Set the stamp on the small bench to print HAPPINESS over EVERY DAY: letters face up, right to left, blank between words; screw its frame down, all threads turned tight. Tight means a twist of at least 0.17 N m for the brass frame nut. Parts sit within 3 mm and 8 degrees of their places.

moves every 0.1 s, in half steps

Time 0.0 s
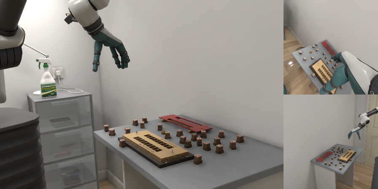C511 R468522512500600500566500575096t515488623i521606624m504606625r487607622l472604602e444445421

R498498503
Rm500498500
Ri498500500m500481499r500489501l500498501
Ri496500500m500456485r500458494l502476507
Ri495500500m502445462r502437467l506446496
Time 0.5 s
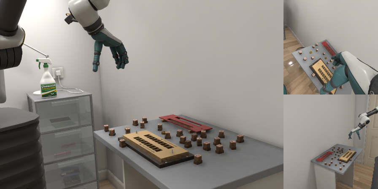C511 R468523513500600500566500575085t515488623i518605624m504572617r487576620l473589608e444445421

Rm502460456r503450448l507439468
Ri498500500l505462455
Rl501489465
Rm500499494l500500486
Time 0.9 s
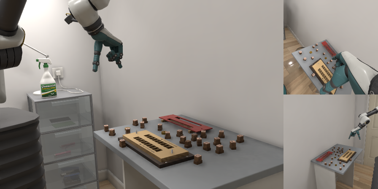C511 R468523513500600500566500575071t515488623i516605624m506544579r490540571l479538566e444445421

Rm500500495r500501495l501500495
R497492501l501501497
R497478501l500501497e503490492
R497462501r500500499l500501499e500468496
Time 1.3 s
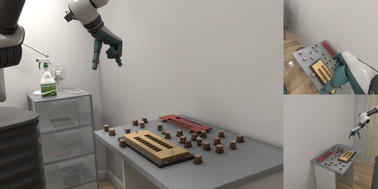C511 R468519512500600500566500575072t515488623i515605624m506544574r490541566l479539560e443444420

R496448502e499456497
R496448502e499458494
R498452503e500462496
R501458503e505464496
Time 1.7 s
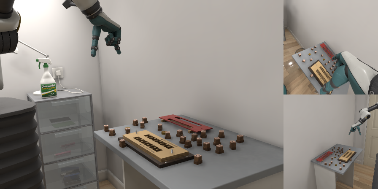C511 R468510512500600500567500575072t515488623i515605624m506544574r490540566l479539560e442433421

R501460503e507462497
R498460503e506460499
R498460503e504460498
R498466503e507464500
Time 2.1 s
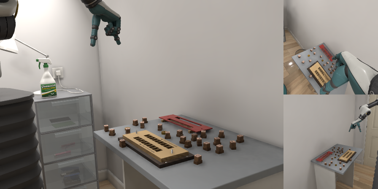C511 R468501512500600500566500575072t515488623i515605624m506544574r490540566l479539560e442423421

R498476503e510472499
R498492503
hold
hold
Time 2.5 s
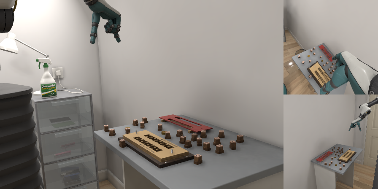C511 R468499512500600500566500575072t515488623i515606624m506544574r490540566l479539560e443418422

hold
hold
hold
R497496505502500501500
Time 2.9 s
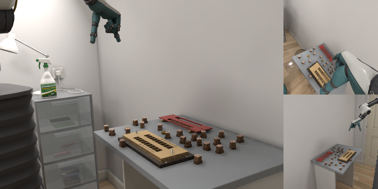C511 R468499512500600500566500575072t515488623i515606624m506544574r490540566l479539560e442418422

R496496507502502504500
R494496510506504506500
R491496514508504510500
R489496517511506512500
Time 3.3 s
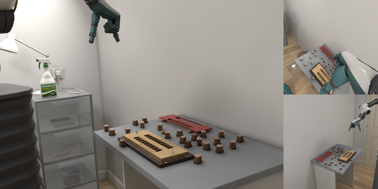C511 R466499515494600505568501573072t515488623i515606624m506544574r490540566l479539560e443420422

R490496520514508516500
R488494523518508521500
R486492526521510523500
R486490526522512526500
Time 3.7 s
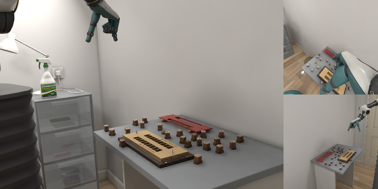C511 R463498520479596520573502568072t515488623i515606624m506544574r490540566l479539560e447425419

R485486531522512528500
R487482532525514532500
R489480533527516536500
R493476533529518540500
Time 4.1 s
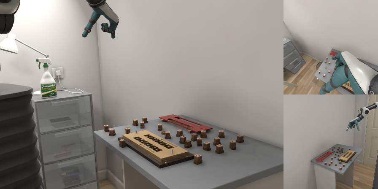C511 R460494527460582540579509560072t515488623i515606624m506544574r490540566l479539560e453432417

R498472534531520541500
R500468533531522545500
R506466532533524549500
R515464528533524552500
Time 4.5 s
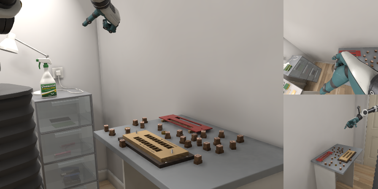C511 R461486534445552565583525550072t515488623i515606624m506544574r490540566l479539560e458443413

R523462524534526555500
R532462520535526560500
R543462515536528563500
R553466510537530566500
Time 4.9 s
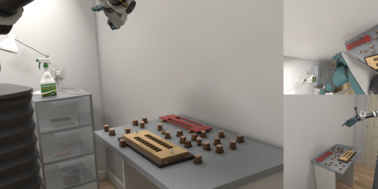C511 R469477538447506584575550544072t515488623i515606624m506544574r490540566l479539560e463460410

R562474503535530567500
R571484495535530572500
R581494487536530575500
R587506482536532577500
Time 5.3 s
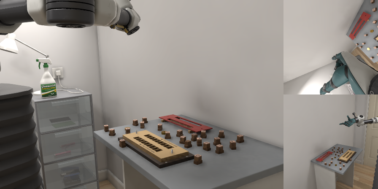C511 R487473536477460589550574546072t515488623i515606624m506544574r490540566l479539560e464479408

R594524474536532582500
R600542466535532586500
R604558459537532595500
R600568457539528596500
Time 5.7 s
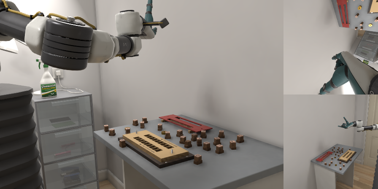C511 R512482527532441574508579560072t515488623i515606624m506544574r490540566l479539560e460500407

R588568461536520589500
R576566465535514583500
R566564471535512576500
R558568473536512575500e484546511
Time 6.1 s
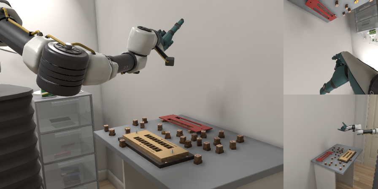C511 R528496519569454556475558578072t515488623i515606624m506544574r490540566l479539560e456513409

R552574474537510576500
R548576473540512579500
R553606469544518592500
R553610469542526598500
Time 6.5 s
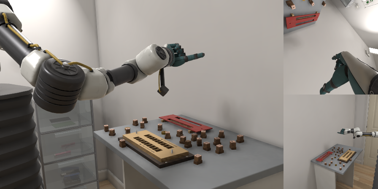C511 R543521511593499537463503593072t515488623i515606624m506544574r490540566l479539560e452522413

R544598471531532590500
R534578472518534576500
R526564469514536563500
R523554467511538557500
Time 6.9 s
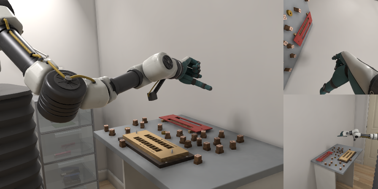C511 R550540503587546516495476597072t515488623i515606624m506544574r490540566l479539560e451529419

R520546465512542552500
R515542465514546549500
R512540465516550546500
R508536465517552544500
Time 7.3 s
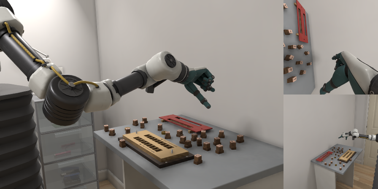C511 R553551495566575496538472588072t515488623i515606624m506544574r490540566l479539560e451533425

R505530465518552540500
R501528465517554537500
R497526467519556533500
R495522471520556529500
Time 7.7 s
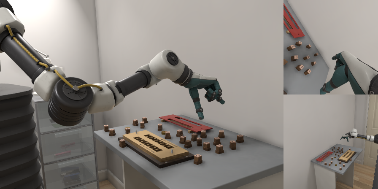C511 R553558487542590486572476565072t515488623i515606624m506544574r490540566l479539560e452535431

R494518472517556525500
R491514473517556522500
R489512476516556520500
R486510477515556517500
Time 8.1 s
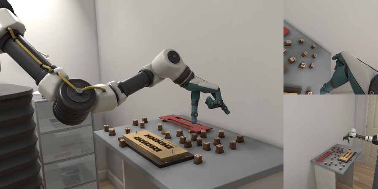C511 R551563481517598486597486520072t515488623i515606624m506544574r490540566l479539560e453537438

R485508479513554513500
R486504481511552512500
R485504483511550509500
R484502485510548506500
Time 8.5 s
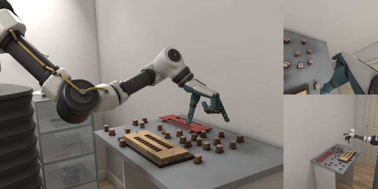C511 R547565477504600492598494481072t515488623i515606624m506544574r490540566l479539560e454538444

R484500485508546505500
R484498488507544504500
R483498489505542503500
R482496491504540500500
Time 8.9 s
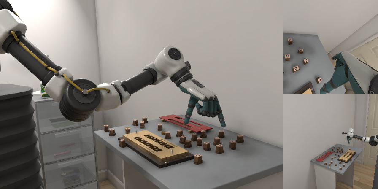C511 R544565474500600497586499450072t515488623i515606624m506544574r490540566l479539560e454538448

R484496492504536500500
R484494492503532502500
R485494493502528501500
R487494494501526498500
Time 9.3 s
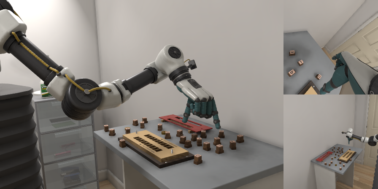C511 R541565473499600499572500431072t515488623i515606624m506544574r490540566l479539560e455538452

R489494495501522498500
R489494495501520498500
R490494496500516500500
R491494499500512500500
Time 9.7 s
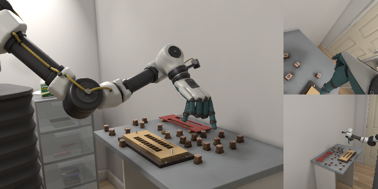C511 R540565472500600500562500421072t515488623i515606624m506544574r490540566l479539560e455538454

R492494497500508500500
R494496498500506500500
hold
R497496501
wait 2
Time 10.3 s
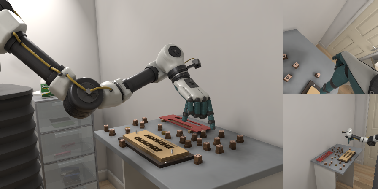C511 R539565471499600500559500419072t515488623i515606624m506544574r490540566l479539560e455538455

hold
hold
R496494500
R494492501
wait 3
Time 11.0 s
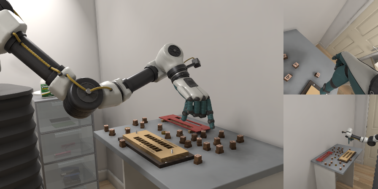C511 R539564472500600500559500419072t515488623i515606624m506544574r490540566l479539560e455538455

R498500499t500510502i500490502
R497504498t500512501i500489501
R496510500t500513501i500486501
R497514501499500497500t500511500i500489500
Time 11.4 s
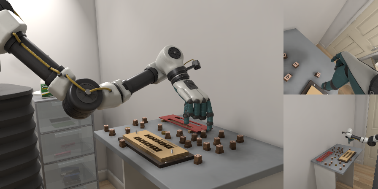C511 R539566471500600500559500419051t515501625i515591625m506544574r490540566l479539560e455539455

R497518501t500511500i500488500
R497518501t500511500i500489500
R496516500t500510500i500488500
R498516499t500510500i500489500
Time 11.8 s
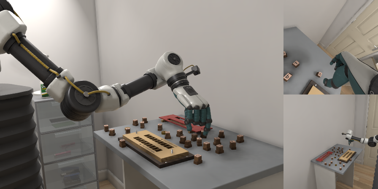C511 R539571471500600500559500419031t515514625i515576626m506544574r490540566l479539560e453540455

R498516499t500509500i500495500
R497516501t500500499i500496499
R497516501t501512497i501484496m500500498r500500498l500500498
R497516501t500503499i500496499m501500500r500500499l500500499
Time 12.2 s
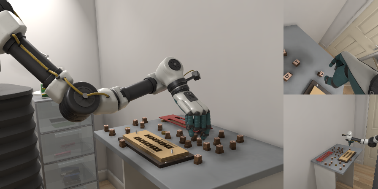C511 R539575471500600500559500419015t516524623i516564623m506543573r490540565l479539559e452541455

R497516501t501517497i501487497m500500499r500500498l500500498
R497516501t499497501i499508502m500500502r500500501l500500501
R496516500m500500501
R497516501t499492502
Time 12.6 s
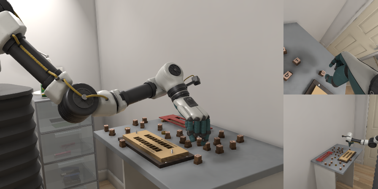C511 R539580471500600500559500419017t515524624i515570625m506543574r490540566l479539559e451542456

R498518499
R498516499
R497514501
R497510501
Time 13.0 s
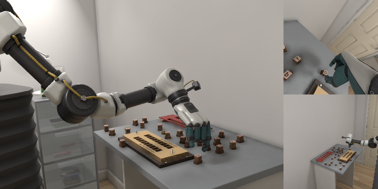C511 R539584471500600500559500419020t515522624i515571625m506543574r490540566l479539560e450543457

R497506501
R497502501
R497500501
hold
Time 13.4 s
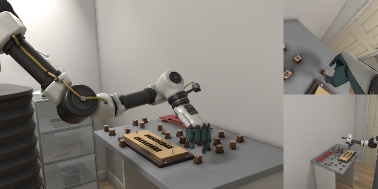C511 R539585471501600500559500419020t515522624i515571625m506543574r490540566l479539560e450543457

hold
hold
R498510499t501506500i500496500
R498524499
R497528498t500506500i500495500
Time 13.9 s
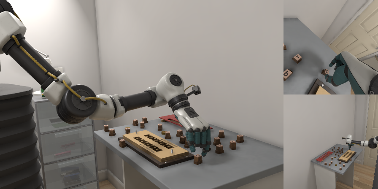C511 R539587471500600500559500419016t515525624i515569625m506543574r490540566l479539560e450543457

R498520499t500505500i500495500
R497510501t500504500i500495500
Rt500504500i500495500
Rt500504500i500495500
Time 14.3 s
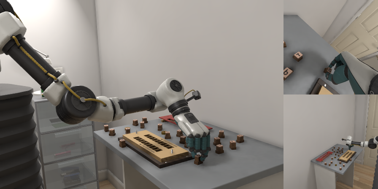C511 R539592471500600500559500419006t515532624i516563625m506543574r490540566l479539560e449544458

Rt499504500i500495500
Rt500502499i500497499
Rt500507498i501493498m500500499r500500499l500500499
Rt501512496i502489496m500500497r500500497l501500497
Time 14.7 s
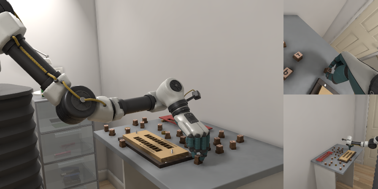C511 R539591471501600500559500419004t515533624i515561626m506543574r490540566l479539560e449544458

R498494499t502513496i502488496
R498480499t502514496i502487496m500500497r500500497l501501497
R496462502500498500500m500500497r500500497l501500497
R487448509500482500500m500500497r500500497l500500498
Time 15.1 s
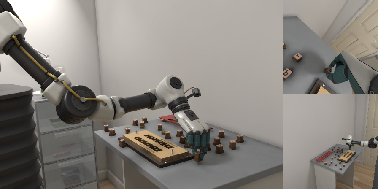C511 R539589471501600500559500419003t515534624i516560625m507544571r490540562l479540556e450543457

R478444517500464500500t501513496m500500497r500500497l500500498
R470458526500448500500
R466476531500438500500m500500497r500501497l500501498
R464490531500436500500
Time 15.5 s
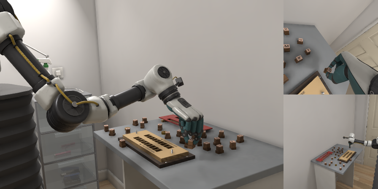C511 R533580476501600500584499446003t515534624i515560626m507544567r491540559l479540553e445546446

R464496531500436500500m500500497l500501498
R464498534502436501500m500500497r499501498
R467498534502436501500
R465496532500436500500
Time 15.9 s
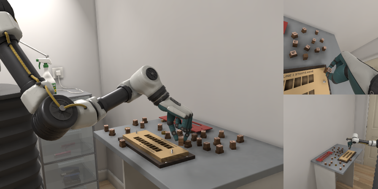C511 R527580482500600500599500485003t515534624i515560626m507544564r490541557l479541551e440546433

R465496532500436500500m500501499r500502499l500501499
R465498532502436501500
R465498532502436501500
R467498534500436500500
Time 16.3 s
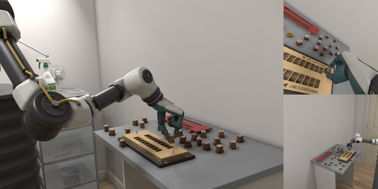C511 R518580490500600500592500539003t515534624i515560626m507545562r490543555l478542550e440541423

R467498534500436500500
R467496534500434500500
R465496532502434501500
R467496534502436501500
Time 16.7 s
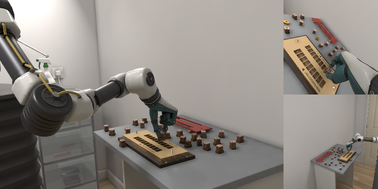C511 R511580497501600500563500578003t515534624i515560626m507545562r490543555l478542550e443536418

R467498534500436500500
R467498534499436502500
R467498534499436502500
R467498534500436500500
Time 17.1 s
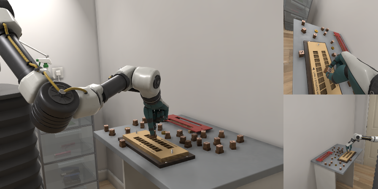C511 R504580504500600500520500598003t515534624i515560626m507545562r490543555l478542550e446537423

R467496534500436500500
R465496532500436500500
R465498532500436500500
R471508527500446500500
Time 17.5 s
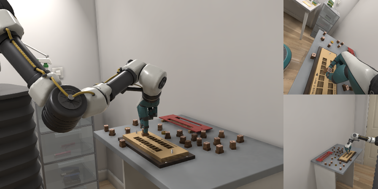C511 R497580511501600500472500596003t515534624i515560626m507545562r490543555l478542550e448541435

R480516520500462500500
R488518511500480500500
R495514504
R498508499
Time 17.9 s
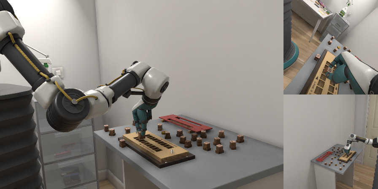C511 R494584514500600500454500589003t515534624i515560626m507545562r490543555l478542550e447544443

R498500499500500500500
hold
hold
hold
R497500501502500501500
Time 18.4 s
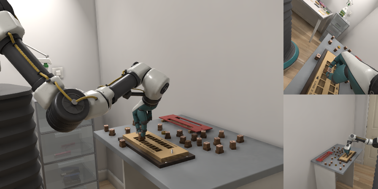C511 R494584514500600500454500589003t515534624i515560626m507545562r490543555l478542550e447544443

R497502501505500503500
R498506499
R498508499
R497508501
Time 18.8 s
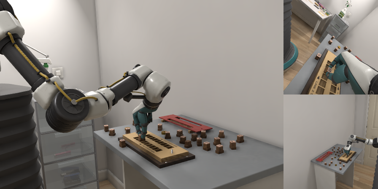C511 R494586514499600503454497589003t515534624i515560626m507545562r490543555l478542550e447544443

R497508501
R497508501
R497504501
hold
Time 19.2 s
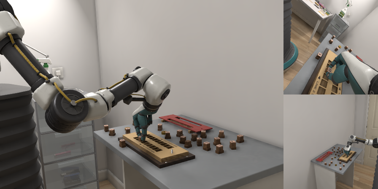C511 R494588514499600503454497589004t515533624i515560626m507545562r490543555l478542550e446544443

hold
Rt501506498i501493498
R497496501t500499500i500499500
Rt500498500i500502500
R497494501t500496500i500504500
R497480501t500490500i499510500m500500502r500499502l500499501
R503466499500504500500i499510500m500497504r500496504l501498505
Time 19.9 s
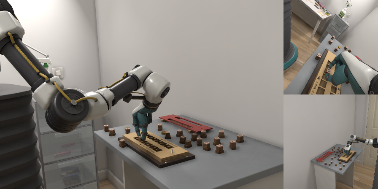C511 R494586514499600502455497589015t515526625i515568626m507545564r490543557l478541551e447544443

R521462497500522500500t500494500i500506500m500499507r500499505l500499504
R541466495500542500500m500500506r500499503l501498504
R555480492500556500500m499500506r500501504l501499504
R563492490498564499500m499500505r500500504l501499504
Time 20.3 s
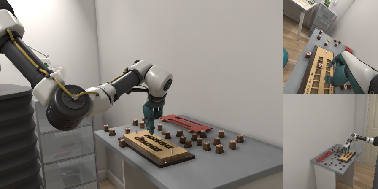C511 R504581512499600502487498599020t515522624i515571626m506543572r490541562l479539557e449541438

R566496490498568499500m500500502
R566496492498568499500m500501502r500500502
R566498492498568499500r500500502l500500501
R566498492498568499500r500499501
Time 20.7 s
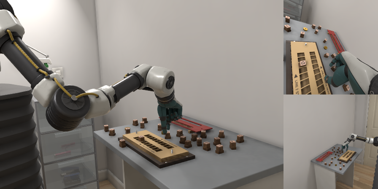C511 R519581510500600501537499593020t515522624i515572626m506544574r490541565l479539559e449541438

R567498491498568499500r500499501
R566498492498566499500
R559506492498560499500
R549514493498552499500
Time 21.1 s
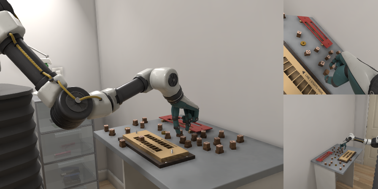C511 R533582508500600501575500566020t515522624i515572626m506544574r490540566l479539560e449543447

R528518497498532499500
R510516499498514499500
R501510498
hold
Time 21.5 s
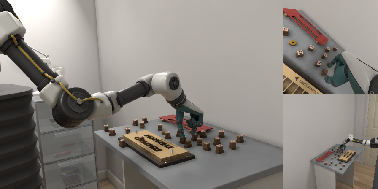C511 R536585508500600500581500558020t515522624i515572626m506544574r490540566l479539560e448544452

hold
hold
R497510501t500505500i500493500
R499524502
R499528502t500505500i500493500
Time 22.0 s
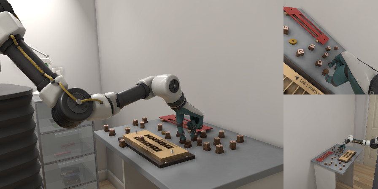C511 R536588508500600500581500558014t515526624i515567626m506544574r490540566l479539560e448545453

R497522501t500505500i500493500
R497510501t500504500i500493500
Rt500504500i501493500
R497496501t500504500i501492500
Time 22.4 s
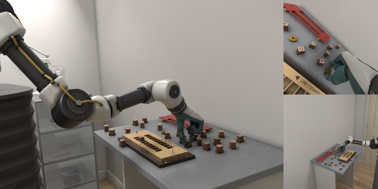C511 R536591508500600500581500558007t515530625i516560626m506544574r490540566l479539560e447545454

Rt500504499i501494498
Rt501509497i502490496m500500498r500500498l500500498
Rt501514495i502487494m500500497r500500497l501500497
Rm500500497
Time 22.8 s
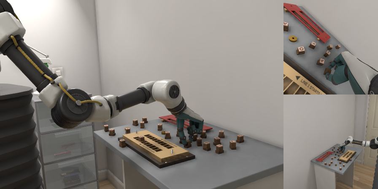C511 R536592508500600500581500558005t515530624i516558626m506544572r490540564l479539558e447545454

R498494499t501515496i502486495m500500497r500500497l501501497
R498482499t502514496m500500497r500500497
R494466501500502500500m500500497l500500498
R480452502m500500497r500500497l500500498
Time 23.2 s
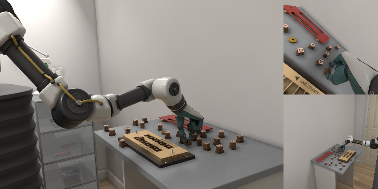C511 R536589508500600500581500558005t515531624i516558626m506544569r490540561l479540555e447545453

R458446502498504499500
R428456502498508499500m500500497r500501497l500501498
R404474503500510500500
R392488505502510501500m500500497l500501498
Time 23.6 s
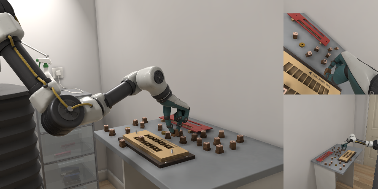C511 R522580508501600500585500553005t515531624i516558626m506544566r491541558l479540552e440549446

R391494507502510501500m500500497r499501499
R400498505500510500500
R414500505499508502500
R439502504499506502500m500501499r500501499l500501500
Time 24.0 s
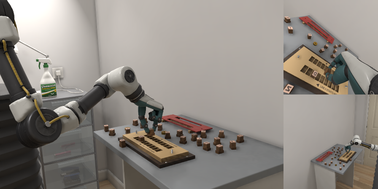C511 R503579509501600500588499548005t515531624i516558626m506544563r490541557l478541551e425556444

R463502503499504502500
R482500503
hold
hold
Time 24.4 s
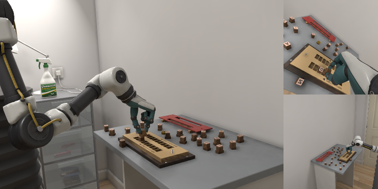C511 R496580509500600500589500545005t515531624i516558626m506545562r490542556l478542551e420558445

hold
hold
R499498502
R500500504
hold
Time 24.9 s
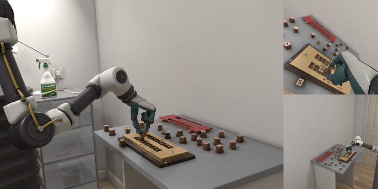C511 R496580509500600500589500546005t515531624i516558626m506545562r490542556l478542551e421558445

hold
hold
R499506502
R501514503498502499500
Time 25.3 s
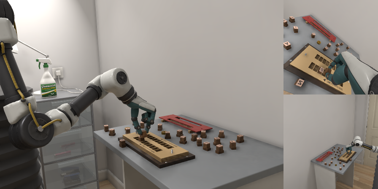C511 R497581510500600500589500546005t515531624i516558626m506545562r490542556l478542551e420558446

R501518503
R500516500
R498510499
hold
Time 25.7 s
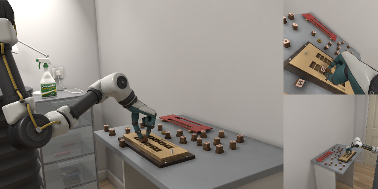C511 R497585509500600499589500545005t515531624i516558626m506545562r490542556l478542551e419558446

R499498502
hold
hold
R498500503498500499500
R496504502497502498500
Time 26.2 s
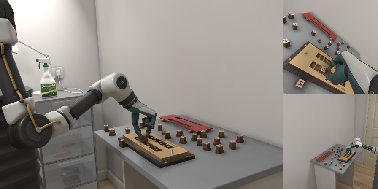C511 R497585510501600498589500545005t515531624i516558626m506545562r490542556l478542551e418559447

R496506502
R499506502
R499508502
R499510502
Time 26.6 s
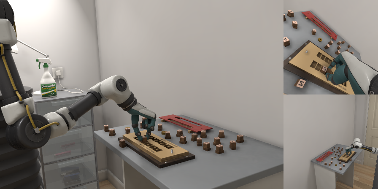C511 R497587510501600498590500544005t515531624i516558626m506545562r490542556l478542551e417559448

R497508501
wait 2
R499498502t503511497i502489496r500501500
Rt501504499i501496499
R499496502t500499500i500501500r500499500
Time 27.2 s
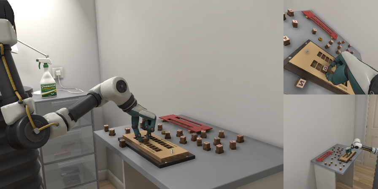C511 R497588510501600498590500544006t515531624i516558626m506545562r490543556l478542551e417559448

R499494502t500497500i500503500r500499500
R499482502t500495500i499504500
R501470506501502498500t500489500i499514499m500500502r500499504l500500502
R509464531501512498500t500493500i499511499m500499507l501498505
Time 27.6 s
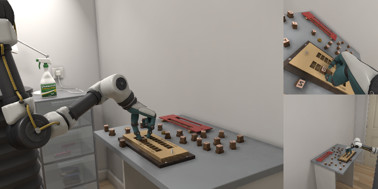C511 R497585510502600498590499544015t515525624i516564626m506545563r490541557l478542552e418559448

R516464560502524501500t500497500m500497507l500499503
R526476590502536501500t500501500i500501500m500499508r500499505l501498505
R534492607500544500500m500500506
R534498614500546500500r500500504
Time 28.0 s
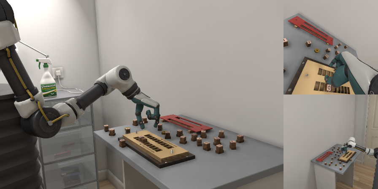C511 R503581527500600499598500520020t515522624i515572625m506543572r490540563l479539558e419557475

R533496613500546500500r500500502l500500502
R530496599501542498500r500500502
R528496591501538498500
R524500579501534498500
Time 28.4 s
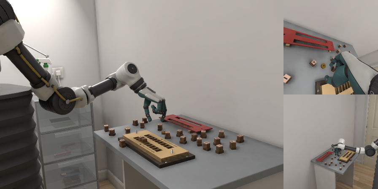C511 R509581547500600499600500491020t515522624i515571625m506544574r490540566l479539559e425544500

R518508566501528498500
R512516555503524499500
R508516536503516499500
R502514515500508500500
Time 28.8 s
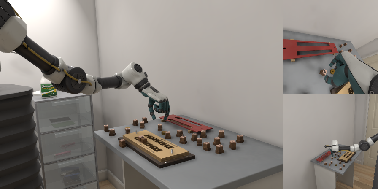C511 R513584562500600500596500471020t515522624i515571625m506544574r490540566l479539560e432530512

hold
hold
R497498498
hold
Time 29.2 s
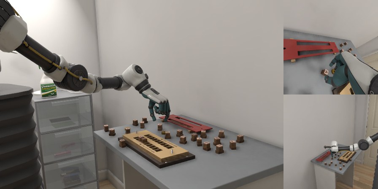C511 R513585562500600500595500469020t515522624i515571625m506544574r490540566l479539560e433529513

hold
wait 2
R497494498
hold
hold
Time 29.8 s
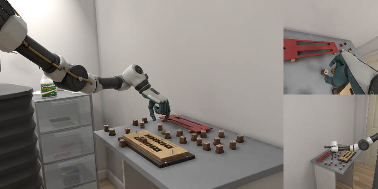C511 R513585562500600500595500470020t515522624i515571625m506544574r490540566l479539560e433529513

hold
R498512499t500504500i500495500
R498526499
R499528497t500504500i500495500
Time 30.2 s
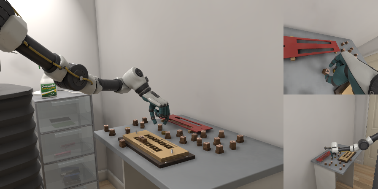C511 R514589562500600500595500470015t515525624i515567625m506544574r490540566l479539560e433529513

R498520499t500504500i500495500
R497508498i500495500
R496500500t500504500i500495500
Rt499504500i500495500
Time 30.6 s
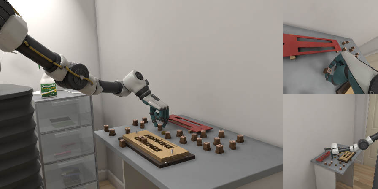C511 R514592562500600500595500470008t515530624i515562626m506544574r490540566l479539560e434528513

Rt500504500i501495500
Rt500504500i501494500
Rt500502499i500496499
Rt501507498i501492497m500500498r500500498l500500498
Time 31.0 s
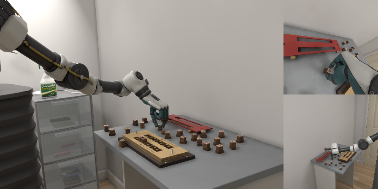C511 R514592562500600500595500470006t515530624i516559626m506544574r490540566l479539559e434528513

R498494499t502513496i502488495m500500497r500500497
R498480499m500500497l501500497
R498464496500498500500t501514496i502488496m500500497r500500497
R497456486500486500500m500500497r500500497l501501498
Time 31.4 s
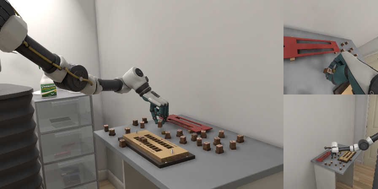C511 R514587562500600500596500471004t515532624i516558625m507544570r490540562l479539556e433530512

R497454475500474500500m500500497r500500497l500500498
R497458463500464500500m500500497r500500497l500500498
R499472450500450500500
R500486441500438500500m500500497r500501497l500501498
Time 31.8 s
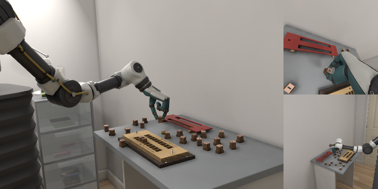C511 R514581552500600500600500503004t515532624i516558625m507544567r491540559l479540554e429541502

R501492434500432500500
R500492436500432500500t502513496m500500497l500501498
R500494436500432500500r499501499l500501498
R499496438500432500500
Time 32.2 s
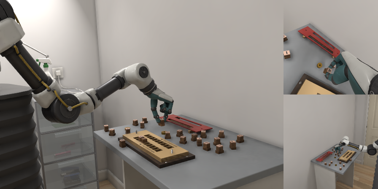C511 R515580540500600500589500546004t515532624i516558625m507544564r490541557l478541552e431550482

R499496438500432500500
R499496438500432500500m500501499r500501499
R499496438500432500500
R500496436502432501500
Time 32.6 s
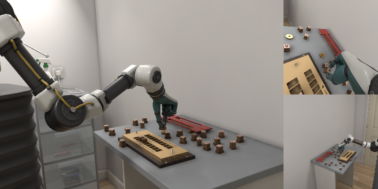C511 R515580525501600500549500587005t515532624i516558626m507545563r490542556l478541551e441550459

R500496436502434501500
R500496436501434503500
R501498434499432502500
R502496437500434500500
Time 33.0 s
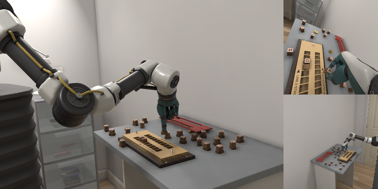C511 R515580511501600500501500600005t515532624i516558626m507545563r490542556l478541551e451540443

R502496437502434501500
R501500439501436503500
R500508451499448502500
R498514466500462500500
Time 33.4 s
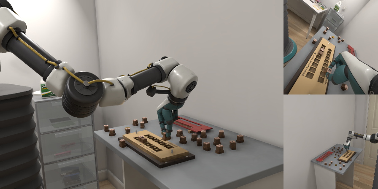C511 R516581500500600500463500593005t515532624i516558626m507545563r490542556l478541551e458533441

R496516483500480500500
R497516493
hold
hold
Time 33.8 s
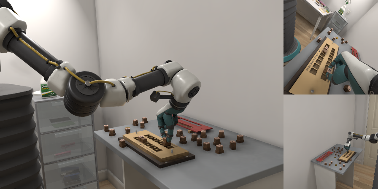C511 R516585497500600500454500589005t515532624i516558626m507545563r490542556l478541551e458533443

hold
R498498503
R498498503503502499500
hold
hold
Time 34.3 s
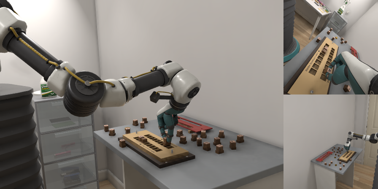C511 R516585498500600501455499589005t515532624i516558626m507545563r490542556l478541551e458533443

hold
R497498501
R497500501502500501500
R496504500
R496506500
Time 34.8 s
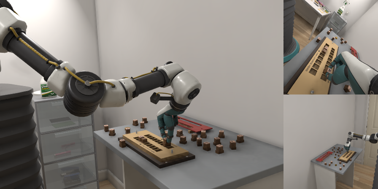C511 R516586498499600502455498589005t515532624i516558626m507545563r490542556l478541551e458533443

R497508501
R497508501
R497508501
R497504501
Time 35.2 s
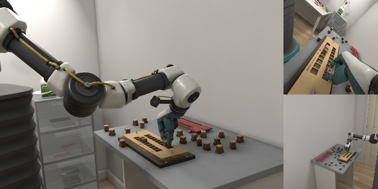C511 R516588498499600502455498589005t515532624i516558626m507545563r490542556l478541551e458534444

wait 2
R497496501t501508498i501492497
Rt500501500i500499500
Rt500498500i500502500
R497492501t500496500i500504500
R497480501t500493500i499510500m500500502r500499501l500499501
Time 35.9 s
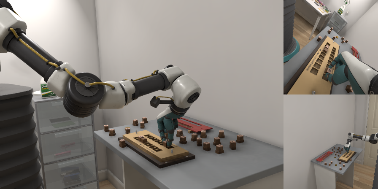C511 R516588498499600502455498589008t515530624i516560626m507545563r490542556l478541551e458534444

R497466505500504500500t500490500i499512500m500501504r500497503l501498503
R499462532500522500500t500495500i500508500m500499505r500499506l500498505
R499466561500542500500i500503500m499498507r500500505
R499478584499556502500m499498507r500499503l500500502
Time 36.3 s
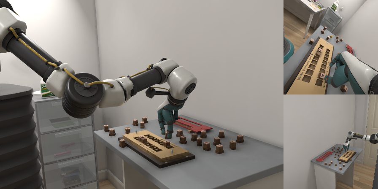C511 R516581505500600502470498596021t515522624i515571626m507544569r490540562l478539555e457535443

R498492596500564500500r500500502l501500502
R496496599498568499500r500500502
R494498596498568499500m500500501r500500502
R490496595501568498500r500500502l500500502
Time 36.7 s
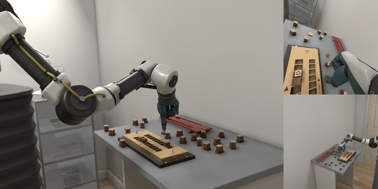C511 R516581525500600501519499598020t515522624i515572626m506543573r490540564l479539557e449544456

R486498590498568499500r500500502
R480496587498568499500l500500502
R477496585498568499500
R471498579498568499500
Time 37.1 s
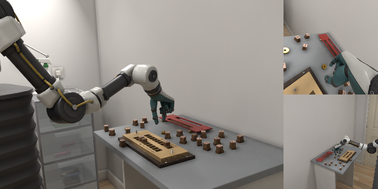C511 R512581544500600501565499576020t515522624i515572626m506543573r490540566l478539559e435549479

R466498576498568499500
R460498574498568499500
R455498571498568499500
R452498569498568499500
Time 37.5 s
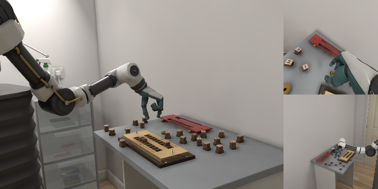C511 R505581560500600501594500535020t515522624i515572626m506543573r490540566l479539560e423546499

R451498566498566499500
R456504558500560500500
R461514546500550500500
R474518526500532500500
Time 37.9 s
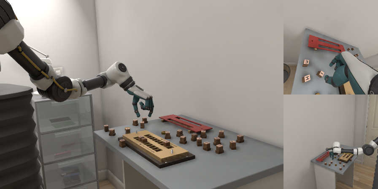C511 R496583573500600500600500491020t515522624i515572626m506543573r490540566l479539560e419536513

R488514511500514500500
R496508502500506500500
hold
hold
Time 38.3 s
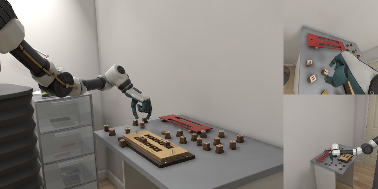C511 R494585574500600500599500484020t515522624i515572626m506543573r490540566l479539560e419534515

hold
R497510498t500505500i500494500
R497524498
R498528499i500493499
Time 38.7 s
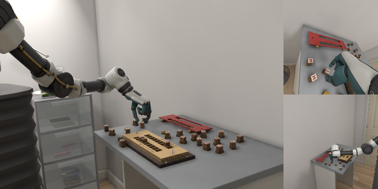C511 R494589574500600500599500484013t515526624i515567626m506543573r490540566l479539560e419534515

R500522500t500504500i500493499
R498512499t500504500i500494500
Rt500504500
Rt500504500i501496500
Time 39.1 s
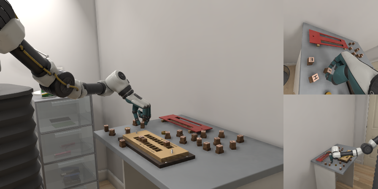C511 R494592574500600500599500484006t515530624i516561626m506543574r490540566l479539560e420534515

Rt500504500i501494500
Rt500502499i500497499
Rt500506498i501493497m500500499r500501499l500500499
Rt501512496i502489495m500500497r500500497l501500497
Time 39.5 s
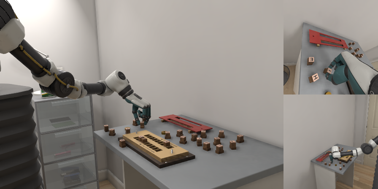C511 R494592574500600500599500484005t515531624i516558625m506543573r490540565l478539559e420534515

R497494501t501513496i502488496
R497480501m500500497r500500497l501501497
R499464497500496500500m500500497r500500497l501500497
R509450486500482500500m500500497r500500497l500500498
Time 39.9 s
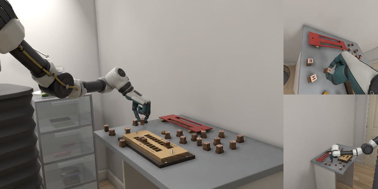C511 R495587574500600500599500487004t515532624i516558625m506543569r490540561l479539555e419535515

R518444476500466500500m500500497r500500497l500500498
R528458463500452500500
R532478456500442500500m500500497r500501497l500501498
R533490452501436498500
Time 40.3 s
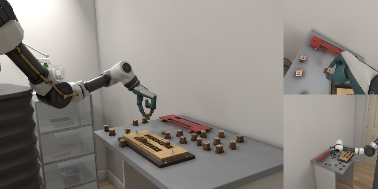C511 R501580565500600500597500525004t515532624i516558625m506544566r491540558l479540553e420542506

R530494453501436498500m500500497l500501498
R527496451498436499500m500501498r499501499
R524496447498436499500
R519496443500436500500
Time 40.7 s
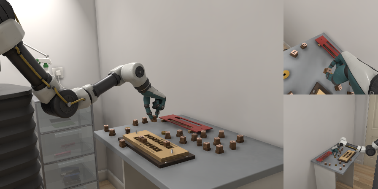C511 R508580554500600500575500567004t515532624i516558625m506545564r490541557l478541551e428548492

R514496440502436501500m500501499r500501499l500501499
R511496438500436500500
R507498433500438500500
R503496431502438501500
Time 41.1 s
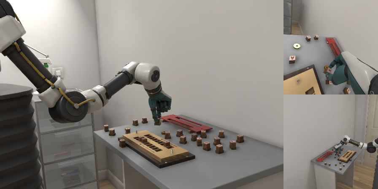C511 R511580540501600500536500593005t515532624i516558625m506545563r490542556l478542551e439549474

R499498426499436502500
R496496424499436502500
R494498423499438502500
R491498421501438503500
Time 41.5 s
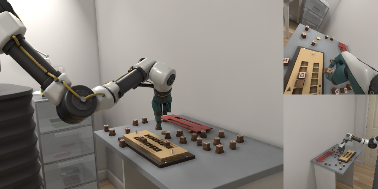C511 R510580524501600500489500599005t515532624i516558625m506545563r490542556l478542551e450543458

R488500422501438503500
R491508433499448502500
R492516450499462502500
R493518474499480502500
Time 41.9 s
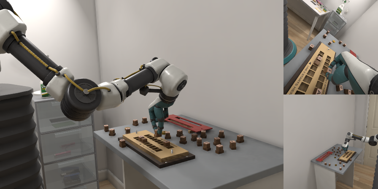C511 R509582511500600500455500590005t515532624i516558625m506545563r490542556l478542551e455538450

R495516492
R497508501
Rt502512497r500501500
hold
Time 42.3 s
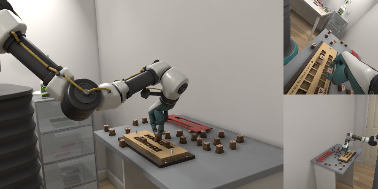C511 R509584511500600500455500589005t515532624i516558625m506545563r490542556l478542551e455538451

hold
R497498501
R497502501504502500500
R497504501506504502500
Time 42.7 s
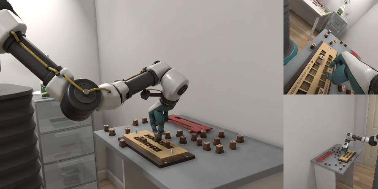C511 R509585511500600501455499589005t516532624i516558625m506545563r490543556l478542551e454538450

R497506498
R497506498
R497508501
R497508501
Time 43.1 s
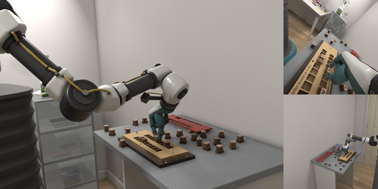C511 R509587511499600503456497590005t516532624i516559625m506545563r490543556l478542551e454539450

R497506501
R497504501
hold
hold
R497498501t501508497i501492497
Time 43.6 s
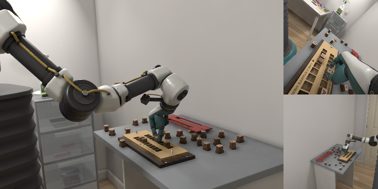C511 R509588511499600503456497590005t516532624i516559625m506545563r490543556l478542551e454539450

R497496501t500502499i500498499
Rt500499500i500501500
R498494499t500497500i500503500
R498484499t500495500i499506500m500500501
R497472501t500489500i499513500m500501503r500498504l500499501
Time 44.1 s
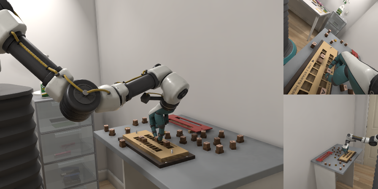C511 R509587511499600503456497590012t516527624i515564625m506545563r490543556l478542551e454539450

R497462501t499493500i499510500m500498507r500499504l501498505
R497458501t500497500i500505500m500498508r500498507l500498504
R496464500l501499506
R497476501t500501500r500499505
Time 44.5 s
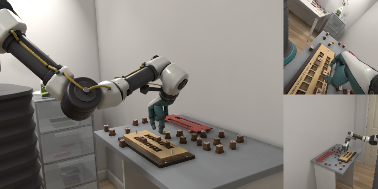C511 R509579511499600502456497590020t515522624i515571625m506543571r490540564l479539557e455537448

R497488501m500500502r500500502l501499504
Rm500500502r500500502l500500502
Rm500500502l500500501
hold
hold
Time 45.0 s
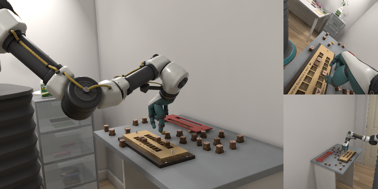C511 R509579511499600503456497590020t515523624i515571625m506543574r490540566l479539559e456537447

B499498502
B497496506
B495493510
B492489514
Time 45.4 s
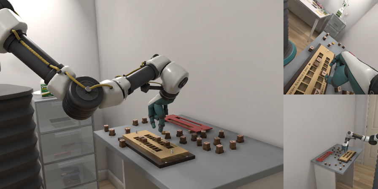C511 R509579512499600502454497589020t515523624i515571625m506543574r490540566l479539559e457537447

B490486517
B488483521
B486480525
B485478529
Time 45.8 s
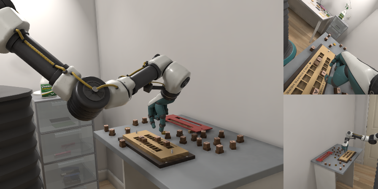C511 R509579512499600502449497586020t515523624i515571625m506543574r490540566l479539559e461537444

B483475532
B482472535
B481470537
B479469539
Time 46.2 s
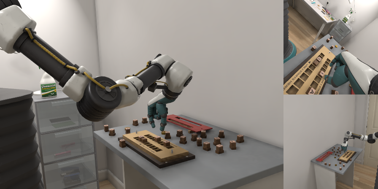C511 R509579514498600502440497580020t515523624i515571625m506543574r490540566l479539559e469537442

B477467542
B477465544
B477464546
B476463547
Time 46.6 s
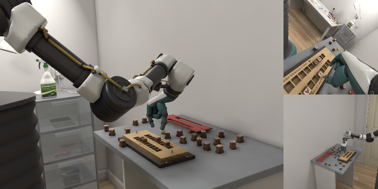C511 R509579516498600502429497571020t515523624i515571625m506543574r490540566l479539559e478537439

B475462548
B474461549
B474461549
B475461549
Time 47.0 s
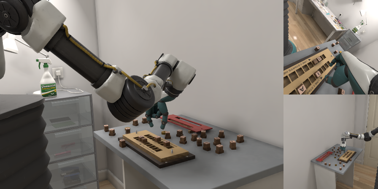C511 R509579518498600502420497559020t515523624i515571625m506543574r490540566l479539559e490537437

B475462548
B476463547
B476464546
B476464545
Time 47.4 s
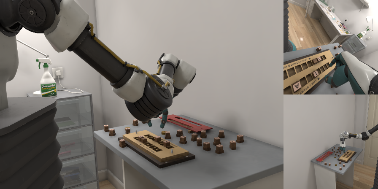C511 R508579520498600501412497547020t515523624i515571625m506543574r490540566l479539559e501537438

B477466543
B479467541
B480469539
B481472536
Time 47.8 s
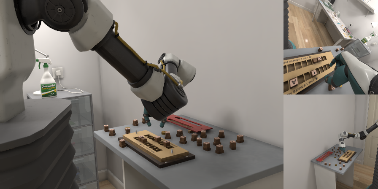C511 R508579522497600501407497536020t515523624i515571625m506543574r490540566l479539559e511537439

B483474533
B484476530
B486479527
B487482523
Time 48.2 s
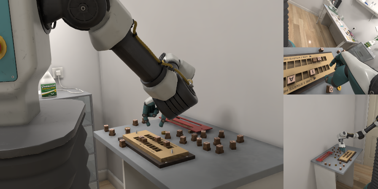C511 R507579523497600501404497528020t515523624i515571625m506543574r490540566l479539559e518537441

B489485519
B492488516
B494491512
B496494508
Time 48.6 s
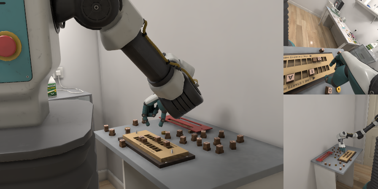C511 R506579524497600501403497524020t515523624i515571625m506543574r490540566l479539559e521537442

hold
hold
R486496515503514499500
R472496532504530498500
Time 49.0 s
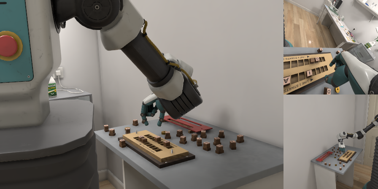C511 R505579525497600502404497527020t515523624i515571625m506543574r490540566l479539559e521537442

R460498548505546496500
R450498561508558495500
R443496564509564494500
R443496561508564491500
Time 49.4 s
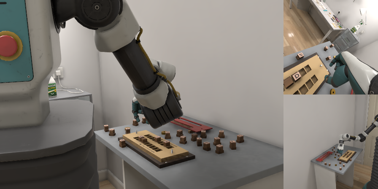C511 R494579539503600506426498567020t515523624i515571625m506543574r490540566l479539559e509544444

R441496555508566491500
R440496547506566490500
R440498538506566490500
R440496531505566489500
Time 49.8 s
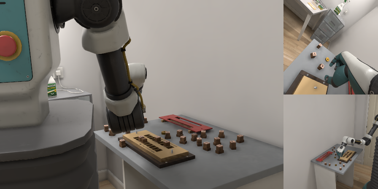C511 R484579548511599507460498592020t515523624i515571625m506543574r490540566l479539559e485549447

R439498521502566489500
R438496515500564488500
R438498508500564488500
R439502504500564488500
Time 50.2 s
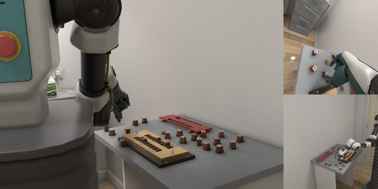C511 R471579552520598499508499600020t515523624i515571625m506543574r490540566l479539559e462546450

R445514501499556490500
R458522499498544492500
R473524497499528494500
R489518498499512497500
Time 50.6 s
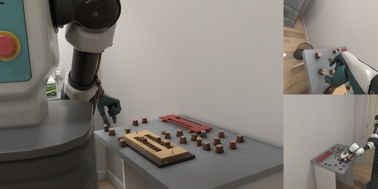C511 R462584552524596490541499591020t515523624i515571625m506543574r490540566l479539559e452539455

R498508496500504500500
hold
hold
hold
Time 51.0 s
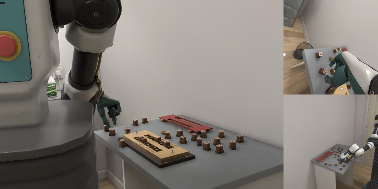C511 R462585552524597490542499591020t515523624i515571625m506543574r490540566l479539559e452539455

R497512498t500504500i500495500
R498526499
R499528497i500495500
R499520497t500503500i500495500
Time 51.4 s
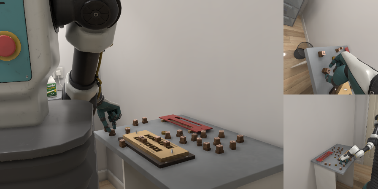C511 R462591552524597490541499591013t515526624i515566626m506543574r490540566l479539559e453539455

R498510499t500503500i500495500
Ri500495500
Rt499503500i500495500
R498496496t499503500i500494500
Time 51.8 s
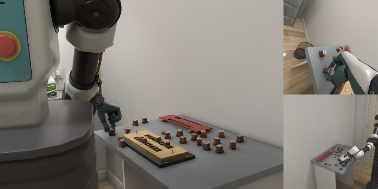C511 R462592552524597490542499591007t515530624i516560626m506543574r490540566l479539559e453539455

Rt500503500i501494500
Rt501500500i500498499
Rt501506499i501494498m500500499r500500499l500500499
R498494499t501511497i502490496m500500497r500500497l500500497
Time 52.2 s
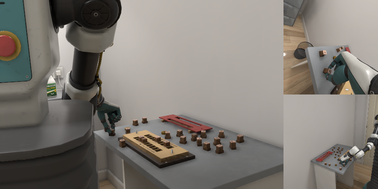C511 R462592552524597490541499591006t515530624i516558625m506544573r490540566l479539559e453539455

R498480499t501514496i502488496l501500497
R503464499500496500500m500500497r500500497
R521448501500486500500t501513496i502487495m500500497r500500497l501501498
R547442501500474500500m500500497l500500498
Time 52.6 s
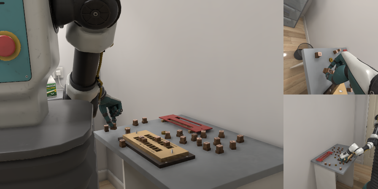C511 R464585552524597491537499593004t515531624i516558625m506544570r490540562l479540556e454540454

R580458486500458500500m500500497r500500497l500500498
R601482467500446500500i502487496m500500497r500500497l500500498
R597492436500446500500
R578494410500452500500m500500497r500501497l500501498
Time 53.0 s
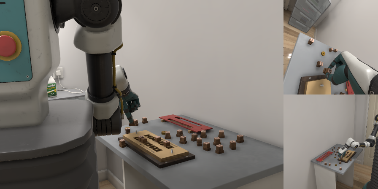C511 R485580544526597501498499600004t515531624i516558626m507544566r490540559l479540553e470551445

R561494392500460500500
R552494384500466500500
R545496380500470500500i502487495m500501498r499501499l500501499
R542498377500472500500
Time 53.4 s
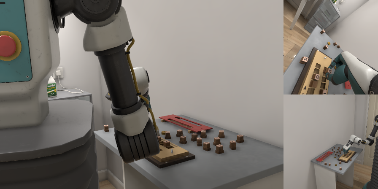C511 R496580522525596508475499597004t515531624i516558626m507544564r490541557l479541552e493559421

R538498384498474499500
R534498389497478501500r500502499
R527504401499482502500
R521514418499484502500
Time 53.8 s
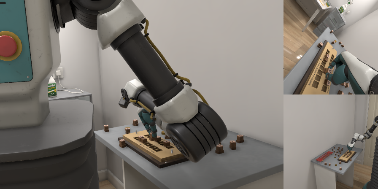C511 R504581496524596512457499590005t515531624i516557626m507545563r490543556l478542551e524547396

R511520448499490502500
R502518482
R497512501498500499500
R495506504
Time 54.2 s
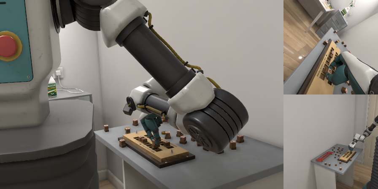C511 R505584492523597512455499589005t515531624i516557626m507545563r490543556l478541551e532539390

hold
hold
hold
hold
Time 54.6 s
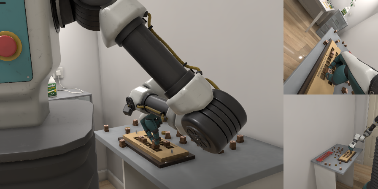C511 R505584491523597512455499589005t515531624i516557626m507545563r490543556l478541551e532540390

hold
R498498503
hold
R498498503
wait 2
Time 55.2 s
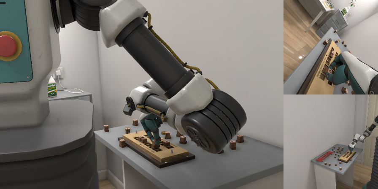C511 R505584492523597512455499589005t515531624i516557626m507545563r490543556l478541551e532540390

R496498502503500502500
R494498501505498503500
R497500501503498502500
R497500501502500501500
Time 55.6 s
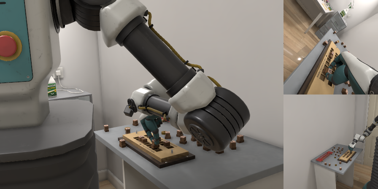C511 R505585492521597515454496589005t515531624i516557626m507545563r490543556l478541551e533539389

hold
hold
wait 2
R497500501
R497504501
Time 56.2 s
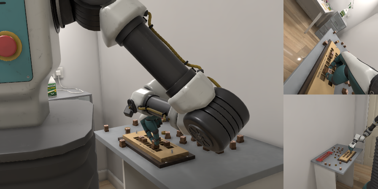C511 R505585492521597515454496589005t515531624i516557626m507545563r490543556l478541551e533539389

R497508501
R496508502
R496508502
R497510501
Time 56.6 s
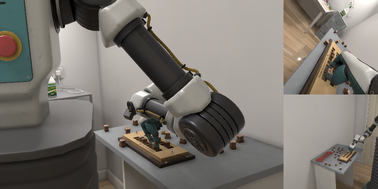C511 R505587492521597515454496589005t515531624i516557626m507545563r490543556l478541551e530541388

R497508501
hold
hold
Rt501510498i501490497
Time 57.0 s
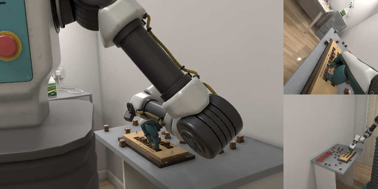C511 R505588492521597515454496589005t515531624i516557626m507545563r490543556l478541551e529542388

R499498502t501504499i501496499
Rt500499500i500501500
R497494501t500497500i500503500
R497482501t500495500i499505500
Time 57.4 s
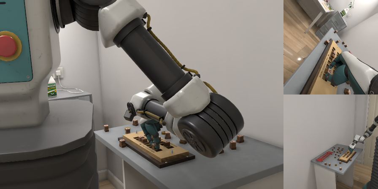C511 R505587492521597515454496589009t515528624i516560626m507545563r490543556l478541551e530541388

R502468504500504500500t500489500i499514499m500501503r500499502l501498502
R530464512500520500500t500493500i499511499m500500505r500498506l501498506
R563468521500538500500t500498500i500507500m500497506r500498504
R591480529498552499500m500498507r500497504l500499503
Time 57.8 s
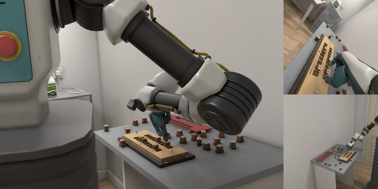C511 R515581495523597511472496596021t515521624i515571625m507543569r490541561l479539556e540532392

R605492536498560499500r500498503l500500502
R611496537498566499500m500501504r500499503l500500502
R611498534498566499500r500500502
R611498534499566497500r500500502l500500502
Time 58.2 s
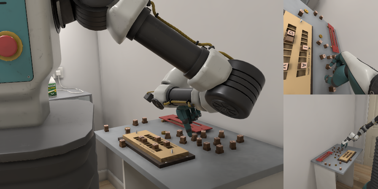C511 R540581502525597497520498598020t515522624i515572626m507544573r490539564l479539558e545527401

R611498534498566499500
R611498534500566500500r500501501
R611498534500564500500r500501501
R612498533498564499500
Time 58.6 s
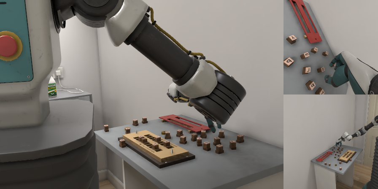C511 R564580509520597485564498577020t515522624i515572626m507544574r490540566l478539560e539533414

R606500531498562499500
R592508527498554499500
R575516524498544499500
R545520514500530500500
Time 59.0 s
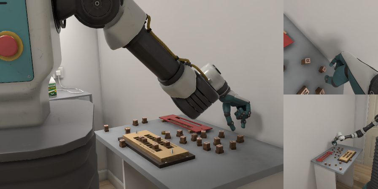C511 R584583515513597478588499548020t515522624i515572626m507544574r490540566l478539560e529535435

R515518507500514500500
R500512500
R496502500
hold
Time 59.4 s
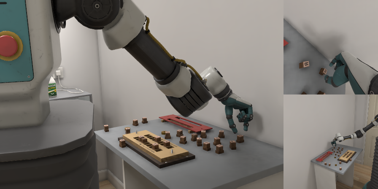C511 R585585515512597477589500545020t515522624i515572626m507544574r490540566l478539560e526535440

hold
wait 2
R498496496
hold
R498494496
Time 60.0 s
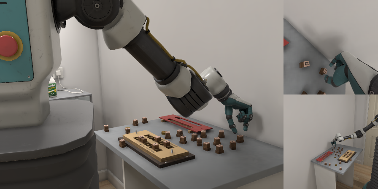C511 R585585515512597477589499545020t515522624i515572626m507544574r490540566l478539560e526535439

hold
hold
R498510499t500503500i500495500
R500524500t500505500i500494500
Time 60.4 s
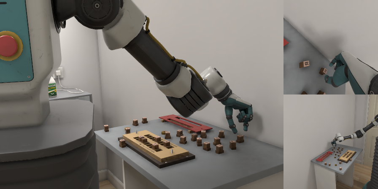C511 R585586515512597477589499545019t515523624i515571626m507544574r490540566l478539560e526535439

R498528499i500494500
R498522499t500504500i500494500
R497510498t499504500i500494500
R497500498t500504500i501493500
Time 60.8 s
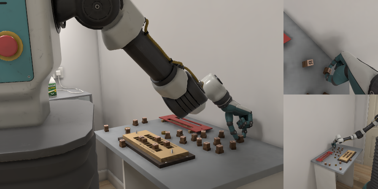C511 R585591515512597477589500545011t515528624i515564626m507544574r490540566l478539560e524536441

Rt500504500i501493500
R498496499t500504500i501493500
Rt500504499i500495498
Rt501509497i501491496m500500498r500500498l501500498
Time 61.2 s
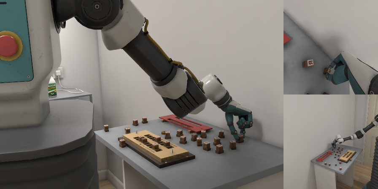C511 R585591515512597477589499545006t515530625i516558627m507544574r490540566l478539560e524536441

Rt501514495i502487494m500500497r500500497
R498494499i502488495m500500497l501500497
R497480498t501514496i502487495m500500497r500500497
R495462497501496498500m500500497r500500497l501500497
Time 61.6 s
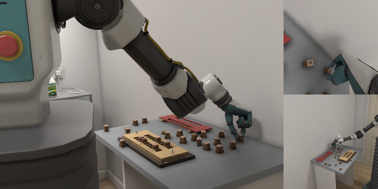C511 R585591515512597477589500545005t515531624i516558625m507544571r490540563l479539557e524536441

R484448499501482498500m500500497r500500497
R466444502500466500500
R450458504499452502500t502513497m500500497r500500497l500500498
R439476504499442502500
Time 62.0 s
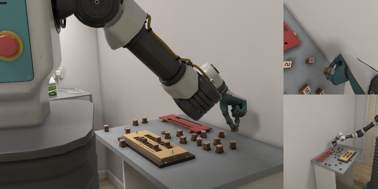C511 R579581516517597481577499564005t515531624i516558625m507544567r491540560l479539554e531535431

R436490504500438500500
R437496505500436500500i502487496m500500497r499501498l500501498
R436498507500436500500
R438496508499438502500
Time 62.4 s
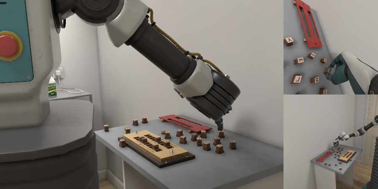C511 R565580518525596491539499592005t515531624i516558626m507544564r490540557l479540552e539533419

R439496506499438502500m500501499r500502499l500501499
R437498505502436501500
R439498506502436501500
R441498508499436502500
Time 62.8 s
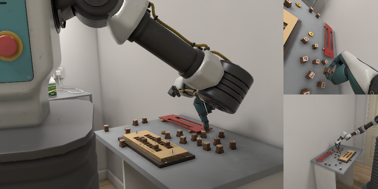C511 R554580519527596501498499600005t515531624i516558626m507545563r490542556l478541551e544527414

R441498508499436502500
R438498508502436501500
R441496508502438501500
R441496508499438502500
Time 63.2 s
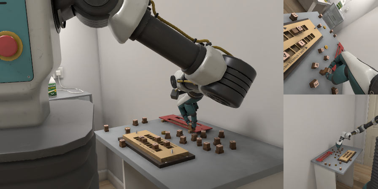C511 R539580521522596514447499585005t515531624i516558626m507545563r490542556l478541551e545525415

R441496508499438502500
R440496509500436500500
R441496510500436500500
R441496508500436500500
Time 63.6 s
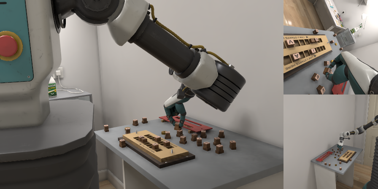C511 R528580523515596522417500556005t515531624i516558626m507545563r490542556l478541551e540529423

R441498508500436500500
R443498509500438500500
R440496509499438502500
R441496508500438500500
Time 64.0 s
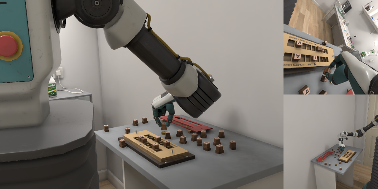C511 R515580525503597526401499512005t515531624i516558626m507545563r490542556l478541551e529535436

R443496509500436500500
R445498508498438499500
R452506508498450499500
R464516505500462500500
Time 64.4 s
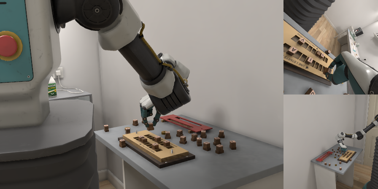C511 R501581528489597524407499463005t515531624i516558626m507545563r490542556l478541551e513536451

R481518500500480500500
R493514496
R499508494501500498500
hold
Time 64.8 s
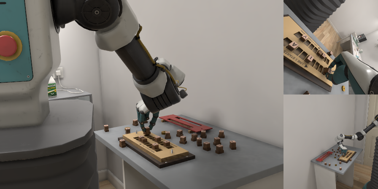C511 R499585528487597523411499455005t515531624i516558626m507545563r490542556l478541551e509536454

hold
hold
hold
R498500496501498498500
R499504494
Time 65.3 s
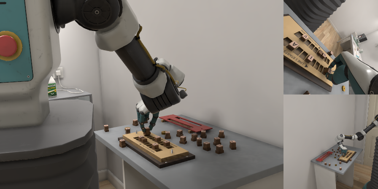C511 R499585528488597523411500454005t515531624i516558626m507545563r490542556l478541551e509537454

R499508494
R498508496
R497508498
R499508497
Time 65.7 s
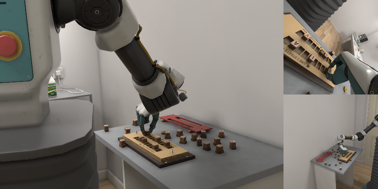C511 R499587527488597523411500454005t515531624i516558626m507545563r490542556l478541551e508537454

hold
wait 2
R498498499
Rt501509497i502491497
R497496498t500502499i500498499
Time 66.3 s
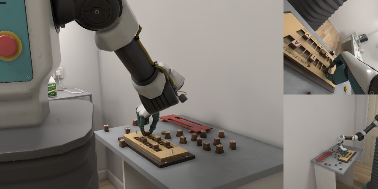C511 R499588527488596523411500454005t515531624i516558626m507545563r490542556l478541551e508537454

Rt500498500i500502500
R499496497t500497500i499504500
R499490497t500494500i499509500m500500501r500500501l500500501
R499478497t500490500i499513499m500498504r500500503l500499503
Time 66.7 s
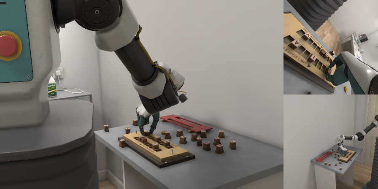C511 R499588527488597523411500454010t515528624i515561626m507545563r490542556l478541551e508537454

R507466497502504501500t500494500i500509499m500497505r500499504
R534462498505516503500t500498500i500504500m499500506r500498507l501498505
R568466501510528504500m499500506r500500504l500500504
R594480500511540505500m499501506r500500504l500500503
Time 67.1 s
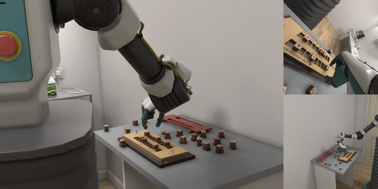C511 R507581528490595528407500464021t515522624i515572625m506544570r490541563l478539556e517535449

R609492503514546504500m500499503r500500502l500500502
R612498502517548503500m500500502r500499503l501499502
R612498502518548502500l501500501
R611496504516548501500l501500501
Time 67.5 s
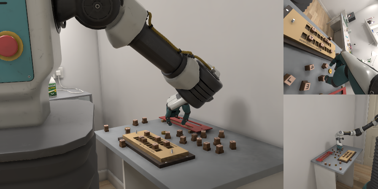C511 R531581530499591540400500499020t515522624i515572626m506543573r490540566l479539559e534528438

R607500503516546501500l500500501
R591510503514540500500
R567518502511530498500
R535518501507518497500
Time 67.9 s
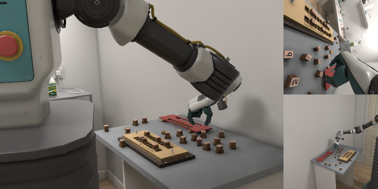C511 R552583531512587548404498528020t515522624i515572626m506543574r490540566l479539560e541524432

R510512499
R498506499
hold
hold
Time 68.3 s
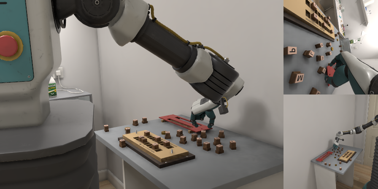C511 R554585531514587548405498531020t515522624i515572626m506543574r490540566l479539560e541524432

R498510496t500502500i500497500
R498524496t500505500i500494500
R497526498
R497520498t500504500i500494500
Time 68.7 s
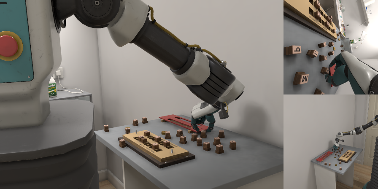C511 R554590531514586548405498531014t515526624i515567626m506543574r490540566l479539560e538526433

R497512498t500504500i500494500
Rt500504500i500494500
Rt500504500i501494500
Rt500504500i501494500
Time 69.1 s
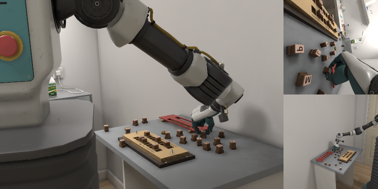C511 R554592531514587548405498531007t515530624i515561626m506543574r490540566l479539560e537527434

Rt499500500i500497500
Rt500505499i500494498r500500499l500500499
Rt501510497i501490496m500500497r500500497l500500497
R497492498t502514496i502488495l501500497
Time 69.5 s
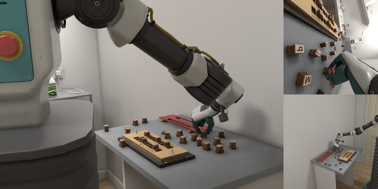C511 R554592531514587548405498531005t515530625i516558626m506543573r490540565l478539558e537527434

R497480498m500500497r500500497
R497464498500502500500t501514496i502487496m500500497r500500497l501501498
R488452497498516499500m500500497r500500497l501501498
R474446496498530499500m500500497r500500497l500500498
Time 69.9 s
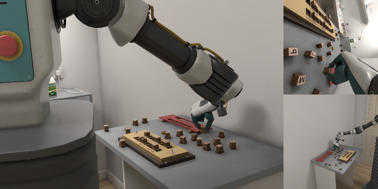C511 R553586531517587547407499536004t515531624i516558626m506544569r490540561l479540555e541525430

R462458493500540500500t502514496m500500497r500500497l500500498
R457478494502544501500
R456490496502546501500m500500497r500501497l500501498
R456492498502546501500
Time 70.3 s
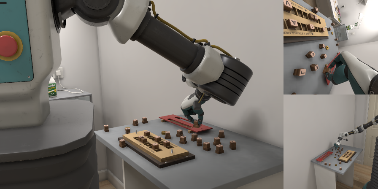C511 R546580530530587539422499563004t515531624i516558626m506544566r491540558l479540553e544525419

R458494499500548500500m500500497l500501498
R458498499501550498500m500501498r499501499
R453496499501556498500
R451496500501560498500
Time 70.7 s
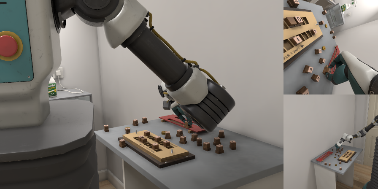C511 R537580529543587526451499587005t515531624i516558626m506545563r490541556l478541551e531540417

R449496498501564498500r500502499l500501500
R449498498501566498500
R449498498498566499500
R449498498498564499500
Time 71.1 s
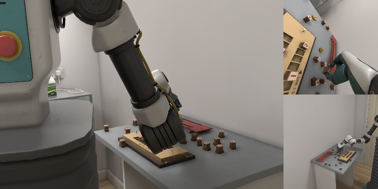C511 R526580527549587503497498600005t515531624i516558626m506545563r490543556l478542551e505554425

R449498498498564499500
R450498497498566499500
R452498498498566499500
R452498498499564497500
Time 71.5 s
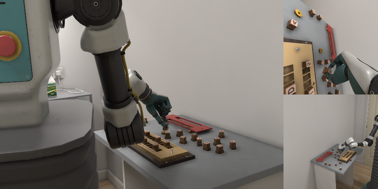C511 R515580526545587479544499590005t515531624i516558626m506545563r490543556l478542551e483555437

R452496498499564497500
R453496496498562499500
R458496495500556500500
R465496495500548500500
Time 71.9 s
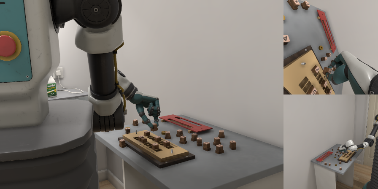C511 R505580525532587461580498561005t515531624i516558626m506545563r490543556l478542551e471548449

R477496495500534500500
R486498496500520500500
hold
hold
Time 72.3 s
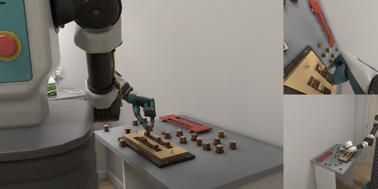C511 R501580524524586456589498546005t515531624i516558626m506545563r490543556l478542551e469544454

R498498499
R500504500501498498500
R500512500502498497500
R498518499
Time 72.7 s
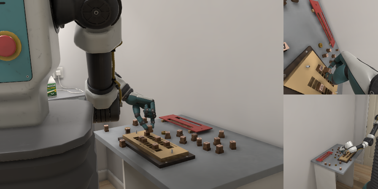C511 R502582525526587457589497546005t515531624i516558626m506545563r490543556l478542551e469544454

R499516497
R499508497
R499502497
hold
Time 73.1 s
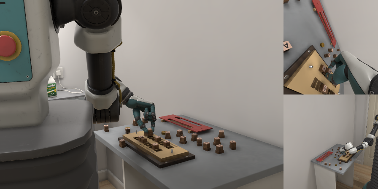C511 R502585525526586457589497546005t515531624i516558626m506545563r490543556l478542551e469544454

hold
hold
R498498499
R499502497
R498506496
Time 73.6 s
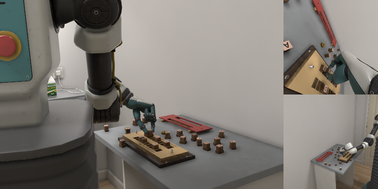C511 R502586525526586457589497546005t515531624i516558626m506545563r490543556l478542551e469544454

R498508496
R498508499
R498508499
R498506499
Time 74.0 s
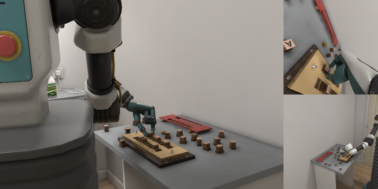C511 R502588525526586457589497546005t515531624i516558626m506545563r490543556l478542551e469545454

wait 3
Rt501507498i501494498
R499496497t501500500i500499500
Rt500498500i500502500
R499494497t500496500i500504500
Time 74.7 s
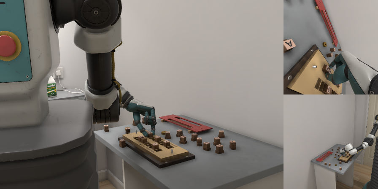C511 R502588525526587457589497546007t515530625i516559626m506545563r490543556l478542551e469545454

R498482496t500490500i499513499m500500502r500499502l500499501
R504468498t500490500i499513499m500501504r500497503l501498505
R530460498506500502500t500496500i499508500m500500505r500499505l500499503
R561462496511500505500i500502500m500498508r500499503l501499505
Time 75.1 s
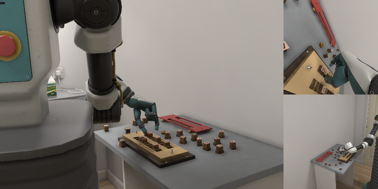C511 R504583525525587459589496546023t515521624i515572625m506545567r490541559l478540554e471545453

R593476495514502509500m500498507r500501504l501499504
R614488496517504511500i500499500m500499504r500500504
R618494497517502511500m500500502l500499502
R614496496517502511500r500500502l500500502
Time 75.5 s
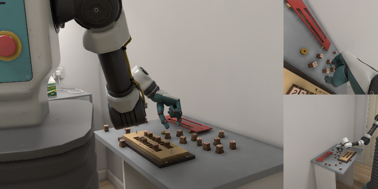C511 R527581525518593468589498545020t515522624i515572626m506543573r490541564l479539558e489547449

R596504497515502510500r500500502l500500501
R576512496513502506500
R543514496508502503500r500499501
R517512496503500502500
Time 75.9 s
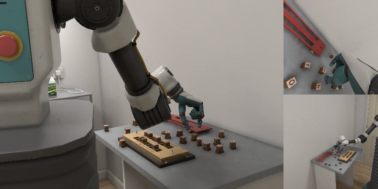C511 R544584525512596476590499543020t515522624i515572626m506543574r490541566l479539560e502546446

R501506498
R498500499501500498500
hold
hold
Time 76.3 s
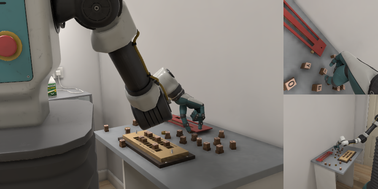C511 R544585525512597477590499543020t515522624i515572626m506543574r490540566l479539560e503546446

R499512497t500505500i500494500
R501524498
R499528497t500505500i500494500
R498520499t500505500i501494500
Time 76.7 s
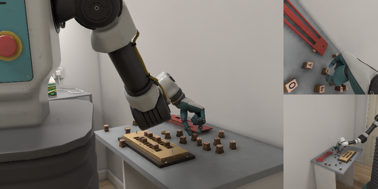C511 R545590525512597477590499543013t515527624i515566626m506543574r490540566l479539560e502546446

R498510499t500504500i501494500
Rt500504500i501494500
Rt500504500i500494500
R498496496t500502500
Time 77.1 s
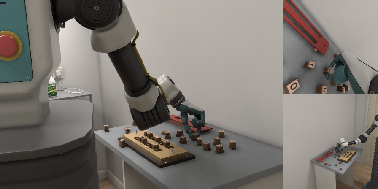C511 R545592525512597477590499543006t515530625i516561626m506543574r490540566l479539560e501546446

Rt500505498i500495498
Rt501510497i502490496m500500497r500500497l500500498
Rt501514496i502487495l501500497
R498494499m500500497r500500497
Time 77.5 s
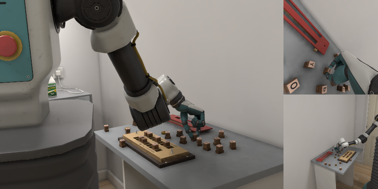C511 R545592525512597477590499543005t515531624i516559625m507543572r490540564l478539558e502546445

R498480499t501514496m500500497r500500497l501501497
R497464498500496500500m500500497r500500497
R493452493500478500500m500500497r500500497l500500498
R490450486500456500500m500500497r500500497l500500498
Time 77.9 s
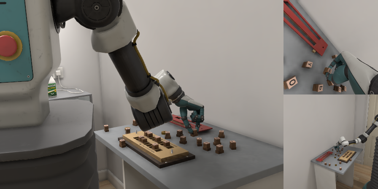C511 R544587525513597477589499546004t515532624i516559625m507543569r490540561l479540555e504547443

R486460484500442500500
R485476483500438500500m500500497r500501498l500501498
R483486482500436500500
R483492482500436500500
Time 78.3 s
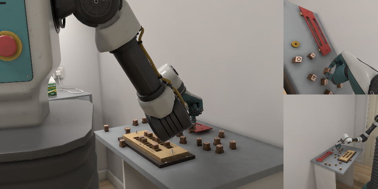C511 R542580522522596486556499583004t515532624i516559625m507544565r491541558l479541552e514549429

R484494485499434502500m500501498r499501499l500501499
R484496485501436503500
R485496483502436501500
R486498484500436500500r500501499
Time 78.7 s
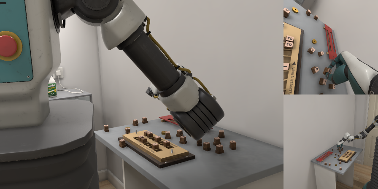C511 R539580519527596498510499599005t515532624i516559625m507545563r490542557l478542552e530541416

R486498484499436502500
R486498484501436503500
R488496485501436503500
R488496485499436502500
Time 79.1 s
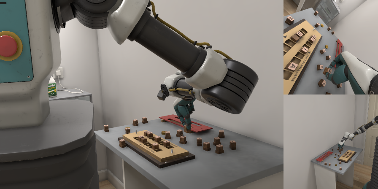C511 R536580515524596510462499593005t515532624i516559625m507545563r490542556l478542551e546524410

R490496486500436500500
R490498486500438500500
R491498487499440502500
R491496487499442502500
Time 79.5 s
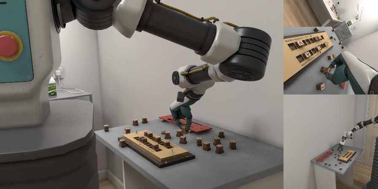C511 R533580512517597520424500565005t515532624i516559625m507545563r490542556l478542551e554509413

R491494487500440500500
R490496486500436500500
R485496486499434502500
R485496486499434502500
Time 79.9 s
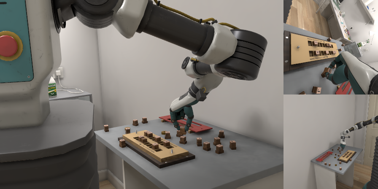C511 R531580510506597525403500524005t515532624i516559625m507545563r490542556l478542551e552512418

R487496487500434500500
R487498487500434500500
R487498487500436500500
R486498484498436499500
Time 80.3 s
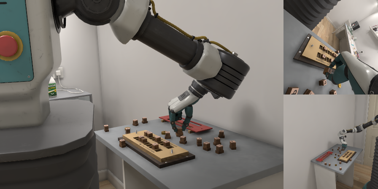C511 R528580507494596526402499481005t515532624i516559625m507545563r490542556l478542551e544523426

R468498465499454497500
R438498437499478497500
R425498420
R428496424
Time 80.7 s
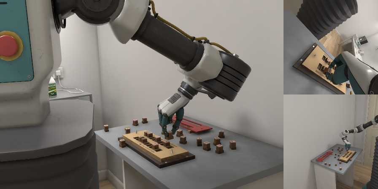C511 R517580496488597523411500454005t515532624i516559625m507545563r490542556l478542551e546521421

R444498443
R463500465499500502500
R481500485
hold
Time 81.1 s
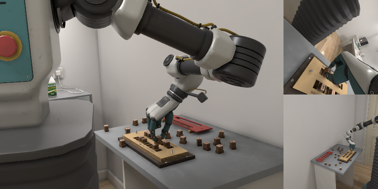C511 R508580487488597523411499454005t515532624i516559625m507545563r490542556l478542551e551514415

R497498501
hold
hold
R498502499
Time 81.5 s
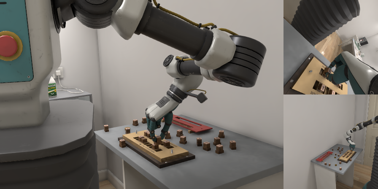C511 R508580487487597523411499454005t515532624i516559625m507545563r490542556l478542551e551514415

R498510499501500503500
R498516499
R497518498
R498512499
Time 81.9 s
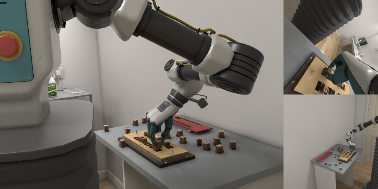C511 R508584486486596523411498454005t515532624i516559625m507545563r490542556l478542551e550518414

R498504499
hold
hold
R497498501
R497500501500498500500
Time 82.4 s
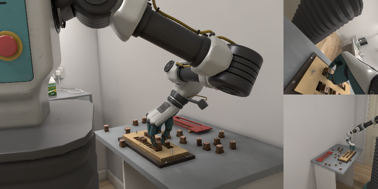C511 R508585486486596523411498454005t515532624i516559625m507545563r490542556l478542551e549519414

R499504502
R499506502
R498508499
R498510499
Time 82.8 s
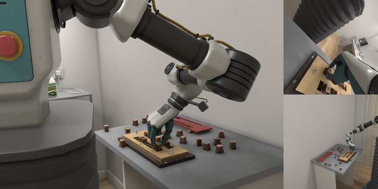C511 R508587487486596523411498454005t515532624i516559625m507545563r490542556l478542551e548521414

R498510499
R497506501
R497502501
hold
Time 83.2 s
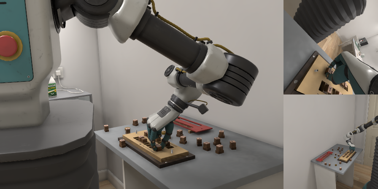C511 R508588487486596523411498454005t515532624i516559625m507545563r490542556l478542551e546524414

hold
Rt501509498i502492498
R498496499t500502500i500498500
Rt500498500i500501500
R497494501t500496500i499503500
R497482501t500494499i499508499m500500501r500500501l500500501
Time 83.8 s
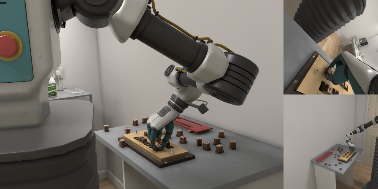C511 R508588487486596523411498454008t515529625i516561626m507545563r490542556l478542551e546523414

R494468506500502500500t500490499i499512499m500500502r500500503
R478464527500518500500t500494500i500509500m500499507r500499503l501498505
R460466555500534500500m500499504r500498507l500499503
R443478580500548500500t500501500m499500506l500499502
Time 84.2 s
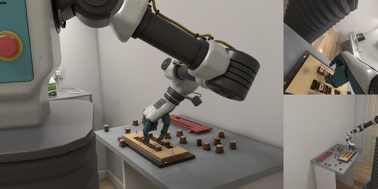C511 R504581493489596524406498466021t515521624i515572626m507544569r490541561l478540555e546523416

R431492594499558497500t500501500m499500505r500499505l501498503
R427498601501562498500
R428498603501564498500l501500504
R428498603501564498500m500500501r500500501l500500501
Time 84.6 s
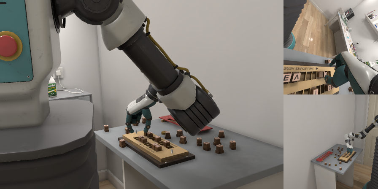C511 R490581514501597526400499509020t515522624i515572626m506543573r490540566l479538558e523545424

R428498603501564498500l500500501
R429498602501564498500l500500501
R429498602501564498500
R429498602501564498500
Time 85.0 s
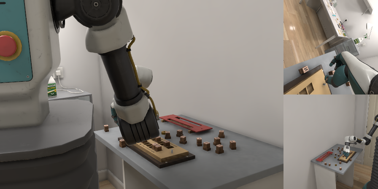C511 R475581536513597522416499554020t515522624i515572626m506543574r490540566l479539560e490553438

R429498602501562498500
R433498595501560498500
R435498591502558497500
R443504580502550497500
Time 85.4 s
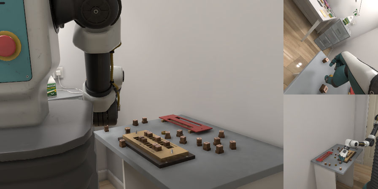C511 R461581557521597513449499586020t515522624i515572626m506543574r490540566l479539560e465544453

R451512566501540498500
R468518544501528498500
R484518518502514497500
R496512502
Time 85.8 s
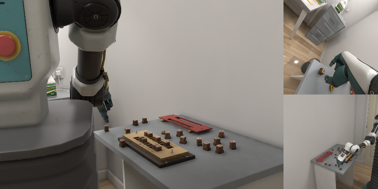C511 R454584568524597508468500595020t515522624i515572626m506543574r490540566l479539560e457534462

hold
R499498497
R499500497500500500500
Ri499498500
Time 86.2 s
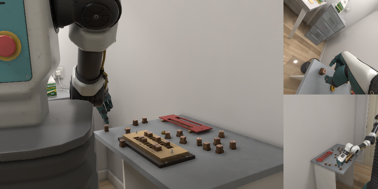C511 R454585568525597509468499595020t515522624i515572626m506543574r490540566l479539560e457534462

R497506498t500504500i499494500
R495520497i500494500
R496526495t500504500i500493499
R498524496t500504500i501493499
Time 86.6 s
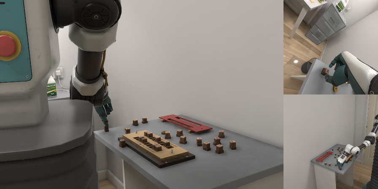C511 R453589567525597509468499595013t515526624i515566626m506543574r490540566l479539560e457534462

R499516497i500494500
Rt500504500i500496500
Rt500504500i500496500
Rt500504500i501495500
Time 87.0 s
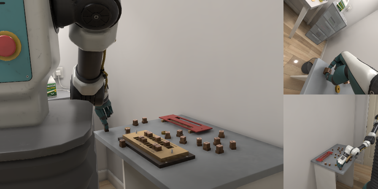C511 R453592568525597509468499595007t515530624i515560625m506543574r490540566l479539560e457534463

Rt500501500i500498500
Rt501505499i501494498m500500499r500500499l500500499
Rt501511497i502490496m500500497r500500497l501500497
Rt501513496i502488496
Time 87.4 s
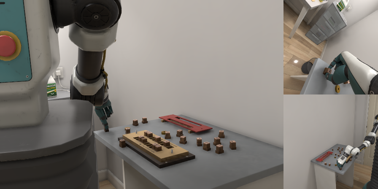C511 R453592567525597509468499595005t515530625i516558625m506544573r490540565l479539559e457534463

R499488497t501515496i502488496m500500497r500500497l501500497
R499472497t501514496m500500497r500500497l501500497
R505456489500490500500m500500497r500500497
R517444473500476500500i502487495m500500497r500500497l500500498
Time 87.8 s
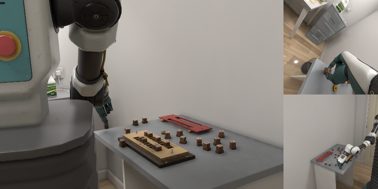C511 R454587567524597509466499594004t515532624i516558626m506544569r490540561l480539555e458535461

R531450458500460500500m500500497r500500497l500500498
R541468446500446500500
R545484441500438500500t502513496m500500497r500501498l500501498
R544494438500434500500
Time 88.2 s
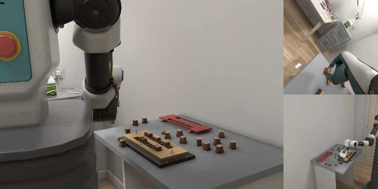C511 R461580558520596517439499579004t515532624i516558625m506544566r491540559l479539553e469545453

R544496438499434502500
R546496439497436501500m500501498r499501499l500501499
R547496440498436499500
R547498440500436500500
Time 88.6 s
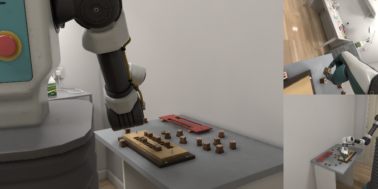C511 R472580544509596525407500536005t515531624i516558625m506545563r490541557l479541551e487548449

R547498440499436502500r500501499l500501499
R547498440497436501500
R547496440497436501500
R547496440499436502500r500502499
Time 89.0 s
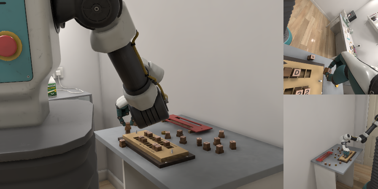C511 R481580532497596526401500489005t515531624i516558625m506545563r490542556l478542551e502545447

R544502445499442502500
R537514457498454499500
R523518472498470499500
R509518486
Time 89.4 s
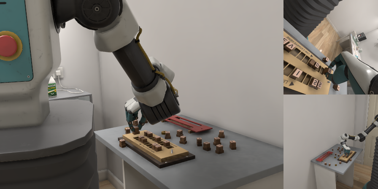C511 R489583523488596524410500456005t515531624i516558625m506545563r490543555l478542550e508542447

R500512496
hold
R498498499500500500500
hold
hold
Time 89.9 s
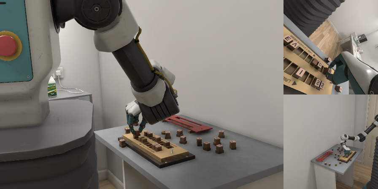C511 R489585522487597523411499455005t515531624i516558625m506545563r490543555l478542550e508542447

R498498496
R498500496501502503500
R498504496
R498506496
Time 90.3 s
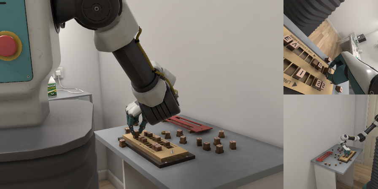C511 R489586522486596523410498456005t515531624i516558625m506545563r490543555l478542550e508543447

R498508496
R499510497
R498508499
R498504499
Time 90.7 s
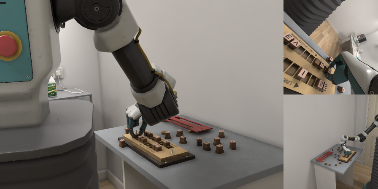C511 R489588522486596523410498456005t515531624i516558625m506545563r490543555l478542550e507543447

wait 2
Rt502509498i501492498
R499496497t500502500i500498500
Rt500498500i500501500
R497494498t500496500i500503500
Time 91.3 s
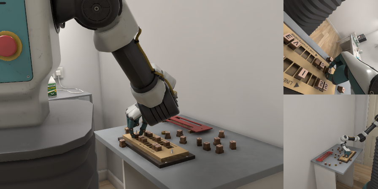C511 R489588522486596523410498456007t515530625i516560626m506545563r490543555l478542550e507543447

R497480498t500494499i500508499m500500501r500499501l500500501
R501464498500504500500t500491500i499512500m500499505r500498504l500499503
R527460495497522498500t500495500i499509500m500499504l501497504
R554468494490542496500m500498508r500498506l500499504
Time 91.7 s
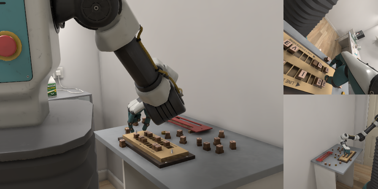C511 R493582522490597522406498466020t515522624i515571626m506544567r490541559l478540554e511542445

R574480492488556497500m500500506r500500504l500499502
R581490492485564498500m500500506r500500504l500500502
R583496493485566498500m500500502r500500502
R584496494486566500500m500500502r500500502l501500502
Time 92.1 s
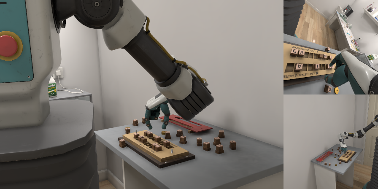C511 R509581520500599515400499507020t515522624i515572626m506543573r490541564l478539556e527537436

R584496494485566502500r500500502
R584498494486566503500l500500502
R577506494488560504500r500499501l500500502
R563514495490548505500
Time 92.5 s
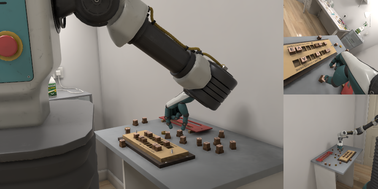C511 R529582519501600502417500556020t515522624i515572626m506543574r490540566l478539559e539529428

R538516496493530503500
R514514497497514501500
R501508498
R498502499
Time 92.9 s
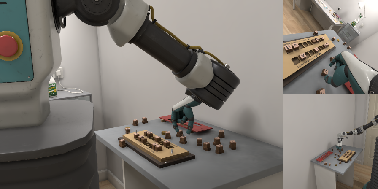C511 R533585518500600500423500564020t515522624i515572626m506543574r490540566l478539559e540528427

hold
hold
R497512498t500505500i500495500
R496526500
R496528500i500494500
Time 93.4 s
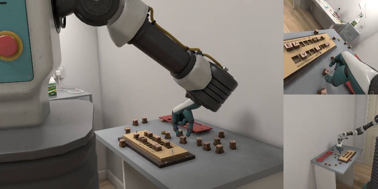C511 R533588518500600500423500564015t515526624i515568626m506543574r490540566l478539559e538530428

R498520499t500504500i500494500
R497510498t500504500i500494500
Rt500504500i500494500
Rt500504500i501494500
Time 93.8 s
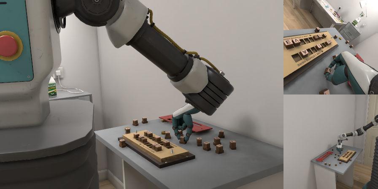C511 R532592518500600500423500564007t515530624i515561626m506543574r490540566l478539559e536532428

R498496499t500504500i501494500
Rt500503499i501496498
Rt500507498i501492497m500500498r500501498l500500499
Rt501513496i502488495m500500497r500500497l501500497
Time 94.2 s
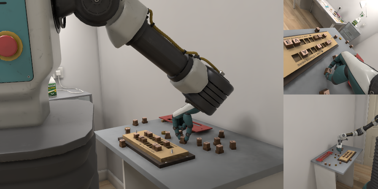C511 R532592518500600500423500564005t515531624i516559625m506543574r490540565l478539559e536532428

R498494499m500500497r500500497
R498480499t502513496i502487496m500500497r500500497l501501497
R497462498501504498500m500500497r500500497
R494448494501522498500m500500497r500500497l500500498
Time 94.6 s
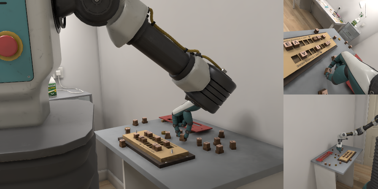C511 R532588519500600500424500565004t515532624i516559626m506544570r490540561l479540555e539530427

R487444487500540500500m500500497r500500497l500500498
R481460481500550500500
R477480481500556500500m500500497r500501497l500501498
R476492482501560503500
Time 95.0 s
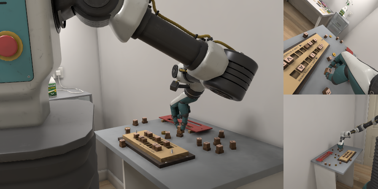C511 R529580515501600500451501587004t515532624i516559626m506544567r490540558l479540553e547521416

R476496482501562503500m500500497l500501498
R476498482500564500500r499501499
R474498481500566500500
R477498481500568500500m500501499r499502499
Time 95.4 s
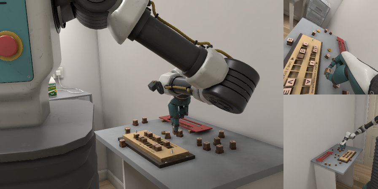C511 R524580511500600500496500600004t516532624i516559626m507544564r490542556l478541551e544528408

R477498481501570498500
R476498482501570498500
R476498482500568500500
R476498482498568499500
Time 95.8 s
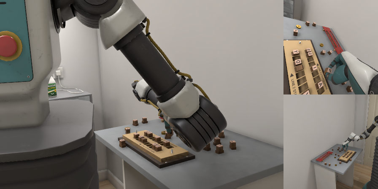C511 R520580507500600501546499589004t516532624i516559626m507545563r490543556l478541551e524548407

R476498482498568499500
R476500482498564499500
R477500483498556499500
R482500487497544501500
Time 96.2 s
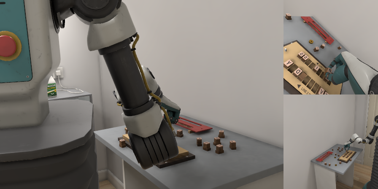C511 R515580503500600501581499558004t516532624i516559626m507545563r490543556l478541551e500558412

R488500493498530499500
R495500497498516499500
hold
hold
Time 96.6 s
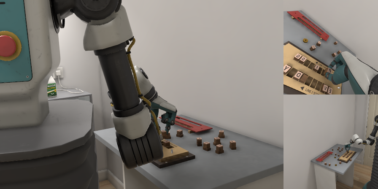C511 R514580502500600500589500545004t516532624i516559626m507545563r490543556l478541551e495559415

hold
R497504501501500498500
R497512501500502496500
R498518499
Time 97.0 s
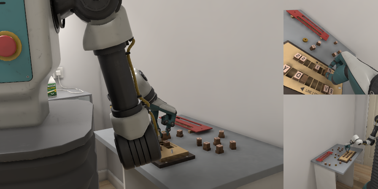C511 R514582502502600500590498545004t516532624i516559626m507545563r490543556l478541551e494560414

R498518499
R498512499
hold
hold
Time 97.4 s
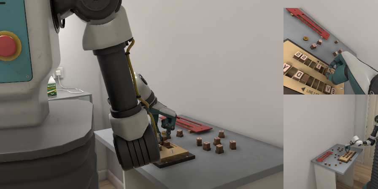C511 R514585502502600500590498545004t516532624i516559626m507545563r490543556l478541551e493560413

Rt503512496
hold
R497500501501500498500
R497502501
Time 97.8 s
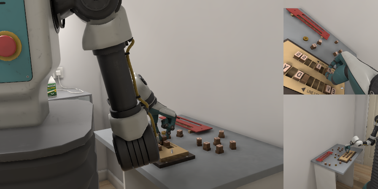C511 R514585502503600501589497545004t517532624i516559626m507545563r490543556l478541551e493560413

R498506499501502498500
R498508499
R498508499
R497512501
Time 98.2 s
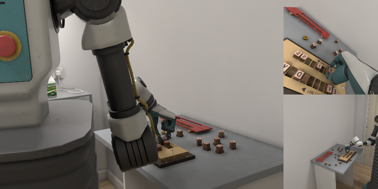C511 R514587502503600501590497544004t517532624i516559626m507545563r490543556l478541551e492560413

R497510501
hold
R499498502
hold
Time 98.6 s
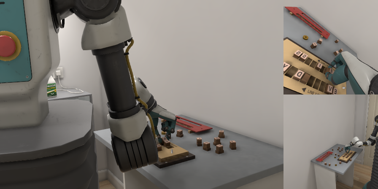C511 R514587502503600501590497544004t517532624i516559626m507545563r490543556l478541551e492560412

Rt500512497
hold
hold
hold
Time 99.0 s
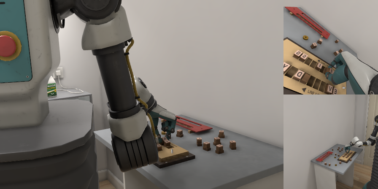C511 R514587502503600501590497544004t517532624i516559626m507545563r490543556l478541551e492560413

R498484499
R498470499
R497462501
R497464501
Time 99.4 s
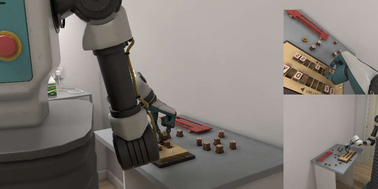C511 R514582502503600501590497544005t516532624i516559626m507545563r490543556l478541551e493560414

R497476501
hold
R498496499
hold
R497498501498498499500
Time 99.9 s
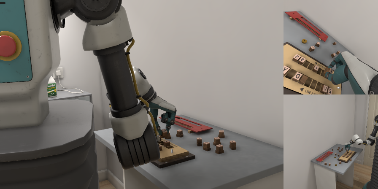C511 R514580502503600501590497544005t516532624i516559626m507545563r490543556l478541551e493560415

R496498502487496494500
R494498506474496486500
R491498511462494478500
R490500512458492476500
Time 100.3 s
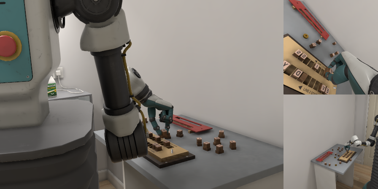C511 R514580503515597480587496548005t516532624i516559626m507545563r490543556l478541551e486559423

R492498509466494479500
R495498504480496487500
R498498499490498494500
hold
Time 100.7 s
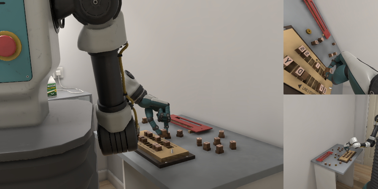C511 R513580503524591467586496551005t516532624i516559626m507545563r490543556l478541551e481558430

hold
hold
R496508500
R496518500
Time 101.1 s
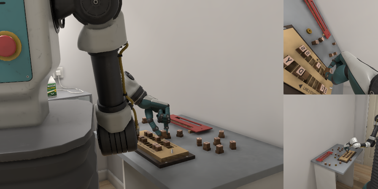C511 R513582503524591467586496551005t516532624i516559626m507545563r490543556l478541551e481558429

R497522498
R498520499
R498512499
hold
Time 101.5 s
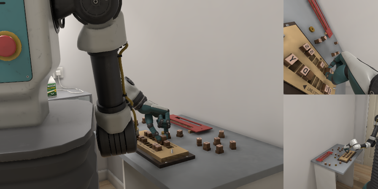C511 R513586503524591467586496551005t516532624i516559626m507545563r490543556l478541551e480558428

R498498499
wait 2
R501500498501500498500
R501502498
R498506499
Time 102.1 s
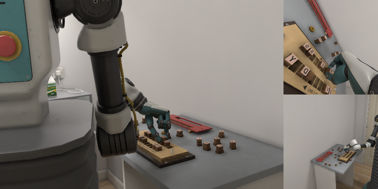C511 R513586503525591468586495551005t516532624i516559626m507545563r490543556l478541551e480558428

R498506499
R498506499
R498504499
R498502499
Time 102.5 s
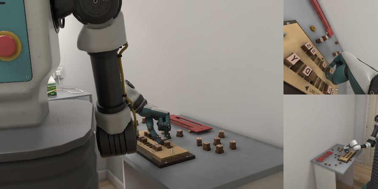C511 R513588503525591468586495551005t516532624i516559626m507545563r490543556l478541551e480558427

hold
hold
Rt500506499i500493498
R498498499t501500500i500499500
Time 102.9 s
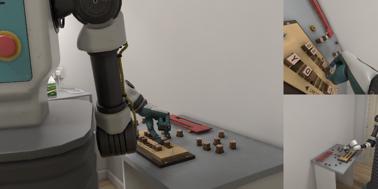C511 R513588503525591468586495551005t516532624i516559626m507545563r490543556l478541551e480558427

Rt500498500i500502500
R499494497t500496500i500504500
R499480497t500489500i500512499m500500502r500499502l500499502
R504466500i499512499m500499505r501497503l501497503
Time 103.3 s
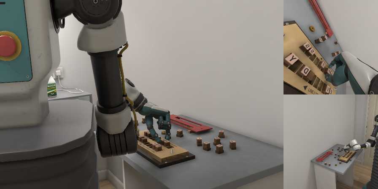C511 R514586503525591468586495551016t516524624i516567626m507545564r490542557l478541552e480558428

R534462514507488504500t499495500i499507499m500499504r500498506l500498505
R571466530512474510500t499500500m500499507r500499504
R602478541515464514500m500500506l500500502
R617490548515460517500m500500505r500500502l501500502
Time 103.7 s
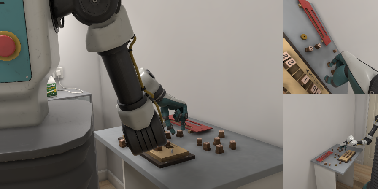C511 R530581511522595480574497567020t515522624i515572625m507543572r490540562l478539556e498556427

R620494550516458520500r500500502
R619494551517456522500r500500502l501500502
R617494550514458523500m500500501r500500502l500500502
R617496550512460522500r500500502
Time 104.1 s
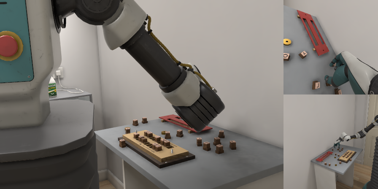C511 R553581522512599493553500585020t515522624i515572625m507543574r490540564l479539558e530540423

R606502546510464521500r500500502
R584510536508472517500
R551516520506482509500
R521516508505492503500
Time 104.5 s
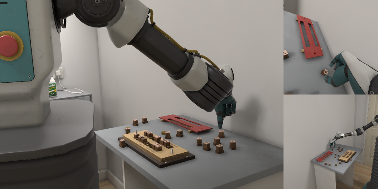C511 R571584530500600500533500594020t515522624i515572625m507543574r490540566l478539559e537530430

R503510499
hold
hold
hold
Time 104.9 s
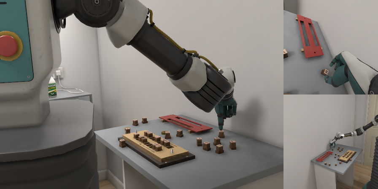C511 R571585530500600501533500595020t515522624i515572625m507543574r490540566l478539559e536530431

R498512499t500505500i500496500
R497526501
R497528501
R498522499t500504500i500496500
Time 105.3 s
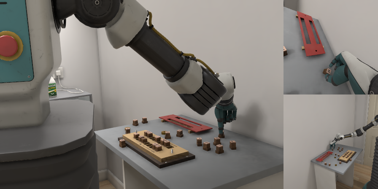C511 R572590530500600500533500595014t515527624i515568625m507543574r490540566l478539559e534532433

R497510498t500504500
R497500498t500504500i500496500
Rt500504500i500496500
Rt500504500i500496500
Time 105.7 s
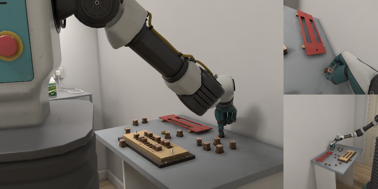C511 R572592530500600501533500595007t515531624i515564625m507543574r490540566l478539559e533533433

Rt500504500i501496500
Rt500504500i501496500
Rt500503499i500497499
R497494498t501508497i501492497m500500497r500500497l501501498
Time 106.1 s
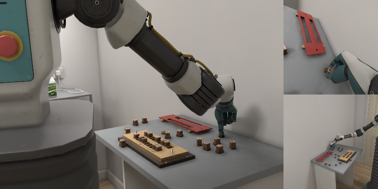C511 R572592530500600501533500594004t515533625i515562625m507543574r490540566l478539559e533533433

R498478499t501512496i502488496
R498460499t501512496m500500497r500500497l501501497
R497446498t501512496m500500497r500500497
R498442496m500500497l500500498
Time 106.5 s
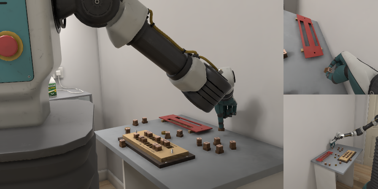C511 R572585530500600501533499594003t516535624i516561625m507543570r490540562l479540556e536530431

R497452498m500500497r500500497l500500498
R498468499
R498484499m500500497r500501497l500501498
hold
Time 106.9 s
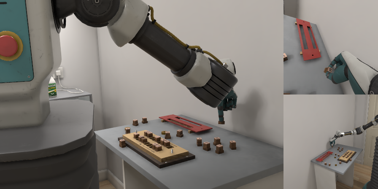C511 R572578530500600501533500594002t516535624i516561625m507544566r490541559l478541553e539527430

Ri501488496m500500497r500501497l500501498
hold
Rm500501498r500501498l500501498
B502503497
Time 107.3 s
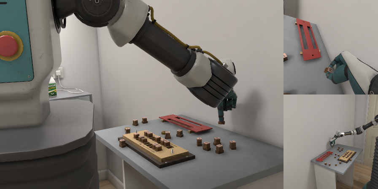C511 R572578530500600501533500594003t516535624i515561625m507544564r490542556l478542551e539527430

B505508492
B509514485
R493494500498500499500 B513519480
R493494500 B516525474
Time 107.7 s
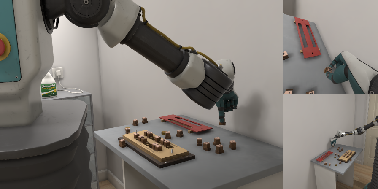C511 R571578526500600500537500593003t516535624i515561625m507545563r490542556l478542551e535527428

B520530468
B523534463
B526538459
B529543455
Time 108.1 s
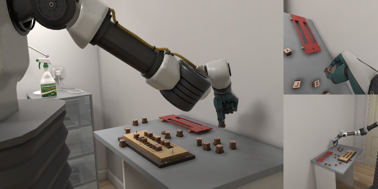C511 R569578518500600500548500588003t516535624i515561625m507545563r490542556l478542551e522527425

B533547450
B535549446
B537552442
B539555440
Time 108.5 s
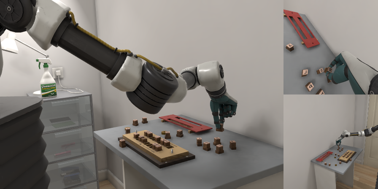C511 R564578506500600500562500579003t516535624i515561625m507545563r490542556l478542551e503527422

B540557438
B541558437
B542558437
B543560435
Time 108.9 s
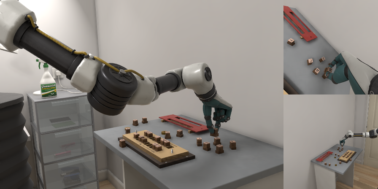C511 R555578493500600500576500565003t516535624i515561625m507545563r490542556l478542551e480527423

B542559436
B542558436
B541557438
B539556439
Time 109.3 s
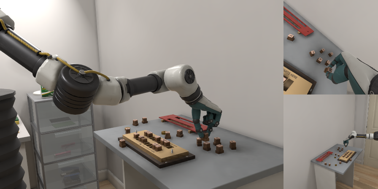C511 R545578483500600500587500550003t516535624i515561625m507545563r490542556l478542551e457527429

B538554441
B536551444
B533547449
B531544453
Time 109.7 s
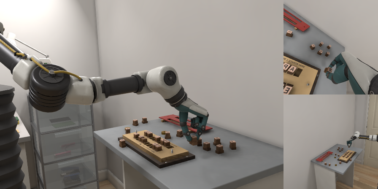C511 R535578476500600500594500535003t516535624i515561625m507545563r490542556l478542551e439527437

B528540457
B525536460
B521532465
B518527471
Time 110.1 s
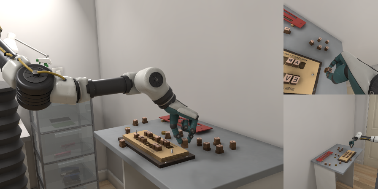C511 R527578472500600500597500523003t516535624i515561625m507545563r490542556l478542551e427527445

B514522477
B511516483
B507511489
B503505495
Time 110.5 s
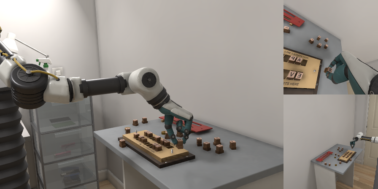C511 R524578471500600500598500519003t516535624i515561625m507545563r490542556l478542551e421527449

hold
hold
hold
hold
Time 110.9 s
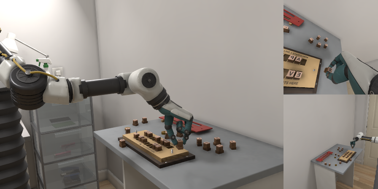C511 R524578470500600500598500519003t516535624i515561625m507545563r490542556l478542551e421527449

hold
hold
hold
hold
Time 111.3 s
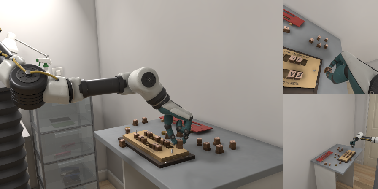C511 R524578471500600500598500519003t516535624i515561625m507545563r490542556l478542551e421527449

R488496511500514500500
R478496527500530500500
R466498542500548500500
R461496551500562500500
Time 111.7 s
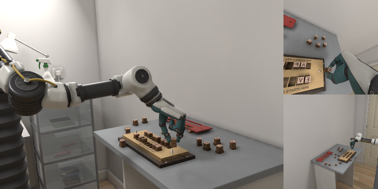C511 R519578477500600500600500492003t516535624i515561625m507545563r490542556l478542551e418532451

R458496556498568499500
R459496557498568499500
R456496558500568500500
R456496558499570502500
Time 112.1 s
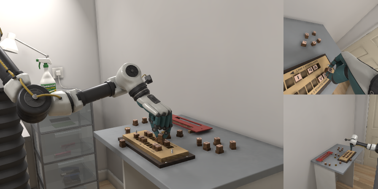C511 R510578489501600500583500444003t516535624i515561625m507545563r490542556l478542551e415543469

R458498556499568502500
R458502556499566502500
R467514545499554502500
R475524532500538500500
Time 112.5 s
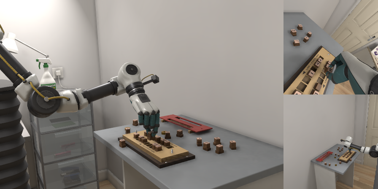C511 R502581499500600500551500414003t516535624i515561625m507545563r490542556l478542551e415547490

R485526516500520500500
R494518506
R497508501
hold
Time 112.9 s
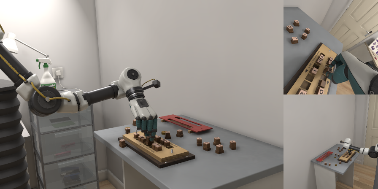C511 R501585500500600500546500411003t516535624i515561625m507545563r490542556l478542551e414547494

hold
hold
R497498501498500499500
R496500502496496500500
R497504505494496498500
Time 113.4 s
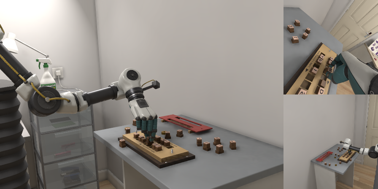C511 R501585501500600498547498412003t516535624i515561625m507545563r490542556l478542551e414547494

R498506503
R497508501
R497508501
R496508500
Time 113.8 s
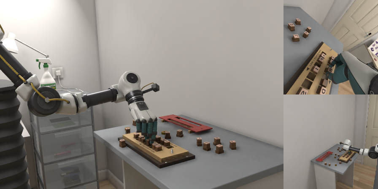C511 R501588501501600497547497412003t516535624i515561625m507545563r490542556l478542551e413547495

R497506501
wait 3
Rt500507498i501491497r500501500
R498496499t500502499i500497499r500501500
Rt500499500i500501500r500499500
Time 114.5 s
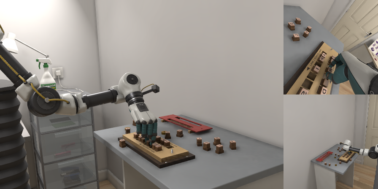C511 R501589501501600497547497412004t515534624i515561625m507545563r490543556l478542551e413548495

R497494501t500497500i500504500r500499500
R497486501t500496500i500505500
R497476501
R497468501t500496500i500501500m500499504r500499502l500499503
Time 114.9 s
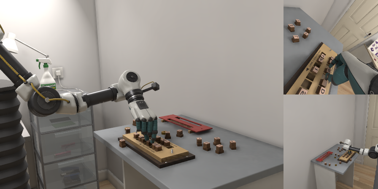C511 R501586501501600497547497412011t515529624i515566625m507545564r490542556l478542551e413547495

R497468501i500501500m500499507r500499506
R497474501m500499507l501498506
R497482501t500499500m500498504l500499503
Rm499499503r500500502l500500503
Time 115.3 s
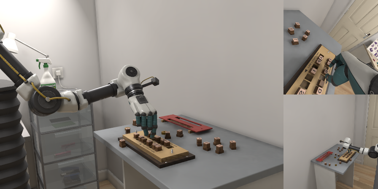C511 R501581501501600497547497412012t515527624i515567625m507542571r490541562l478540556e414547495

Rm499500502r500500502l500500502
hold
Rm500501501r500500502
R493496503t500495500i500504500m500501502r500500502l500500501
R478494512
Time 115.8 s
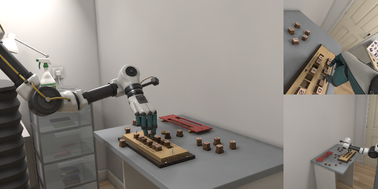C511 R501581501501600497547497412014t515526624i516568625m506543573r491541565l478540558e414547495

R455492526502498501500l501499501
R425492545504496500500l501499501
R404496555504496500500r500500501
R406506552
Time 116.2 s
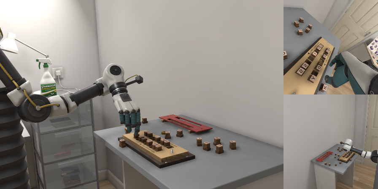C511 R484581511501600499550499413020t515522624i516571625m506543574r491540566l479539560e403553497

R426514543502498501500
R455518526
R482516510
R496510502
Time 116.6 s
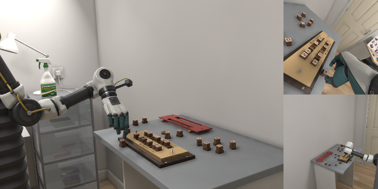C511 R476585516501600500550500413020t515522624i516571625m506543574r491540566l479539560e394557501

hold
hold
hold
R497510501t500504500i499496500
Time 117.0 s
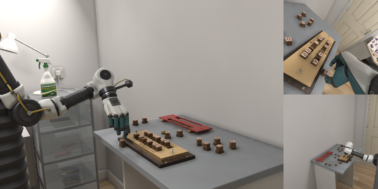C511 R476585516500600500550500414020t515522624i516571625m506543574r491540566l479539560e394557501

R498524499
R498528499
R500522500t500503500i500496500
R497512501i500496500
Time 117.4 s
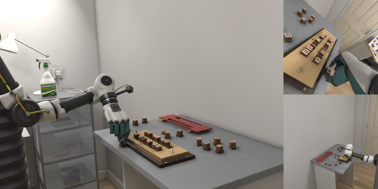C511 R476591515500600500550500414013t515527624i515567625m506543574r491540566l479539560e393557500

Rt500503500i500495500
Rt500503500i500495500
Rt500503500i501495500
Rt500503500i501495500
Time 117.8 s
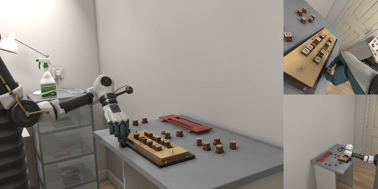C511 R476592515500600500550500414007t515530624i516561625m506543574r491540566l479539560e393557500

Rt500503500i501495500
Rt500499500i500499500
R499494502t500505499i500495498m500500499r499500499l500500499
R499482502t501510497i501490496m500500497r499500497l500500497
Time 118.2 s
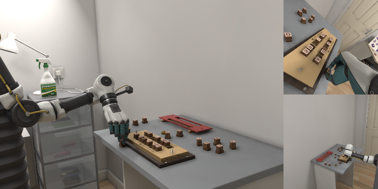C511 R476591516500600500550500414006t515530624i516559625m506543574r490540566l479539559e393557500

R500466500500498500500t501513496i502489496l501500497
R510452499500484500500m500500497r500500497
R521444501500468500500i502489496m500500497r500500497l501501497
R531456500500454500500t501512497m500500497
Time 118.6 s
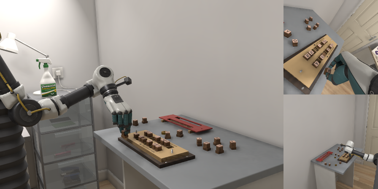C511 R478583516500600500560500420004t515532624i516559625m506544570r490540562l479539556e395557499

R539476498500444500500m500500497r500500497l500500498
R539490498500440500500m500500497r500501497l500500498
R540494500500440500500
R540496500500438500500m500500497r500501497l500501498
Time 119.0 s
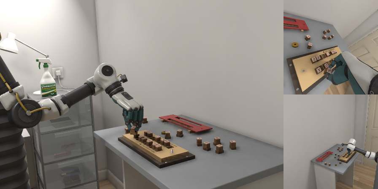C511 R488580515499600500591501458004t515532624i516558625m506544567r490541558l479540553e398556490

R540496500501438498500
R539496501501440498500m500500497r500501498
R539496501501440498500m500501498l500501499
R540498500501438498500
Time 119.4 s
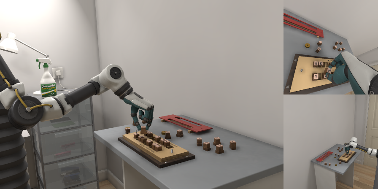C511 R498580515500600500600500503005t515532624i516559625m506544563r490542556l478541551e404552478

R539498498500440500500m500501499r500501499
R536496499500446500500
R531496500503454499500
R522496499503468499500
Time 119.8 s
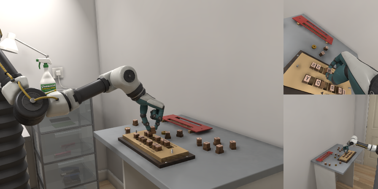C511 R505580515500600500592500540005t515532624i516559625m506545563r490543556l478542551e412546470

R512498500501480498500
hold
R500496500500498500500
hold
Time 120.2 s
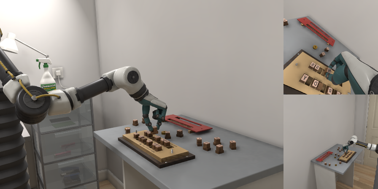C511 R507580515500600500589500546005t515532624i516559625m506545563r490543556l478542551e414544469

hold
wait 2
R497504501500502500500
R500512500500504500500
R500518500500504500500
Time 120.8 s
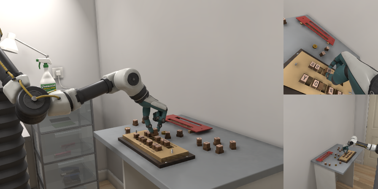C511 R507582515500600500590500544005t515532624i516559625m506545563r490543556l478542551e414545470

R499518502
hold
R497500501500500500500
R497496501
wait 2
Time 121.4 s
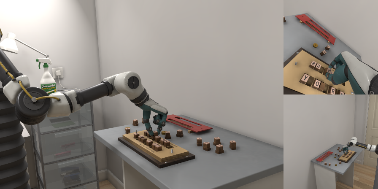C511 R507585515500600500590500544005t515532624i516559625m506545563r490543556l478542551e413545470

R497500501
R497502501
R497506501
R497508501
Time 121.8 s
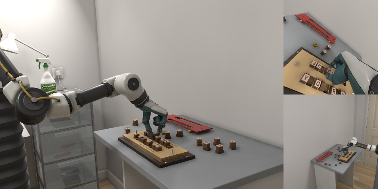C511 R507586515500600500590500544005t515532624i516559625m506545563r490543556l478542551e413546471

R497508501
R499508502
R499506502t502512496
hold
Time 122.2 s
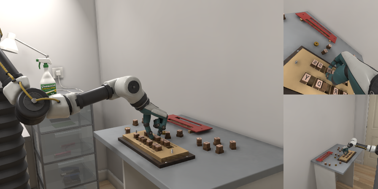C511 R507588515500600500590500544005t515532624i516559625m506545563r490543556l478542551e412546472

R497498501
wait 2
R497496501t501508498i501493498
Rt500502500i500498500
Rt500498500i500501500
R497494501t500496500i500503500
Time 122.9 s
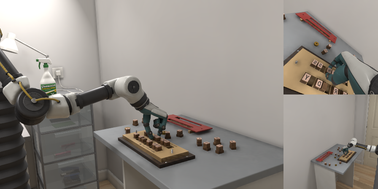C511 R507588515500600500590500544007t515531624i516560626m506545563r490543556l478542551e412546471

R497480501t500493500i500508500m500500501r500500501l500500501
R496466507500504500500t500491500i499511500m500498504r500500503l500500503
R489460536504518500500t500495500m500497506r500499504l500499503
R478466569508536503500i499504500m500498508r500498506l501498505
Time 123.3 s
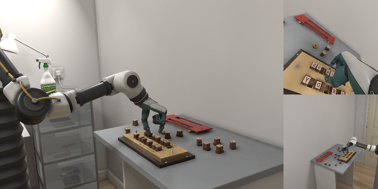C511 R506583518499600502592500539019t515522624i515570625m506543567r490542559l478541553e412547473

R470478597510552504500m500500506r500499504
R464490612511560502500m500501505r499501504l500500503
R462498620512564500500m500500502r500500502l500500502
R461498617512564500500m500501502r500500502l500500502
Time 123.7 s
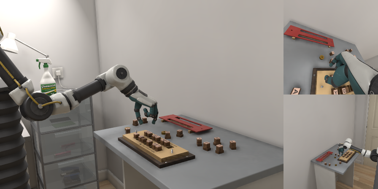C511 R499581541500599511600500496020t515522624i515571626m506543573r490542564l478540558e405552501

R461496615511564498500
R461496615510564495500r500499501
R460498616510564495500r500499501l501499501
R461498615510562495500
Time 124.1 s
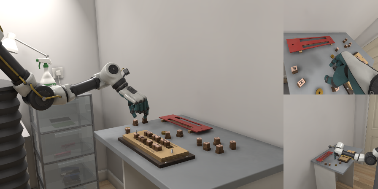C511 R491581566509598517587501451020t515522624i515571626m506544574r490540565l478539559e398546527

R466506602509554494500
R473516580507544493500
R483518546505526496500
R492514516503510499500
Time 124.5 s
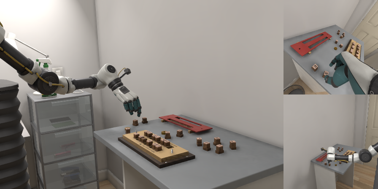C511 R486584584519597517567500426020t515522624i515571626m506544574r490540566l479539560e398535542

R496508502
hold
R496498500500500500500
hold
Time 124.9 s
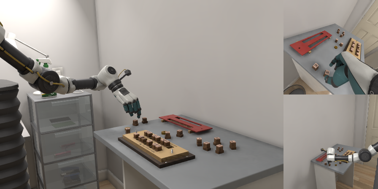C511 R486585584518597518566501425020t515522624i515571626m506544574r490540566l479539560e399534542

R497500501t500504501i500494500
R498512499
R499522497t500504500i500494500
R498526496t499506500i500494500
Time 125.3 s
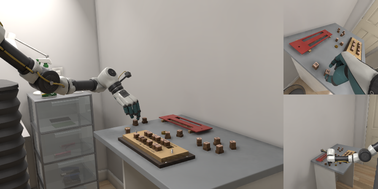C511 R485587584518597518566501425014t515525625i515566626m506544574r490540566l479539560e399534542

R498522499t499506500i500494500
R497512501t500505500i501494500
Rt500506500i501494500
Rt500503499i500497499
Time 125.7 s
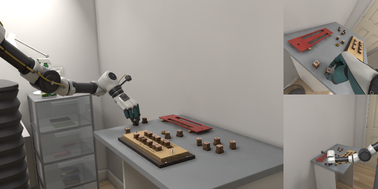C511 R486592584519597518566501425006t515531625i516560626m506544574r490540566l479539560e400534542

Rt501508497i501493497m500500498r500500499l500501499
Rt501512496i502488495m500500497r500500497l500500497
Rt501514496i502487496m500500497l501500497
Rt501513496i502487496m500500497r500500497l501500497
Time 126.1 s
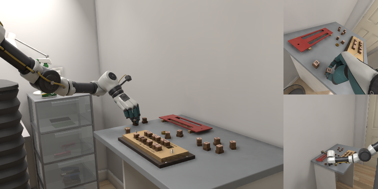C511 R485592584518597518566501425004t515532624i516559625m507544572r490540564l479539558e400534542

R498494499m500500497r500500497l501501497
R498480499m500500497
R498466496m500500497r500500497l500500498
R506450480500492500500m500500497l500500498
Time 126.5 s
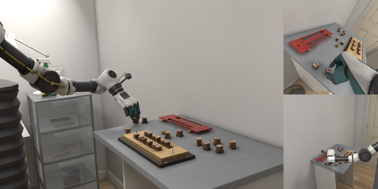C511 R486588584518597518566501425004t515532624i516559626m507544568r490540560l479540554e399535541

R514444455500480500500m500500497r500501497l500500498
R526458422501468498500
R534476398501460498500m500500497l500501499
R537488389498454499500r499501499l500501499
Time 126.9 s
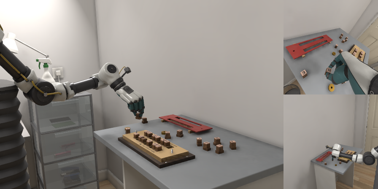C511 R491580568514597522581501441004t515532624i516559626m507544565r491541557l479540552e397545529

R540492388498452499500
R540496388500452500500
R539496390500454500500m500501499r500501499l500501499
R538496387498454499500
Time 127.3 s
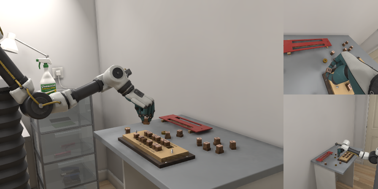C511 R500580544506597525596501473004t515532624i516559626m507545563r490542557l478541551e403552502

R538494387500452500500
R538494387502452501500
R539496390502452501500
R539498390500452500500
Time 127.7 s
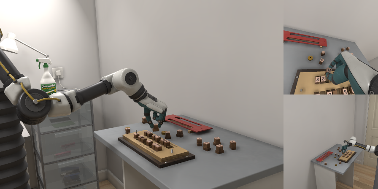C511 R509580519496597525600501509005t515532624i516559626m507545563r490542556l478542551e413545471

R539496390501454498500
R535494399501460498500
R529494417500466500500
R519496443500474500500
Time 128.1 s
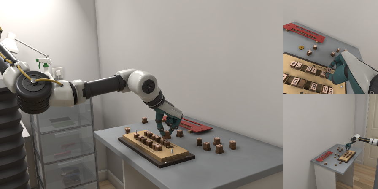C511 R517580497489597523592501539005t515532624i516559626m507545563r490542556l478542551e422531456

R509498468500484500500
R501498487
R498498499500498500500
R497498501
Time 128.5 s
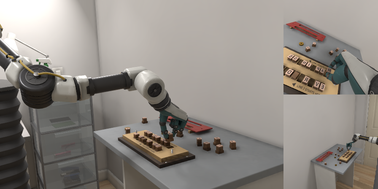C511 R519580493488597522589501546005t515532624i516559626m507545563r490542556l478542551e425528456

hold
hold
R497504501501502498500
R497512501500504496500
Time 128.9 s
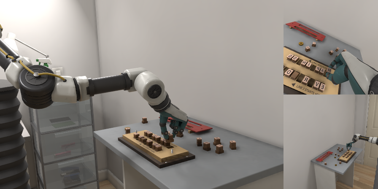C511 R519581493488597523589500545005t515532624i516559626m507545563r490542556l478542551e424529456

R494518501500504496500
R496516502
R497508501
R497500501
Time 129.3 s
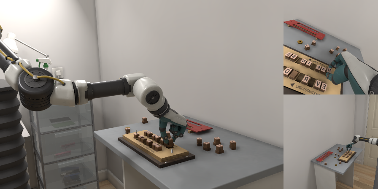C511 R519585493490597523590499544005t515532624i516559626m507545563r490542556l478542551e423530456

hold
hold
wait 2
R499498502
R499500502
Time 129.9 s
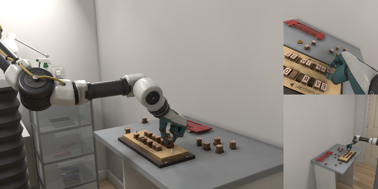C511 R519585493490597523590498544005t515532624i516559626m507545563r490542556l478542551e423530457

R497504501
R497506501
R496506502
R496506502t502512496r500501500
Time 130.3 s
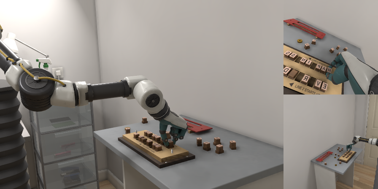C511 R519587493490597523590498544005t515532624i516559626m507545563r490542556l478542551e423531458

R497508501
R497504501
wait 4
Rt501507499i501493498
R497494501t500501500i500499500
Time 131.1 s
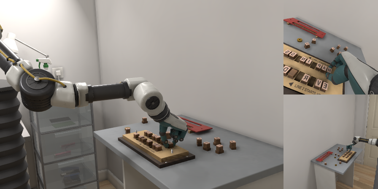C511 R519588493490597523590498544005t515532624i516559626m507545563r490543556l478542551e423531458

Rt500498500i500502500
R497494501t500496500i500504500
R496480502t500491499i499511499m500500502r500499502l500499501
R495466504500502500500t500491500i499511500m500498504r500497503l500499504
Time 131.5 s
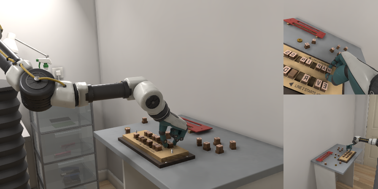C511 R519587493490597523590499544012t515527624i515564626m507545563r490543557l478541551e423531457

R483462520497516501500t500495500i500507500m500499508r500498506l500499503
R469466542496534500500i500502500r500499505l501499505
R459478557494546498500m499500506r500499504l500500503
R454488565492552497500m499500504r500499503l500500503
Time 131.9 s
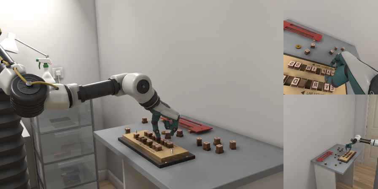C511 R514581500495597522597499524020t515522624i515571625m507544571r490540563l478540556e417536455

R451496571491556499500r500500502
R451498573493560500500r500500502
R452498576492562502500l501499502
R450498575491564504500r500500501
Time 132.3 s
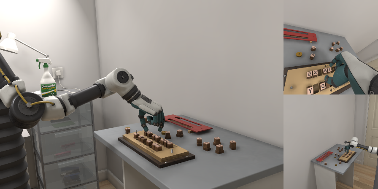C511 R504580515504599516598499480020t515522624i515572625m506544574r490540565l478540558e407550475

R448498578490564505500
R448498578491562506500
R450498579491562506500
R451500578492562509500
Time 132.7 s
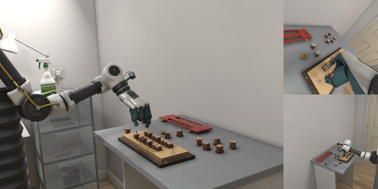C511 R493580531507599507578499437020t515522624i515572625m506544574r490540566l479539559e401553506

R449498577494562510500
R450498575495562508500
R453502570496558507500
R459512561496550507500
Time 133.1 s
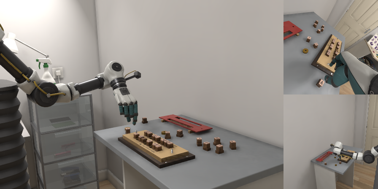C511 R483581546503600501542500409020t515522624i515572625m506544574r490540566l479539559e402543528

R469516542498536506500
R484516521501518503500
R494510506
hold
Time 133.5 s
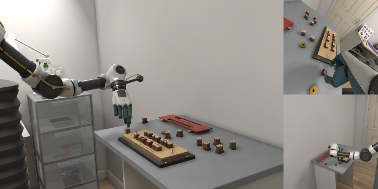C511 R479585552500600500526500403020t515522624i515572625m506544574r490540566l479539559e404538533

hold
R497496501500500500500
Rt500501500i500499500
R498506499t500505500i500495500
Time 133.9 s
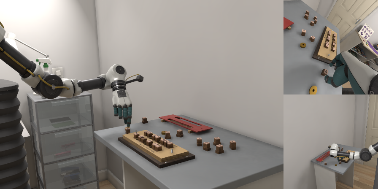C511 R479585552500600500526500403020t515523624i515571625m506544574r490540566l479539559e404538533

R498520499
R497526498t500504500i500495500
R497524498t500504500i500495500
R497516498t500504500i500495500
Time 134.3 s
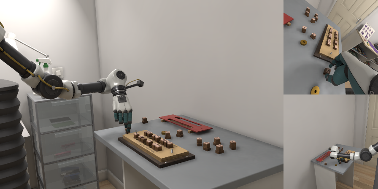C511 R478591552500600500526500403011t515528624i515565626m506544574r490540566l479539559e404539533

Rt500504500i500494500
R497498501t500504500i500494500
Rt500504500i501494500
Rt500501500i500498499
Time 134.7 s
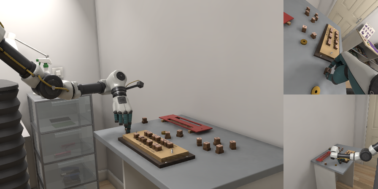C511 R479592552500600500526500403006t515531625i516560626m506544574r490540566l479539559e404539533

Rt500505498i501494497m500500499r500501499l500500499
Rt501510497i502489496m500500497r500500497l500500497
Rt501513496i502488496
R497486501m500500497r500500497l501501497
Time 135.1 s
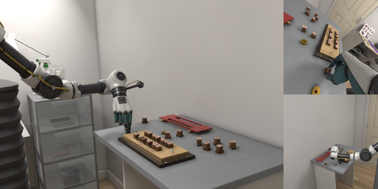C511 R479592552500600500526500403005t515531624i516559625m506544572r490540563l479539557e405539533

R497472501t501513496m500500497r500500497l501501498
R502456494500490500500m500500497r500500497l501501498
R506444483500474500500m500500497r500500497l500500498
R507450471500458500500
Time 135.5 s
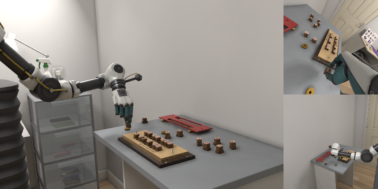C511 R480582550500600500538500408004t515532624i516559625m506544568r490540560l479540554e403541531

R509468463500446500500m500500497r500501497l500500498
R512486458500440500500
R514494459498438499500m500500497l500501498
R513498461498438499500m500500497r499501499
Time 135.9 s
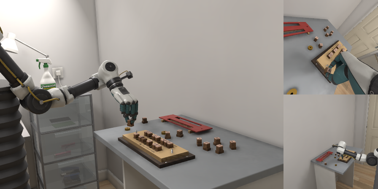C511 R483580541500600500575500434004t515532624i516559625m506544565r491541557l479541552e397550520

R512498463500438500500
R513496461500438500500
R513496461501438498500t502512496m500501499r500501499l500501499
R513496461501438498500
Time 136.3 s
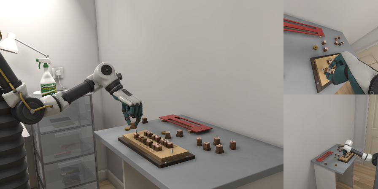C511 R486580532500600500597500475005t515532624i516559625m506545563r490542556l478542551e395556504

R511496460500438500500
R511496460500438500500
R513498461500438500500
R512496463500442500500
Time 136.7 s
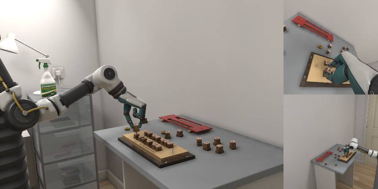C511 R490580523500600499598500521005t516532624i516559625m506545562r490542556l478542551e399555481

R510496469500450500500
R508498477502462501500
R505498484502476501500
R500498493501488498500
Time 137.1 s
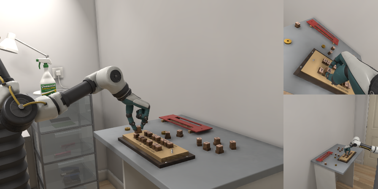C511 R492580518500600500589500545005t516532624i516559625m506545562r490542556l478542551e404549465

R498498499501496498500
hold
hold
hold
R500498500
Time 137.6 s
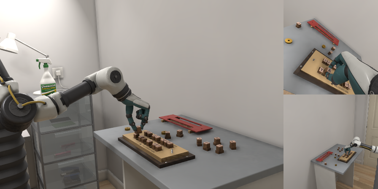C511 R492580518500600500589500546005t516532624i516559625m506545562r490542556l478542551e404549464

R503500499
R500506500
R499512502500498500500
R497516501
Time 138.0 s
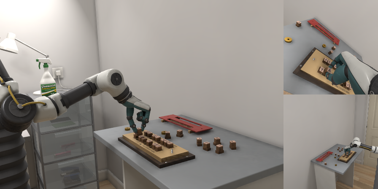C511 R492582518500600500589500546005t516532624i516559625m506545562r490542556l478542551e404549464

R497516501
R497510501
R499502502
hold
hold
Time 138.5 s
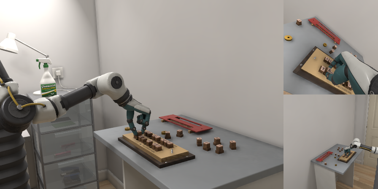C511 R492585518500600500589500546005t516532624i516559625m506545562r490542556l478542551e403549465

hold
R497500501
R497504501
R499506502
R499506502
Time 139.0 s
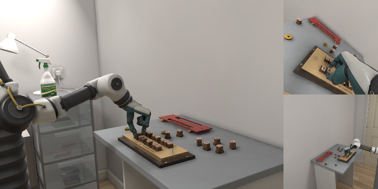C511 R492586518500600500589500546005t516532624i516559625m506545562r490542556l478542551e403550465

R499508502499500497500
R497508501
R497508501
hold
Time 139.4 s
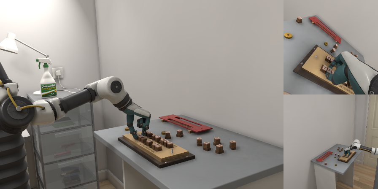C511 R492588518501600500589499546005t516532624i516559625m506545562r490542556l478542551e402550466

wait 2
Rt501506498i501494498
R499496502t499500500i500499500
Rt500498500i500502500
R499494502t500496500i500504500
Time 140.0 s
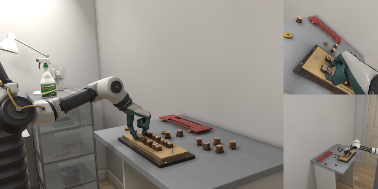C511 R492588518501600500589499546008t515530624i516561625m506545562r490542556l478542551e402551466

R497480501t500491500i499511500m500500502r500499502l500499501
R497466508m500497504r500498506l501497503
R500462538t500496500m500498508r500499505l500498504
R504466576500502500500m500500506l501499506
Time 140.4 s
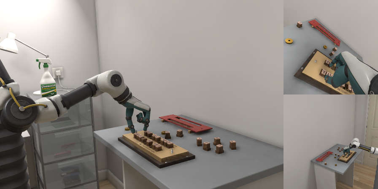C511 R492582523501600500589499546019t515522624i515571625m506543568r490541561l478540554e403551468

R506478606499504502500m500500506r500500502
R507490623m500500504r500500502l501499504
R508496630500502500500r500500502l500500502
R507498627500502500500m500500502r500500502l500500502
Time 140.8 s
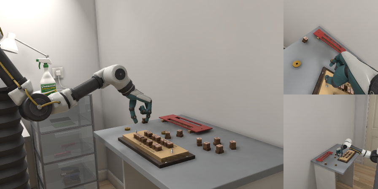C511 R494581550500600500590500544019t515523624i515572625m506543573r490541563l479539559e404553499

R507496627500502500500r500500502l500500501
R507496627r500500502
R507496627501504498500
R505498624
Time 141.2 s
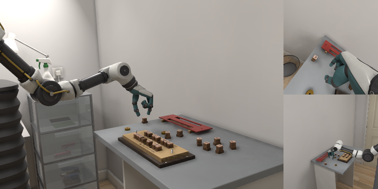C511 R496581577500600500591500542019t515523624i515572625m506543574r490541566l479539560e406544524

R503506608
R501514584500502500500
R501518548
R500516519
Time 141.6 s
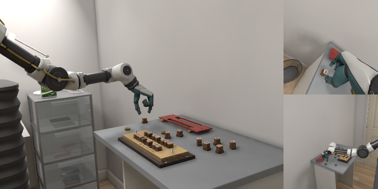C511 R497584593499600499591501542019t515523624i515572625m506543574r490541566l479539560e409532537

hold
R498500499501500498500
hold
hold
hold
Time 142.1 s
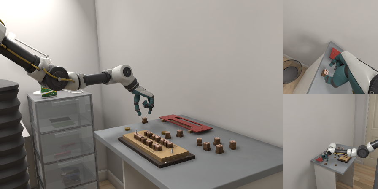C511 R497585593500600500591500541019t515523624i515572625m506543574r490541566l479539560e410532537

hold
R497496498
R497496498
hold
hold
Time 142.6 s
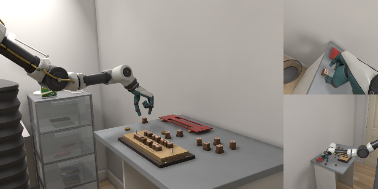C511 R497585593500600500591500541019t515523624i515572625m506543574r490541566l479539560e409532537

R498510499t500503501i500494500
R498524499
R497528501t500504500i500494500
R497522501t500505500i501494500
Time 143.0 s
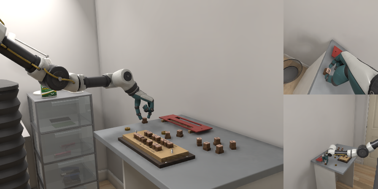C511 R497591593500600500591500541013t515526624i515565626m506543574r490541566l479539560e410531537

Rt500505500i501494500
R497500501t500504500i501494500
Rt499505500i500494500
Rt499505500i500494500
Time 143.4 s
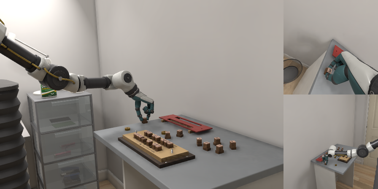C511 R497592593500600500591500541006t515530625i516560626m506543574r490541566l479539560e410531537

Rt500504498i500495498
Rt501509497i501491496m500500498r500500498l500500498
Rt502514495i502487494m500500497r500500497l501500497
R498492499i502488496m500500497
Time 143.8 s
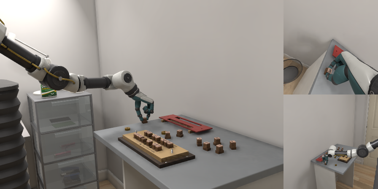C511 R497592593500600500591500541004t515531624i516558625m506543572r490541563l479539557e410531537

R498480499m500500497r500500497l501501497
R498466496i502488496m500500497r500500497
R498452477m500500497l500500498
R499444452t501512497m500500497r500500497l500500498
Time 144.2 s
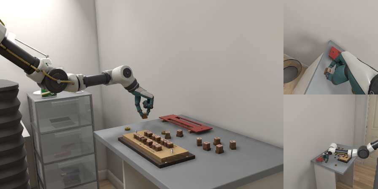C511 R497584590500600500591500541004t515532624i516559626m507543568r490540560l479540555e409534535

R502456418
R503476393m500500497r500501497l500501498
R505490383500498500500
R507494381m500500497l500501498
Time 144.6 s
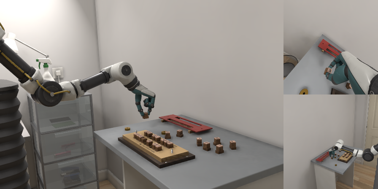C511 R499580567500600501591499542004t515532624i516559626m507544565r490541557l479541552e408544521

R505496380499498502500m500501498r499501499
R505496383499498502500
R505496383500498500500
R504496382500498500500m500501499r500501499l500501499
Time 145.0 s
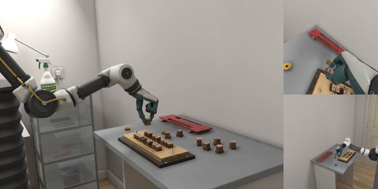C511 R500580541500600500590500543005t515532624i516559626m507545564r490542557l478541551e409550498

R505496380
R507496381500498500500
R505496383
R505496383500498500500
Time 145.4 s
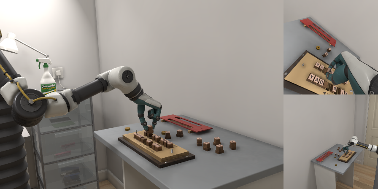C511 R502580514500600500589500545005t515532624i516559626m507545563r490543556l478542550e411546469

R505496394
R503496412
R501498439
R501498465
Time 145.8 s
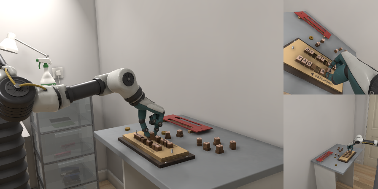C511 R503580497500600500589500545005t515532624i516559626m507545563r490543556l478542550e412535447

R500498486
hold
hold
hold
R499496502
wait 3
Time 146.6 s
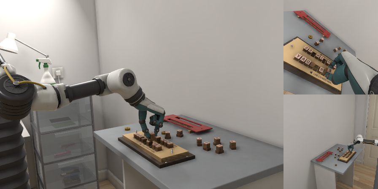C511 R504580496500600500589500545005t515532624i516559626m507545563r490543556l478542550e412533445

R501506503
R501514503499500497500
R498518503
R497518501501500498500
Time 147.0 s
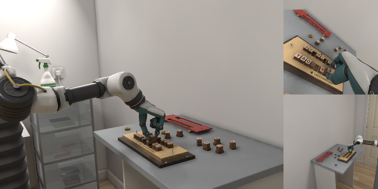C511 R504583496501600500589499545005t515532624i516559626m507545563r490543556l478542550e411535447

R497512501
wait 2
R499496502
hold
R499500502
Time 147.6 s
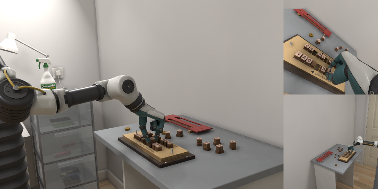C511 R504585496501600501589498545005t515532624i516559626m507545563r490543556l478542550e410536447

R499502502
R499506502
R499508502
R499508502
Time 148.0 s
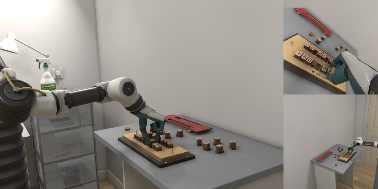C511 R504587496501600501589499545005t515532624i516559626m507545563r490543556l478542550e410537449

R499508502
R497506501
R497502501
hold
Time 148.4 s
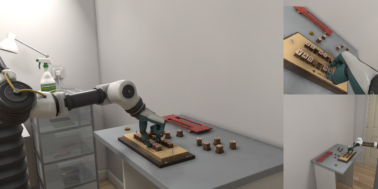C511 R504588496501600501589498545005t515532624i516559625m507545563r490543556l478542550e409538449

R499498502
hold
Rt501508498i501491497
R499496502t500502500i500498500
Rt500498500i500502500
Rt500497500i500504500
R499492502t500494500i499508500m500500501r500500501l500500501
R499482502t500490500i499511500m500498504r500500503l500498504
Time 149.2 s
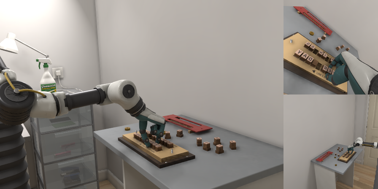C511 R504588496501600501589499545011t515528624i515563626m507545563r490543556l478542551e410538449

R497470501t500494500m500497506r500499504l501498506
R497460501i500504500m500499504r500498507l500499503
R497458501m499500506r500499504l501498503
R497468501m499501506r500501503l501498503
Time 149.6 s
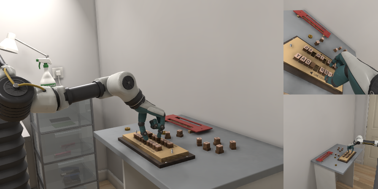C511 R504581496501600501589498545020t515522624i515572626m506543569r490541563l478540556e411534446

R499480502m500500502r500500502l501499503
Rm500500502r500500502
R499494502
Rr500499501l500500501
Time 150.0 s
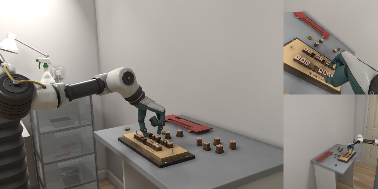C511 R504579496501600501589498545020t515522624i515572626m506543573r490541565l479539559e412533445

Rr500499501
B500499501
B501495504
B502487510
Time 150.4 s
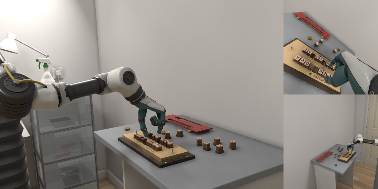C511 R505578497502600501589498546020t515522624i515572626m506543574r490540566l479539559e413533444

B503479516
B504471522
B505464527
B507459531
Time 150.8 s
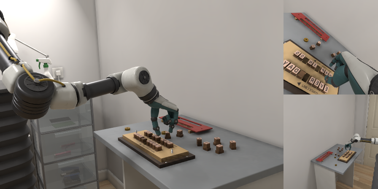C511 R517579499501600501585498552020t515522624i515572626m506543574r490540566l479539559e426532441

B508455534
B508452536
B508451538
B508451538
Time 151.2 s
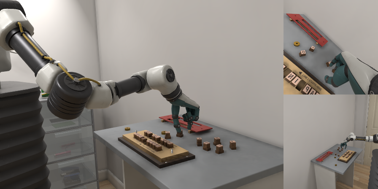C511 R535579506501600501579498561020t515522624i515572626m506543574r490540566l479539559e451533438

B508452537
B508453536
B507457533
B506462529
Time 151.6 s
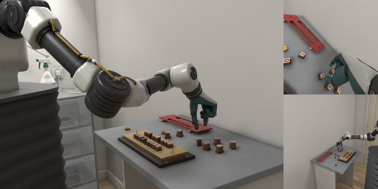C511 R551579514501600501572499569020t515522624i515572626m506543574r490540566l479539559e475533438

B505468525
B504474520
B503482514
B502490507
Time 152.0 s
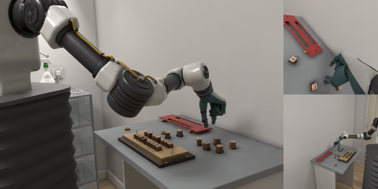C511 R558579519501600501568499573020t515522624i515572626m506543574r490540566l479539559e488533439

hold
hold
hold
hold
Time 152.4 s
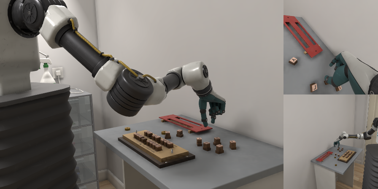C511 R558578520501600501568498573020t515522624i515572626m506543574r490540566l479539559e489533439

hold
hold
hold
hold
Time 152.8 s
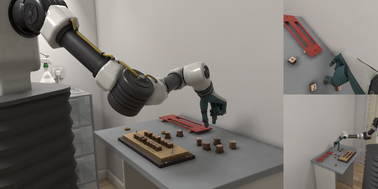C511 R559579519501600501568498573020t515522624i515572626m506543574r490540566l479539559e490533439

hold
R489498507500514500500
R480498513500530500500
R470496521500548500500
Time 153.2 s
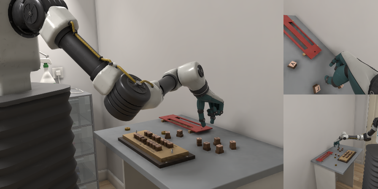C511 R557579520501600501576498565020t515522624i515572626m506543574r490540566l479539559e487536441

R464496527500560500500
R460498529498566499500
R457498530497566501500
R457498530499566502500
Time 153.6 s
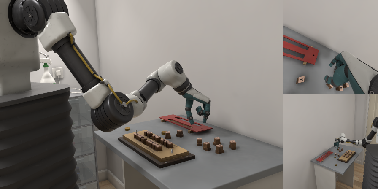C511 R547579527501600501598499518020t515522624i515572626m506543574r490540566l479539559e475550459

R460498529500568500500
R460498529497568501500
R457498530497566501500
R457500530499566502500
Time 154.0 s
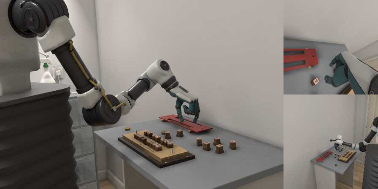C511 R539579533501600500595499468020t515522624i515572626m506543574r490540566l479539559e464554481

R460504529500566500500
R465512525500558500500
R471522520499546502500
R482524510499528502500
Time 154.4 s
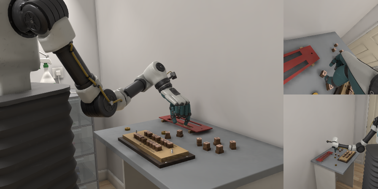C511 R532583538500600500575500434020t515522624i515572626m506543574r490540566l479539559e460551496

R492518502500512500500
R496508500
hold
hold
hold
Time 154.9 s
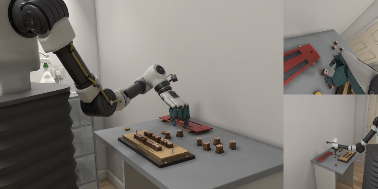C511 R532585538500600500573500432020t515522624i515572626m506543574r490540566l479539559e459551497

R498512499t500505500i500493500
R499526497500502500500
R498528496t500505500i500492499
R498520499t500505500i500492499
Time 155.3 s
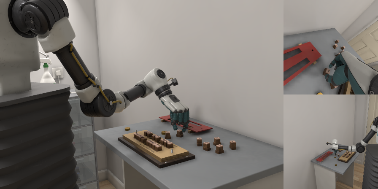C511 R532590538500600500572500431012t515527624i515565626m506543574r490540566l479539559e459551497

R497510501t500504500
Rt500504500i501495500
Rt500504500i501496500
Rt500503499i500497499
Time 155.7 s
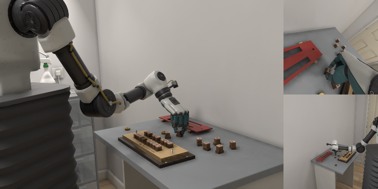C511 R532592538500600500572500431006t515530625i516560626m506543574r490540566l479539559e459551497

Rt501508497i501493497m500500498r500500498l500501498
Rt501512496i502488495m500500497r500500497l501500497
Ri502489496m500500497l501501497
R498494499t501512497m500500497r500500497l501501497
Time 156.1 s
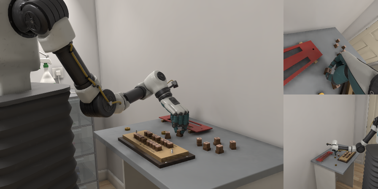C511 R532592538500600500572500431004t515531624i516558625m506543571r490540563l479539557e459551497

R498482499m500500497r500500497
R495466497500498500500m500500497l500500498
R484452488500486500500m500500497r500500497l500500498
R470446472500472500500
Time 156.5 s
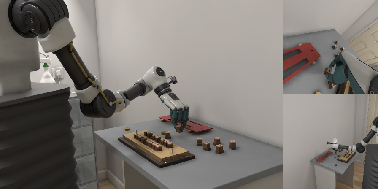C511 R531586537500600500575500434004t515531624i516558625m506544568r490540560l479540554e458552495

R456458458500456500500m500500497r500501497l500501498
R447474450500446500500
R442488446498442499500m500500497
R442494446500440500500m500501498r500501499l500501499
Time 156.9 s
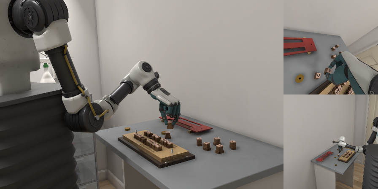C511 R521580527500600500594500467004t515531624i516558625m506544565r490541557l478541552e448560478

R443496448500442500500
R443498448500442500500
R443498448500442500500m500501499r499501499
R447498450500442500500
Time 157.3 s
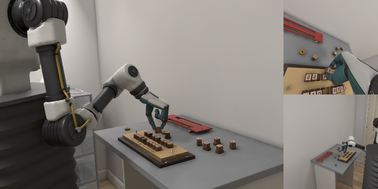C511 R510580516500600500600500505005t515531624i516558625m506545563r490542557l478542551e440561452

R449498454500446500500
R456498461500456500500
R469498474499470502500
R481500488501482503500
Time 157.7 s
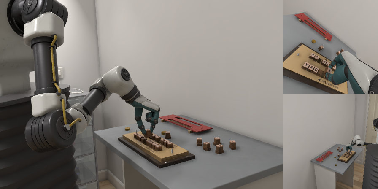C511 R500580506501600500591500542005t515531624i516558625m506545563r490542556l478542551e440553427

R491500499
R496500502500498500500
hold
R499498502
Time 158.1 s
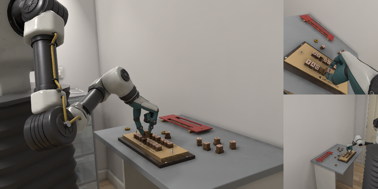C511 R499580505500600500589500546005t515531624i516558625m506545563r490542556l478542551e441551424

hold
R501506503500502500500
R501514503498504499500
R500518504
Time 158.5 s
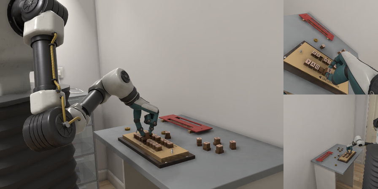C511 R499582505501600500590500544005t515531624i516558625m506545563r490542556l478542551e440551425

R498518503
R501512503
hold
hold
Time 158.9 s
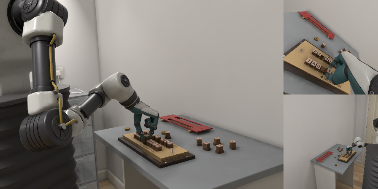C511 R499585505501600499590500544005t515531624i516558625m506545563r490542556l478542551e438552426

R498498503
hold
hold
R498500503
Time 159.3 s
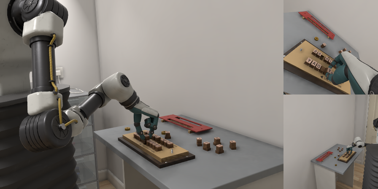C511 R499585505501600499590500544005t515531624i516558625m506545563r490542556l478542551e438552426

R500504504501498498500
R501506503
R499508502500500500500
R499510502
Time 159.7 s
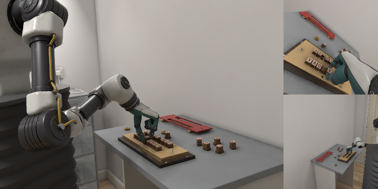C511 R499586505501600500589499545005t515531624i516558625m506545563r490542556l478542551e437552426

R498510503
R498508503
Rt502512497r500501500
R499500502
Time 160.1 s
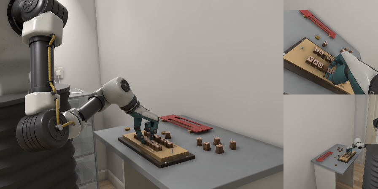C511 R499588505501600500590499545005t515532624i516559625m506545563r490542556l478542551e436552426

hold
hold
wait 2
R500500504
hold
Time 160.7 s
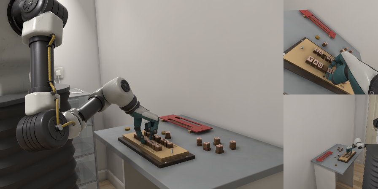C511 R499588505501600500589499545005t515532624i516559625m506545563r490543556l478542551e436552426

hold
R500498504t501509497i501492497
Rt500503499i500497499
Rt500499500i500501500
R498496503t500497500i500503500
R498482503t501495500i500505500
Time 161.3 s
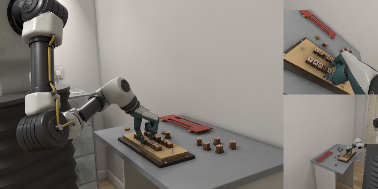C511 R499588505501600500589499545008t515530624i516561625m506545562r490543556l478542551e436552426

R502470504500498500500t500491500i499511500m500498504r500498503l501498502
R526468507500490500500t500494500m500497505r500499503l501497503
R549470509500482500500m500499505r500498507l500498505
R562476511500476500500m500500506r500499505
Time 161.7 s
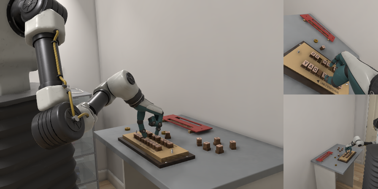C511 R504582506501600500586499551019t515523624i515571625m506543567r490541560l479539554e452546420

R564486512499474502500m500500506r500500504l501500503
R564494515500472500500m500500502r500500502l501500502
R564498515500472500500m500500502r500500502
R570498513500466500500m500500502l500500502
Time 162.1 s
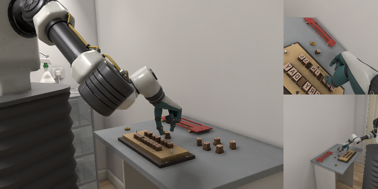C511 R519581508500600500574500568020t515522624i515572625m506543572r490541564l479539558e481522414

R577498513500462500500r500500501
R580496512500462500500
R572496510501464498500m500501501
R558496506501466498500
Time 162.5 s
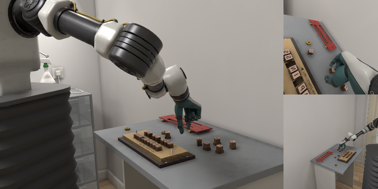C511 R535581510500600500552500585020t515522624i515572625m506543574r490541565l479539559e495506418

R553496503500466500500
R548496499500466500500
R540498497500462500500
R536498495498460499500
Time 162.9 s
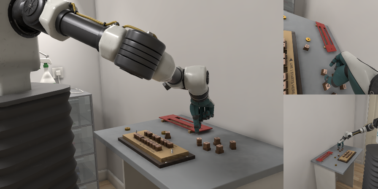C511 R547581510500600500528500596020t515522624i515572625m506544574r490541565l479539559e497509423

R531496491500456500500
R523496486500448500500
R516496479500440500500r500499501
R503498473500438500500
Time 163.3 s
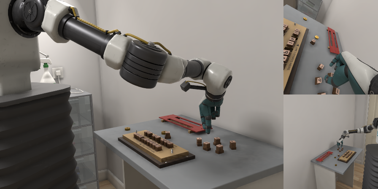C511 R552581507500600500497500600020t515522624i515572625m506544574r490541566l479539559e499515432

R493502470500440500500
R488508471500448500500
R485516474500458500500
R491516485498476499500
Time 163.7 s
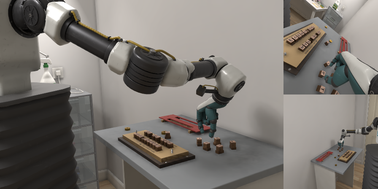C511 R551583501500600501454499589020t515522624i515572625m506544574r490540566l479539559e500519439

R494512494498492499500
hold
R498500499
hold
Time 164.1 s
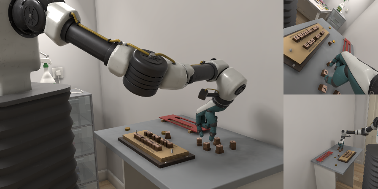C511 R551585500500600500451500587020t515522624i515572625m506544574r490540566l479539559e499521440

hold
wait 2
R497494498
hold
hold
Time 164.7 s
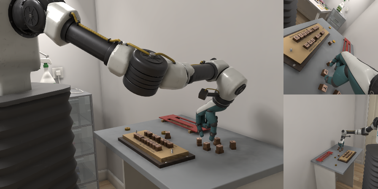C511 R551585500500600500451500587020t515522624i515572625m506544574r490540566l479539559e499520440

hold
R496510500t500504500i500496500
R494524501
R496528502t500504500i500496500
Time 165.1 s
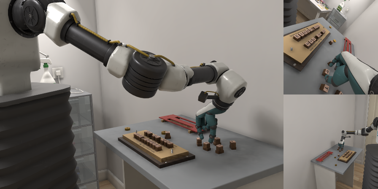C511 R551587499500600500451500587017t515524624i515570625m507544574r490540566l479539559e499522441

R497522501t500504500i500496500
R497510501i500496500
Rt500503500i500496500
Rt499503500i500496500
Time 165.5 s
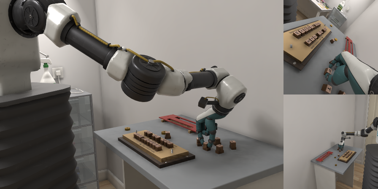C511 R551591500500600500451500587010t515529624i515565625m507544574r490540566l479539559e498524443

Rt499504500i500496500
Ri501496500
Rt500504500i500496500
Rt500501499i500498499
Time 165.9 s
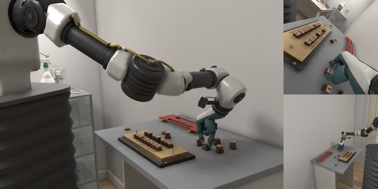C511 R551591500500600500451500587006t515532624i516561626m507544574r490540566l479539559e498524443

R498494499t501506498i501494498m500500498r500501498l500500499
R497482501t502511496i502489496m500500497r500500497l501500497
R498464503500502500500t502512496i502489496m500500497r500500497
R507448511500518500500m500500497r500500497l501501497
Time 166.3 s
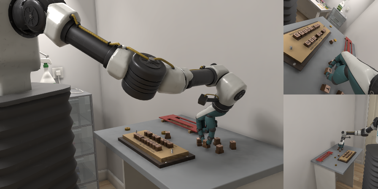C511 R551588500500600500451500587004t515533624i516560625m507544572r490540564l479539557e499522441

R518442523500538500500t501511497m500500497r500500497
R520458532500552500500m500500497r500500497l500500498
R518478535501562498500m500500497r500500497l500500498
R509492531501566498500
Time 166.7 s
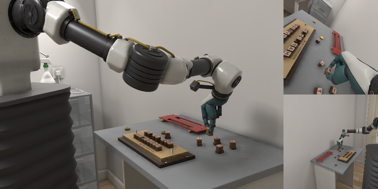C511 R555580506500600500485500599004t515533624i516560625m507544568r490540560l479540554e499516435

R495496527500566500500m500500497r500501497l500501498
R478498519500560500500
R464498513501552498500m500500497l500501498
R457496508501546498500m500500497r500501498
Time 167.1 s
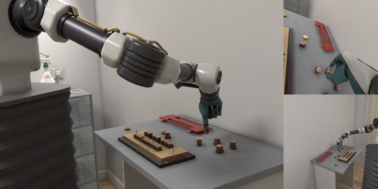C511 R553580510500600499525501597004t515533624i516560625m507544566r490541558l478540552e497512426

R450496504500542500500
R445498501500540500500
R443498500500538500500m500501499r499502499l500501500
R433498498500540500500
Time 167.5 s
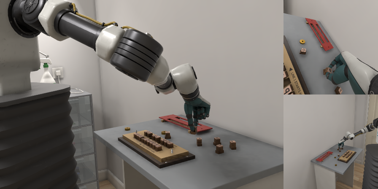C511 R540580510500600499556500583004t515533624i516560625m507544563r490542556l478541551e495508420

R422498493500542500500
R415498492502544501500
R418496491502540501500
R423496491500536500500
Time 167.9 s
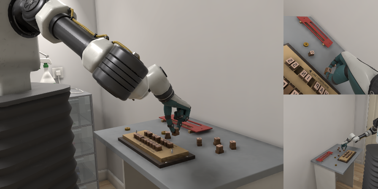C511 R525580508500600500577500564004t515533624i516560625m507545562r490543556l478542551e484520415

R433498493498530499500
R450500497500522500500
R467502500499514502500
R485502502497506501500
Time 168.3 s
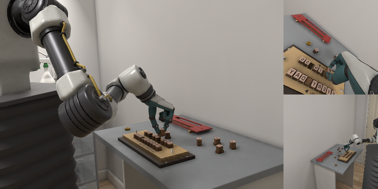C511 R512580506500600501589500546004t515533624i516560625m507545562r490543556l478542551e464540418

R496500502
hold
hold
hold
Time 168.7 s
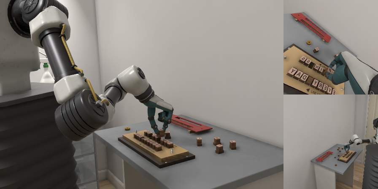C511 R511580506500600500589500546004t515533624i516560625m507545562r490543556l478542551e462541419

hold
R498500506
hold
hold
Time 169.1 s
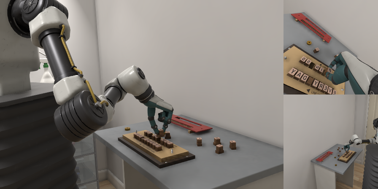C511 R511580506500600500589500546004t515533624i516560625m507545562r490543556l478542551e461542420

R498506503501502498500
R497514505
R497518505
R498518503498500499500
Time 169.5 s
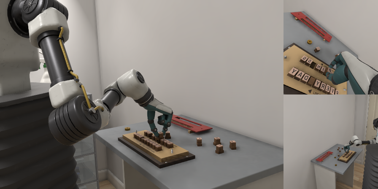C511 R511583507501600500589499545004t515533624i516560625m507545562r490543556l478542551e457545422

R499510502
hold
hold
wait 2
R498500503
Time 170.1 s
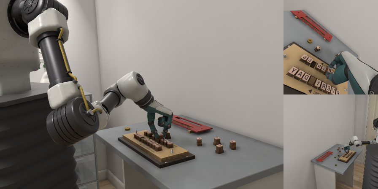C511 R511584507501600500589499545004t515533624i516560625m507545562r490543556l478542551e456546422

R499502502503500499500
R499506502
R499508502
R499510502
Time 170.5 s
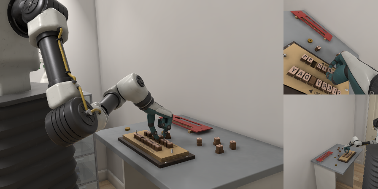C511 R511586506501600501589498545004t515533624i516560625m507545562r490543556l478542551e455546422

R499510502
R498510503
R500506504
hold
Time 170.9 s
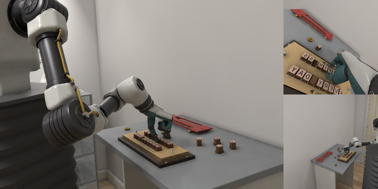C511 R511588506501600501589498545004t515533624i516560625m507545562r490543556l478542551e453547423

hold
Rt501507498i501493498
R499498502t500502500i500498500
Rt500498500i500502500
R498496503t500496500i500503500
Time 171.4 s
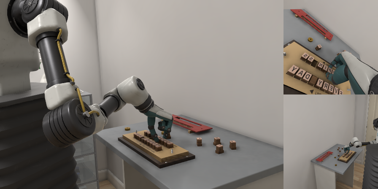C511 R511588506501600501589498545006t515532624i516561625m507545562r490543556l478542551e454547422

R498482503t500493500i500507500m500500501r500499501l500500501
R503468502500504500500t500492500i499509500m500499505r500498504l501498503
R520464498502518501500m500499506r500499503l501497504
R539468498503536502500m500500506r500499506l500499504
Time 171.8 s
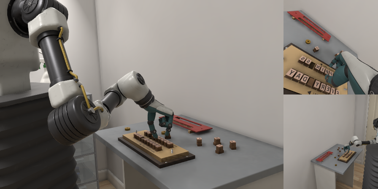C511 R513583506501600502592498540018t515524624i515570625m507544567r490541559l478540554e458545422

R554478496506550502500m499500506l500500503
R563490495506560502500m499499505l500500503
R565498494506562502500m500500502r500500502
R564498496507562500500m500500502r500500502l501500502
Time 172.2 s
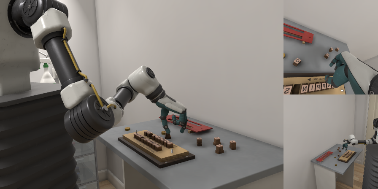C511 R526581505501600506600499499020t515523624i515572625m506543572r490541563l478540558e465547431

R565498494508562498500m500500502r500500502
R564498493508562498500l501500501
R564496493507562497500r500499501
R564496493505562496500l500499501
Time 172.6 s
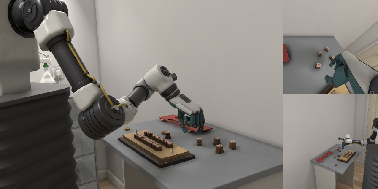C511 R541581503506599511589500453019t515523624i515572625m506543574r490541565l479540559e471549444

R561498494505562496500
R561498494506562494500
R563496495504562493500
R563496495504562493500
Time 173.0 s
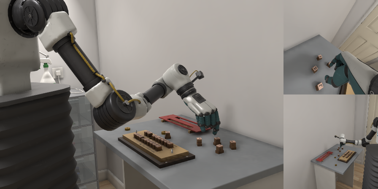C511 R553581502513598511562500422019t515523624i515572625m506543574r490540566l478539560e477548461

R563496495504562490500
R561500494503560492500
R555508495503554492500
R545514496502546494500
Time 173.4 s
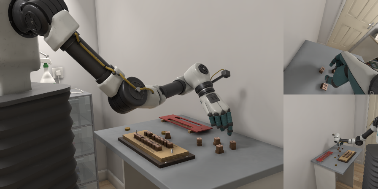C511 R569582501524597505517501401020t515523624i515572625m506543574r490540566l478539560e486541479

R525518494500528496500
R508514495499512497500
R498508496
hold
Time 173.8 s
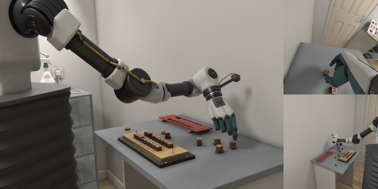C511 R573585500526597502503501400020t515523624i515572625m506543574r490540566l478539560e489536486

hold
R497496501
R497498501t500504500i500496500
R498510499
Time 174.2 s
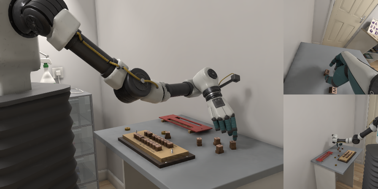C511 R573586500526597502504501400018t515523624i515571625m506543574r490540566l478539560e489536486

R498522496
R496526495t500503500i500496500
R497522498
R496510500t500503500i500496500
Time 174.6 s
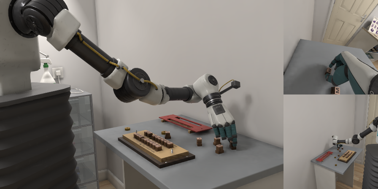C511 R573592500526597502504501400011t515528624i515566625m506543574r490540566l478539560e488536488

Ri500496500
Rt500503500i500496500
Rt500503500i500496500
Ri500496500
Rt500503500i500496500
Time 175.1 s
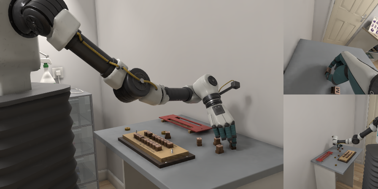C511 R573592500526597502504501400006t515531624i515561626m506543574r490540566l478539560e488536488

Rt500501500i500498500
R498494499t501506498i501494498m500500498r500500498l501501498
R498480499t501511497i502489496m500500497r500500497
R496466500500498500500t501512497i502489496m500500497r500500497l501501497
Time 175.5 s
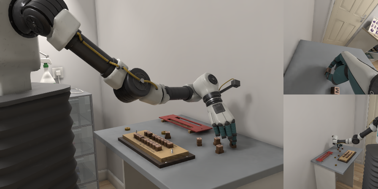C511 R573589500526597502504501400004t515532624i516559625m506544572r490540564l479540558e488536488

R482456503500488500500t501513496i502489496m500500497r500500497
R468452506500476500500m500500497r500500497l501500498
R454456509500464500500m500500497r500500497l500500498
R442470513500454500500i502488496m500500497r500500497l500500498
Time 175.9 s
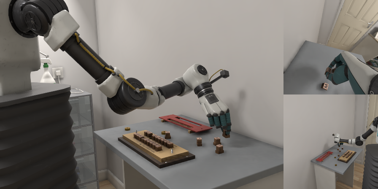C511 R566581501525597507524501403004t515533624i516560625m506544569r490540560l479540555e484542477

R432484518500446500500
R428492521500440500500t501511497m500500497r500501497l500501498
R425496521500438500500
R425498521500438500500m500500497l500501498
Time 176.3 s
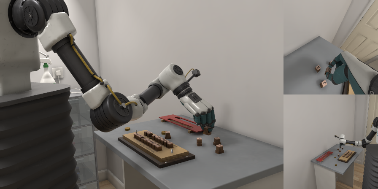C511 R550580506520597517564500423004t515533624i516560625m506544565r490541558l478541553e474551460

R428498521502438501500
R428496521502438501500i501488496m500501498r500501499l500501498
R428496523500438500500
R428498523500438500500
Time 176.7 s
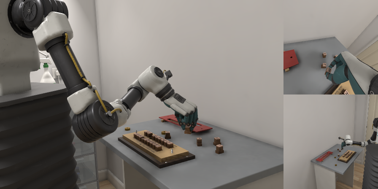C511 R536580510511597523589500455004t515533624i516560625m506545563r490541557l478542551e465552445

R428498523502438501500r500502499
R427498522502438501500
R428498523500438500500
R427498525500438500500
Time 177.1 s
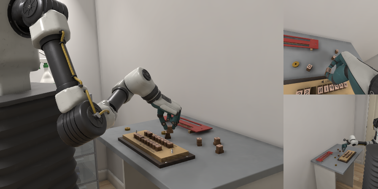C511 R518580515498597525600500506004t515533624i516559625m506545563r490543556l478542550e459550432

R430498524502440501500
R438498523502448501500
R451498518500456500500
R467500515499472502500
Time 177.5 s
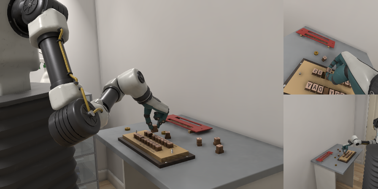C511 R506580519489597523591500542004t515533624i516559625m506545563r490543556l478542550e456547425

R482502510499484502500
R491500506
hold
hold
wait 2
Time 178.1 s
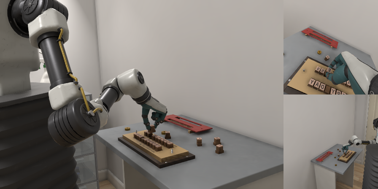C511 R504580519488597522589501546004t515533624i516559625m506545563r490543556l478542550e456547424

R499506502501500498500
R499514502
R499520502501502498500
R499520502
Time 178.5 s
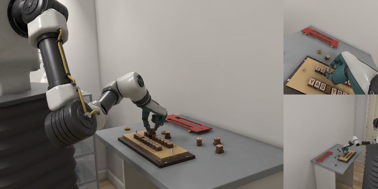C511 R504582519488597523589500546004t515533624i516559625m506545563r490543556l478542550e453548425

R499512502
hold
hold
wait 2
R498500503
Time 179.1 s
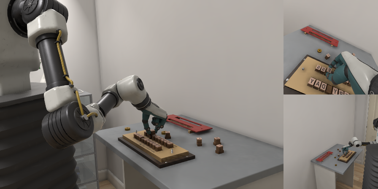C511 R504585519489597524589499545004t515533624i516559625m506545563r490543556l478542550e452549425

R499502502
R499506502
R499508502
R498510503
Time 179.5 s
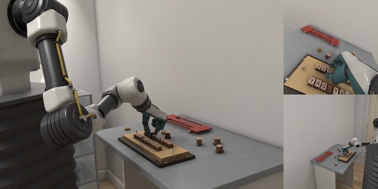C511 R504587519489597523589499545004t515533624i516559625m506545563r490543556l478542550e451549425

R498510503
R499508502
R499506502
hold
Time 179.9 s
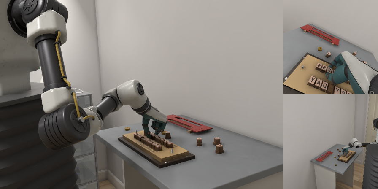C511 R504588519489597524589499545004t515533624i516559625m506545563r490543556l478542550e449550426

hold
Rt501509497i501491497
R499498502t500503499i500497499
Rt500499500i500501500
R498496503t500497500i500503500
R498488503t500495500i500505500
R500478504t500490500i499511500m500498503r500498504l500498504
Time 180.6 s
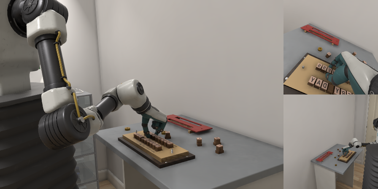C511 R504588519489597524589499545009t515529624i516563625m506545563r490543556l478542550e450550426

R501472503t500493500i499508500m500497505l500499503
R501468503m500499507r500498507l501498506
R499476502i500501500m500500506r500500504l501499503
R498484503m500501506r500500504
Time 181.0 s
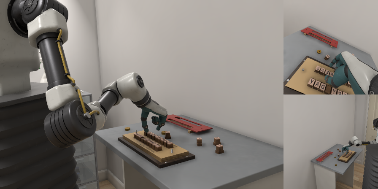C511 R505582519489597524589499545019t515523624i515571625m507543570r490541562l479539556e454548424

R498492503l500500502
Rr499500502
hold
Rr500499501l500500502
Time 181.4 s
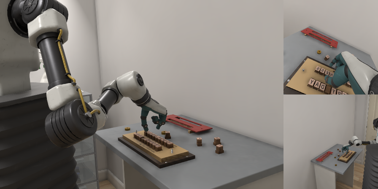C511 R504581519489597524589499545020t515522624i515571625m507543574r490541565l478539558e454548424

R501498506t500493500i500507500r500499501
R512496522498498499500t500482500i500519500
R524494544495498497500t500471501i500529500
R543494574490500496500l501500500
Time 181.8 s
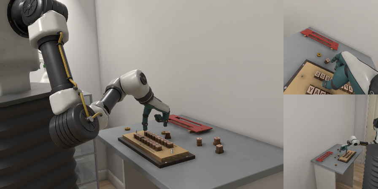C511 R508581525490597521589499546055t515500625i515597626m507543574r490540566l478539559e454551431

R558496598487500494500t500484499i500513498
R563496611487498494500
R564496609487498494500i500503499
R564496604488498493500
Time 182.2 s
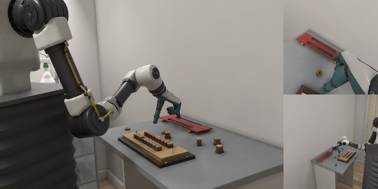C511 R522581548493599512588501547069t515489624i515603624m507543574r490540566l479539559e456559467

R564496604488498493500
R564498604488498493500
R561502602489498491500
R551514584491500492500
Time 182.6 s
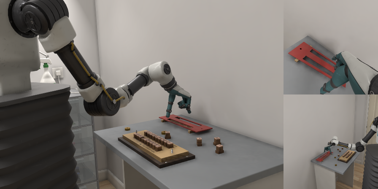C511 R536582570498600503587501549069t515489623i515604624m507543574r490540566l479539559e462550496

R537524561493500493500
R522526533496500495500
R508520510
hold
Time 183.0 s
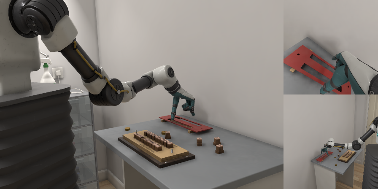C511 R540587577499600500587501549069t515489623i515604624m507543574r490540566l479539559e465544506

R498500496
hold
hold
hold
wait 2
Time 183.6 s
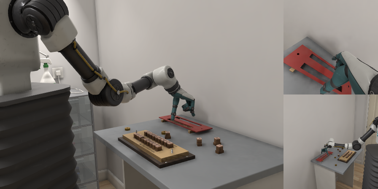C511 R540587576500600500587500549069t515489623i515604624m507543574r490540566l479539559e465544506

R498494496
hold
R498496496
hold
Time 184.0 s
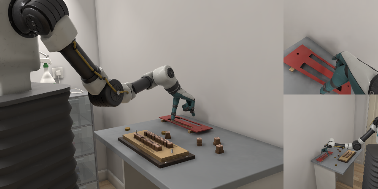C511 R540587576500600500587500549069t515489623i515604624m507543574r490540566l479539559e465544505

hold
R497512501
R497528501
R496528500
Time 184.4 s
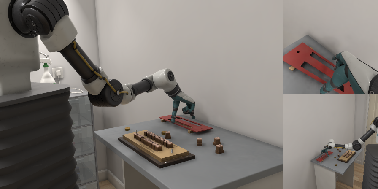C511 R540591576500600500587500549069t515489623i515604624m507543574r490540566l479539559e465544505

R497520498
hold
R498500499
hold
hold
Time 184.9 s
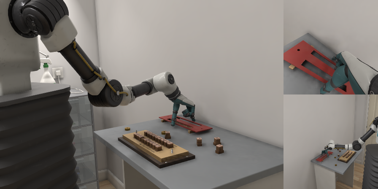C511 R540593576500600500587500549069t515489623i515604624m507543574r490540566l479539559e464544505

Rt500507501i500495501
hold
Rt500506500i500496500
Rt500504500i500503499
Rt500505500i500506498
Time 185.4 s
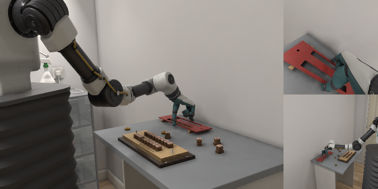C511 R541593576500600500587500549058t515496624i515595627m507543574r490540566l479539559e464544505

Rt500504501i500502500
Rt500508501i500495501m500500498r500500498l500500498
Rt500512501i500487502m500500497r500500497
Rt500513501i500489502m500500497l501500497
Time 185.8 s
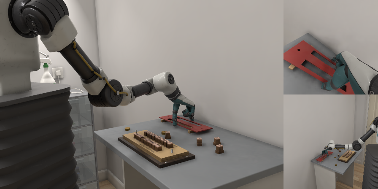C511 R541593576500600500587500549054t515500625i515596627m507543572r490540564l479539558e464544505

Rt501515501i501489502m500500497r500500497
R497494501m500500497r500500497l501501498
R496492500t501513501i501488502m500500497l500500498
R496488500m500500497r500500497l500500498
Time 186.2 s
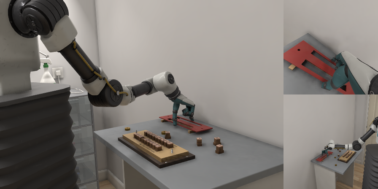C511 R540593576500600500587500549053t515501625i515596627m507543568r490540561l479540555e464544505

R498476499
R498460496t500513500m500500497r500501497l500501498
R491446485
R480438468
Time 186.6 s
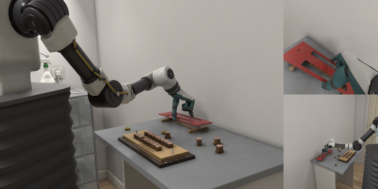C511 R540586575500600500587500548053t515501625i516596627m507543565r490541558l478541553e464545504

R464450437m500501498r500501499l500501498
R447472408
R440490393
R440494393t501513501m500501499r500501499
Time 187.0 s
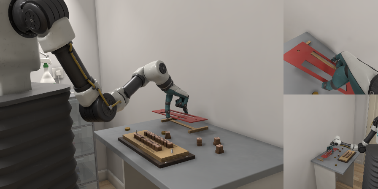C511 R530580557500600501587499548053t515502625i516596627m507544563r490541557l478541551e458555487

R440496393
R438498392
R439498391
R439496391
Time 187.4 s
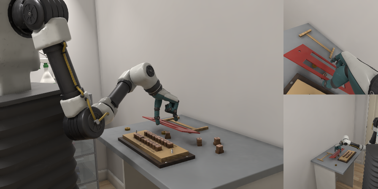C511 R519580537501600501587499549047t516506625i516591628m507545563r490542556l478541551e452560461

R438500392t500506499i500495499r499501499
R440504396t500504499i500496499
R457506426t499498499i499512497m500498512r500498510l501498509
R481504469t499503500i499510498
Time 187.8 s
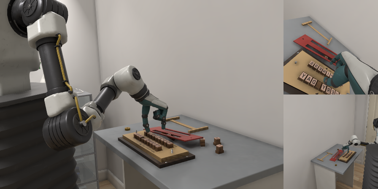C511 R507580514501600500587499549032t516516625i516582628m507545563r490543556l478541551e449553432

Ri499506498
Ri500499499
R498498503500500500500t500505500i500497500
Rt500505499i500495500
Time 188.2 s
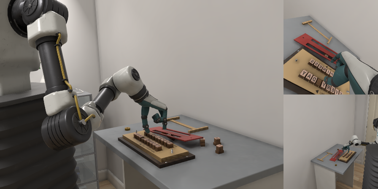C511 R506580512500600500587500549033t515519625i515590625m507543574r490540566l479539560e449552430

Ri500495500
Rt500503500i500496500
Ri500495500
R500498504t500502500i500495500
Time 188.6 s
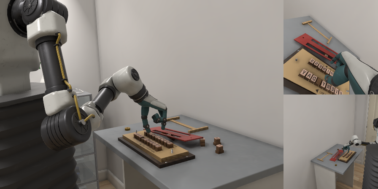C511 R506580512500600501587499549024t515524625i515584626m507543574r490540566l479539560e449552430

Rt500503500i500495500
Rt500504500i500495500
Ri500495500
Rt500504500i500495500
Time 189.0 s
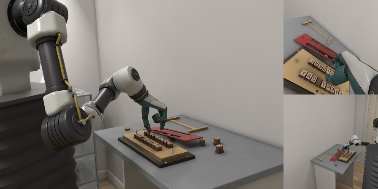C511 R506580512500600501587499549017t515528625i515577626m507543574r490540566l479539560e449552430

Rt500504500i500495500
Rt500504500i500495500
Rt500504500i500495500
Rt500504500i500494500
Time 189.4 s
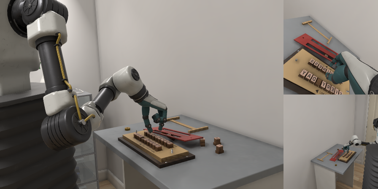C511 R506580512500600501587499549010t515532625i515571626m507543574r490540566l479539560e449552430

Rt500504500i500494500
Rt500504500i500494500
Rt499505500i500494500
Rt499505500i500494500
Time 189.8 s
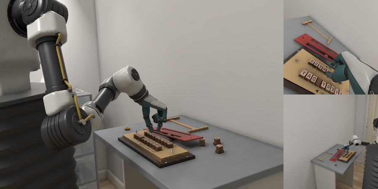C511 R506580512500600501587499549001t515537625i515564626m507543574r490540566l479539560e449552430

Rt500505500i501494500
Rt500504500i501494500
R500498504t500496500i500501500
R511498524497500501500t500480500i499514500
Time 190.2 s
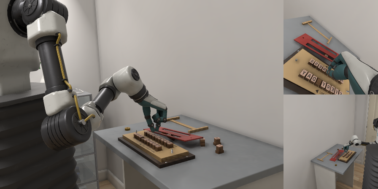C511 R506580512500600501587499549000t515541625i516558626m507543574r490540566l479539560e449552431

R528498549493498500500t501472500i499527500
R550498579488496500500t500462499i499534499
R563502599488496500500t500467499i500529499
R559510594488496500500
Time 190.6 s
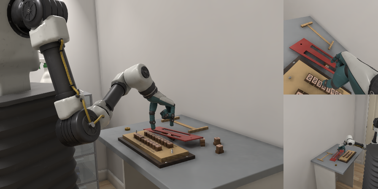C511 R516581527500600494586503550052t515502625i515594626m507543574r490540566l479539560e452559456

R545520575491496499500t500491499
R527522543494498498500
R509518515
R500508500
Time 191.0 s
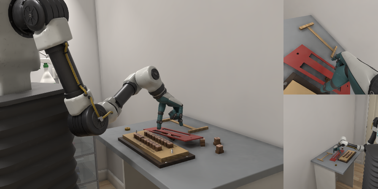C511 R523585538500599488585506552064t515493624i515601625m507543574r490540566l479539560e454559471

hold
hold
R497498501
hold
hold
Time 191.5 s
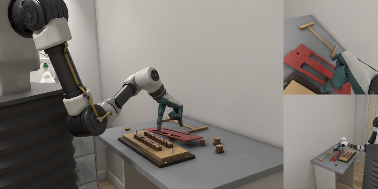C511 R523586537500599489585506552064t515493624i515601625m507543574r490540566l479539560e454559470

hold
R499498502
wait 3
R497500501
R497504501
R497508501
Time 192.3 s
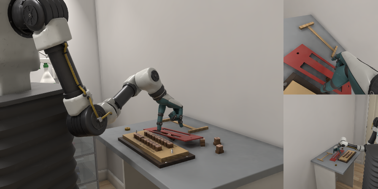C511 R523587538500599489586506552064t515493624i515601625m507543574r490540566l479539560e454559471

R497508501
R497508501
R498508499
R498508499
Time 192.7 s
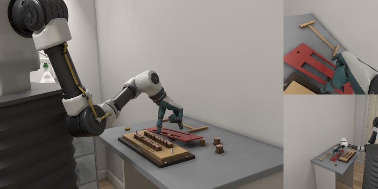C511 R523589538500599489586506552064t515493624i515601625m507543574r490540566l479539560e453559470

R498508499
R497510501
R497510501
R497506501
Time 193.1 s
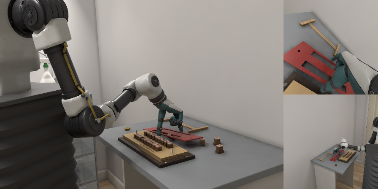C511 R523592537500599489585506552064t515493624i515601625m507543574r490540566l479539560e452559470

R499502502
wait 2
Rt500501500i500499500
Rt500506500i500494500
hold
Rt500505500i500495500
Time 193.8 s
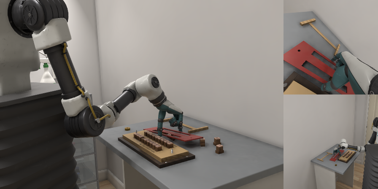C511 R523593538500599489585506552057t515497624i515595625m507543574r490540566l479539560e452559470

Rt499500500i500495500
Rt500504501i500496501
R497496501500502500500t500511501i500492501m500500498r500500498l500500498
Rt501517501i501487501m500500497r500500497
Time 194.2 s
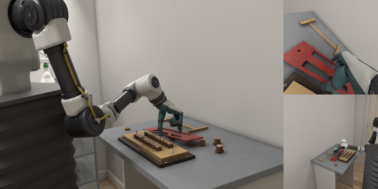C511 R523593538500599489586506551055t515498624i515594626m507543574r490540565l479539559e452559470

Rt501517501i501485501m500500497l501500497
Ri501484501m500500497r500500497
Ri500484501m500500497r500500497l501501498
Rm500500497l500500498
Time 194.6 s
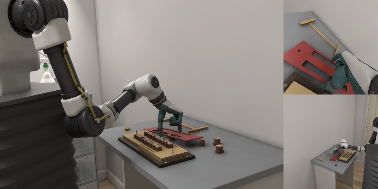C511 R523593538500599489586506551053t515500625i515593626m507543569r490540561l479540556e452559470

R498496499m500500497r500500497l500500498
R498492499503500499500
R498490499m500500497r500501497l500501498
R498486499504500500500
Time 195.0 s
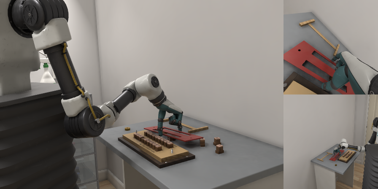C511 R523592537500600491586505551053t515500625i515593626m507543566r490541558l479540553e452559469

R497484501507500500500m500500497r500501498l500501498
R497480501508500498500
R498476499509498501500
R499478497509498501500m500501499r499501499l500501499
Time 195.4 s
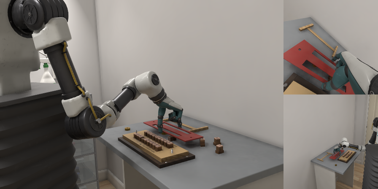C511 R523588538500600497585502552053t515500625i515593626m507544564r490541557l478541552e454559466

R498482499507500500500
R498488499
R497492501
hold
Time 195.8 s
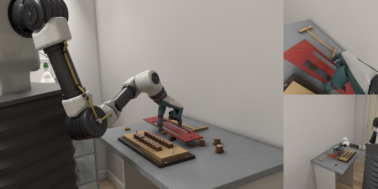C511 R523587537500600499586500552054t516500625i515593626m507544563r490542556l478542551e454559464

hold
hold
R497494501498500499500
R497490501497500498500
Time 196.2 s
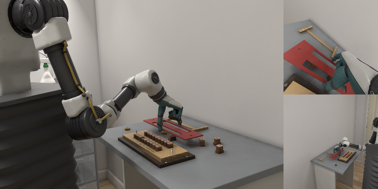C511 R523586537500600499586500552054t516500625i515593626m507544563r490542556l478542551e454559464

R498488503495500497500
R498488503493500496500
R498486503493500496500
R498484503493500496500
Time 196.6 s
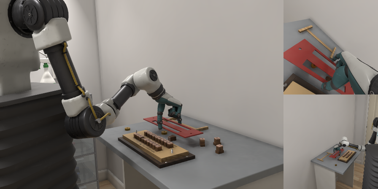C511 R523584538503600494586500552054t516500625i515593626m507544563r490542556l478542551e453559467

R498480503
R495478497
R483478478
R468482456
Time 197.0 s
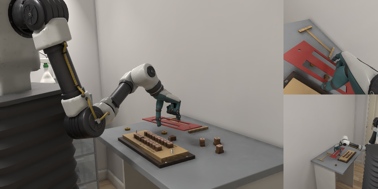C511 R521581535504600493586500552054t516500625i515593626m507544563r490542556l478542551e453559467

R458488443500502500500
R456494439t499515501r500501499
R455496436500502500500
R457496437500502500500
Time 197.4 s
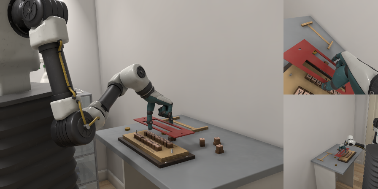C511 R513580523504600493586500551054t515500625i515593626m507544563r490543556l478542551e448559452

R456498439498502499500
R458502443498502499500
R468510456
R479518473499502502500
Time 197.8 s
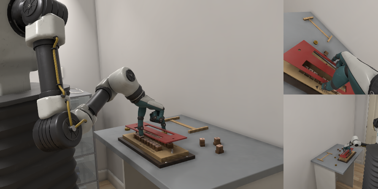C511 R504582509505600493587499549054t514499625i515593626m507544563r490543556l478542551e442556436

R490516489
R497512501
hold
hold
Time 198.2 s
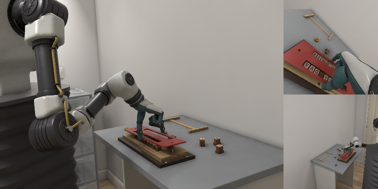C511 R504584509504600492587500549054t514500625i515593626m507544563r490543556l478542551e440555434

hold
Rt501516501
hold
hold
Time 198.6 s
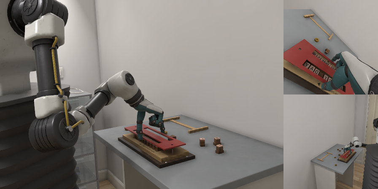C511 R504584509504600492587500549054t515500625i515593626m507544563r490543556l478542551e440555434

hold
R500498504
hold
hold
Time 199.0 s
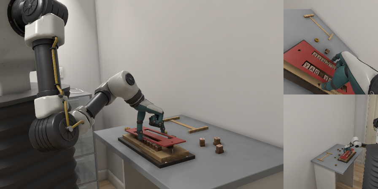C511 R504584509504600492587500549054t515500625i515593626m507544563r490543556l478542551e440556434

hold
R499496502503500499500
hold
R499498502502500501500
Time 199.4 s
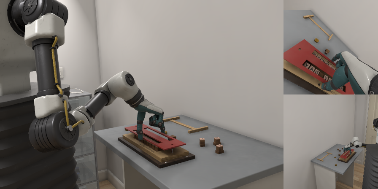C511 R504584509504600494587499549054t515500625i515593626m507544563r490543556l478542551e440555433

R499498502503500502500
R499498502503500502500
hold
R499498502502500501500
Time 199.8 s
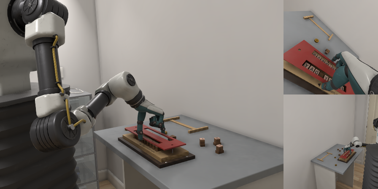C511 R504585509503600496587500549054t515500625i515593626m507544563r490543556l478542551e442554431

R499498502503502502500
R499498502503502502500
hold
R499496502502500501500
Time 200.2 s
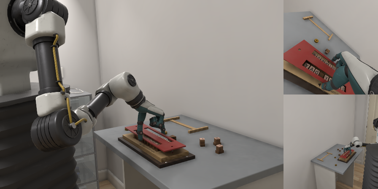C511 R504585509501600498588500548054t515500625i515593626m507544563r490543556l478542551e443553429

hold
hold
hold
hold
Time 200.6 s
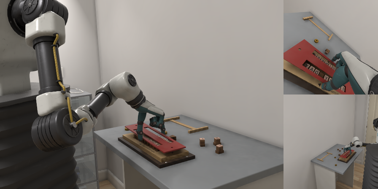C511 R504585509501600498588500548054t515500625i515593626m507544563r490543556l478542551e444553429

R498498503
R499500502
R499504502
R499506502
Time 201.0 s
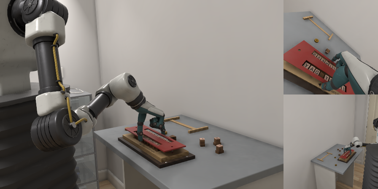C511 R504586509501600498588500548054t515500625i515593626m507544563r490543556l478542551e444553429

R498506503t502516501
R498506503
R498508503
R499508502
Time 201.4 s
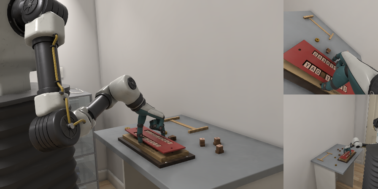C511 R504587509501600499588500548054t516500625i515593626m507544563r490543556l478542551e442553429

R499496502
hold
hold
hold
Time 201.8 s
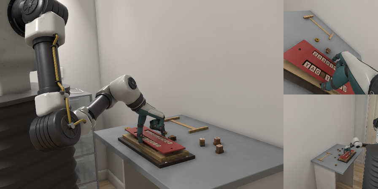C511 R504587509501600498588500548054t516500625i515593626m507544563r490543556l478542551e443553429

Rt500515501
hold
hold
R499494502
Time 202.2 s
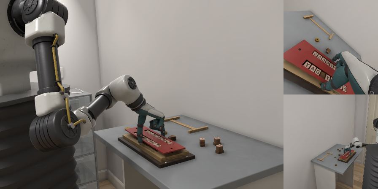C511 R504587509501600498588500548054t516500625i515593626m507544563r490543556l478542551e442553429

R499490502
R499488502
R498486503
R498486503t499516501
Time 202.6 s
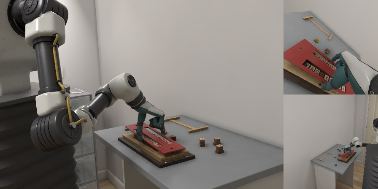C511 R504586509501600498588500548054t516500625i515593626m507544563r490543556l478542551e443553429

R498484503
hold
R499492502
hold
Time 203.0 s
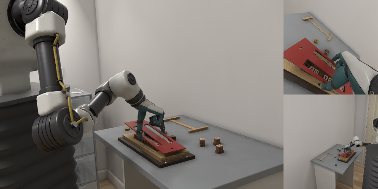C511 R504584508501600498588500548054t515500625i515593626m507544563r490543556l478542551e444552428

hold
R498498503498500499500
R498498503495500497500
R498498503495500497500
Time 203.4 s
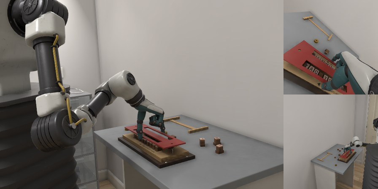C511 R504584508502600496588500548054t515500625i515593626m507544563r490543556l478542551e443553430

R497498505495500497500
R498498503493500496500
R498498503493500496500
R498496503495498497500
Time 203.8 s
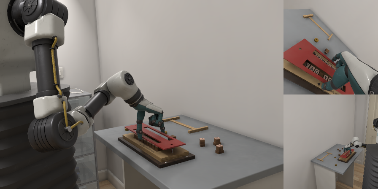C511 R503584509505600493588499548054t515500625i515593626m507544563r490543556l478542551e439556434

R498496503495500497500
R498498503495500497500
R498498503495500497500
hold
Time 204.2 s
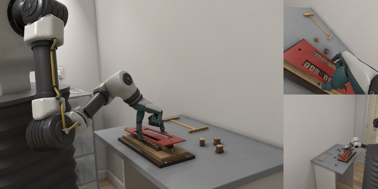C511 R503584509507599489588499548054t515500625i515593626m507544563r490543556l478542551e437557437

hold
R499498502
R499500502
R499502502
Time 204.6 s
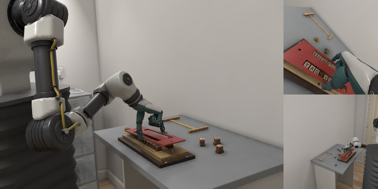C511 R504584509507599489588499548054t515500625i515593626m507544563r490543556l478542551e436557438

R499506502
R499508502
R499508502
R498508503
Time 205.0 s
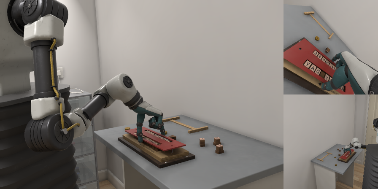C511 R504586509507599489588499548054t515500625i515593626m507544563r490543556l478542551e436557437

R498508503
R499508502
R499508502
R499508502t501515501
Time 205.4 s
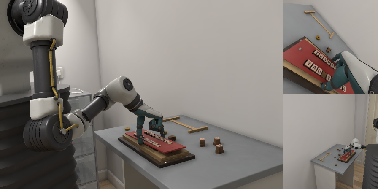C511 R504589509507599489588499548054t514499625i515593626m507544563r490543556l478542551e435557437

R499496502
hold
hold
hold
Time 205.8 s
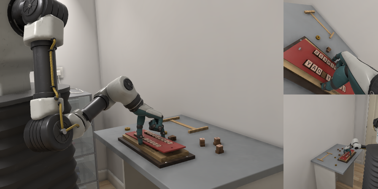C511 R504589509507599489588499548054t515499625i515593626m507544563r490543556l478542551e435557437

hold
hold
R499492502
R499486502
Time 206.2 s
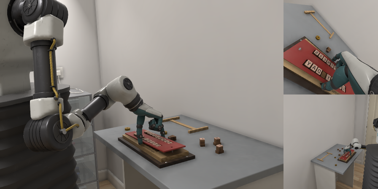C511 R504588508507599489588499548054t515499625i515593626m507544563r490543556l478542551e435557437

R499480502
R498478503
R498478503
R498478503
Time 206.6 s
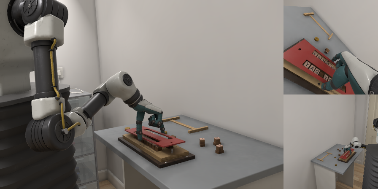C511 R503584509507599489588499548054t515499625i515593626m507544563r490543556l478542551e436557437

R499484502
R499492502
hold
hold
hold
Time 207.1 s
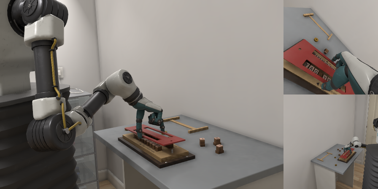C511 R503583508507599489588499548054t515499625i515593626m507544563r490543556l478542551e437557438

R499498502502500501500
R499498502503500502500
hold
R499496502502500501500
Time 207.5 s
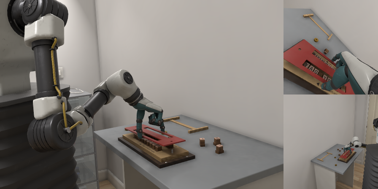C511 R504583508506599491588499548054t515499625i515593626m507544563r490543556l478542551e438556436

R499496502503500502500
R499498502
R499498502502500501500
R499498502502500501500
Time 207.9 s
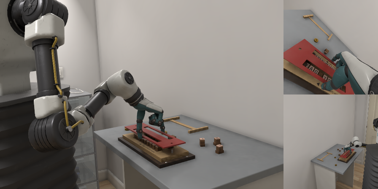C511 R504583508505600493588499548054t515499625i515593626m507544563r490543556l478542551e440556434

R499498502502500501500
hold
hold
hold
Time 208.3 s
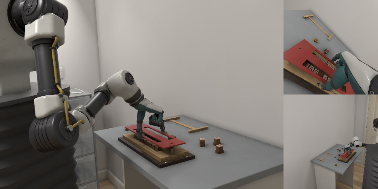C511 R504584508504600493588499548054t515499625i515593626m507544563r490543556l478542551e440555433

R498498503
R498502503
R498506503
R499508502
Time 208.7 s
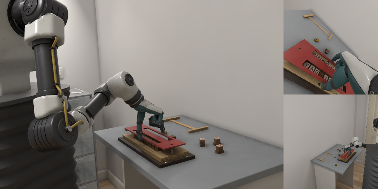C511 R503585509504600493588499548054t515499625i515593626m507544563r490543556l478542551e440555433

R499510502
R499508502
R498508503
R498508503
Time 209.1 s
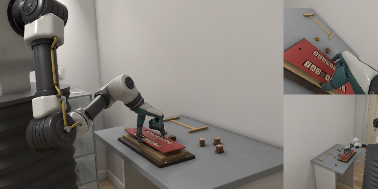C511 R503587509504600493588499548054t515499625i515593626m507544563r490543556l478542551e438555433

R499508502
R499508502
R499506502
R499496502
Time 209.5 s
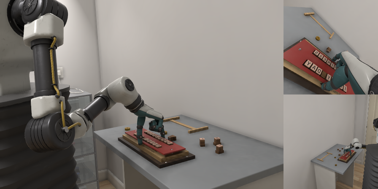C511 R503589508505600493588499548054t515499625i515593626m507544563r490543556l478542551e438555433

hold
hold
hold
hold
hold
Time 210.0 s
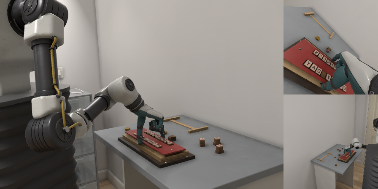C511 R504589508504600493588499548054t515499625i515593626m507544563r490543556l478542551e438555433

R498498503t500514501i501486501m500501500
Rt500506501i500494501
Rt500499500i500501500m500499500
Rt500497500i500503500m500499500
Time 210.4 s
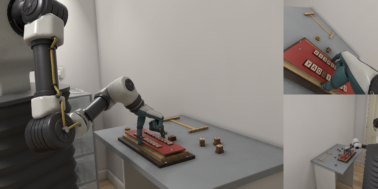C511 R504589509504600493588499548056t515498625i515594626m507544563r490543556l478542551e438556433

Rt500496500i500504500
Rt500496500i500504500
Ri500502500
hold
hold
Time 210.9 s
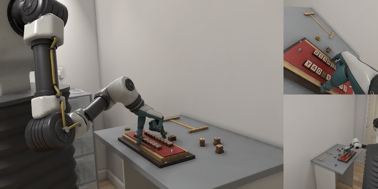C511 R504589509504600493588499548063t515493625i515599626m507544563r490543556l478542551e438556433

hold
R499496502
R499490502
R499482502i500501500m500500503r500499502l500499501
R499476502i500502500m500500506r500498506l501498505
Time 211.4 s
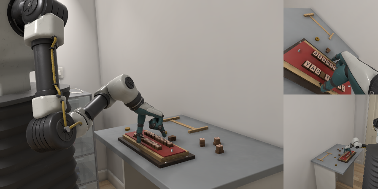C511 R504587508504600493588499548063t515493625i515599626m507544564r490542556l478542551e439555433

R499472502m500500506r500499504l500499503
R500474504t500499500m500500506r500499503l501499505
R498480503m500500505r500499505l501499504
R498488503m500500504
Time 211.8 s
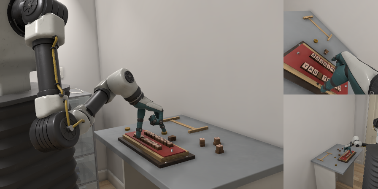C511 R503582508504600493588499548063t515493625i515599626m507544572r490540562l479540557e441555433

Rr500500504l500500502
Rl500500501
hold
Rt500502500i500501500
R501494506497492498500t500511500i500491500
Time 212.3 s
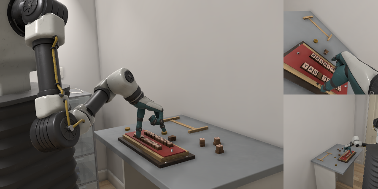C511 R504582508505600493587499549062t515494625i515599626m507544574r490540566l479539559e441555433

R505490510492480495500t500511500
R512490519486466489500t500510499i500491499
R515496526480452483500t500510499i500492499
R515500528480444480500t500512500i500490500
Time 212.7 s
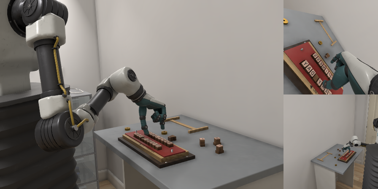C511 R507581512518597485569499572040t515509624i515585625m507544574r490540566l479539559e443556436

R515500528481442478500t500512500i500488500
R516498524483442475500t500511500i500488500
R514498523485442474500t500501500i500498500
R514500523489442472500i500498500
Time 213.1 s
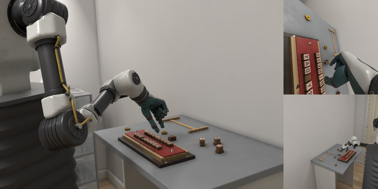C511 R511580517542590486532500595026t515518624i515575626m507544574r490540566l479539559e446555435

R517500522492444471500t500502500i500497500
R516500520495442471500
R516500520499442468500t500505500
R516504520502442471500t500504499i500494499
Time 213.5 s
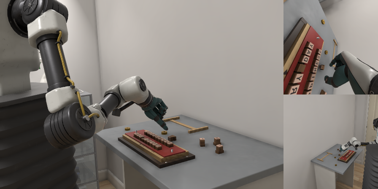C511 R516581522563577507489500599021t515521624i515571626m507544574r490540566l479539559e452550427

R519506519505442470500t500501500i500499500
R517516518507448474500i500501500
R516528515508454479500
R511526512507470485500
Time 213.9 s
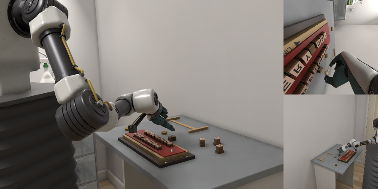C511 R520585526568564535454500589020t515522624i515571625m507544574r490540566l479539559e462541420

R506520506504486493500
R498512503
hold
R499498502
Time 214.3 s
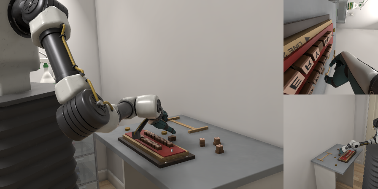C511 R520587527568562538451500587020t515522624i515571625m507544574r490540566l479539559e463542420

hold
hold
hold
R499512502t500505500i500495500
R499526502
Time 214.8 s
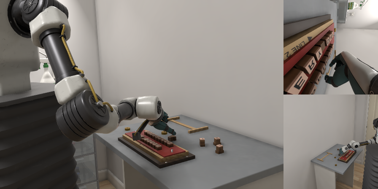C511 R520588527568562538451500587019t515523624i515570625m507544574r490540566l479539559e462542420

R498528503t500505500i500495500
R498524503t500504500i500495500
Rt500504500i500495500
R499502502t500504500i501495500
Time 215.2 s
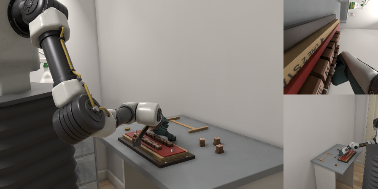C511 R520594527568562538451500587009t515529624i515563626m507544574r490540566l479539559e459545423

R499498502t500504500i501494500
Rt500504500i501495500
Rt500501500i500498500
Rt500506498i500494498m500500499r500500499
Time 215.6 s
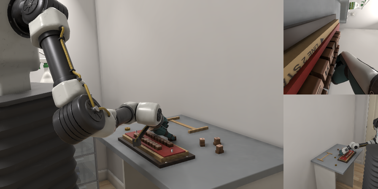C511 R520594527568562538451500587006t515531625i516560626m507544574r490540566l479539559e459545423

Rt501511497i501490496m500500497r500500497l500500497
R499496502t501513496i502488495l501500497
R499482502m500500497r500500497
R499466502497500501500t501514496i502488496m500500497r500500497l501501498
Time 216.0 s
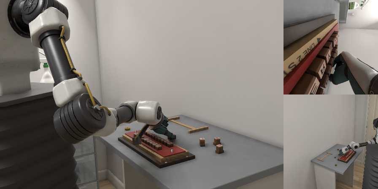C511 R520591527568563538451500587004t515532624i516559625m507544570r490540562l479539556e460544422

R501448503493504512500m500500497l500500498
R504436505487508525500m500500497r500500497l500500498
R509444508480510539500t501513496i502487496m500500497l500500498
R512464510475514551500m500500497r500501497l500501498
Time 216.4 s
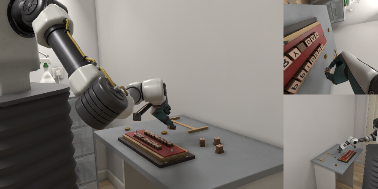C511 R521581527554580526456500590004t515533624i516559625m507544567r490540559l479540554e474535421

R512480510475516555500
R511488509476516556500m500500497r500501498l500501498
R512492507478514557500
R512494507481514557500
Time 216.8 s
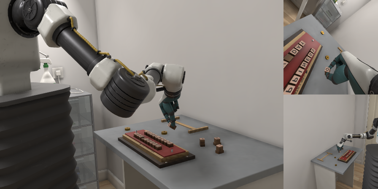C511 R523580528517598505467501594004t515533624i516559626m507544563r490541557l478541551e487531431

R513496506483514558500t502513496m500501499r500501499l500501499
R513498506484514559500
R513498506485514557500
R513500506487514558500r499502499
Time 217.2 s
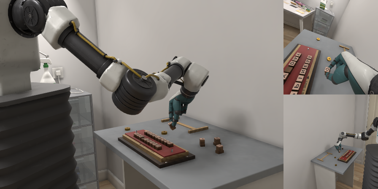C511 R525580528474596494477500597005t515533624i516559626m507545563r490542556l478542551e492534447

R511508505488514556500
R510518504490514553500
R506530502492512542500
R503542499496508528500
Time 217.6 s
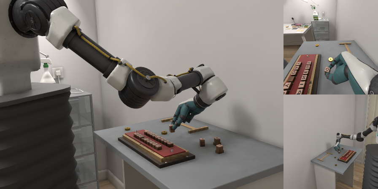C511 R526585529440580492487500599005t515533624i516559626m507545563r490543555l478542551e494534464

R498538499499502513500
R497524498
R498510499
hold
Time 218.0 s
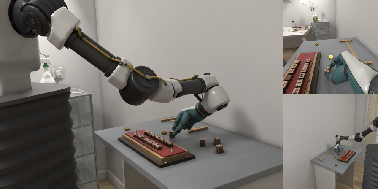C511 R526590529437578492487499599005t515533624i516559626m507545563r490543555l478542551e494534471

hold
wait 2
R497496498
R496496495
hold
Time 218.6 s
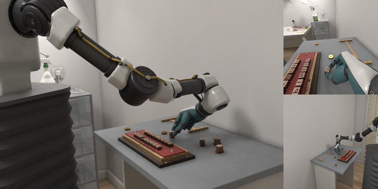C511 R526590529438578492487500599005t515533624i516559626m507545563r490543555l478542551e494534471

R497494498
hold
hold
hold
R496500500
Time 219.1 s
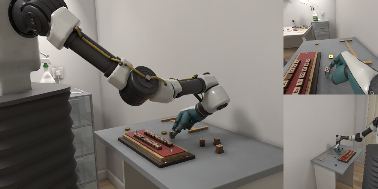C511 R526590529438578492487500599005t515533624i516559626m507545563r490543555l478542551e494534470

R496504500
R496508500
R498508499
R498506499
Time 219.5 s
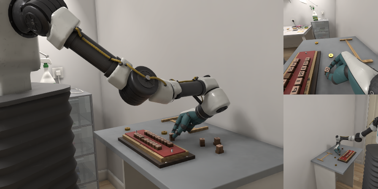C511 R526592529438578492487499599005t515533624i516559626m507545563r490543555l478542551e494534472

hold
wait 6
Rt501512497
R496494500t500506498i501494498
Rt500499500i500501500
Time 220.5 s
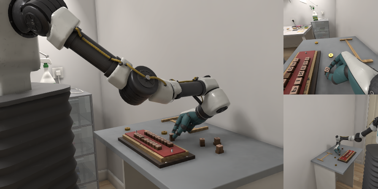C511 R526592529438578492487499599005t515532624i516559626m507545563r490543555l478542551e494534472

Rt500498500i500502500
R498494499t500496500i499504500
R498484499t500490500i499511500m500499503r500498502l500499502
R497474501r500499504l500499503
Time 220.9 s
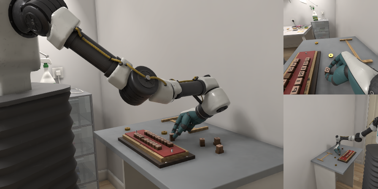C511 R526591529438578492487499599013t515527624i515565626m507545563r490543556l478542551e494534471

R496466500t500495500m499499507r500498507l501498506
R494462498i500502500m499500506l501499503
R497468498m499500506r500500504l500500502
R498480499m500500502r500500502l500500502
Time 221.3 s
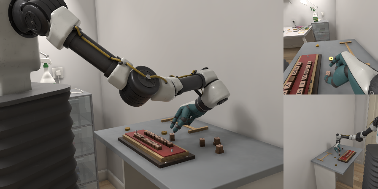C511 R526585528438578492487500599021t515522624i515572626m506544571r490541563l478540556e495533467

R497490501m500500502r500500502
Rm500500502r500500502
Rr500500502l501500501
Rm500500502r500499501
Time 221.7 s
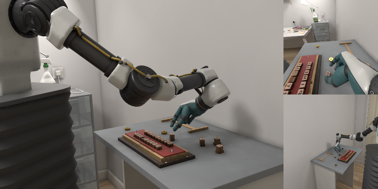C511 R526584529438578492487499599021t515522624i515572626m506544573r490541565l478540558e495533467

R497496498498504499500r500499501l501500501
R497496498499514494500l500499501
R496496495500524488500
R494496494501538484500
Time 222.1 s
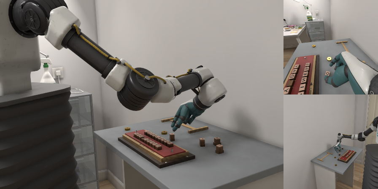C511 R526584528441581498497501600021t515522624i515572626m506544574r490540566l478539559e494534458

R493494493498550480500
R490494494496554476500
R488496497493556477500
R488496500492554479500
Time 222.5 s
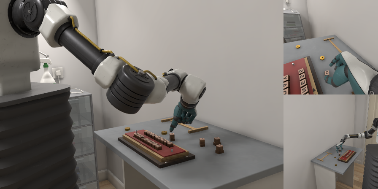C511 R525584527460590516540501592021t515522624i515572626m506544574r490540566l478539559e490530434

R489494502493550481500
R491494504492546483500
R493496503489548484500
R494498501485552483500
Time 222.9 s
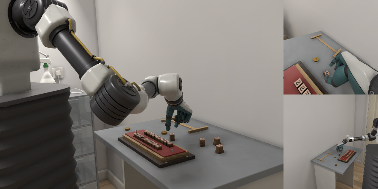C511 R524584528479596520570500572021t515522624i515572626m506544574r490540566l478539559e481535428

R493498503482554484500
R495498504480556487500
R495498504477558488500
R495500504476558489500
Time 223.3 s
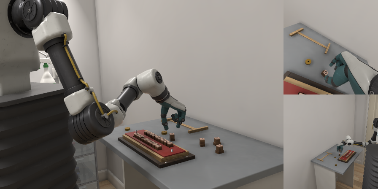C511 R524583528496599512593499537021t515522624i515572626m506544574r490540566l478539559e462553444

R495500504478552493500
R495502504481542497500
R495506504486526500500
R498508503491514499500
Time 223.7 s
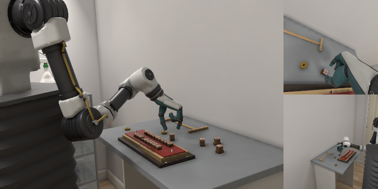C511 R523584528500600501599500511021t515522624i515572626m506544574r490540566l478539559e452560463

R499504502496506500500
R497498501
hold
R497498501
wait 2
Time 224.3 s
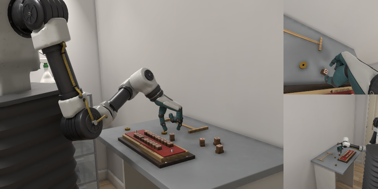C511 R523585528500600500600500509021t515522624i515572626m506544574r490540566l478539559e451560465

R498498503
hold
R499498502
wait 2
R499512502t500502500i500496500
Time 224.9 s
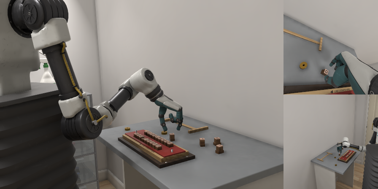C511 R523585528500600500600500509021t515522624i515572626m506544574r490540566l478539559e451560465

R499526502t500505500i500493500
R498528499t500505500
R498522499t500505500i500493500
R497512501t500504500i501493500
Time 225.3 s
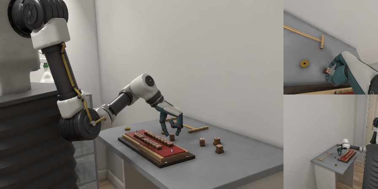C511 R524591528500600500600500509012t515527624i515565626m506544574r490540566l478539559e449560464

Rt500504500i501493500
Rt500504500i501493500
Rt500504500i501493500
Rt500503499i500495498
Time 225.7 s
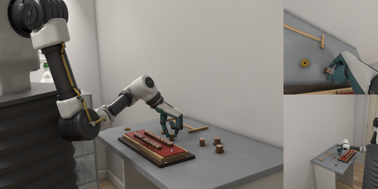C511 R523592528500600500600500509006t515530625i516559627m506544574r490540566l478539559e449560464

Rt500508497i501491496m500500498r500500498l501500499
Rt501513496i502488495m500500497r500500497l501501497
R499494502t501514496m500500497
R499482502i502487495m500500497r500500497l501500497
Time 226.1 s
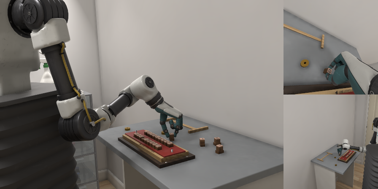C511 R523592528500600500600500509005t515531624i516557626m506544572r490540564l479540557e449560464

R499466502500496500500m500500497r500500497l501500498
R495452504500480500500t502513496m500500497l500500498
R495444508500460500500m500500497r500500497l500500498
R495458508500446500500
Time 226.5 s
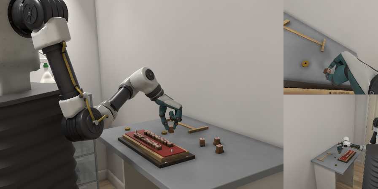C511 R523583529500600500597500525005t515531624i516557625m506544568r490540561l479540554e453559462

R493476507500440500500i502488496m500500497r500501497l500501498
R492490509500438500500
R493494512500438500500m500500497r500501498l500501498
R493496512502438501500
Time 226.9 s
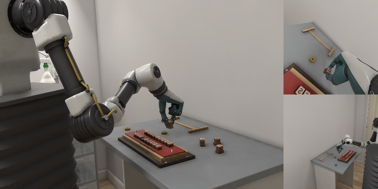C511 R522580531501600499576500565005t515531624i516558626m506544565r490541558l478541552e462555450

R491498511502438501500
R493498512502438501500i502487495m500501498r500501499l500501499
R493500512500438500500
R494506510499438502500
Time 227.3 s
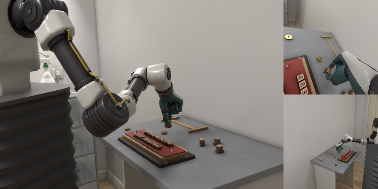C511 R521580533500600500543500590005t515531624i516557626m506545563r490541557l478542551e474547442

R494516510501440503500r499502499
R495530508502456501500
R497542505500476500500
R498536503500490500500
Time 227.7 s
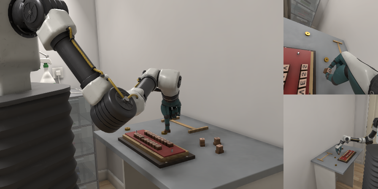C511 R519587534500600499506501600005t515531624i516557625m506545562r490543556l478542550e477545444

R499522502
R497508501
hold
hold
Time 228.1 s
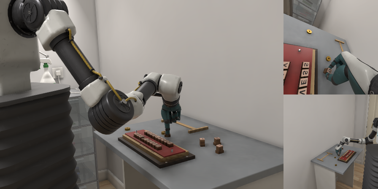C511 R519590534500600500505500600005t515531624i516557625m506545562r490543556l478542550e476546445

hold
R499500502
R501504503501500498500
R501506503
R499508502
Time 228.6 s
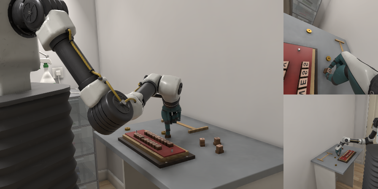C511 R520591535500600500505500600005t515531624i516557625m506545562r490543556l478542550e475547445

R499506502
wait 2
Rt501511497i502488496
Rt501505499i501495499
Rt500499500i500501500
R497494501t500497500i500502500
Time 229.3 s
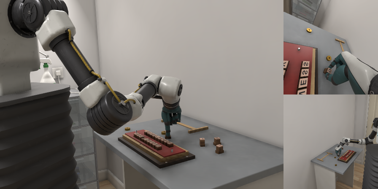C511 R520592535500600500505500600007t515530624i516559626m506545562r490543556l478542550e475547446

R497480501t500496500i499504500
R499464502t500490500i499513499m500500502r500499502l500499501
R500450500t500492500m500498507r500498506l501498505
R497444501t500497500i500508500m500499505r500499504l500498504
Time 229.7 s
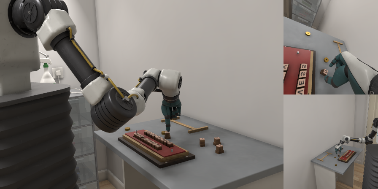C511 R520584535501600500505500600021t515521624i515571625m506544567r490541559l478540553e478545444

R497452501m500499508r501497504l501499505
R497468501m500500506r501498504
Rl500500503
Rr500500502l500500502
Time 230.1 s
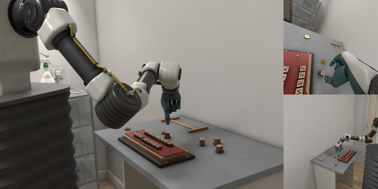C511 R520579535501600500505500600020t515522624i515572626m506544573r491539564l478540558e481542442

R499498502m500500501r500500502l500500502
Rr499501502l501499502
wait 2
Rt500499500i500501500
Rt499492502i499510502
Rt499480502i499521501
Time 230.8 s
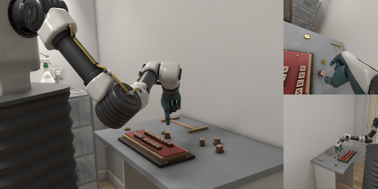C511 R520579535500600500505500600028t515517625i515578627m506543574r490540566l479539560e481542442

Rt500472500i500525499
Rt501474497i501523496
hold
hold
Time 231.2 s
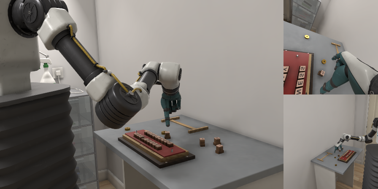C511 R520579535500600500505500600070t515489623i515605624m506544574r490540566l479539560e481542442

hold
hold
Rt500510502i500484501
Rt500512502i500482498
Rt500513500i500485494
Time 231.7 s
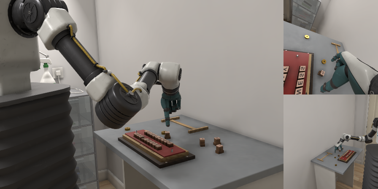C511 R520579535500600500505500600056t515496625i515591624m506544574r490540566l479539560e481542442

Rt500510496i501487483
Rt500510491i501489486
Rt501512483i501491491
Rt501511486i500497498
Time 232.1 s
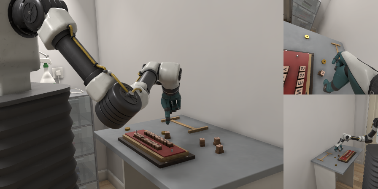C511 R520579535500600500505500600034t516511616i516576608m506544574r490540566l479539560e481542442

Rt500507494i500498499
Rt498501502i500495499m500500499r500500499l500500499
Rt500503498i500499500m499500500r501500500l500501500
Rt500501497l500501500
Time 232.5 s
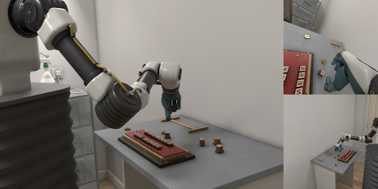C511 R520579535500600500505500600024t516518608i517572607m506544574r490540566l479539560e481542442

Rm500500501r500500501l501500500
Rt500500499
Rt500502500l500499500
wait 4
B500502499
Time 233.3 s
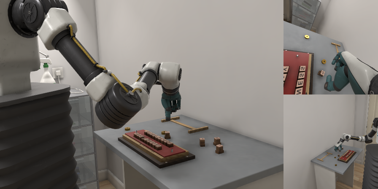C511 R520579535500600500505500600023t516520607i516573608m506544574r490540566l479539560e481542442

B499509494
R496496502 B499519487
B499530480
R490494505499500497500 B498540474
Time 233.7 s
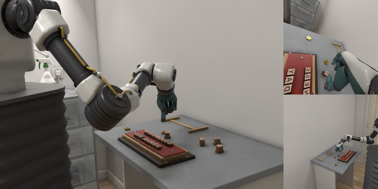C511 R514579533500600500510500600023t516520607i516573608m506544574r490540566l479539560e472542443

B498548469
B498555464
B498559461
B498561460
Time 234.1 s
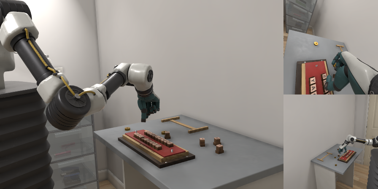C511 R496579532501600500520500598023t516520607i516573608m506544574r490540566l479539560e447542446

B499561459
B499560460
B498558461
B498553465
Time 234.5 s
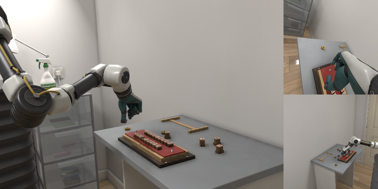C511 R479579532501600500532500595023t516520607i516573608m506544574r490540566l479539560e420542452

B498546469
B498538475
B499528481
B499517488
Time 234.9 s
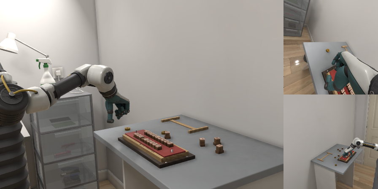C511 R468579533501600499539500592023t516520607i516573608m506544574r490540566l479539560e402542458

B499507496
hold
hold
hold
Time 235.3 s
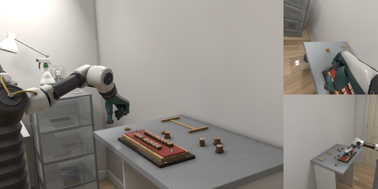C511 R469579533501600500539500592023t516520607i516573608m506544574r490540566l479539560e400542459

hold
hold
hold
hold
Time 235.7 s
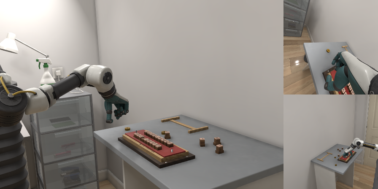C511 R468579534501600500539500592023t516520607i516573608m506544574r490540566l479539560e400542460

hold
R507498526
R516498557500502500500
R523502590500504500500
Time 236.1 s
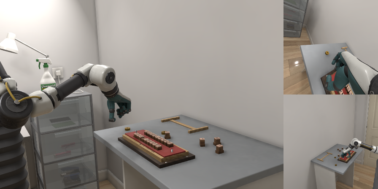C511 R471579541501600500540500592023t516520607i516573608m506544574r490540566l479539560e400547469

R529510611500506500500
R532520615500506500500
R529532604500504500500
R518542573
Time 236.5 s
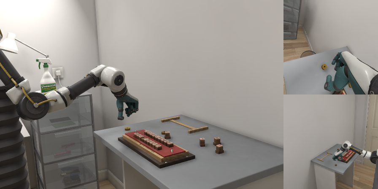C511 R477585564500600500543500590023t516520607i516573608m506544575r490540566l479539560e400553502

R509544541500502500500
R503536518
R501520506
R499508502
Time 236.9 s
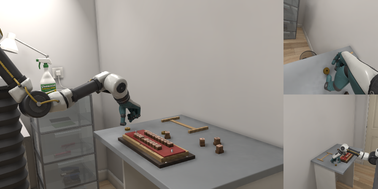C511 R478592568499600500544500590023t516520607i516573608m506544575r490540566l479539560e400552509

hold
hold
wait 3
R497496498
hold
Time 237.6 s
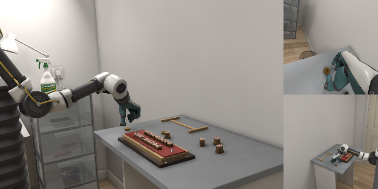C511 R478593568500600500544500590023t516520607i516573608m506544575r490540566l479539560e400552509

hold
hold
R497510501t501504500i501495500
R497524501
R494528501t501504500i501495500
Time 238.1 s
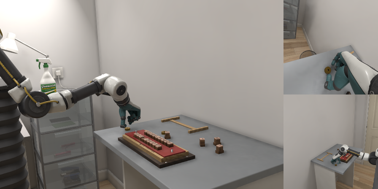C511 R478595568499600500544500590019t517523607i517570608m506544575r490540566l479539560e399552509

R497520501t500503500i500495500
R497510501i500495500
Rt500502499i500495500
Rt501503500i501495500
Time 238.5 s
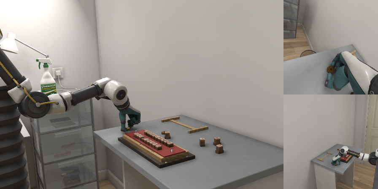C511 R478599568499600500544500590013t517526607i517565608m506544574r490540566l479539560e399553510

Rt501503500i501495500
Rt500499500i500499500
Rt500502498i500498498m500500499r500500499l500501499
Rt500505498i501496497m500500497r500500497l501500497
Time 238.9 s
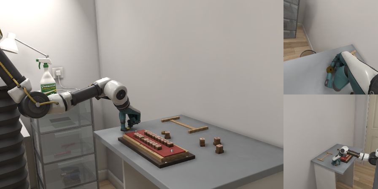C511 R478599568500600500544500590011t517527606i518562608m506544574r490540566l478539559e399553510

R498496499t500506498i501495497l501500497
R497482501m500500497r500500497l501501497
R498464499t500505498i501492497m500500497r500500497l501501497
R502444489m500500497r500500497
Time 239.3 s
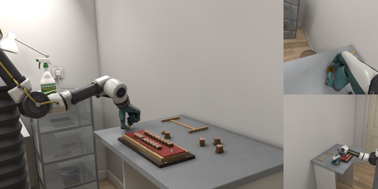C511 R478595568500600500544500590009t518529606i518563608m506544570r490540562l479540556e399552509

R505436473m500500497r500500497l500500498
R515442443
R526458414500502500500m500500497r500501497l500500498
R533476395
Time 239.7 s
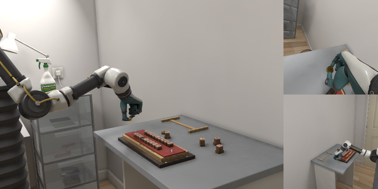C511 R482584556500600500544500590009t518529607i518563608m506544567r490540559l479540553e404551497

R534492394500500500500m500500497r500501498l500501498
R527506408
R519514432m500501498r499501499
R511518464
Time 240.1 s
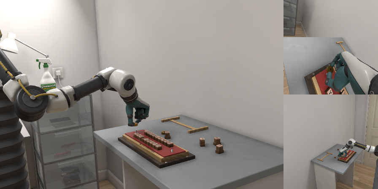C511 R488585538500600500544500590009t518529607i518563608m506544564r490541557l478541552e409545479

R502516489
R497508501m500501499r500501499l500501499
hold
hold
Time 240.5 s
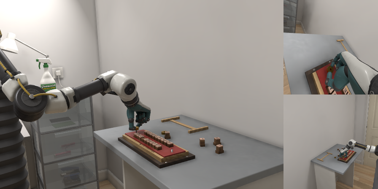C511 R489588535500600500544500590010t518529607i518563608m506545563r490542556l478542551e409545478

R499496502499500502500
R501496503501500503500
R500498504501500503500
R499500502501500503500
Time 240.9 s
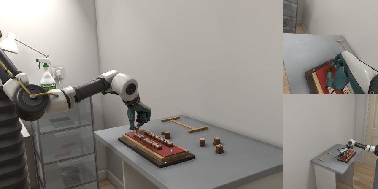C511 R489588535498600500544501590010t518529607i518563608m506545563r490542556l478542551e409544479

hold
hold
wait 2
R497498501499500502500
R497500501
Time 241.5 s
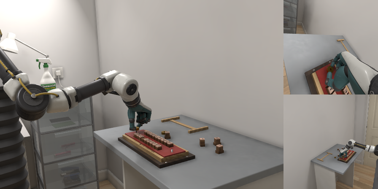C511 R489589535497600500544501590010t518529607i518563608m506545563r490542556l478542551e410544480

R498502503
R499504502
R497504501
R497502501
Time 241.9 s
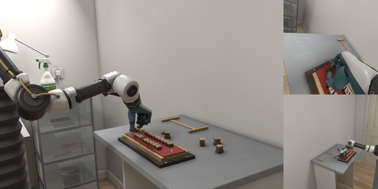C511 R489590536497600500544501590010t518529607i518563608m506545563r490542556l478542551e410545480

hold
hold
R497496501500526500500t499505497i502491495r500501500
R497496498500552500500t499506497i502490495
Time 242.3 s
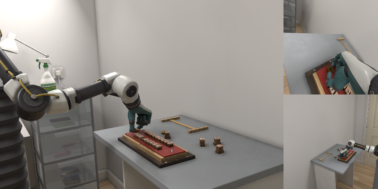C511 R489590535496600500551502586010t518529607i518563608m506545563r490542556l478542551e408545480

R497498498498574499500
R497498498498588499500
R496498500501596498500
R496498500500600500500
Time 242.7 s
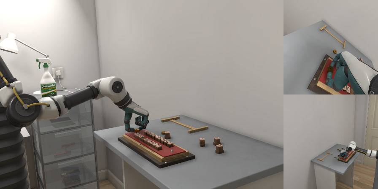C511 R489590535497600502591501541010t517529607i518563608m506545563r490543556l478542551e398553486

R494498501498602499500
R494498501498602499500
R494498501500600500500
R494498501500600500500
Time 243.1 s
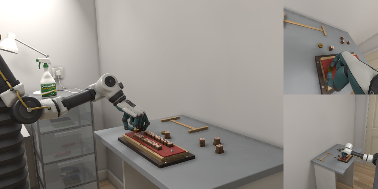C511 R488590535500600504594501467010t517529607i518563609m506545563r490543556l478542551e394555504

R494498501497600501500
R496498502499602502500
R495498504499602502500
R495498504499598502500
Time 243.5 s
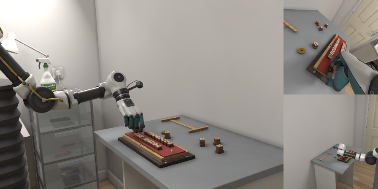C511 R488591535503600503546502411010t517529607i518563609m506545563r490543556l478542551e402548521

R496498502499584502500
R496496502499568502500
R494496501499540502500
hold
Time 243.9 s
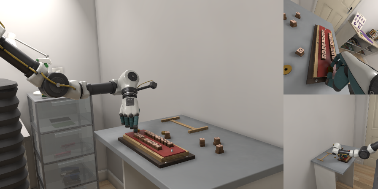C511 R488591535503600501499501400010t517529607i518563609m506545563r490543556l478542551e412537529

hold
R496496500500498500500t500505498i501492496
R496498500500492500500t500502499i501497499
R497498501497470501500t500499500i500501500
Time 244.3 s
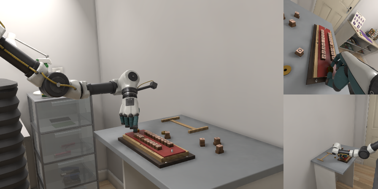C511 R488591535503600501500501400010t517529607i518563609m506545563r490543556l478542551e412538529

R498498499494444501500t500496501i500503500
R498498499491416499500t499495500i499505499
R500496500490396496500
R498496499490386496500t500499499m500499503r500499502l500499501
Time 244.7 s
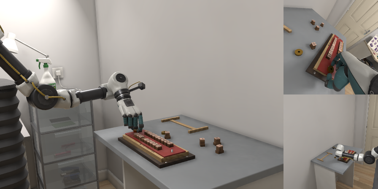C511 R488591535504600497556496417017t517525607i517568608m506545563r490543556l478542551e400549521

R499496497493384496500m500499506r500500504l501498505
R499496497496382495500t500501500r500499504l500499504
R500496500499386494500t500501500m500500506r500497504l501498504
R502496501500394496500m500500505r500498504l500499504
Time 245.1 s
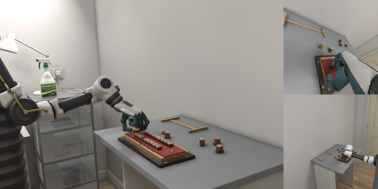C511 R488591535509600498599491489016t517525607i517568608m506544569r490541561l478540555e390557500

R502496501502402497500m500499505r500499505l501499504
R501494503503408499500
R501496503503414499500
R502496501503416499500r500500501l500500501
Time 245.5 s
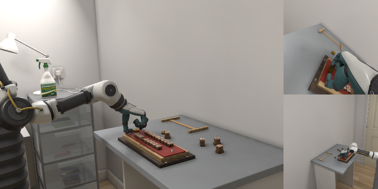C511 R489591535509599505583490555015t517526607i517568608m506543574r490540565l479539559e395553480

R500496500502422501500
R502494501501428503500
R501494503502450501500
R499494502502478501500
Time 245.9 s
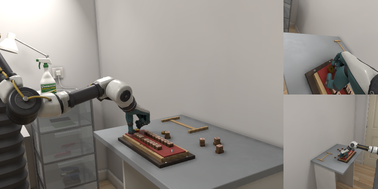C511 R489591535506599509546490588015t517526607i517568608m506543574r490540566l479539560e406545474

hold
hold
R499496502502502501500t501505500i501495500
R499498502502504501500
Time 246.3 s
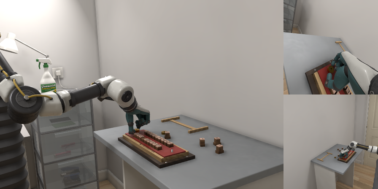C511 R489590535505599509544490589014t517527607i517567608m506543574r490540566l479539560e406545474

R499498502500504500500i501495500
R497498501500506500500t500499500i500499500
R497498501500524500500t500501498i500497498r500500499l500500499
R497498501500546500500t500504497i501494497m500500497r500500497l501500497
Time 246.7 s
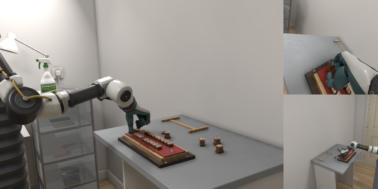C511 R489591535505599509552489585010t517529606i518564608m506543574r490540566l479539559e404546474

R496498500500564500500t500506497i501493496
R496496500498576499500i501493497m500500497r500500497l501501497
R496498500498582499500t501507498i501492497m500500497r500500497l501501497
R496498502498586499500m500500497r500500497
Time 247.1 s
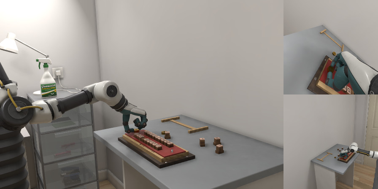C511 R489591535509599505588490546009t517530606i518564607m506543570r490540562l479540556e394554482

R496498502498590499500m500500497r500500497l500500498
R496498502500596500500m500500497r500500497l500500498
R496498502500600500500
R496498502497600501500m500500497r500501498l500501498
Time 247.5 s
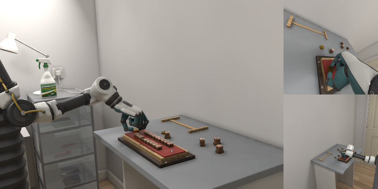C511 R488590535510599499597490478009t517530606i518564608m506543566r490540558l479540553e390557503

R496500502497600501500
R498500503500600500500
R498498503500600500500m500501498r499501499l500501499
R498498503499594502500
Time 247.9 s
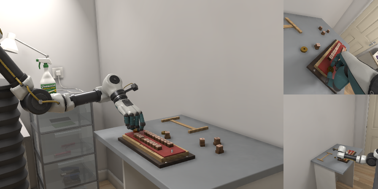C511 R488590535507599492556490418009t517530606i518564608m506544564r490541557l479541551e399549522

R498498503499588502500
R498498503499576502500m500501500r500502499
R496498502501562503500
R496498502501538503500
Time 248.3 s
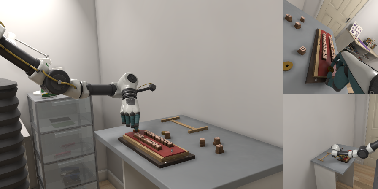C511 R488591535501599489504489401009t517530606i518564608m506545563r490543556l478542551e414534533

hold
hold
hold
R496498500500498500500t501503499i501496499
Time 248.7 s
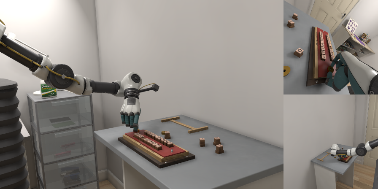C511 R488591535500599489498489401010t517530606i518564608m506545563r490543556l478542551e416531534

R496498500500492500500t499500500i500499500
R497498501500470500500t500498500i500502500
R496498500502444501500t499496502i499504500
R496498500500424500500t500496500
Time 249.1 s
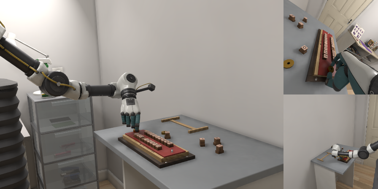C511 R488591535502599490513490401011t517529606i517566608m506545563r490543556l478542551e410539530

R497498498500412500500
R498496496500402500500
R498496496500392500500m500500501r500499501l500500501
R499496497501386498500m500499505r500498503l500499504
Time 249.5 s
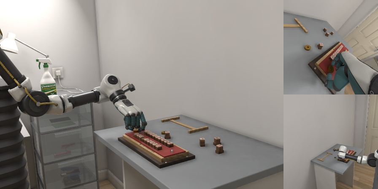C511 R488591535507600493572490431016t517525606i517568608m506545563r490543556l478542551e394554515

R499496497501384498500m500500506r500497504l500499503
R501496498501390498500m500500506r500499506l501498505
R500496500501396498500m500500505r500499504l500500503
R502496501501406498500m500499505l500500503
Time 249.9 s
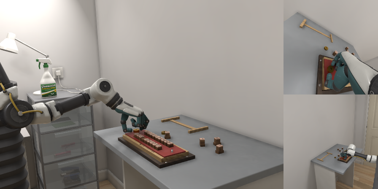C511 R489591535510599501598490517016t517525606i517568608m506545571r490540562l478540556e390557491

R501496503502410501500r500500502l500500502
R501496503502416501500r500500502
R502498501502418501500r500500502
R502498501502424501500r500500502l501500501
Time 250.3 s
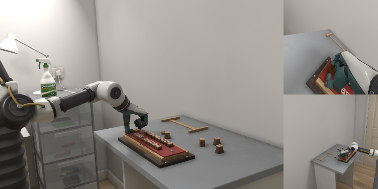C511 R489591535508599507568490573015t517525606i517568608m506544574r490540565l478540558e400550476

R502496501501438503500
R500494500501464503500
Rl500499501
hold
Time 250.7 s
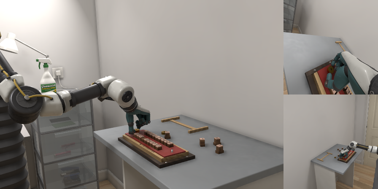C511 R489591536505599509544490589015t517525606i517568608m506544574r490540566l479540559e406545474

hold
R498498499500502500500t500505500i501495500
R497498501500504500500
Ri501495500
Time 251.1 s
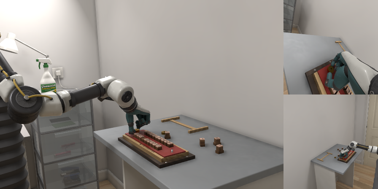C511 R489591535505599509545490589011t517528606i518565608m506544574r490540566l479539560e406545474

R497498501500506500500t500499500i500499499
R497498501500524500500t500501499i500496498r500500499l500500499
R497498501500546500500t501504498i501494497m500500497r500500497l501500497
R496498500500564500500t501507497i502492497
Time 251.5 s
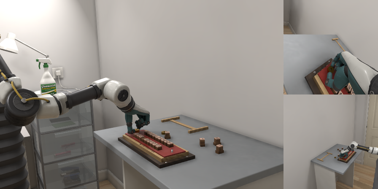C511 R489591535506599508561490579010t517529606i518564607m506544573r490540565l479539559e402548474

R496498500498576499500i501494497m500500497r500500497l501501497
R496498500498584499500t501508497i501492497m500500497r500500497l501500497
R496498500498588499500m500500497r500500497l501500498
R496498502498590499500t501507497m500500497r500500497l500500498
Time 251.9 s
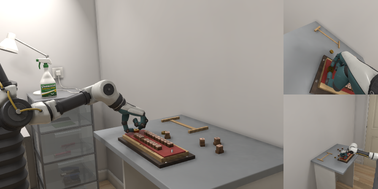C511 R489591535509599504592490538009t517529606i518564607m506544569r490540561l479539555e392556486

R496500502500594500500m500500497r500500497l500500498
R496500502500600500500
R496500502497602501500m500500497r500501498l500501498
R498500503497600501500
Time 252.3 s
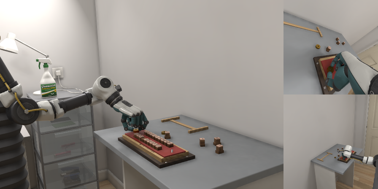C511 R488590535510599497591490460009t517530606i518564608m506544565r491540558l479540553e391556508

R498500503499600502500
R498500503499598502500m500501498r499501499l500501499
R498500503499594502500
R498500503499588502500
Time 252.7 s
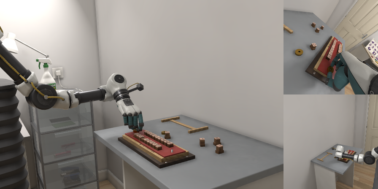C511 R488591535505599491542490410009t517530606i518564608m506545563r490541557l478541551e403546525

R498500503499578502500i501492497r500502499l500501499
R498498503499562502500
R496498502501536503500
R494498501502514501500
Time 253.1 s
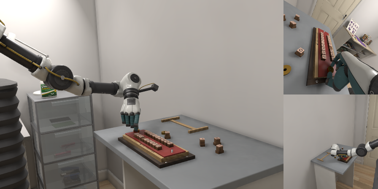C511 R488591535500599489499489401009t517530606i518564608m506545563r490543556l478542551e416531534

hold
hold
R496498500501496503500t501505498i501494498
R496498500501490503500t500502499i500498499
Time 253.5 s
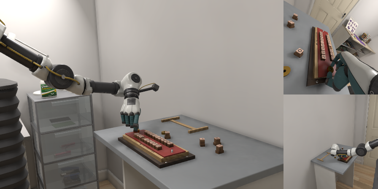C511 R488591535500599489497489401009t518530606i518564608m506545563r490543556l478542551e416531534

R496500500500470500500t500499500i500501500
R496500500500446500500t499497500i500503500
R497500498500426500500t499496500i500504500
R497498498500412500500
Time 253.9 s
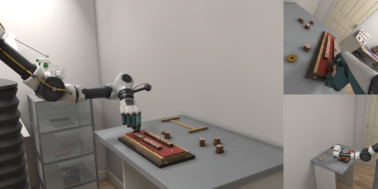C511 R488591535504599490534490406014t517527606i518567608m506545563r490543556l478542551e406543527

R497496498500402500500
R499496497500394500500m500499505r500498504l500498504
R499496497501388498500m500499506r500499504l500499503
R499496497501384498500m500500506r500498507l501498505
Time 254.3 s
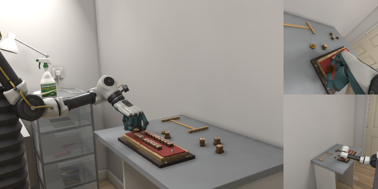C511 R488591535509600496590490457015t517526606i518568607m506544567r490541559l478541553e391556509

R498496499501388498500m500500506l501499502
R500496500501398498500m500500505r500500503l500500502
R502496501500404500500m500500504r500500502l500500502
R502496501502410501500m500500502r500500502
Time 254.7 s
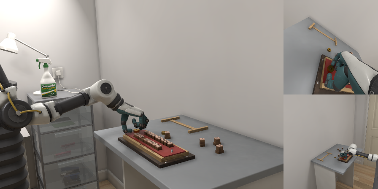C511 R489591535510599502594490533015t517526606i518568607m506544573r490541564l478540556e392556486

R501496503502414501500l500500502
R501498503502418501500r500500502l500500502
R502496501502424501500
R502496501502438501500
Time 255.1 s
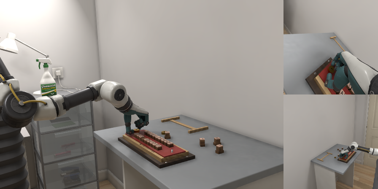C511 R489591535507599508557490581015t517526606i518568607m506544574r490540566l478540559e402547474

R502496501502466501500
R500496500l501499501
hold
hold
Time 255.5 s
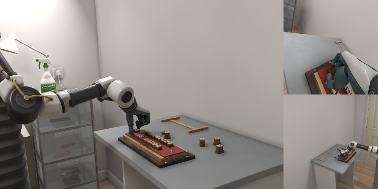C511 R489591536505599509544489589015t517526606i518568607m506544574r490541566l479539560e406545473

Rt500505500i500495500
R498496499499502502500
R499496502499504502500i500495500
R497498501500508500500t500501500i500501500
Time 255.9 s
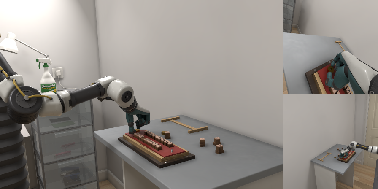C511 R489591535505599509545490589010t517529607i517565608m506544574r490540567l479539560e406545474

R497498501500524500500t500500499i500497499r500500499l500500499
R497498501500544500500t501503498i501495498m500500497r500500497l500500498
R496498500500564500500t501506497i502492496l501500497
R496498500500576500500i501493497m500500497r500500497
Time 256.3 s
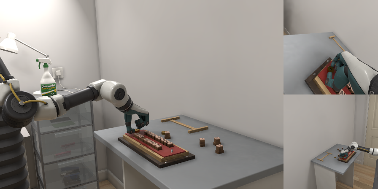C511 R489591535507599508565490575009t517529606i518564607m507544572r490540565l479539559e400550475

R494500501500584500500t501507498i501492498m500500497r500500497l501501497
R494500501498586499500m500500497r500500497
R496500502498590499500i501492497m500500497r500500497l500500498
R496502502497596501500t501507497m500500497r500500497l500500498
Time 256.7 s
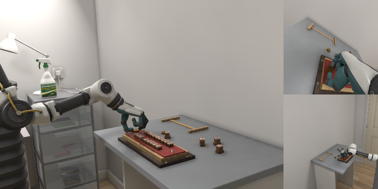C511 R489590535510599502598489514009t517529607i518564608m507544568r490540561l479539555e390557491

R496502502499598502500
R496502502499600502500m500500497r500501497l500501498
R496502502497602501500
R498502503497602501500
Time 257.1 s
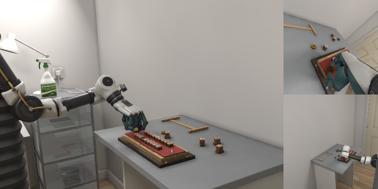C511 R488590535509599495582490444009t517529606i518564608m507544565r491541558l479540552e393555513

R498500503499600502500m500501498r499501499l500501499
R498500503499594502500
R498500503499588502500
R498500503501576503500r500501499l500501499
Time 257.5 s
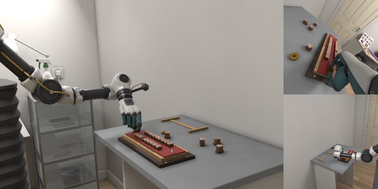C511 R488590535504599490526489404010t517530606i518564608m507545563r490542557l478541552e408541529

R497500501501562503500
R497500501501536503500
hold
hold
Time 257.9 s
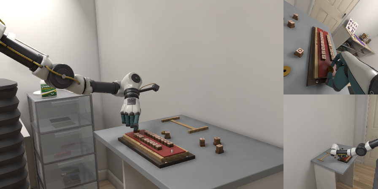C511 R488591535500599489498489401010t517530606i518564608m507545563r490543556l478542551e416530534

hold
R497496501500500500500
hold
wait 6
R496498500500498500500t501505498i501495498
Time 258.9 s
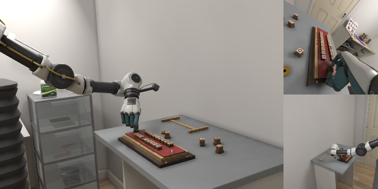C511 R488590535500599490498490401009t517530607i518564608m507545563r490543556l478542551e416531534

R496500500500492500500t500501499i500498499
R496500500500470500500t500499500i500501500
R496500500500446500500t499496501i499504500
R495500497500426500500
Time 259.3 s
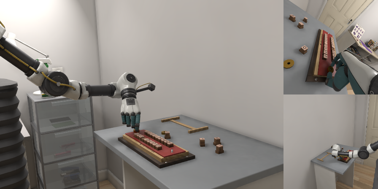C511 R488591535502599490519490402012t517528607i517565607m507545563r490543556l478542551e410539530

R497498498500416500500t500497500
R497498498500406500500t500499499i500501500m500499502r500499502l500499501
R497496498500394500500m500499506r500499504l500498504
R498498496500386500500l501497504
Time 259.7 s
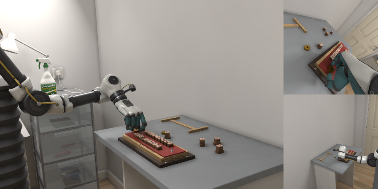C511 R488591535507600494578491438015t517525606i517568608m507544565r490542558l478541552e395553515

R499496497501384498500m500500506r500499506l501499505
R500496500501388498500m500500506
R500496500501398498500r500499505l500500503
R500496500503404499500r500500502
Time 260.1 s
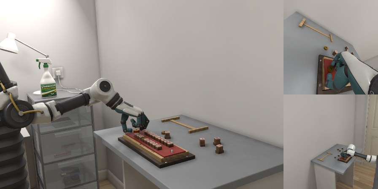C511 R489591535510599501598490515015t517525606i517568608m507544573r490540564l479540557e390557492

R499496502502410501500m500500501r500500502l500500502
R501498503502416501500
R502498501502418501500
R502496501502422501500
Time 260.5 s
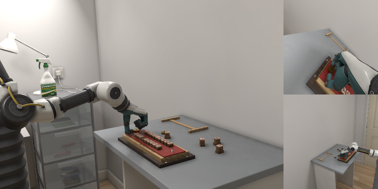C511 R489591535508599507569490571015t517525606i517568608m507544574r490540566l478539559e399550476

R500496500502434501500
R500496500502462501500
hold
R497498501501498503500
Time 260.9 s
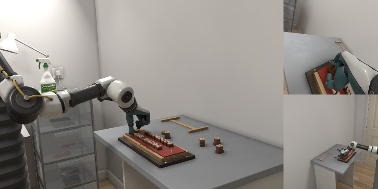C511 R489591535505599509544489589015t517525606i517568608m507544574r490540566l478539559e406545474

R497496501
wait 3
R499496502
hold
hold
R499498502t500501500i500499500
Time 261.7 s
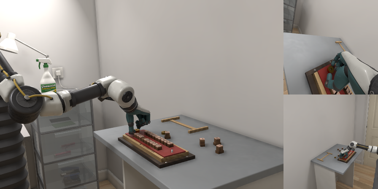C511 R489591535504599509544490589015t517525606i517568608m507544574r490540566l478539559e406545474

R498498503500502500500t501505500i501495500
hold
R497496501501504498500i501495500
R497496501501508498500t500499499i500499499
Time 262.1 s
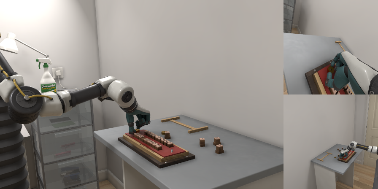C511 R489591536504599510545490589011t517528607i518565608m507544574r490540566l478539559e406545474

R497498501498524499500t500502498i500496498m500500499r500500498l501500499
R497500501499544502500t501506497i501494497m500500497r500500497l501500497
R496498500500564500500t500505499i500496499
R496498500500578500500m500500497r500500497l500500498
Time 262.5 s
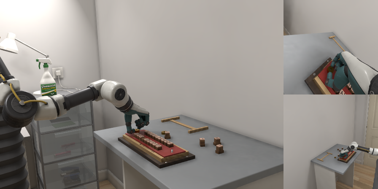C511 R489591535507599508570489571009t517529606i518564607m507544571r490540563l479540557e400550476

R494500501498584499500t501505498i501495498m500500497r500500497l500500498
R496500500498586499500t501507497i501492497m500500497l500500498
R496502500500590500500m500500497r500500497l501501498
R497502501499596502500m500500497l501501498
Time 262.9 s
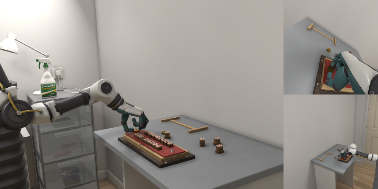C511 R489590535510599503598489514009t517530606i518564608m507544568r490540560l479540555e390557492

R496502502497598501500t501507497m500500497r500501497l500501498
R496502502497600501500m500500497l500500498
R496502502499602502500
R496502502499602502500m500501498r499501498l500501499
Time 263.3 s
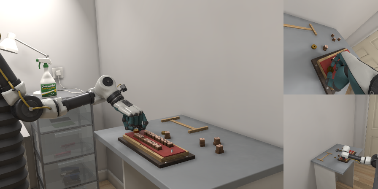C511 R488590535509599496587490453009t517530606i518564608m507544564r490541558l479541552e393554513

R496502502499600502500
R498502503499594502500
R498500503499588502500r500502499l500500499
R498500503499576502500
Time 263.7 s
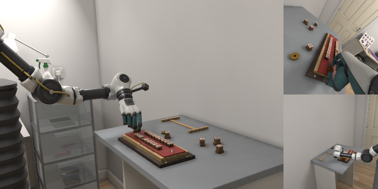C511 R488591535503599490527490404009t517530606i518564608m507545563r490542556l478542551e408541529

R496500502499562502500
R496500502499538502500
hold
R496500500502502501500
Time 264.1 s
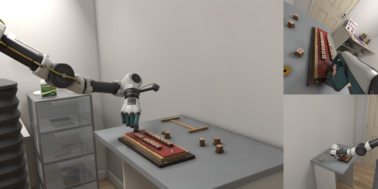C511 R488591535500599489498489401009t517530606i518564608m507545563r490543556l478541551e416530535

hold
hold
R496500500502498501500t501505498i501493498
R496500500502492501500t500502499i500498499
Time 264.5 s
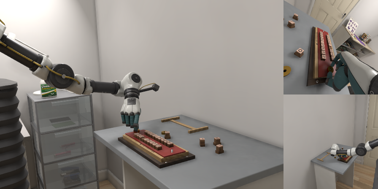C511 R488591535500599489498489401009t517530606i518564608m507545563r490543556l478541551e416531534

R496500500500470500500t500499500i500501500
R496500500500446500500t499497500i499503500
R496500500499426502500t499496500i499504500
R497500498500414500500
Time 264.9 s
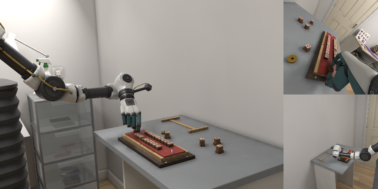C511 R488591535503599490533490406013t517527606i517567608m507545563r490543556l478541551e406543528

R495498497500404500500i500501500
R498496496500394500500m500499504r500498504l500499503
R499496497500388500500m500498507r500499503
R499496497501384498500m500498507r500498507l501498506
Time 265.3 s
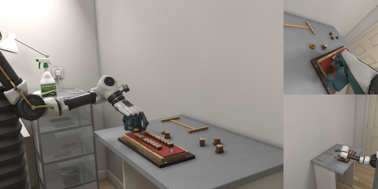C511 R488591535508600495589490456015t517526606i517568608m507543567r490542558l478541553e392556510

R500496500501388498500m500500506r500500504l501499503
R500496500501398498500m500501504r500500504
R502496501503404499500m500501503r500500502l500500502
R501498503502410501500r500500502
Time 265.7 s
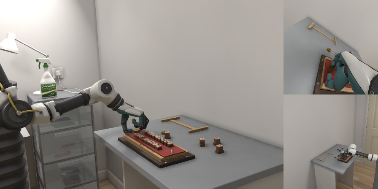C511 R489591535510599503594489532015t517526606i517568608m507543573r490542563l478539556e392556487

R501498503502416501500
R499498502502418501500r500499501l501500502
R500496500502422501500r500499501
R502496501502436501500r500499501
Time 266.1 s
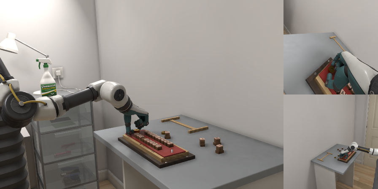C511 R489591536507599508558489581015t517526606i517568608m507544574r490541565l479539559e402548474

R502496501501462503500
Rr500500501
hold
hold
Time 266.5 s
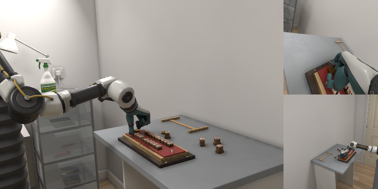C511 R489591536504599509544490589015t517526606i517568608m507544574r490540566l479539559e406545474

R498496499500502500500t501505500i501495500
R498496499
R497496501500504500500i501495500
R497496501500508500500t500498500i500499500
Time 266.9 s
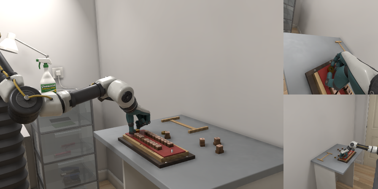C511 R489591536505599509546490588010t517529607i518565608m507544574r490541566l479539559e406545474

R497498501500524500500t500501499i500497498m500500499r500500499l500500499
R496498500500544500500t501505498i501494497m500500497r500500497l500500497
R496498500500564500500t501507497i501493496
R496498500500578500500i501493497m500500497r500500497l501500497
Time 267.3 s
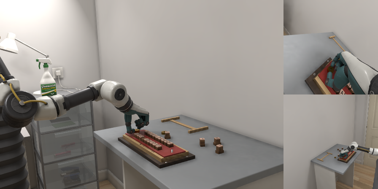C511 R489591535507599508570490570009t517529606i518564607m507544571r490540564l479539557e400550476

R496500500498584499500t501507497i501492497m500500497r500500497l501501498
R496500500498586499500m500500497l501501498
R497500501498590499500m500500497r500500497l500500498
R497500501500596500500m500500497l500500498
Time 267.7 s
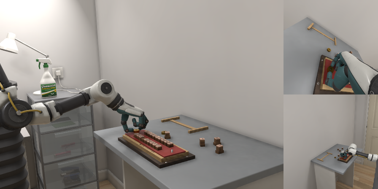C511 R489591535510599502598489514009t518530606i518564607m507544568r490540560l479540555e390557492

R496500502499600502500m500500497r500501497l500500498
R496500502497600501500
R496500502497600501500m500501498r500501498l500501498
R498500503499600502500
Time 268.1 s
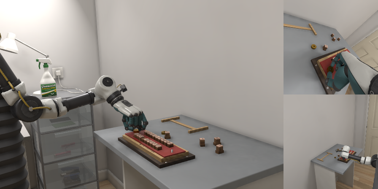C511 R488591535510599496587490452009t518530606i518564607m507544565r490541558l479540553e393555513

R498500503499598502500i501492497m500501498r499501498
R498500503499594502500
R498500503499588502500
R498500503499576502500
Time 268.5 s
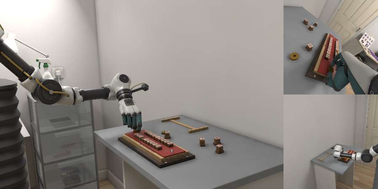C511 R488591535504599490527489404010t517530606i518564607m507545563r490542556l478541551e408541529

R496500502501562503500
R497500501501538503500
hold
hold
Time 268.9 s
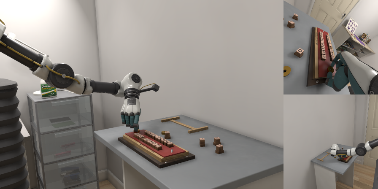C511 R488591535500599489497489401010t517530606i518564607m507545563r490542556l478541551e416530535

hold
R497496501500500500500
hold
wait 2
R496498500502498501500t500504498i501495498r500501500
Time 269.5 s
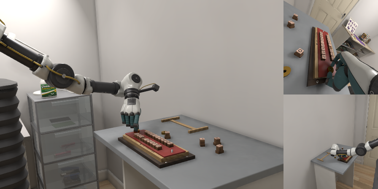C511 R488591535500599489497489401010t517530606i518564607m507545563r490542556l478541551e416530535

R496500500502492501500t500501500i500499500r500500499
R496500500502470501500t500498500i500502500r500499500
R496500500500446500500t499496501i499504500r500499500
R494500498500426500500
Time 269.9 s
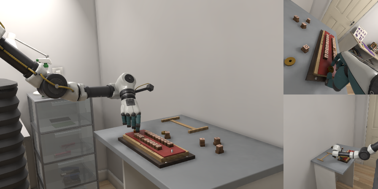C511 R488591535503600490525490404014t517527607i517567607m507545563r490541556l478541551e410539530

R497498498500414500500t500498500i500502500r500501500
R497496498500404500500m500499502r500500501l500500501
R497496498499396497500m500499506r500500504l501498503
R497498498499388497500m500498507r500499503l500498505
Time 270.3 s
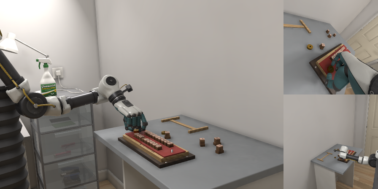C511 R488591535509599495584490446015t517526607i517568607m507544567r490541559l479540553e394554515

R499496497500384500500m500499507r500499506l500499503
R501496498500388500500m500500505l500500502
R500496500501396498500r500500504l501500502
R501496503503404499500m500501502r500500502
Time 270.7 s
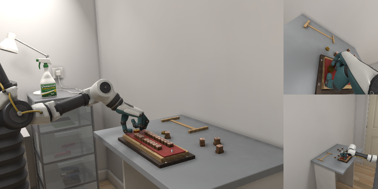C511 R489591535510599501598490514015t517526607i517568607m507543572r490540564l478539556e390557492

R501496503502410501500r500500502l500500502
R502496501502414501500l500500502
R500498500502418501500
R502498501502424501500m500500501r500500501
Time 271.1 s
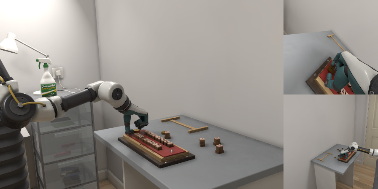C511 R489591535507599507564490576015t517526607i517568607m507544574r490540565l478539559e399550476

R501498503502436501500
R499494502502462501500
R500494500
R498498499501498503500
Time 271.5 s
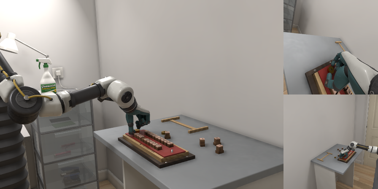C511 R489591536505599510544489589015t517526607i517568607m507544574r490540566l478539559e406545474

hold
hold
R499496502500502500500t500505500i500495500
hold
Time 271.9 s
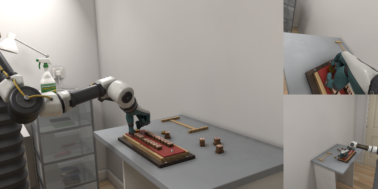C511 R489591536505599510545489589012t517528607i517566608m507544574r490540566l478539559e406545474

R499496502500504500500i500495500
R497496501500508500500t500499499i500499499
R497498501498524499500t500503498i500497498m500500498r500500498l501500499
R497498501498544499500t501506497i501494497m500500497r500500497l501500497
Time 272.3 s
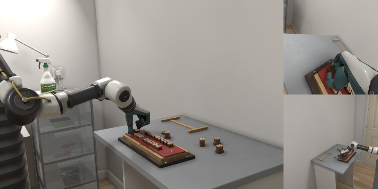C511 R489591536506599508556490582010t517528606i518564607m507544573r490540565l479539558e404546474

R496498500500564500500t501504499i501496499m500500497
R496500500500578500500t501505498i501496499m500500497r500500497l500500497
R496500500500584500500i501495499m500500497r500500497
R494500501500588500500t501506498i501494498m500500497l500501498
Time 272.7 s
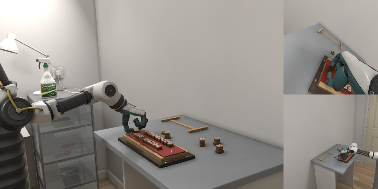C511 R489591535510599505592489539009t517530606i518564607m507544569r490540561l479539555e394554482

R494500501498590499500t501506498i501493498m500500497r500500497l501501498
R494500501497594501500t501507497i501492497m500500497l501501498
R496502500499600502500m500500497r500501497l500501498
R496502502499602502500m500500497
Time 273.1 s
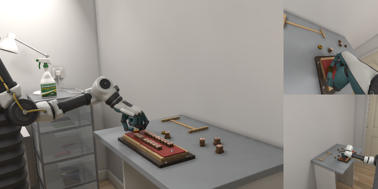C511 R488591535510599498595490469009t518530606i518564607m507544565r490541558l479541552e390557502

R496502502497602501500l500501499
R496502502497600501500m500501498r499501498l500501499
R496502502499598502500
R498502503499594502500
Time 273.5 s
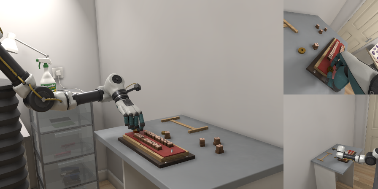C511 R488591535506599492549490414009t517530606i518564607m507545563r490542556l478542551e400549522

R498500503499590502500r500502499
R497500501499578502500
R497500501500562500500
R497500501500536500500
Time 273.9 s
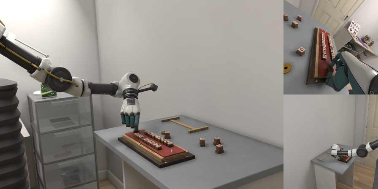C511 R488591535501599489500489401009t517530606i518564607m507545563r490543556l478542551e414533533

hold
R496500500
hold
Rt501505498i500494498
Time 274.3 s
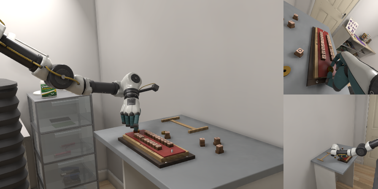C511 R488591535501599489498489401009t517530606i518564607m507545563r490543556l478542551e416531534

Rt500502499i500498499
R496500500501492503500t500499500i500501500
R496500500502470501500t499496500i500503500
R497500498500446500500i500503500
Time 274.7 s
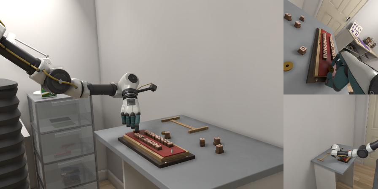C511 R488591535502599490513490401013t517528606i518566607m507545563r490543556l478542551e413535532

R495498497500426500500
R495496497500414500500t500499500i500501500m500500501r500499501l500500501
R497496498500406500500m500499505r500498504l501498503
R498498499500396500500m500500506r500499503l500499503
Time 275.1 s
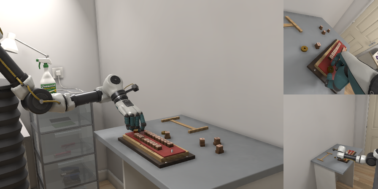C511 R488591535506600492564490424015t517526606i518567607m507545565r490542557l478541552e398551520

R498498499501388498500m500500506r500498506l500498505
R499496497501384498500m499500506r500500504
R501494498501388498500m499499505r500500504l500500503
R500496500501396498500m500499503r500500502l501500502
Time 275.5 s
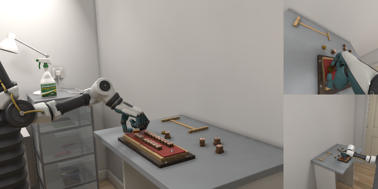C511 R489591535510599500599490506015t517526606i518568607m506544573r490541563l478540557e390557497

R501496503501406498500r500500502
R501496503502410501500l501500501
R501496503502414501500r500499501l500500501
R502498501502418501500r500499501
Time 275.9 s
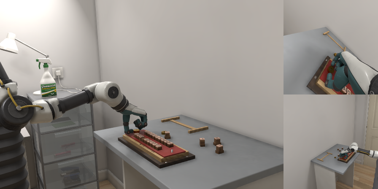C511 R489591535509599506579489560015t517526606i518568607m506544574r490541565l479540559e396552479

R502498501502424501500r500499501
R502496501502436501500
R500496500501462503500
R500494500501486503500
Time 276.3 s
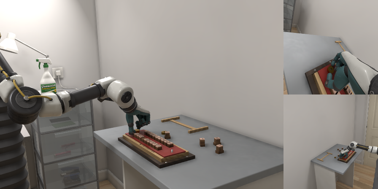C511 R489591536505599509544490589015t517526606i518568607m506544574r490540566l478539559e406545474

R497496501
hold
Rt501505500i500496500
R499498502500502500500
R499498502500504500500i500495500
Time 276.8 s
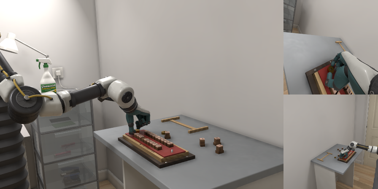C511 R489591535504599509544490589011t517528606i518566607m506543574r490540566l478539559e406545474

Rt500499500i500499500
R497498501500508500500t500502499i500497499m500500499r500500499l501500499
R497498501500526500500t501505497i501495497m500500497r500500497l501500497
R497498501500548500500t501507497i501493497
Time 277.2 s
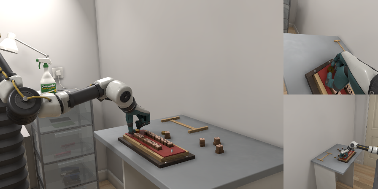C511 R489591536505599509553490584010t517528606i518564607m507543573r490540565l479539558e404546474

R496498500500566500500t501508497i501492497m500500497r500500497
R494498501500578500500i501493498m500500497r500500497l500500498
R494500501498584499500m500500497l501501498
R494500501498588499500m500500497r500500497l501501498
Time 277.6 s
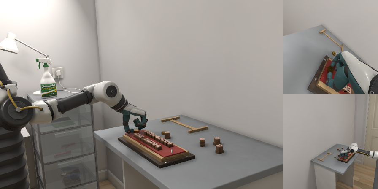C511 R489591535509599505589489545009t517529606i518564607m507544569r490540561l479540555e394554482

R497500501500592500500m500500497r500501497l500501498
R497500501499596502500
R496500502497598501500m500500497r500501498l500500498
R496500502497602501500
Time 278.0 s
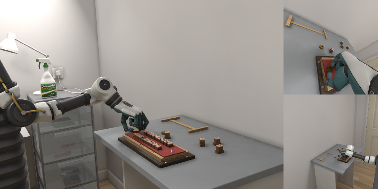C511 R488591535510599498597490477009t517529607i518564607m507544565r490541558l479541553e390557503

R498500503499602502500
R498500503499600502500m500501499r499501499l500501499
R498500503498600499500
R498500503497594501500
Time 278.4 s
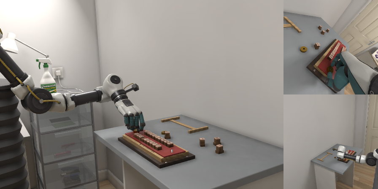C511 R488591535506599492555490417009t517529607i518564607m507544563r490542557l478541551e400549522

R499500502499586502500m500501499r500501499
R499500502502576501500
R497500501502560501500
R497500501499534502500
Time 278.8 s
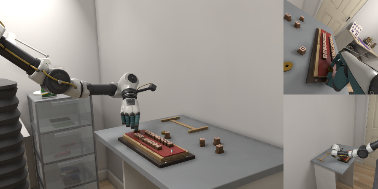C511 R488591535502599490507490401010t516530606i518564607m507545562r490542556l478542551e414533533

hold
hold
R497496501500500500500
hold
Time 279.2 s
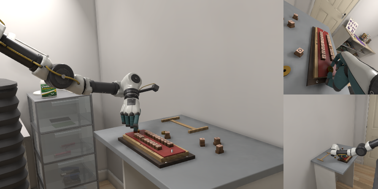C511 R488591535500599489498489401010t517530607i518564607m507545562r490542556l478542551e416531534

hold
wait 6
R497498498500498500500t502505498i501495499
R497500498502492501500t500501500i500499500
R497500498502470501500t500498500i500502500
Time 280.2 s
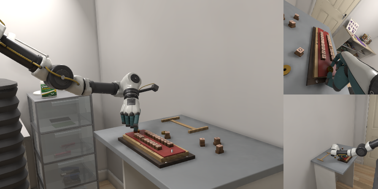C511 R488591535500599489500489401010t517529607i518564607m507545562r490542556l478542551e415532534

R497500498500446500500t499496500i499504500
R497500498500426500500
R497498498500414500500i500502500
R495496497500402500500m500499504r500500503l500499501
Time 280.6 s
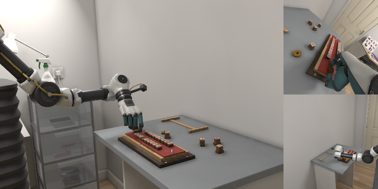C511 R488591535504600491549490414016t516526607i517568607m507545562r490542556l478542551e402547524

R497496498501394498500m500498507r500499504l501498505
R499498497501388498500t501500500m500499508r500497504l500499504
R499498497499384497500m500500507r500499505l500499503
R500496500501388498500m500500505r500499505l500500502
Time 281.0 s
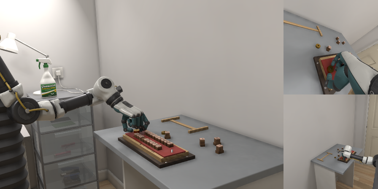C511 R488591535509600497594490468015t517525607i517568607m507544570r490540561l478540555e390557503

R499496502501398498500
R501496503501406498500l500500502
R501496503502412501500r500500502
R502496501502414501500l500500502
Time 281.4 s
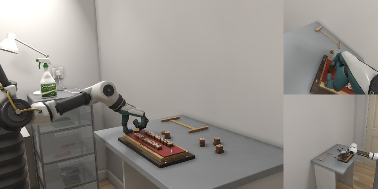C511 R489591535510599504587489548015t517525607i517568607m507543574r490540565l478540558e394554482

R500498500502418501500
R500498500501424503500l501500501
R501496503501436503500
R501496503502466501500
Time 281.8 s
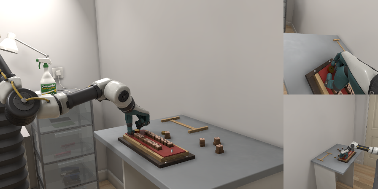C511 R489591535506599508552490585015t517525607i517568607m507543574r490540566l478540559e405546474

R500496500502490501500
hold
hold
Rt500505500i500496501
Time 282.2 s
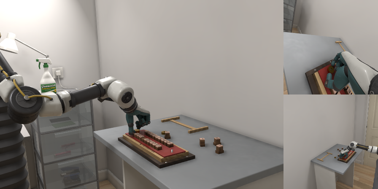C511 R489591536505599510544489589015t517525607i517568607m507543574r490540566l479540559e406545474

R497496501500502500500
R499496502500504500500i500495500
R497498501500508500500t500499499i500499499
R498498499500524500500t500501498i500496498r500500499
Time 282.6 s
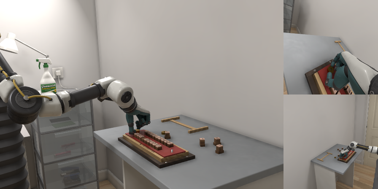C511 R489591536505599510547489587011t517528607i517565608m507543574r490540566l479540559e405545474

R497500498500544500500t500505497i501494497m500500497r500500497l500500498
R496498500500564500500t501503499i501496499
R496500500499578502500m500500497r500500497l500500498
R496500500497584501500m500500497r500500497l500500498
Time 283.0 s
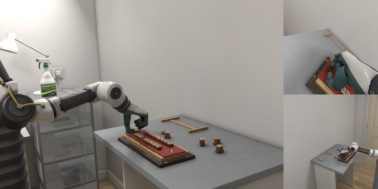C511 R489591535508599508575489565009t517529606i518564607m507544571r490540564l479540557e397552478

R496500500498586499500m500500497l500500498
R494500501498590499500t500503499i500495498m500500497r500501497l500501498
R494502501499596502500t500505498i501493497m500500497l501501498
R496502502499598502500t500506498i501492497r500501498l501501498
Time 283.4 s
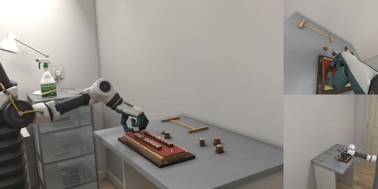C511 R489591535510599501599490497009t518530606i518564608m507544567r490541560l478541554e390557497

R497502501497602501500i501491497m500501498r500501498l500501498
R497502501497602501500m500501498r500501498l500500498
R496502502497602501500t501507497m500501498r500501498l500500498
R496502502499598502500m500501498
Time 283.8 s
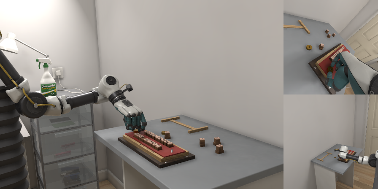C511 R488591535508599493570490430009t517530606i518564608m507545564r490542558l478541552e396552518

R497502501499594502500r499501498l500501499
R499502502499588502500
R499502502499578502500
R497500501499564502500
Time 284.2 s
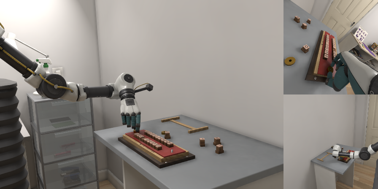C511 R488591535502599490514490401010t517530606i518564608m507545563r490542556l478542551e411537531

R496500500499536502500
R496500500502512501500
hold
hold
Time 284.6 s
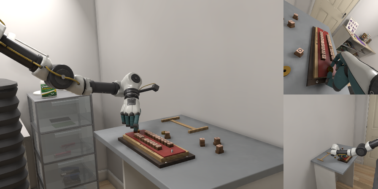C511 R488591535500599490498490401010t517530606i518564608m507545563r490542556l478542551e416531534

R497496501500500500500
hold
hold
hold
R497498501500498500500t500506498i501492497
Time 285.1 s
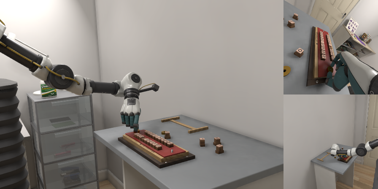C511 R488591535500599490498490401010t518530606i518564608m507545563r490542556l478542551e416531534

R497500498500492500500t500503499i500497499
R497502498500470500500t500499500i500501500
R497502498499446502500t500497500i500503500
R497502498499428502500t500495501i500504500
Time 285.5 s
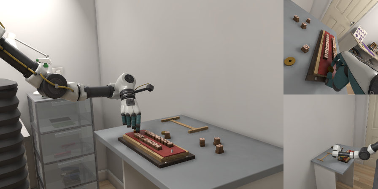C511 R488591535502599490526490404013t518528606i517566608m507545563r490542556l478542551e410539530

R497498498500416500500
R495496497501406498500t500499500i500502500m500500501r500500501
R497496498501394498500m500499505r500498503l500500503
R498498499500386500500m500500506r500498506l501498505
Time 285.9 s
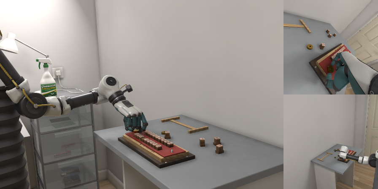C511 R488591535508600494578490438016t518525607i517568608m507545565r490542557l478542552e394554515

R499496497500384500500m500500506r500499504l501498506
R501496498501388498500m500499505l500499503
R500496500501398498500t499500500m500499504r500500502l500500502
R499496502501404498500m500499503l500500502
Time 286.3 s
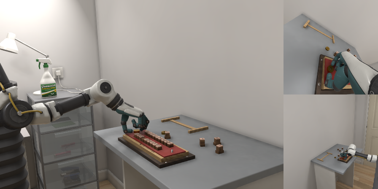C511 R489591535510599502597490524015t517526607i517568608m507544573r490540562l478540557e390557492

R501498503503410499500r500500502
R501498503502414501500i500500499r500500502
R502498501502418501500r500500502l501499501
R502496501501424503500m500500501r500500502
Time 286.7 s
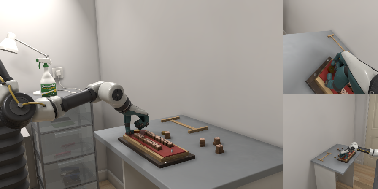C511 R489591535508599507569489572015t517526607i518568608m507544574r490540565l478540559e399550476

R502496501501436503500
R499496502502462501500
hold
R497496501502498501500
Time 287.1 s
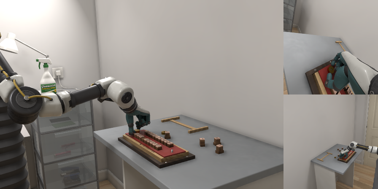C511 R489591536505599509544489589015t517526607i518568607m507544574r490540566l479539559e406545474

hold
hold
R500496500500502500500t501505500i500495501
hold
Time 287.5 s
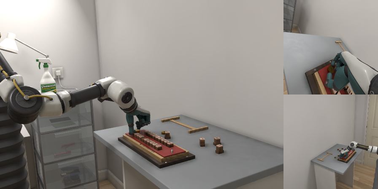C511 R489591535505599510545489589011t517528607i517566608m507544574r490540566l479539559e406545474

R500498500500504500500i500495500
R499498502499508502500t500498499i500499499
R497498501499524502500t500501498i501496498m500500499r500500499l500500499
R497498501500544500500t500505497i501494497m500500497r500500497l500500497
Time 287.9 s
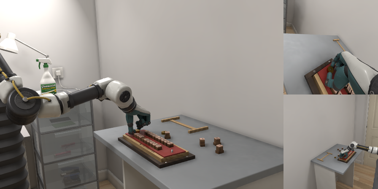C511 R489591535505599509552490585011t518528606i518564608m507544574r490540566l479539559e405546474

R496498500498564499500t500506498i501493497
R496498500498578499500i501495498m500500497r500500497
R496500500500584500500t501507498i501493498m500500497r500500497l501501498
R494500501500588500500t501507497i501492497m500500497l501501498
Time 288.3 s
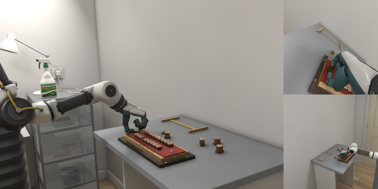C511 R489591535509599505592490538009t517529606i518564608m507544570r490540561l479540556e394554482

R494500501498590499500m500500497r500500497l501501498
R496500502498594499500m500500497l500500498
R496500502497598501500m500500497r500501497l500500498
R496500502499602502500
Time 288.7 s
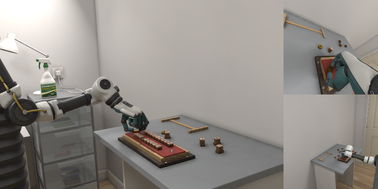C511 R489591535510599497595490469009t517529606i518564608m507544566r490541558l479540553e390557502

R498500503499602502500m500500497r500501498l500501498
R499500502497600501500
R499500502497600501500
R499500502499596502500m500501499r500501499l500501499
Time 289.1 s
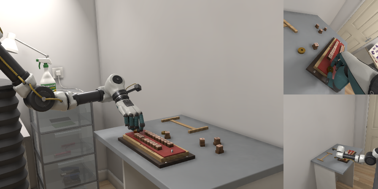C511 R488591535505599491549490413009t516529606i518564607m507544564r490541557l478541552e400549522

R499500502499588502500
R499500502499576502500
R499500502500562500500
R497498501500536500500
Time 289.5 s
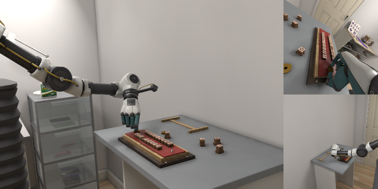C511 R488591535501599489500489401009t516530606i518564608m507545563r490542556l478542551e415533533

hold
hold
R497496501500500500500
hold
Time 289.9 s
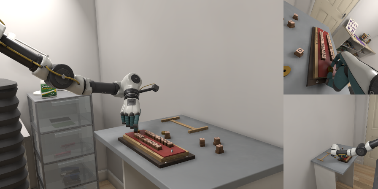C511 R488591535501599489498489401009t516530606i518564608m507545563r490542556l478542551e416531534

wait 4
Rt502507497i501492497r499501500
hold
Ri501493497
Rt501503499i501496499
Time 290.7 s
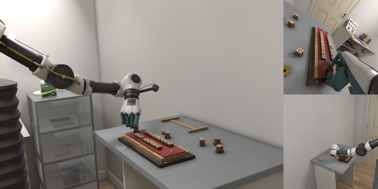C511 R488591535500599489498489401009t517530606i518564608m507545563r489543556l478542551e416531534

R498500499502498501500t500499500i500500499r501499500
R498500499502480501500t500497500i500502500
R497500498500454500500t499496500i499504500
R495500497500434500500
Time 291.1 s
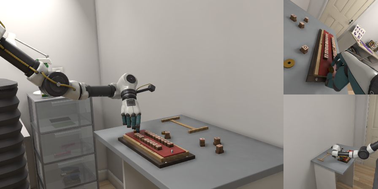C511 R489592535502599490521490403014t516526606i517567608m507545563r490542556l478542551e411537531

R495498497500420500500m500500501
R497496498500412500500t501500500i500501500m500499505r500498503l500499501
R497496498500400500500t501500500m500500506r500499506l501498505
R498496499501390498500m500500506l500498504
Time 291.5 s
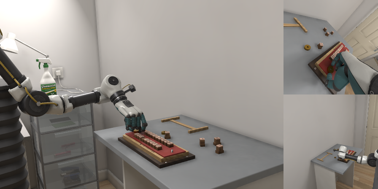C511 R488592535507600494579491439015t517526606i517568608m507544568r491540560l478540554e396552517

R499496497501384498500m500500506r500500503l501499506
R501496498501386498500r500500502
R500496500501392498500m500499503r499500502l501499504
R501496503501400498500l500500502
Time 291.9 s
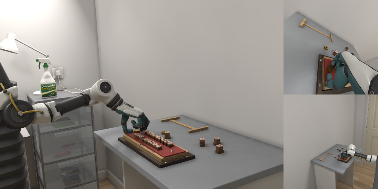C511 R489591535510599501598490517015t517526606i517568608m507543573r490541564l479539559e390557494

R501496503501408498500r500500502l500500501
R501496503502414501500r500500502
R501496503502418501500
R502498501502422501500
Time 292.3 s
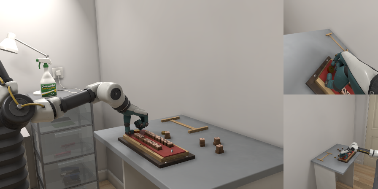C511 R489592535508599507568489572015t517526606i517568608m507543574r490540566l479539559e398551477

R502498501501426503500
R502494501501450503500
hold
R497496501502496501500
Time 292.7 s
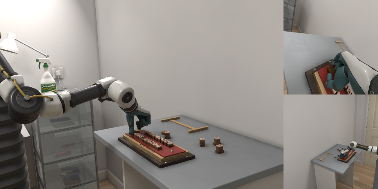C511 R489591535505599509544490589015t517526606i517568608m507543574r490540566l479539559e406545474

hold
hold
Rt500502500i500497500
R499498502500504500500t501505500i501495500
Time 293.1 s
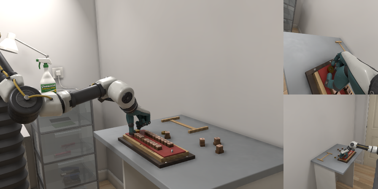C511 R489591535505599509544489589013t517527606i517567608m507543574r490540566l479539559e406545474

Ri501495500
R497498501500506500500i500499500
R497498501500526500500t500500499i500498499
R497498501499550502500t500503498i501495498m500500498r500500498l500500498
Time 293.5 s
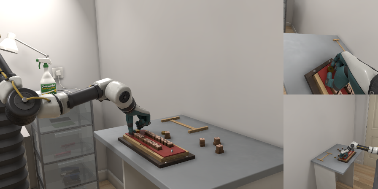C511 R489591535506599509557489582010t517529606i518565608m507543574r490540566l479539559e404546474

R496498500500568500500t500506497i501492496m500500497r500500497
R496498500500578500500i501493497m500500497l501500497
R494498501500584500500t501508497i501492497m500500497r500500497
R494498501498590499500m500500497r500500497l501501498
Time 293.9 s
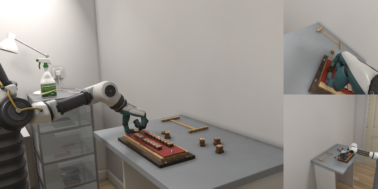C511 R489591535509599506589490544009t517529606i518564607m507543570r490540562l479539557e394554482

R497500501498592499500m500500497l500500498
R497500501497598501500m500500497r500500497l500500498
R496500502499606502500
R498500503499610502500m500500497r500501497l500501498
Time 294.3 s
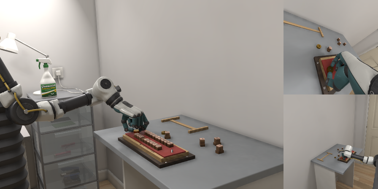C511 R489591535509600497592490463009t517529607i518564608m507543566r490540559l479540554e390557504

R498500503497606501500
R498500503497592501500
R497498501497572501500m500501498r500501499l500501498
R497498501499540502500
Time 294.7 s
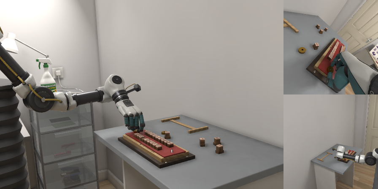C511 R488591535507599492558490419009t516530607i518564608m507544564r490541557l478541552e399549521

hold
Rt503507497m500501499r499501499
hold
Rt502506498i501494498r500501499
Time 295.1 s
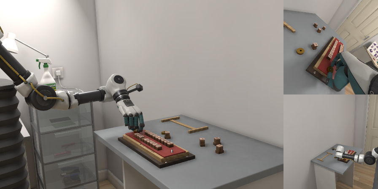C511 R488591535505599491553490416010t516529607i518564608m507545562r490542556l478542551e401548523

R497498501500498500500t500502499i500498499r501500500
R497498501500494500500t499499500i500501500m500499501
R498498499500474500500t499497500i500503500r500499501
R498498499500452500500t499496500i499504500
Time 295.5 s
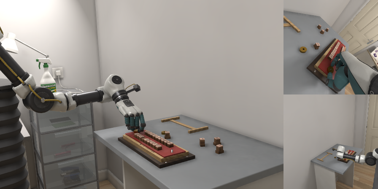C511 R489592535506600492564490424012t516528607i518566608m507544563r490542557l478542551e399550521

R497498498500426500500
R499496497500406500500m500500503r500499502l500499502
R499496497504400505500t501500500i500501500m500500506l500499503
R501498498504400512500m500499507r500499506
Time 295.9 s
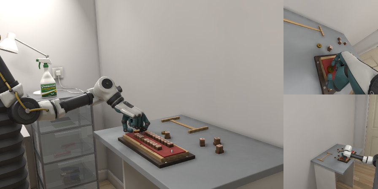C511 R489592535506600498598494481015t516526607i517568608m507544567r490541559l478541553e391556505

R502498501501398513500m500500506r500499504l501499505
R502496504501398510500t501500500m499500505l500500503
R501496506500398507500r500500502l500500503
R500494504501402503500l500500502
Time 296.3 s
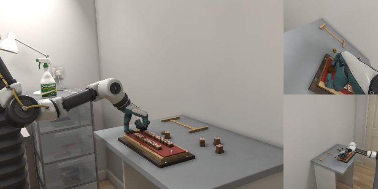C511 R489592535500600499584501554015t517526607i517568608m506543573r490540563l478540557e398553486

R499494502502416501500m500500501r500500502
R499494502503432499500r500500502
R499496502503460499500l501500501
R499496502502486501500l501499501
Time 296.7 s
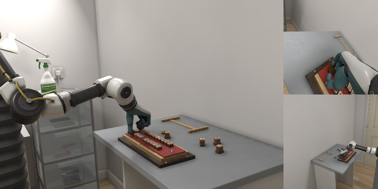C511 R489592535500600500556500583015t517526607i517568608m506543574r490540565l479540559e405547480

Rr500500501
hold
Rt501505500i501495500
R498498499500504500500
R498498499500506500500i500495500
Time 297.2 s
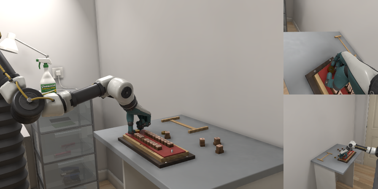C511 R489592535500600500556500583011t518528607i518565608m506543574r491540566l479539559e406547479

R497496501500506500500t500500499i500498499
Rt500508496i501490495m500500498r500501498l500500498
R499498502t501516492i503483491m500500497r500500497
R499498502500502500500t502519491i504481489m500500497l501500497
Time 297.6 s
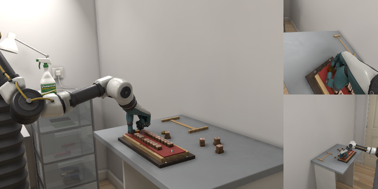C511 R489592535500600500558500581010t517529606i518564607m506543573r491540565l479539558e405548480

R497498501500508500500t502520490i504480489m500500497r499500497
R498498499500516500500t502519491i504481490m500500497r500500497l501501497
R498498499500524500500t502515493i503485492m500500497r500500497
R498498499500532500500t502510496i502489495m500500497r500500497l500500498
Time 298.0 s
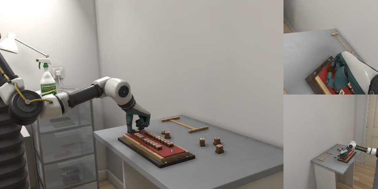C511 R489592535500600500567500574009t516529606i518564608m506543568r491540561l479540555e403549480

R497498501500536500500t502512495i502487494m500500497r500500497l500500498
R497498501500538500500t502510496i501489495m500500497l500500498
R497498501498536499500t503512495i502488494m500500497r500501498l500501498
R497498501498536499500t504514493i503486492m500501498
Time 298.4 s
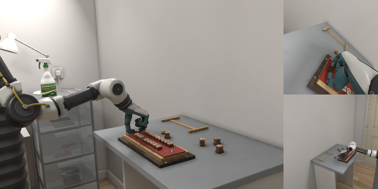C511 R489592535500600500585500553009t516530606i518563608m506544565r491540558l479540552e399552484

R496498502500536500500t504516492i503484491m500501498
R496498502500536500500t504518491i503483490m500501499r499501499l500501499
R496498502500536500500t504520490i504481489
R496498502500536500500r499501499
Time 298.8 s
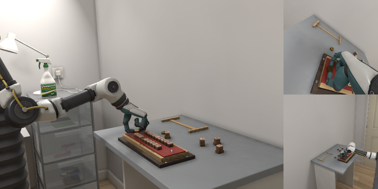C511 R489592535500600500596500528008t516530606i523563608m506545563r490541557l478541551e396554490

R496498502500530500500t505521489i499480488r500502499
R497498501498524499500
R498498499498514499500
R498498499500506500500
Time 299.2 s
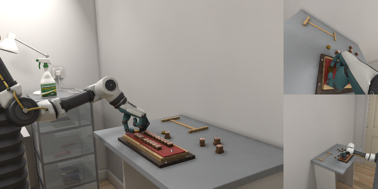C511 R489592535500600500599500512009t514530607i519563608m506545563r490543556l478541551e394555494

hold
hold
R497498501500514500500
R497498501500524500500
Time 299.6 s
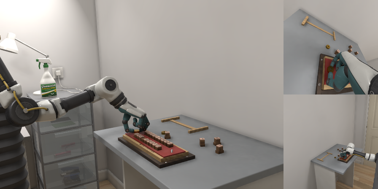C511 R489592535500600500600500507009t514530607i519563608m506545563r490543556l478541551e394556495

R497498501500520500500
hold
hold
R497498501500514500500t508521488
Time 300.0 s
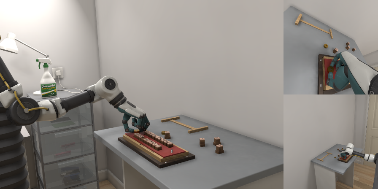C511 R489592535500600501600500499009t514530607i519563608m506545563r490543556l478541551e394556497

R497498501500524500500
R498498503500520500500
hold
hold
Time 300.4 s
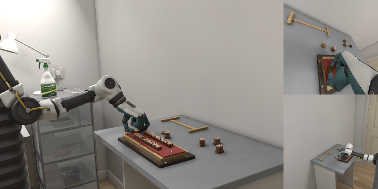C511 R489592535500600501599500487009t514530607i519563608m506545563r490543556l478541551e394556500

Rt507516492i502484491
R499494502t502506498i500494498
R497480501t500499500i501501500
R505464503t500497500i501503500
R538458519498504499500t499494500i500505500
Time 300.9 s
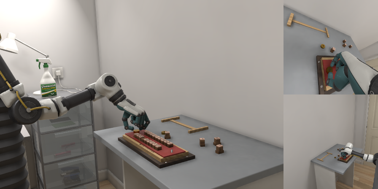C511 R489589535500600501599500487010t514529607i519564608m506545563r490543556l478541551e395555501

R571466533498506499500t500491500i498510499m500499505r500498504l500500503
R586484543499508502500t501493500m500498507r500499504l500499503
R588498544500508500500t502496500i499504499m500498508r500498507l501498506
R581510540500506500500m500500506r500499504l500499503
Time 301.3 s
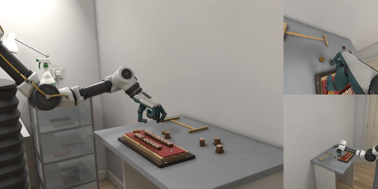C511 R507585543499600500598501481022t515521607i517574608m506543570r490541560l478540554e409545515

R562524530501504498500m500501504r500500503l500500503
R539530520499504497500r500500502l500500502
R518526509r500500502
R503516502m500500501r500500502
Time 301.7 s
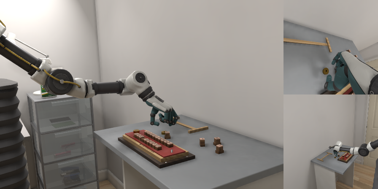C511 R517591548499600500598501479023t516521607i517573608m506544573r490541564l478540558e418535524

R497508501501500498500r500500502l500500501
hold
Rr500499501
hold
R497502501t501505500i500495500l501499501
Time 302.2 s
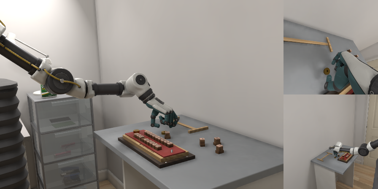C511 R517593548500600500598500479023t516521607i517573608m506543574r490540566l478540559e418534524

R496514500
R497524501i500495500
R498524499i501495500
R498516499t500501500i500495500
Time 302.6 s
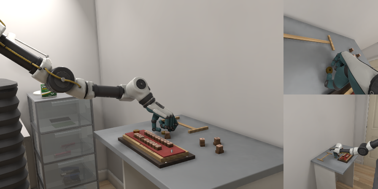C511 R517598548500600500598500479015t517525607i517567608m506543574r490540567l479539560e419533525

R496508500t500502500i500495500
Rt501503500i501495500
Rt501504500i501495500
Rt500500499i500499499
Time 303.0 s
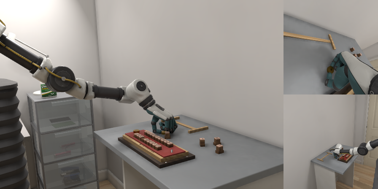C511 R517599548500600500598500479011t517527607i518563608m506543574r490540567l479539560e419533526

Rt500502498i500497498m500500499r500501498l500500499
Rt500505497i501495497m500500497r500500497l500500497
Rt500506498r500500497l501500497
R498490499t500506498i501493497m500500497r500500497
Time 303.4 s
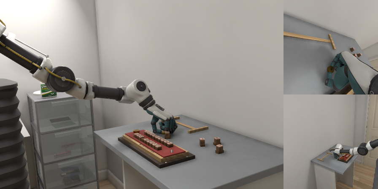C511 R517599548500600500598500479009t517528606i518563608m506544572r490540564l479539558e419533526

R498478499m500500497r500500497l501501497
R496462500m500500497r500500497
R496446500m500500497r500500497l500500498
R496438500m500500497r500500497l500500498
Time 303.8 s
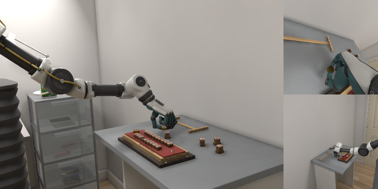C511 R517594548500600500598500479009t517529607i518563608m506544569r491540561l479540555e418535524

R497440501
R497452501m500500497r500501498l500501498
R497466501
R497480501
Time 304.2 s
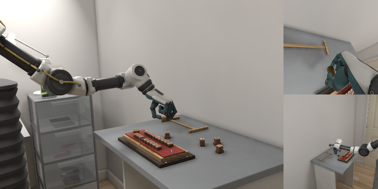C511 R517583548500600500598500479009t517529607i518563608m506544565r491540558l479540552e418535523

R498490499m500501498r499501499l500501499
hold
hold
Rr500501499l500501499
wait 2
R496494500
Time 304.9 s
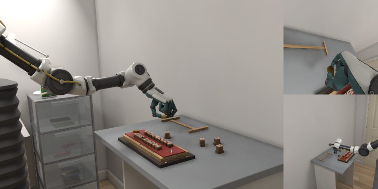C511 R517582548500600500598500479009t517529607i518563608m506545563r490542556l478542551e418535523

hold
hold
hold
hold
B499497502
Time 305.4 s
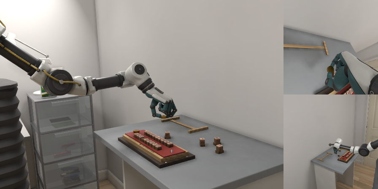C511 R517582548500600500598500479009t517529607i518563608m506545563r490542556l478542551e418535523

B497494504
B495490506
B494486508
R497496498 B492482511
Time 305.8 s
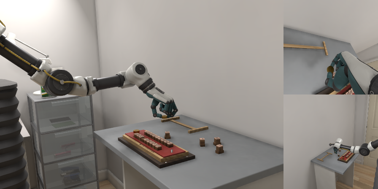C511 R518582547500600500598500481009t517529607i518563608m506545563r490542556l478542551e419535520

B490479513
B489477514
B488473516
B487470518
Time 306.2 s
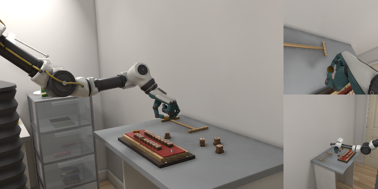C511 R520582544500600500599500486009t517529607i518563608m506545563r490542556l478542551e422535513

B486468520
B485465522
B483462523
B483461524
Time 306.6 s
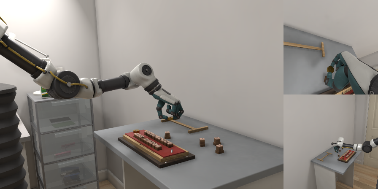C511 R523582541500600500600500491009t517529607i518563608m506545563r490542556l478542551e428535503

B482459525
B481457526
B481457527
B481456527
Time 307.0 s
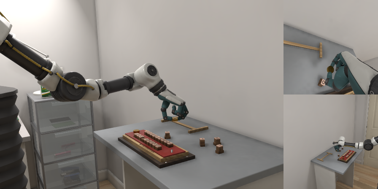C511 R528582536500600500600500500009t517529607i518563608m506545563r490542556l478542551e436535492

B480455528
B480454528
B480455528
B480455527
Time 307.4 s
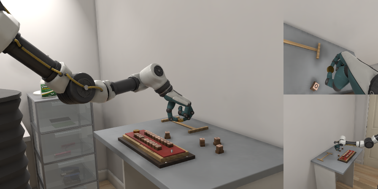C511 R533582532500600500600500509009t517529607i518563608m506545563r490542556l478542551e445535480

B481455527
B482456526
B482458526
B482460525
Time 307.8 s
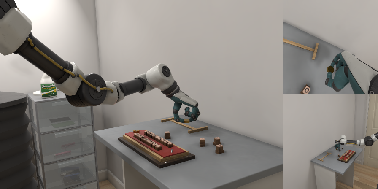C511 R539582528500600500599500517009t517529607i518563608m506545563r490542556l478542551e455535470

B483461524
B484464522
B485466521
B486468520
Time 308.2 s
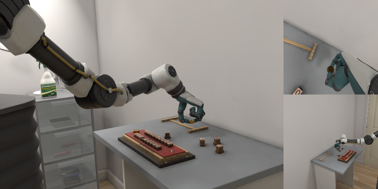C511 R543582526500600500597500523009t517529607i518563608m506545563r490542556l478542551e463535461

B487471518
B488474516
B490478514
B491481512
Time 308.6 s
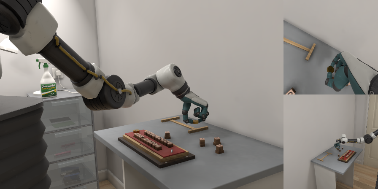C511 R546582524500600500596500528009t517529607i518563608m506545563r490542556l478542551e470535456

B493484510
B494487508
B496491505
B498495503
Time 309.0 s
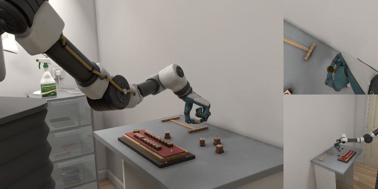C511 R548582524500600500595500530009t517529607i518563608m506545563r490542556l478542551e473535453

hold
hold
hold
hold
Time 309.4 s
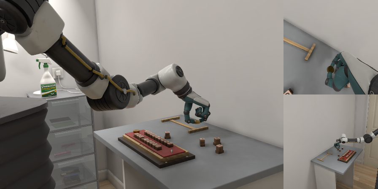C511 R547582524500600500595500530009t517529607i518563608m506545563r490542556l478542551e474535453

hold
R493496489500486500500
R486496481500470500500
R479496470500452500500
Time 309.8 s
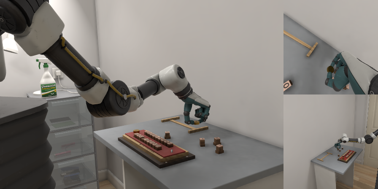C511 R546582521500600500590500544009t517529607i518563608m506545563r490542556l478542551e474539449

R473494464500440500500
R472496459500434500500
R472496459502432501500
R471496460502432501500
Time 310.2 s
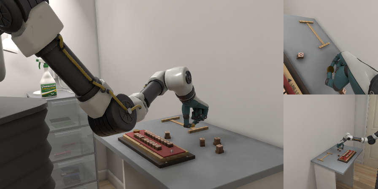C511 R540582513500600500558500581009t517529607i518563608m506545563r490542556l478542551e478546432

R471496460500432500500
R471496460500432500500
R473496460501432503500
R473496460501432503500
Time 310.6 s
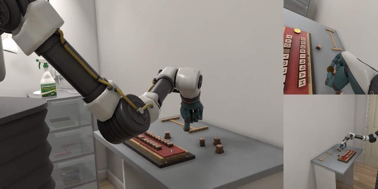C511 R535582504500600500512500599009t517529607i518563608m506545563r490542556l478542551e486545417

R472496459499432502500
R471496460500432500500
R472496461502432501500
R473496460499432502500
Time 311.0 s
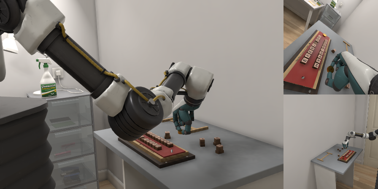C511 R529582496501600501461500592009t517529607i518563608m506545563r490542556l478542551e493540410

R473496460499434502500
R473496460499434502500
R473498460499434502500
R473498460499432502500
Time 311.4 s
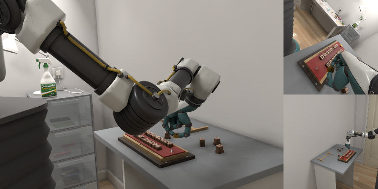C511 R524582487501600501422500563009t517529607i518563608m506545563r490542556l478542551e496537411

R472500461499434502500
R476514466499444502500
R483526475499458502500
R490526486497476501500
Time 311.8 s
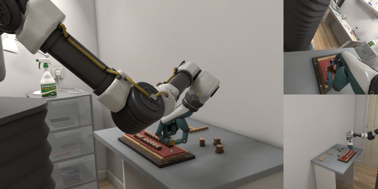C511 R520586481500600501404499529009t517529607i518563608m506545563r490542556l478542551e495538415

R494518494498492499500
R496508500t499505497r500501500
hold
hold
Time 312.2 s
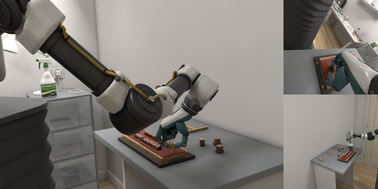C511 R519588480500600500404500528009t517529607i518563608m506545563r490543556l478542551e493539417

hold
R496496500498500499500
R493498500
hold
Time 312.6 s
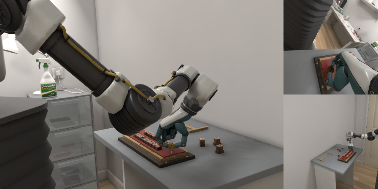C511 R519589481500600499404501528009t517529607i518563608m506545563r490543556l478542550e493539417

R496498500
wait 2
R497498501
R496502500
R496504500
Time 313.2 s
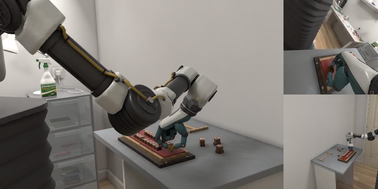C511 R519589481500600499404500528009t517529607i518563608m506545563r490543556l478542550e493540417

R497504498
R498504499
R498506499
R498496499
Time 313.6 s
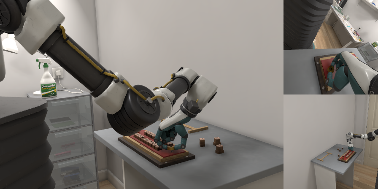C511 R518590481500600500404501528009t516530606i518563608m506545563r490543556l478542550e492540417

hold
R498494499
hold
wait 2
R497492501
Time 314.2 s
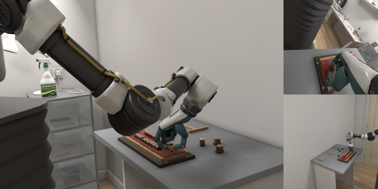C511 R519590481500600499404500528009t516530606i518563608m506545563r490543556l478542550e492540417

R497488501
R498488499
hold
hold
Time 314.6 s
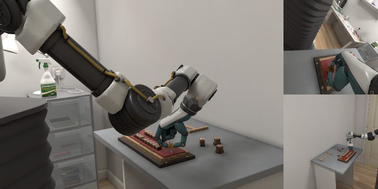C511 R519589481500600499404501528009t516530606i518563608m506545563r490543556l478542550e493539417

hold
R498496499503500502500
R498496499506500506500
R499498497509500508500
R498498499512500507500
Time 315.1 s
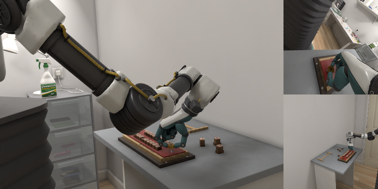C511 R519589481497600502404497528009t516530606i518563608m506545563r490543556l478542550e494539416

R497498498508500505500
R498496499505500503500t501503499
R498496499
hold
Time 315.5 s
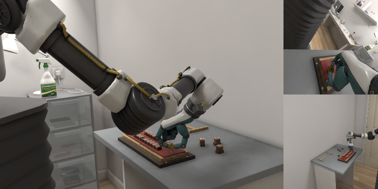C511 R519589481494599508404492528009t517530607i518563608m506545563r490543556l478542550e495538414

hold
hold
R498500499499500497500
R497504498499500494500
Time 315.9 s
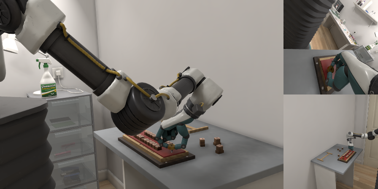C511 R519589481495600508404493528009t517530607i518563608m506545563r490543556l478542550e495538414

R496504500
R497504501
R498504499
R498496499
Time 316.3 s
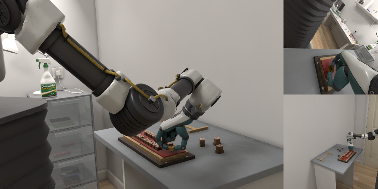C511 R519590481496600508404494528009t517530606i518563608m506545563r490543556l478542550e494539414

hold
hold
hold
hold
hold
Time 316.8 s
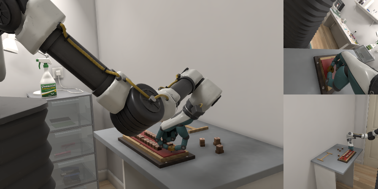C511 R519590481496600507404494528009t517530607i518563608m506545563r490543556l478542550e494539414

R496492500
R497488498
hold
R498494499
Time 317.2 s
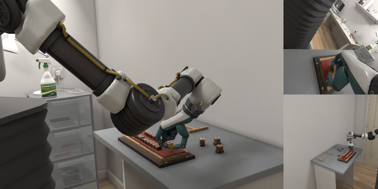C511 R519589481496600507404494528009t517530607i518563608m506545563r490543556l478542550e494538413

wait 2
R498498499501500498500
R498500499
R498502499501500498500
R497504498501500498500
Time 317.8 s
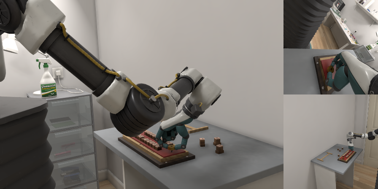C511 R519589481497600508404495528009t517530607i518563608m506545563r490543556l478542550e494539413

R497504498
R497504501
R497502501
hold
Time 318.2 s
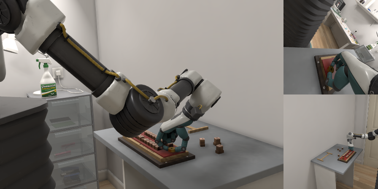C511 R519591481497600508404495528009t517529607i518563608m506545563r490543556l478542550e494539413

hold
R497496498500528500500t499506497i501491496
R498498499500558500500i502491496
R499498497500580500500
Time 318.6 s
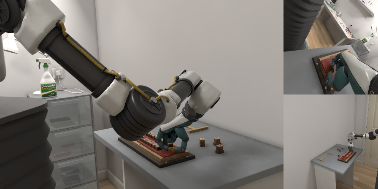C511 R519591481498600508409495541009t517529607i518563608m506545563r490543556l478542550e495539405

R499498497501592498500
R499498497501592498500
R499498497500586500500t501506497
R499498497500582500500
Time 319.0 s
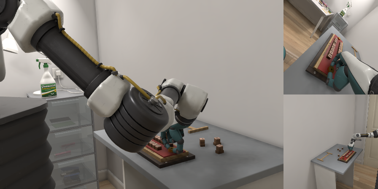C511 R519591480504600507460496591009t516530607i518563608m506545563r490543556l478542550e494537385

R498498499501582498500
R497498498501584498500
R497498498501584498500
R497498498501586498500
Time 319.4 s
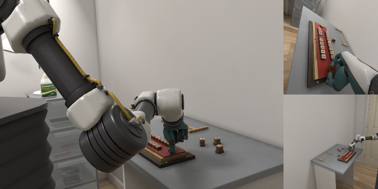C511 R520591480507600504520495598009t516530607i518563608m506545563r490543556l478542550e482545380

R497498498501588498500
R497498498498598499500
R497498498498606499500
R497498498498610499500
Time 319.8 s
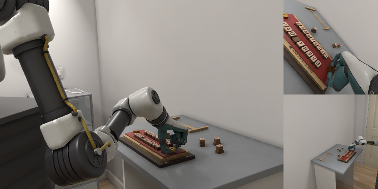C511 R520591479508600499579495561009t516530607i518563608m506545563r490543556l478542550e461558394

R496498500498610499500
R496498500498596499500
R496496500497574501500
R496496500497544501500
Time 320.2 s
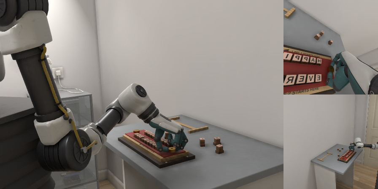C511 R519591479505600494600495497009t517530607i519563608m506545563r490543556l478542550e452560414

hold
hold
R496496500500498500500t501505498i500493497
R496496500500492500500t500502499i500497499
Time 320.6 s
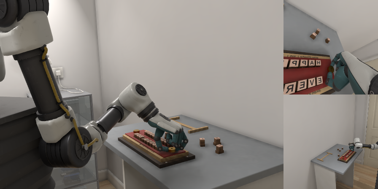C511 R519591479504600493599495490009t517530607i518563608m506545563r490543556l478542550e452560417

R497496501501470498500t500499500i500501500
R498496499502446497500t500496501i501503500
R499496497505418496500t499495500i500504500
R501496498507398497500
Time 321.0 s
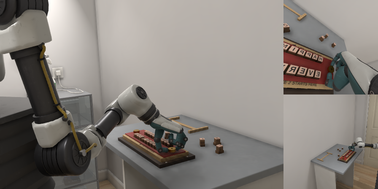C511 R519591479507600496598494519013t517527607i518566609m506545563r490543556l478542550e454560404

R500494500507396500500t500499499
R499494502506398502500i500501499m500499504r500498502l500499501
R498496503504408500500m500499506r500499504l501498505
R498496503503420502500m500500507r500497505l500498504
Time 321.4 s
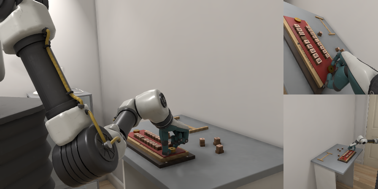C511 R520591479507600507551491585016t516525607i518568608m506544566r490541558l478541552e473551382

R498496503503424502500i499500500m500500506r500499506l501498506
R499496502502428501500m500500505
R502496501501428503500r500501503l501500504
R501496503501428503500m500500502r500500502l500500502
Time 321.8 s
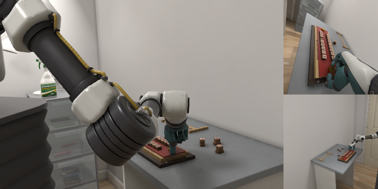C511 R519591479501600510499490600016t516525606i517568608m506544573r490541564l479539558e490537377

R502496504501428503500r500500502
R501496503499424502500
R500494504500420500500
R497494505502416501500
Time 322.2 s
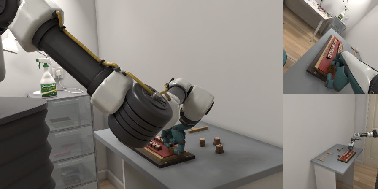C511 R519591480496600509446491584016t516525606i517568608m506543574r490540566l479539559e497535389

R498496503499408502500
R496496502499406502500
R495496504499416502500
R494496501498438499500
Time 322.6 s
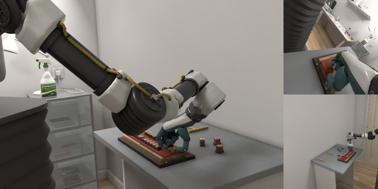C511 R519591480490599505406489533016t516525606i517568608m506543574r490541566l479539559e495538415

R496496500497468498500
R498496496
hold
R499496497500500500500
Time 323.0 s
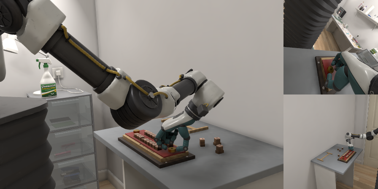C511 R519591480490599502402490519016t516525606i517568608m506543574r490541566l479539559e493537422

hold
hold
R496496500
Rt501504500i500496500
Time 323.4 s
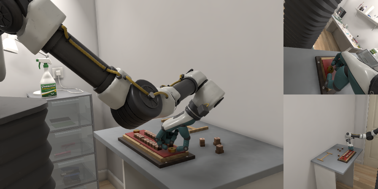C511 R519591480490599503402490519016t516525606i517568608m506543574r490541566l479539559e494537422

Rt501505500i501495500
R497496498500502500500i501495500
R497496498500504500500t500501500i500495500
R497496498500506500500t500499499i500499499
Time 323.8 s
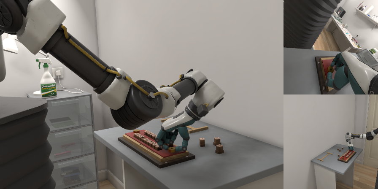C511 R519591480490599503403489521010t517528607i518564608m506543574r490541566l479539559e494537421

R498496499500524500500t501502498i501497498m500500499r500500499l500500499
R499498497500546500500t501506497i501494496m500500497r500500497l501500497
R500498496500570500500t501507497
R499498494500590500500t501507497i501492497m500500497r500500497l501501497
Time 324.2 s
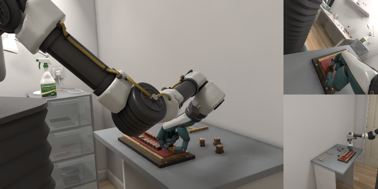C511 R519591480491599505414490550009t518529606i518564607m506544571r490540563l479539557e496538408

R499498494500594500500m500500497r500500497l501501497
R499498494500588500500m500500497
R498498496501584498500m500500497r500500497l500500498
R496498495501578498500
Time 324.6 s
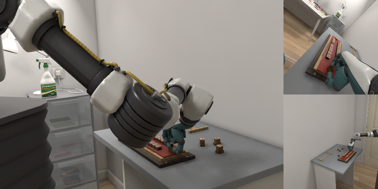C511 R520591480497600509464490593009t518530606i518564608m506544568r491540560l479540554e496534384

R495498497503572499500m500500497r499500497l500500498
R495498497502572501500
R494498498500572500500t500505498i502490496m500500497r500501498l500501498
R494498498501574498500
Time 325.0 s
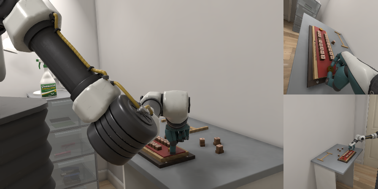C511 R520591479501599510516490598009t517530606i517564608m506544565r490540557l479540552e487540376

R494498498501574498500
R496500500500578500500m500501499r499501499l500501500
R496500500498588499500
R496500500498598499500
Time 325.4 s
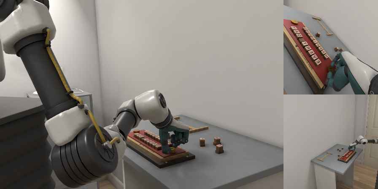C511 R520590479507599508568489573009t517530606i518564609m506544563r490542556l478541551e467554384

R496500500498608499500r500502499
R494500501498608499500
R493500503498594499500
R494500501498570499500
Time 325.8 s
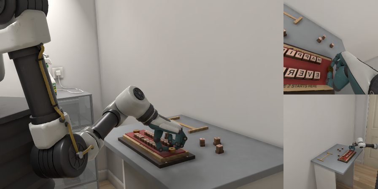C511 R519590479510599502598489514009t517530606i518564609m506545563r490543556l478542551e450561408

R494500501498540499500
hold
hold
R497496501500500500500
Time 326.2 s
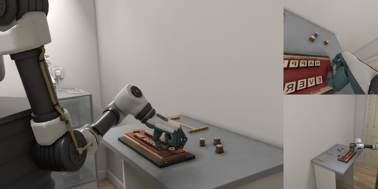C511 R519590479511599499599489489009t517530606i518564609m506545563r490543556l478542551e449561413

hold
hold
R497498501
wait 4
R497498501500498500500t500505498i501491495
R497500501500492500500t500502499i500496498
R497500501500472500500t500499500i500501500
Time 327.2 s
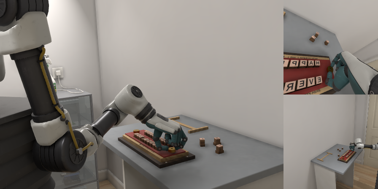C511 R519590479511599500599489492009t518530606i518564608m506545563r490543556l478542551e449561413

R497500501500446500500t500497500i500503500
R500500500500418500500t499495500i500504500
R503498499498398499500t500497500i500503500
R503494499500394500500
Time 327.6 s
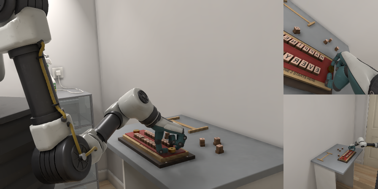C511 R519591479510599504592490537015t517526606i517568608m506545563r490543556l478542551e457559395

R502494501502398501500i500501500m500499503r500499502l500499502
R499494502502408501500m500499506r500496504l500499504
R498494503501418498500i500500499m500500506r500499505l500499503
R500496504500424500500m500500506r500499503l501499505
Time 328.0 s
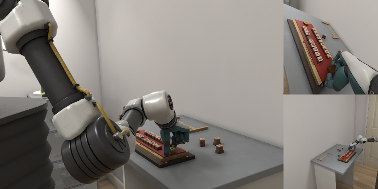C511 R519591479505599509539490592015t517526606i517569608m506544568r490541560l478540554e478546378

R500496504502428501500m500500505r500500502
R501496503502430501500m500500504r500500502l501499504
R502496501500430500500r500500502l500500502
R502496504500428500500r500500502
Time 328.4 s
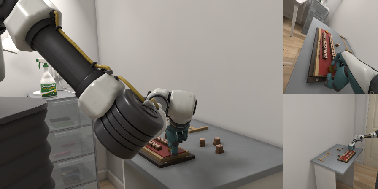C511 R519591479499599510487490599015t517526606i517569608m506544573r490541563l479539559e493535378

R500496504499422502500m500500501r500500502l500500501
R498494503499420502500r500500502
R498494503500414500500r500500502
R498494503500406500500
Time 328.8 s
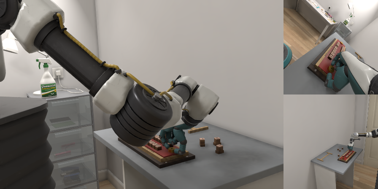C511 R519591480494599508434490574015t517526606i517569608m506544574r490541565l478539560e497536395

R495496504500406500500
R496496502497416501500
R496496500497438501500
R496494500498468499500
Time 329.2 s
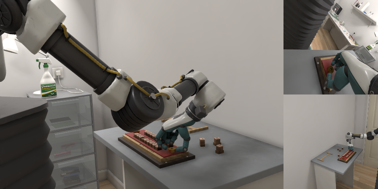C511 R519591480489599504403489523015t517526606i517569608m506544574r490541566l478539560e494538420

hold
hold
R498496499498500499500
hold
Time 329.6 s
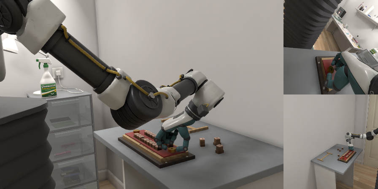C511 R519591480490599502402490519015t517526606i517569608m506544574r490541566l478539560e494537422

hold
hold
R498496496500502500500t500503500i500497500
Rt500505500i500495500
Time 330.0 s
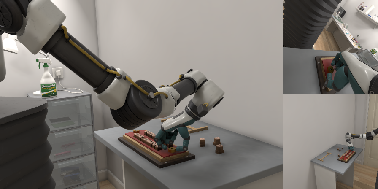C511 R519591480490599502403490520014t517526606i517568608m506544574r490541566l478539560e494537421

R499498497500504500500
R498498499500508500500t500500501i501495500
R498496499500528500500t500498500i500499500
R498498499500552500500t500502498i501496498m500500498r500500499l501500498
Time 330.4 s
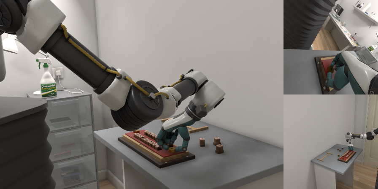C511 R519591480490599503405490529011t517528607i518564608m506544574r490541566l478539560e494538417

R500498496501574498500t501506497i501494497m500500497r500500497
R500498496501590498500t501507497m500500497l501500497
R499498497502592501500i501493497m500500497r500500497
R499498497502588501500m500500497r500500497l501500497
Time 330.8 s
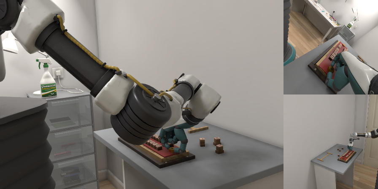C511 R519591480494600508439490579010t517529606i518565608m506544571r490541563l479539557e497536393

R499498497500584500500m500500497
R499498497500578500500m500500497r500500497l500500498
R498498499501572498500m500500497l500500498
R498498499501570498500m500500497r500501497l500500498
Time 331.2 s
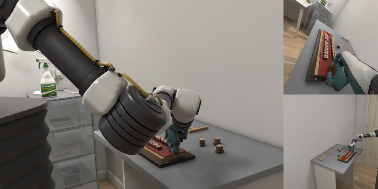C511 R519591480499600510492490599010t518529606i518565608m506544567r490540559l479539554e492535378

R497498498501572498500
R497498498501574498500m500500497l500501498
R498498499500574500500m500501498r499501498
R498498499498580499500
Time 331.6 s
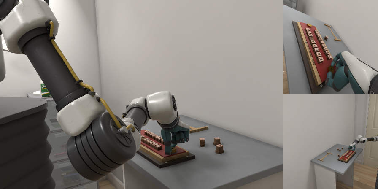C511 R519591480504599510545489589010t518529606i518565608m506544563r490542557l479540552e477547379

R498498499498588499500
R497500498498596499500t500505498r500501499l500501500
R497500498498604499500
R496500500498604499500
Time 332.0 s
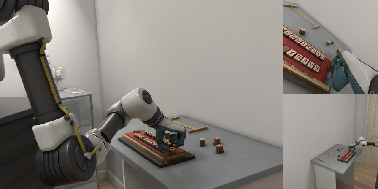C511 R520590479509599505592489538010t517529606i518564607m506545563r490543556l478541551e456560397

R494500501498590499500
R496500502498568499500
R496500502497536501500
R497500501497510501500
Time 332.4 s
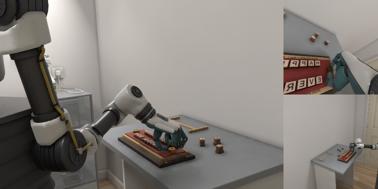C511 R519590479511599500599489490010t517530606i518564607m506545563r490543556l478541551e449561413

R497500501
hold
Rt501503499i501496499
R497500501500498500500t500501500i500499500
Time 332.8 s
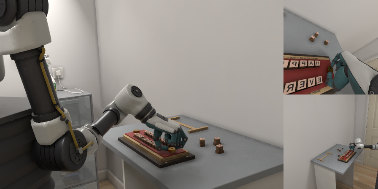C511 R519590479511599499599489489010t517530606i518564607m506545563r490543556l478541551e449561414

R499500502500488500500t500498500i500501500
R499500502499466502500t499496500i499503500
R500502500499440502500
R501500498500412500500t500498500i500502500
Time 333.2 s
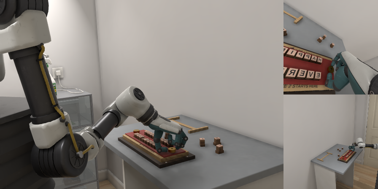C511 R519591479510599502597490522015t517526606i517567607m506545563r490543556l478541551e451561406

R501496498501398498500
R501494498501398498500m500499503r500499502l500499502
R500496500500402500500m500500506r500497503l500499504
R498496503502412501500i499501500m500500506r500498506l500499503
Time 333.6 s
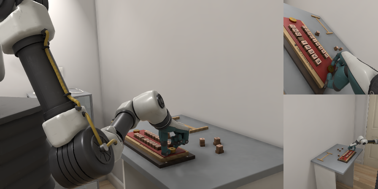C511 R520591479507599508557490582015t517526606i518568607m506544567r490541558l478540554e469553384

R500494504502420501500m500500506r500499504l501498503
R501496503500424500500m500499504r500499503l501498503
R501496503500426500500i500500501m500499503r500500502
R499498502499428502500m500500502r500500502
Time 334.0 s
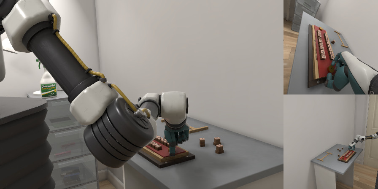C511 R519591479501599510504490599015t517526606i517568608m506543573r490540563l479538557e487539377

R501496503499430502500r500500502l501500502
R501496503500428500500m500500501r500500502
R501494503500422500500
R498494503501420503500r500501501l500501501
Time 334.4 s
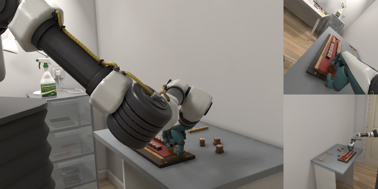C511 R520591480496600509451490587015t517526606i517568608m506543574r490540565l479538559e496534385

R496494502501414503500
R496496502500406500500r500500501
R496496502498408499500
R496496502497420501500
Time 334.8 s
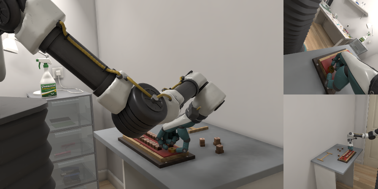C511 R519591480491599505408490538015t517526606i517568608m506543574r490540566l479539559e495538409

R496496500497440501500
R496494500498470499500
R497496498498492499500
R498496496
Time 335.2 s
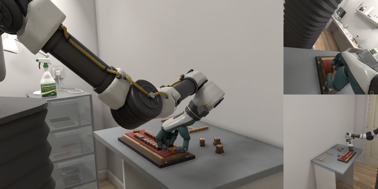C511 R519591480490599503402489519015t517526606i517568608m506543574r490540566l479539559e494537421

hold
Rt501505500i501495500
R498496499500502500500
R498496499500504500500t500504500i500495500
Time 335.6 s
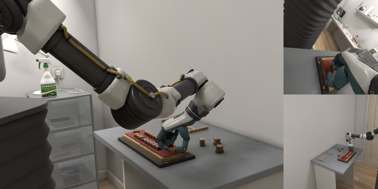C511 R519591480490599503403489520010t518529606i518565608m506543574r490540566l479539559e494537421

Rt500499500i500499499
R498498499498514499500t500500499i501496498r500500499l500500499
R499498497500538500500t500504498i501494497m500500497r500500497l500500497
R499498497501562498500t500506497i501492496
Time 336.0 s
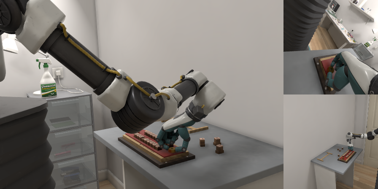C511 R519591480490599503406490533009t517529606i518564608m506543573r490540565l479539558e495538416

R502498497501582498500i501493497m500500497r500500497l501501497
R500498496500592500500t501507498i502491497m500500497r500500497l501501498
R500498496500592500500m500500497r500500497l501501498
R499498497500586500500m500500497r500500497l500500498
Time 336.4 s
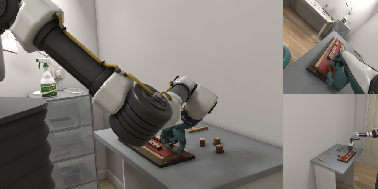C511 R520591480495600508451491587008t518530606i519564608m506544568r490540561l479540555e497535391

R498500496501580498500i501491496m500500497r500500497l500500498
R498500496503574499500
R498500496502572501500m500500497r500501498l500501498
R497498498500572500500
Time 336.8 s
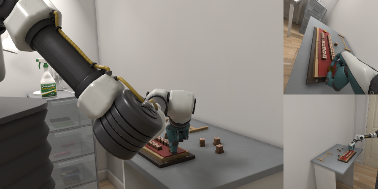C511 R520591480499599510498490599008t518530606i518564608m506544565r490540558l479540553e491536378

R497498498501572498500
R497498498501572498500m500501498r499501499l500501499
R497498498500576500500
R497500501498582499500
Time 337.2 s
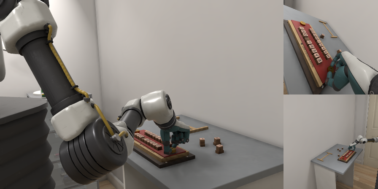C511 R520591479505599510550489586009t518530606i518564609m506544563r490541557l478542551e475549380

R497500501498590499500m500501500r500502499
R496500500498600499500
R496500500498608499500
R494498501498602499500
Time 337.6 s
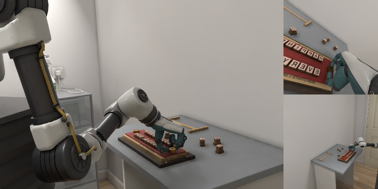C511 R519591479510599503597490522009t518530606i518564608m506545563r490543556l478542551e454560400

R496498502498584499500
R496498502498554499500
R497498501498524499500
hold
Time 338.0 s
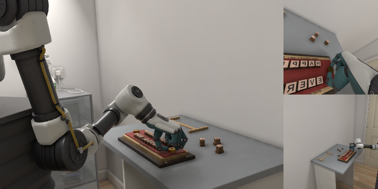C511 R519591479511599499599489489010t518530607i518564608m506545563r490543556l478542551e449561414

hold
R497498501500500500500
hold
Rt500503499i500496498
R497498501500496500500t500499500i500501500
R497498501500480500500t500497500i500502500
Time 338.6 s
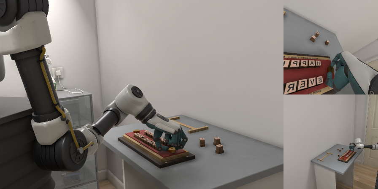C511 R519591479511599499599489490010t518530606i518564608m506545563r490543556l478542551e449561414

R498498499500456500500t500495501i500504500
R502498497500430500500t500497500
R502498497500406500500i500502500
R501496498501396498500m500499505r500498503l501498502
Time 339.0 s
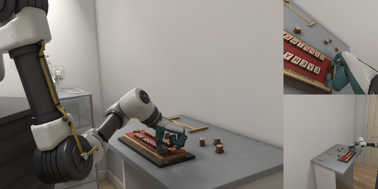C511 R520591479509599503592490539016t518526607i518568608m506545563r490543556l478542551e455560398

R500494500501400498500i499501500m500498507r500498506l500499503
R499496502500406500500m500498507r500499504l501498506
R499496502502414501500m500500506r500500502l500499505
R501496503502424501500m500500504r500500502l500500502
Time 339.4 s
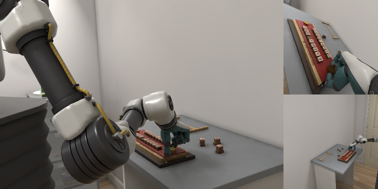C511 R520591479506599509544489589015t518526607i517569608m506543571r490541561l479540557e476548379

R501496503499428502500m500500503l500500502
R501496503499428502500r500500502
R501496503502428501500r500500502
R502496501500430500500r500500502l500500501
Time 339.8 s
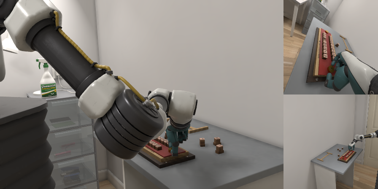C511 R520591479499599510486490599015t518526606i517569608m506543574r490541564l478539558e492536378

R502496501499426502500r500500502
R501496503499420502500i500499499
R498494503500416500500r500499501
R496494502500410500500r500499501
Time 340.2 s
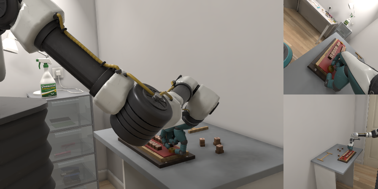C511 R520591480494600508433490574015t518525606i517568607m506543574r490540565l478540559e497536392

R496496502499406502500
R496496502499412502500
R494496501498424499500
R496496500498454499500
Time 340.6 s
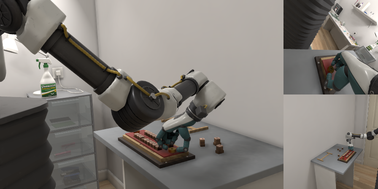C511 R519591480490599504404489527015t518526606i517568607m506543574r490540566l478540559e494538418

R497496498498482499500
R498496496498496499500
hold
R498498499t500503500i500497500
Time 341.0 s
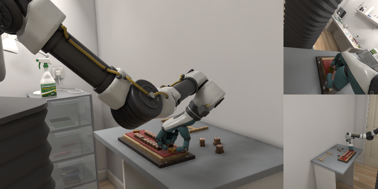C511 R519591480490599503402489519015t518526606i517568607m506543574r490540566l478540559e494537422

R498498499498502499500t500505500i501495500
hold
R498496499500504500500t500503500i500500501
R498496499500506500500t500499499i500499499
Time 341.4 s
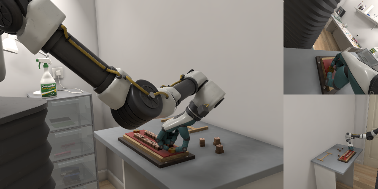C511 R519591480490599502403490521010t517530607i518565608m506543574r490540566l478540559e494537421

R498498499500524500500t500501498i500496498m500500498r500500498l501500499
R498498499500546500500t500504497i501492496m500500497r500500497l501500497
R500498496501572498500t500506498m500500497r500500497
R500496496501590498500t501507498i502492497m500500497r500500497l501500498
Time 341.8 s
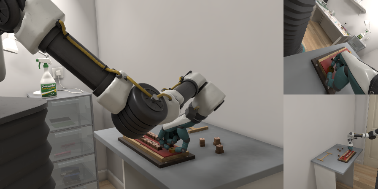C511 R519591480492600506419490558010t517529606i518565607m506543571r490540563l479540556e496538408

R500498496500594500500m500500497r500500497l500500498
R499498497500588500500m500500497r500500497l500500498
R499498497501584498500i501491497m500500497r500500497l500500498
R498500496501580498500m500500497r500501497l500501498
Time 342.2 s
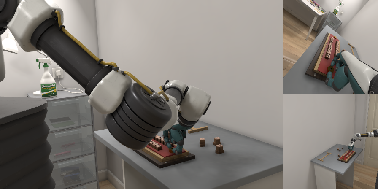C511 R520591480498600509470491595009t518530606i518565608m506543567r490540559l479540554e496534384

R497500498502576501500
R497498498502574501500m500500497r500501498l500501498
R497498498501574498500
R497498498501574498500
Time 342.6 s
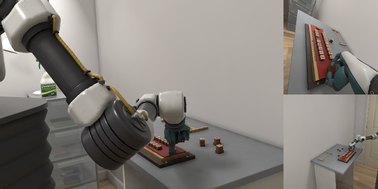C511 R520591480503599510525490596009t518530606i518565608m507543564r490541557l478541552e486540377

R496500500500574500500i501491496m500501499r499501499l500501499
R497500501498578499500
R497500501498588499500
R497500501499594497500m500501500r500502499
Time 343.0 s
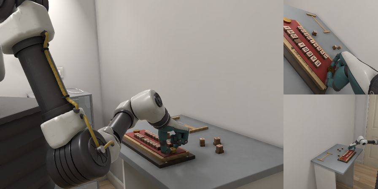C511 R520591479507599508569490571009t518529606i518564608m506544563r490542556l478542551e467555386

R497500501498604499500
R494500501500608500500
R493500503498594499500
R496498502498570499500
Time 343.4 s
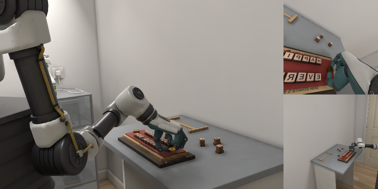C511 R519591479510599500599490500010t518529606i518564608m506545563r490543556l478542551e451561408

R496498502498538499500
R497498501498514499500
R497498501
hold
Rt500504499i501494497
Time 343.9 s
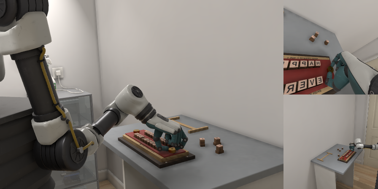C511 R519591479511599499599489489010t518529606i518564608m506545563r490543556l478542551e449561414

Rt500501499i501496497
R497498501500498500500t500501500i500498499
R497498501500496500500t500499500i500500501
R499498502500480500500t500497500i500502500
R500498500500456500500t500495501i500504500
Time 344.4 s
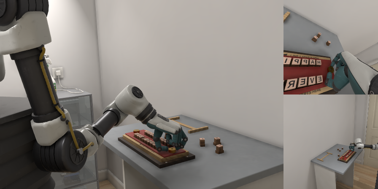C511 R519591480510599500599490500013t518527606i517566608m506545563r490543556l478542551e450561413

R502498497500430500500t500497500
R502498497500406500500m500499502r500499501l500499501
R501496498501394498500m500499505r500499502l500500503
R500494500503400499500t499500500m500498507r500498506l500499504
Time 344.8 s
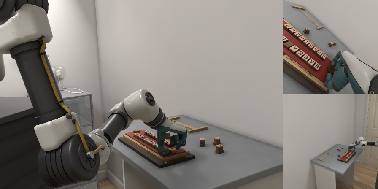C511 R520591479509599506577489563016t518525606i517568608m506544567r490542557l478541553e460558392

R499496502502406501500m500499507r500499504l501497504
R499496502500414500500m500500506r500499507l501498505
R499496502500424500500r500499505
R499496502501426503500r500499503
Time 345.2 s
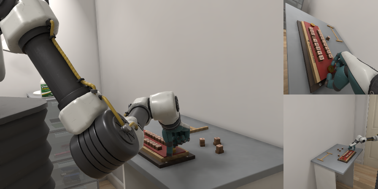C511 R520591479504599510526490596015t517525606i517569608m506543574r490540565l479539558e481545378

R501496503501428503500r500500502l500500502
R501496503500430500500r500500501
R501496503500430500500
R501496503499426502500
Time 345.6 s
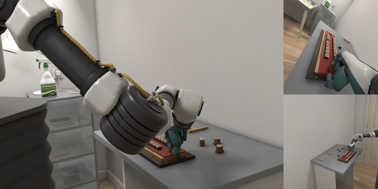C511 R520592479499600510480490597016t517525606i517569608m506544574r490540566l478539560e494535380

R501494503499422502500
R498494503499418502500i500499499
R496496502500412500500
R496496502500406500500
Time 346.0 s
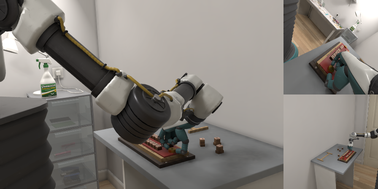C511 R520591480493600507427490568015t517525606i517568608m506544574r490540566l478539560e496537398

R497496501500410500500
R496496500497424501500
R496496500497452501500
hold
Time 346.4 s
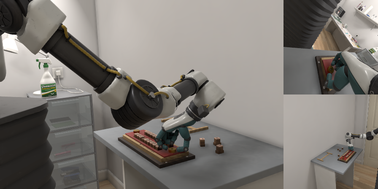C511 R519591480489599503403489520015t517525607i517568607m506544574r490540566l478539560e494537421

hold
hold
hold
Rt500505500i500495500
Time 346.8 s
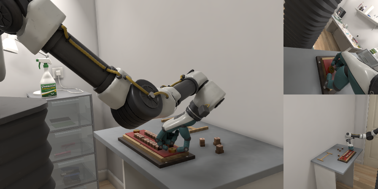C511 R519591480490599502403489520015t517525607i517568607m506544574r490540566l478539560e494537422

R497496501498502499500
R497496501500504500500
R498498499501508498500t500501500i500501500
R498498499501528498500t500500499i500498499r500500499l501500499
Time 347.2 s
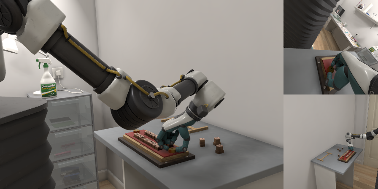C511 R519591480491600503404490525010t517529607i517565608m506544574r490540566l478539560e494537421

R498498499500552500500t501503498i501494498m500500497r500500497l501500497
R499498497500576500500t501506497i502492497
R500496496500590500500i501493497m500500497r500500497l501500497
R500498496500592500500t501507497i501492497m500500497r500500497l501500497
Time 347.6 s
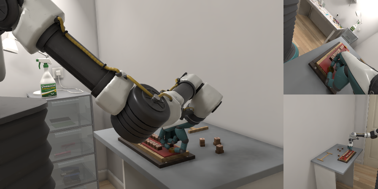C511 R519591480493600507433491574009t517529606i518564607m507544570r490540563l479539556e496537399

R500498496501586498500m500500497r500500497
R499500497501584498500m500500497r500500497l500500498
R499500497503580499500m500500497r500500497l500500498
R498500499503574499500m500500497l500501498
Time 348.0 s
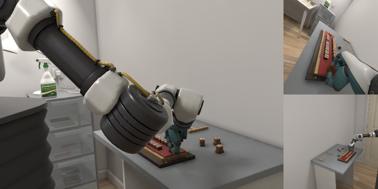C511 R520591480498600510480490598009t517530606i518564608m507544567r490540559l479539554e494535380

R498500499501572498500
R498500499500574500500m500501497r500501498l500501499
R498500499500574500500
R498500499499574497500
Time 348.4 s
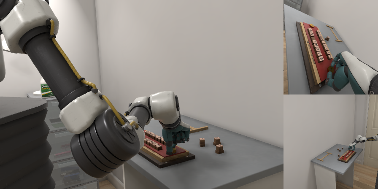C511 R520591480504599510540489591009t518530606i518564608m507545563r491541557l479541552e481545378

R498500499499580497500r499501499l500501499
R498500499498590499500
R497500501498598499500
R497500501498606499500r500502499
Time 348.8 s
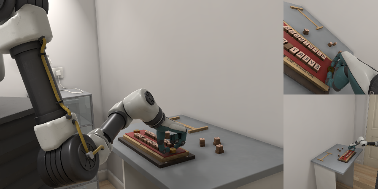C511 R520591479509599505588489546009t518530606i518564608m507545563r490541556l478541551e460558392

R496500502498604499500
R496500502498588499500
R496500502498566499500
R497500501498534499500
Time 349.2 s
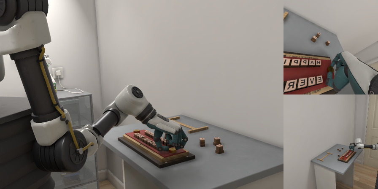C511 R519591479511599499599489490009t517530606i518564608m507545563r490543556l478542551e450561413

R497500501
hold
hold
R497500501499498502500t500504499i501495498
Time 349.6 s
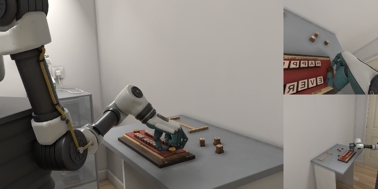C511 R519591479511599499599489489009t517530606i518564608m507545563r490543556l478541551e449561414

R497500501499492502500t500501500i500499500
R497500501500470500500t500498500i500502500
R498500499500446500500t500496501i500504500
R499500497498418499500
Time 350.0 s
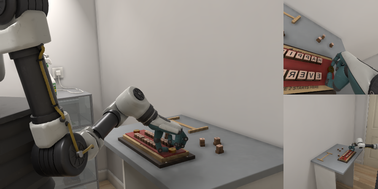C511 R519591480510599502598489518013t517527607i518567608m507545563r490543556l478541551e451561407

R501498498498398499500t500498500
R501496498500396500500m500499503r500498502l500499501
R500496500502402501500m500499507r500499504l500499503
R499496502502412501500m500498507r500497505l501497504
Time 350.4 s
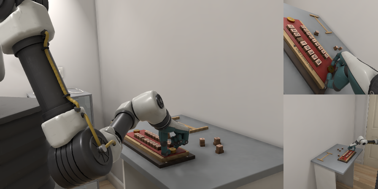C511 R520591479507599508559489580014t517526606i518568608m507543568r490541558l478540553e468554385

R499496502500420500500m500500506r500499506l501499505
R499494502500424500500m500500505
R501496503499426502500r500501503l500500503
R501498503499428502500r500500502
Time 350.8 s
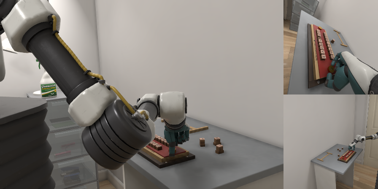C511 R520591479501600510507490599014t517526606i518568608m507543574r490541564l479539558e486540377

R501496503500430500500r500500502l500500502
R502496501500428500500
R501496503499424502500r500500501
R501494503499420502500
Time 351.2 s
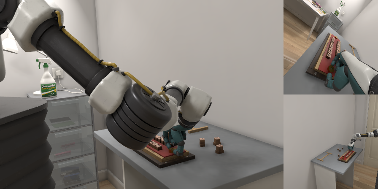C511 R520592480496600509454491588015t517526606i518568608m507543574r490540566l478539559e496535385

R498494503501416503500i499500500
R496496502499408502500
R496496502500406500500
R496496502500414500500
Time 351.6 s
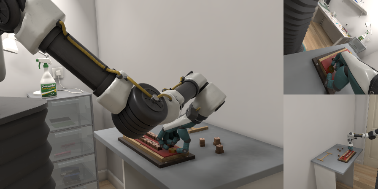C511 R520591480491599506409490541015t517526606i517568608m507543574r490540566l478539559e496538408

R494496501497434501500
R494496498496466500500
hold
R498496496498498499500
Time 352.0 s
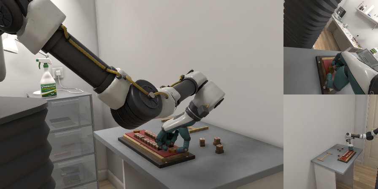C511 R519591480490599502403490520015t517526606i517568608m507543574r490540566l478539559e494537422

hold
hold
hold
R497496501500502500500t500502500i500498500
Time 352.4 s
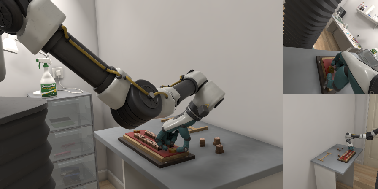C511 R519591480490599502402490519015t517526606i517568608m507543574r490540566l478539559e493537422

R497496501500504500500t500505500i500495500
R498496499
R498496499500506500500i500495500
R498496499500528500500t500498500i500499500
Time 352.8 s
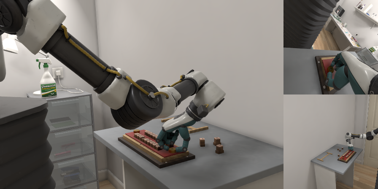C511 R519591480490599502403490522009t517529607i517564608m507543574r490540566l478539559e494537421

R498496499501552498500t501501498i501497498m500500499r500500499
R500498496501576498500t501505497i501494497m500500497r500500497l501500497
R500498496500592500500t501507497i501493497
R500498496500594500500m500500497r500500497
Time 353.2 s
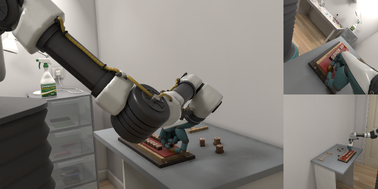C511 R520591480494600507433491574009t517529606i518564608m507543571r490540563l479539557e496537399

R498498496503586499500m500500497r500500497l501500498
R498498496503582499500m500500497l501500498
R497498498500578500500m500500497r500500497l500500498
R497498498500574500500m500500497l500500498
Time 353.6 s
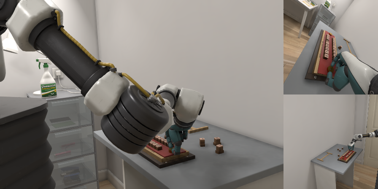C511 R520591480499600509487491599009t517530606i518564608m507543567r490540560l479539554e494535381

R496498500503574499500i501492496m500500497r500501497l500500498
R496498500501574498500
R497498501501574498500m500501498l500501498
R497498501499574497500t500505498m500501498r499501499
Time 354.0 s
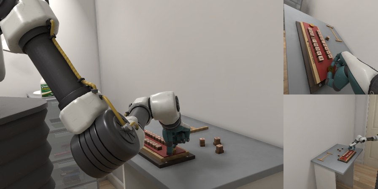C511 R520591479504599510540489591009t518530606i518564608m507544564r491541557l479540552e481545378

R497498501499580497500
R499500502500590500500
R499500502500598500500m500501499r500501499l500501499
R496500502498606499500
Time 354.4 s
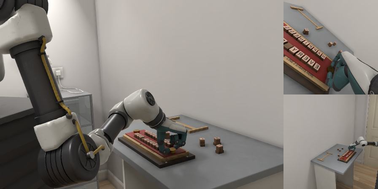C511 R520591479509599506588490546010t518529606i518564608m507545563r490542556l478541551e460558391

R495500504498604499500
R495500504498590499500
R498498503498564499500
R498498503498534499500
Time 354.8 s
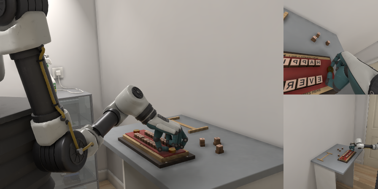C511 R519591479511599500599489491010t517529606i518564608m507545563r490542556l478541551e450561412

hold
hold
R497498501497498501500t501505498i501494497
R497498501498492499500t500502499i500497499
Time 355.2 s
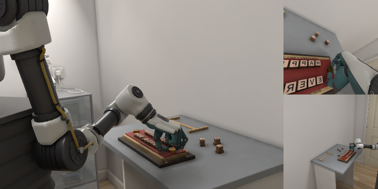C511 R519591479511599499599489490010t517529606i518564608m507545563r490542556l478541551e449561414

R499498502500472500500t500499500i500501500
R500500500500446500500t499497501i499503500
R501500498500418500500t499496501i499504500
R502496497500400500500t500497500i500503500
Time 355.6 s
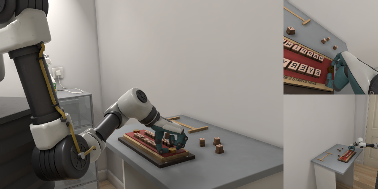C511 R520592480510599504593490536015t516526607i517568608m507545563r490542556l478541551e453561402

R501494498500396500500m500499502r500499501l500499501
R500496500500400500500m500499504r500498502l500499502
R499496502500410500500m500499507r500498506l501498505
R499496502502418501500m500499507l501499504
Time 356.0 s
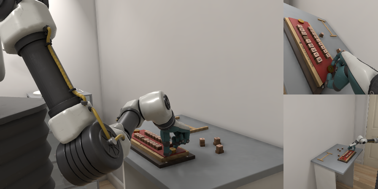C511 R520591479506599508553490584016t517525607i517568608m507544567r490540559l478540553e473551381

R498496503502426501500m500500506
R499496502500428500500m500500504r500500502l500500502
R499496502500426500500r500500502
R502496501499426502500r500500502l500500502
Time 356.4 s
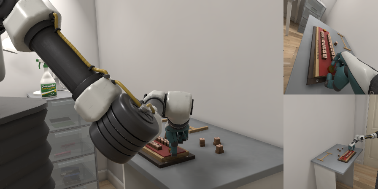C511 R520591480500599510494490599015t517525607i517568608m507544573r490540563l478539557e490538378

R502496501499426502500m500500501r500500502
R501496503499422502500r500500502l500500502
R498496503500418500500
R496496502502414501500
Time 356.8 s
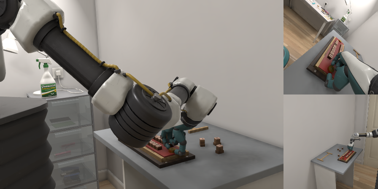C511 R520592480495600508440490579016t517525607i517569608m507544574r490540566l478539559e496536390

R496496502499408502500l501500501
R496494502499408502500
R496496502498418499500
R497496501498438499500
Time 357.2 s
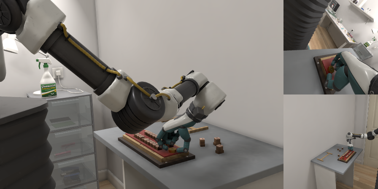C511 R519591480490599504405490528016t517525607i517568608m507544574r490540566l479539560e495538415

R496496500498466499500
hold
hold
hold
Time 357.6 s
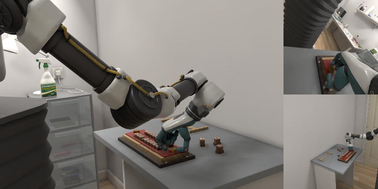C511 R519591480490599502402490519016t517525607i517568608m507544574r490540566l479539560e493537422

R498496499t500505500i500495500
R498496499500504500500
Ri500495500
R498496499500508500500t500499500i500499500
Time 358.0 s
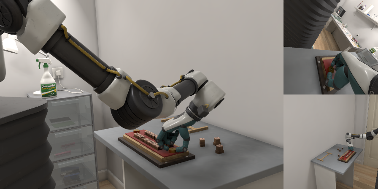C511 R519591480490599503403490522010t517529607i517565608m507544574r490540566l479539560e494537421

R498496499500528500500t501500498i501497498m500500499l500500499
R499498497500552500500t501504497i501494497m500500497r500500497l500500497
R502498497500574500500t501507497i501493497
R502498497500592500500t501505499m500500497r500500497l501500497
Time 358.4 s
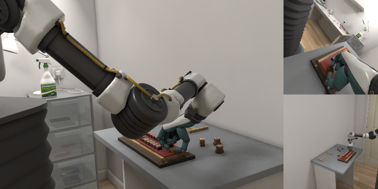C511 R519591480492600506421490561009t517529605i518564607m507544571r490540563l479539557e496538407

R500500496500594500500t500504499m500500497r500500497l501501498
R500500496500586500500t500505498m500500497l501501498
R500500496501582498500m500500497r500500497l500500498
R499500497501578498500i501493497m500500497l500500498
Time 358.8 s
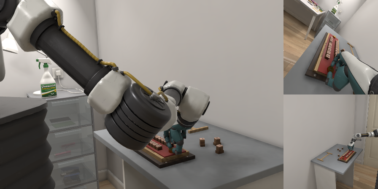C511 R520591480498600509473490596009t517530606i518564607m507544567r490540560l479540554e496534384

R498500499501576498500m500500497r500501497l500500498
R498500499500574500500m500500497l500501498
R498500499500574500500m500500497
R497500501501574498500m500501498r499501498l500501499
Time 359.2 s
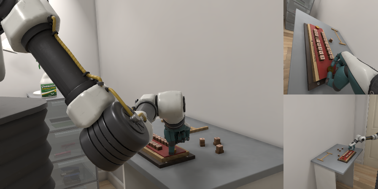C511 R520591480502600510520490597009t518530606i518564607m507544564r490541558l479541552e485541377

R497500501501574498500l500501499
R497500501501580498500
R497500501498590499500r500502499
R497500501498596499500
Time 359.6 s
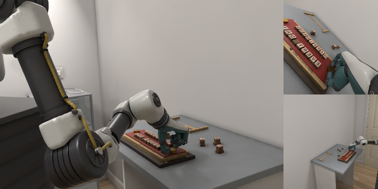C511 R520591479508599507578490562009t518530606i518564607m507545563r490542556l478542551e465555387

R496500502498604499500
R496500502498604499500
R495500504500590500500
R496500502498566499500
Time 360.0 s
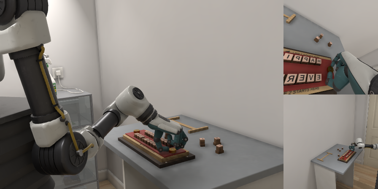C511 R519591479511599500599489498009t517530606i518564607m507545563r490543556l478542551e450561409

R498500503498534499500
hold
hold
R497500501500496500500t501504499i501494498
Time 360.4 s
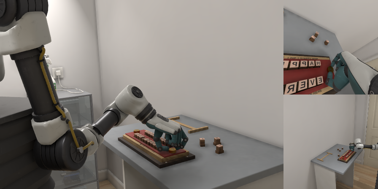C511 R519591479511599499599489489009t517530606i518564607m507545563r490543556l478542551e449560414

R499500502500490500500t500502499i500497499
R499500502499470502500t500499500i500501500
R500500500499446502500t500497500i500503500
R501500498500418500500t500496500i500503500
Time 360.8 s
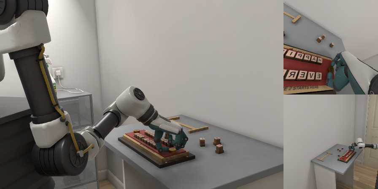C511 R520591480510599502598490518012t517528606i518566607m507545563r490543556l478542551e451561408

R501498498500396500500
R501496498500394500500
R500494500500398500500m500499504r500498504l500498502
R499496502502408501500m500499507r500499504l501497503
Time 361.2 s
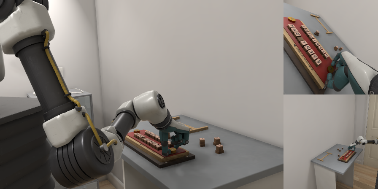C511 R520591479507599508558490581015t517526606i518567607m507544565r490542558l478540552e468554385

R499496502502418501500m500498507r500498507l501498505
R499496502502424501500m500500506
R499496502500426500500r500501503l500500503
R501496503500428500500m500501502r500500502
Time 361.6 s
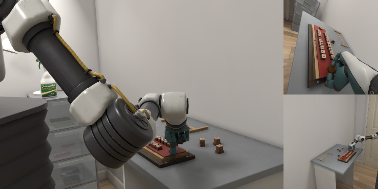C511 R520592479502600510512490599014t517526606i518568607m507543572r490541563l479539557e487540377

R501496503500428500500l500500502
R501496503499426502500m500500501
R499496502499422502500i499501500r500499501
R499494502499418502500
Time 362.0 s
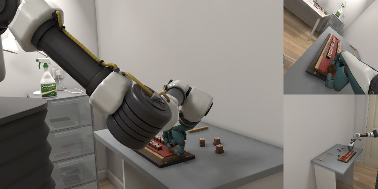C511 R520592480497600509458491590015t517526606i517568607m507544573r490540565l478539558e496535386

R498494503502420501500r500500501
R495494504502426501500l500500501
R494496501499444502500
hold
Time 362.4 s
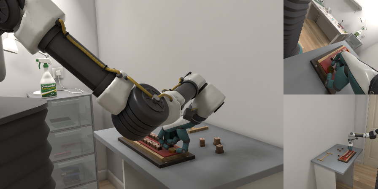C511 R519591480491599506417489555015t517526606i517569607m507544574r490540566l478539559e496538404

R498496499498494499500
hold
Rm500500501
Rt501505500i501495500
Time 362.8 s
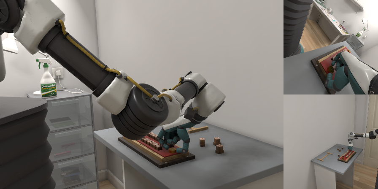C511 R520591480492599506417490555015t517526606i517568607m507543574r490540566l478539559e496538406

R497498501500502500500
Ri501495500
R498498499500504500500t500498500i499500500
R498498499500516500500t500501499i500497499m500500499l501500499
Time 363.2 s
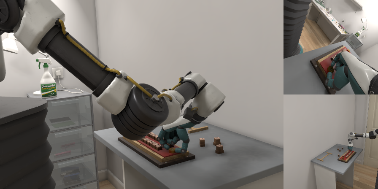C511 R519591480492599506419490557011t517528606i517565608m507544574r490540566l478539559e496538405

R498498499500534500500t500504498i501495497m500500497r500500497l501500497
R499498497500556500500t500506498i501493497
R499498497499576497500m500500497r500500497l501500497
R499498497499584497500t501507498i501493498m500500497r500500497l501501498
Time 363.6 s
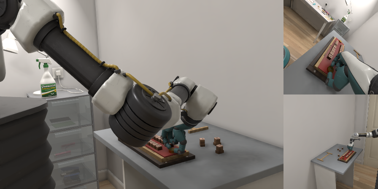C511 R520591480496600508452491588009t517529606i518564607m507544571r490540562l479539556e496536391

R499498497503582499500m500500497l501501498
R498500499502576501500m500500497r500500497l500500498
R498500499500574500500i501492497m500500497l500500498
R497498501501574498500m500500497r500501497l500500498
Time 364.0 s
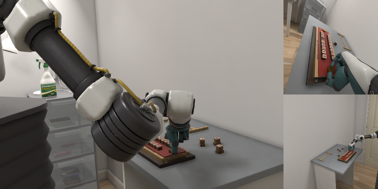C511 R520591480501600510507490599009t517530606i518564607m507544567r490540559l479540553e490537378

R497498501501574498500
R496500500501576498500m500500497r499501498l500501498
R497500501501582498500
R497500501500588500500
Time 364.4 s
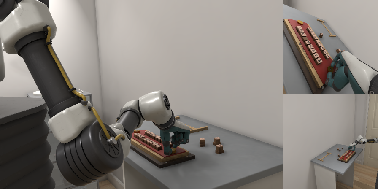C511 R520591479506599509560489579009t517530607i518564607m507544564r490541557l479541551e473550381

R497500501498594499500m500501499r500501499l500501499
R496500502498600499500
R496500502498600499500
R495500504498592499500
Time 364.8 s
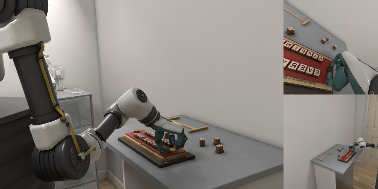C511 R520591479511599502598489519009t517530607i518564607m507545563r490542556l478542551e453560401

R497500505498574499500
R498498503500550500500
R496498502500524500500
Rt502507496i501493497r500501499
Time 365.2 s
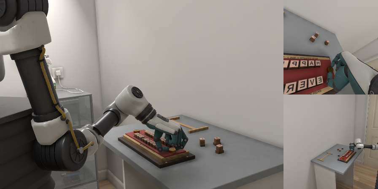C511 R520591479511599499599489489009t516530607i518564608m507545563r490542556l478542551e449561414

hold
hold
R499500502500498512500t501504498i501496499
R501502503501492522500t499500500i500499500
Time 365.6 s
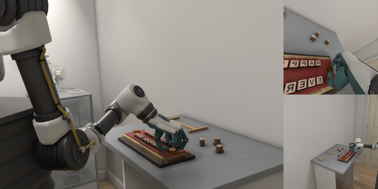C511 R519591479506600500599494490009t517530606i518564607m507545563r490543556l478542550e451560414

R501502503501474517500t499497500i500502500r500499500
R500500500500452507500t499495501i499504500
R501498498499428502500t500496500
R501498498500410500500m500500501r500500501l500500501
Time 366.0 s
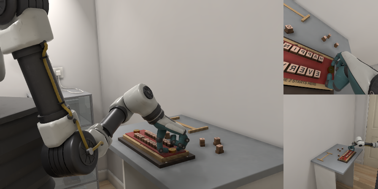C511 R520592480500600500595500532016t516525607i517568608m507545563r490542556l478542551e457560405

R500496500501402498500m500499505r500499502l500499503
R497496501501402498500t501500500m500500506r500499505l501497504
R499496502500418500500m500500506l500499504
R499496502500436500500m499500506r499501505l500499503
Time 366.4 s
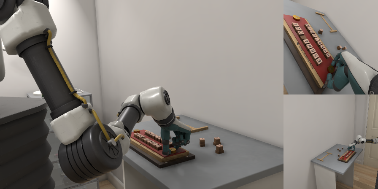C511 R520592479501600500560500580016t517525606i517568608m507544569r490541560l478539554e472553388

R499496502502464501500m499499505r500500505l500500502
R499496502502488501500r500499505l501500502
hold
Rl500500502
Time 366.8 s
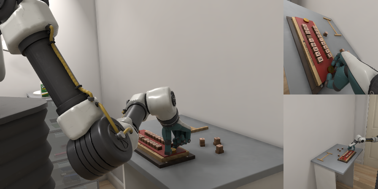C511 R520592480500600500546499589015t517525607i517568608m506543574r490540566l479540557e477549384

Rl500500502
hold
hold
R499500502
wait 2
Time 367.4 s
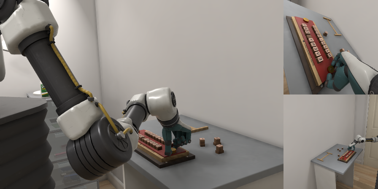C511 R520592480500600500546499589015t517525607i517568608m506543574r490540566l478539559e477549384

hold
R498498503500502500500
R496496502499504502500
R496496502
hold
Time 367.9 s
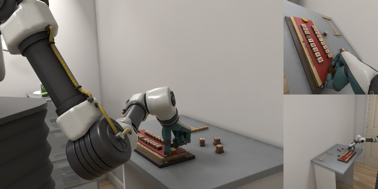C511 R520592480500600500548500588015t517525607i517568608m506543574r490540566l478539559e476550385

hold
hold
R498498499t501505500i501495500
R497498498499500497500
Ri500495500
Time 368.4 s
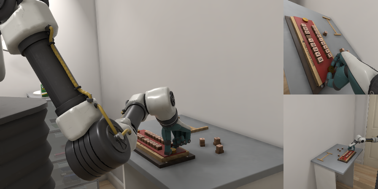C511 R520592480500600500548500588011t517528607i518565608m506543574r490540566l478539559e476550385

R497498501500502500500t500501499i500497499
Rt501509495i502489494m500500498r500500498l501500498
R497498501500502500500t502517492i504483490m501500497r500500497
R497496501500508500500t502518491i504481489m501500497r500500497l501500497
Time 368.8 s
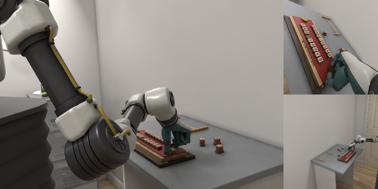C511 R520592480500600500550500587009t518529606i521564608m506543571r490540564l479540557e476550385

R497496501500516500500t502520491i503480489m500500497r500500497
R496496502500526500500t502516493i500483491m500500497r500500497l500500498
R497498501500534500500t502511495i502487494m500500497r500500497l500500498
R497498501500536500500t502509496i502490495m500500497r500500497l500500498
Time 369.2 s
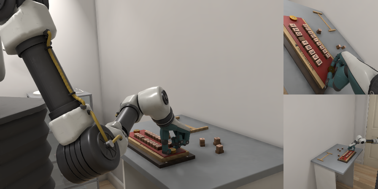C511 R519592480500600500566500575009t517529607i518564608m506543568r490540561l479540554e471553388

R497498501500536500500t502511495i502488494m500500497r500500497l500501498
R497498501500536500500t502513494i503486493m500500497l500501498
R497498501498536499500t502515493i503484492r500501498l500501498
R497498501499536497500t503517491i504483490m500501498
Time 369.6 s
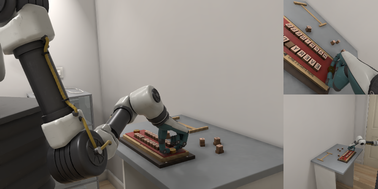C511 R519592479500600500584500554009t517529607i518564608m506543564r490540558l478541552e463557395

R497498501501536498500t503519490i503481489r500501499l500501499
R496498502500538500500t503517492i500483490m500501499r499501499l500501499
R495496504500536500500t505518491i494483489m500501499
R498498503500530500500t506518491r500501499
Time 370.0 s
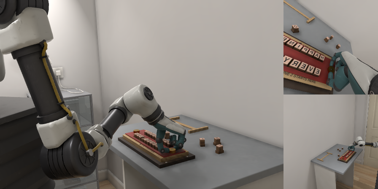C511 R519592480500600500596500530008t514531606i522563608m506545563r490541557l478542551e457560402

R500498500500522500500t507516492i499483490r500502499
R498498499498512499500t507513494i499486492
Rt506513493i501486492
hold
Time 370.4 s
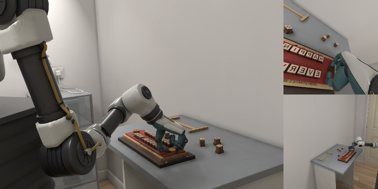C511 R519592480501600500598499522009t518530607i518564608m506545563r490543556l478542551e456560405

Rt502516492i503484491
R497498501500500500500t501512494i502488493r500501499
Rt501508496i502491495
R497498501500508500500t501512494i502488493
R497498501500520500500t501511495i502489494
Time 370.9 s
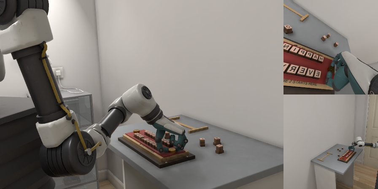C511 R519592480500600500598500520009t519530606i518564608m506545563r490544555l478542551e455560406

R499498502500522500500t501508497i501491496
Ri502491496
Rt502510496i502490495
Rt502509496i502491496
hold
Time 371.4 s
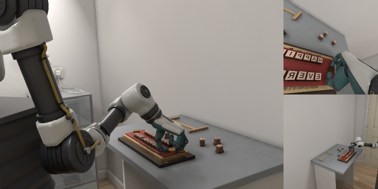C511 R519592480500600500599500510009t518530607i518564608m506545563r490544555l478542551e455560409

R497498501501508498500
R497498501501520498500
R497498501500522500500
hold
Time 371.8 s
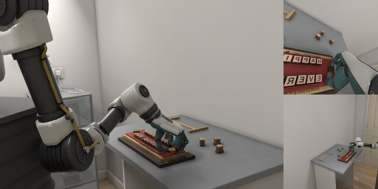C511 R519592480500600500600500499009t518530606i518564608m506545563r490544555l478542551e454560412

hold
R497498501500510500500i501490495
R497498501500518500500t502512495i502488494
R499498502500514500500t502511495
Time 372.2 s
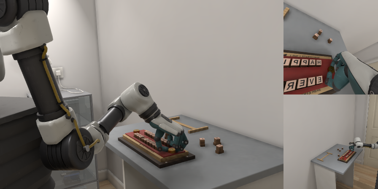C511 R519592480500600500600500492009t518530606i518563608m506545563r490544555l478542551e453560414

Rt502509496i502490495
Rt502512495i501488494
Rt502514494i501486493
R497498501499500502500t502511495i501489494
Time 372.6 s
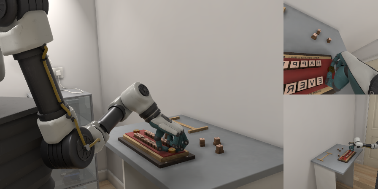C511 R519592480500600500599500489009t518530607i518563608m506545563r490544555l478542551e453560415

R498498499501498510500t501504498i502496498
R500500500503492518500t500499500i501501500
R499500502500472514500t500497500i501503500
R499498502499446502500t499496501i500504501
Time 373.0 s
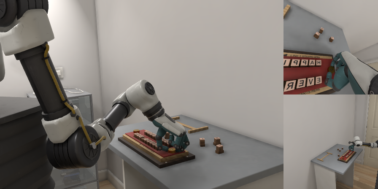C511 R519592480492600501599508494011t519529607i519564607m506545563r490544555l478542551e458559412

R500500500500416496500
R500498500503394492500t499498500
R498498499506384490500t500500499i500502501
R498498499512386489500
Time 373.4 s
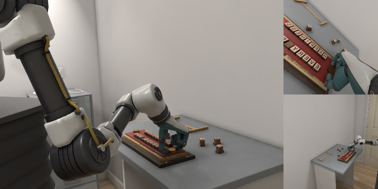C511 R519592480498600497576503565016t518525607i519567608m506545563r490544555l478542551e467556394

R497496501509404494500
R499496502500426500500
R498496503499458502500m500499502r500499502l500499501
Ri499500500m500499505r500498504l500498504
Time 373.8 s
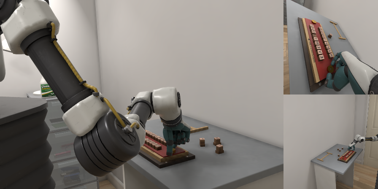C511 R520592480501600500530500595016t518526607i519568608m506545563r490543556l478542551e481546383

R497498501500498500500m500500506r500499503l500499503
Rt499500500m500500506r500498506l501499505
Ri499500500m500500506r500499504l501499504
Rm500499505r500500504l500500503
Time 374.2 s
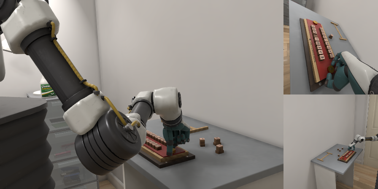C511 R519592480501600500529500596015t517526607i518568608m506544571r490541562l479540556e481546383

R498498503500504500500r500500502l500500502
R496496502500510500500r500500502l500500502
Rm500500501r500500502
Rr500500502
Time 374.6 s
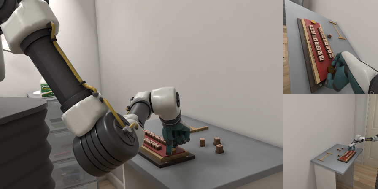C511 R519592480500600500534500594015t517526607i517568608m506543574r490541565l478539559e480547383

Rr500499501
hold
Rt501505500i501495500
R497498501
Rt500504500i500495500
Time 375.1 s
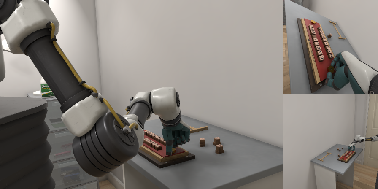C511 R519592480500600500534500594010t518529607i518565608m506543574r490540566l478539559e480547383

Rt500498499i500499499
Rt500506497i501492496m500500498r500500499l501500499
R497498501500502500500t501514494i503485492m500500497r500500497l501500497
R497498501500504500500t502519491i504481489m500500497
R497498501500508500500m500500497r500500497
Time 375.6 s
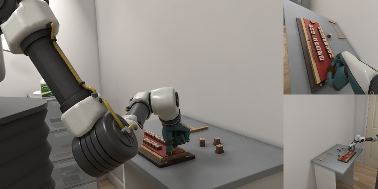C511 R519592480500600500536500593009t518530606i518564608m506543571r490540563l479540557e480547383

R497498501500516500500t502519490i504479488m500500497r500500497l500500498
R497498501500526500500m500500497l501501498
R496498502500534500500t502519490m500500497r500500497l501501498
R494498501500536500500m500500497r500500497l500501498
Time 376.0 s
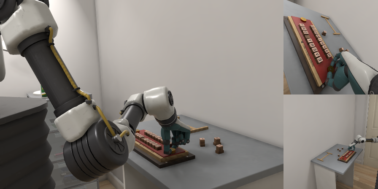C511 R519592480500600500554500584009t517530607i519564609m506543567r490540560l479540554e475551385

R494500501500536500500
R496500502500538500500i503479487m500500497r500501498l500500498
R496500502500538500500
R496500502500538500500
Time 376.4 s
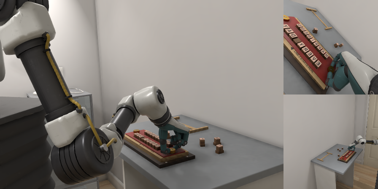C511 R519592480500600500574500567009t516530606i517564609m507543564r491541557l479541552e467555391

R497500501500538500500m500501499r499501499l500501499
R497500501498536499500
R497500501498536499500
R497500501500532500500m500501499r500501499
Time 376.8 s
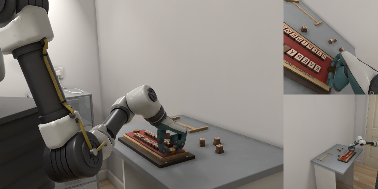C511 R519592480500600500589500545009t514530606i517564609m506544563r490542557l478542551e460558398

R497500501500526500500
hold
hold
R497500501500516500500t508520489r500501500
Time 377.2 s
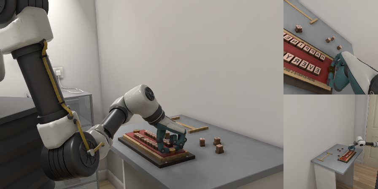C511 R519592480500600500593499537010t513530606i517564609m506545563r490542556l478542551e458559400

R496500500500528500500
R496500502500520500500
hold
hold
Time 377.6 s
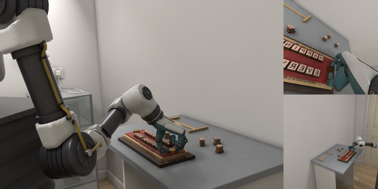C511 R519592479501600500597499526009t514530606i517564608m506545563r490543556l478542551e456560404

R497500505495498511500t505515493i503484491
R497500505494492520500t502505498i501494498
R497502505496472514500t500499500i500501501
R497502505499448502500t499497500i499503501
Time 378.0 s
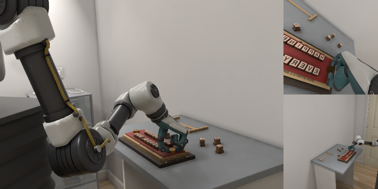C511 R519592479493600497591508540011t514529607i517565608m506545563r490543556l478542551e462558403

R496500502504418493500t499495501i499504500
R497500501509400489500
R499498502508408491500t500499499
R499498502505426496500i500502501
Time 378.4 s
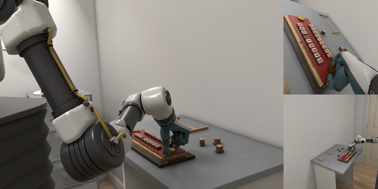C511 R519592480500600499555501584016t514525607i517568608m506545563r490543556l478542551e473552387

R499496502503458499500
R497496501502486501500
R496498502
hold
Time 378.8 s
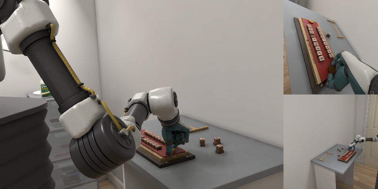C511 R519592480500600500538500592016t514526606i517569609m506545563r490543556l478542551e479548384

hold
R499498502500498500500
Ri499500500
hold
hold
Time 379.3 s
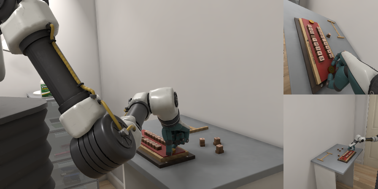C511 R519592480500600500538500593016t514526606i517569608m506545563r490543556l478542551e479548384

R496498502t504504500i501494499m500498512r500497510l501497509
hold
Ri501494499
Rt500501500i500497499l500500501
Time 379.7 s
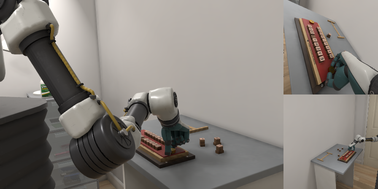C511 R519592480500600500538500593010t517528606i518564608m506543574r490540566l479539560e479548384

Rt500507497i501492496m500501498r500501498l500501498
R499498502500502500500t501514493i503486492m500500497r500500497l501500497
R497498501500508500500t501515493m500500497r500500497l501500497
R497496501500514500500t501510496i502490495m500500497r500500497l501500497
R497496501500522500500t500507497i501491496m500500497r500500497
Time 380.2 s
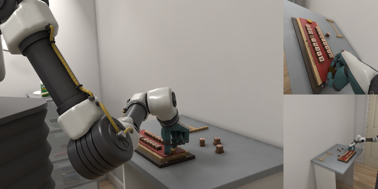C511 R519592480500600500543500590010t517529606i518564608m507543571r490540562l480539556e477549384

R497498501500528500500m500500497r500500497l500500498
R497498501500530500500t502509495i501489494m500500497r500500497l500500498
R497498501500530500500t503511494i502488493m500500497l500500498
R499498502498530499500t503513493i503486492m500500497r500501497l500501498
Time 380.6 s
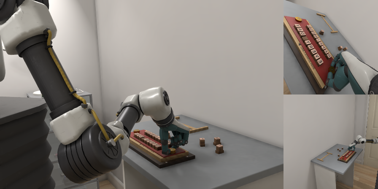C511 R519592480500600500561500579009t516530606i518564608m507544567r490540559l479539553e471553388

R499496502498530499500t502508496i502490495m500500497l500501498
R497496501500530500500
R497496501500530500500t503510495i502488494m500501498r499501499l500501499
R498496499500526500500t503512494i502486493
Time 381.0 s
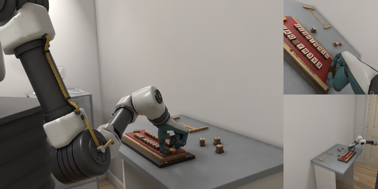C511 R519592480500600500577500563009t515530606i519564608m507544564r490541557l479540551e465557393

R497496501500520500500t503514493i502484492m500501499r499502499
R497498501498512499500t504516491i502483490l500501500
Rt505517491i503482489
hold
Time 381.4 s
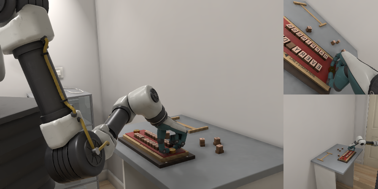C511 R519592480500600500583500556009t515530606i519564608m507545563r490543556l478542551e462558396

hold
R497498501500514500500
R497498501500524500500
R496498502500518500500
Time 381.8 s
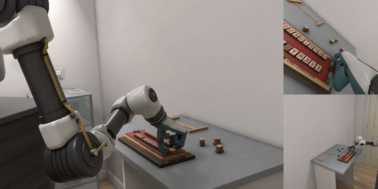C511 R519592480500600500587500549009t514530606i521564608m507545563r490543556l478542551e460559398

R497498501500508500500
Rt507517490
hold
R497498501500504500500
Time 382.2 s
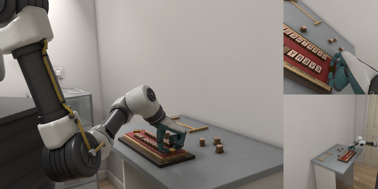C511 R518592480500600500589500546009t514531606i521564608m507545563r490543556l478542551e460559399

R497498501500514500500
R497498501500524500500
R497498501498520499500
hold
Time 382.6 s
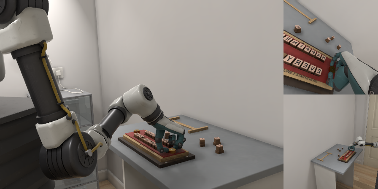C511 R518592480501600500594499535008t515531606i521564608m507545563r490543556l478542551e457560402

hold
R500500500495498511500t505513493i500484491
R500500500492492521500t502505498i500495498
R500500500494474513500t500499499i500501500
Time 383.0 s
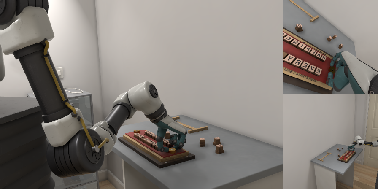C511 R518592480492600496592509539009t516530607i521564607m507545563r490543556l478542551e461559403

R498500499500452500500t499497500i500503501
R498498499507428493500t498496501i500505501
R498498499512412489500t498497501
R500498500510416492500t499499499
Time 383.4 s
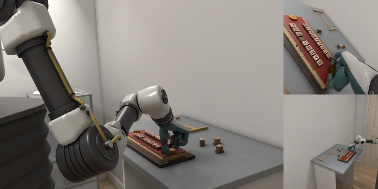C511 R519592480499600499559501581015t514526607i521568608m507545563r490543556l478542551e470554390

R499496502505432496500t500500499
R498496503503462499500
R498496503502486501500
Rt501499500i499500500m500499503r500499502l500499501
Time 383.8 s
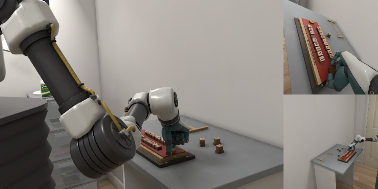C511 R519592480500600500537500593015t514526606i521568608m507545563r490543556l478542551e479548384

hold
Rl500500501
Rt501500500m500500502r500500502l501500502
R498498499t501500500i498500500m500500505r500500503l501498503
R498498499t502500500m500500506r500500504l501498503
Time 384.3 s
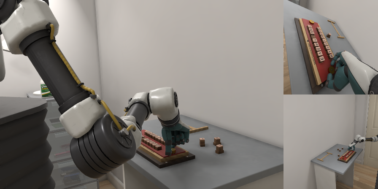C511 R519592480500600500537500593015t515526606i519568608m507544567r490542559l478540554e479548384

Rm500500506r500500504l500499502
Ri499500500r500500502l500500502
Rr500500502
Rm500500501r500500502l501500502
hold
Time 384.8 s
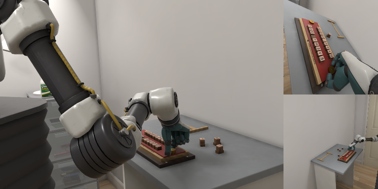C511 R519592480500600500538500593015t517525606i517568608m507544573r490541563l478539557e479548383

R499496502l501500502
Rr500499501
hold
Rr500499501l500500501
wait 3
R498498499
hold
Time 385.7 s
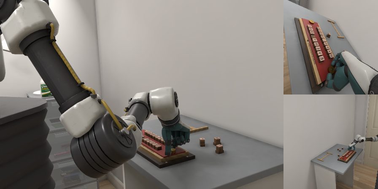C511 R519592479500600500538500593015t517525606i517568608m507544574r490540566l479539560e479548383

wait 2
R499496502t500505500i500495500
hold
Rt501504500i501495500
R500498500t501501499i501497498
Rt501508496i502491495m500500498r500500498l500500498
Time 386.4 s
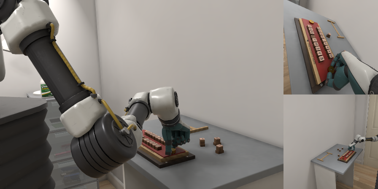C511 R519592480500600500537500593011t518528607i518565608m507544574r490540566l479539560e479547383

R499498502500502500500t501514493i503485491m500500497r500500497l501500497
R499496502500508500500t501517492i503483490m500500497
R497496501500514500500i502483492m500500497r500500497l501501497
R497496501501522498500t501515494i502485493m500500497r500500497
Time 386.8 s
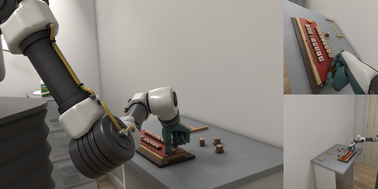C511 R519592480500600500543500590010t516529606i517564608m507544570r490540563l479539556e478549384

R497498501501528498500t502510496i502489495m500500497l500500498
R497498501500530500500t503509496i502490495m500500497r500500497l500500498
R497498501500530500500m500500497l500500498
R497498501500530500500t503511495i502489495m500500497r500501497l500501498
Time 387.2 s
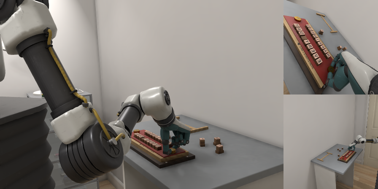C511 R519592479500600500561500579009t516529606i518564608m507544566r490540559l479540554e472553387

R497498501498530499500t503513494i502487494m500500497l500501498
R496498502498532499500t504515493i503485492m500501498r500501498
R496498502500530500500t504517492i503483491m500501498r500501499l500501499
R497498501500526500500t505519490i504482489r500501499l500501499
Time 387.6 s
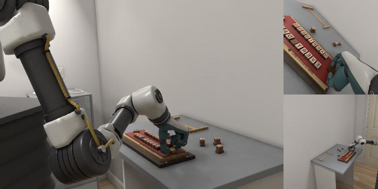C511 R519592480500600500577500563009t515530606i518564608m507545563r490541557l478541552e465556393

R497498501500520500500t506520490i504481489r500501499
R498498499500512500500t506520489r499501499
Rt507520489r499501499
hold
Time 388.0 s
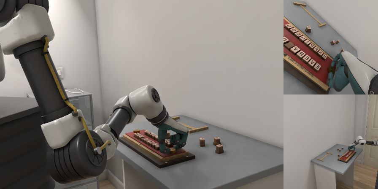C511 R519592480500600500583500556009t514530606i518564608m507545562r490543556l478542551e463557395

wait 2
Rt505515493i503485492
R497496501t502505498i501494498
R497488501t500499500i500501500
R497480501t500496500i500503500
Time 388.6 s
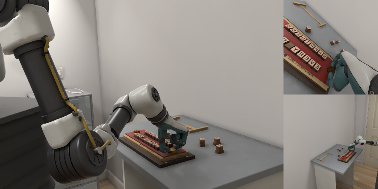C511 R519591479500600500583500556009t514530606i518564608m507545562r490543556l478542551e463557395

R497474501t499494500i499505499
R497472501t500491500i499509499m500499505r500499504l501498504
R499476502t501494500i499507500m500499506l500499503
R499484502t502496500m500501507r500498507l501498506
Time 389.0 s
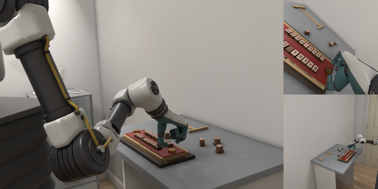C511 R519586479500600500583500556022t514521606i517573608m507544567r490541559l478541554e465557395

R499492502t502499500i500501500m500500506l500500503
Rm500500505r500500504l500500503
Rt501500500m500499504r500500502l500500502
Rr500500502
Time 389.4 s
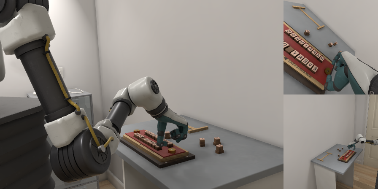C511 R519586479500600500583500556023t516521606i517573608m507544574r490541564l478540558e465557395

R497494501t500495501i499506501
R497484501t499490510i498514514r500500501l501500501
R497468501t499484516i498520517
R497450501t500485515i500514513l501499501
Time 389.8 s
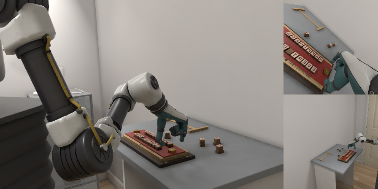C511 R519582479500600500583500556040t516511616i514589621m507543574r490540566l479540559e466556395

R494436498
R490430496t501495503
R486430496
R478430493t500499500
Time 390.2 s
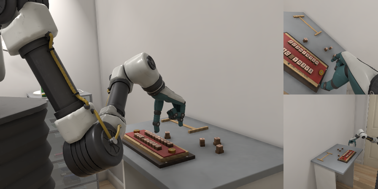C511 R517568479500600501583500556053t516500625i515594626m507543574r490540566l479539560e472554396

R468434487t499499500
R448444477
R428460468t499500500
R418478465
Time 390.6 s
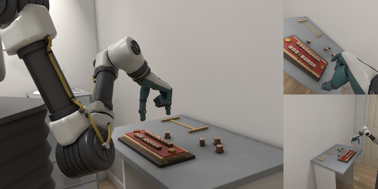C511 R507557474500600501583499556054t515499625i515594626m507543574r490540566l479539560e467556398

R422492467498498499500
R442500475
R465500485
R484500495499500502500
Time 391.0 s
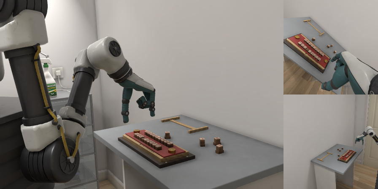C511 R495556468501600500583499556054t515500625i515594626m507543574r490540566l479539560e447561402

hold
R499498502
hold
hold
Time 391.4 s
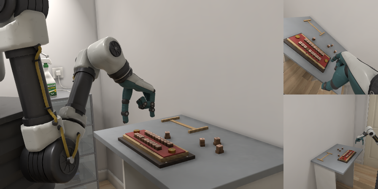C511 R494556467500600500583500556054t515500625i515594626m507543574r490540566l479539560e447562402

hold
hold
R496498502
hold
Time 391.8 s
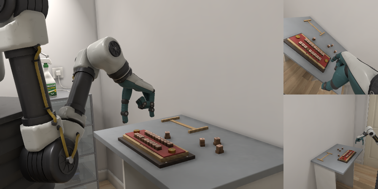C511 R494556467500600500583500556054t515500625i515594626m507543574r490540566l479539560e446562402

hold
hold
hold
hold
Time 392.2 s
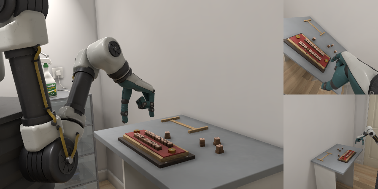C511 R494556467500600500583500556054t515500625i515594626m507543574r490540566l479539560e446562402

hold
hold
hold
hold
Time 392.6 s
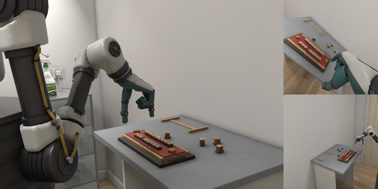C511 R494556467500600500583500556054t515500625i515594626m507543574r490540566l479539560e446562402

done
